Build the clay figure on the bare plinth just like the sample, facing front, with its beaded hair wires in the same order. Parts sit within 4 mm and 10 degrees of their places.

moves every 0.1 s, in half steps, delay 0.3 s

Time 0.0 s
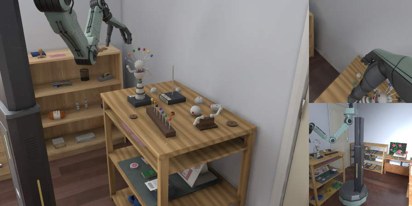C524 R439601701500600500579500561115t519487648i527625649m505626650r484626645e409598613

hold
Rm500498500
Ri497500500m500477498r500488501
Ri495500500m501448482r500451492
Ri493500499m502437455r502431465
Rm502456451r503443438
Rm502482466r504475447
Rm501496487r501495472
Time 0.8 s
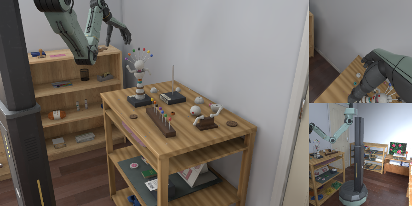C524 R439601701500600500579500561097t519487648i523624649m506583638r483589642e409598613

Rm500498492
Ri500501500m500500494
R504486499t500503501i500497500m500500496
R509464499499500498500t500507501i500493500
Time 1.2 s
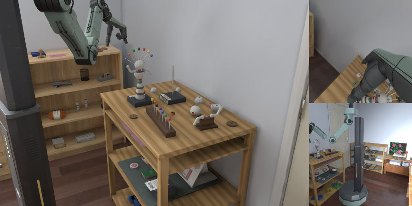C524 R439601701500600500579500561080t520487647i520621650m508553595r487548581e409598613

R529446497495498496500t500510501i500491500
R557440494493498493500t500510500i500491500
R580450493491498491500t500510500i500491500
R594466491489496491500t500510500i500490498
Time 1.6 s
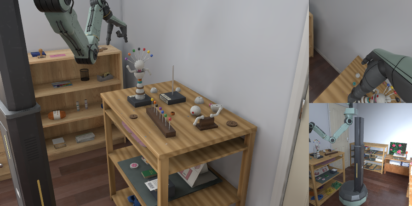C524 R441596701501600499579500562072t520492649i520615650m508553590r487548580e411594616

R600478489488496489500t500510500i500490493
R600486489488496489500t500510495i500495496
R599490484488496489500t500506496i500499500
R599494482489494491500t500506501i500492498m500500498r500501498
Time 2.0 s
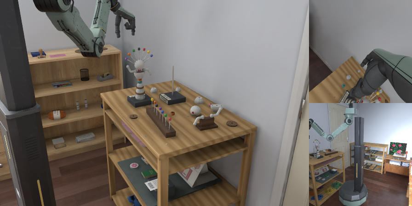C524 R459586698507599491577500564052t520506649i520601649m508553590r487548580e421587621

R599496477489492491500t500497503i500499497m500499500r500500499
R599498470488492494500t500499500m500500501
R595500465486490498500t500502495i500503500m500500501r500500501
R592502457486488500500t500508499i500493499m500500498r500500499
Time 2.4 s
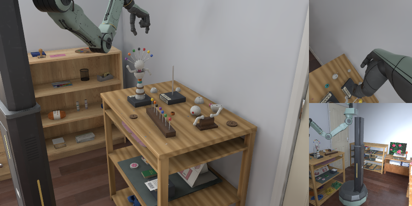C524 R482584694515597482574501567039t520514647i520593644m508553589r487549579e432583620

R586506449486486505500t500498500i500501500m500501500r500500501
R583508441486484508500t500499497i500502500m500500501
R580508437484484509500t497498496i500504500m500500501r500500501
R578506433482488510500t499500497
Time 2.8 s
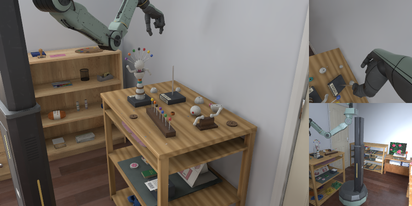C524 R503584685517595472568509572036t520517646i520593643m508552588r487548579e444579617

R577502432480492509500i500501500
R575496433479496508500
R575494433479502508500
R576488434479506505500
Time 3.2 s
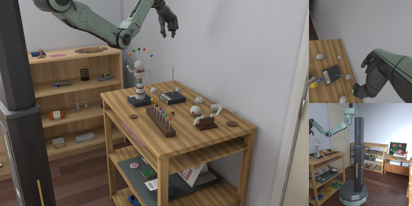C524 R521586669514591462559523577040t519515642i520597643m508552590r487548580e457574611

R574486436478508503500
R574484436478510503500
R565488447485508503500
R551492462491504501500
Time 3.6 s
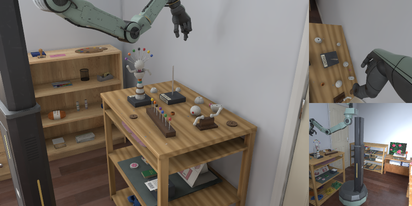C524 R537584654507584447559539571040t519515642i520597643m508552590r487548580e468564608

R531496478
hold
hold
hold
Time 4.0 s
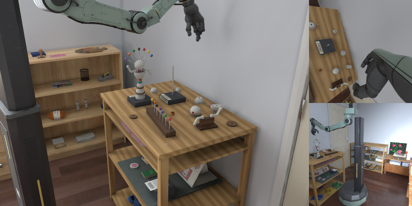C524 R550581642502578438561548563040t519515642i520597643m508552590r487548580e475555606

hold
R502504499
R502514499e500512500
R500528500e500526500
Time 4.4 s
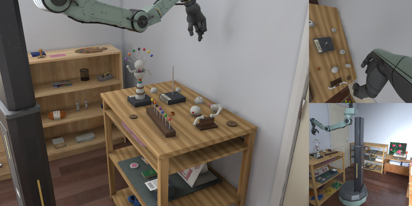C524 R550581642503578438561548563040t519515642i520597643m508552590r487548580e475555606

R500540500e500536500
R500542500e500538500
R500538500e500536500
R500532500e501534502
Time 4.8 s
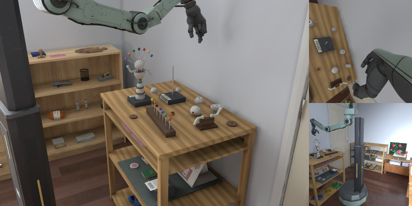C524 R550586642503578438561548563040t519515642i520597643m508552590r487548580e474560606

R500536500e501536502
R500536500e500536500
R500534500e500534500
R500532500e500534500
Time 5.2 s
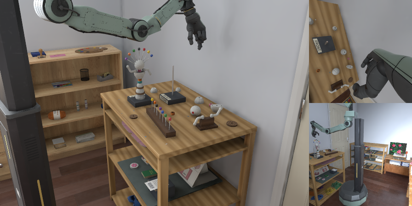C524 R551595642503578438561548563040t519515642i520597643m508552590r487548580e474569606

R499536498e500536500
R499534498e500534500
R500530500e501530502
R500532500e501532502
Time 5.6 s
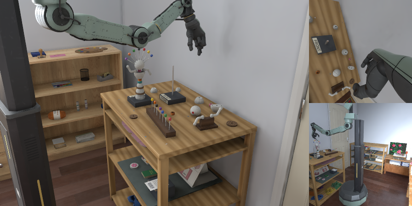C524 R551603642503578438561548563040t519515642i520597643m508552590r487548580e474577606

R500532500e501532502
R500532500e501532502
R500532500e501532502
R500526500e501530502
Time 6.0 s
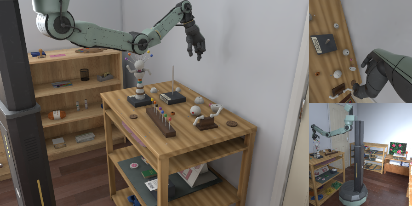C524 R550610642503578438561548563040t519515642i520597643m508552590r487548580e474584606

R500512500e502518503
hold
hold
hold
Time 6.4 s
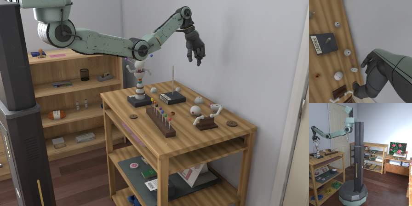C524 R551616642503578438561548563040t519515642i520597643m508552590r487548580e475590606

hold
R504492502504506502500
R511490505510510503500
R517514507518516505500
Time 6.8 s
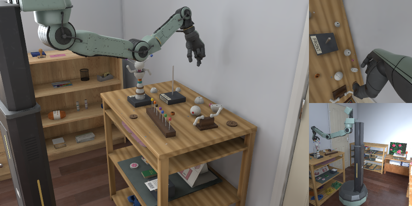C524 R551616642503578438561548563040t519515642i520597643m508552590r487548580e475590606

R521548509523520506500
R526570509529522507500
R526578509529522507500
R523578508531522505500
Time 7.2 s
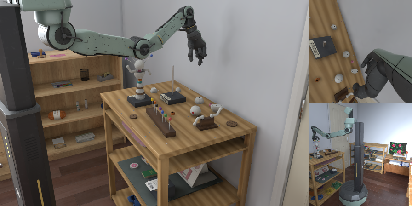C524 R553618644495584446566544561040t519515642i520597643m508552590r487548580e478587603

R520574508531522503500
R519570506533520501500
R518568505534518503500
R518566502533518501500
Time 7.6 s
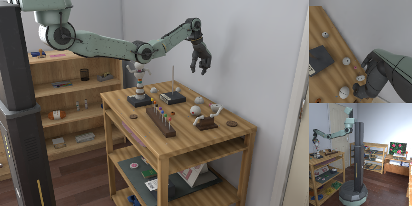C524 R557633646484592464573535558040t519515642i520597643m508552590r487548580e480592598

R516562501533518501500
R513558501533520501500
R511552502532522500500
R510548500530522498500
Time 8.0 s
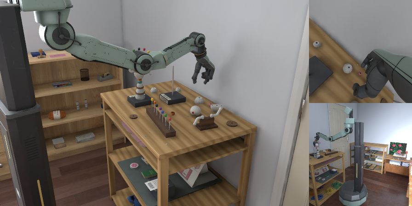C524 R562650649479598493582521553040t519515642i520597643m508552590r487548580e479606589

R507546500530522498500
R505550504529522497500
R503552508527520496500
R498550514520516498500
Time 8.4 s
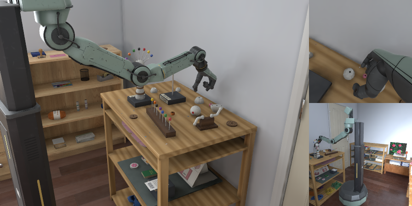C524 R564661650480596520590510543040t519515642i520597643m508552590r487548580e474618581

R495542518513510498500
R496526512
hold
hold
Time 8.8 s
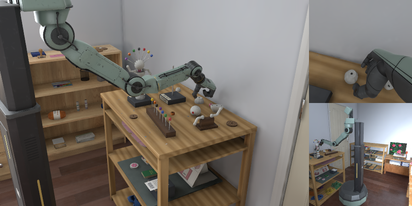C524 R565671653485592538595502532040t519515642i520597643m508552590r487548580e470625578

hold
R496510512
R494520523502500499500
R494524523
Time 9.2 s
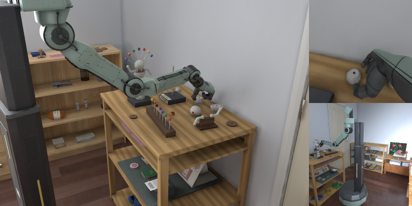C524 R565674654487591540595500530040t519515642i520597643m508552590r487548580e468626578

R495522518
R497512510
hold
hold
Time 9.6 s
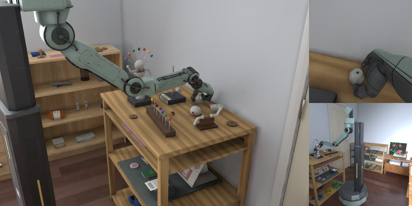C524 R564678659487590541595500531040t519515642i520597643m508552590r487548580e468625581

R498504501t500501497i500498497
R497508502t501505492i501495492
R497508502498498501500t501505492i501495492
R498508501t502504492i502496492
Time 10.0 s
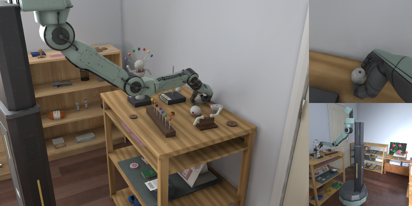C524 R563679659487590541595500530040t519515641i520597642m508552590r487548580e468625581

R498508501500500500500t502504494i501496495
R498508501t501504496i501496497
Rt499501502i500499501r500500499
Rt498503503i500497501m500500498r500500497
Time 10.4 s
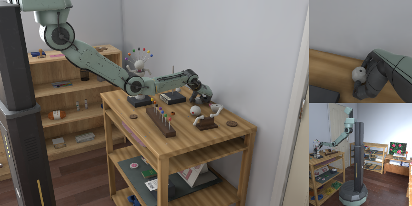C524 R563681660487591540595500531031t521521632i522591632m508552589r487548580e468624581

Rt499503502i500496500m500500496r500500496
Rt500503499i501496498r500500496
R498506501i501496498m500500497r500501497
Rt500503498m500500498
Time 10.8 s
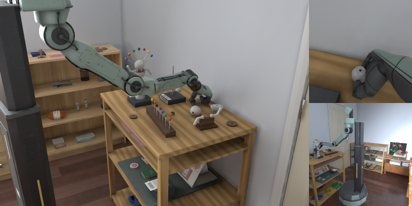C524 R563681660487591540595500531030t521522633i522590632m508553587r487548577e468624581

Rt499505499m500500497r500501498
Ri500495499
Rt500506498i501494498m500500497r500501498
hold
Rt500508499i501493498m500501498r500501498
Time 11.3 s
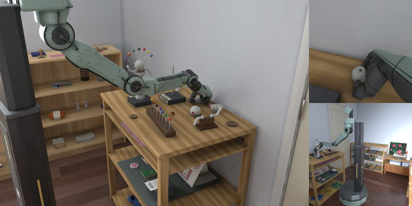C524 R563681660487591540595500531030t521522631i522590631m508553582r487550573e468624582

hold
Rt500509499i501492498m500501498r500500497
hold
Rt500510498i501491497m500500497r500501498
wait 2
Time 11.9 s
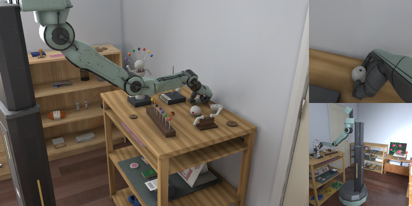C524 R563681660487591540595500531031t521522631i522590631m508554579r487551569e468624582

R497484500
R496462501
R486434505
R472414510500502500500
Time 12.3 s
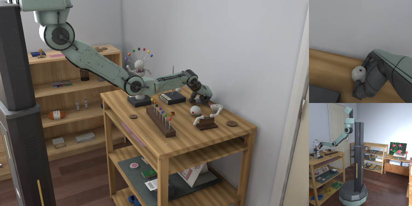C524 R562681660487591540595500531030t521522631i522590631m508554576r487552568e468624582

R463406514501502502500
R457406515
R455406517501500502500
R454406515
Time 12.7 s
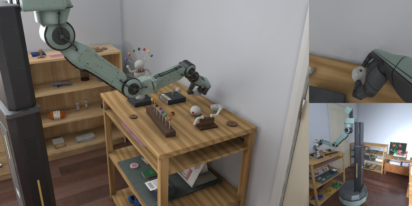C524 R557663662487590541595500530030t521522632i522590631m508554576r487552568e464628582

R453406516501500502500
R452408514501498502500
R443412513
R434420510
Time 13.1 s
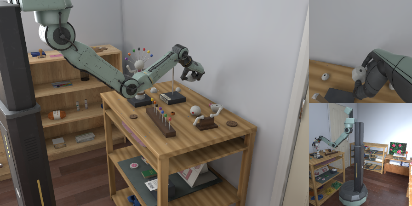C524 R547643665488590542596500529030t521522632i522590631m508554576r487552568e462629585

R424438507498498501500
R422458504497496500500
R438484502
R461504503498498501500
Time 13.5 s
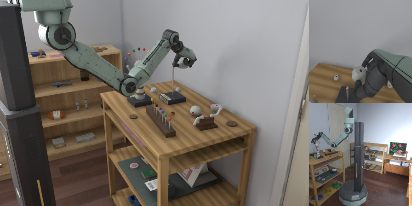C524 R533626668488590542596500530030t521522632i522590631m508554576r487552568e459629589

R482508503
R496504501498500501500
hold
hold
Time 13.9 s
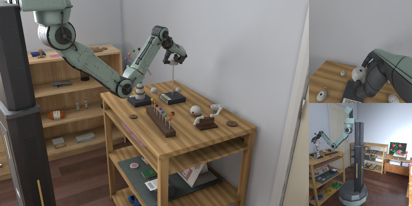C524 R523625668487591541595499531030t521522632i522590631m508554576r487552568e454632590

R500508500
R500520500500498503500
R500526500
R500526500500500500500
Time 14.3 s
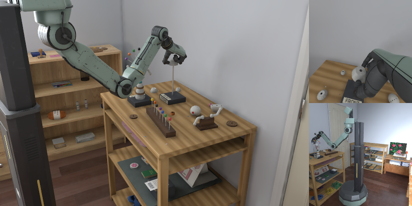C524 R523625668487591540595500531030t521522632i522590631m508554576r487552568e454632590

R499534498
R497544500
R500550500
R499554498
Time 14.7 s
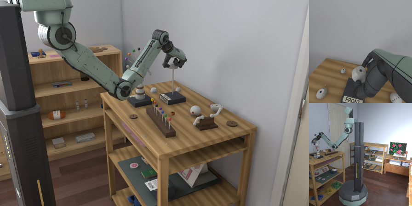C524 R523632668486591540595501531030t521522632i522590631m508554576r487552568e452634588

R499554498
R499554498
R500554500t502510497i501491498m500500499r499500499
R500554500
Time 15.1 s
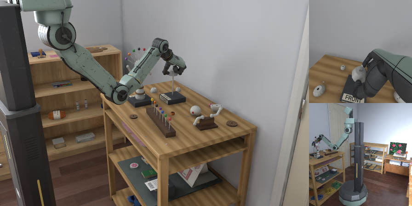C524 R523644668486591540595501531030t521522632i522590631m508554576r487552568e448639584

R500552500
R499554498
R497554500
R498552501
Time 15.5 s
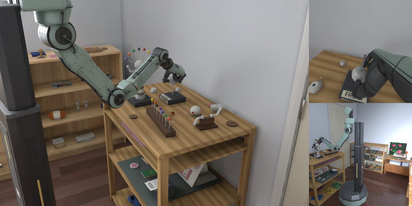C524 R523656668486591540595501531030t522522631i522590631m508554576r486552568e445642581

R498552501
R500546500
R500536500
R499524498
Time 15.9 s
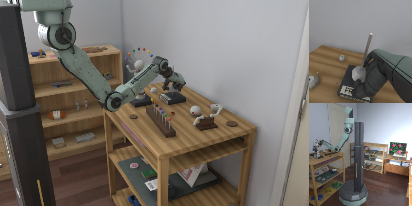C524 R523668668486591540595501531030t522523631i522591632m508554575r486552567e442645579

R497510500
R498504501
hold
hold
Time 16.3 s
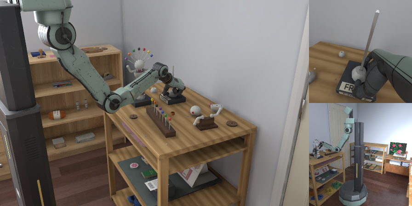C524 R523674668486591540595501531030t522523631i522591632m508554575r486552567e441646578

R500498500t500507499i501493498
Rt500502500i500497500
R500494497t500500501i500500501
R502490496t500499502i500501502
R501488494t498499502i499502502
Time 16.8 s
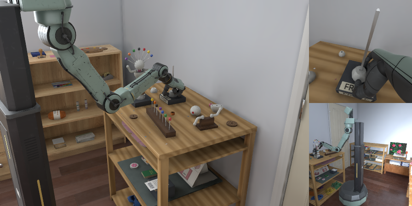C524 R523674668486591540595501531030t521523631i522591632m508554575r486552567e441646578

R501488494t498497504i499503504m500499502r500499502
Rt497494509i498505509m500499507r500498506
R502498499t499495507i499502507m500499510r501497508
Rt499497504i500503505m500499508r501498508
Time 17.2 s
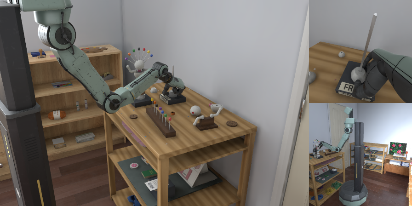C524 R523672667486591540595501531032t520521633i521592634m508554576r486552568e441646578

Ri500501502m500500506r500499506
Rt501500500m500500504
Rt501499500m500501503r500500502
R500496497
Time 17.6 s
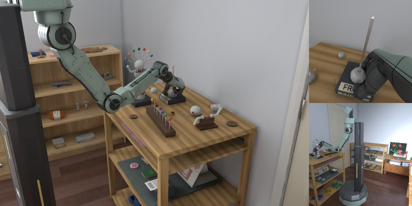C524 R523671667486591540595501531039t518516641i520597643m508552586r487548577e441646578

R509486481
R520474462501502502500
R534466440501506502500
R548466422502508503500
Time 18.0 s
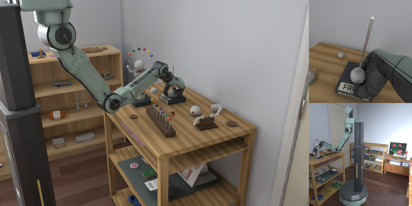C524 R524670666486591540595501531040t520515641i519597643m508553589r487548580e442646577

R556472417503510505500
R561478416502512503500
R562484415501514504500
R563486416502514506500
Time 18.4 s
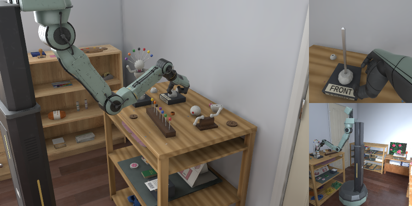C524 R532663652487590542596502526041t520515641i519597643m508553590r487548580e446646571

R563488416502512503500
R563490416501512502500
R565488415498510501500
R563488416496506501500
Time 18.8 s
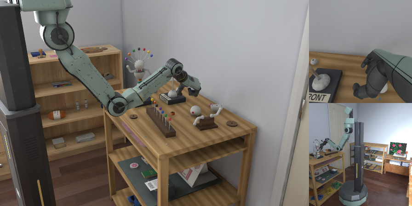C524 R544660635488589545598505518041t519515641i519597643m508553590r487548580e451644567

R561486416494502499500
R560488414493500497500
R557486414492498496500
R557486414491494494500
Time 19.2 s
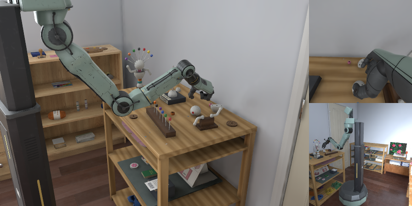C524 R558657616490589545599506511041t519515641i519597643m508553590r487548580e459641560

R561494416491496494500
R563504419494500495500
R567524428502506496500
R570544443512514496500
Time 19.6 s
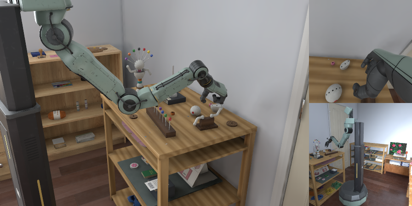C524 R573654594491592539599504514041t519515641i519597643m508553590r487548580e470633551

R562562466518520497500
R552574488520524498500
R536568509518518497500
R518550519509510496500
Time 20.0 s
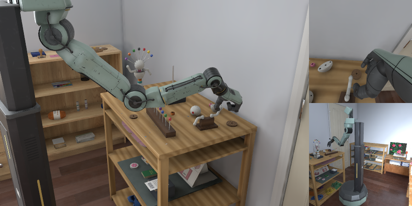C524 R588661579495590544600502508041t519515641i519597643m508553590r487548580e477626545

R506526515503506498500
hold
R500500503
hold
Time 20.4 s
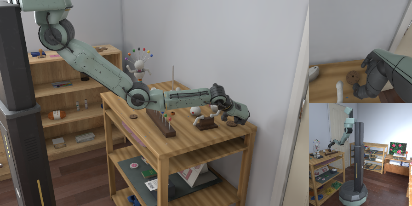C524 R595674581501585553600500497041t519515641i519597643m508553590r487548580e478625545

R501500504
R499506516
R500514527499500498500
R500520527
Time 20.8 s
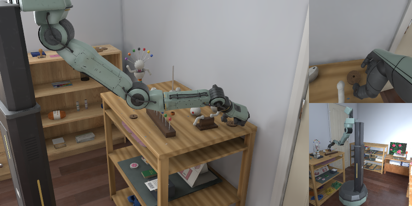C524 R595674581502585553600500496041t519515641i519597643m508553590r487548580e478625545

R501522522
R501514512
hold
hold
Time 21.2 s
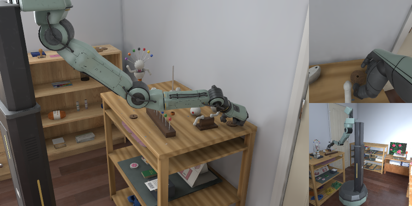C524 R595678586502585553600500496041t519515641i519597643m508553590r487548580e478625548

hold
R497502500t501503494i501497494
R497504500t501505492i501496492
R498506501t501505492i501496492
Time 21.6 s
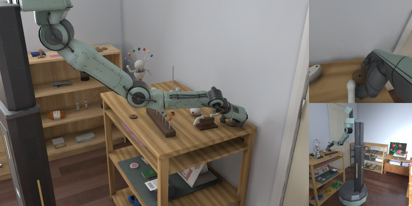C524 R595679587502585553600500496041t519515641i519597643m508553590r487548580e478624548

R500508503t502505492i502496492
R501508504t501504495i501495495
R501508504t501504497i501496497
R500506503i500496500
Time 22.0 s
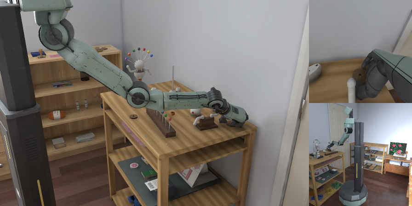C524 R595680588502585553600499496031t521522631i521591633m508553590r487548580e478625548

Rt500502500i500495500
Rt500502500i500495500
R500502500500500503500t500504500i501495500
Rt500505500i501495500
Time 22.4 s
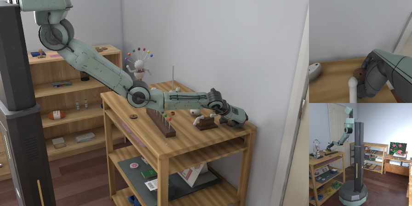C524 R595681588502585553600499496024t522525629i522585630m508553590r487548580e478624549

Ri501495500
Rt500503500i500495500
Rt500503500i500495500
Rt499503500i500495500
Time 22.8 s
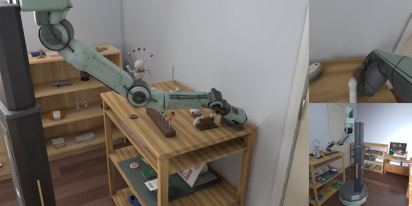C524 R595681588501585553600501496017t523530628i524579630m508553590r487548580e479624549

Rt499500500i499506500
Rt500494500i499511500
Rt499492499i498513500
Rt498487503i498514503
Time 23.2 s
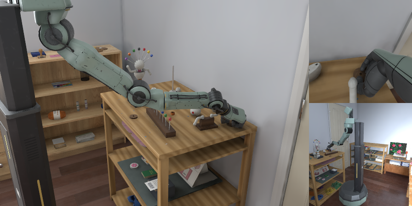C524 R595681588501585553600501496012t522533628i524575630m508553590r487548580e479624549

Rt497488510i496516510
Rt498491513i497514513
Rt497497508i497511511
R500506503500500500500t500499503i499505505
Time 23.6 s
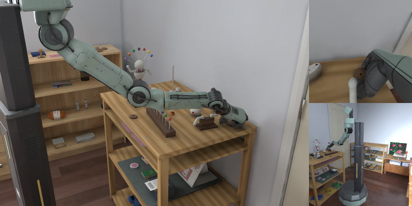C524 R595680588502585553600500496033t521520633i521591634m508553590r487548580e479624549

R498512504t502498501
Rt499498500
Rt498499500
Rt497499500
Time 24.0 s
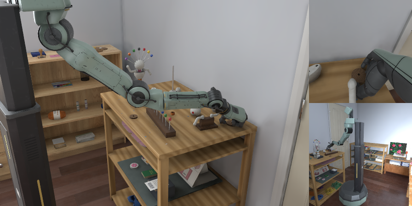C524 R595680588503585553600499496039t520516641i520598643m508553590r487548580e478625549

R498512501
R498504494
R500494486t498498501
R501484480i499502500
R499476478t501500500i499499499
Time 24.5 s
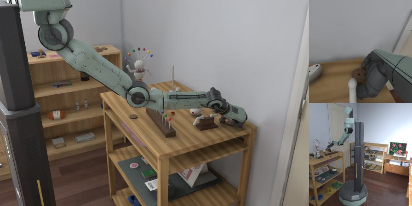C524 R595680588503585553600499496040t520516641i520598644m508553590r487548580e478625548

R498474480i500497499
R499478481i501497499
R500488490
hold
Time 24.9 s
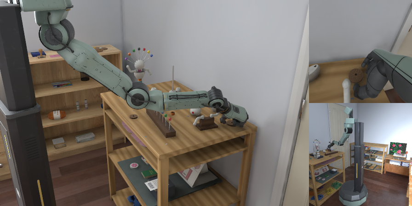C524 R595676583502585553600500496042t519515641i519600644m508553590r487548580e477626546

R500500500i500499500
hold
R500500503
R503506518
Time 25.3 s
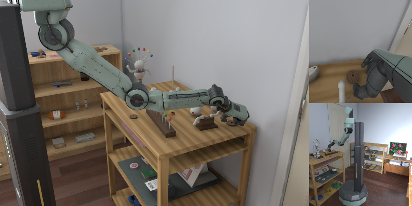C524 R595674581502585553600500496041t519515641i520597643m508553590r487548580e477626546

R506514533
R504520534
R503522525
R499514513
hold
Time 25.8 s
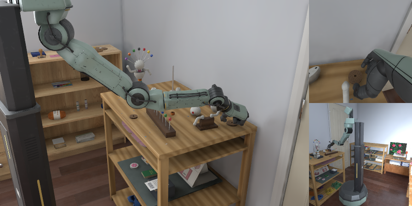C524 R595676586502585553600500496041t519515641i520597643m508553590r487548580e479624548

hold
hold
R498506501t500502497i500498497
R500510503t502505492i502495492
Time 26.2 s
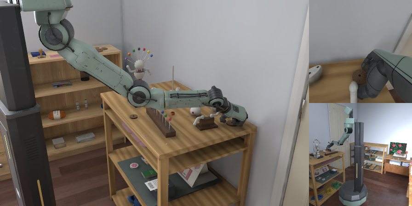C524 R595679588502585553600500496041t519515641i520597643m508553590r487548580e479624549

R500510503t502505492i502496492
R500508503t502504492i502496492
R500508503t501504495i501496495
R501508504t501504497i501496497
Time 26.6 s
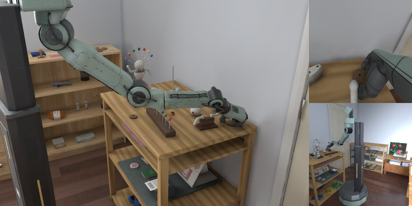C524 R595680589502585553600500496036t520518637i520594639m508553590r487548580e479624549

Ri500496499
Rt499500502i500498500m500500499r500500499
Rt499503501i500495499m500500496r500500497
Rt499507500i501493498r500500496
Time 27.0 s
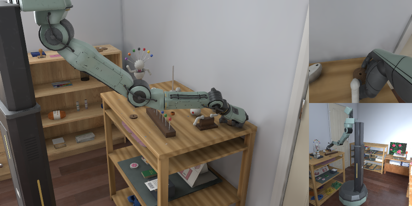C524 R595682590502585553600500496029t522523630i522590631m508553590r487548580e479623549

Rm500500496r500500496
Rt500508498i501493497m500500496r500500497
Rm500500496r500500497
Rm500500496r500501497
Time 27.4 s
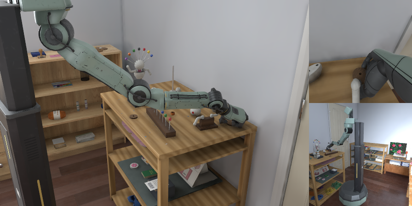C524 R595682590502585553600500496029t521522631i522589631m508553586r487548576e479623549

R500498500i501493498m500500496r500501497
R502482496m500500496r500501497
R510462490
R527450472m500501497r500501497
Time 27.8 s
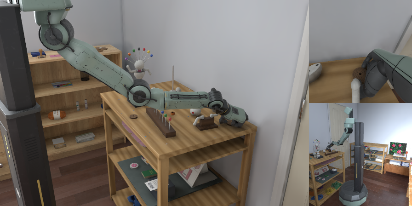C524 R595682589502585553600500496029t522523631i522589631m508553581r487549572e479623549

R541444454
R544440455
R533440467499498498500r500501499
R503448500498496497500
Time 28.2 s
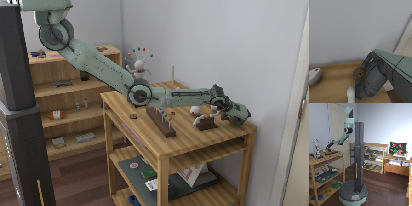C524 R599673585502585553600500496029t521523631i522589631m508554576r487550569e484618547

R473458531498494497500
R456462548496492498500
R446460560496492498500
R441460569496492498500
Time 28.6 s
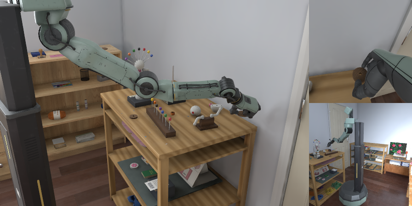C524 R603661581502585552600499498030t521523631i522589631m508554576r486551567e485616546

R435462575497490500500
R434462576497490500500
R432464574497490500500
R432466574497490500500
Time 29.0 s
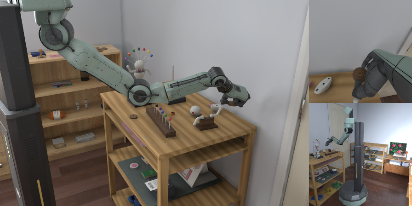C524 R592652594501587549600496504030t521523631i522589631m508554576r486551567e477626553

R434466576499490498500
R434466576499492498500
R432466577497492500500
R432466577497490500500
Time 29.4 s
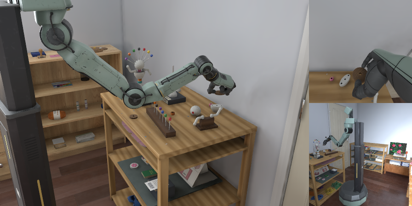C524 R577644611499588547599495511030t521523631i522589631m508554576r486551567e470631560

R432468574497490500500
R434468573497490500500
R434466573500492500500
R432466574500492500500
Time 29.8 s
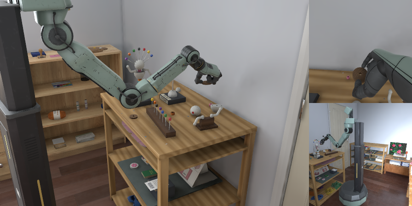C524 R562637628498589545598494517030t521523631i522589631m508554576r486551567e465634568

R433468572498492501500
R433468572500490500500
R433468572501490502500
R433470572503492505500
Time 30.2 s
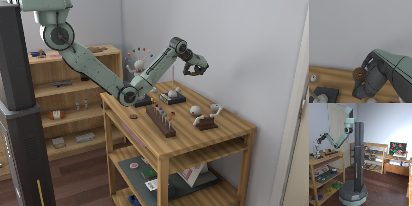C524 R547629644496590544597493523030t521523631i522589631m508554576r486551567e461634577

R434476566507494510500
R437486556511494512500
R454504539510496510500
R473516521507498510500
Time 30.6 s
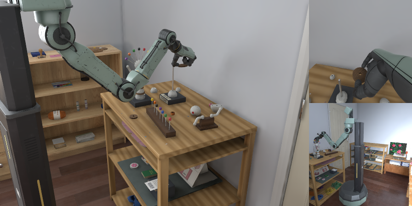C524 R532623660491589545596495529030t521523631i522589631m508554576r486551567e457632585

R489514508
hold
R500500500
hold
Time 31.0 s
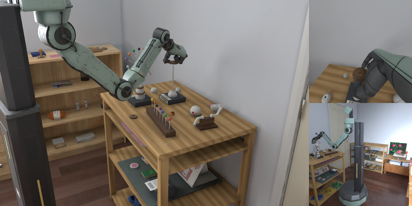C524 R523624668484585550595500530030t521523631i522589631m508554576r486551567e454634586

R500500500
R501508502
R501518502502498499500
R498524501
R500528500
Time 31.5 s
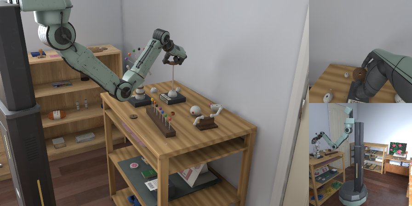C524 R523625669484585550595500531030t521523631i522589631m508554576r486551567e454634586

R500536500
R500542500t500508497i501494499
R500548500
R500552500
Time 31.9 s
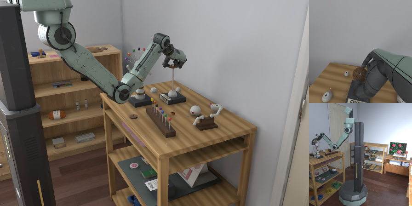C524 R523631669483585551595500532030t521523631i522589631m508554576r486551567e452637584

R500554500
R500556500500502500500
R500554500
R500554500
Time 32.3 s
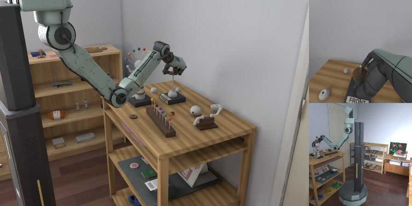C524 R523643669483585551595500532029t521523630i522590632m508554576r486551567e448641581

R500554500
R500556500
R501550502
R500548500
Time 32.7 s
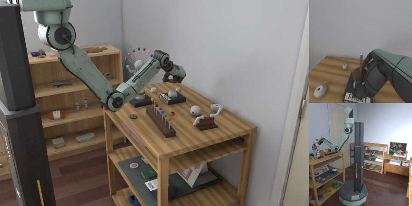C524 R523655669484585551595500531029t521523630i522590632m508554576r486551567e444644578

R500538500
R501524502
R500510500
hold
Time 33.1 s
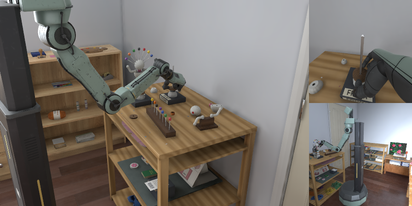C524 R523665669484585551595500531029t521523630i522590631m508554576r486551567e441646576

hold
hold
Rt501506499i501495499
Rt500502500i500498500
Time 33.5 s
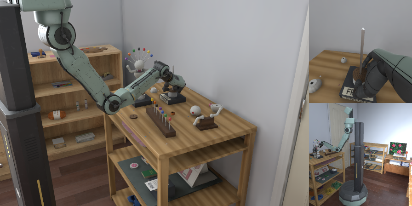C524 R523666669484585551595500531029t521523630i522590632m508554576r486551567e441647575

Rt500500501i500500501
Rt499499502i499501502
Rt498499502
Rt499498503i499502503
Rt499497506i499503506
Rt498496507i499502506m500499504r500499503
Rt499497505i499503505m500499507r500497507
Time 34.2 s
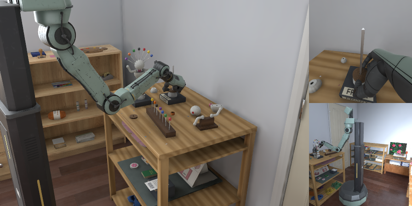C524 R523666669484585551595500531032t519521633i521591634m508554576r486551567e441647576

Rm500500507r500498509
Ri500502501m500500507r500499507
Rt501499500m500500506r500500505
Rm500499505
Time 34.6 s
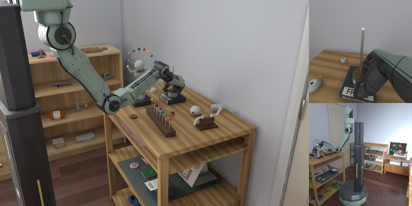C524 R523666669484585551595500531037t518517640i520596641m508553582r487549574e441647576

R500496497t501498500r500500502
R502492496
R501490494m500500501
R501490494
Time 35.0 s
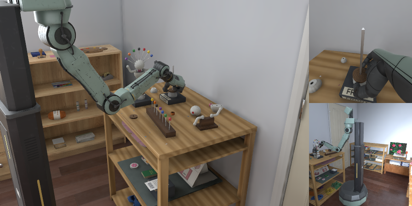C524 R523666669484585551595500531038t519516640i520596641m508552589r487549579e441647575

hold
R502498499
hold
hold
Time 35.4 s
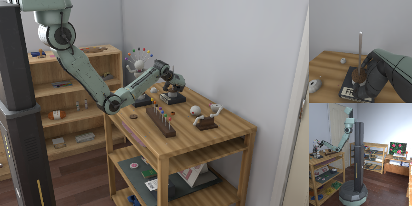C524 R524664668484585551595500531039t520516640i520596641m508552590r487549580e441646575

hold
R502482486
R508460473499502498500
R505434472497506500500
R499412481496510498500
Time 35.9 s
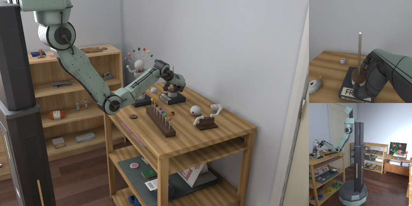C524 R524663666484585551595500531039t520515640i520596641m508552590r487549580e442646575

R493402497495512496500
R488398511495514496500
R482400520495516496500
R480400527493516497500
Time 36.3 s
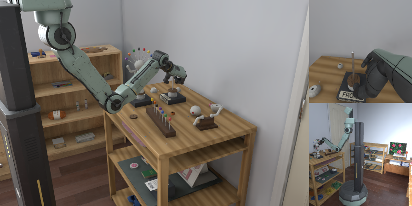C524 R524645662489586550597498524039t520515640i520596641m508552590r487549580e444644578

R473404534493518497500
R464410542495520496500
R451424552495520496500
R441436559496522498500
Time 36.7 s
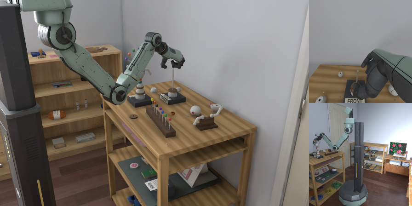C524 R520623667498588547599496511039t520515640i520596641m508552590r487549580e448636590

R431456565496522498500
R426476569498522497500
R425496570500520497500
R423510568502520499500
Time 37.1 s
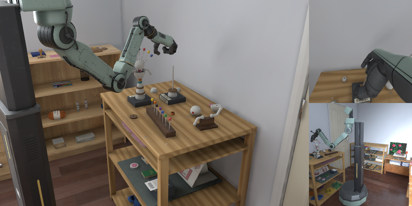C524 R510610678507589545600495496039t520515640i520596641m508552590r487549580e445629602

R426526564500520500500
R430542561500520500500
R446564548500522500500
R461582532501522502500
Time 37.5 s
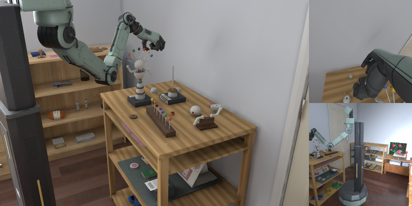C524 R492611695516589542597493478039t520515640i520596641m508552590r487549580e429624616

R479596515501518504500
R496600501501514504500
R510598490501514504500
R517598483499512506500
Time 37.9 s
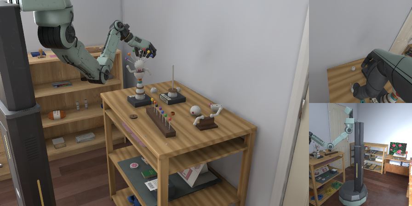C524 R483629703522589539592494462039t520515640i520596641m508552590r487549580e421626617

R522596482501510504500
R520598483501510504500
R520596486501510504500
R521590492500508503500
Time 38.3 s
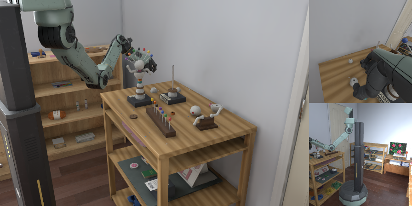C524 R486651700522590537588497453039t520515640i520596641m508552590r487549580e421631612

R519572499500506503500
R513550505
R506524505
R501506502
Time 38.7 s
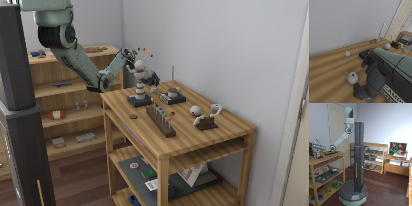C524 R491671698522591536585500448039t520515640i520596641m508552590r487549580e423633610

hold
hold
R507510507500502500500
R514520517
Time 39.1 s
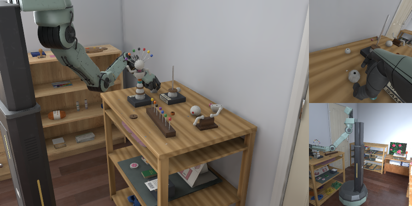C524 R491674699522591536585500448039t520515640i520596641m508552590r487549580e423632610

R514522520
R510522515
R506514508
hold
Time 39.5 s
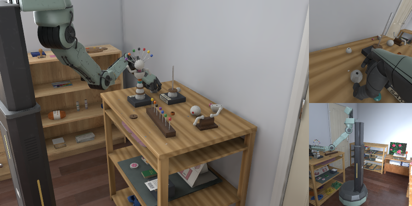C524 R494678702522591536585500447039t520515640i520596641m508552590r487549580e425629613

hold
hold
R500502500t500502497i500498497
R500506500t501506492i501495492
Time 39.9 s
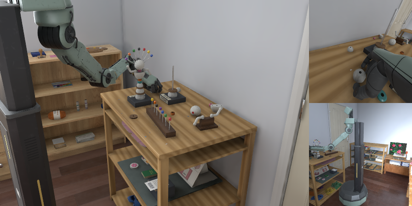C524 R495680703522591536585500447039t520515640i520596641m508552590r487549580e425627614

R501508502t502505492i502495492
R500508503t502504493i502496493
R501508502t501504496i501496496
R501508502t501504498i501496498
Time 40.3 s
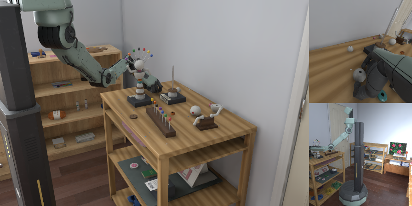C524 R495681703522591536585500447032t521521633i521591634m508552590r487549580e425627614

R501504502i500496500
Rt500502499i500495500
R500502500t499499501i500499499
Rt499501501i500498499m500500498r500500498
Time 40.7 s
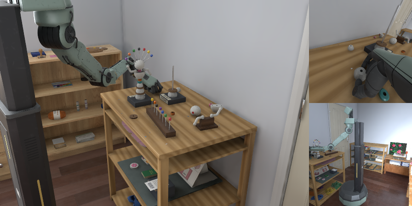C524 R495682704522591536585500447025t522525629i522587630m508552590r487549580e425627615

Rm500500496r500500497
Rt501504498i501495499r500500496
Rm500500497
Rt501504498m500500497r500501498
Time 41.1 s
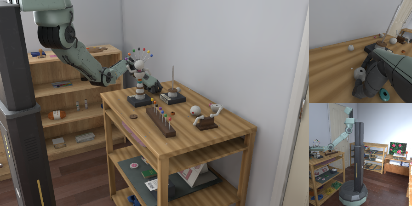C524 R495682704522591536585500447025t521524630i522586630m508552588r487549578e425627615

Rt500505498i501495499r500501498
Ri501494499m500500497r500501498
R500498500t500506498i501493498r500500497
R500482500m500501497
R499460498500498500500t500507498i501492498r500501497
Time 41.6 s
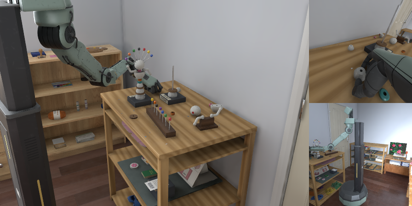C524 R495682704523591536585500447024t523525629i523585630m508552583r487550574e425627615

R494432499499492498500t499505498i500494498m500500497r500501497
R489414498498486497500t499504499i500495499m500501497
R483404497497482495500t500505498i501494498m500501497r500501498
R480402497497478495500t500506498i501493498
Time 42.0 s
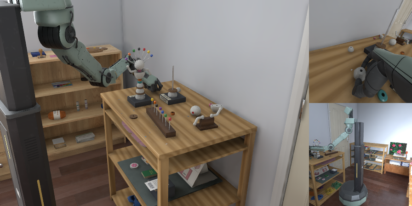C524 R494676703522591536586500448025t523525629i523586631m508553580r487550571e425628614

R480400497497478495500i501492498m500500499
R482400495495476493500t500507497i501491497
R485400493495474493500t501508497i502490496m500500499r500500499
R489400488497474495500t501509497i502489496
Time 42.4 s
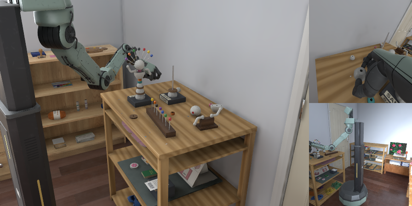C524 R491655703520591537592496462025t522525629i522586631m508554577r486551568e423631612

R499400481499472496500
R512404475500470497500
R528412463502466499500
R542420456500464500500
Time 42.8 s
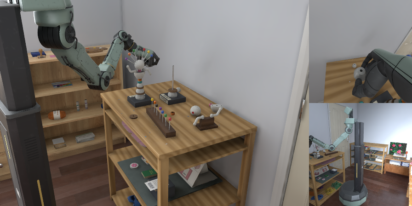C524 R487632701516591538598490481025t522525629i523585631m508554576r486551567e424630612

R558434447501466502500
R569448442501466504500
R574472438500466507500
R578492438501466509500
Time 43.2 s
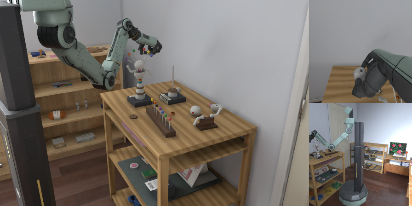C524 R494613692507591542599489507025t523525629i523585631m508554576r486551567e436628609

R579522442500470507500
R574546448499476508500
R563560458499482508500
R552562466499486506500
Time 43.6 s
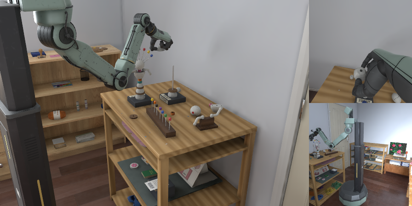C524 R510608679492591542594494532025t523525629i523585631m508554576r486551567e452627599

R536554478498490504500
R518540487
R507520495500498500500
Rt500508497i501491497
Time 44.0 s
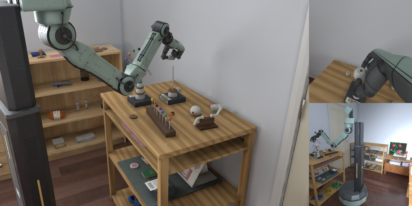C524 R522621669481590538589500545025t522525629i523585631m508554576r486551567e458629589

R500498500t500505498i501494498
Rt499504498
R500500500m500500501r500500501
R498508501
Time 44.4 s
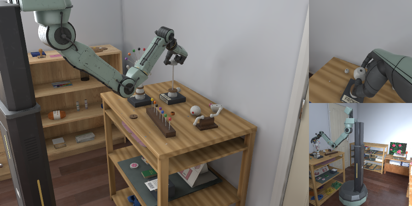C524 R524625668480590538588500547025t522525629i523586631m508554576r486551567e458630588

R498518501499502498500
R498522501
R498524501
R500532500
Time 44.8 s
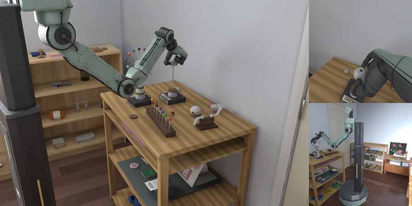C524 R524627668481591537589500546025t522525629i523586631m508554577r486551568e457631588

R502538499
R500544500
R500548500
R500552500
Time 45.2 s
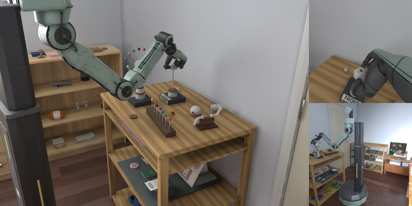C524 R523633669481591537589500546025t522525629i523586631m508554577r486551568e455633587

R499552498
R500552500
R500552500
R500550500
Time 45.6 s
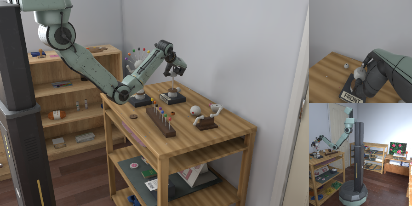C524 R523646669481591537589500546025t522525629i523586631m508554577r486551568e451638583

R499552498
R502548499
R502542499
R500532500
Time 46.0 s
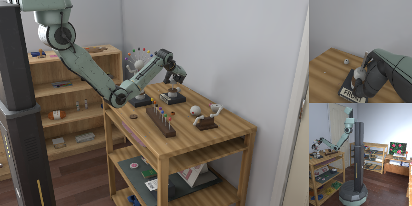C524 R523657669481591537589500546025t522525629i523586631m508554577r486551568e448641580

R500522500
R500510500
hold
hold
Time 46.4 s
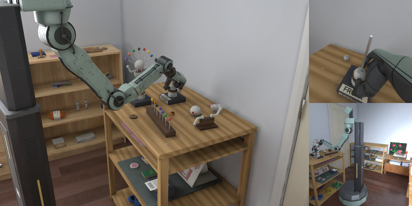C524 R523665669481591537589500546025t522525629i523586631m508554577r486551568e446643579

Rt500502499i500497499
Rt500499500i500499500
Ri500501500
Rt500499500
Rt500499500i500502500
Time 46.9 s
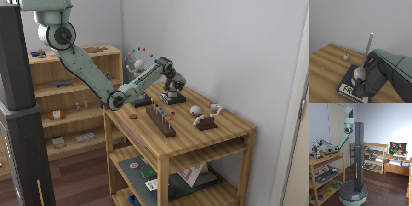C524 R523665669481591537589500546025t522525629i523586631m508554577r486551568e446643579

Rt500498500
Rt498495504i499506503m500500501
Ri498506505m500499506r500498505
Rt498498503i498504504m500500507r500499506
Rm500500507r500499507
R500498500i500499500m500499506r500499506
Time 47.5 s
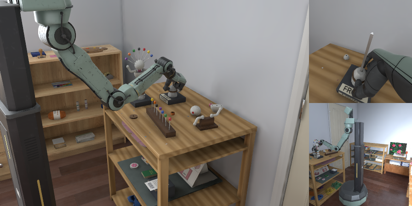C524 R523665669481591537589500546030t521522630i522589632m508554577r486551568e446643579

R500496497t501500500m500499505r500498505
R500496497r500499503
R500496497m500500502
R502496499
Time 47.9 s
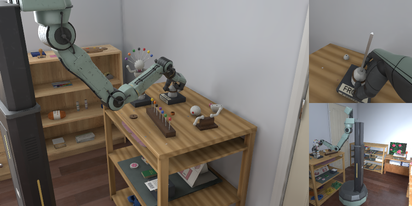C524 R523665669481591537589500546033t520520634i521593636m508553587r487549577e446643579

hold
hold
hold
R506484481
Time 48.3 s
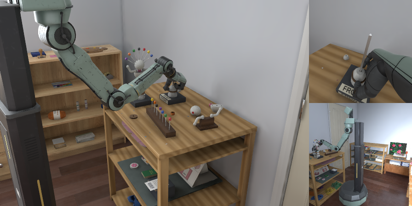C524 R524664668481591537589500546033t521520633i521593635m508552589r487548579e446643579

R510468459502498499500
R503462432504496499500
R492464413506494498500
R477472404508490497500
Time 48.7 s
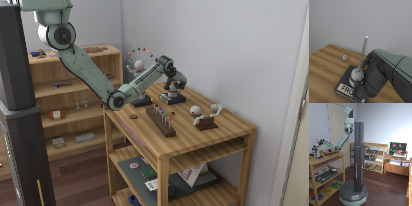C524 R525661664481591538588499547033t521520633i521593635m508552589r487548579e447643577

R461484403509488496500
R455492402508486497500
R455494402507486500500
R457496403504486502500
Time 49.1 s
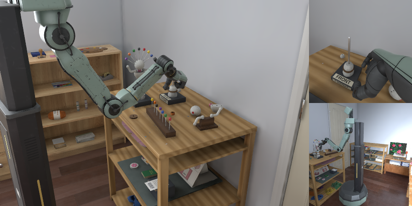C524 R520654644482589542585493552033t521520633i521593635m508552589r487548579e441650565

R458500402502484503500
R457500401502484503500
R457500401502486503500
R455504402502488503500
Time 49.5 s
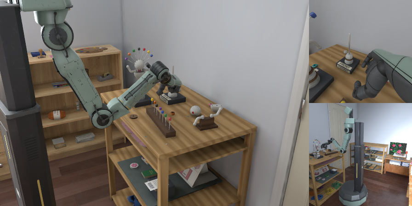C524 R510653622478587544579490560033t521520633i521593635m508552589r487548579e432655553

R455506402502488503500
R455510405506492501500
R455512405507494500500
R452514404506496498500
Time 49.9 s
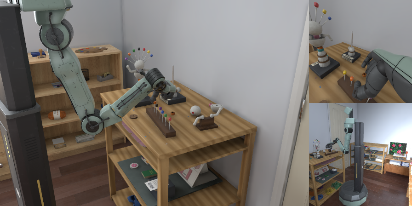C524 R500653600474586544574489566033t521520633i521593635m508552589r487548579e424658545

R453516408508496497500
R461514427506496498500
R473510448503498500500
R488506472
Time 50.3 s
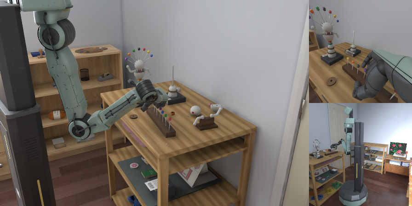C524 R489656580475584549572482567033t521520633i521593635m508552589r487548579e412660541

hold
hold
R500500500500500500500
hold
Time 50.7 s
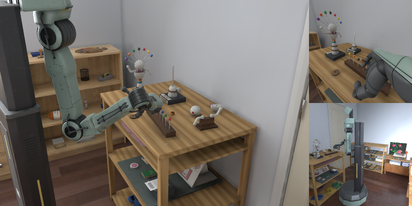C524 R485657573475583550572481567033t521520633i521593635m508552589r487548579e409660541

hold
B500500498
B500500494
B500500489
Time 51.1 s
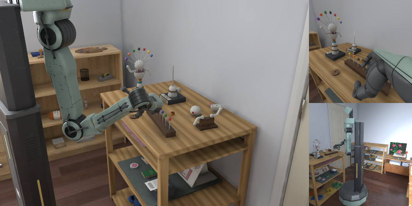C524 R485657573475583550572481567033t521520633i521593635m508552589r487548579e409660541

B500500484
B500500480
B500500476
B500500472
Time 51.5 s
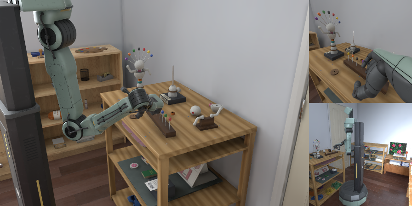C524 R486657570477583551574481565033t521520633i521593635m508552589r487548579e409660540

B500500467
B500500464
R500500497 B500500460
B500500457
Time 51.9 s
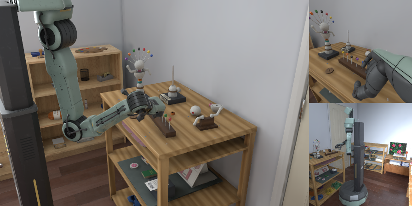C524 R489657561481583553579481558033t521520633i521593635m508552589r487548579e410660538

B500500453
B500500450
B500500447
B500500445
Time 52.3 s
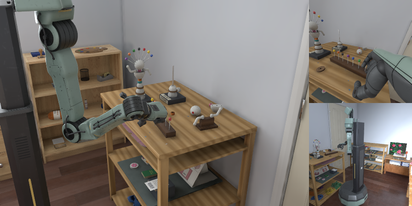C524 R493657546488583555586481547033t521520633i521593635m508552589r487548579e411660534

B500500442
B500500439
B500500437
B500500436
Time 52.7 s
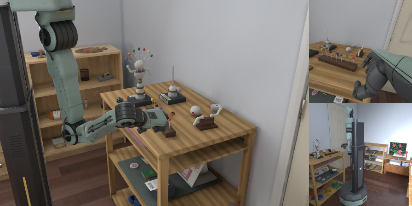C524 R494657527498583556593481532033t521520633i521593635m508552589r487548579e411660530

B500500435
B500500433
B500500431
B500500430
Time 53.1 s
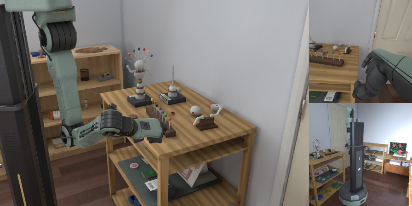C524 R491657506509583555597481513033t521520633i521593635m508552589r487548579e410660524

B500500431
B500500431
B500500430
B500500431
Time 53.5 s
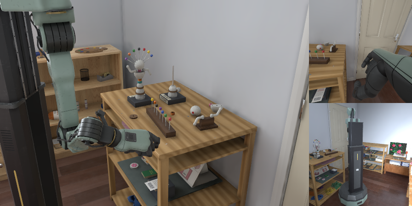C524 R484657486519583553598481494033t521520633i521593635m508552589r487548579e409660520

B500500432
B500500433
B500500433
B500500436
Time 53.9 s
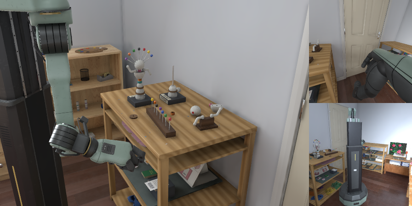C524 R470657464531583547594481471033t521520633i521593635m508552589r487548579e405660514

B500500438
B500500440
B500500441
B500500444
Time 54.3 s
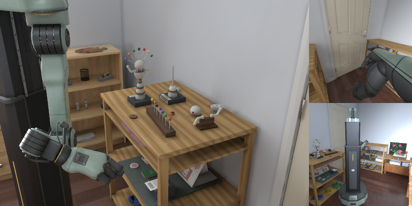C524 R455657448540583539586481452033t521520633i521593635m508552589r487548579e401660510

B500500447
B500500450
B500500453
B500500457
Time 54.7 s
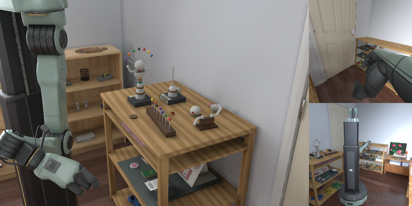C524 R439657437546583532576481438033t521520633i521593635m508552589r487548579e398660508

B500500461
B500500464
B500500468
B500500472
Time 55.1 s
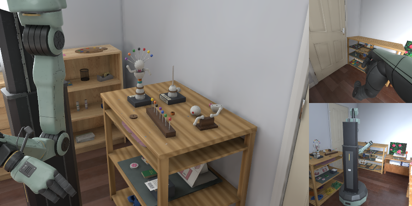C524 R426657430550583525567481428033t521520633i521593635m508552589r487548579e394660506

B500500476
B500500480
R503500500 B500500484
B500500489
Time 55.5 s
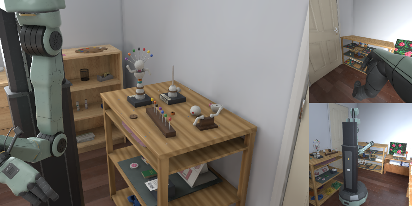C524 R417657427552583520560481423033t521520633i521593635m508552589r487548579e392660505

B500500494
hold
B495500500
B487500500
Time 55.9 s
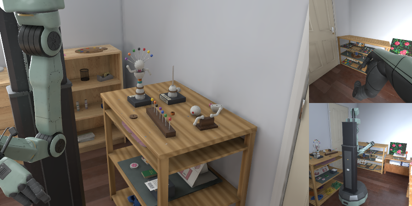C524 R413657426553583518557481420033t521520633i521593635m508552589r487548579e391660505

B479500500
B471500500
B464500500
B458500499
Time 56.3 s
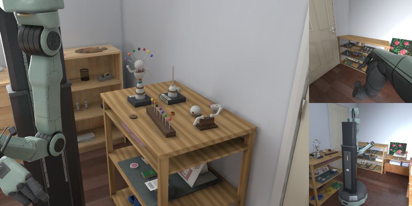C524 R411658430553583519557481420033t521520633i521593635m508552589r487548579e389660509

B452500499
B447500499
B444500499
B441500499
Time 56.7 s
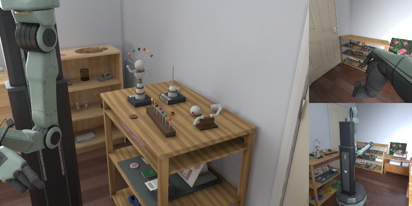C524 R401658445553583518557481420033t521520633i521593635m508552590r487548579e379660525

B440500499
B440500499
B440500499
B442500499
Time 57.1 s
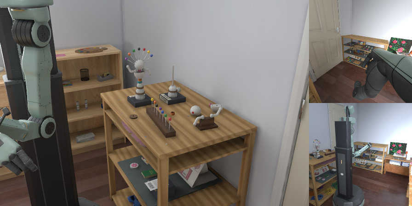C524 R388657468553583518557481420033t521520633i521593635m508552589r487548579e366660548

B445500499
B450500499
B455500499
B461500499
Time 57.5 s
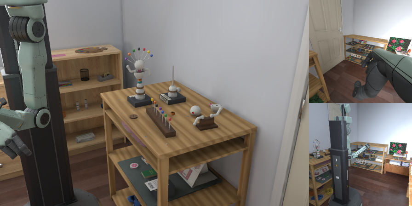C524 R374657491553583518557481420033t521520633i521593635m508552589r487548579e353660570

B467500499
B475500500
B483500500
B491500500
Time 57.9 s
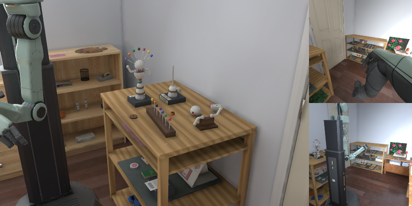C524 R365657506553583518556481420033t521520633i521593635m508552589r487548579e344660586

B498500501
B501500505
B501500510
B500500515
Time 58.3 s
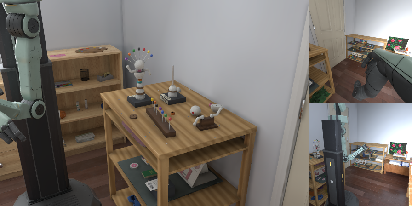C524 R362657510553583518556481420033t521520633i521593635m508552589r487548579e341660590

B500500520
B500500525
B500500530
R502500499 B500500534
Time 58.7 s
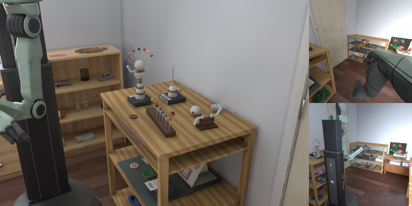C524 R367657511552583520560481422033t521520633i521593635m508552589r487548579e343660590

B500500538
B500500542
R501500502 B500500546
R501500502500498500500 B500500550
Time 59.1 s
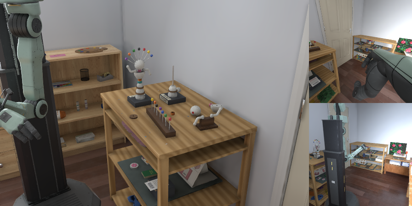C524 R378657515550583525568481429033t521520633i521593635m508552589r487548579e345660591

B500500553
B500500556
B500500559
B500500561
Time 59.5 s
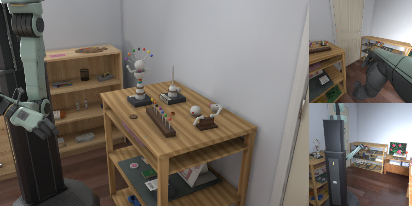C524 R393657523545583533578481441033t521520633i521593635m508552590r487548579e349660593

B500500563
B500500565
B500500567
B500500568
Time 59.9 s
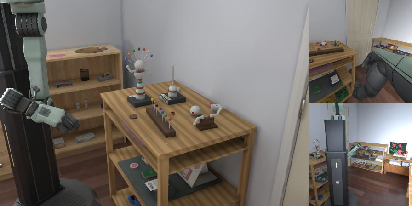C524 R409657536538583541588481457033t521520633i521593635m508552589r487548579e353660596

B500500568
B500500569
B500500569
B500500568
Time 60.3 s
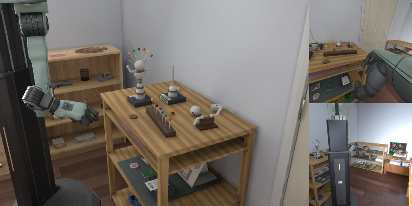C524 R424657553529583548595481476033t521520633i521593635m508552589r487548579e357660600

B500500568
B500500567
B500500565
B500500563
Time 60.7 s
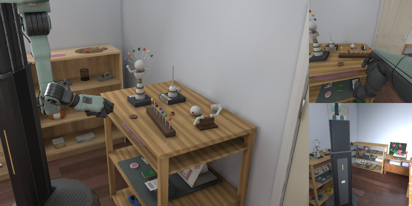C524 R436657573518583553598481497033t521520633i521593635m508552589r487548579e360660605

B500500561
B500500559
B500500556
B500500553
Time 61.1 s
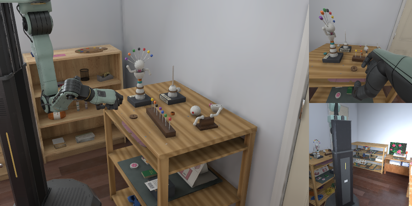C524 R442657594507583556597481517033t521520633i521593635m508552589r487548579e361660610

B500500549
B500500545
B500500542
B500500538
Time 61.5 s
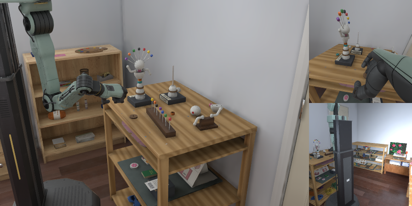C524 R444657612497583556593481532033t521520633i521593635m508552589r487548579e362660614

B500500533
B500500528
B500500524
B500500520
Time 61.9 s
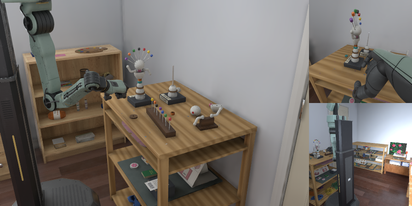C524 R444657625491583555588481543033t521520633i521593635m508552589r487548579e362660617

B500500515
R500500497500502500500 B500500509
B500500504
hold
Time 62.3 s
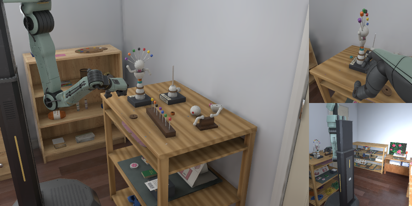C524 R443657632487583555585481549033t521520633i521593635m508552589r487548579e362660619

hold
R515506482497502502500
R531512464495506503500
R546520448491512504500
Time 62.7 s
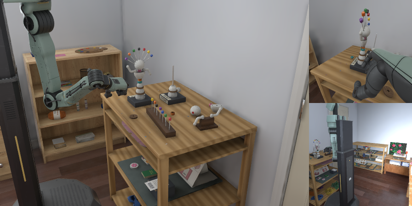C524 R443657633487583555585481549033t521520633i521593635m508552589r487548579e361660619

R557524435487514506500
R563526429486516508500
R564526428484516509500
R562528432484516509500
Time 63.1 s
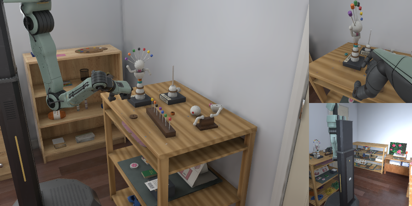C524 R452662621488586550589487543033t521520633i521593635m508552590r487548579e369659614

R557532438486514508500
R536538468488510504500
R515538494491506501500
R502526506
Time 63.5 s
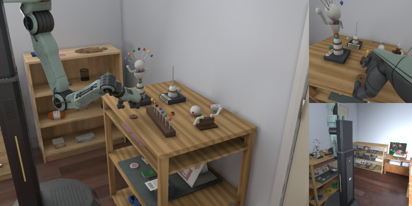C524 R465668606486589543594498533033t521520633i521593635m508552590r487548579e380656607

hold
hold
hold
R504514509
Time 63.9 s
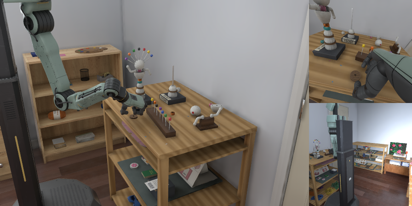C524 R467674605487591540595500531033t521520633i521593635m508552589r487548579e379656608

R505528521
R499530523
R495526518
R497516510
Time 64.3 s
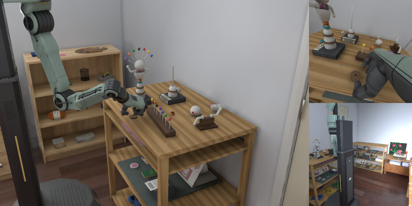C524 R468677607487591540595500531033t521520633i521593635m508552589r487548579e378657610

hold
hold
R498504501501502502500t501502497i501499497
R496508501t501505495i501496495
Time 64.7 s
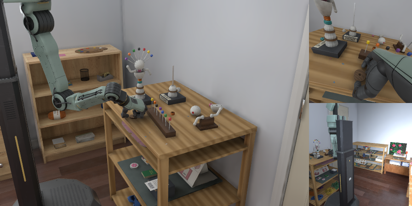C524 R468681609487591540595500531033t521520633i521593635m508552589r487548579e376657611

R496508501t501505496i501496496
R498504501i501496498
R500502503i500496500
Rt500501500i500495500
R500500500t500502500i500495500
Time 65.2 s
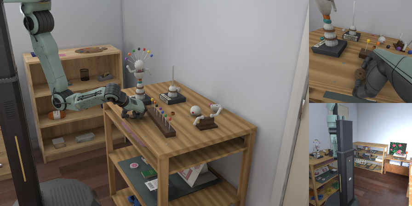C524 R467682610487590541595500530026t522525629i522588631m508552589r487548579e375658612

Rt501505500i501495500
Rt500502500i500499500
Rt500502499i500498499m500500499
Rt500504498i500496498m500500496r500500497
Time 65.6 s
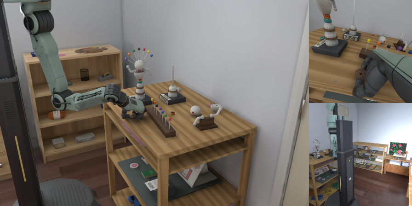C524 R467682610487590541595500530023t522526629i523583631m508552589r487548579e375658612

Ri501495498r500500496
Rt500505499i501494498m500500496
Rt500505498i501493497m500500496r500500497
R500498500t500506498i501492497m500500496r500500497
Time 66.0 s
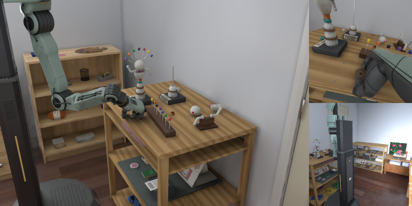C524 R467682610487590541595500530022t522527629i523584631m508552586r487548577e375658612

R501482502499500498500
R502462506499498496500t500505498i501494498m500500496r500501497
R505440518496496491500t500503499i501495499r500501497
R512424531492494486500m500501497
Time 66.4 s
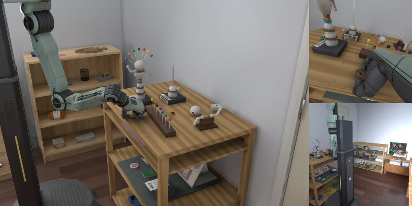C524 R467681610487591540595500530022t522527629i523583631m508553582r487548573e375658612

R520420542493492483500t500504498m500501499r500501498
R528422551497492485500i501494498m500501499
R537426557501492492500t500505498m500500499r500501498
R542430556504492499500i501493497r500501498
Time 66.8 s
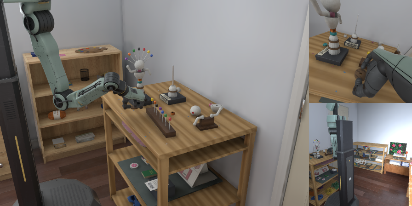C524 R470665616495593535594492534022t522527629i523583631m508553578r487550570e378657612

R547432557505492504500t500506498i501492497m500500499
R550436558507494507500
R554442560507494507500m500501499r500501500
R558446562505496507500
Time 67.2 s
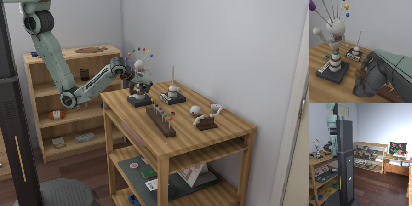C524 R480649628495593536591490540022t522527629i523583631m508553577r486551568e392653612

R561450562502496506500
R565454562502496506500
R568460562t500507497i501491497
R568462562500498503500
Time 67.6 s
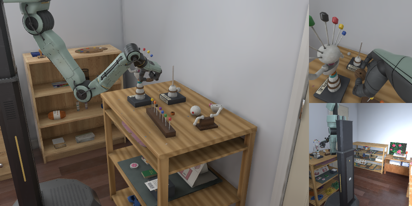C524 R492637642487591539590494543022t522527629i523583631m508554576r486552568e409643614

R569464564500498503500
R571468563500498503500
R569474559
R562480554498500501500
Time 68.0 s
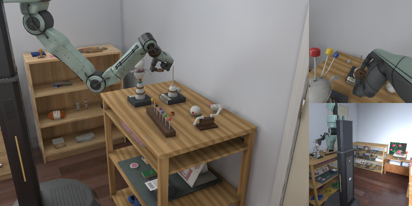C524 R508628656483591539589497546022t522527629i522583631m508554576r486552568e425631620

R546494541498500501500
R530504525
R514506510
R506504501i501492497
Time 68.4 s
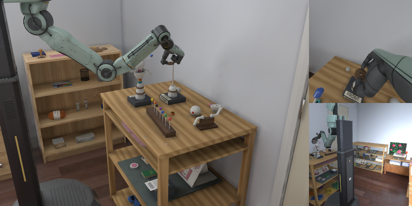C524 R521624668479590537588501547022t522527629i522583631m508554576r486552568e435619626

Rt500504498i501494498
R499502498500500500500t500503498i501495498m500499501r500499501
hold
R500502500m500499502r500499502
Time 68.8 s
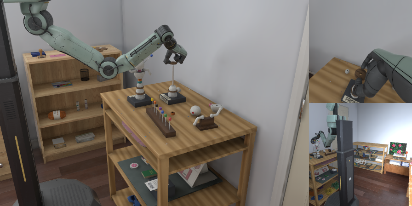C524 R523625669480591538588500547022t522527629i523583631m508554576r486552568e436619627

R500508500
R499518498
R500524497
R502526499
R500532500t499503499i501494498
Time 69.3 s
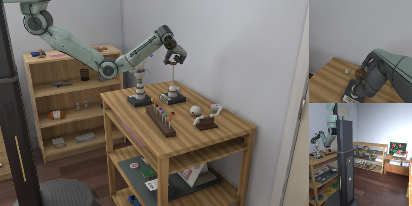C524 R523626669480590537588500547022t522527629i523584631m508553578r487551570e435620627

R500536500
R497544500
R498550501
R500552500
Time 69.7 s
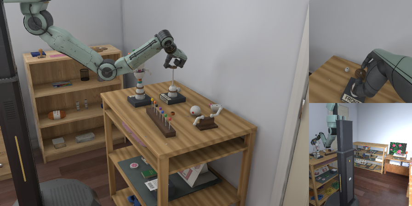C524 R523633669480590537588500547022t522527629i523584631m508553578r487551570e433622627

R500552500t500504498i501493498r500500499
R500550500t500503498i501494498m500500499
R500550500
R500548500t500503499m500500501
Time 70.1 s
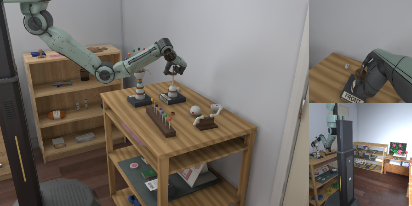C524 R523644669480590537588500547022t522527629i523584631m508553578r487551570e430626626

R499544498m500500501r500500501
R500532500
R498522501
R498510501
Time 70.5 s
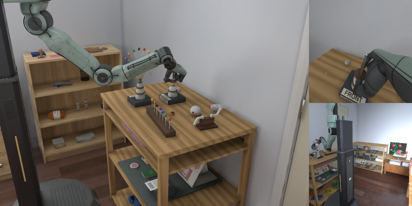C524 R523655669480590537588500547022t522527629i523584631m508553578r487551569e427629626

Ri500495498
R499502498t500504498i500494498
Rt500503498
Rt500503499i501495499
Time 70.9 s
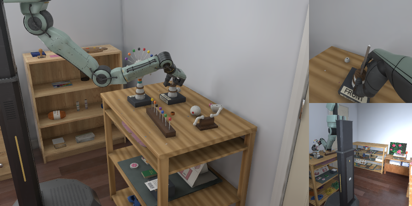C524 R523659669480590538588500547022t522527629i523584631m508553578r487551570e427630626

Rt500501500i501498500
Rt500499500i500501500
hold
Rt500498500
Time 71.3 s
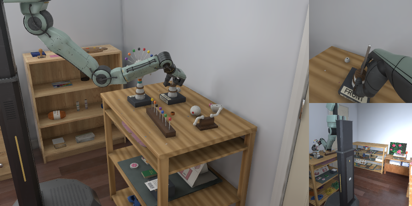C524 R523659669480591538588500547022t522527629i523584631m508553578r487551570e427630626

Ri500501500
Rt499497500i499504500
Rt499495502i499507501m500499503r500499503
Rt499497501m500499507r500499506
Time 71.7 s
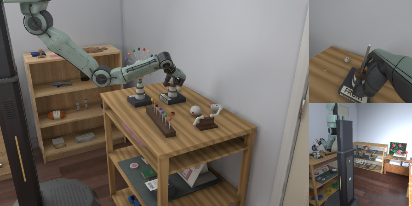C524 R523659669480591537588500547024t522526629i523585631m508553578r487551570e426630626

Ri499503501m500500507r500499506
Ri500500501m500500507r500499506
Rr500499504
Ri500499500m500500503
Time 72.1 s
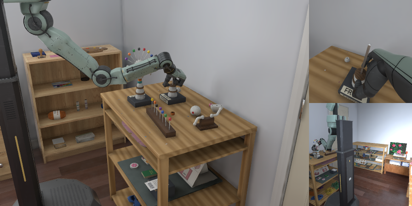C524 R523659669480590537588500547031t521522631i522591631m508552582r487550573e426630626

hold
Rr500500501
hold
hold
R507480485500502500500
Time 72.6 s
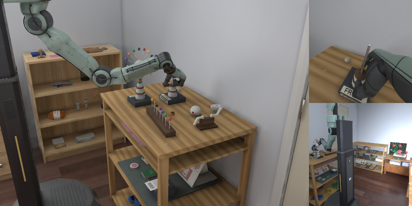C524 R523659669480590537588500547031t521522630i521591632m508552589r487549580e426630626

R510458469502506499500
R503434456506512498500
R493420451508520497500
R483408451507524495500
R475406457508528497500
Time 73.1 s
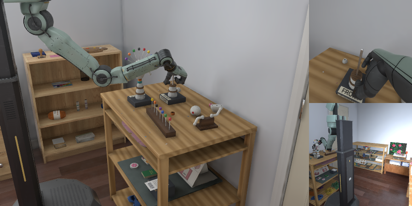C524 R524650663483590540591499542031t521522630i521591632m508552589r487549580e427629624

R471406462509530496500
R468406464510530493500
R464406466507532493500
R460406474507532493500
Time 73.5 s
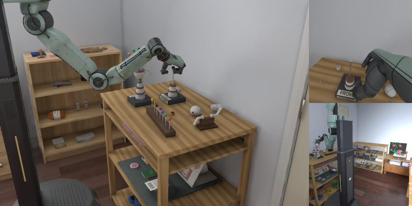C524 R520632654494588547597494524031t521522630i521591632m508552589r487549580e424632620

R459410490506532491500
R456418504503534490500
R452430526499534491500
R452440546494532492500
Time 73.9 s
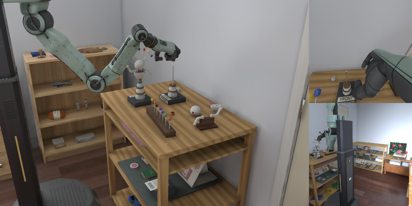C524 R512608648516584551599484496031t521522630i521591632m508552589r487549580e421635619

R453458565491530494500
R456474577489526495500
R460488586488522496500
R466500590489520498500
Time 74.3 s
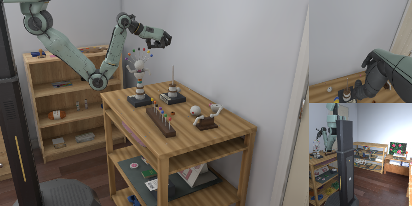C524 R502595656534584542593477471031t521522630i521591632m508552589r487549580e421635632

R469514595488518501500
R477528599487518502500
R489544596491516504500
R505562584495514506500
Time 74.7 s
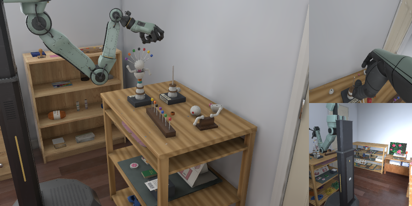C524 R495595675541586529587473459031t521522630i521591632m508552589r487549580e415635653

R520576567497512507500
R533586547500508507500
R541590535504504509500
R548592523509502509500
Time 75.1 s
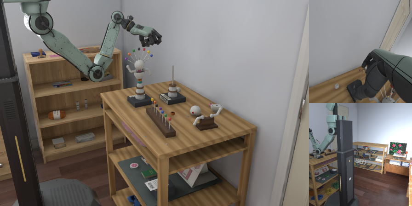C524 R496608693540589520583474450031t521522630i521591632m508552589r487549580e406636664

R552592512509500509500
R555590505509498509500
R557590501510498508500
R556592500512500506500
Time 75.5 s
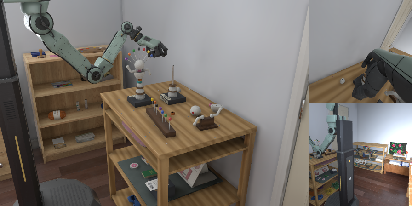C524 R506628699534591522583482447031t521522630i521591632m508552589r487549580e405638661

R554592501510500508500
R556590503510498508500
R556590503510498508500
R554588504509500506500
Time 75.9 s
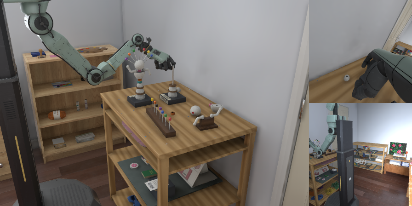C524 R518649700528592528584491447031t521522630i521591632m508552589r487549580e408639657

R547580508508500504500
R536562509507500503500
R523540508
R511516502
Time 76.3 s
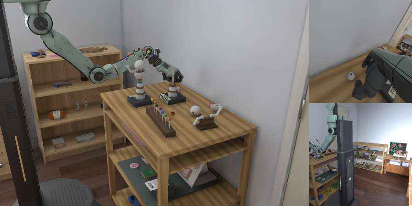C524 R529669702522591534585499447031t521522630i521591632m508552589r487549580e413635656

R503502498
hold
hold
R506510508
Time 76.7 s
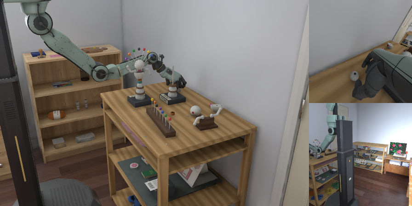C524 R532674703522591536585500447031t521522630i521591632m508552589r487549580e415633656

R510522515503502500500
R510524515
R509522513500500500500
R508520511
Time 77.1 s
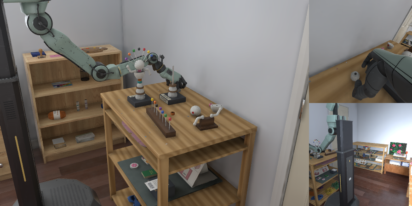C524 R533677705522591536585501447031t521522630i521591632m508552589r487549580e416632657

R505518511
R503510508
hold
hold
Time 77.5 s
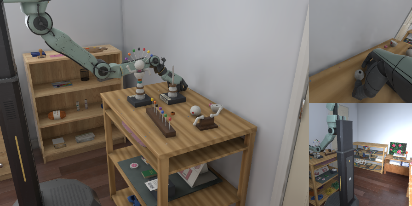C524 R535681707522591536585501447031t521522630i521591632m508552589r487549580e419629659

hold
R500504497t501503498i501497498
R500506497t501505498i501495498
R499504498t501504499
R499502498499500498500i500495500
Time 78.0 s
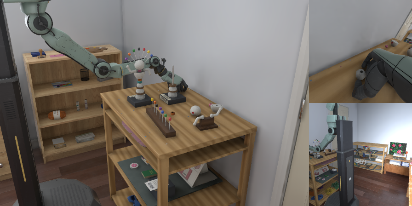C524 R535682707522590536585501447029t521522630i522590631m508552589r487549580e419629659

R500500500t500503500i500495500
Rt500504500i500495500
Rt500504500i500495500
Rt500503500i500495500
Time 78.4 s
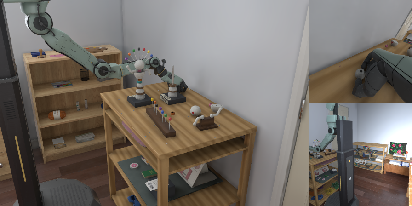C524 R535683707523591536585500447022t522527629i523583630m508552589r487549580e418629659

Rt500499500i500499500
Rt501502498i501497498m500500498r500500498
Rt501506498i501495497m500500496r500500496
hold
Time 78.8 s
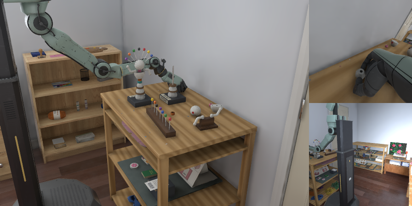C524 R535683707523591536585500447018t522529629i523580631m508552589r487549580e418629659

Rt500507498i501493498m500500496r500500496
Ri501492498m500500496r500500497
Rm500500496r500500497
Rm500500496r500501497
R500498500
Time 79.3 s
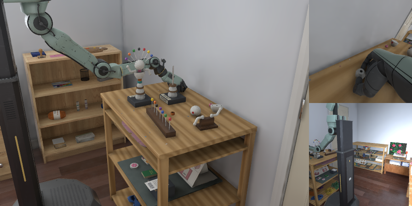C524 R535683707523591536585500447016t523531629i523580630m508552584r487549575e418629659

R498482501m500500496r500501497
R498460501500498500500
R501434504500494500500m500501497r500501497
R501414504500492503500
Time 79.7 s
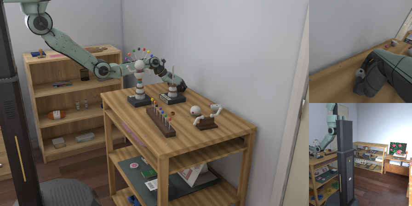C524 R535682707523591536585500447016t523531629i523580631m508553580r487550571e418629659

R500402507500492503500
R499400508498492501500
R498398511498490501500
R498398511500488503500
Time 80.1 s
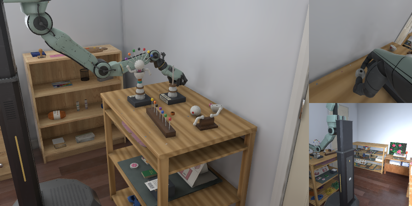C524 R535666708521591537587500450016t523531629i523580631m508553576r487551568e420628659

R499398508500488503500
R500398510498490501500
R500398510498490501500
R500398510498488504500
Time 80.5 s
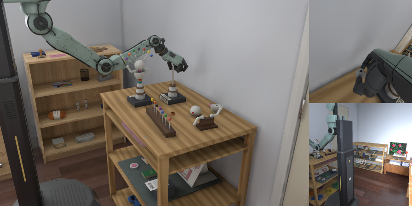C524 R534644710517591537590501457016t523531629i523580631m508554576r487551568e425622661

R500398507498488504500
R499398506498488501500
R500398503498486501500
R500396497498484501500
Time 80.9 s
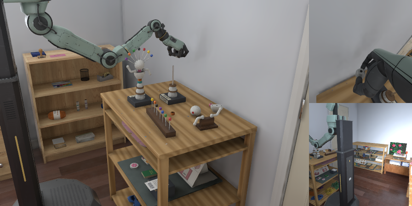C524 R534621713512592537594502465016t523531629i523580631m508554576r487551568e432611664

R503396490500482500500
R503400483500480500500
R507404471497476500500
R509412457497472500500
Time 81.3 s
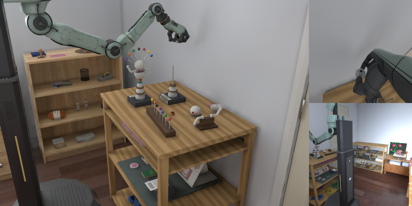C524 R534598713508593537597501476016t523531629i523580631m508554576r487551568e439597665

R510430441500468497500
R514454426500466497500
R515482414502464496500
R514504409502464496500
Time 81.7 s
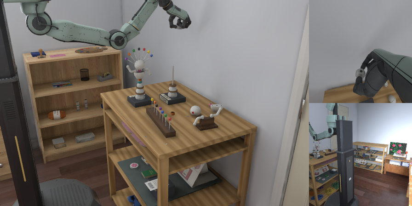C524 R535577705501593537600500495016t523531629i523580631m508554576r487551568e446584657

R507530412503466498500
R499550418503468498500
R489570432503474500500
R482582449504480502500
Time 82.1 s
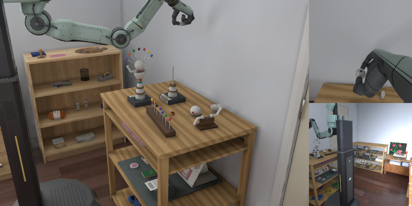C524 R537575686494593536597497523016t523531629i523580631m508554576r487551568e451584640

R475592468503486505500
R472596481503490505500
R471598486501494504500
R472596488501494504500
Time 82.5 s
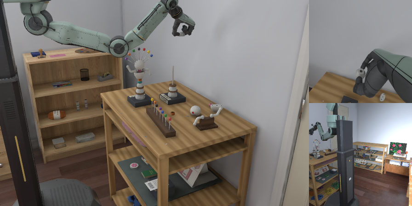C524 R534591672487592537591496540016t522531629i523580631m508554576r487551568e448597630

R473592490502494503500
R477584492502496503500
R484564494501496504500
R490544497
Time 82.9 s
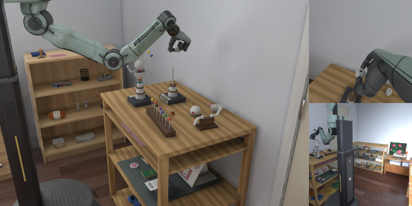C524 R527612669483591538589498545016t522531629i523580631m508554576r487551568e440613627

R496522498
hold
R500500500
hold
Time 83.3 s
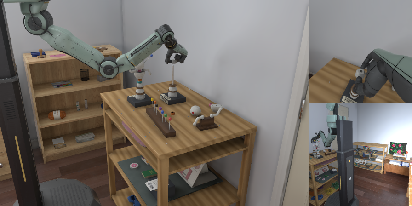C524 R524626668480590538588500547016t522531629i523580631m508554576r487551568e436619626

hold
hold
R498498501
hold
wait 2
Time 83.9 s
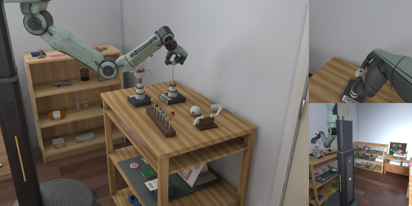C524 R524626668480590538588500547016t522531629i523580631m508554576r487551568e436619626

R500510503
R500520503
R498526501
R500528500
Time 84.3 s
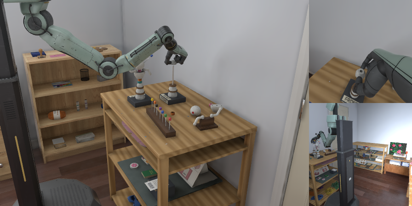C524 R523626669480590538588500547016t522531629i523580631m508554576r487551568e436619626

R500536500
R500544500
R500552500
R500554500
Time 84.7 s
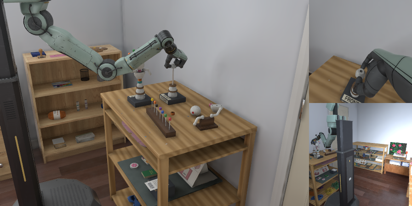C524 R523633669480590538588500547016t522531629i523580631m508554576r487551568e434622626

R500556500
R500556500
R500554500
R500548500499502498500
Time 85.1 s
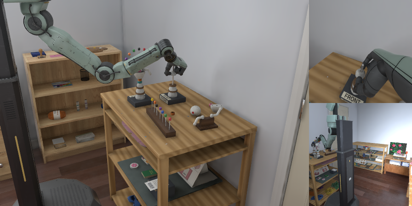C524 R523645669480590538588500547016t522531629i523580631m508554576r487551568e430626626

R500536500
R498526501
hold
R500502500
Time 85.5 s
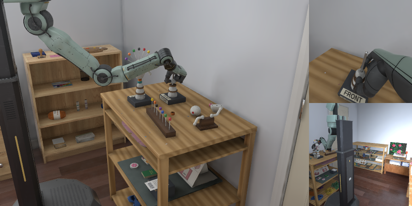C524 R523656669480591538588500547016t522531629i523580631m508554576r487551568e427629626

R500502500
hold
Rt499505498i501493497r500501500
Rt500502499i501498499
Rt500499500i500501500r500499500
Rr500499500
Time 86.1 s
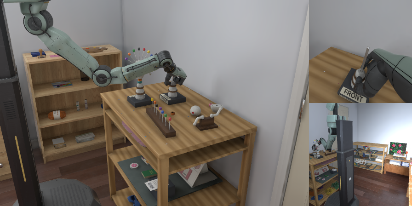C524 R523657669481591538589500547017t523531629i523580631m508554576r487552568e427629626

Rt500498500
Ri500501500
Rt500496500i499503500
Rt500494501i499507499m500499504r500499503
Rt499496500i499505500m500499508r500499506
Rt500499500m500498509r500498507
Rt500501499m500500507r500499507
Rm500501505r500499505
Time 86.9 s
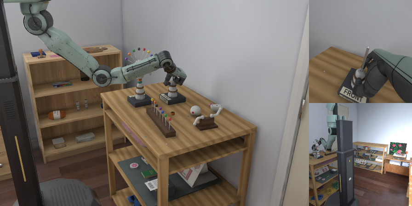C524 R523658669481591537589500547025t522525629i522586630m508553578r487550570e427630626

Rt500501500i500499500m500501504r500500504
hold
hold
hold
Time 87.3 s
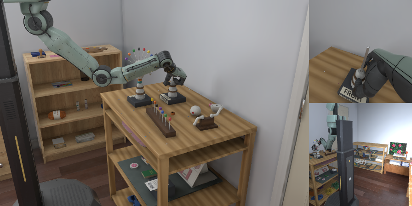C524 R523657669481591538589500547026t522525629i522588631m508552588r487548578e427630626

R504480488502502499500
R506458474502504499500
R499432464503510498500
R488412465504518495500
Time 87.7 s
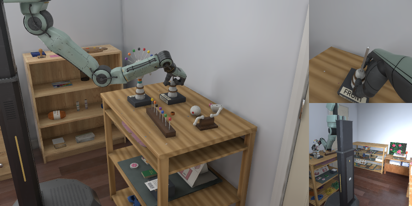C524 R524656668481591538589499546025t522525629i522587631m508553590r487548580e427629626

R476404473505522494500
R467402481507524493500
R461404486506526491500
R459404490506526491500
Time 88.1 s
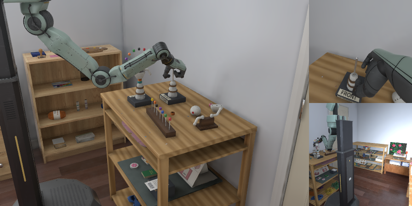C524 R522638661490590543594494535025t522525629i522587631m508553590r487548580e426631623

R455404495504528492500
R452406502503528490500
R449410514502530489500
R446416528500532490500
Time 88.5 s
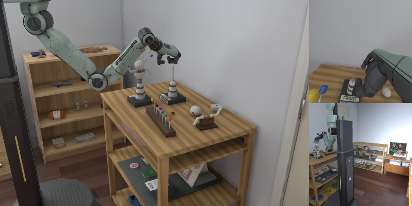C524 R513616658506588547598486514025t522525629i522587631m508553590r487548580e422634624

R443426545499534491500
R445440561496532491500
R450460572493530493500
R454476577492528496500
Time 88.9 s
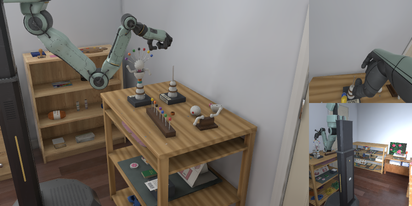C524 R503597664526587543597477489025t522525629i522587631m508553590r487548580e422634633

R457490581492524499500
R459504588490522500500
R460520589488520501500
R460538586488514504500
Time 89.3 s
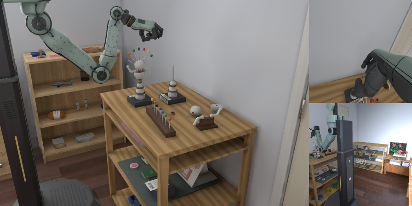C524 R493591679537587532591472470025t522525629i522587631m508553590r487548580e417632654

R464558574487506506500
R470580551486494512500
R478592525489484515500
R485598503490478517500
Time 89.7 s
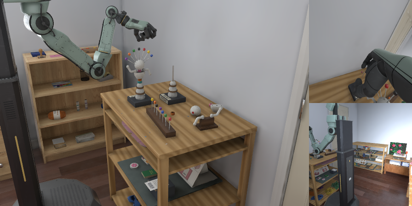C524 R485599697538590520588471462025t522525629i522587631m508553590r487548580e405634668

R490602490490472517500
R495600482489470515500
R497596478489470515500
R499594474490468514500
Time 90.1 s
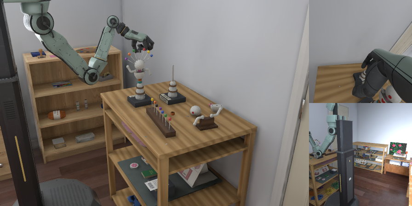C524 R480621700524596516596480479025t522525629i522587631m508553590r487548580e398643660

R499596474489468512500
R497598475488468511500
R497600478487470509500
R498598480487472509500
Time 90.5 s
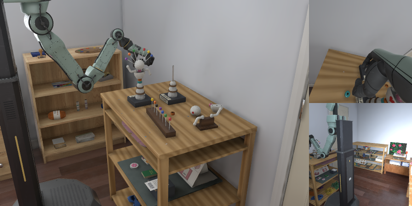C524 R479643694510599511599490505025t522525629i522587631m508553590r487548580e392650649

R499590484489476508500
R497570492492484503500
R497546495496490501500
R499520498
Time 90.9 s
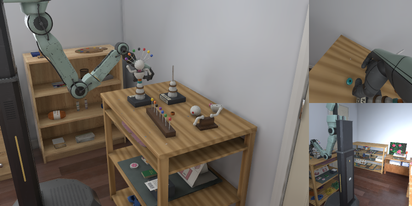C524 R478665690501600502596499527025t522525629i522587631m508553590r487548580e386654641

hold
R500500500
hold
R498506501
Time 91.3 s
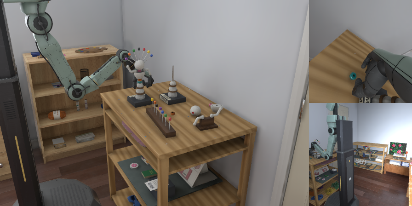C524 R478671689500600500595500531025t522525629i522587631m508553590r487548580e384655640

R499518506
R497530507
R499532506
R499530506
R498528504
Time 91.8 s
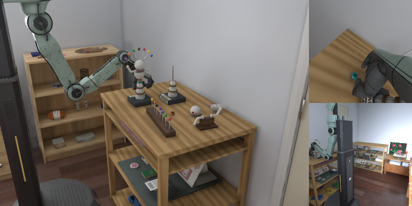C524 R477675690500600500595500531025t522525629i522587631m508553590r487548580e382655639

R498522501
R500512500
hold
hold
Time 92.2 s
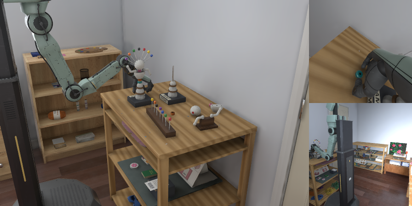C524 R477681691500600500595500531025t522525629i522587631m508553590r487548580e380656638

R500498500t500501500i500499500
R499498498498502501500t500505500i501495500
R499498498i501495500
Rt500504500i501495500
Rt500502500i500495500
Rt500502500i500495500
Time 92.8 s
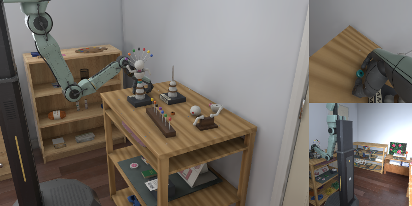C524 R477681690500600500595500530020t522528629i523584631m508553590r487548580e380656638

Rt500502500i501495500
Rt500503500i501495500
Rt500504500i501495500
Rt500504500i500495500
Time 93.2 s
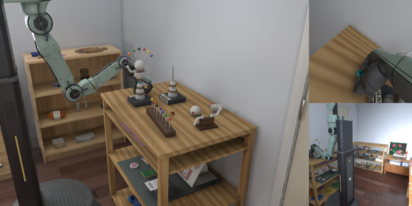C524 R477681690500600500595501530014t522532629i523577631m508553590r487548580e380656639

Rt500500499i500498499
Rt500503498i500496498m500500498r500500498
Rt500506497i501494497m500499496r500500496
Ri501494497
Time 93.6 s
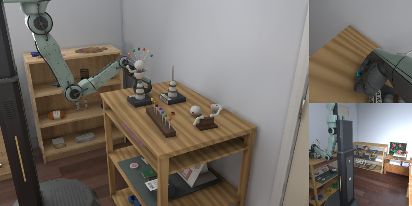C524 R477681690500600500595500530010t522534630i524574632m508553590r487548580e380656639

Rm500500496r500500496
Ri501493496m500500496r500500497
R500498500m500500496r500500497
R500486500m500500496r500501497
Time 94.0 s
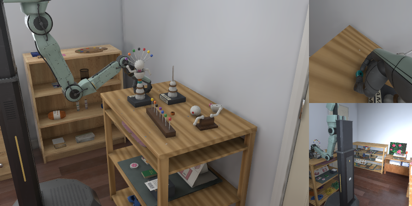C524 R477681690500600500595501530009t522534629i524574631m508552586r487548576e380656639

R501472504500498500500
R501472519500490500500m500500496r500501497
R500482534500482500500
R499498544500480500500m500501497r500501497
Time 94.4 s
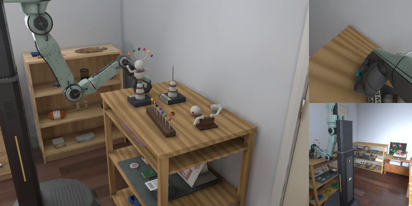C524 R477679691500600500595500530009t522534630i524574631m508552580r487549572e381656639

R498514546500480500500
R499526530500486500500
R499528513502492499500m500501499r500501499
R500516503
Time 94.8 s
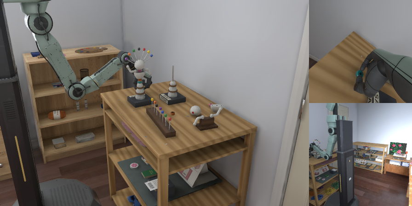C524 R477677698500600499591501542010t522534630i524574631m508553577r487550568e384654642

hold
hold
hold
Rt500503498i500496498
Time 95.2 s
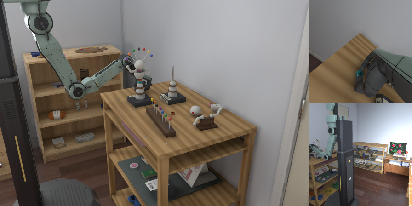C524 R477681701500600500588500547010t522534630i524574631m508554575r487551567e384654642

Rt501500500i500499500
Rt500499500i500501500
hold
Rt500498500i500502500
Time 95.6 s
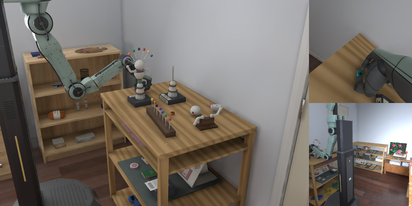C524 R477681701500600500588500547010t523534630i524574631m508554575r487551567e384655642

Rt500496500i499506500m500499506r500498505
Rt500495499i499508499m500499507r500497507
Rt500497499m500500507r500498509
Ri500503500m500500507r500499507
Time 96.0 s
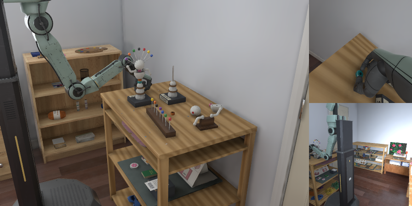C524 R477681701500600500588500547014t523532630i523577631m508553577r487551568e383655642

Rt500501500m500500506r500500505
Rm500499505
hold
Rm500500501r500500501
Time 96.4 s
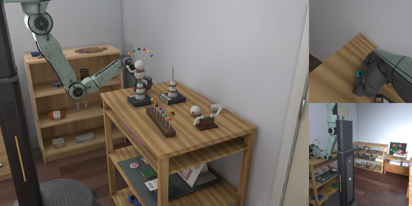C524 R477681701500600500588500547020t522529629i523583631m508553587r487548578e383655642

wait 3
R498480501501502502500t500499500i500501500
R496458505502506503500
R490446517503514505500
R481444528507520510500
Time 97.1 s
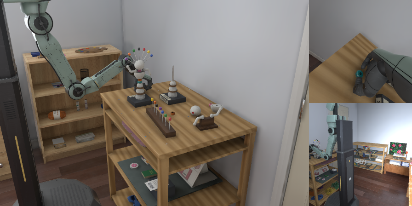C524 R477681701500600500588500547019t522530629i523583631m508552589r487548580e384654642

R477458533509526513500
R476472532511528512500
R480484517512526511500
R489488498514526510500
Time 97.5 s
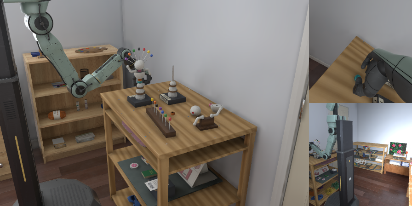C524 R474671705496600504592502538020t522529629i523584631m508552589r487548580e387653645

R504498468515526504500
R519508443518524497500
R522514438520524493500
R520520445520522493500
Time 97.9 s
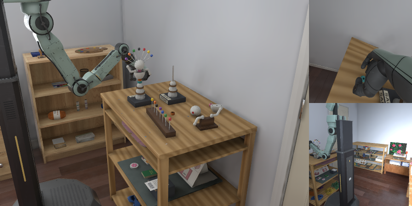C524 R470666708490598517598507516020t522529629i523584631m508552589r487548580e386653646

R514530468514516495500
R509534491507510495500
R504522499503506498500
R500508500502502499500
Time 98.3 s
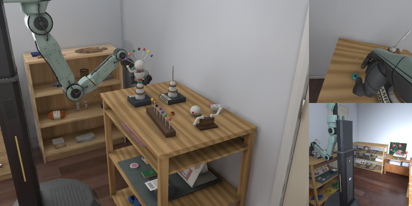C524 R475669696498595532600502499020t522529629i523584631m508552589r487548580e378657637

hold
hold
R501512509
R504524517
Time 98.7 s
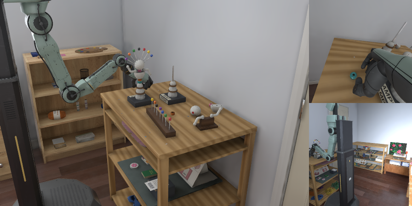C524 R476673696501594534600501496020t522529629i523584631m508552589r487548580e376657636

R503526518499498498500
R501524516
R499524513
R498522511
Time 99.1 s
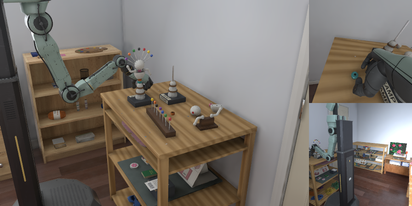C524 R476677698501594534600501496020t522529629i523584631m508552589r487548580e376657637

R500512507
hold
R500500500
hold
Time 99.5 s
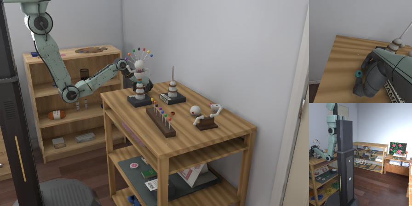C524 R476682701501594534600500497020t522529629i523584631m508552589r487548580e375657637

Rt500502500i500498500
R499500498t500505500i500495500
R496500498501502502500i500495500
Ri501495500
R500500500i501495500
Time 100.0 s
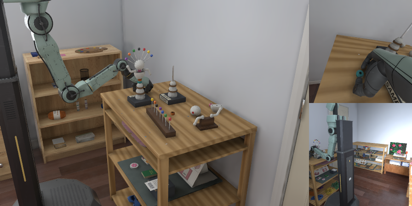C524 R476682701501594534600500497017t522531629i523582631m508552589r487548580e375658637

Rt500501500i501495500
Rt500502500i500495500
Rt500503500i500498500
Rt500501499i500498499r500500499
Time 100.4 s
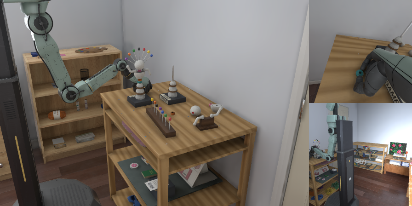C524 R476682701501594534600501496011t522534629i524576631m508552589r487548580e375658637

Rt500503498i501497498m500500497r500500497
Rt500502498m500500496r500500496
Rt500504498i501495498m500500496r500500496
Rt500504498m500500496r500500497
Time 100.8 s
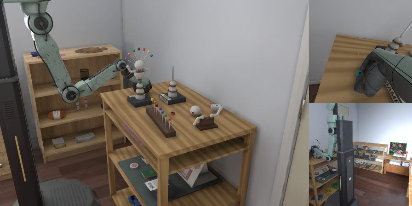C524 R476682701501594534600501496010t522535629i524575631m508553588r487548579e375658637

Rt500503499i500496499m500500496r500500497
Rm500500496r500501497
R500498500
R503484500i501495498m500501498r500501498
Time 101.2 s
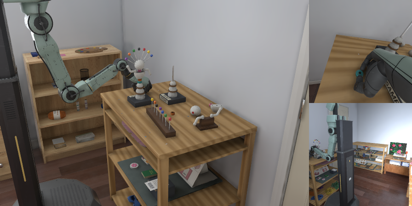C524 R476682701501594534600501496009t523535629i524575631m508553583r487548574e375658637

R508462501i501496498
R522438507500502500500r500501499
R534422510498502501500
R542414512496502501500
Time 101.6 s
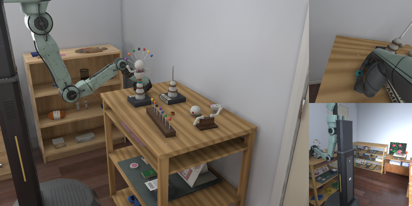C524 R477678701501594534600501496010t523535629i524575631m508553580r487550571e377657638

R548412513494504502500
R548412513495504503500
R549410514497504502500
R551412513497504502500
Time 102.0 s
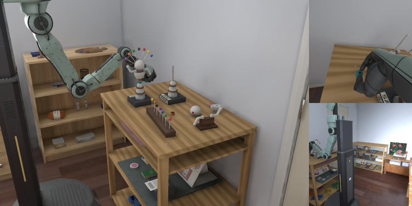C524 R486659704501595532600501494010t523535629i524575631m508554580r487550571e391651646

R551412513496504501500
R552412515496504501500
R550412516497504502500
R551412513497504502500
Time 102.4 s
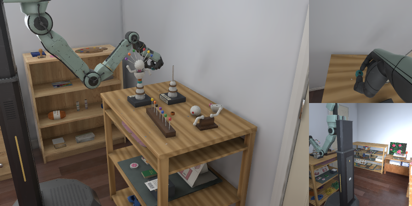C524 R497640706500596529600503490010t523535629i524575631m508554580r487550571e408639655

R551412510496502501500
R553412509496502501500
R553412506
R552412500498500501500
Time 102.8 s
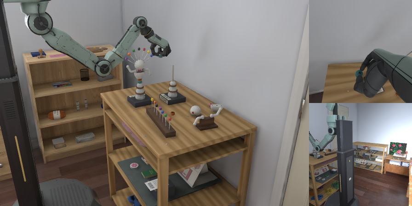C524 R508620709499596526599504488010t523535629i524575631m508554580r487550571e423623662

R553414495498498501500t500504498i501495498m500500499r500500499
R554414489500496500500t500503498
R552416480502494499500t500504498
R551420464506488498500i501494498m500500499r500501499
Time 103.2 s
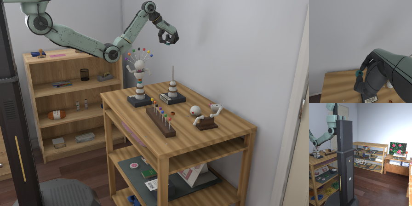C524 R520601709497597524599506488010t523535629i524575631m508554579r487550570e435603666

R546430448508482497500t500505497i501494497m500500498r500501498
R540450425510478498500t500506497i501493497
R530470411513472498500i501492496m500500498
R519494406516468499500
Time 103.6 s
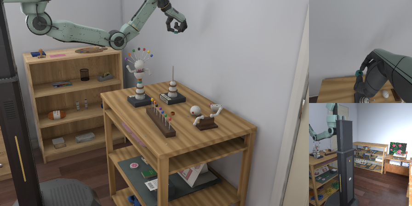C524 R531583702495596527600506497010t523535629i524575631m508554578r487551569e445586660

R511516407514468500500
R499544418512470499500
R487566433509472499500
R479584453503478498500
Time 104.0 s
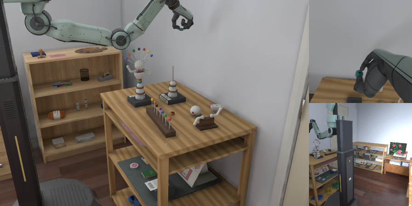C524 R536581682489593534598504521010t523535629i524575631m508554576r487551568e451585641

R473592472499482498500
R470596485496486498500i501493497
R470596489496488498500t500503499i501495498
R473592490496490498500t499502499m500500501r500500501
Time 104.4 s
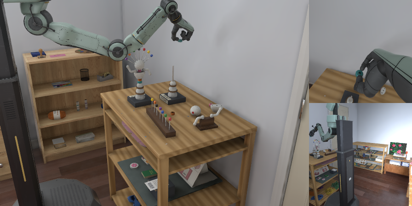C524 R531598671485593535592501538010t523535629i524575631m508554576r487551568e447600630

R477582492498492497500m500500502r500499502
R484564494499494498500i500496498m500500503
R490544497498496501500t500503498
R494522499
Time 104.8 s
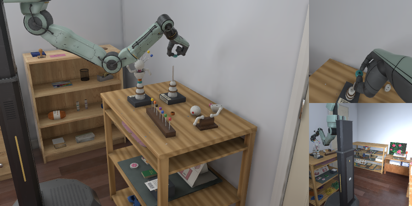C524 R525618668484594531589500545010t522535629i524574631m508554577r487551569e438615629

hold
R500500500
hold
R500502500
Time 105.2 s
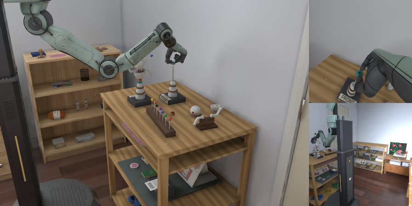C524 R524624668484594530588500547010t522535629i524575631m508554579r487550570e436618628

R501510502
R501520502
R501524502
R501528502
R500536500
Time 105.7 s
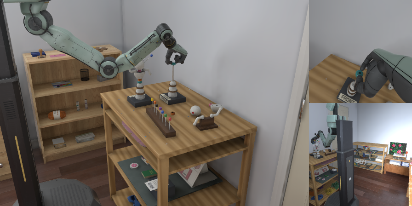C524 R524627668483594530588501547010t522535629i524575631m508554579r487550570e436619628

R500548500
R500556500
R500556500
R498554501
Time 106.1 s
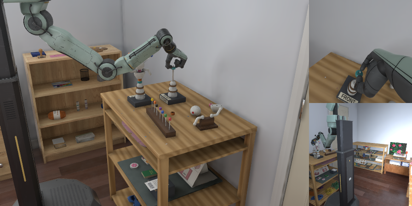C524 R524635668483594530588501547009t522535629i524574631m508554579r487550570e433622628

R498552501
R500540500
R500526500
R501512502
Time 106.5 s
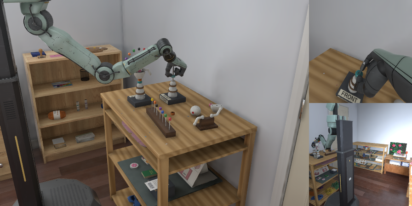C524 R524647668483594530588501547009t522535629i524574631m508554579r487550570e429627628

hold
Ri501495498r500500501
Ri501496498
Rt500502499i501497499r499500500
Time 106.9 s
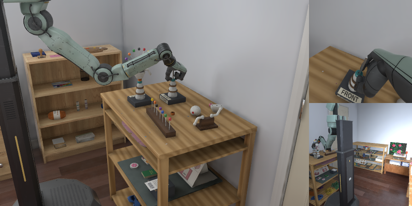C524 R524651668484594530588500547009t522535629i524574631m508554579r487550570e428628628

Rt500501500i500499500r500500499
Rt500499500i499500500
Ri500501500
Rt500499500i500502500
Rt500498500
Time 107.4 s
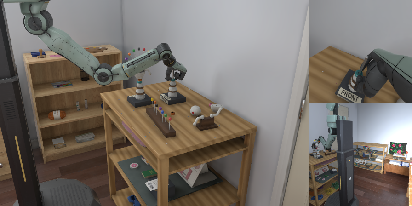C524 R524651668484594530588500547010t522535629i524574631m508554579r486550570e428628628

Rt500496500i499503500
Rt500494501i499507500m500499503r500499503
Rt500497500m500499506r500499506
Rm500500507r500499507
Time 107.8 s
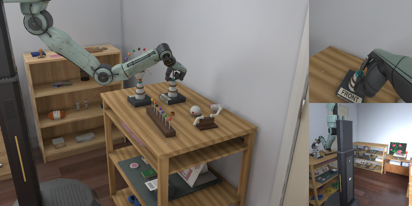C524 R524651668483594530588501547013t522533629i524576631m508554579r487550570e428628628

Rt500501499m500500506r500499506
Rm500500504
Rm500500503r500500502
hold
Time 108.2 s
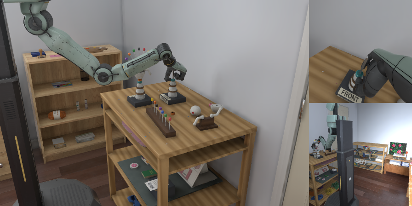C524 R524651668483594530588501547019t522529629i523583631m508553586r487549576e428628628

Rr500500501
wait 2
R505480487502500499500
R509458471502498496500
R503430466505498494500
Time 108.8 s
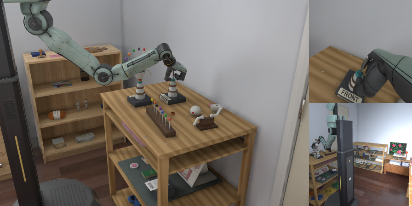C524 R524651668483594530588501547019t522529629i523583631m508553589r487548580e428628628

R491412470509498491500
R475404478511498488500
R461404493513496484500
R453408506515498482500
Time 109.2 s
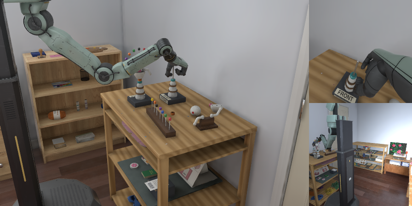C524 R525637662488593534588494548019t522529629i523583631m508553589r487548580e431626624

R449410514515500482500
R447412522512504482500
R446416531512508482500
R440420540512506482500
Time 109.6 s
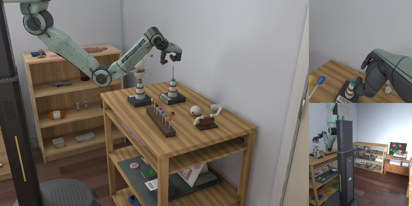C524 R515615663501590543585477547019t522529629i523583631m508553589r487548580e427629622

R435426546509504481500
R431434548510498483500
R428442551510492486500
R424450551510486486500
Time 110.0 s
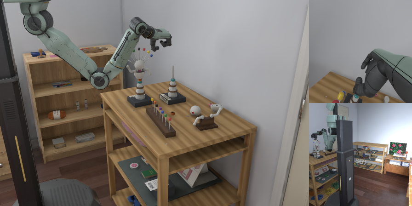C524 R503597671517586549583461540019t522529629i523583631m508553589r487548580e423633626

R422456552511482488500
R419460552510478490500
R419462552510476490500
R421464551510476490500
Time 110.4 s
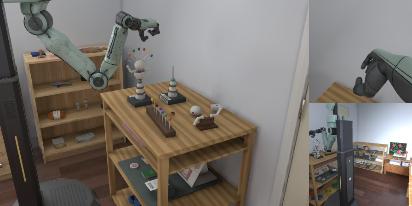C524 R487585683522580556574449543019t522529629i523583631m508553589r487548580e421635630

R424466548510478493500
R438472541508482494500
R456478528505486497500
R479488515
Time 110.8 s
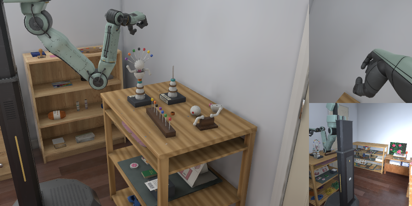C524 R469577694518574565562440551019t522529629i523583631m508553589r487548580e419636635

R495496503
hold
hold
hold
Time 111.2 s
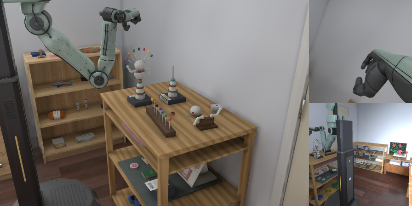C524 R463574698516572567558438553019t522529629i523583631m508553589r487548580e419635637

B500500498
B499500494
B498500488
R499500498502500499500 B497500483
B496500478
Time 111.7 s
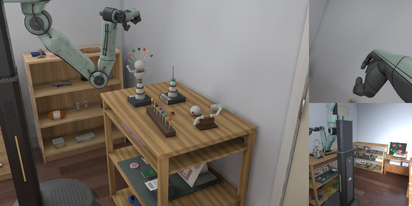C524 R463574698516572568558438553019t522529629i523583631m508553589r487548580e419635636

B495500474
R502498499 B494500470
B494500466
B493500462
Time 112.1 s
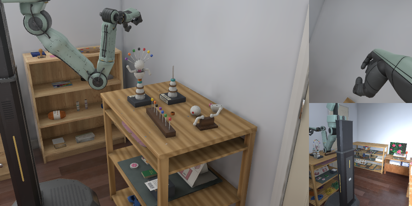C524 R466574691519572567560437550019t522529629i523583631m508553589r487548580e419636632

B492500458
B492500454
R499500498 B492500450
B491501447
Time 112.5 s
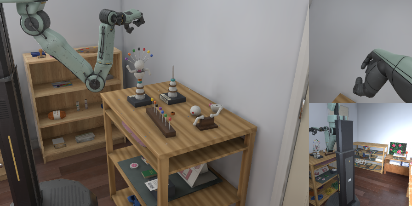C524 R471574674527572564566437542019t522529629i523583631m508553589r487548580e417636619

B490501444
B489501442
B489501439
B488501437
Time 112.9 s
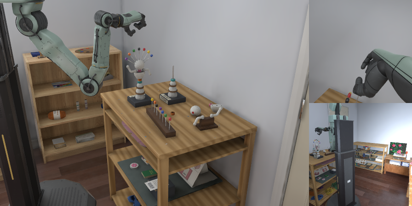C524 R475574650537572559572437531019t522529629i523583631m508553589r487548580e412636604

B488501436
B488501435
B488501433
B488501431
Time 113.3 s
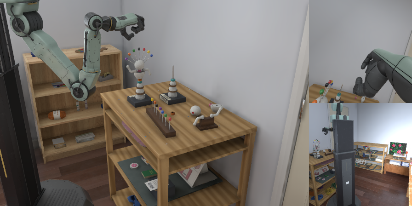C524 R474574620548572551576437517019t522529629i523583631m508553589r487548580e404636587

B488501431
B487501431
B487501432
B488501432
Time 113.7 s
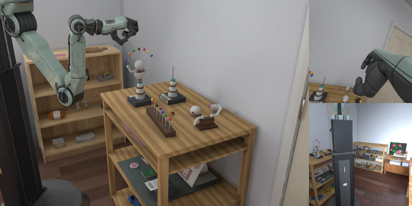C524 R467574589557572540578437500019t522529629i523583631m508553589r487548580e391636571

B488501432
B488501434
R500500500 B489501435
B489501437
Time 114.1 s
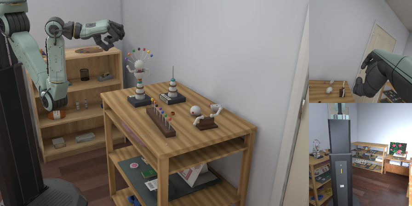C524 R453574560565571527576437484019t522529629i523583631m508553589r487548580e375636559

B489501438
B489501441
B490501444
B490501447
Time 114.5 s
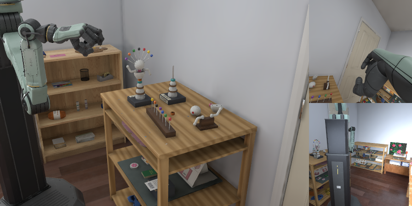C524 R434574536569572513571437469019t522529629i523583631m508553589r487548580e358636550

B491501450
B492501453
B493501457
B493501461
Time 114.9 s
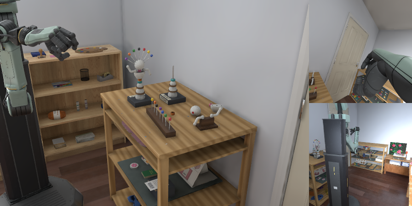C524 R417574520570571503566437458019t522529629i523583631m508553589r487548580e346636547

B494501464
R501500502 B494501469
B495501473
B496501478
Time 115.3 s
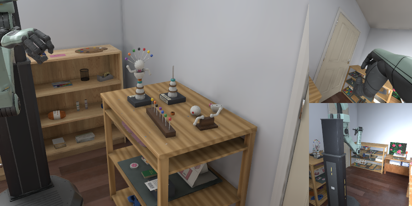C524 R398574507569572492559437449019t522529629i523583631m508553589r487548580e331636545

R503500500 B497501482
R503500500 B498501486
B499501491
hold
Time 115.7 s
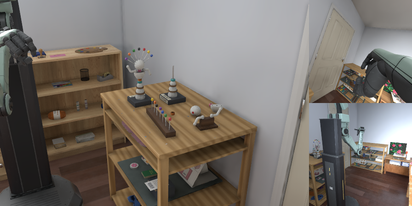C524 R387574502569571487554437444019t522529629i523583631m508553589r487548580e324636545

B502501501
B508501505
B515501510
B522501512
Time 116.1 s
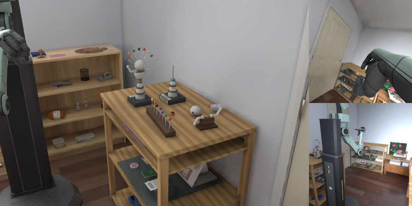C524 R385574501568571485553437443019t522529629i523583631m508553589r487548580e323636544

B527501514
B533501517
B538501522
R503500500 B544501527
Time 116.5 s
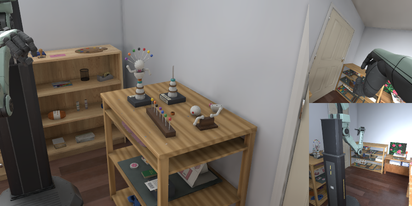C524 R395573499569571488556437446019t522529629i523583631m508553589r487548580e332636538

B548501531
B552501534
B555501537
R501500502 B558501541
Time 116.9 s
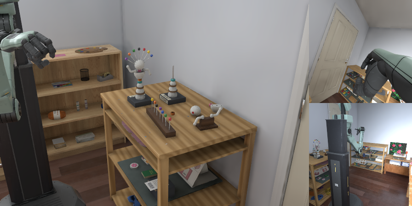C524 R414573492570571495561437451019t522529629i523583631m508553589r487548580e350636524

B560502543
B562502545
B562502545
B562502546
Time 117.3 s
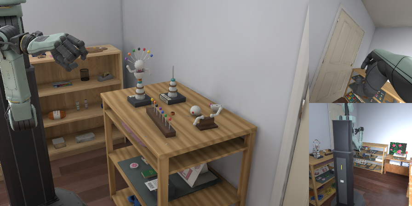C524 R443573486570571504566437459019t522529629i523583631m508553589r487548580e376636509

R500498503500498500500 B562502547
B561502546
B559502545
B556502543
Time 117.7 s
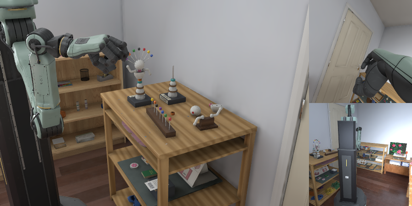C524 R476574483568572514572437469019t522529629i523583631m508553589r487548580e406636496

B552502540
B549502537
B544501533
B539501529
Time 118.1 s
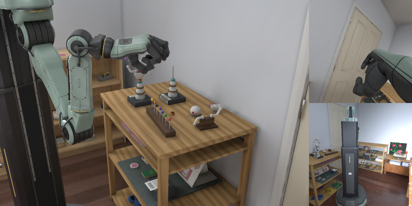C524 R508574486566572524576438480019t522529629i523583631m508553589r487548580e435636489

R497500500 B534501527
B529501522
B523501516
R497498500500502500500 B516500511
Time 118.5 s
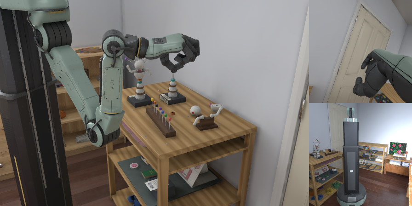C524 R530574490563572530577438488019t522529629i523583631m508553589r487548580e456636487

B509500508
B503500506
B500500510
R497498502 B500500520
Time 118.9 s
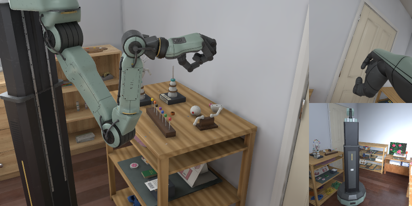C524 R540574492562572532578438490019t522529629i523583631m508553589r487548580e464636486

B500500532
R504502502 B500500542
B500500549
B500500555
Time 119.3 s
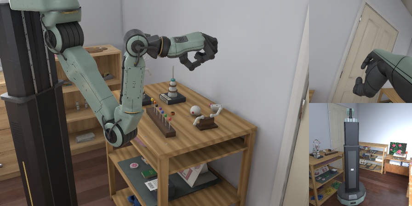C524 R541573498560572535578437494019t522529629i523583631m508553589r487548580e467636489

B500500559
R500500503 B500500560
B500500558
R500500500500498500500 B500500555
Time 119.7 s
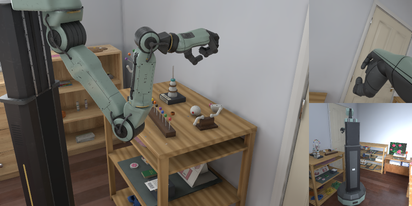C524 R546574522554572544578438506019t522529629i523583631m508553589r487548580e474636502

B499500549
B499500541
B500500531
B500500520
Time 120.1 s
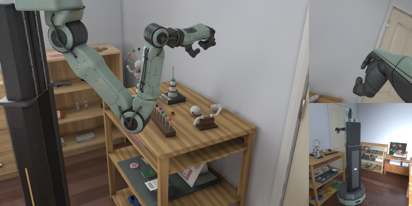C524 R546574549545572553576438520019t522529629i523583631m508553589r487548580e478636516

R502500496 B500500508
R501500494500502500500
hold
hold
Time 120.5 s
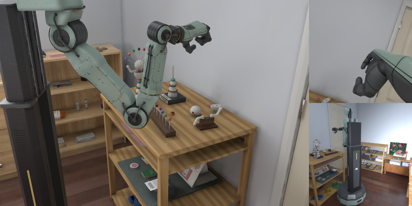C524 R544574562540572557574438527019t522529629i523583631m508553589r487548580e479636522

hold
hold
R497520510500500503500
R491544521497498507500
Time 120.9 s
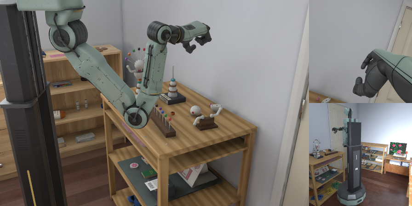C524 R544574561541572556574438526019t522529629i523583631m508553589r487548580e479636522

R487564534496496512500
R485578542494496516500
R485586545493496517500
R483588546493496517500
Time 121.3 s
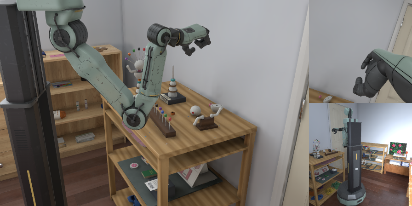C524 R543580564538574556576441527019t522529629i523583631m508553589r487548580e474640526

R483588546494496516500
R485588545494494516500
R485588545493494517500
R485588545493496517500
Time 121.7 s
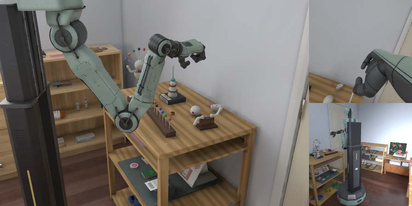C524 R539600574526581553582453532019t522529629i523583631m508553589r487548580e463648533

R483588546493496517500
R483588546493496517500
R484588543493496517500
R484588543493496517500
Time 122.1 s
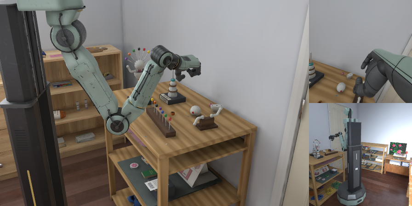C524 R535620585512586550586466537019t522529629i523583631m508553589r487548580e452653539

R485588545493496517500
R484588548491496516500
R483588546493496515500
R483588546493496515500
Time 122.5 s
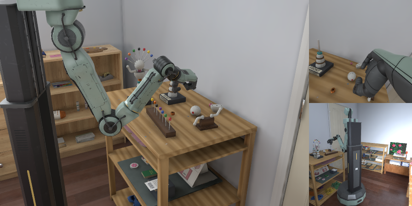C524 R531640595498589545589480542019t522529629i523583631m508553589r487548580e445656542

R483586546493496515500
R484580543495498513500
R485566535496500508500
R488546525
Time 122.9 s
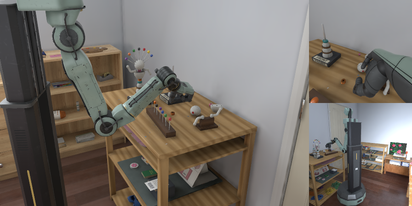C524 R527661605486591540589494546019t522529629i523583631m508553589r487548580e440657544

R492522513500500500500
R497506502
hold
hold
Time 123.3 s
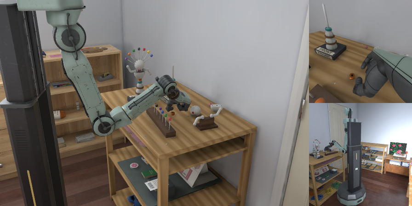C524 R524674612480591537588500547019t522529629i523583631m508553589r487548580e436658545

hold
hold
R496510508
R494522516
R491526519501498502500
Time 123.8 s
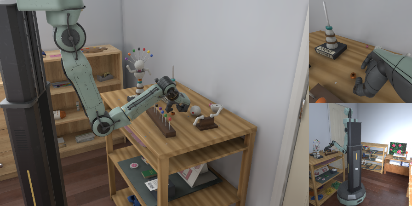C524 R524674612480591537588500547019t522529629i523583631m508553589r487548580e436658544

R491524516
R492522513
R494520512
R496512508
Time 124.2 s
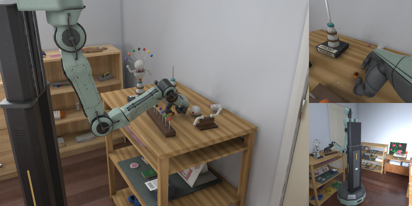C524 R522679616479590537588500547019t522529629i523583631m508553589r487548580e435658545

hold
R500500500
hold
Rt500502500i500498500
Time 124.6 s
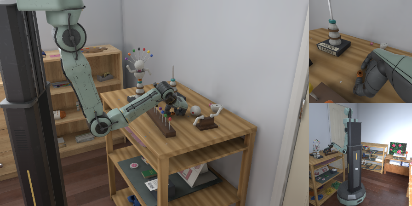C524 R521682617480590537588500547019t522529629i523583631m508553589r487548580e434658545

R499500498499502498500t500505500i501495500
Ri501495500
R499500498i501495500
Rt500502500i500495500
Ri500495500
Rt500502500i501495500
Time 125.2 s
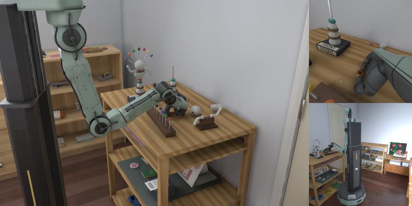C524 R521682617481591537589500547012t522534629i524578631m508553589r487548580e433659544

Rt500503500i501494500
Rt500500499i500499499
Rt500502498i500498497m500500498r500500498
R500502500t501505498i501496497m500499496r500500496
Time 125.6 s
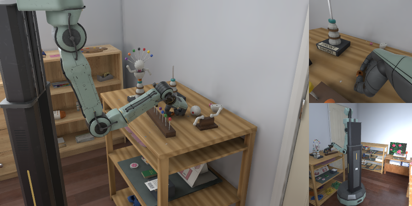C524 R521682617480591537589500547008t522536629i524573631m508553589r487548580e433659544

Rt501505498i501495498
Rt501505498i501494498m500500496r500500496
Rt500506498m500500496r500500497
Rt500504499m500500496r500500497
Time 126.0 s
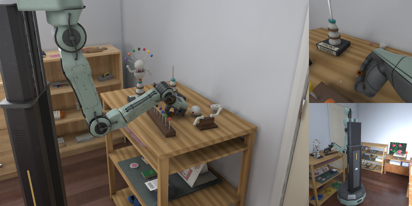C524 R521682617481591537589500547006t522537628i524572630m508552587r487549577e433659544

Rt500502499i501496499m500500496r500501497
Rm500500497r500501497
R500498500i500497499m500501498r500501498
R500484503r500501499
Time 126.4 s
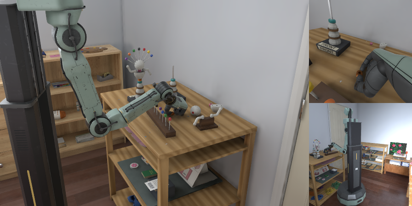C524 R521682617480591537589500547006t523537629i524572631m508552582r487549573e433659544

R500464507
R501444522502500499500
R500430534t500503499i501496498m500500501r500500501
R499424547
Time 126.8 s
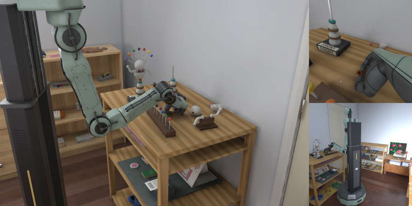C524 R521679617481591537589500546006t523537628i524572631m508553579r487550570e434658545

R499422554500500497500t500504499i501495498m500500499r499500500
R499422557t500505498r500501498
R500422559502502499500i501495498m500501497
R500422559t501506497r500501498
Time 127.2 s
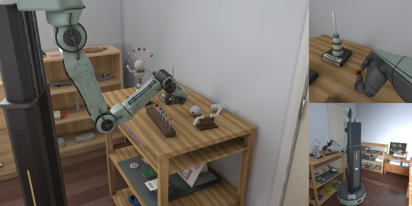C524 R521664626481591538589499546005t522537629i524571630m508553580r487550571e442656552

R500422559502500499500t501507497i501494497
R501424560500500500500m500500499
R502426562498500501500i501493497r500500499
R505430567498500501500
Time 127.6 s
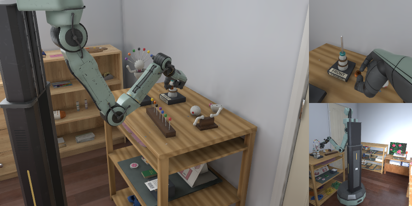C524 R521646639483591539589497545006t522537628i524571631m508554577r486551568e452650563

R507440573497498502500t501506498i501494498
R507450573500498503500i501495498
R508460567501498502500t501505499
R506480550t501505498
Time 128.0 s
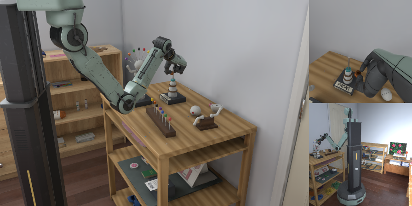C524 R522631654482591537589499546006t522537629i524570631m508554576r486552567e462639577

R503498532t501506498i501494497
R503506515503500500500t501507497
Rt501505498i501495498
Rt501504498i501496498m500500501r500500501
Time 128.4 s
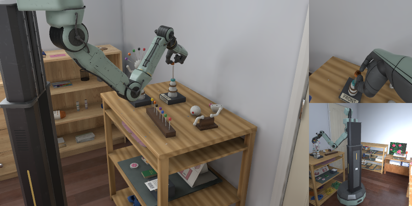C524 R524624667480591536588500547005t522537629i524570631m508554576r486552567e465632585

R499500498m500499502r500499502
Rm500499503r500499503
hold
hold
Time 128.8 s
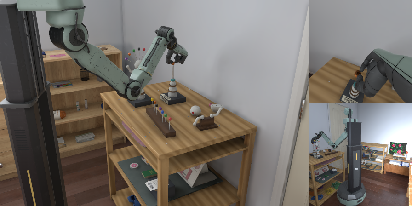C524 R524625668480591537588500547005t522537629i524570632m508554576r486551568e465633585

R499500498
hold
hold
hold
R502500499496500498500
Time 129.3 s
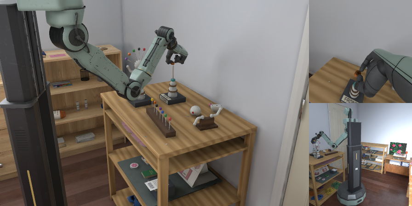C524 R524625668480591538588500547005t522537629i524570631m508553579r486551570e465633585

R502498499495500496500
R500498500495500496500
R500498500492500496500
R502498499492500496500
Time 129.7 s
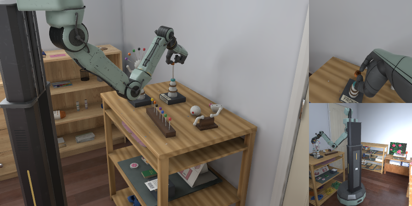C524 R524625668481592536588500547005t522537629i524570631m508553579r486551570e465632585

R502498499495500496500
R502500499495500496500
R502500499493500497500
R502500499492500496500
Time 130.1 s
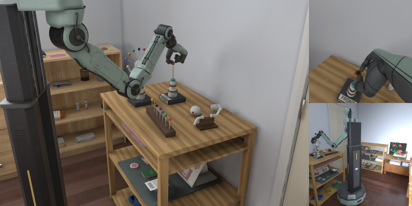C524 R524624668484594531588499547005t522537629i524570631m508553579r486551570e465631587

R500500500494500495500
R500504500495500496500
R500510500
R502518499
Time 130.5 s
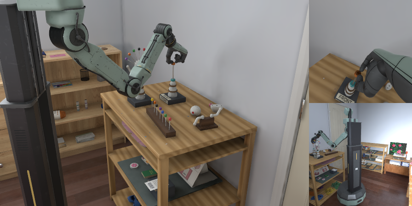C524 R525625667487596526588499547005t522537629i524570631m508553579r486551570e464630589

R502524499
R499530498
R500534500
R500542500
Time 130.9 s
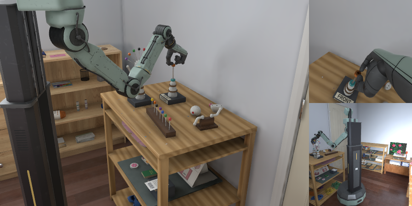C524 R525629667488596525588499547005t522537629i524570631m508553579r486551570e463632588

R499550498
R499552498
R500548500
R500536500m500500501
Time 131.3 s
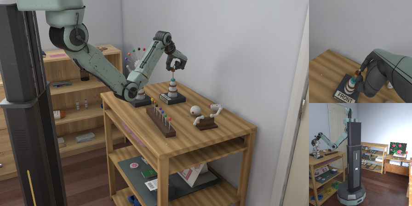C524 R525638667488596525588499547005t522537629i524570631m508553579r486551570e460636585

R500524500
R500512500
hold
Rt501505498m500500499
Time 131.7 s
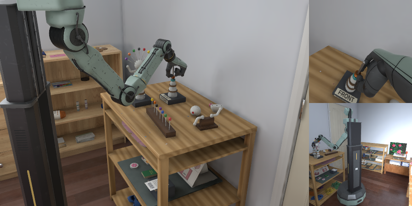C524 R525646667487596525588499547005t523537629i524570631m508553580r486551570e458639582

Rt501504498
Rt501503499i500498499
Rt500501500i500499500m500500501
Rt499500500i500501500m500500501
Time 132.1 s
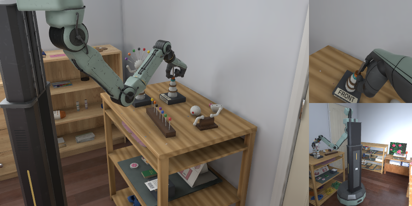C524 R525646667488596525588499547005t523537629i524570631m508553579r486551570e457639582

Rt500499500
Ri500502500
Rt500498500i500502500
Rt500497500i500505500m500500502r500499502
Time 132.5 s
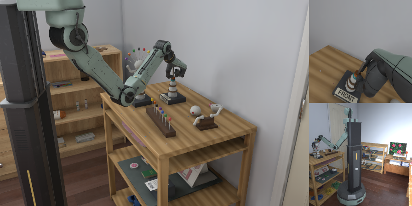C524 R525647667488596525588499547006t523537629i524571631m508553580r486551570e457639582

Rt500494500i499508500m500499506r500498505
Ri499507500m500500507r500499506
Rt500498500m500500506r500499506
Rt499501500
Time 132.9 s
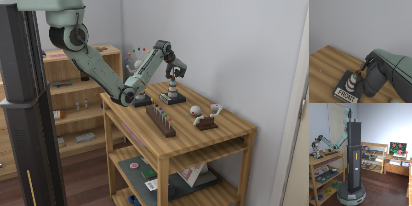C524 R525647667488596525588499547012t523533629i524576631m508553583r486549573e457639582

Rm500500502r500500503
hold
hold
hold
hold
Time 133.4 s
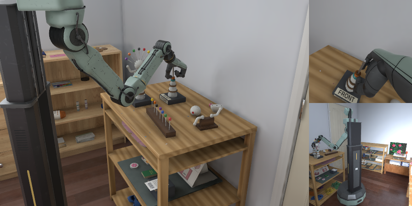C524 R525647667488596525588499547015t522532629i523580631m508553589r486549580e457639582

R507480485
R514462471
R517456466
R517462471
R510478483
hold
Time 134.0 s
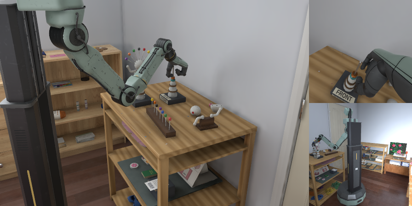C524 R527641663488596525588499547015t522532629i523580631m508553589r486549580e460638581

hold
hold
R500498500
Rt501497504i499505506
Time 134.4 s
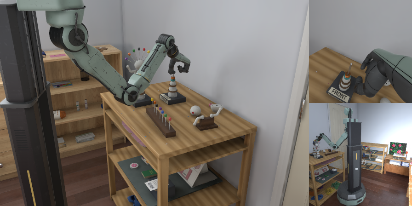C524 R529637660488596525588499547015t522532629i523580631m508553589r486549580e462637581

Rt501486515i497518516
Rt501470519i496534517
Rt500466513i498533509
Rt498472503i500523501
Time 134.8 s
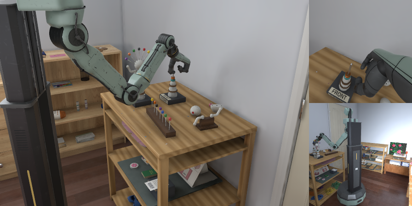C524 R529637660488596525588499547024t523527636i522588640m508553589r486549580e462637581

Rt497485499
Rt497493498
hold
R502498499t500502501i500498501
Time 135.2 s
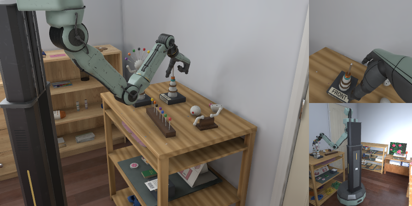C524 R529637660488596525588499547080t521489648i520625648m508553589r486549580e462637581

R508482494496496498500t500506501i500495501
R516470489492490496500t500509501i500492501
R531482481487482492500t500511501i500491501
R543502475482476488500i500491500
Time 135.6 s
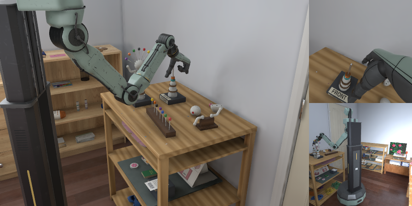C524 R529636659488596524588499548078t520489648i520621649m508553589r486549580e463636582

R548516471481474487500t500506501i500491500
R547526469482472485500t500503498i500490499
R546528468483472483500t499503498i499490500
R546528468483472483500t500506499i500490500
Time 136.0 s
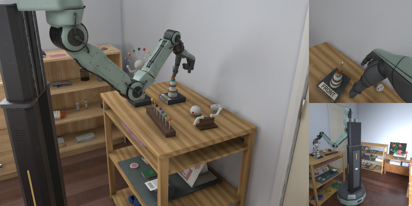C524 R538635653493599510578500562059t520502651i520609650m508553589r486549580e469631582

R546528468485474482500t500508500i500490500
R547528469486474480500t500510500i500495500
R547530467486472480500t500510500i500495500
R545530466488472479500t500511500i500496500
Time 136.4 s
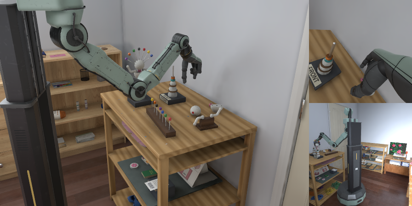C524 R549642646505600496563500578047t520508649i520596650m508553589r486549580e473631579

R545530466489474478500t500501500
R545528466489474478500t500504499i500492499m500500498r500500498
R546528465491472477500t500501500i500499500m500500501r500499500
R545530466493472476500t500501500
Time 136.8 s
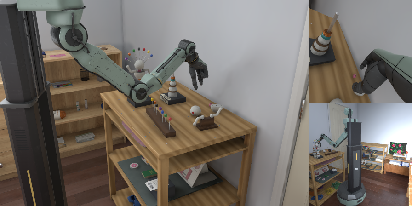C524 R560648638522597489545500589033t520519649i520590650m508553589r486549580e474632574

R546538465493474476500t500504500i500498500m499500500r501500500
R546544465494476477500t500501500i500501500m499500500r500501500
R540544474497482485500t500502500i500499500
R528540485499490491500i500502500m500500501
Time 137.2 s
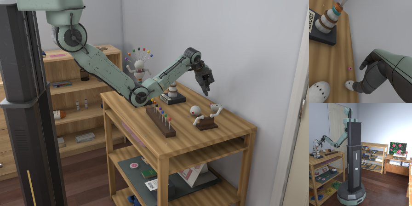C524 R571655630541591489525500597030t519521649i520588650m508552589r487548579e475634568

R513524494499496496500
hold
hold
hold
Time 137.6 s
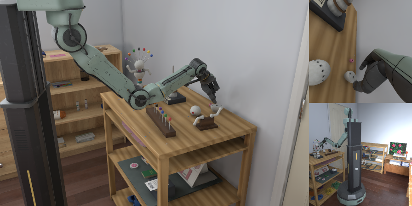C524 R578663626549587492516501599029t520522649i520589650m508552590r486549580e475635565

hold
R504514499
R509528499502498499500
R510532498
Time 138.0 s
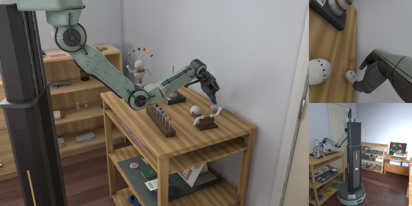C524 R578663626549587492516500599029t520522649i520589650m508552590r486549580e475635565

R510530498
R510526500
R507522500
R504512499
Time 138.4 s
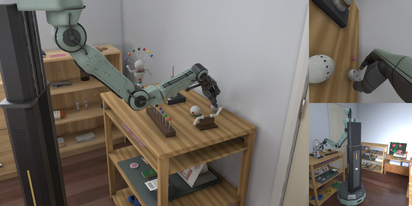C524 R580670626549587493515500599029t520522649i520589650m508552590r486549580e475635564

hold
R500500500
hold
Rt500502500i499499500
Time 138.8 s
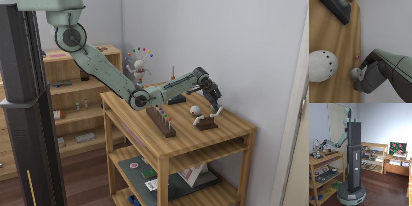C524 R581673626550587493515500599029t520522649i520589650m508552590r486549580e476635564

Rt500505500i500496500
R500498500498502501500i500496500
Rt500504500i500496500
Rt500504500i500496500
Ri500496500
Rt500504500i500496500
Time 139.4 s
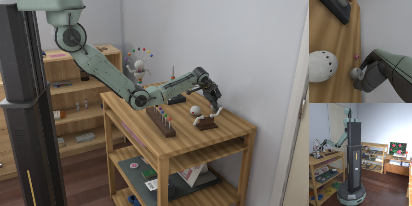C524 R581673626549587492516500599022t520527649i520586650m508552590r486549580e476635564

Rt500504500i500496500
Rt500502500i500498500
Rt500507498i501492498m500500497r500500498
Rt501513497i502487497m500500496r500500496
Rt501514496i502486496m500500496
Rt501515496i502485496m500500496r500500497
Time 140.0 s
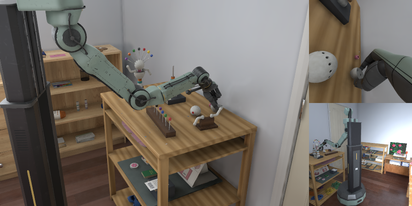C524 R581673626549587492516500599017t520531649i520582650m508552589r486549579e476635564

Rm500500496r500500497
Rm500500496r500500497
R499496498m500500496r500501497
R499482498m500500496r500501497
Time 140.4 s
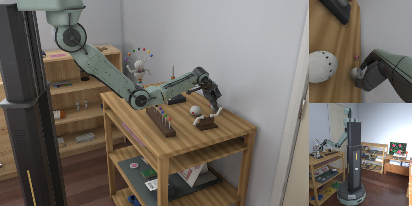C524 R581673626549587492516500599016t520532648i521581650m508552583r486549574e476635564

R500468500500496500500
R502466499502486499500m500501497r500501497
R500476497500478500500
R500488497500474500500
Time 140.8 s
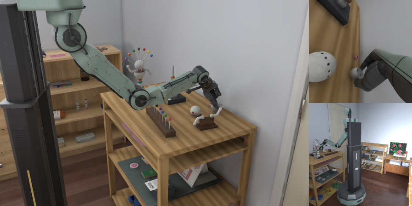C524 R581669626549587492515500599016t520532648i520581650m508553578r486550571e476634564

R500500497500474500500m500501499r500501498
R499506496500474500500
R502504496500476500500
R502504496500476500500
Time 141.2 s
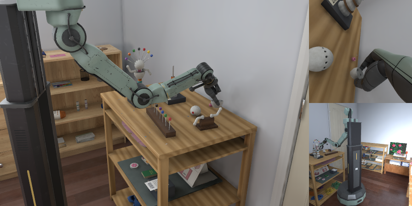C524 R581666626550586502496500600016t520532648i520581650m508554576r486551568e480632563

R500504497500476500500
R500502497500478500500
R500504497500480503500
R500504497500480503500
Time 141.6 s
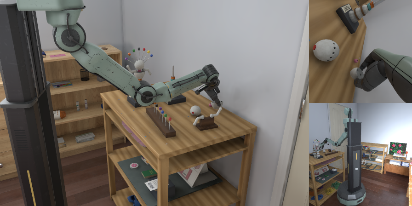C524 R581667625549586511477500597017t520532648i520581650m508554576r486552567e485628561

R499504498500480500500
R500504497500480500500
R500510497500482500500
R502516499500486500500
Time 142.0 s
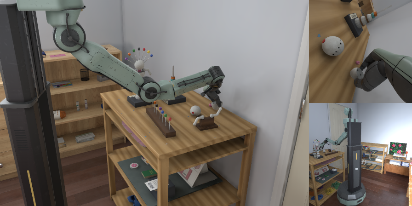C524 R581668625547586519462500592017t520532648i520581650m508554576r486552567e489623561

R500524500500490500500
R500514500
R499504498
hold
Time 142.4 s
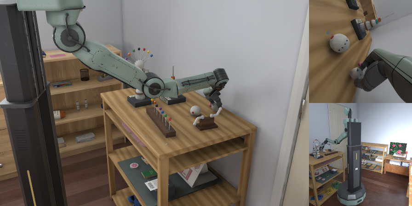C524 R582672625544586524452501587017t520532648i520581650m508554576r486552567e493618561

hold
Rt501511498i501489498
Rt500504499i500496499
Rt500499500i501500500
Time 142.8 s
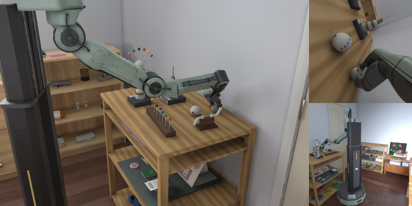C524 R581673625544586524451501587017t520532648i520581650m508554576r486552567e493618561

Ri500501500
Rt500499500
R500500500i500501500
Rt500497500i500503500
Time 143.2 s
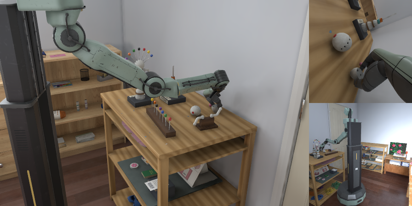C524 R581673625544586524451501587019t520530648i521583650m508554576r486552567e493618561

Rt500496500i500504500
Ri500502500
Rt500497500i500501500m500499506r500498505
Ri499501500m500499507r500497508
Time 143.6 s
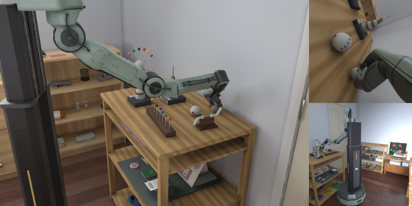C524 R581673625544586524451501587023t520527648i520586650m508554576r486552567e493618561

Rm500500507r500498509
Rm500500507r500499507
Ri500501500m500499506
Rr500500503
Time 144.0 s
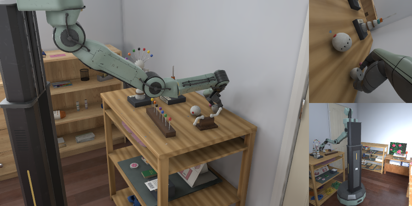C524 R581673625544586524451501587026t519525648i519587650m508553583r486549575e493618561

Rm500500502
hold
Rm500500501
Rm500500501
R497496500t500498500i500501500
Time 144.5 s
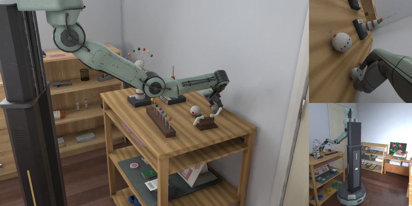C524 R581673625544586524451501587027t519524648i520589650m508552589r486549580e493618561

R490482497498504501500
R484466491498512504500
R481464491497522507500
R484472494496532508500
R492482499497536510500
R496486501497536510500
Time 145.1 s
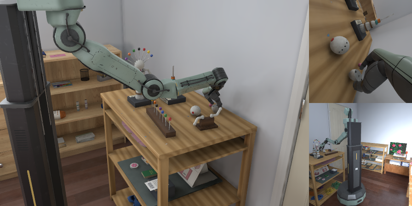C524 R579668624544587520457501590029t519523648i520590650m508552589r486549580e489624560

R497490502497534510500
R498492501500534510500
R500496500500536510500
R498498501499536508500
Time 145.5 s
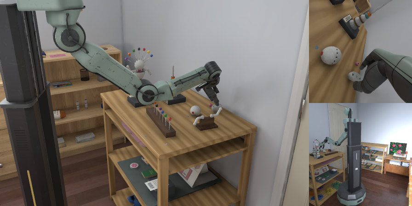C524 R577664623541591506483501599029t519523648i520590650m508552589r486549580e484628562

R500498503501536509500
R501496502501536509500
R501496502501534509500
R501496502501534509500
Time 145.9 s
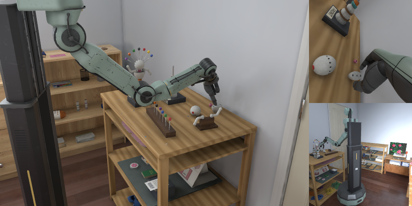C524 R576663623534594496511501599029t519523648i520590650m508552589r486549580e481630563

R500498500503536508500
R500498500504536509500
R500498500504534509500
R503496500505534507500
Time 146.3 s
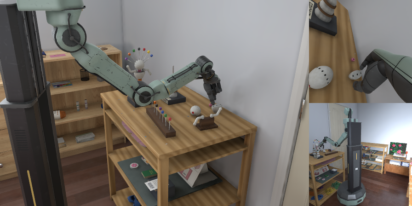C524 R576662622525596489537501593029t519523648i520590650m508552589r486549580e480631566

R502498499505536507500
R499498498506536508500
R500498500507534507500
R502498499506534505500
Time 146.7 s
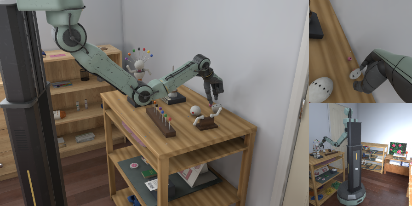C524 R576662622515598487561501579029t519523648i520590650m508552589r486549580e479631568

R500496497506536505500
R499496498508536504500
R499498498508536504500
R500498497508534504500
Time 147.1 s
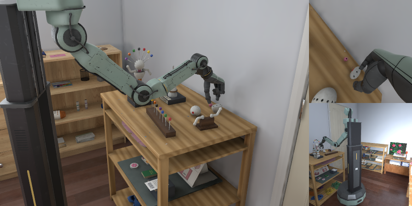C524 R576662622507599489580501559029t519523648i520590650m508552589r486549580e478631569

R502496499510534503500
R499498498510536503500
R499498498508536501500
R499498498508534501500
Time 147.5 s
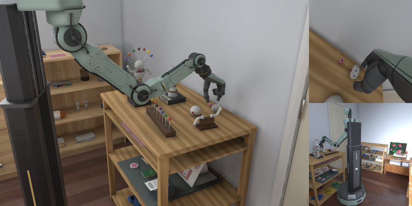C524 R576661622501600495594501535029t519523648i520590650m508552589r486549580e477631571

R498498497508534501500
R498498497510536500500
R499498498510536500500
R499498498509534499500
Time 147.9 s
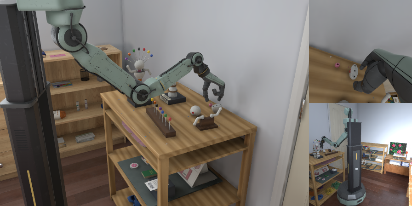C524 R575661622499600503600501508029t519523648i520590650m508552589r486549580e476631572

R499498498509534499500
R496498498509536499500
R498496497508536497500
R498498497508536497500
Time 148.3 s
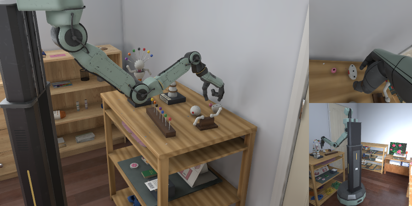C524 R575660622502599511598500481029t519523648i520590650m508552589r486549580e475632574

R497498500508536497500
R497498500508534494500
R496500498507534493500
R497502500507536495500
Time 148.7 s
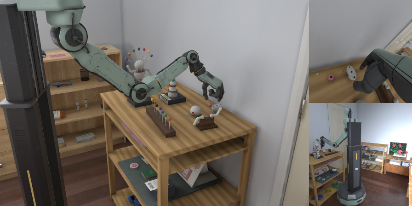C524 R575660621508598516589501454029t519523648i520590650m508552589r486549580e474631577

R498502501507536495500
R498502501507534493500
R500506503506534491500
R502512503504532492500
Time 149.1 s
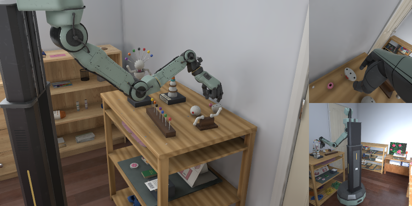C524 R575660621517597519573500432029t519523648i520590650m508552589r486549580e473629580

R508518504504526495500
R509520506502518496500
R506514505502510499500
hold
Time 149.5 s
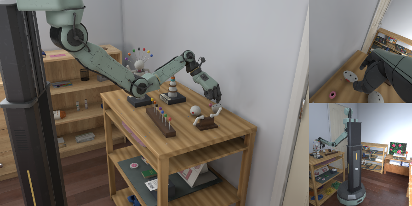C524 R575662622528595517554500416029t519523648i520590650m508552589r486549580e474626584

hold
R499500498
R502502499
R510512503500498500500
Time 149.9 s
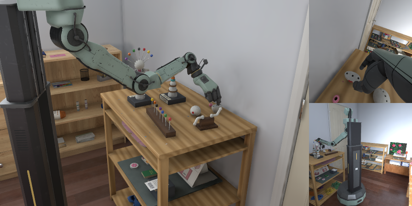C524 R577664623530594516548500412029t519523648i520590650m508552589r486549580e475624585

R515522507
R515528507499498498500
R515526507
R515524507
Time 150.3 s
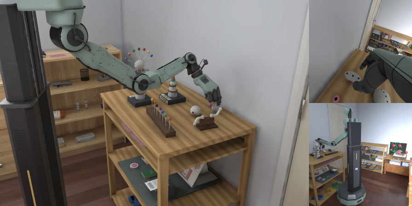C524 R578666623529594517549500413029t519523648i520590650m508552589r486549580e476623585

R512520506
R505512504
hold
R499500498
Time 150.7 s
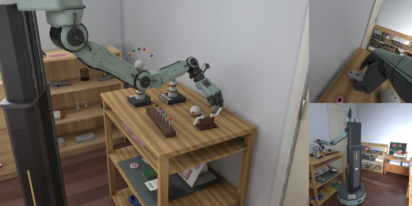C524 R581672625530594516549499413029t519523648i520590650m508552589r486549580e478619587

hold
Rt500502500i500498500
Rt500505500i500495500
R498500501501502502500i500495500
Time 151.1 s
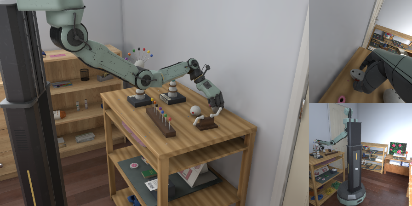C524 R582673625530594516549500413029t519523648i520590650m508552589r486549580e478619587

Rt500504500i500495500
Rt500503500i500495500
Rt500503500i500495500
Rt500503500i501494500
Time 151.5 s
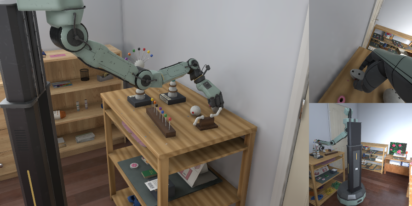C524 R582673625530594517548500412022t519527648i520585650m508552589r486549580e479619587

Rt500499500i500498500
Rt501506499i501494498m500500499r500500499
Rt501512498i502488497m500500496r500500496
Rt501516496i502486496
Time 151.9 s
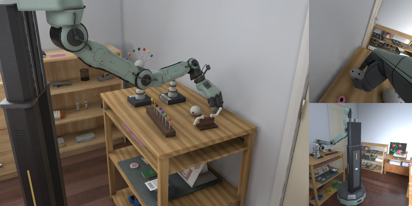C524 R582673625530594517548500413018t520529649i520581651m508552589r486549580e479619587

Rm500500496r500500496
Rt501515496i501485496m500500496r500500497
Ri502485496m500500496r500500497
Rm500500496r500501497
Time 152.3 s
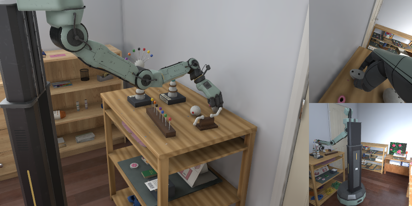C524 R582673625530594517548500413016t520530648i521580650m508553586r486549576e479619587

R499496498
R497480500500498500500m500500496r500501497
R494462502500494500500
R484450509500484500500t502515497m500501497r500501497
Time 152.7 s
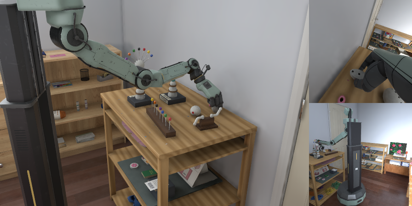C524 R582673625530594517548500413016t519530648i520580650m508553581r486549572e479619587

R473446514500474500500
R467450516500468500500
R467456519500466500500r500501499
R463460521498466501500
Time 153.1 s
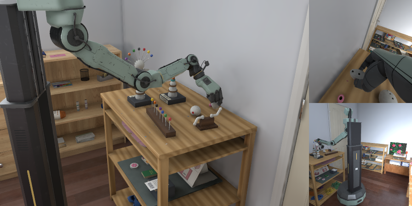C524 R579664626528594519556500417017t520530648i520580650m508553577r486550569e475625585

R463460524498464501500
R460458526500464500500
R458456527500466500500
R456456531500466500500
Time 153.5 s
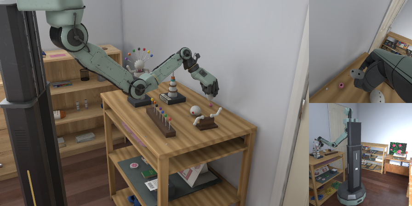C524 R571654631522594525576500435017t520530648i520580650m508554576r486552567e469631582

R453456533500466500500
R449452536500464500500
R447450540501464502500
R447450540501466502500
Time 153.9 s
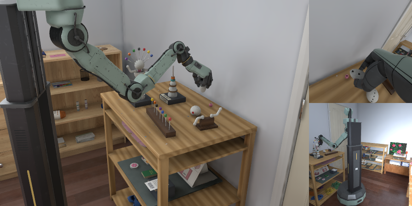C524 R561645638515594530590499457017t520530648i520580650m508554576r486552567e466634581

R450450540500466500500
R450452540500464500500
R450452540500464503500
R450454540501464502500
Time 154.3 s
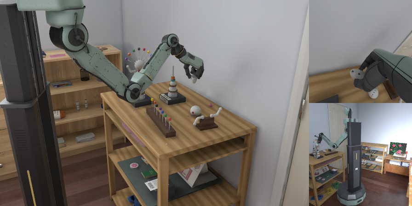C524 R549634647506594533599499483017t520530648i520580650m508554576r486552567e465633584

R452456539501464502500
R452458539501466502500
R454460539501466502500
R461468535501470502500
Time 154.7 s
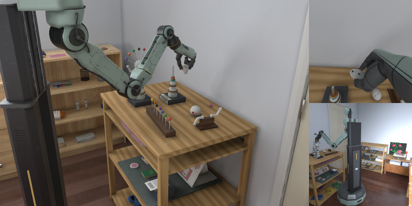C524 R537623656497594533599499511017t520530648i520580650m508554576r486552567e466630587

R468478527501474502500
R476490522501480502500
R483502514501488502500
R490504507501494502500
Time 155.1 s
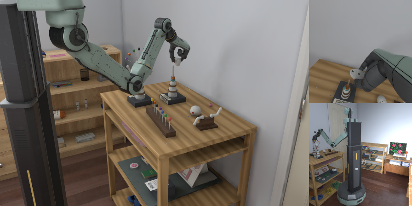C524 R527616665489594531594500535017t520530648i520580650m508554576r486552567e467626591

hold
hold
hold
hold
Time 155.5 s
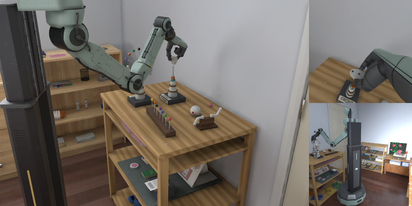C524 R524615667485594530590500543017t520530648i520580650m508554576r486552567e467626591

R498508501502500499500
R498516504
R500516503
R500512500
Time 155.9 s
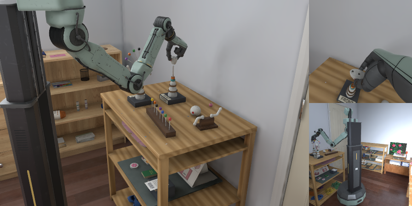C524 R524615667485594531590500543017t520530648i520580650m508554576r486552567e466627591

hold
hold
R500500500
hold
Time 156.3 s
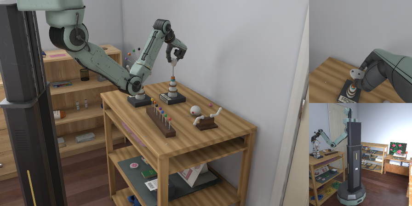C524 R524619668486594531590500543017t520530648i520580650m508554576r486552567e465628590

R500502500
R500512500500500497500
R500526500
R500540500
R502546499
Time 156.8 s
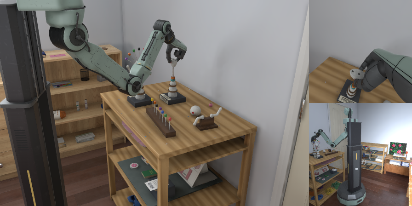C524 R524619668486594531590499543017t520530648i520580650m508554576r486552567e465629590

R502548499
R500542500
R500532500
R500522500
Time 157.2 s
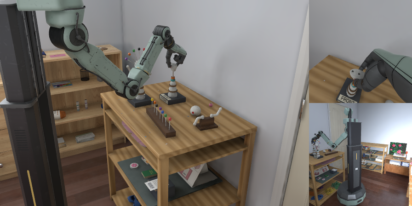C524 R524629668487594531590499543017t520530648i520579650m508554576r486552567e461634586

hold
R500502500
hold
hold
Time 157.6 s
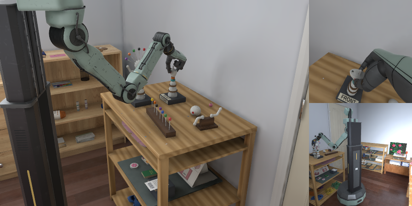C524 R524635668487594531590498543017t520530648i520580650m508554576r486552567e460636584

Rt501508499i501493499
Rt501500500i500499500
Rt500499500i500501500
hold
Rt500499500
Ri500501500
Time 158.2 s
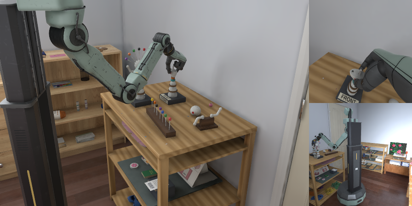C524 R524635668487594531590498543019t520529649i520581650m508554576r486552567e460636584

Rt500495500i500505500m500500501r500500501
Ri499507500m500499506r500498505
Rt499497500i499505500m500500507r500497508
Rm500500507r500497508
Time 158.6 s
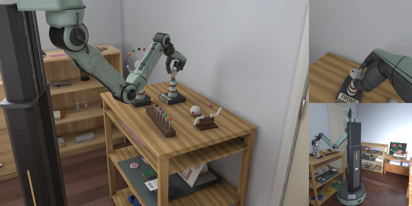C524 R524635668487594531590498543021t520528649i520582650m508554576r486552567e460636584

Rm500500507r500499506
Rm500499505r500500504
Rm500500504
hold
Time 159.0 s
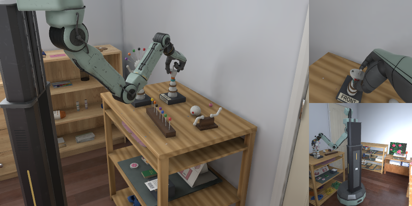C524 R524635668487594531590498543027t520524649i519588650m508553584r486548576e460636584

Rr500500501
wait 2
R503484493
R507468483500498500500
R514464468496492498500
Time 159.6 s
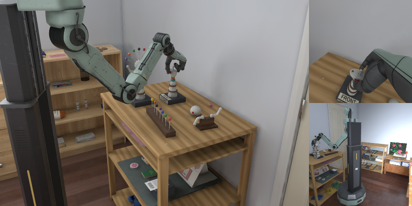C524 R524635668487594531590498543027t519524649i519588650m508553589r486548580e460636584

R518474456495484496500
R520496449494476495500
R521516446492472496500
R520524449492474496500
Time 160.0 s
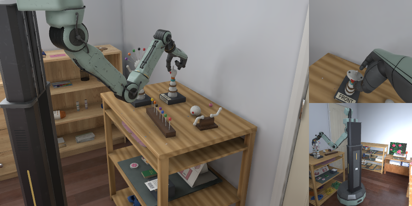C524 R526629663487595529588498547027t519524649i519588650m508553589r486548580e464634583

R518524453494476495500
R514520461495480496500
R510516469498488497500
R507508483498494497500
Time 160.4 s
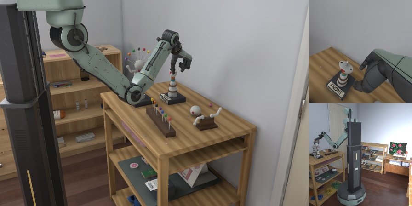C524 R530632651486597521577498563027t519524649i519588650m508553589r486548580e467636576

hold
hold
hold
R500496500
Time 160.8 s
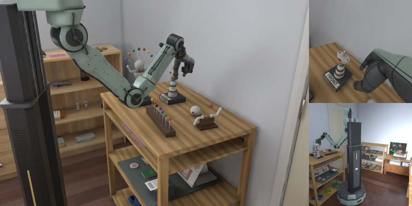C524 R532635645486597518571497570027t519524649i519588650m508553589r486548580e468637573

R499482498e500484500
R500466500e499466498
R500454500e500456500
R499450498e504454502
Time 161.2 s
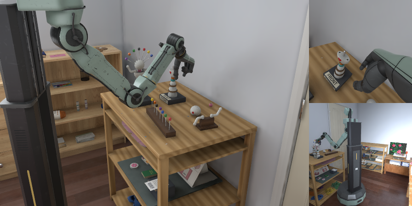C524 R532635645486597518572497570027t519524649i519588650m508553589r486548580e468635574

R500452500e503458500
R500458500e500460500
R500466500e499462498
R500478500e495470496
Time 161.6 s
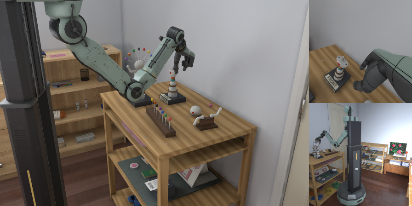C524 R532624645487597518572497570027t519524649i519588650m508553589r486548580e469625574

hold
hold
R500500500
hold
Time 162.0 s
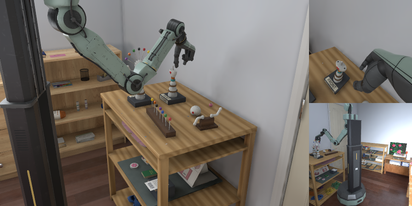C524 R532617645486597518572497570027t519524649i519588650m508553589r486548580e468619573

hold
R505508482499492498500
R514518464498484497500
R521526446495478493500
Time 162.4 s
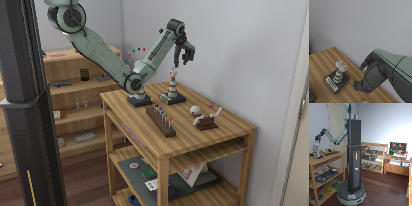C524 R532618645486597518572497570027t519524649i519588650m508553589r486548580e468619573

R524530437494472492500
R523530435496468491500
R523530435495466489500
R522532433495466489500
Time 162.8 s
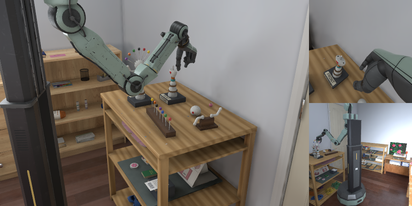C524 R535622636488598513561497579027t519524649i519588650m508553589r486548580e470621567

R522532433495468489500
R523532432496468488500
R522532433498466490500
R522532433498466490500
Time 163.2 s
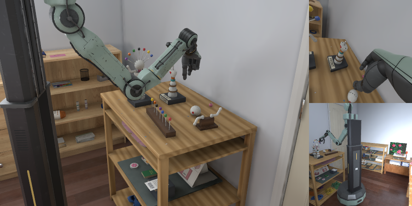C524 R540629621494600507539496592027t519524649i519588650m508553589r486548580e472622559

R525532434499468488500
R523532432499468488500
R522532431499468488500
R523532432501468487500
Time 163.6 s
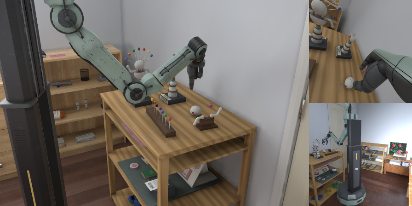C524 R546637606501600505513495599027t519524649i519588650m508553589r486548580e474623551

R523534432502466489500
R522538433502468489500
R521544439502470489500
R515546458503478493500
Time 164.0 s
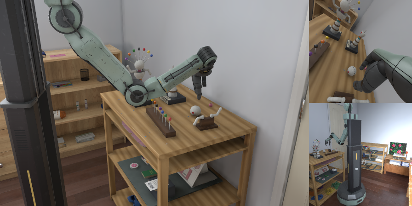C524 R551644591509599507487494599027t519524649i519588650m508553589r486548580e477621544

R508542477500488497500
R503526490499496498500
hold
R497500500499500498500
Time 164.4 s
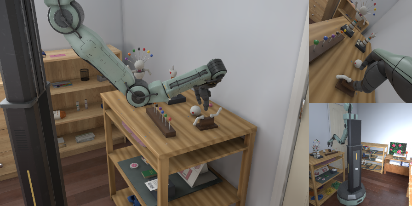C524 R555654579513598512468493594027t519524649i519588650m508553589r486548580e479620540

hold
hold
hold
hold
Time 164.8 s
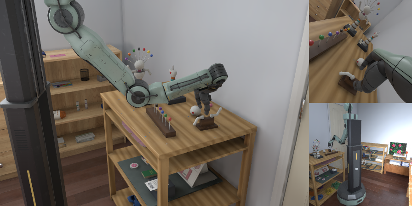C524 R555656579514598512467493594027t519524649i519588650m508553589r486548580e478620540

R501498502
hold
hold
hold
R500516500500498500500t500503500i500496500
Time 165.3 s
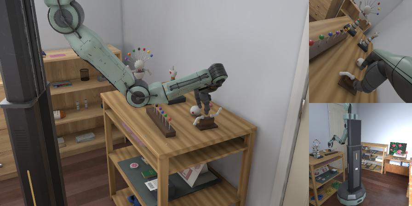C524 R555656579514598512467494594027t519524649i519588650m508553589r486548580e478620540

R498530501t500505500i501494500
R498532501500498500500i501494500
R500530503500498500500t500504500i501495500
R500528503t500504500
R501524502t500504500i500498500
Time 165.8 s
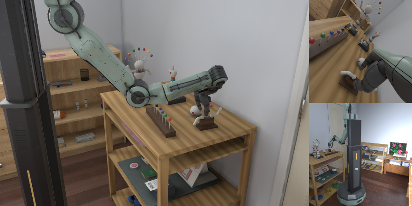C524 R555660579514598512466494594022t520527649i520584650m508553589r486548580e478621540

R500514500t500503499i500495499m500500499r500500499
Rt499500500i500499500m499500500r501500500
Rt500501500
Rm500500501
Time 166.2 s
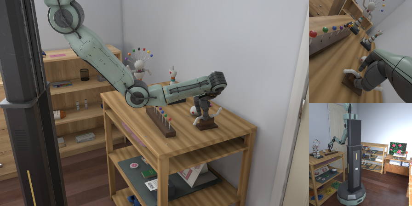C524 R555666579514598512465494593015t520532649i521580650m508553589r486548580e477621540

Ri500499500r499500500
Rt500503500i500495500
R503498500t500504500
Rt500504500i500495500
R500500500t500504500i501495500
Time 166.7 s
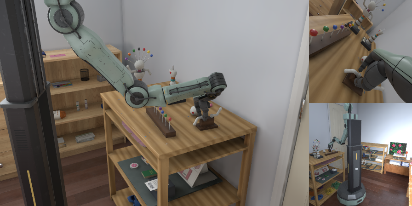C524 R555666579514598512465494593013t520533648i521579650m508553590r487548580e477621540

Rt500503500i501495500
Rt500504500i501495500
Rt500499500i500499500
Rt500503499i500495498m500500499r500500499
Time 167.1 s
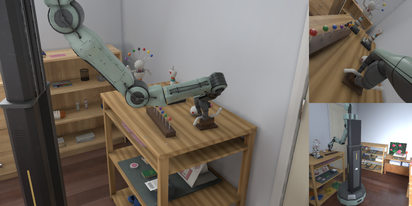C524 R555666579514598512465494593005t520538648i521572650m508553590r486548580e478621540

Rt500505499i500494498m500499496r500500496
Rt500506498i501494498
Rm500500496r500500496
Rm500500496r500500497
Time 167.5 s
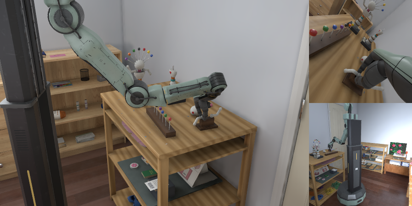C524 R555666579514598512465494593004t520538649i521570650m508553589r486548579e478621540

Rt501506499m500500496r500501497
hold
R500498500m500500497r500501497
R500490500
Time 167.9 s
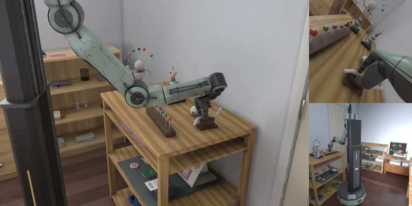C524 R555666579514598512465494593003t519539648i522570650m508552584r486548574e478621540

R500480500m500501497r500501498
R500476500
R500478500
hold
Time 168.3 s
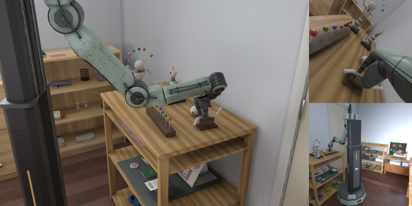C524 R555665579514598512465494593003t520539649i522570650m508552580r486550571e478621540

R500496500498500501500
hold
hold
R492482513502506499500t501507498i501493498
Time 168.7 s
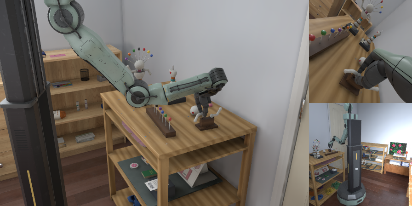C524 R555661579514598512465494593003t520539648i522570650m508553579r486550570e478620540

R483462529500512497500t501511497i502489497
R470454551499520496500t501513496i502488496m500500499r500501499
R459454570499528496500i502487496m500501498r500501498
R454458584499534496500
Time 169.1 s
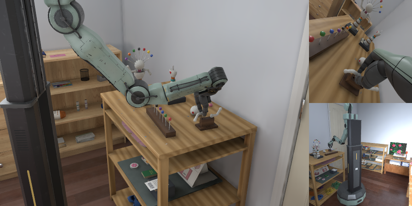C524 R554658581515598511468494595003t520539648i522570650m508553579r486550570e476622541

R452462588501536494500m500500498
R452466588501536494500
R452468585498536494500
R453468587498536494500
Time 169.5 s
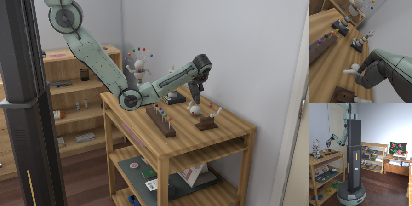C524 R546648597520598506490496599002t519540648i522569650m508554577r486551568e464629548

R453468589499536496500
R453466589500536497500
R452466588500536497500
R454464588500536497500
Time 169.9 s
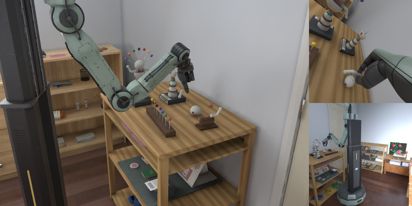C524 R536641617525597498518497598002t519540648i522569650m508554576r486551568e455632557

R456462590500536497500
R456458590502536499500
R457458589503536500500t503512497r500501499
R460458586504536502500
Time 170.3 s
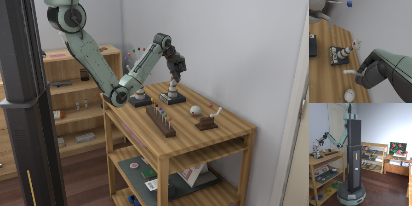C524 R525633636526596490545497589002t519540648i522569650m508554576r486551568e451630570

R465460586507536503500
R476466580507536503500
R487476572507534503500
R508494560507534503500
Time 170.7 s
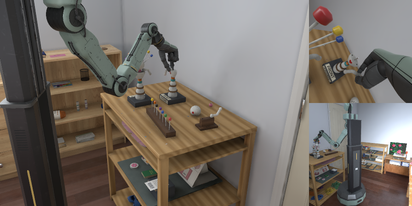C524 R516623656521597486569496573002t520540648i522569650m508554576r486552567e449622587

R529512545508530501500
R532526529508522501500
R523532516506512501500
R511522505503506500500
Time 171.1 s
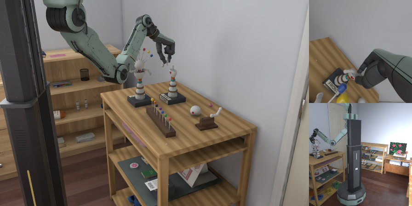C524 R516620671515598485586494551002t520540648i522569650m508554576r486552567e449613599

hold
hold
R500500500
hold
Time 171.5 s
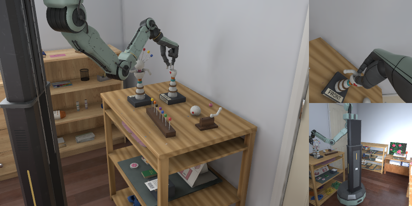C524 R520625674513598487590494543002t520540648i522569650m508554576r486552567e450612600

R503502500500502500500
R504502502503506500500
R504504502503506500500
R504504502501506502500
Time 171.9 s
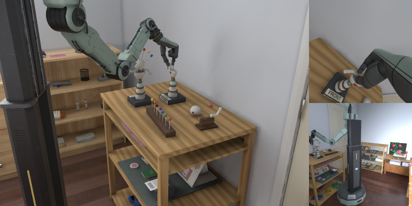C524 R520626674513598487590494543002t520540648i522569650m508554576r486552567e450612600

R504508502
R501512502500502500500
R499512498
hold
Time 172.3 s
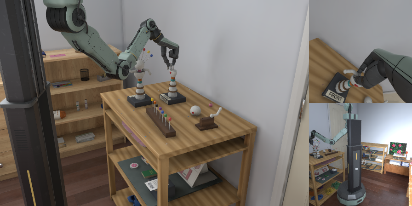C524 R521626675512599488592494539002t520540648i522569650m508554576r486552567e450612600

hold
hold
R500508500
R497514500500498500500
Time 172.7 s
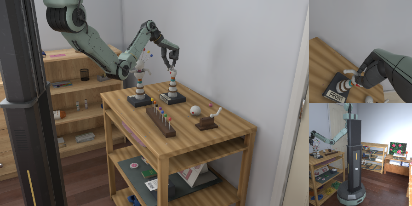C524 R521628675512599488592494538002t520540648i522569650m508554576r486552567e450612600

R497512500
hold
hold
hold
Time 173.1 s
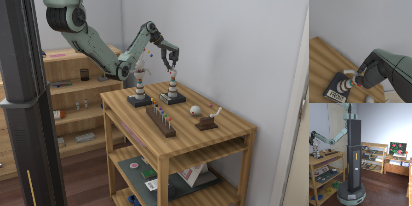C524 R520630675512599488592494539002t520540648i522569650m508554576r486552567e450613599

Rt501507498i500494498
Rt501500500i500499500
Rt500499500i500501500
hold
Rt500499500i500501500
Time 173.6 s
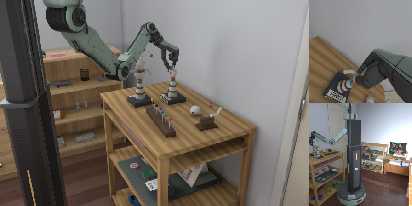C524 R520631675512599488592494539003t520539648i521570651m508554576r486552567e450613599

hold
Rt501495500i500505500m500500501r500500501
Rt500494500i499508499m500500502r500498505
Rt500496500m500499508r501497508
Rt500499500m500499506r500497508
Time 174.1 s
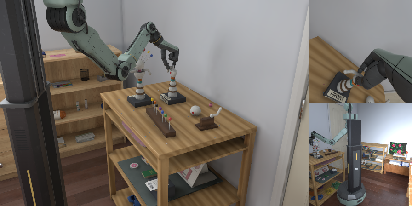C524 R520631675512599488592494539006t519537649i522572651m508554576r486552567e450613599

Rt500501500m500497506r500499506
Rm500498505r500499504
Ri500499500r500500503
hold
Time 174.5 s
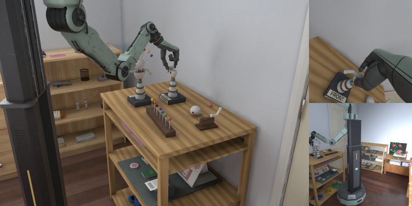C524 R520631675512599488592494539014t520533649i521579650m508552583r486549576e450613599

Rm500501502
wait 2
Rm499501501
Rm499501501
hold
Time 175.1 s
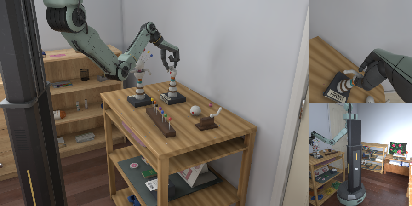C524 R520631675512599488592494539012t520533649i521579650m508552589r486549580e450613599

Rm500501501
R500488497500498500500t500499500i500501500
R501466494500494500500
R506454481500486500500
R515458462497476500500i499500500
R526470447496470498500
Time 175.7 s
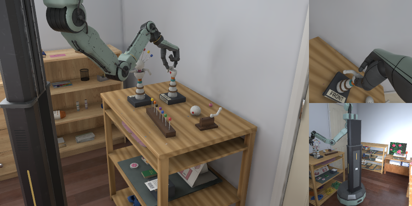C524 R521627675512599488591494541014t520533649i521580650m508553590r486549580e450613599

R529482440496468498500
R531492439496466498500
R531500437496466498500
R532504434496466498500
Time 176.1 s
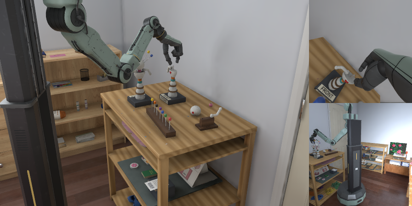C524 R525620664516598489580493560014t520532649i520580650m508553590r486549580e454616593

R534510430498466497500
R539516426499466498500
R541522422499466498500
R541528420500466497500
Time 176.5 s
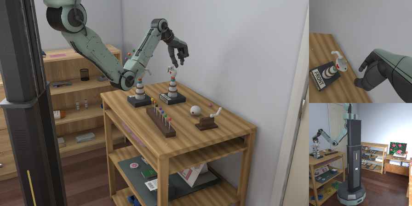C524 R532621650521597492561493579014t520532649i520580650m508553590r486549580e459621581

R540532418502468499500
R541536415500468500500
R542538417499468498500
R542540417500466497500
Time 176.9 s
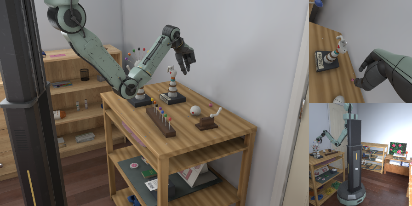C524 R541627632525597498538492592014t520532649i520580650m508553590r486549580e463625567

R541540415500466497500
R539538416499468496500
R539538419498466494500
R537538420498466494500
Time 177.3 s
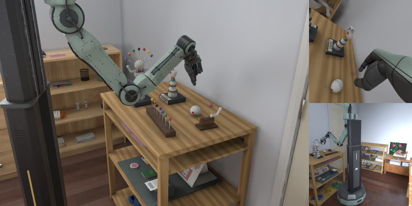C524 R549634616526596504516491598014t520532649i520580650m508553590r486549580e466626558

R535540421498468494500
R538544425498468494500
R535548429498468494500
R530548442500474493500
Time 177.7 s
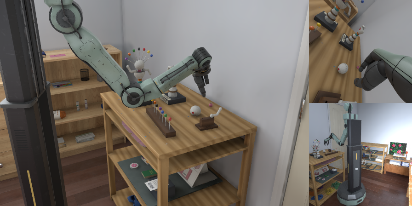C524 R557643598529595511490492599014t520532649i520580650m508553590r486549580e471625548

R520546466499484496500
R511532485499494498500
R504514495
hold
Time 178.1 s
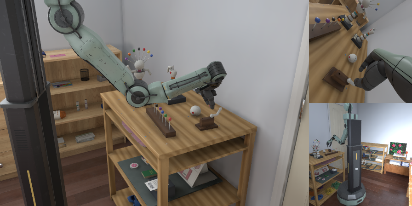C524 R564654584530594517468493594014t520532649i520580650m508553590r486549580e478621541

hold
R500512500
R501526502499498498500
R502532503
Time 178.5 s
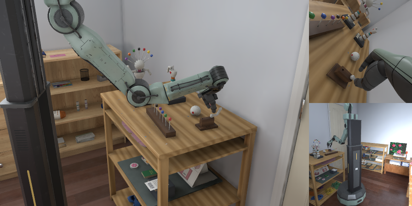C524 R565657583530594517467493594014t520532649i520580650m508553590r486549580e479620540

R502528503
R502526503
R503522500
R503512500
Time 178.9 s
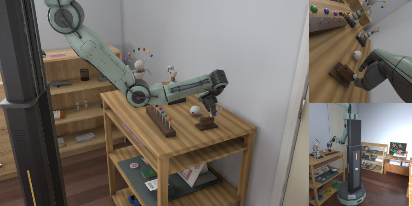C524 R566663583530594517466494594014t520532649i520580650m508553590r486549580e479620540

hold
R498500501498500501500
hold
R500500500t500502500i500499500
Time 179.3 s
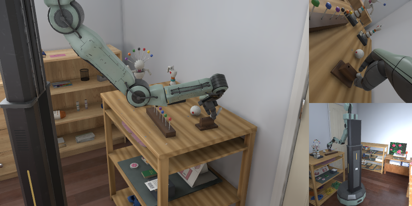C524 R567666583530594517466494594014t520532649i520580650m508553590r486549580e479620540

R502500499t500505500i501496500
hold
Rt500504500i500496500
R500498500500502500500t500504500i500496500
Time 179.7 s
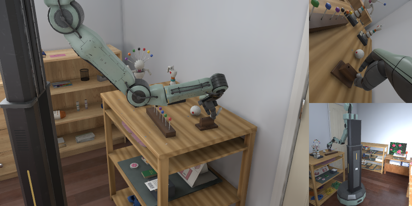C524 R566666583530594517466494594012t520535649i521579650m508553590r486549580e479620541

Rt500504500i500496500
R500500500t499504500i500496500
Rt499502500i500496500
Ri500499500
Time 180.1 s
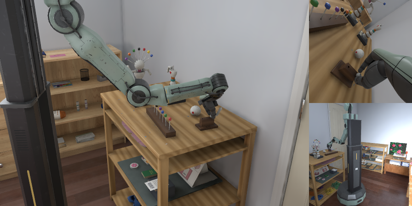C524 R566666583530594516467494594005t520539649i521574650m508553590r486549580e479620541

Rt501505498i501496498m500500498r500500498
Rt501506498i501495498m500499496r500500496
Rt501507498i501494498
Rm500500496r500500497
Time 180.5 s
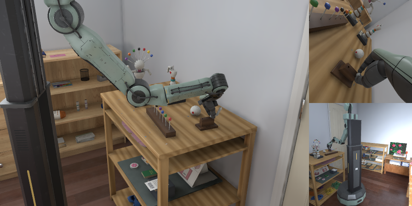C524 R566666583530594516467494594002t519541649i521572650m508553589r486549579e479620541

R500500500m500500496r500500497
Rm500500496r500500497
R500498500m500500496r500501497
R500490500
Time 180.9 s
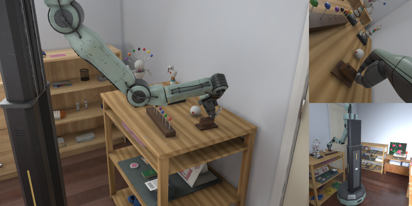C524 R567666583530594516467494594001t520541648i521572650m508552584r486549574e479620541

R500482500m500501497r500501498
R500476500
R500478500
R500488500
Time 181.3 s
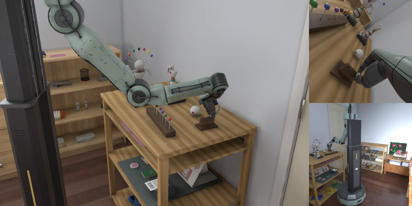C524 R567664583530594516467494594001t520541648i521572650m508553580r486550571e479620541

R500496500
hold
hold
R496478505500504500500t501508498i501493498
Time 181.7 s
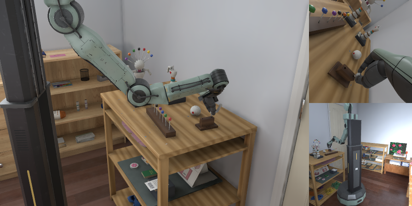C524 R567661583530594516467494594002t520541648i521572650m508553579r486550571e479619541

R490456514500512500500t501512497i501489497r500501499
R482450527500522500500t502513496i502488496m500500498r500501498
R476456536500530500500r500501498
R474460540500534500500r500501498
R472466544500536500500m500501499
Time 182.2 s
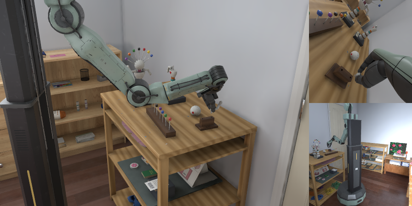C524 R565655585531594514473494596001t520542648i521572650m508553579r486551570e476622542

R472468547500536500500
R468468552500536500500
R466464560500536500500
R466462566500534500500
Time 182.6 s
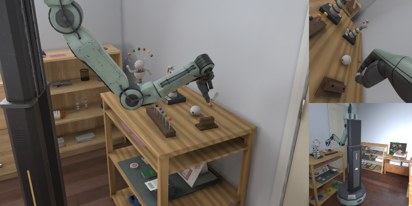C524 R560646594534594505500495600001t520542648i522571650m508554576r486552568e467628547

R462460571501534502500
R460458575501536502500
R459456580500536500500
R457456584500536500500
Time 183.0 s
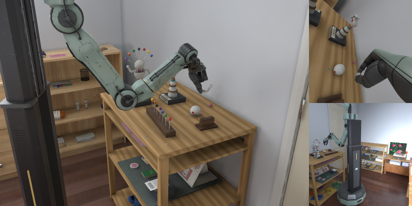C524 R552638608533594496527495596001t520542648i522571650m508554576r486552568e461630555

R456462587503536500500
R458466586502536499500
R458472583500534500500
R460476582500534500500
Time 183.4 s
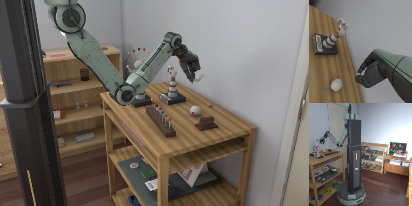C524 R543628626530594487553495585001t520542648i522571650m508554576r486552568e458627568

R460486582499536498500
R463492582499536498500
R464498577499532498500
R468504569499528498500
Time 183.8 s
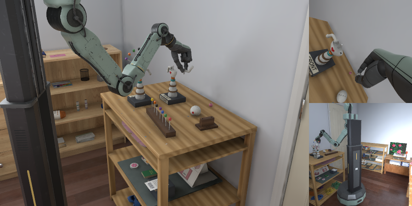C524 R534623644526595480574494567001t520542648i522571650m508554576r486552568e455622584

R477514550499522498500
R486518532500514500500
R493512515
R498502504502502499500
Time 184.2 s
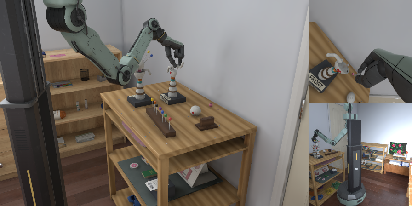C524 R526623660521594473588494547001t520542648i522571650m508554576r486552568e451614597

R500500497
hold
hold
R500500500
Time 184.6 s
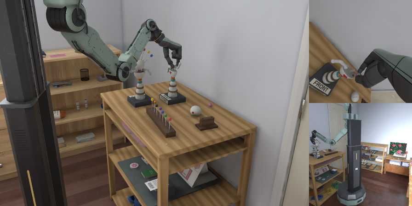C524 R525625663520594472590494543001t520542648i522571650m508554576r486552568e450614598

R501504502
R502508503498500501500
R502512503496500501500
R501512502
R498510501500500500500
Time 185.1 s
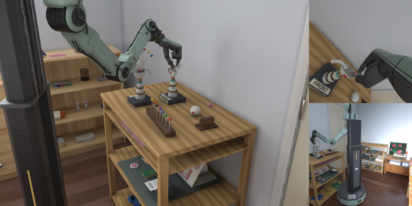C524 R525626663520594472590494543001t520542648i522571650m508554576r486552568e450614598

hold
hold
hold
hold
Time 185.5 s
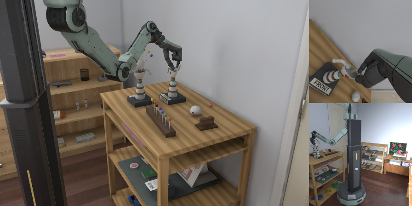C524 R525628664519594470590495543001t520542648i522571650m508554576r486552568e450614598

R502504499
R502510499502500499500
R499512498
R499508498
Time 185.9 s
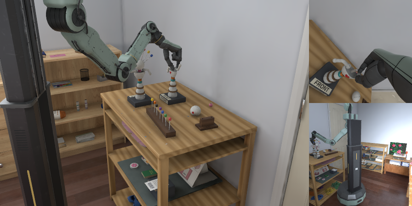C524 R525628664519594471590495543001t520542648i522571650m508554576r486552568e450614598

R500504500
hold
hold
Rt502509498i501491498
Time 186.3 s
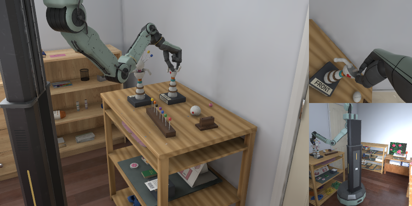C524 R525631664520594471590494543001t520542648i522571650m508554576r486552568e450615597

Rt500503499i500497499
Rt500499500i500500499
Ri500501500
Ri500501500
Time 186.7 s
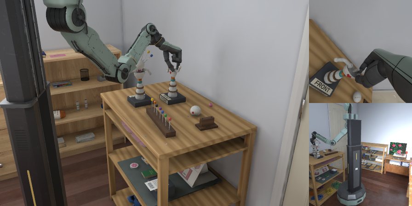C524 R525631664520594471590494543002t520542649i522572650m508554576r486552568e450615597

Rt500499500i500501500
Rt500497500i500503500
Rt500493500i499506500m500499503r500499503
Ri499505500m500499504r500499506
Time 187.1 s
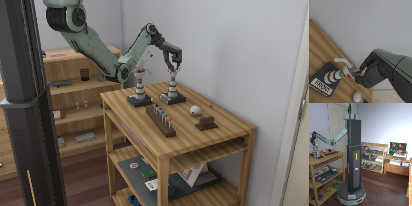C524 R525631664520594471590494543004t520540649i521573650m508554576r486552568e450615597

Ri499502500m500499508r500499506
Rt500499500m500500506r500499506
Rm500501505r500498505
Rm500500503r500498505
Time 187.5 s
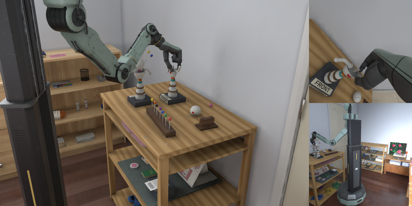C524 R525631664520594471590494543013t520534649i521579650m508553580r486551572e450615597

Rm500500503
hold
Rm500500502
Rm500500502
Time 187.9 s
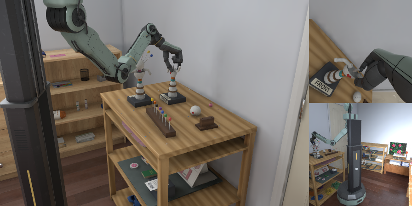C524 R525631664520594471590494543013t520533649i520579650m508553586r486548579e450615597

hold
Rm500500501
R500496500t500498500i500502500
R501478504503498500500t500497500i500503500
R509460509504496502500t500497500
R539456504512494506500
R574468494521490512500
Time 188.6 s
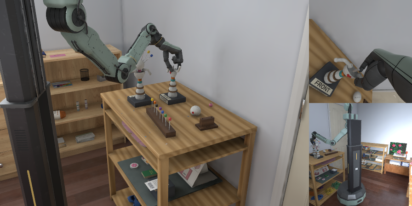C524 R525630664520594471590494543014t520533649i520580650m508553589r486548580e450615597

R592492482525492512500
R595518472525500512500
R586540466521512509500
R576554462516522506500
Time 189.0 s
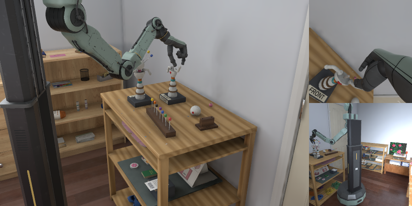C524 R536622665516597483588494547018t519530649i520581650m508553589r486548580e460610595

R566566458515526504500
R562570456515526504500
R561574455515524504500
R560574453516520506500
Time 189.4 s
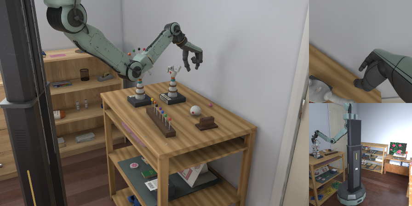C524 R554632657508600496593494537018t519530649i520582650m508553589r486548580e468611588

R557576453521514509500
R555576454524510510500
R553580458523508508500
R545580466520506508500
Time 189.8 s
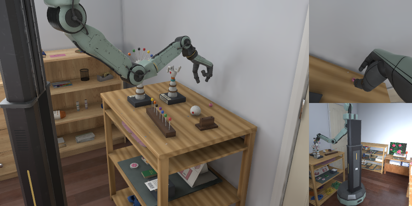C524 R567647648503600507598495520018t519530649i520582650m508553589r486548580e472613580

R529568482515504507500
R515552497510502503500
R504528502
hold
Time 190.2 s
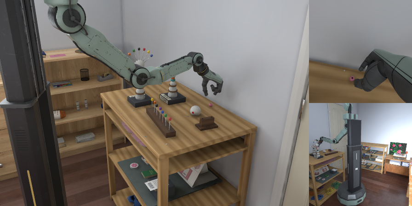C524 R578664640496597523599500515018t519530649i520582650m508553589r486548580e477612574

hold
hold
R499514506500502500500
R498526511
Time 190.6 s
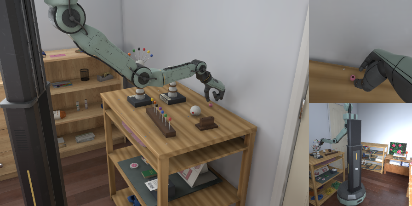C524 R579669640496597526599500515018t519530649i520582650m508553589r486548580e478612573

R498528514
R498526511
R497526510
R499522508
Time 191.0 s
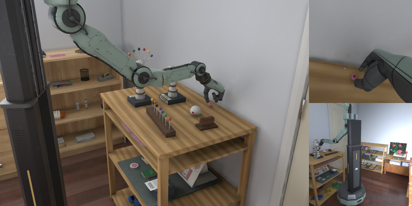C524 R579672642496596526599500514018t519530649i520582650m508553589r486548580e478611574

R499512506
hold
hold
hold
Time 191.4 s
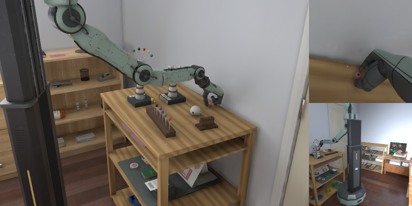C524 R578678644496597526599500514018t519530649i520582650m508553589r486548580e479609576

Rt500504500i500498500
R497500500t500505500i500496500
R497500500499500498500t500505500
Rt500504500i500496500
Rt500504500i500496500
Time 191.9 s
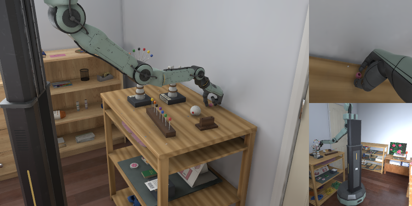C524 R578678644496597526599500514014t520533649i521580650m508553589r486548580e479609576

Rt500504500i501496500
Rt500504500i501496500
Rt499500500i499500500
Rt500504499i500496499m500499499r500500499
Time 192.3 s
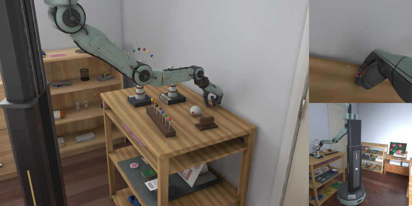C524 R578678644497597525599500514007t520537649i521575650m508553589r486548580e478610576

Rt500508497i501492497m500499496r500500497
Rt501511497i502489497r500500496
Rm500500496r500500496
Rt500507498i501494498m500500496r500500497
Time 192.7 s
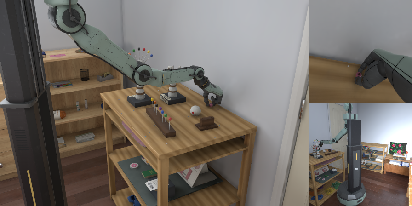C524 R578678644497597525599500514005t520539649i521574650m508552588r486548578e478610576

Rt500504499i500497499m500500496r500500497
R500498500m500500496r500501497
R498482501
R492460503500498500500m500501498r500501498
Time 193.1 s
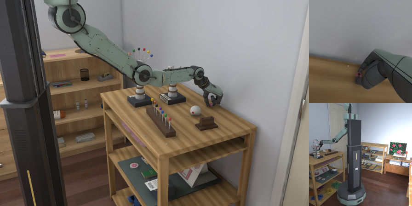C524 R578678644497597525599500514005t520539648i521574650m508552582r486548574e478610576

R478438513500496500500
R462426522498492501500i500495499r500501499
R452420529497490500500t501506499i501494499m500500499r500501499
R445420533497488500500t500507498i501493498m500500498r500501498
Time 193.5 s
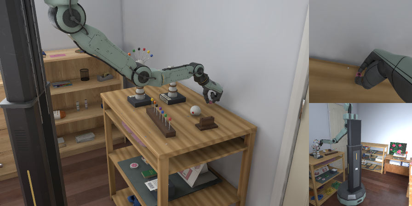C524 R576670645497597525599499515005t520539648i521574650m509553580r486550571e476612576

R441422534496488501500t500508498i501492498r500501498
R441422534497488502500t501509497i502491497m500501498
R439424535498486501500t501510497i502490497r500501499
R438424534498484501500
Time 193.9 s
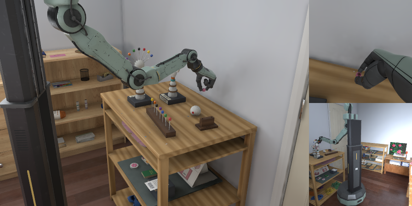C524 R564652652496597523597499523005t520539648i521574650m509553578r486551569e470615578

R435426533500484503500i501490497m500500499r500500499
R433426533502484503500
R427432529502484503500
R422440525502484503500
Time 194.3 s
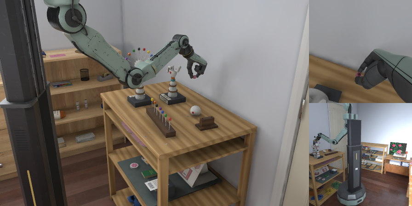C524 R550635660493597522594499533005t520539648i522573650m509554576r486552568e467615582

R418450523502486503500
R422464518502490503500
R440484513501492502500
R461502508
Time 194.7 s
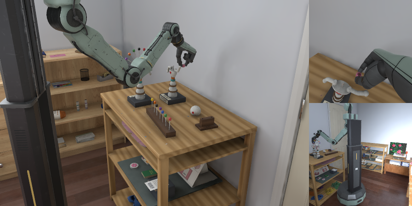C524 R533622666490597523590499543005t520539648i521573650m509554576r486552567e463616585

R482506503500498503500t501508498i501492498
R496504501t501505499i501496499
Rt501503499m500499501r500500501
Rm500499502r500499502
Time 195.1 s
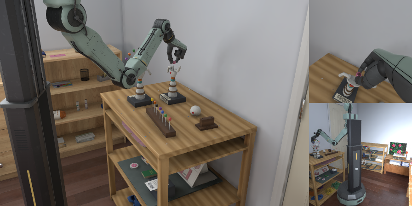C524 R524620668489597523589499546005t520539648i521573650m509554576r486552567e460618586

R498500501i500496499m500499503r500499503
R497508502
R497516502
R498520501
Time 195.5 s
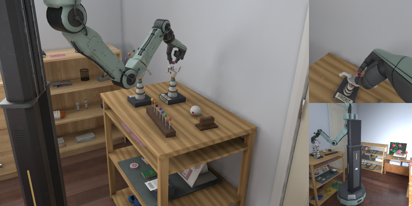C524 R524621668488597523588500547006t520538648i521574650m509553578r486551569e459618586

R500522500
R499522498
R499522498
R500522500
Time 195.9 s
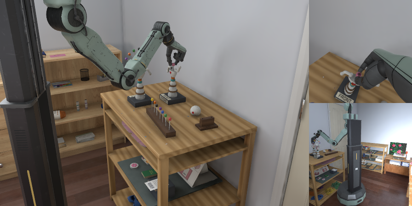C524 R523625668488597523588500547006t520538648i521574650m509553579r486551570e458619585

R500520500
R499512498
hold
hold
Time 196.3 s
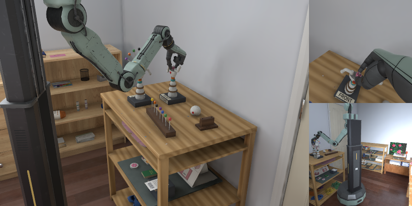C524 R523630668488597523588500547005t520538648i521574650m509553579r486551570e457621583

hold
hold
hold
R497500500
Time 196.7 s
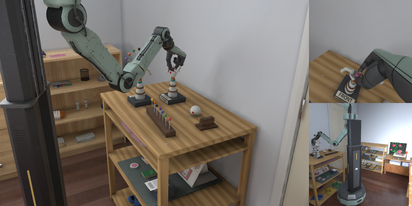C524 R523630668488597523588500547005t520539648i521574650m509553579r486551570e456621583

hold
hold
hold
Rt500502500i500498500
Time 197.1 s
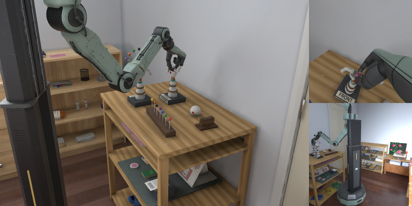C524 R523630668488597523588500547005t520539648i521574650m509553579r486551570e456622583

Rt501500500i500499500
Rt500499500i500501500
hold
Rt500498500i500501500
hold
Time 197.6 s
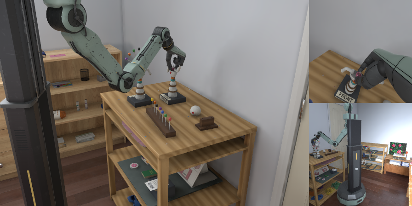C524 R523630668488597523588500547007t520538648i521575650m509553579r486551570e456622583

Rt500496500i499504499
hold
Rm500500501r500500501
Rt500498500i500501500m500501504r500499505
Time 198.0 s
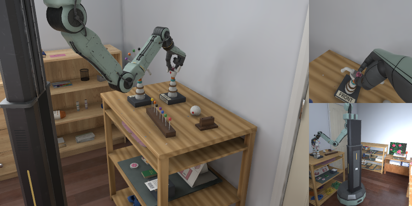C524 R523630668488597523588500547010t520536648i521577650m509553579r486551570e456622583

Rm499501505r500499506
Rm499501505r500499506
Rr500499504
Rm500500503r500499503
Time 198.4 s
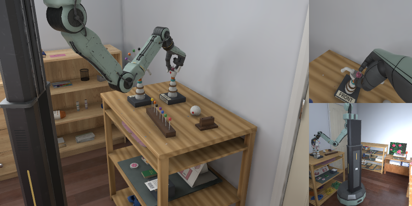C524 R523630668488597523588500547014t520533648i520580649m509553582r486550574e456622583

hold
Rm500500502
Rm500500502
Rt500499500
Rm500499502
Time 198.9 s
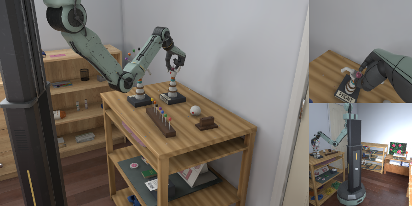C524 R523630668488597523588500547015t520532648i520580650m508553588r486548579e456622583

R504490492t499495500i499505500
R511476480t500492500i499508500
R519464465499498498500t500489500i499511500
R529460448498496494500t500489500i499511500
R536480433495496493500t500489500i500511500
R539514424495494496500t500489500i500511500
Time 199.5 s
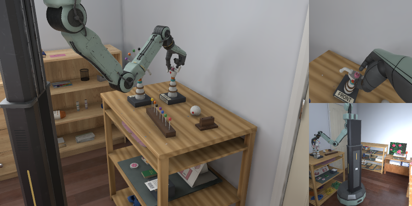C524 R525627665488597523588500547024t520526648i520587650m508552589r486548579e458621582

R539538424496494501500i500507500
R539548426498494504500
R538552429498496504500
R539556431498496501500
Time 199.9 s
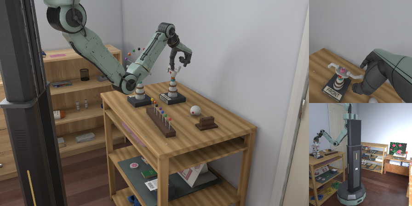C524 R532626650491598520586498550045t519512648i519601650m508552589r486548579e461623574

R540556435497496500500
R540558435497496500500
R540560438499498498500
R541562440498498497500
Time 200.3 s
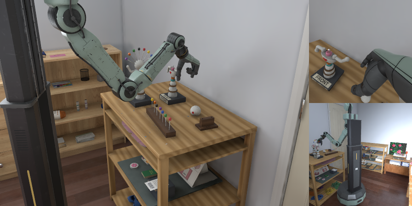C524 R541637634488598518584500554048t520510648i519602650m508552589r486548579e462627564

R539562444498498497500
R533566450498498497500
R525564463498498497500
R513552481
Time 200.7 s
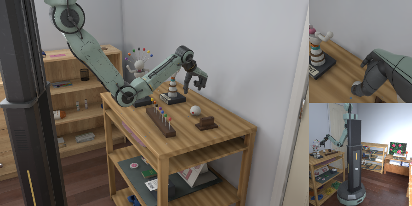C524 R550651620489598516583500556048t520510648i519602650m508552589r486548579e462629557

R504532492499500498500
R499514498
hold
hold
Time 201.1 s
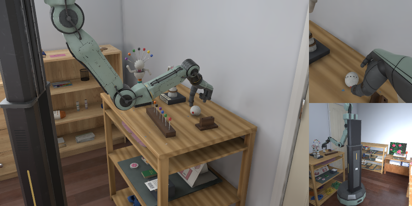C524 R554663613490598515582500557048t520510648i519602650m508552589r486548579e461630554

hold
R496512505
R492526510
R491532509
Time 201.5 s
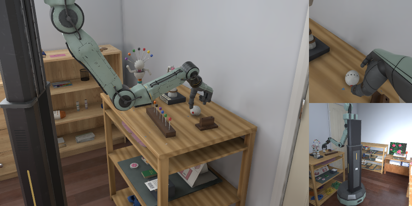C524 R554665613490598514582500557048t520510648i519602650m508552589r486548579e460631554

R493528507
R495526506
R495522506
R496512505
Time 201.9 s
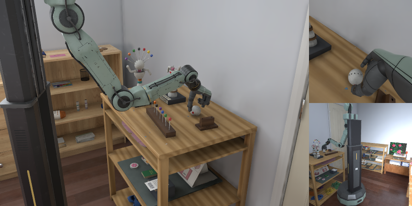C524 R553671615490598514582500557048t520510648i519602650m508552589r486548579e458632554

R498504501
hold
hold
Rt500506500i500496500
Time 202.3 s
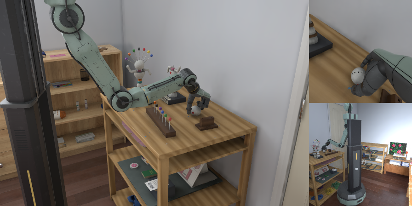C524 R552674616490598514582500557048t520510648i519602650m508552589r486548579e457632554

R499502498500502500500t500507500i500494500
Rt500507500i500494500
Rt500505500i500495500
Rt500504500i500495500
Rt500504500i500495500
Ri500495500
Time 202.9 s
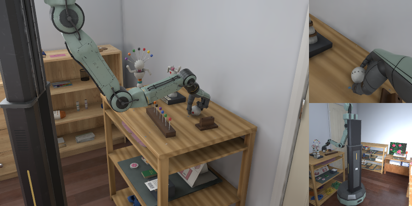C524 R552674615490598515583500556038t520517648i519596650m508552589r486548579e457632554

Rt500498500i500499500
Rt500504500i501495500m500500499r500500499
Rt501511499i502490499m500500496r500500497
Rt501516498i502486498r500500496
Rm500500496r500500496
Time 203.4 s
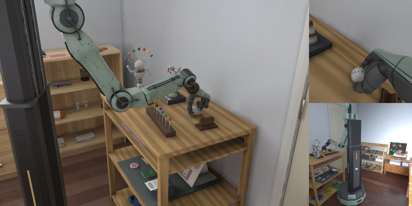C524 R552674615490598515583500556034t519518648i519592650m508552589r486548579e457632554

Rt501516498i501484498m500500496r500500497
Rm500500496r500500497
Rm500500496r500501497
Ri502485497m500500496r500501497
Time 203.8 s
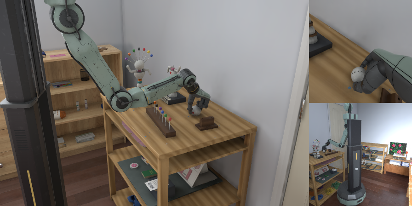C524 R552674615490598515583500556031t520521648i520591650m508553584r486548575e457632554

R500496500m500500496r500501497
R500480503
R497460507m500501498r500501497
R493436517498502501500
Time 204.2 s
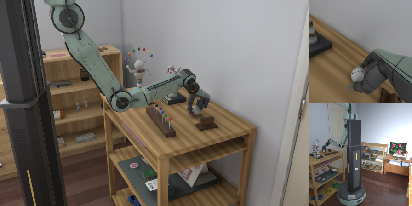C524 R552674615490598515583500556031t520521649i519590650m508553579r486549571e457632554

R487416526498506504500
R484406536498506504500
R481406543498506504500r500501500
R481406545499508506500
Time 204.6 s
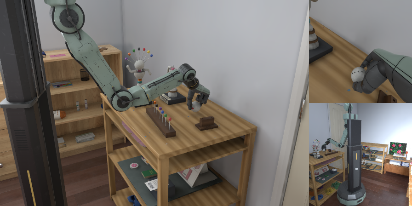C524 R551664618490598514584501555032t520521649i519590650m508554576r486551568e459631556

R478406545499508506500
R477406548500508503500
R476408549500510503500
R474412550500510503500
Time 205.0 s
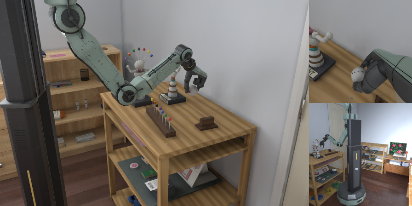C524 R546643627488598514587504550032t520521649i519590650m508554576r486551568e464626564

R475414552500512500500
R471420557502518496500
R463430565503522493500
R454454577501526494500
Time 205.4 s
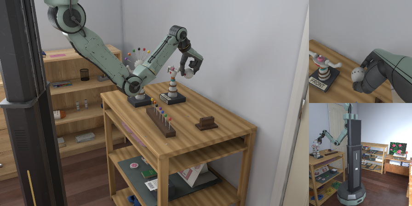C524 R541623638488598515590505543032t520521649i519590650m508554576r486551568e468618575

R448480583499528496500
R446506580498526497500
R451524569499524498500
R466530549500516500500
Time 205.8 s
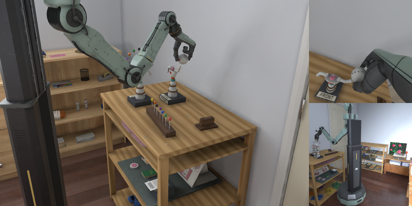C524 R533610654495598518597501525032t520521649i519590650m508554576r486551568e463613589

R481528525500508500500
R493516507
R498504501
hold
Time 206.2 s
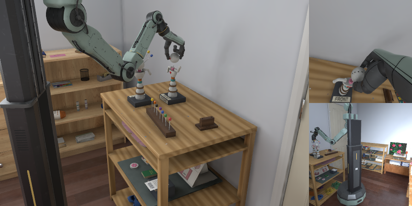C524 R524615668498599517599500510032t520521649i519590650m508554576r486551568e456613595

hold
R500508500501500502500
R500514500
R499516498
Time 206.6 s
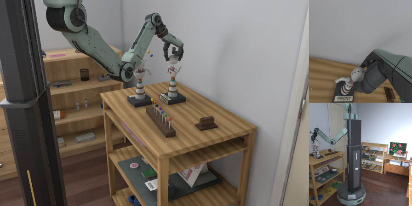C524 R523617668498599517600500510032t520521649i519590650m508554576r486551568e455613595

R499516498
R500516500
R500514500
R499508498
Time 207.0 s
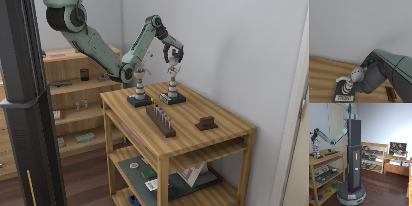C524 R523621668498598517600501510032t520521649i519590650m508554576r486551568e455615594

R499502498
hold
hold
Rt501508499i501492499
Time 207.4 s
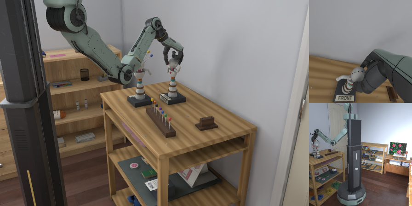C524 R523622668498598518600501510032t520521649i519590650m508554576r486551568e454616593

Rt499500500i500499500
Rt500499500i500501500
R500502500
Rt500499500i500501500
Rt500499500
Rt500495500i500504500m500500501r500500501
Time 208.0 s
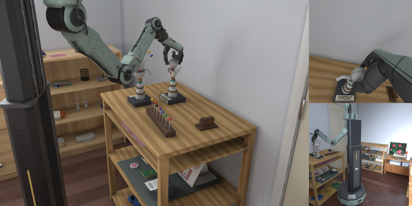C524 R523623668498598518600501510034t520519649i519592650m508554576r486551568e454616593

Rt500492500i500508500m500499506r500498505
Ri500508500m500498509r500499506
Rm500499509r500499507
Rm500500506r500499506
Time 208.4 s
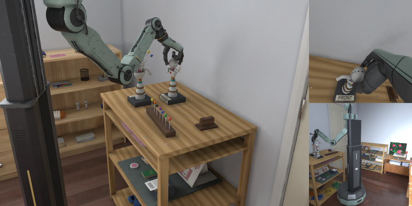C524 R523623668498598517600501510039t520516649i519595650m508554577r486551568e454616593

Rm500501504r500498505
Rr500499503
hold
Rr500500501
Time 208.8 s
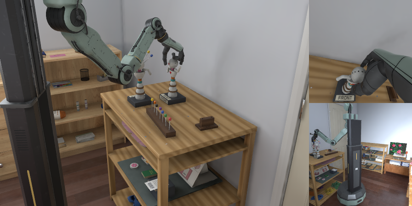C524 R523623668498598517600501510046t520511649i519602650m508552587r486549576e454616593

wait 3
R499480496
R500460493
R501454492
R501460492
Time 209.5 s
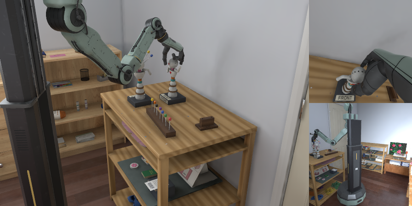C524 R523622668497598517600501510047t520511649i519602650m508553589r486548580e454615594

R502476496
R502492499
hold
hold
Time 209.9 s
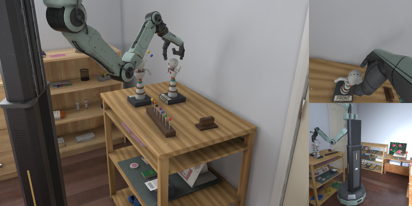C524 R523614667498598518600501510047t520511649i519602650m508553589r486548580e456613595

R497486485t500504500i500496500
R496476466497498500500t500507500i500493500
R495488440497492500500t500510500i500490500
R494510419496490501500t500511500i500490500
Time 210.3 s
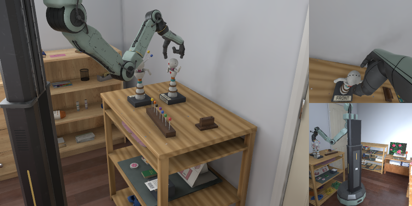C524 R523612665498598518600501510046t520511649i519601650m508553589r486548580e457612595

R492526408493488500500t500510500i501489500
R491534406493488500500t500510500i501489500
R492538408493488500500t500509500i500495500
R490538409493486500500t500503500i500495500
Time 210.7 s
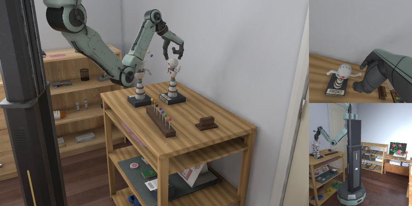C524 R522613649497599514599500517027t520524649i520588650m508553589r486548580e456619587

R490538409493484497500t500503500
R490538409493480497500t500503499i500496499
R488540410492476496500t500501500i500499500
R486540410492474496500t500502500i500498500
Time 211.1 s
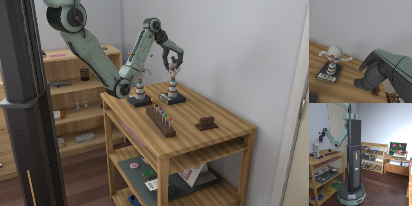C524 R519621629497600509596500527016t520531649i520580650m508553589r486548580e452629572

R486538410492476496500t500506499i501494499m500500498r500500498
R486534410493480497500t499500500i500500501m500500501r500501500
R486534410493482497500t500498500i500502500m500500501r500500501
R487534409495486496500r500500501
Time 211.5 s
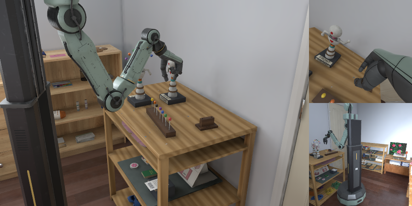C524 R516630608500600504589498545011t520535648i521577650m508553589r486548579e444637556

R489534408496488498500
R487534409496490501500
R488538413496490501500
R488544423494492499500
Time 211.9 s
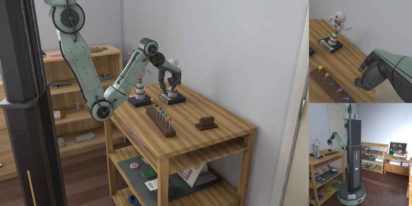C524 R513637588502600501583498555013t520533648i521579650m508553590r487548580e433641544

R489544446494494499500
R492538471
R498522490
hold
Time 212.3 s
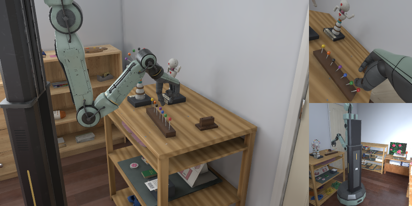C524 R510645572502600498580499560013t520533648i521579650m508553590r487548580e424643538

hold
R500500500
R500502500
R498514501
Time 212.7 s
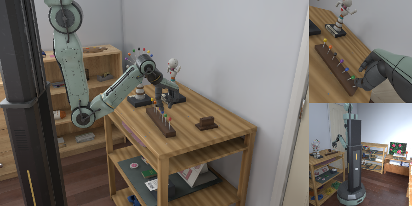C524 R510649570502600497579500561013t520533648i521579650m508553590r487548580e420643537

R498528504
R498532504500498500500
R500530503
R500528503
R498524501
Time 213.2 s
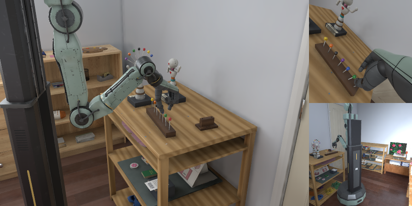C524 R509653570502600497579500561013t520533648i521579650m508553590r487548580e416643536

R498514501
R498504501
hold
hold
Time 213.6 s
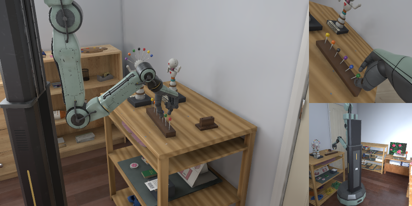C524 R509659570502600497579500562013t520533648i521579650m508553590r487548580e413643536

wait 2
R502500499t500504500i500499500
R500500497501500502500t500505500i500497500
Rt500505500
Rt500504500i500497500
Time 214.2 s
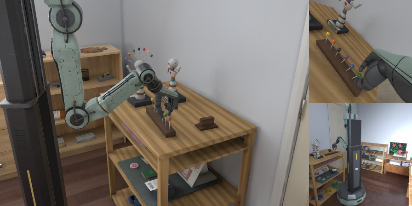C524 R509659571502600497579500562012t520534648i521579650m508553590r487548580e413643536

Rt500503500i500497500
Rt500503500i500497500
Rt499503500i500497500
Rt499504500i500497500
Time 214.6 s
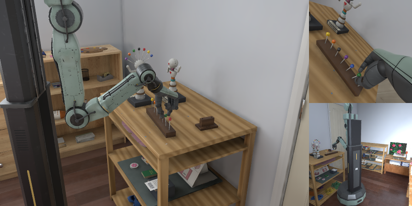C524 R509659570502600498579500562005t520540648i521575650m508553590r487548580e413643536

Rt500504500i501497500
Rt501500500i500499500
Rt501503499i501496499m500500498r500500498
Rm500499496r500500496
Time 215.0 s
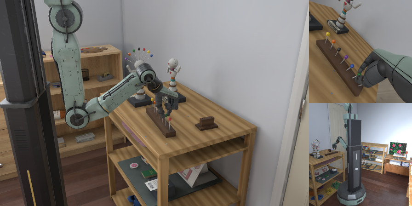C524 R509659570502600498579500562001t519543649i521572650m508553590r487548580e413643536

Rt500506499i500495499
Ri500495499m500500496r500500496
R500496500m500500496r500500497
R500486500t501505498m500500496r500500497
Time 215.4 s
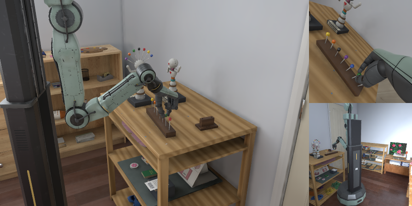C524 R509659570502600498579500562000t520543649i521572650m508552586r487549576e413643536

R502474499m500500496r500501497
R502468499i501494498
R500470500
R500480500m500501499r500501499
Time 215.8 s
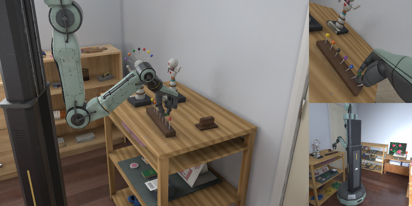C524 R509656570502600498579500562000t519543648i521572650m508552581r487549572e415643536

hold
R500500500
hold
hold
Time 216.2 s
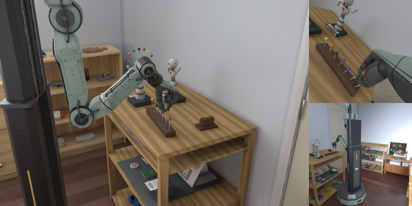C524 R509652570502600498579500562000t519543648i521571650m508553579r486550571e418643537

hold
R502486506
R505470514
R512456531
R518448551501498502500
R527446569502496503500
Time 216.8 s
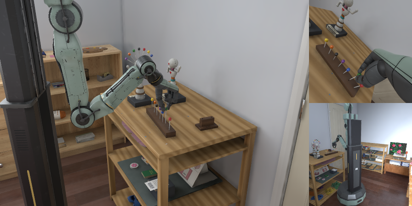C524 R510648572502600498579500562000t519543648i521571650m508553579r486550571e421643537

R532448580502496503500
R533448585504496502500
R531448586507498503500
R528450585508498504500
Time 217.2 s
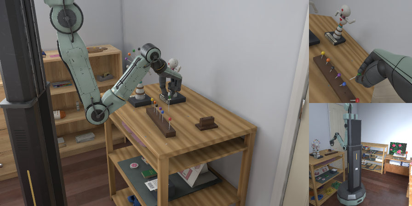C524 R515637586500600499577501563000t519543648i521571650m508553579r486550571e438640544

R525450585511498505500
R521448586513500505500
R516448586516502506500
R514446586516504506500
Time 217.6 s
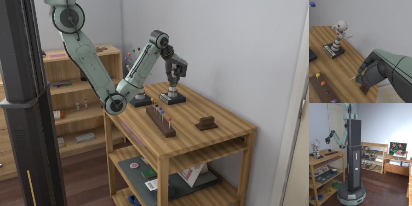C524 R522626605497600504576500565000t519543648i521571650m508553579r486550571e453633555

R511446585516504506500
R508444585515502504500
R507444583514502502500
R507442583511502502500
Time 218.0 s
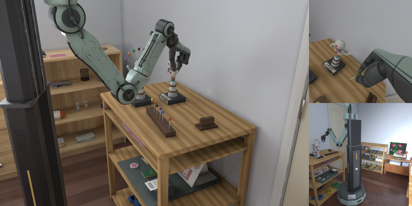C524 R525615623493599513578497563000t519543648i521571650m508553579r486550571e461628563

R505442584508502501500
R506448581506502501500
R504458575506502501500
R503476559
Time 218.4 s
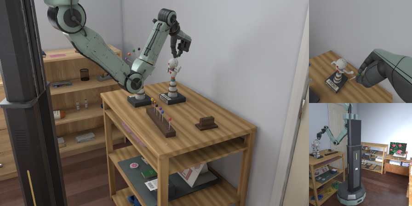C524 R527601645490597523579494561000t519543648i521571650m508553579r486550571e470616578

R500492542504502499500
R499500520
hold
hold
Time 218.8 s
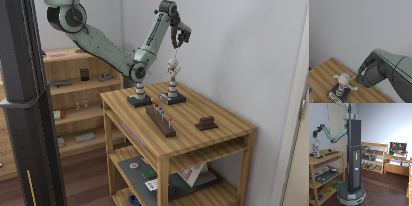C524 R528595659489596525580493560000t519543648i521571650m508553579r486550571e471609586

hold
hold
hold
R496508501500500497500
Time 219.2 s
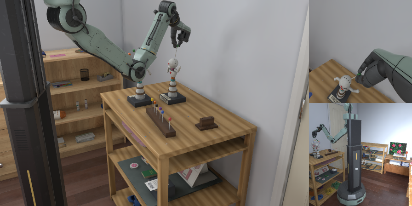C524 R528595659490596526580492560000t519543648i521571650m508553579r486550571e471609586

R494514502
R493516505500500497500
R496514505
hold
R500502500
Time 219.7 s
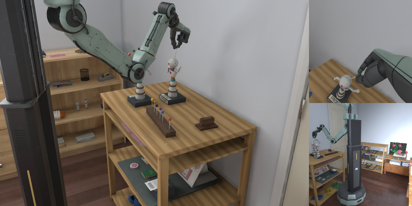C524 R527597659491596526580491560000t519543648i521571650m508553579r486550571e469612586

hold
hold
R501504502
R501508504500500503500
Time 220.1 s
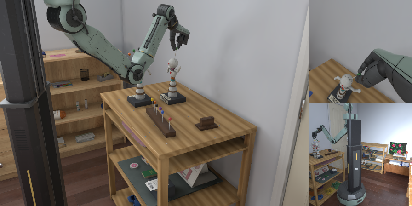C524 R527599660492596526580491560000t519543648i521571650m508553579r486550571e468612585

R501510504
R502508503500500503500
hold
hold
hold
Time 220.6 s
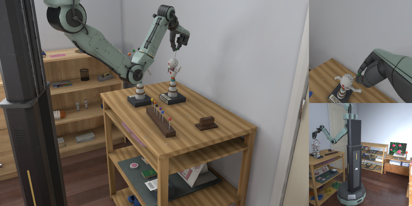C524 R527600661490596526580492560000t519543648i521571650m508553579r486550571e468612585

Rt501503499i500498499
Rt500501500i500499500
Rt500499500i500501500
Rt500499500
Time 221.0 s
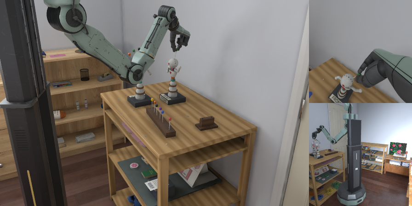C524 R527601661490596526580493560001t519543648i521571650m508553579r486550571e468612585

Rt500499500i500501500
Rt500499500i500501500
Rt500495500i499505500m500500501
Rt500493500i499506500m500498504r500499504
Rt500494500m500498505r500499506
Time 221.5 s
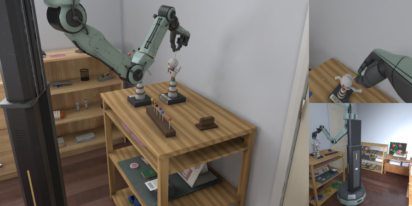C524 R527601661490596526580493560003t519541649i521573650m508553579r486550571e468612585

Rt500496500m500499505r500499506
Rm500499504r500499505
Rm500500503
Rm500500503
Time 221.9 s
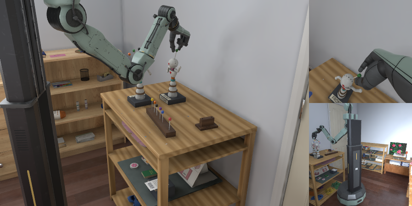C524 R527601661490596526580493560011t519535649i521578650m508552583r487549574e468612585

Rr500500501
Rm499501502
hold
hold
hold
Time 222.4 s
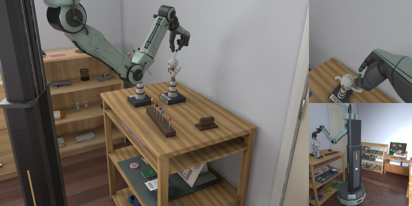C524 R527601661490596526580493560013t519533649i520579650m508552589r487548580e468612585

R502482489
R504468475
R505482448500498500500
R503508424
R497532416
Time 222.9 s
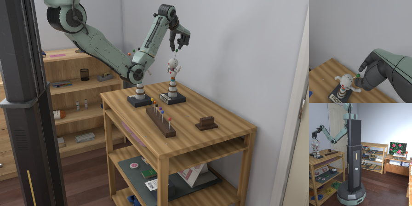C524 R527597658490596526580492560013t519533649i520579650m508552589r487548580e470611585

R493546417497500500500
R487552419
R483552419496500501500
R480552419494500502500
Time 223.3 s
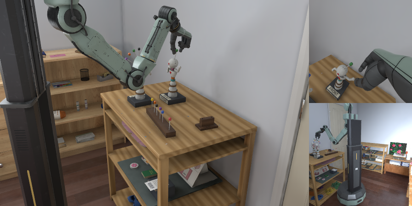C524 R527601643490596526579492560013t519533649i520579650m508552589r487548580e470616577

R479550417494500502500
R477550418494500502500
R478550420494500502500
R478548420495500503500
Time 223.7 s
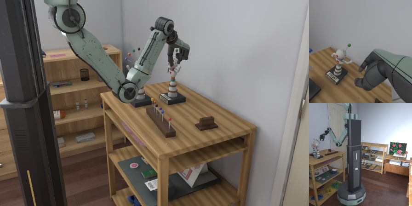C524 R522614623490597523580494560013t519533649i520579650m508552589r487548580e460629562

R478548420495500503500
R478550420494500502500
R481552421494500502500
R482554422496498501500
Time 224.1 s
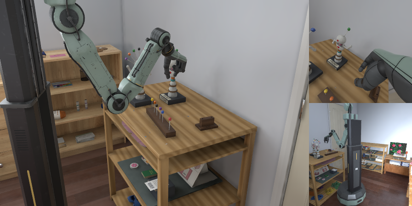C524 R517625604489597520580497560013t519533649i520579650m508552589r487548580e450636550

R482556422496498501500
R482558429
R483560441497498500500
R485556462
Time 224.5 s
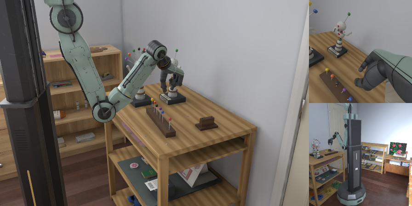C524 R512637587488598517579499561013t519533649i520579650m508552589r487548580e437641541

R489544484
R493524497498500501500
R498508501
hold
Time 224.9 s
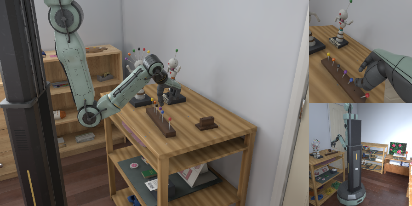C524 R509649578488598516579499562013t519533649i520579650m508552589r487548580e425643537

hold
R497512502
R492524506
R490530507
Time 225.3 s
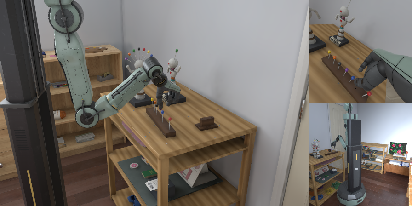C524 R508650578488598515579500562013t519533649i520579650m508552589r487548580e424643537

R493528507
R495526506
R495522506
R498512504
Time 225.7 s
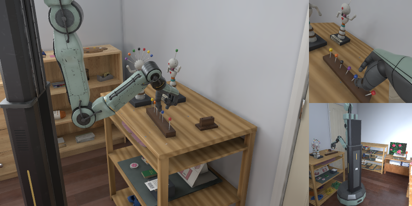C524 R507656579488598515579500562013t519533649i520579650m508552589r487548580e419643537

R498504501
hold
hold
hold
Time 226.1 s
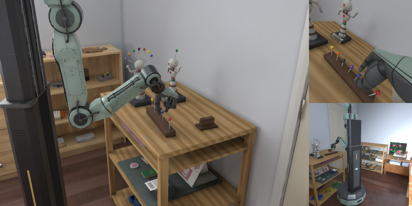C524 R506659580488598515579500562013t519533649i520579650m508552589r487548580e417643536

hold
Rt500503500i500496500
R502500499499500498500t500505500i500495500
Ri500495500
Rt501504500i501494500
Rt500504500i500495500
Rt500504500i501494500
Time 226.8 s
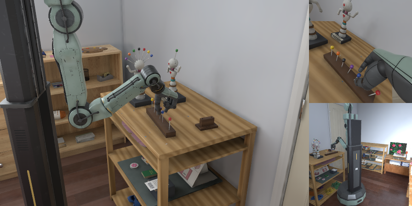C524 R506659580489598515579500562008t519537649i521575650m508552589r487548580e417643536

Rt500504500i501494500
Rt500502499i500496499
Rt501505498i501495497m500500497r500500497
Rm501500496r500500496
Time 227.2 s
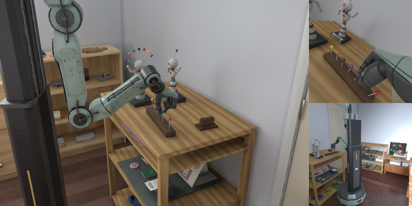C524 R506659580489598515579500562001t519540649i521570651m508552589r487548580e417643536

Rt501508498i501493498m501500496
Rm500500496r500500497
Rm500500496r500500497
hold
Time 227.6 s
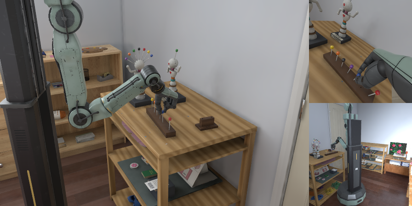C524 R506659580489598515579500562001t520541648i522569650m508552586r487549576e417643536

R499496498m500500497r500501497
R499484498
R500472500m500501497r500501498
R500468500
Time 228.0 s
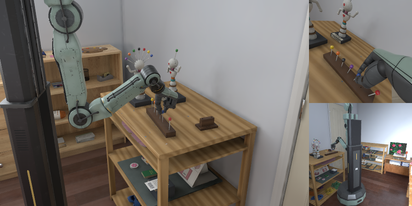C524 R506659580489598515579500562001t520541648i522569650m508552582r487549573e417643536

R500470500
R500482500
hold
hold
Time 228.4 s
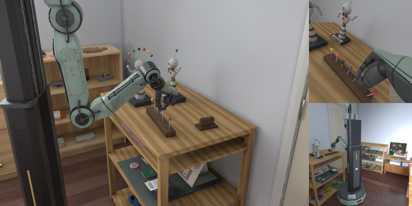C524 R506653580489598515579500562001t520541648i522569650m508553579r487550571e420643537

R500488503
R502474506499500498500
R507464520498498494500
R514462537498496487500
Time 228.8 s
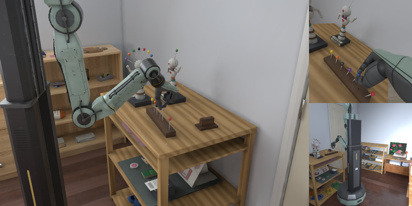C524 R506651580489598515579500562001t520541648i522569650m508553579r487550571e421643537

R520468559495494479500
R524474576496492473500
R527478581497492471500
R527478581495492469500
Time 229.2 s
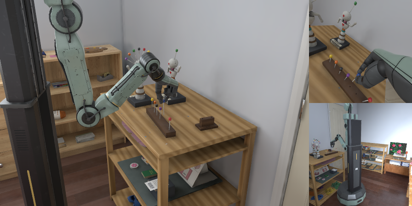C524 R509644586496599513577495563001t520541648i522569650m508553579r487550571e426643540

R526478579498494470500
R524482573500494473500
R520484557501496480500
R514490541501498487500
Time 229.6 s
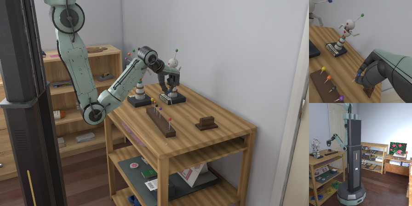C524 R516639603517598509571482568001t520541648i522569650m508553579r487550571e429642544

R508496521501500492500
hold
hold
hold
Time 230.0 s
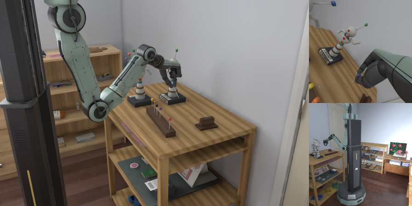C524 R520636615529595509566473570001t520541648i522569650m508553579r487550571e431641547

hold
hold
R502500499
R502500499
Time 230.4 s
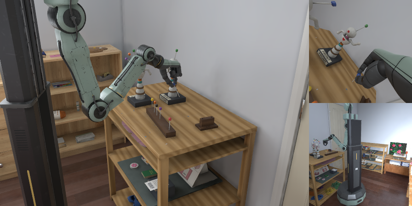C524 R521636615530595509566472570001t520541648i522569650m508553579r487550571e430641547

hold
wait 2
R500498500e505506504
Re510514508
Re515520511
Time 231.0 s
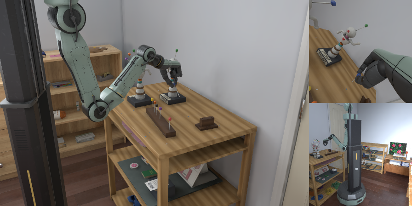C524 R521636615530595509566472570001t520541648i522569650m508553579r487550571e431641547

Re519524513
Re523528516
Re525530519
Re527530518
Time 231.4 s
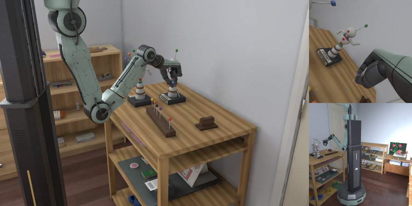C524 R521636615530595509566472570001t520541648i522569650m508553579r487550571e433646549

Re524526517
R500500500e522522514
Re518518512
hold
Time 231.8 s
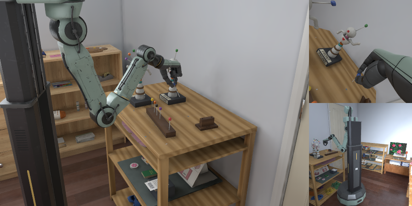C524 R521635615531595509566472570001t520541648i522569650m508553579r487550571e437651552

R500500500e506506505
hold
hold
hold
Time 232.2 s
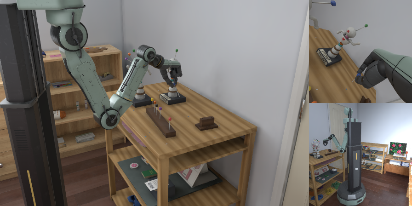C524 R521635615530595509566472570001t520541648i522569650m508553579r487550571e441655555

hold
R494488519496504501500
R485476542492508499500
R475464562486512498500
R471454574482516498500
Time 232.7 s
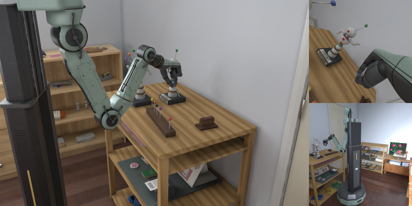C524 R521635615530595508567473569001t520541648i522569650m508553579r487550571e443654557

R469446581480520499500
R465444583479520498500
R463444582479516498500
R463444582482512498500
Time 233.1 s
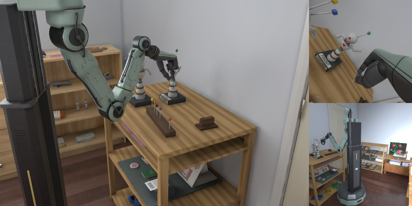C524 R516626629531595494573480565001t520541648i522569650m508553579r487550571e447646576

R464446581483506497500
R464448581482502495500
R464448581484500494500
R463450582485498493500
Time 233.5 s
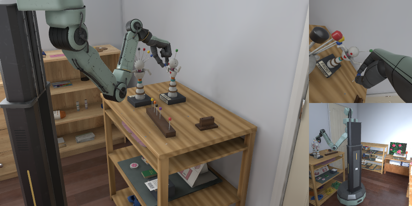C524 R508614647531592476580488558001t520541648i522569650m508553579r487550571e445632599

R471460584485498493500
R482468586484500494500
R497482576484502494500
R511498561486504498500
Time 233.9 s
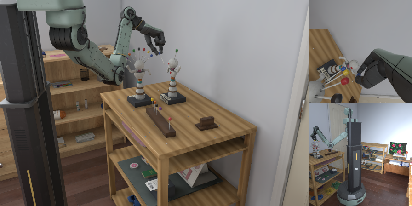C524 R500602665535587464580492559001t520541648i522569650m508553579r487550571e440618615

R518510551489506498500
R523510547489508498500
R522514538490508500500
R522516528493506500500
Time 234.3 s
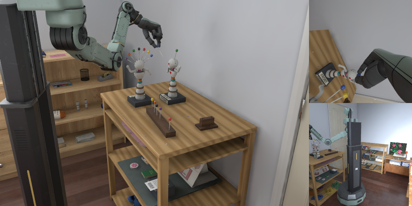C524 R500599680535580452582498557001t520541648i522569650m508553579r487550571e439604624

R523518523493506500500
R525516522493506500500
R523516523494506499500
R524518520496504501500
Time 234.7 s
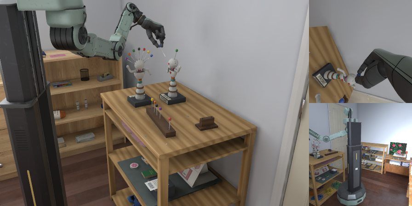C524 R504602687533576444585502552001t520541648i522569650m508553579r487550571e440595628

R524524513494504502500
R520520503496504501500
R510508500
hold
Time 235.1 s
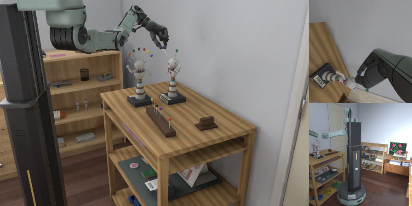C524 R510606692529572437588506547001t520541648i522569650m508553579r487550571e444578632

hold
hold
hold
R505506494503498500500
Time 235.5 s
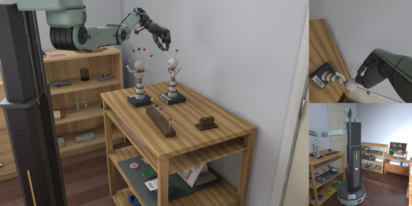C524 R512608692528571436588507546001t520541648i522569650m508553579r487550571e445576632

R508510487504498499500
R509512484
R505508487
R501504492
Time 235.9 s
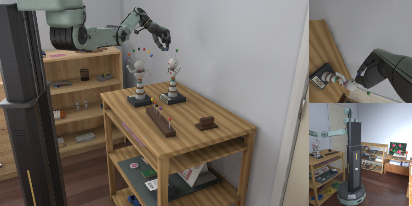C524 R512609692529572437588506547001t520541648i522569650m508553579r487550571e445582631

R500502497
hold
hold
hold
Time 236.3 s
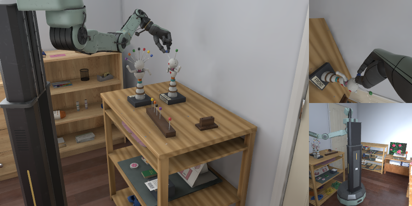C524 R513610689529572438588505547001t520541648i522569650m508553579r487550571e445586629

hold
hold
R498498501
hold
hold
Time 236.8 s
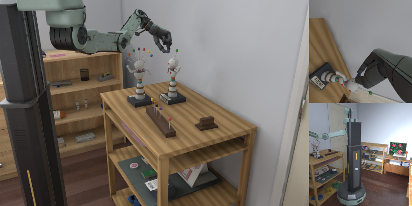C524 R513610689529572437588506547001t520541648i522569650m508553579r487550571e445585629

hold
R502502496
R505506494
R507508493
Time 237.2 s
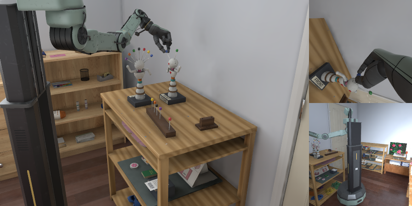C524 R513610690529572437588506547001t520541648i522569650m508553579r487550571e445585630

R504506492
R502504496498500501500
hold
hold
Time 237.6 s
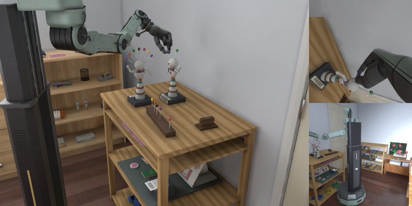C524 R514611688529572437588506547001t520541648i522569650m508553579r487550571e446587629

hold
R500500497
hold
hold
hold
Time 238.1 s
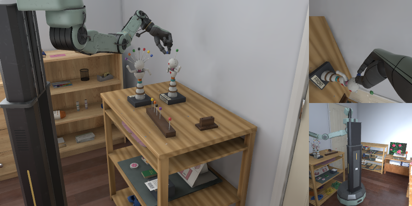C524 R514612688529572437588506547001t520541648i522569650m508553579r487550571e446587629

Rt501503499i501496499
Rt500499500i500499500
Ri500501500
hold
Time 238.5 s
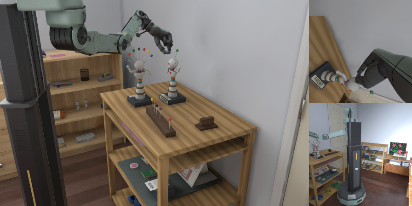C524 R514612688529572437588506547001t520541648i522569650m508553579r487550571e446587629

Rt500499500i500501500
Ri500501500
Rt500495500i499506500m500500501
Rt500493500i499509499m500500502r500499504
Rm500500502r500499506
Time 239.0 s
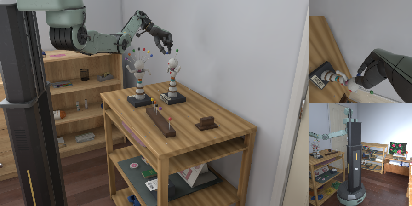C524 R514612688529572437588506547004t520539649i522570651m508553579r487550571e446587629

Rt500498500m500498506r500499507
hold
Rt500501500m500500503r500500503
Rm500500503
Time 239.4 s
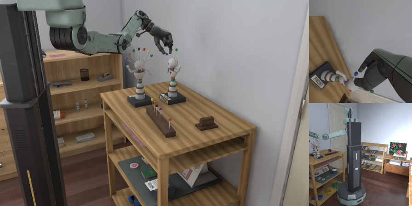C524 R514612688529572437588506547014t520532649i521579650m508553581r487549576e446587629

hold
Rm500500503
hold
Rm499501502
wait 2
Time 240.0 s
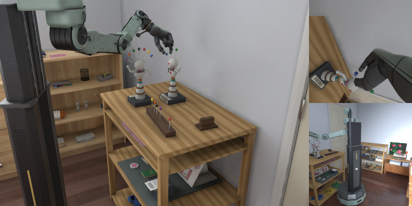C524 R514612688529572437588506547013t520533649i521580650m508552589r487549580e446587629

R494480512502500499500
R489460520
R490450507507498500500
R495450486513496501500
R501450477513496501500
R503456469513496501500
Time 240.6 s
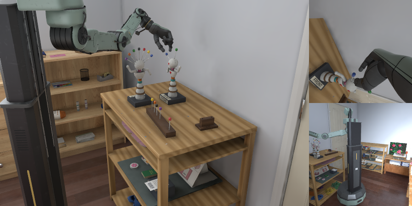C524 R513606691529573438588505547014t520533649i521580650m508552589r487549580e445583630

R500466461514494502500
R499474457512494504500
R501476456511494502500
R499484454511492502500
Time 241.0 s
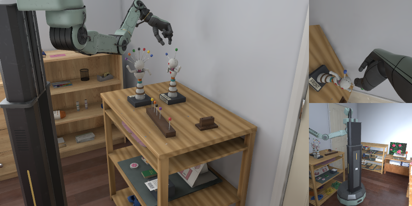C524 R513596685531579448586500551014t520533649i521580650m508552589r487549580e446593627

R495498447514490502500
R494508443516490501500
R495516440516490501500
R496532439516488501500
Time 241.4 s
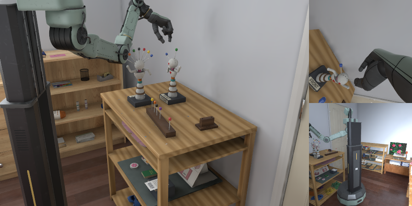C524 R512592676533585459582496557014t520533649i521580650m508552589r487549580e448604621

R498548438517486500500
R499546442517490500500
R498536452513494501500
R499520474506496501500
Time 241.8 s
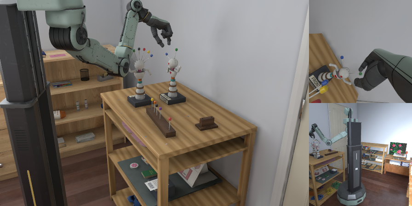C524 R511597663536589474576487563014t520533649i521580650m508552589r487549580e449621609

R500508493
R500502500
hold
hold
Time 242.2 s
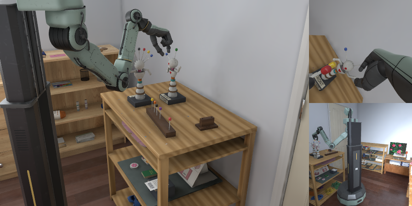C524 R511604655538591484573481566014t520533649i521580650m508552589r487549580e449629602

hold
R500500500
hold
Re497496495
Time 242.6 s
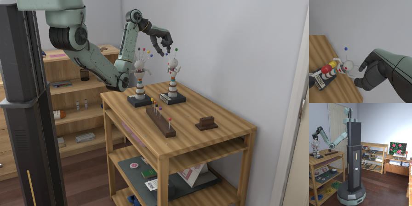C524 R511604655537591483573482566014t520533649i521580650m508552589r487549580e449628602

R500500500e495494489
Re492492486
R500502500e492492486
Re491490484
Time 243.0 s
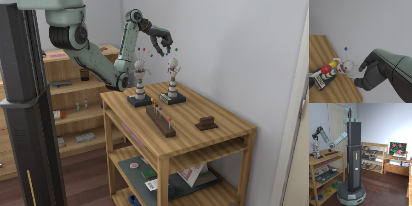C524 R511604656537591483573482566014t520533649i521580650m508552589r487549580e448628601

Re491486480
Re489484478
Re488484476
Re488482476
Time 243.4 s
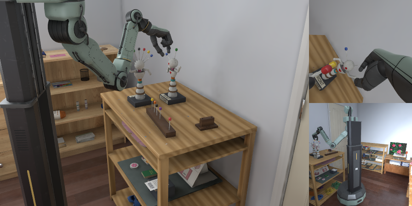C524 R511604656537591483573482566014t520533649i521580650m508552589r487549580e447626598

Re488480476
Re488480476
Re488480476
Re489478478
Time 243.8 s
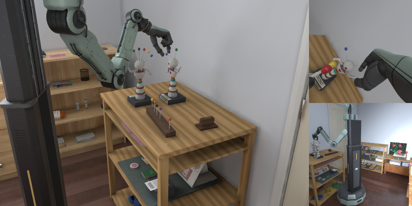C524 R511604656537591483573482566014t520533649i521580650m508552589r487549580e444621592

Re489478478
Re491478480
Re490480482
Re492482486
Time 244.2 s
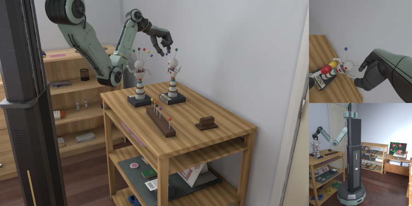C524 R511604656537591483573482566014t520533649i521580650m508552589r487549580e441616588

R500498500e495486489
Re496488491
hold
hold
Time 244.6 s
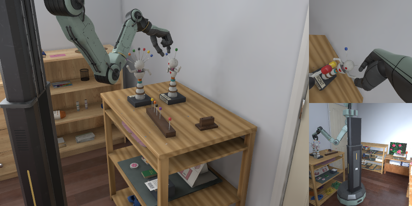C524 R511604656537591483573482566014t520533649i521580650m508552589r487549580e440612584

hold
hold
hold
R497510478501502502500
R497524453502502506500
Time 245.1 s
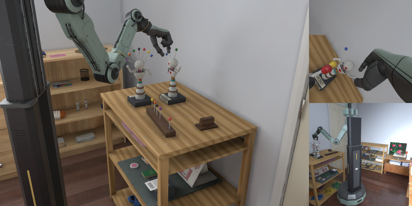C524 R511604656537591483573482566014t520533649i521580650m508552589r487549580e439611584

R496536432502504510500
R496544415505508514500
R494550409505508514500
R494550409505508514500
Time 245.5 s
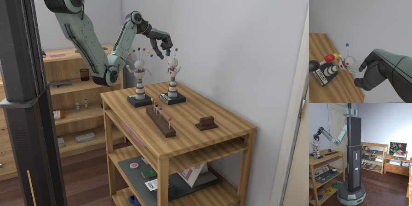C524 R510609647533593484575484564014t520533649i521580650m508552589r487549580e438615577

R493552410508508514500
R493552410508508514500
R493550407505510514500
R496550407505510514500
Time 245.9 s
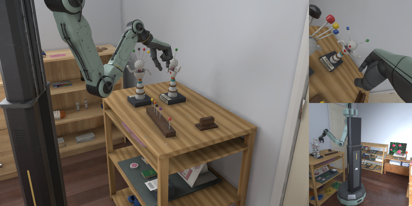C524 R508621626522597488580489559014t520533649i521580650m508552589r487549580e432622560

R494552409506510515500
R494552409508510514500
R494556414506508513500
R492560423505508511500
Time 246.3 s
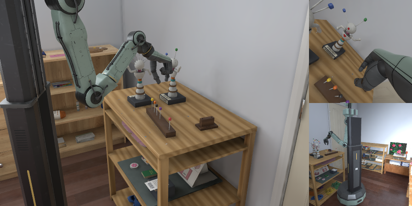C524 R505632606510599492585495552014t520533649i521580650m508552589r487549580e423626544

R493556449505506507500
R497546475502504503500
R500526493
R500508500
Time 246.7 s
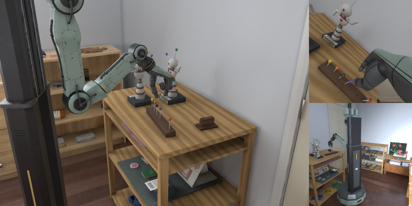C524 R503645590502600497588500548014t520533649i521580650m508552589r487549580e411626534

hold
hold
R501514502
R502530506
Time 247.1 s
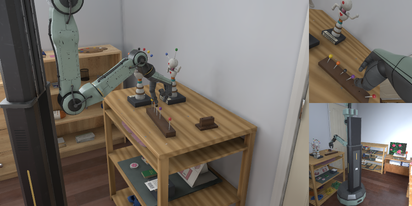C524 R503649589501600497588500547014t520533649i521580650m508552589r487549580e409626533

R501534509
R502532506499500498500
R500530503
R497526502
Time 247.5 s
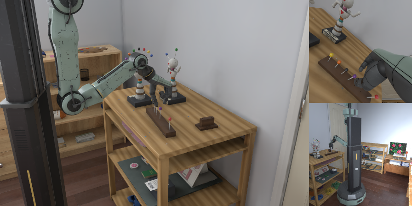C524 R503654590501600497588500547014t520533649i521580650m508552589r487549580e409626533

R498512501
R500504500
hold
hold
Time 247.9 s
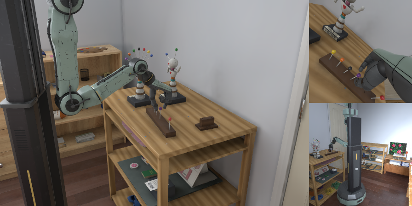C524 R503659591502600496588500547014t520533649i521580650m508552589r487549580e407626532

R499498498t500501500
R499498498501500502500t500505500i500497500
hold
Rt500504500i500496500
Rt500504500i500496500
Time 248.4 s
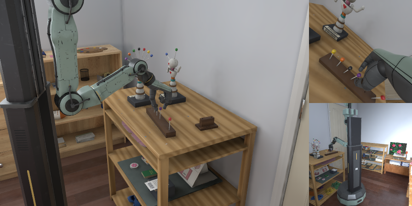C524 R503659590502600497588500547013t520534649i521580650m508552589r487549580e407626532

Ri500496500
Rt499504500i500496500
Rt499504500i500496500
Rt500504500i501496500
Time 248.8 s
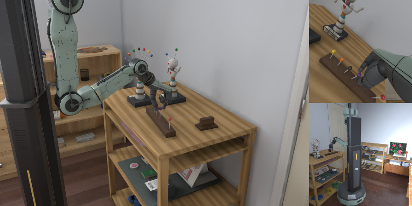C524 R503659590501600497588500547005t520539649i521575650m508552589r487549580e407626532

Rt500501500i500499500
Rt501504498i501496498m500500498r500500498
Rt501505498i501495498m501500496r500500496
Rt501506498i501494498
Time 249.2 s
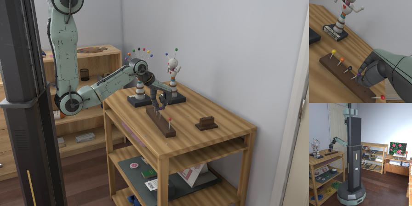C524 R503659590501600497588500547001t519542649i521572650m507552589r487549580e407626532

Rm500500496r500500496
R500496500i500495499m500500496r500500497
R502484499m500500496r500500497
R502472499m500500496r500501497
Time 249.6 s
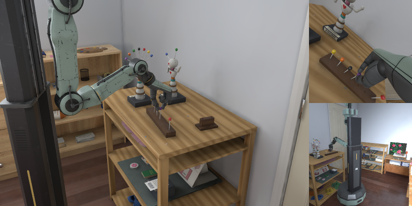C524 R503659590501600497588500547000t519543648i522571650m508553586r487549576e407626532

R503468500
R501470502
R500482500
hold
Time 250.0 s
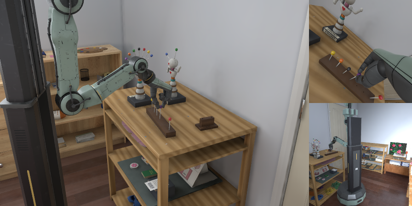C524 R503655590501600497588500547000t519543648i521571650m508553580r487549572e409626533

Rm500501499r500501499
hold
R500498500
R502486503
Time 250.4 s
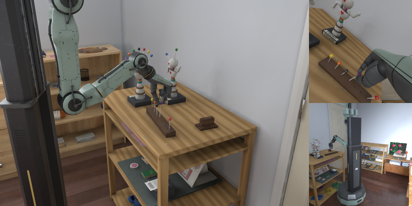C524 R503652590501600497588500547001t519543648i521571650m508554579r487550570e409626533

R505470507504500502500
R514452517512502506500
R524442527519506509500
R531440537525506512500
R537442545529506514500
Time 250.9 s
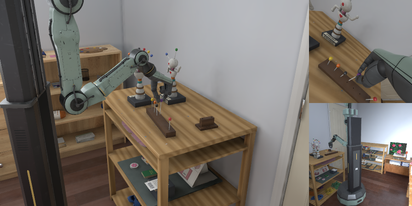C524 R504647592500600499589500547001t519543648i521571650m508554579r487551570e411626534

R538442551532504514500
R537442557532500514500
R535442564532496514500
R535442568532494514500
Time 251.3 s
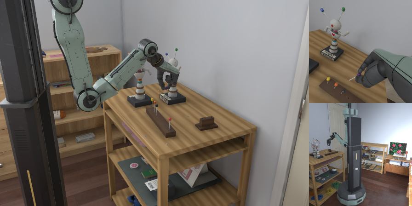C524 R512632603490597523591499542001t519543648i521571650m508554579r487551570e427625542

R538446571532494514500
R542450573534496513500
R545456571534502513500
R548462569531506513500
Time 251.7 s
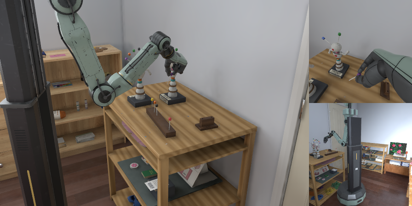C524 R520619619479587544589498546001t519543648i521571650m508554579r487551570e443621548

R545470568530510511500
R540478565529512509500
R527492552521510505500
R510502539512506504500
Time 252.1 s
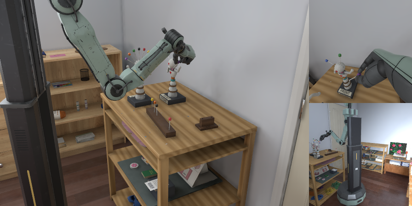C524 R530609635472572564590497543001t519543648i521571650m508554579r487551570e453617553

R502504520
R499504506502502499500
hold
hold
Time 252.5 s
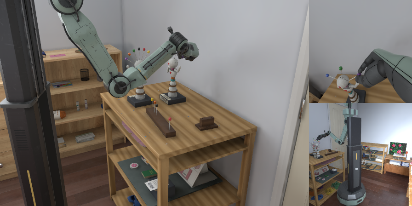C524 R534608645473564572592496538001t519543648i521571650m508554579r487551570e455616556

R495498503498502497500
R493496507497504495500
R491496511494502495500
R490498510494502495500
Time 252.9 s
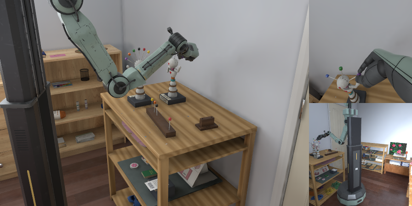C524 R534608645475564572593495537001t519543648i521571650m508554579r487551570e454616556

R492502510
R494508512
hold
hold
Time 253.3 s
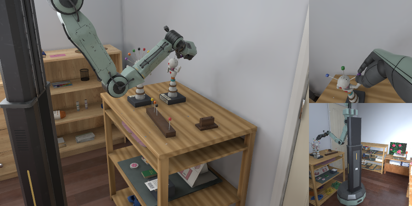C524 R532608647478568570593493536001t519543648i521571650m508554579r487551570e452616557

hold
R500504500501500502500
R501508502502498503500
R501510502505498504500
R501510502505498504500
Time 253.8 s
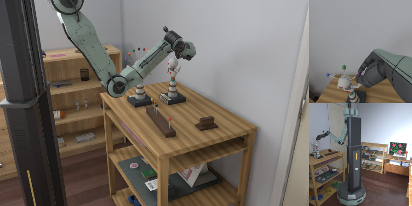C524 R532609648478567570593493536001t519543648i521571650m508554579r487551570e452617557

R501510502505498504500
R501508502
R501504502501500502500
hold
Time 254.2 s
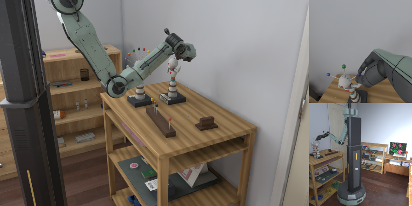C524 R532611649475564572593495537001t519543648i521571650m508554579r487551570e452617556

hold
hold
Rt500503499i500497499
Rt500499500i500499500
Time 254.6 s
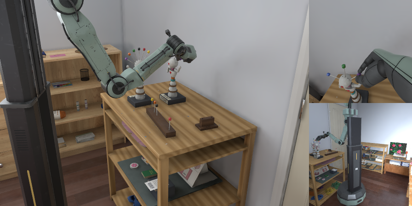C524 R532612649474563573593495537001t519543648i521571650m508554579r487551570e452617556

Ri500501500
Ri500501500
Rt500499500i500502500
hold
Rt500495500i499505500m500500501
Rt500493500i499506500m500500502r500499505
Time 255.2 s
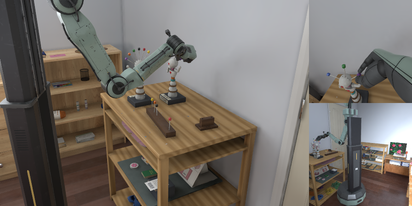C524 R532612649474563573593495537003t519541648i521573650m508554579r487551570e452617556

Rm500501504r500499506
Rm500499507r500499506
Rr500499505
Rm500500503
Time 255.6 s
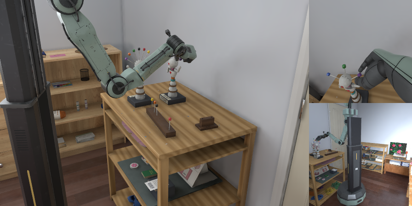C524 R532612649474563573593495537012t519535648i520579650m508554581r487550574e452617556

Rm500500503
hold
hold
hold
hold
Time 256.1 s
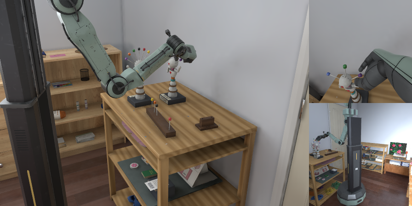C524 R532612649474563573593495537013t519534648i520579650m508553589r487549579e452617556

hold
R502490482499500498500
R502480464496500498500
R487488453485498496500
R470506450474496491500
R456524458470496489500
R447536469470496489500
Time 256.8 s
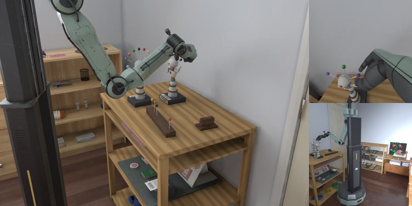C524 R532609644475566571593495537013t519534648i520579650m508553589r487549579e452617555

R440544471468496489500
R437550469468498489500
R437552466468500489500
R436554464468500489500
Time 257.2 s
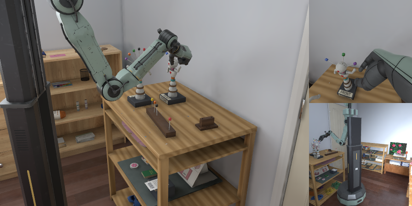C524 R522616634479582554591496541013t519534648i520579650m508553589r487549579e443620553

R438552468468498489500
R442550473468498489500
R448546478469496487500
R453544482469494487500
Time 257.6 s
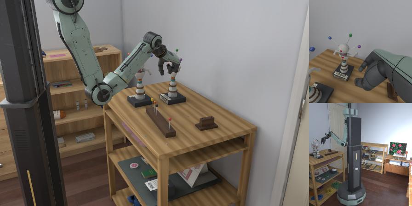C524 R508628626487594532591498541013t519534648i520579650m508553589r487549579e430624548

R458548485472494488500
R463552489475494488500
R475550496483494493500
R487542499490496497500
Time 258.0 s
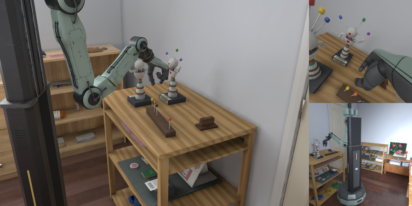C524 R497638620497600509590499544013t519534648i520579650m508553589r487549579e421626544

R496524501
hold
R500500500500500500500
hold
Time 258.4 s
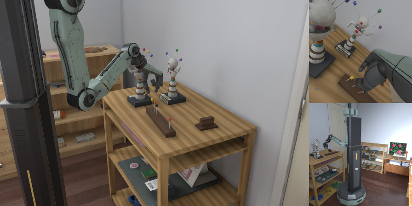C524 R492649619501600497588500547013t519534648i520579650m508553589r487549579e418626541

R498502501
R501514504
R503528505
R502532503500502500500
R501530504
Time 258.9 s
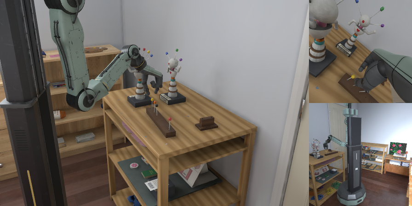C524 R492650619501600497588500547013t519534648i520579650m508553589r487549579e418626541

R498528504
R498524504
R500514503
R500504500
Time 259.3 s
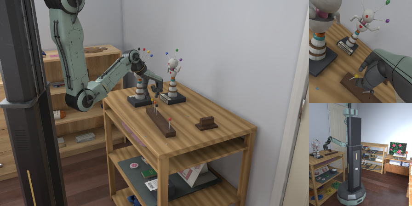C524 R493657620501600497589500546013t519534648i520579650m508553589r487549579e417626539

hold
hold
R500500497t500503500i500496500
R502500496499498498500t500504500i500495500
Rt500504500i500495500
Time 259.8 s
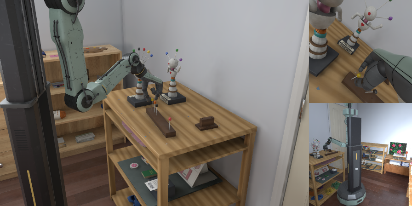C524 R493659620501600497589500546013t519534648i520579650m508553589r487549579e416626539

Rt500503500i500494500
Rt500503500i500495500
Rt500503500i501494500
Rt500504500i501494500
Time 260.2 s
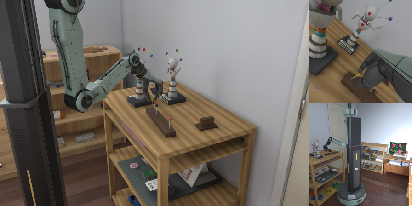C524 R493659620502600497588500547006t519538648i521573650m508553589r487549579e416626539

Rt501500500i500498499
Rt501504499i501495498m500500499r500500499
Rt501506498i501495498m500500496r500500496
Rt500507498i501494498
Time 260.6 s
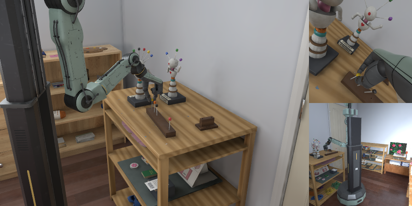C524 R493659620502600497588500547002t519539649i522569651m508553589r487549579e416626539

Rm500500496r500500496
Rm500500496r500500497
Rt501505499m500500496r500500497
R500498500
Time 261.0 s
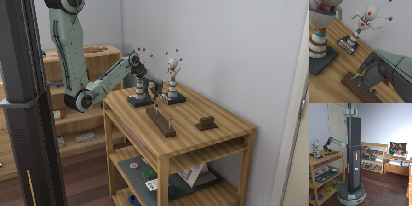C524 R493659620502600497588500547001t519540648i522569650m508553585r487549575e416626539

R500486500m500500497r500501498
R500472500
R502466499
R502470499i501495499r500501499
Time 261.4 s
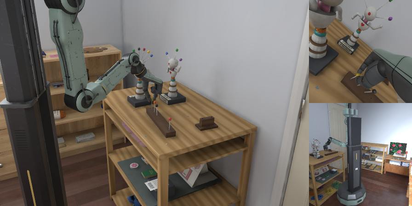C524 R493658620502600497588500547001t519540649i522568650m508553580r487549572e416626539

R502482499
hold
R500500500
hold
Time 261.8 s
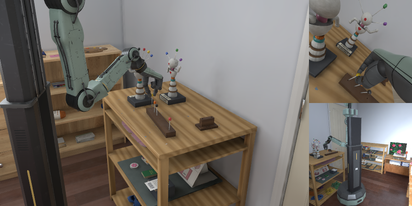C524 R493652620502600497588500547001t519540648i522569650m508553579r487550570e418626541

R501498502
R501484504
R502468510497500500500
R507452524493500497500
R512440541489500495500
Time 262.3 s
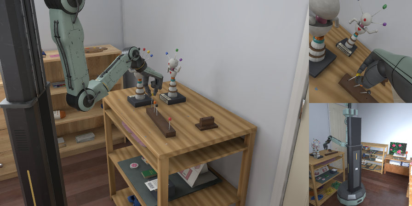C524 R493651620502600497588500547001t519540648i522569650m508553579r487550570e418626541

R515434556487500495500
R517430569484500494500
R518428575481500494500
R518428575481500491500
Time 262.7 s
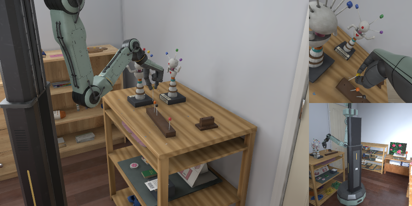C524 R495640626505599491588500547001t519540648i522569650m508553579r487550570e427624555

R520430574483500490500
R520430574484500491500
R519430572486500490500
R519430572486500488500
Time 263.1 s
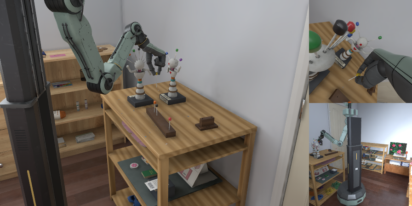C524 R499626640509597479588502547001t519540648i522569650m508553579r487550570e435617572

R518434575486500488500
R518438575488502486500
R518450575487500485500
R518462575485500486500
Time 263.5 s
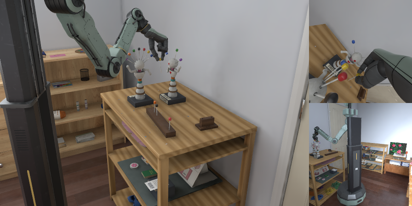C524 R505608658517592465589501546001t519540648i522569650m508553579r487550570e441600598

R517476569486500488500t502506498
R515492556488500489500
R513502547489498491500
R514504544489498491500
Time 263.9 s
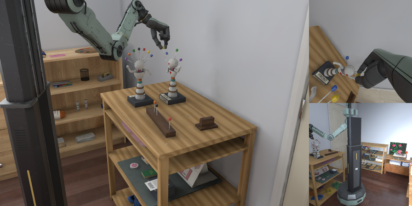C524 R509598672525586456589498545001t519540648i522569650m508553579r487550570e442588610

R514510534490500492500
R514520524491500494500
R511518512
hold
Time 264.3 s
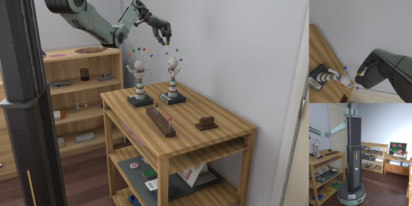C524 R513597684531578446589496546001t520541648i522569651m508553579r487550570e443572621

hold
hold
R498510494502498499500
R500520490500496497500
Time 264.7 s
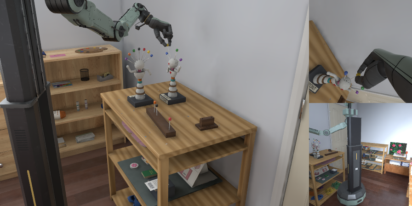C524 R515599687532576443589496546001t520541648i522569651m508553579r487550570e443570622

R502520489
R504514492
R504506495
hold
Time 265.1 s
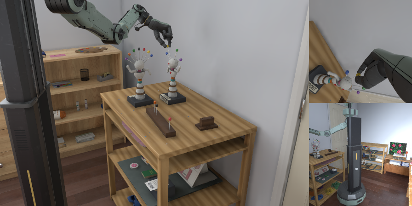C524 R515602685534576444588495547001t520541648i522569651m508553579r487550570e443575620

hold
hold
hold
hold
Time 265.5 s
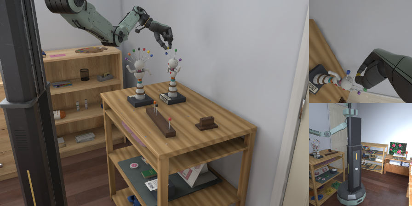C524 R516603684534575444588495547001t520541648i522569651m508553579r487550570e443575619

hold
R504506495498502501500
R506512491
R505508494500502503500
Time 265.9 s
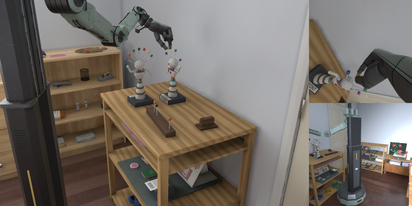C524 R516603684534575444588495547001t520541648i522569651m508553579r487550570e443575619

hold
R500500500500500500500
hold
hold
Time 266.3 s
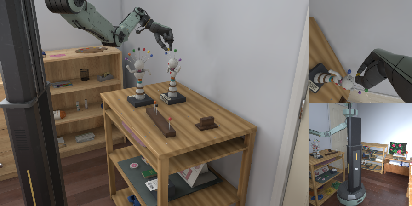C524 R516605683532576443589496546001t520541648i522569651m508553579r487550570e444575619

hold
hold
hold
Rt500505499i500494498
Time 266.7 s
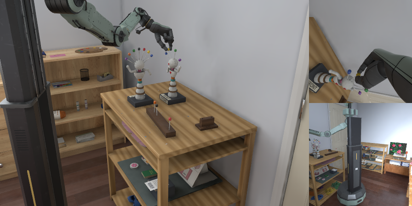C524 R516605683533575443589496546001t520541648i522569651m508553579r487550570e444575619

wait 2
Rt501504499i501496499
Rt500502500i500499500
Rt500499500i500501500
hold
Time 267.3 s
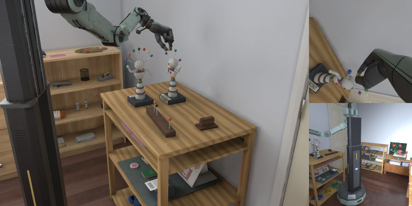C524 R516605683533575443589496546001t520540648i522568650m508553579r487550570e444575619

Rt500499500i500501500
hold
Rt500497500i499503500
Rt500493500i499508500m500500502r500499503
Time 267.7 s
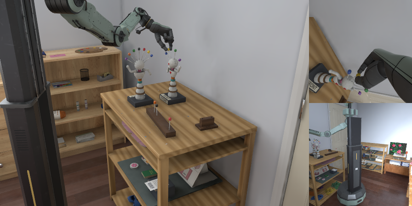C524 R516605683533575443589496546003t520539649i522570651m508553579r487550570e444575619

Ri499509500m500501504r500498506
Rm500500505r500499506
Rt501500500m499501505r500499505
Rt500501500i500500499m499500503r500500503
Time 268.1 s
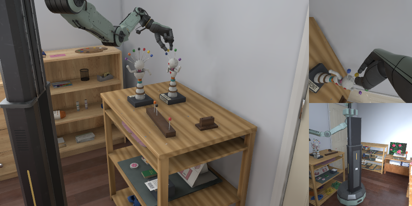C524 R516605683533575443589496546011t519534649i521575651m508553580r487550572e444575619

Rm500500503r500500502
hold
Rm500500502r500500501
Rm500500502
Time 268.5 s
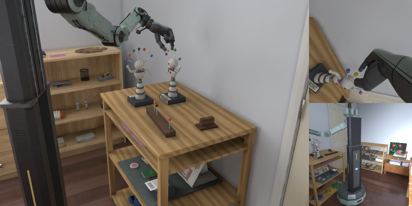C524 R516605683533575443589496546014t520533649i521579650m508553587r487549579e444575619

hold
Rm500499502
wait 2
R488482501501500502500
R480468499504500502500
R482478478507500503500
R488500452506500505500
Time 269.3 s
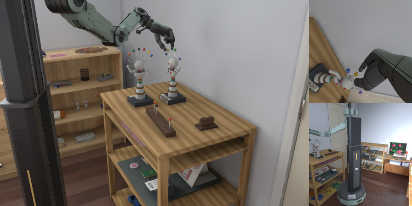C524 R515604683532576443589497546013t520533649i521579650m508552590r487549579e443575619

R492508440507500507500
R495514433510500508500
R496524425510500508500
R494530419511498509500
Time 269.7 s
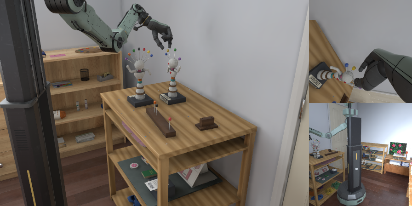C524 R512602676530580448588497546013t520533649i521579650m508552590r487549579e442585613

R494536414517498510500
R491542411521498512500
R490548412523498516500
R487554416526498516500
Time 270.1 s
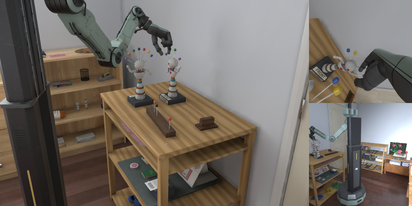C524 R510609659526587459588497548013t520533649i521579650m508552590r487549579e441601597

R486558417523498516500
R481556418519500513500
R479556417516502513500
R479558417515502511500
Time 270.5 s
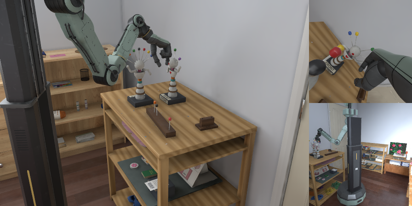C524 R506621640516596477587497549013t520533649i521579650m508552590r487549579e437615575

R480556419512502511500
R476558421512502511500
R478562427511502509500
R482562439507502507500
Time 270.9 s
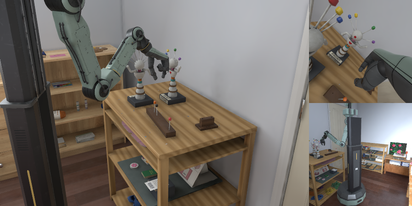C524 R501633623508599489588499548013t520533649i521579650m508552590r487549579e428624554

R485554462505502504500
R492540481504502502500
R497522495
hold
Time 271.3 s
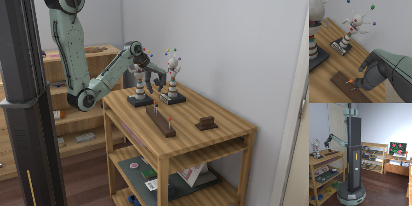C524 R496646610502600497588500547013t520533649i521579650m508552590r487549579e416626538

hold
hold
R503514500
R506528501498500501500
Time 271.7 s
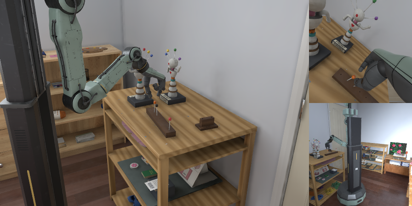C524 R496649609502600497588500547013t520533649i521579650m508552590r487549579e415626537

R504532502
R502530503
R500528503
R498524501
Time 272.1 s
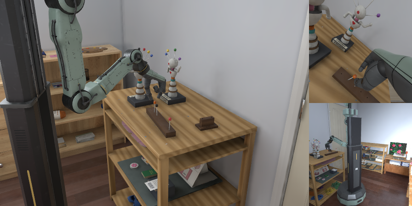C524 R496654610501600497588501547013t520533649i521579650m508552590r487549579e414626536

R498514501
hold
hold
hold
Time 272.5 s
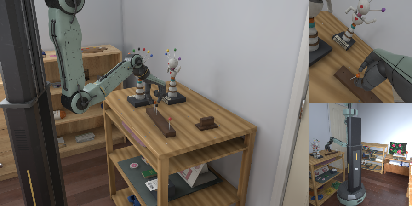C524 R496659610501600496588501547013t520533649i521579650m508552590r487549579e413626535

R499500498t500503500i500498500
R499500498502500499500t500505500i500497500
Ri500497500
Rt500504500i500497500
Rt500504500i500497500
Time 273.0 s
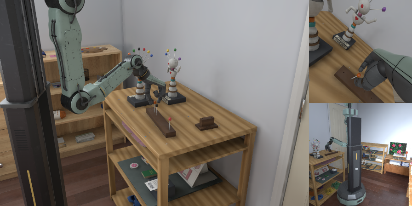C524 R496659610502600497588500547010t520535649i521578650m508552590r487549579e413626535

Rt500504500i500497500
Rt500504500i501496500
Rt500504500
Rt499504500i500496500
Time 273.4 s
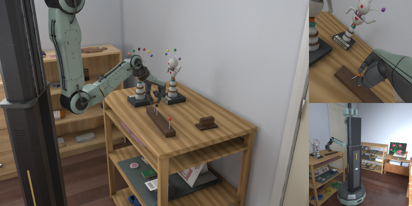C524 R496659610502600497588500547003t520540649i521574650m508552590r487549579e413626535

Rt500502499i500498499m500500499
Rt501505498i501495498m500500496r500500497
Rr500500496
Rt501506499i501495499m500500496
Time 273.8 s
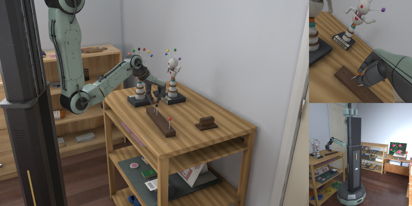C524 R496659610502600497588500547001t519542649i521572650m508552590r487549579e413626535

Rm500500496r500500497
R500496500m500500496r500500497
R502484499m500500496r500500497
R502472499m500500497r500501497
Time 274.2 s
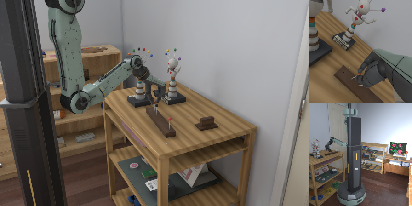C524 R496659610502600497588500547000t520543649i522572650m508552584r487549575e413626535

R502468499
R503470500m500501498r500501498
R503484500
hold
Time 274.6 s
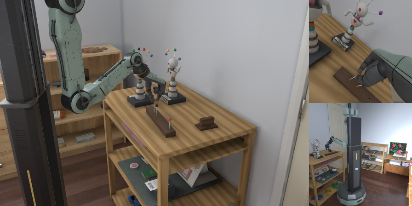C524 R497654610502600497588500547000t520543649i522572650m508553580r487550571e414626536

R500500500
hold
R500496500
R501484502
R503470505501500502500
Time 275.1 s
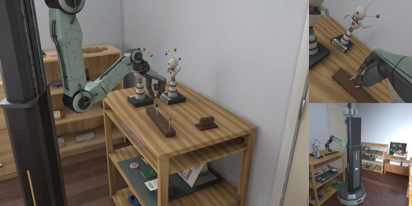C524 R497652610502600497588500547000t520543649i522572650m508554579r487550570e415626537

R511456512505500504500
R519442521509502509500
R530432533514502512500
R540428543518502515500
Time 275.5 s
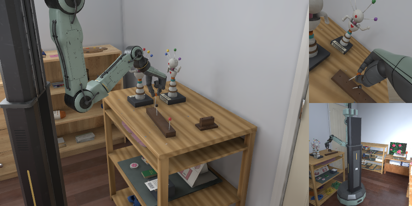C524 R497647611501600498588500547000t520543649i522572650m508554579r487550570e416626538

R542426546518504512500
R541426547519504509500
R538426547519502506500
R538426547520502503500
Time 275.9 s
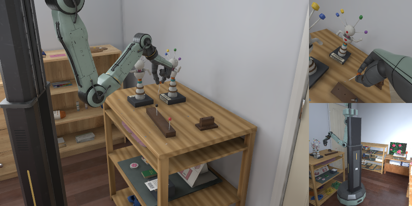C524 R506630621492599511589502545000t520543649i522572650m508554579r487550570e432623551

R541428547521502502500
R543430548521502502500
R547438550521502502500
R551444552522502504500
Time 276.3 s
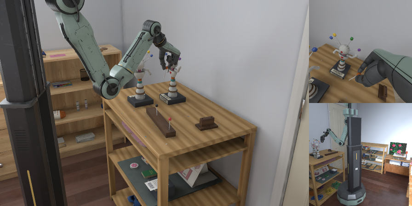C524 R514613632488596526590499543000t520543649i522572650m508554579r487550570e446618561

R554456550523502506500
R552472546523504508500
R536492541516502506500
R517506532511502502500
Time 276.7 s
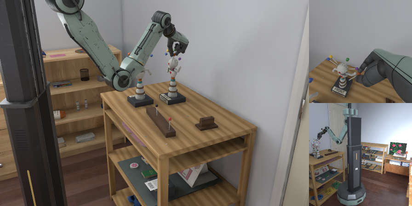C524 R526601644486590542591495542000t520543649i522572650m508554579r487550570e457611567

R504508517
hold
hold
hold
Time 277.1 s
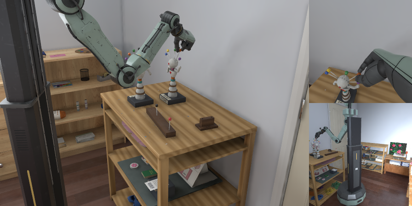C524 R531600651483585549591495540000t520543649i522572650m508554579r487550570e460609568

R498502504499502498500
R494502509497502495500
R490502510495502493500
R491504509497502495500t502505498r500501500
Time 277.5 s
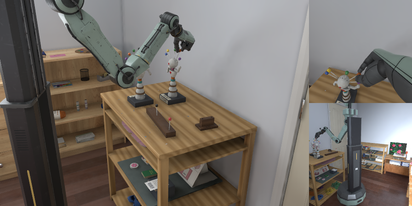C524 R531600651484585549592494539000t520543649i522572650m508554579r487550570e459610568

R495510506
R497512507
hold
R498502501
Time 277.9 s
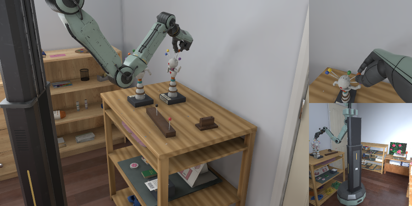C524 R529601653488587548592492539000t520543649i522572650m508554579r487551570e458610570

hold
R500500500
hold
hold
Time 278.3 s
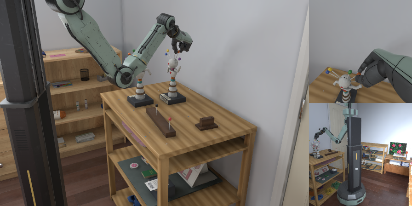C524 R529602654488587548592492539000t521543648i522572650m508554579r487551570e457610570

hold
hold
hold
hold
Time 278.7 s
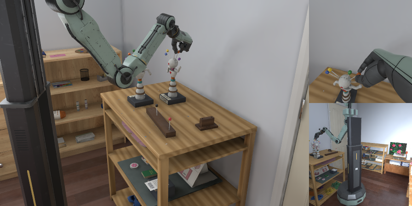C524 R529603654488587548592492539000t521543648i522572650m508554579r487551570e457610570

hold
R502504499501500502500
R503510500503498505500
R503512500503498505500
R503512500503498505500
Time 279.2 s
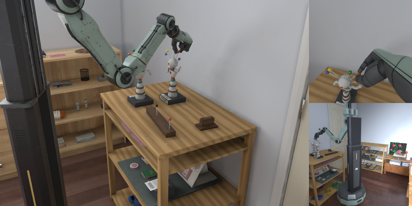C524 R529603654487587548592492539000t521543648i522572650m508554579r487551570e457610569

hold
hold
hold
hold
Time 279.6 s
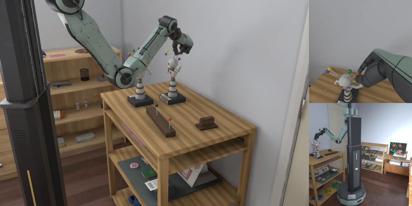C524 R530605654484585550592494540000t521543648i522572650m508554579r487551570e457611568

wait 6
Rt500503499i500497499
Rt500501500i500499500
Rt500499500i500501500
hold
Rt500499500i500501500
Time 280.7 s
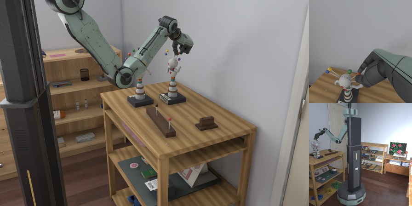C524 R530605654484585550592494540001t521543648i522572650m508554579r487551570e457611568

Rt500499500i500501500
Rt500496500i499504500
Rt500493500i499506500m500500502r500499504
Rt499493500m500501504r500499506
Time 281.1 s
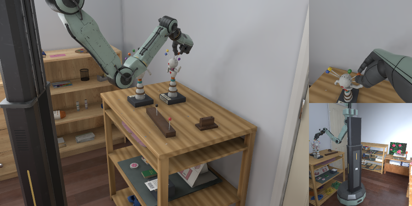C524 R530605654484585550592494540003t521541649i522573650m508554579r487551570e457611568

Rm500499508r500499506
Rr500499505
Rm500500503
Rm500500503r500499502
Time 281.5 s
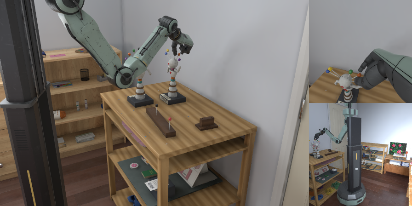C524 R530605654484585550592494540013t520534649i521579650m508554582r487550575e457611568

hold
hold
hold
hold
hold
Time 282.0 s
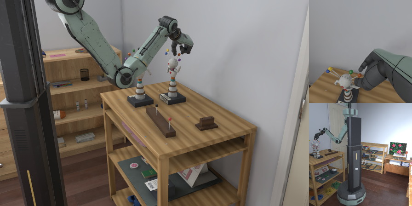C524 R530605654484585550592494540013t520533649i521580650m508553589r487548579e457611568

R503484483
R505472465497498500500
R501482438489496498500
R494504419482494495500
R490528412479494495500
R486542414479492495500
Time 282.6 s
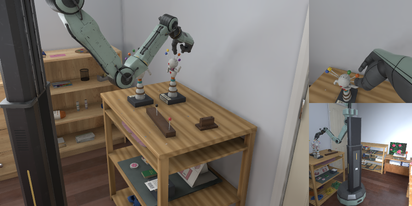C524 R530601648484586548591494541013t520533649i521580650m508553589r487548579e459611567

R485548415481492494500
R486550414484492494500
R485548413487492495500
R485546413488492496500
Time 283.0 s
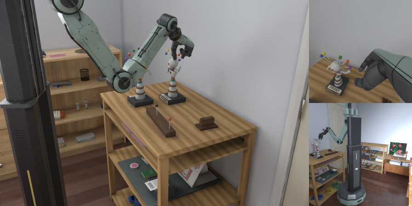C524 R528608629486593534589497546013t520533649i521580650m508553589r487548579e454615558

R485544413489490495500
R485544413489490495500
R485544413489492495500
R485544413489494495500
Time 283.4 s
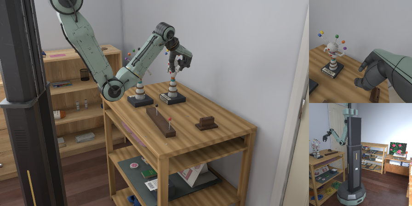C524 R524619609488596524586498551013t520533649i521580650m508553589r487548579e445621548

R485544413488494494500
R485544413487494492500
R482544415484494491500
R480546416483494490500
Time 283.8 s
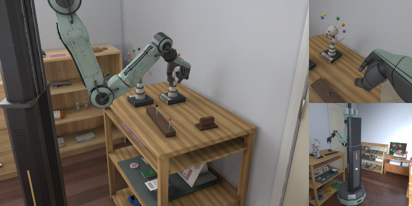C524 R521629589491598517583498556013t520533649i521580650m508553589r487548579e434624541

R484550421483496490500
R483554431484496491500
R487552453488498494500
R493544476493500497500
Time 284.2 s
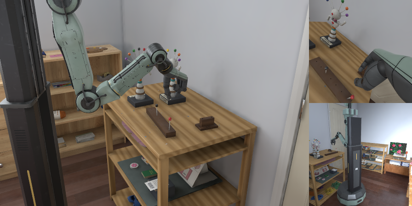C524 R517639569498600506580498560013t520533649i521580650m508553589r487548579e421626537

R496526491494500499500
R499508498497500500500
hold
hold
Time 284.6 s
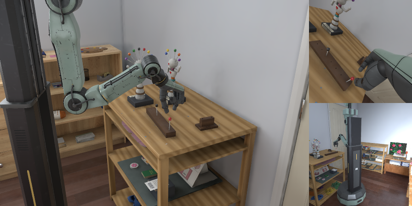C524 R514649560502600498579500561013t520533649i521580650m508553589r487548579e414626536

R500512503
R499526506
R497532507
R498528504
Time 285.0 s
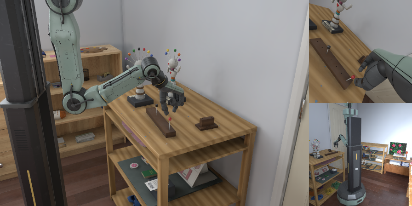C524 R514650560502600498579500561013t520533649i521580650m508553589r487548579e413626536

R498526501
R497524502
R500514503
hold
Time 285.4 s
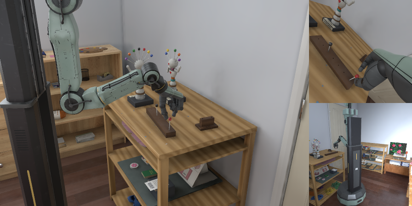C524 R514657561502600498579500562013t520533649i521580650m508553589r487548579e411626536

hold
hold
R499500498t500503500i500496500
R498500497499500498500t500505500i500495500
Ri500494500
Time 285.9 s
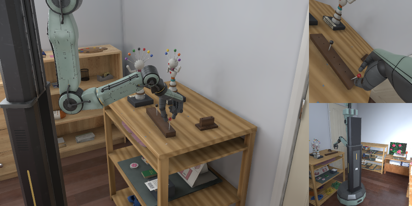C524 R514659561502600498579500562013t520533649i521580650m508553589r487548579e410626536

Rt500504500i501494500
Rt500504500i501494500
R502500499t500504500i501494500
Rt500504500i501494500
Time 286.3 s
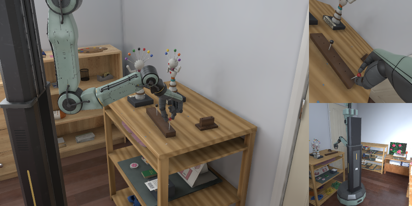C524 R514659561503600497579500562005t520538649i521573650m508553589r487548579e409626536

Rt500502499i500497499
Rt500505498i500494497m500500497r500500497
Rm500500496r500500496
Rt501508498i501493498m500500496
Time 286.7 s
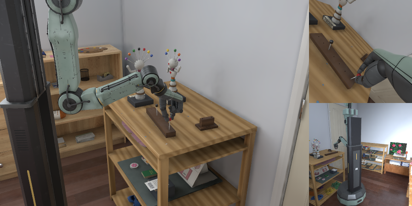C524 R514659561503600497579500562001t520540649i522569651m508553589r487548579e409626536

Rm500500496r500500497
Rm500500496r500500497
hold
R500498500m500500497r500501497
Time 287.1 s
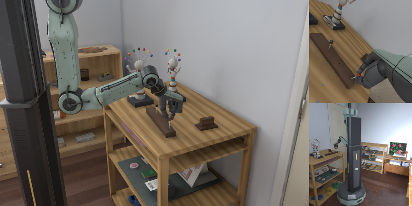C524 R514659561503600497579500562001t519541648i522569650m508553584r487548575e409626536

R500486500
R500472500
R500468500m500500499r500501499
R502470499
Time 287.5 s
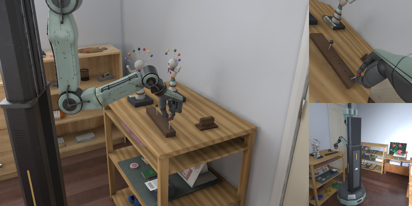C524 R514658561503600497579500562001t519541648i522569650m508553580r487549571e410626536

R502482499
hold
hold
R500486507
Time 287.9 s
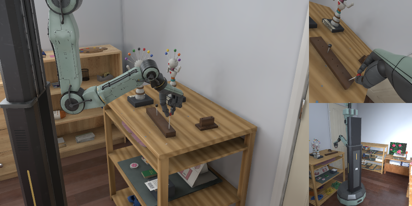C524 R514652561503600497579500561001t519541648i522569650m508553579r487550570e412626536

R500468517498502501500
R499456537497502500500
R499450557494502499500
R500446576493504497500
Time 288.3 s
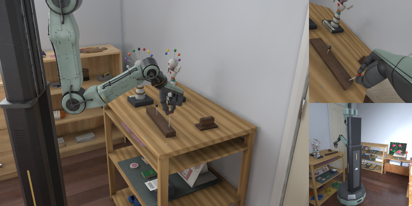C524 R514648562502600497579500561001t519541648i522569650m508553579r487550570e414626536

R500446588493506497500
R501448595493504497500
R501450595493504497500
R501452595493504497500
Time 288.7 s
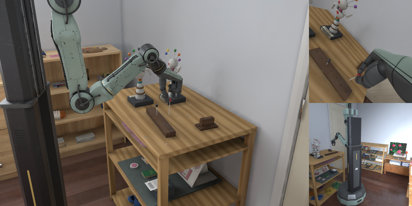C524 R514638575504600492581501559001t519541648i522569650m508553579r487550570e419626537

R498452594493504497500
R498450594495502496500
R498450594495502496500
R497450593495502493500
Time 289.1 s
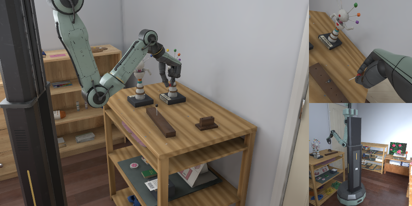C524 R514626599506599485583504555001t519541648i522569650m508553579r487550570e435623550

R497448593495502493500
R495448594495502493500
R495450594497500492500
R498454594497500492500
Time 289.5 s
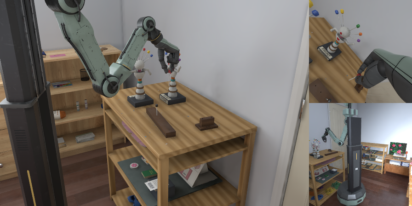C524 R514614620509598480584503554001t519541648i522569650m508553579r487550570e444617567

R501454595497502492500
R502456597498504494500
R503460598498504494500
R506466599495506493500
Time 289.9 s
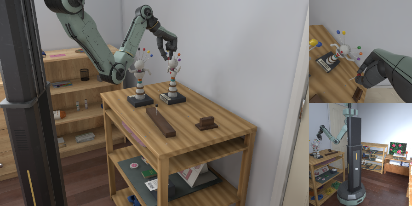C524 R514604641515596477585500552001t519541648i522569650m508553579r487550570e448607585

R508470599495506493500
R511476595497506492500
R512484587495506493500
R512498565497504495500
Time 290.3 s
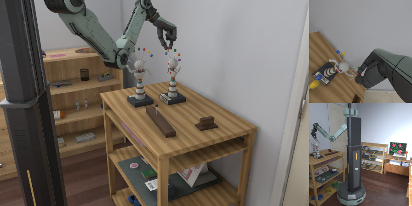C524 R516596663517594472588498548001t519541648i522569650m508553579r487550570e450594602

R509508540499502496500
R504508517
hold
hold
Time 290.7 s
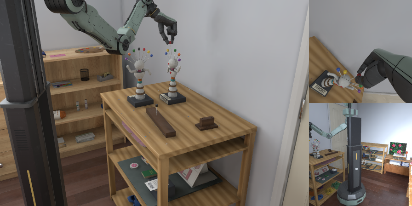C524 R518594678519593468589497545001t519541648i522569650m508553579r487550570e450583612

hold
hold
hold
R502502499
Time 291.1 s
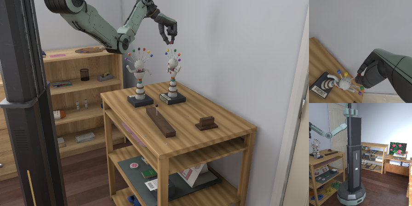C524 R519594678520593469589496545001t519541648i522569650m508553579r487550570e450583612

hold
hold
hold
R498504497503500498500
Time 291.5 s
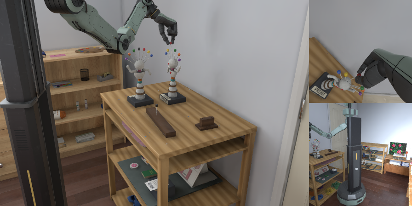C524 R519595678520593469589496545001t519541648i522569650m508553579r487550570e450583611

R494506495504500495500
R493508493504498495500
R495510493504498495500t502507499
R498512494
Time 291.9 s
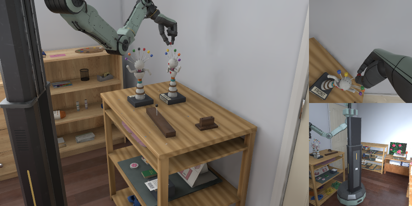C524 R518596678522593470589494545001t519541648i522569650m508553579r487550570e449585610

R502514496
R503508498
hold
hold
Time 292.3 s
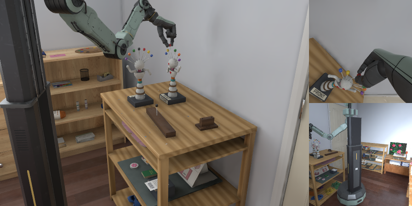C524 R518598677524593472588491546001t520541649i522569650m508553579r487550570e448589608

hold
hold
R503504500
R506508501500502503500
R507510500496502505500
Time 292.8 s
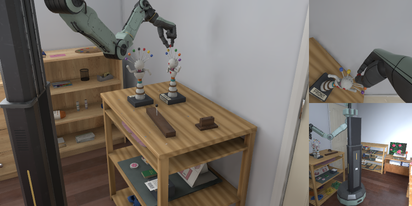C524 R518598677524593472588491546001t520541649i522569650m508553579r487550570e448589608

R507508500
R504504499500500503500
hold
hold
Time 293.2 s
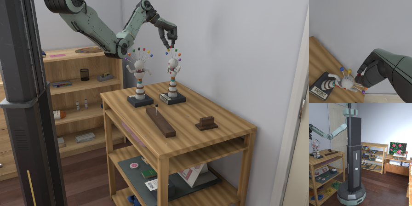C524 R519600677522593470589494545001t520541649i522569650m508553579r487550570e449588608

hold
Rt501503499i501496499
Rt500501500i500499500
Rt500499500i500501500
hold
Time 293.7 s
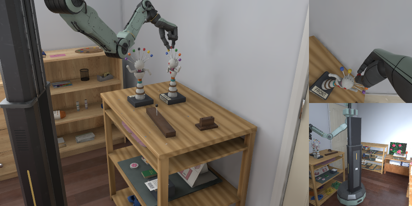C524 R520601677521593470589495545001t520541649i522569651m508553579r487550570e449587608

Rt500499500i500501500
Rt500499500
Rt500495500i499505500m500500501
Rt500493499i499508499m500499504r500499504
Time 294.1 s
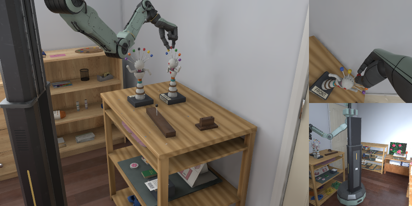C524 R520601677521593470589495545003t520539649i522571651m508553579r487550570e449587608

Ri499508499m500499506r500499506
Rt500498500m499500506r500499507
Rm499500505r500499505
hold
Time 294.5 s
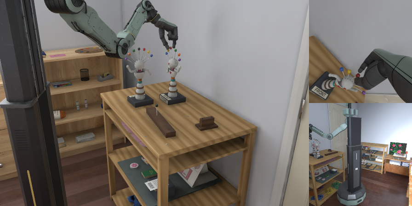C524 R520601677521593470589495545012t520533648i521577650m509552583r487549574e449587608

Rm500500502r500500502
Rm500501502
Ri500499500
hold
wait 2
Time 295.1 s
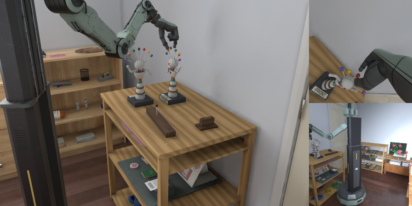C524 R520601677521593470589495545013t520533649i521579650m508553590r487549580e449587608

R492478499
R483462490501500502500
R477474457505498504500
R476500424507498507500
R479520407509498509500
R483534402509498509500
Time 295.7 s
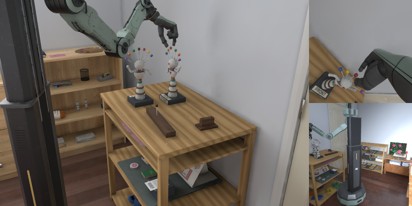C524 R517596675520594471589495545013t520533649i521579650m508553590r487549580e448589607

R484546404509500509500
R484554408509500509500
R486558410509500509500
R488562410509500509500
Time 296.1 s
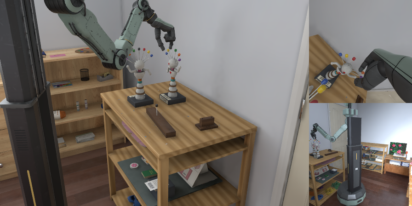C524 R512601655516597479588496547013t520533649i521579650m508553590r487549580e446604591

R488564413507500507500
R487564416507500507500
R486564417507500507500
R484564418506500505500
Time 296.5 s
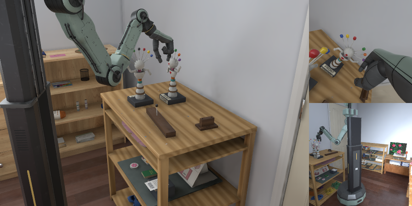C524 R508614636510599487588497547013t520533649i521579650m508553590r487549580e440617571

R484564418505500504500
R484564418506500505500
R483566424505502507500
R483570431503502505500
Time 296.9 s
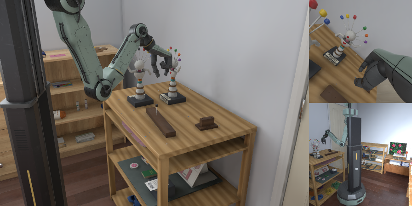C524 R504628618506600493588498547013t520533649i521579650m508553590r487549580e428624551

R487564450
R492552474501500502500
R496532491
R499512498
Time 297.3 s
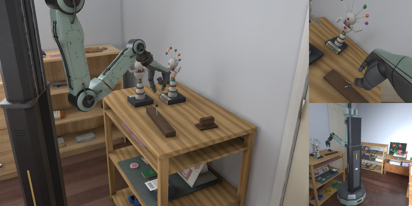C524 R500643602502600497589500546013t520533649i521579650m508553590r487549580e415626537

hold
hold
R497514500
R496528498
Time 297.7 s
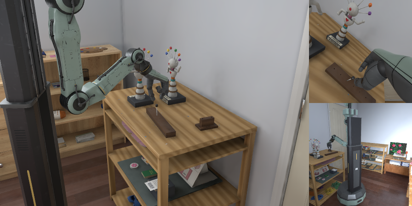C524 R500649600502600497588500547013t520533649i521579650m508553590r487549580e412626535

R496532498
R496530501
R498528504
R500524503
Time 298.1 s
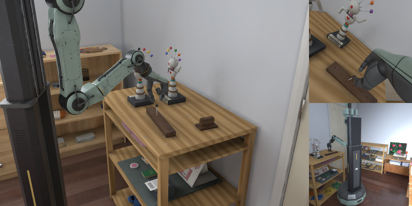C524 R499652600501600497588500547013t520533649i521579650m508553590r487549580e411626534

R498514501
hold
hold
hold
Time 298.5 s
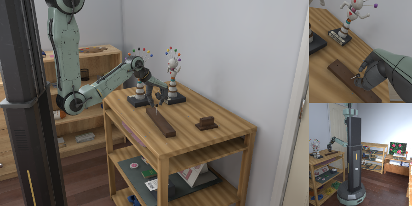C524 R498659600501600497589500547013t520533649i521579650m508553590r487549580e409626532

hold
R500500500500498500500t500504500i500497500
R499502498t500506500i500496500
Rt500506500i500496500
Rt500505500i500496500
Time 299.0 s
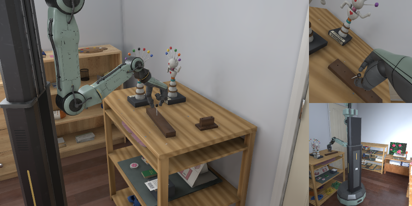C524 R498659600502600497588500547012t520534649i521579650m508553590r487549580e409626532

Rt500505500i501496500
Rt500505500i501496500
Rt500505500i501496500
Rt500502499i500498499
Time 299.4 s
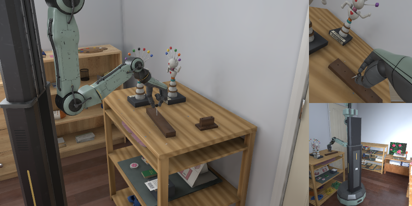C524 R498659600502600497588500547002t520541649i521573650m508553590r487549580e409626532

Rt500505498i500495498m500500497r500500497
Rm500499496r500500496
Rt501506498i501494499m500500496
Rm500500496r500500497
Rm500500496r500500497
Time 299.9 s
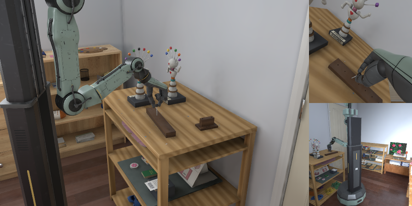C524 R498659600502600497588500547000t520543649i521572650m508553588r487549578e409626532

Rm500500496r500500497
R500496500m500500496r500501497
R500486500
R500472500
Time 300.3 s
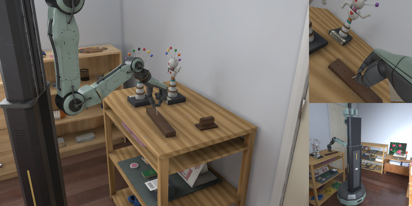C524 R498659600502600497588500547000t520543649i522572650m508553583r487549574e409626532

R500468500m500500499r500501498
R499470498
R500482500
hold
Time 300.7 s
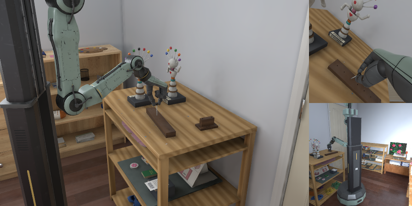C524 R498655600502600497588500547000t520543649i522572650m508553580r487550571e410626533

R500498500
hold
R500498500
R502486506
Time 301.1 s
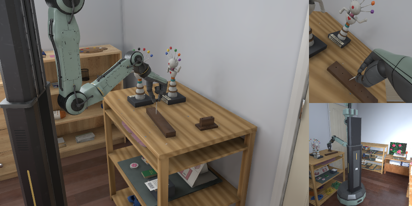C524 R498652600502600497588500547000t520543648i522572650m508553579r487551570e410626533

R503470515
R506454530
R509444548501498502500
R513438564
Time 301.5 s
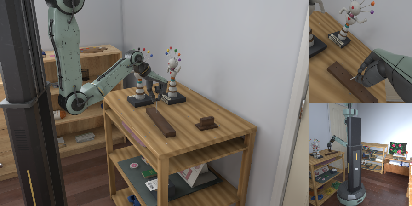C524 R498649601502600497588500547000t520543648i522572650m508553579r487551570e413626535

R516434575501498502500
R515434580503496500500
R516436582503496500500
R516438582504498502500
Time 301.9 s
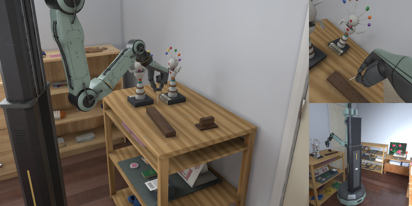C524 R501637612501600498588500548000t520543648i522572650m508553579r487551570e425625547

R516438582504496502500
R513436581504496499500
R513434581505496497500
R512434577505494497500
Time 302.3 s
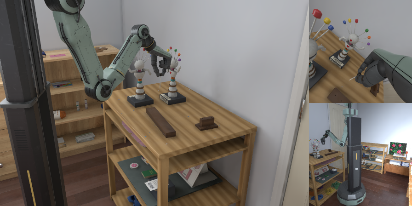C524 R505623631500600500587500550000t520543648i522572650m508553579r487551570e438619564

R513430574505494494500
R527432569504500495500
R543436568500508497500
R552444564497512500500
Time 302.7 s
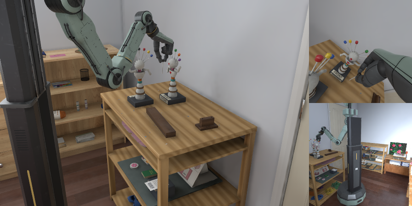C524 R508608649502600502584497554000t520543648i522572650m508553579r487551570e447610580

R552454556494514499500
R541476542494512499500
R527494528497508500500
R511502512500504500500
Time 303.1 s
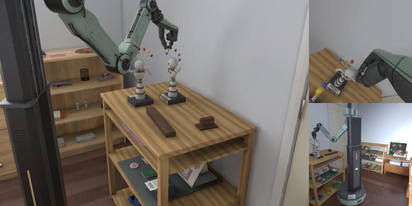C524 R518594663504600501587496548000t520543648i522572650m508553579r487551570e456596595

R503502500502502499500
hold
hold
R498510501500500497500
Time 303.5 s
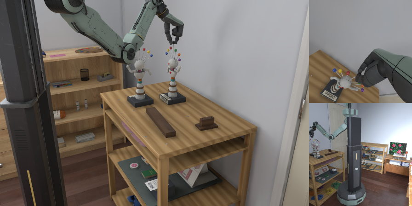C524 R523592669503600498590498544000t520543648i522572650m508553579r487551570e458591599

R500520503
R498522501500500497500
R500516500
hold
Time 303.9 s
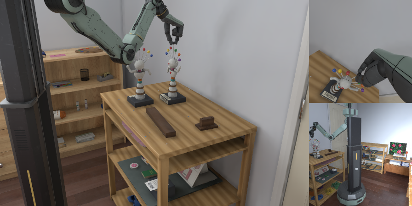C524 R523594669505600498590496544000t520543648i522572650m508553579r487551570e457593598

R500502500
hold
hold
hold
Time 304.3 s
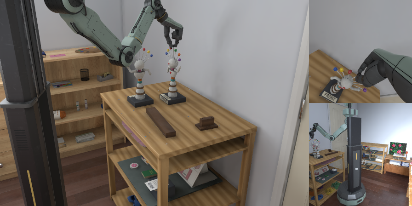C524 R523597669506600499590495543000t520543648i522572650m508553579r487551570e456595597

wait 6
R500508497500500503500
R502516496
R503512498501500502500
hold
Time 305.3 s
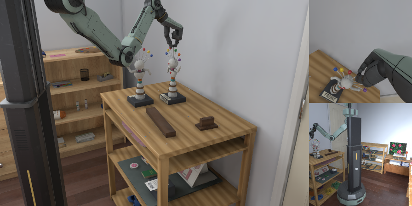C524 R523597669506600499590496544000t520543648i522572650m508553579r487551570e456595597

hold
hold
hold
hold
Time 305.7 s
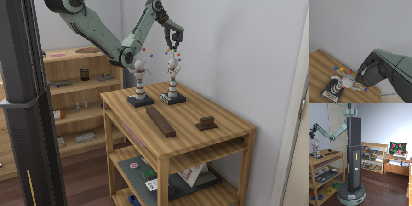C524 R523599668504600499590497543000t520543648i522572650m508553579r487551570e456595596

R500498500
hold
hold
hold
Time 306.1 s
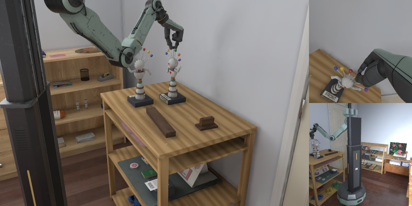C524 R523599668504600499590497543000t520543648i522572650m508553579r487551570e456595596

hold
hold
hold
hold
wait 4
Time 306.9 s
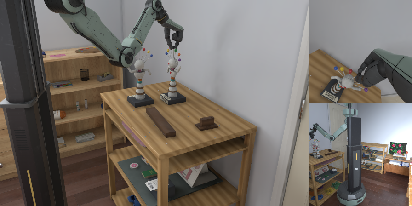C524 R523599668504600499590497543000t520543648i522572650m508553579r487551570e456595596

hold
hold
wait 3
Rt500503499i500496498
Rt500501500i500499500
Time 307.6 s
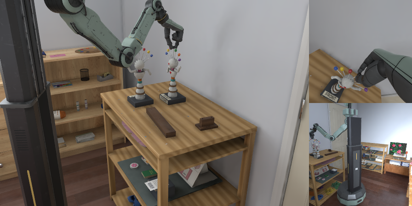C524 R523599668504600499590497543000t520543648i522572650m508553579r487551570e456595596

Rt500499500i500501500
hold
Rt500499500i500501500
Rt500499500i500501500
Rt500497500i499504500
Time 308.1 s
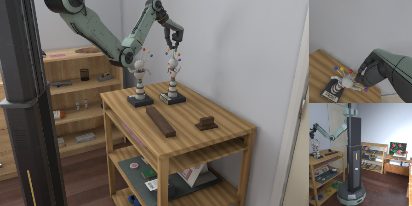C524 R523599668504600499590497543001t520542649i521573650m508553579r487551570e456595596

Rt500493500i499506500m500500502r500499503
Rt500493500m500498505r500499506
Rt500495500m500497505r500499507
Rm500498505r500499506
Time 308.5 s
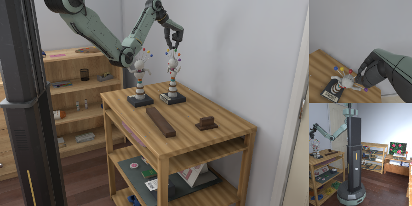C524 R523599668504600499590497543005t520540649i521575650m508553579r487550570e456595596

Rm500500503
Rm500501502
Rm500501502r500500501
Rm500501502
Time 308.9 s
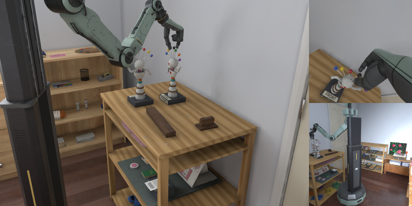C524 R523599668504600499590497543012t519534649i521579650m508550586r487549578e456595596

Rm500501502
Rm500501502
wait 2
R499478498
R497454500
R498434501501500504500
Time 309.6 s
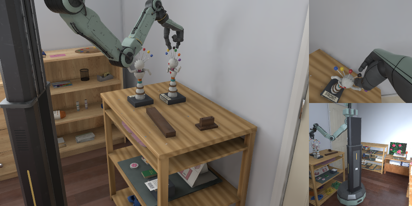C524 R523599668504600499590497543013t519534649i521580650m508552589r487549579e456595596

R501426502500500507500
R506434501499500506500
R506452501501500504500
R503474500
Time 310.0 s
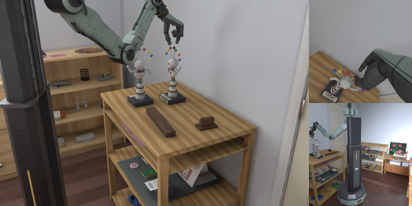C524 R523588669502600500590498543013t519534649i521580650m508552589r487549579e460588601

R500490500
hold
hold
hold
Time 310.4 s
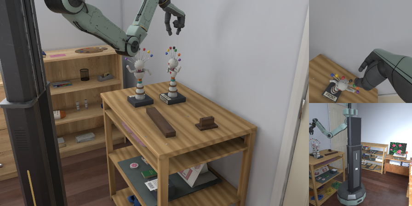C524 R523579669500600500590500543013t519534649i521580650m508552589r487549579e463583603

hold
hold
hold
hold
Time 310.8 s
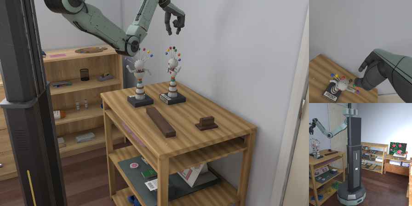C524 R523579669500600500590500543013t519534649i521580650m508552589r487549579e463583603

hold
hold
hold
hold
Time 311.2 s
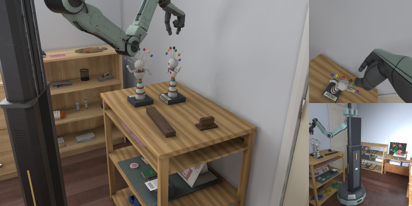C524 R523579669500600500590500543013t519534649i521580650m508552589r487549579e463583603

done
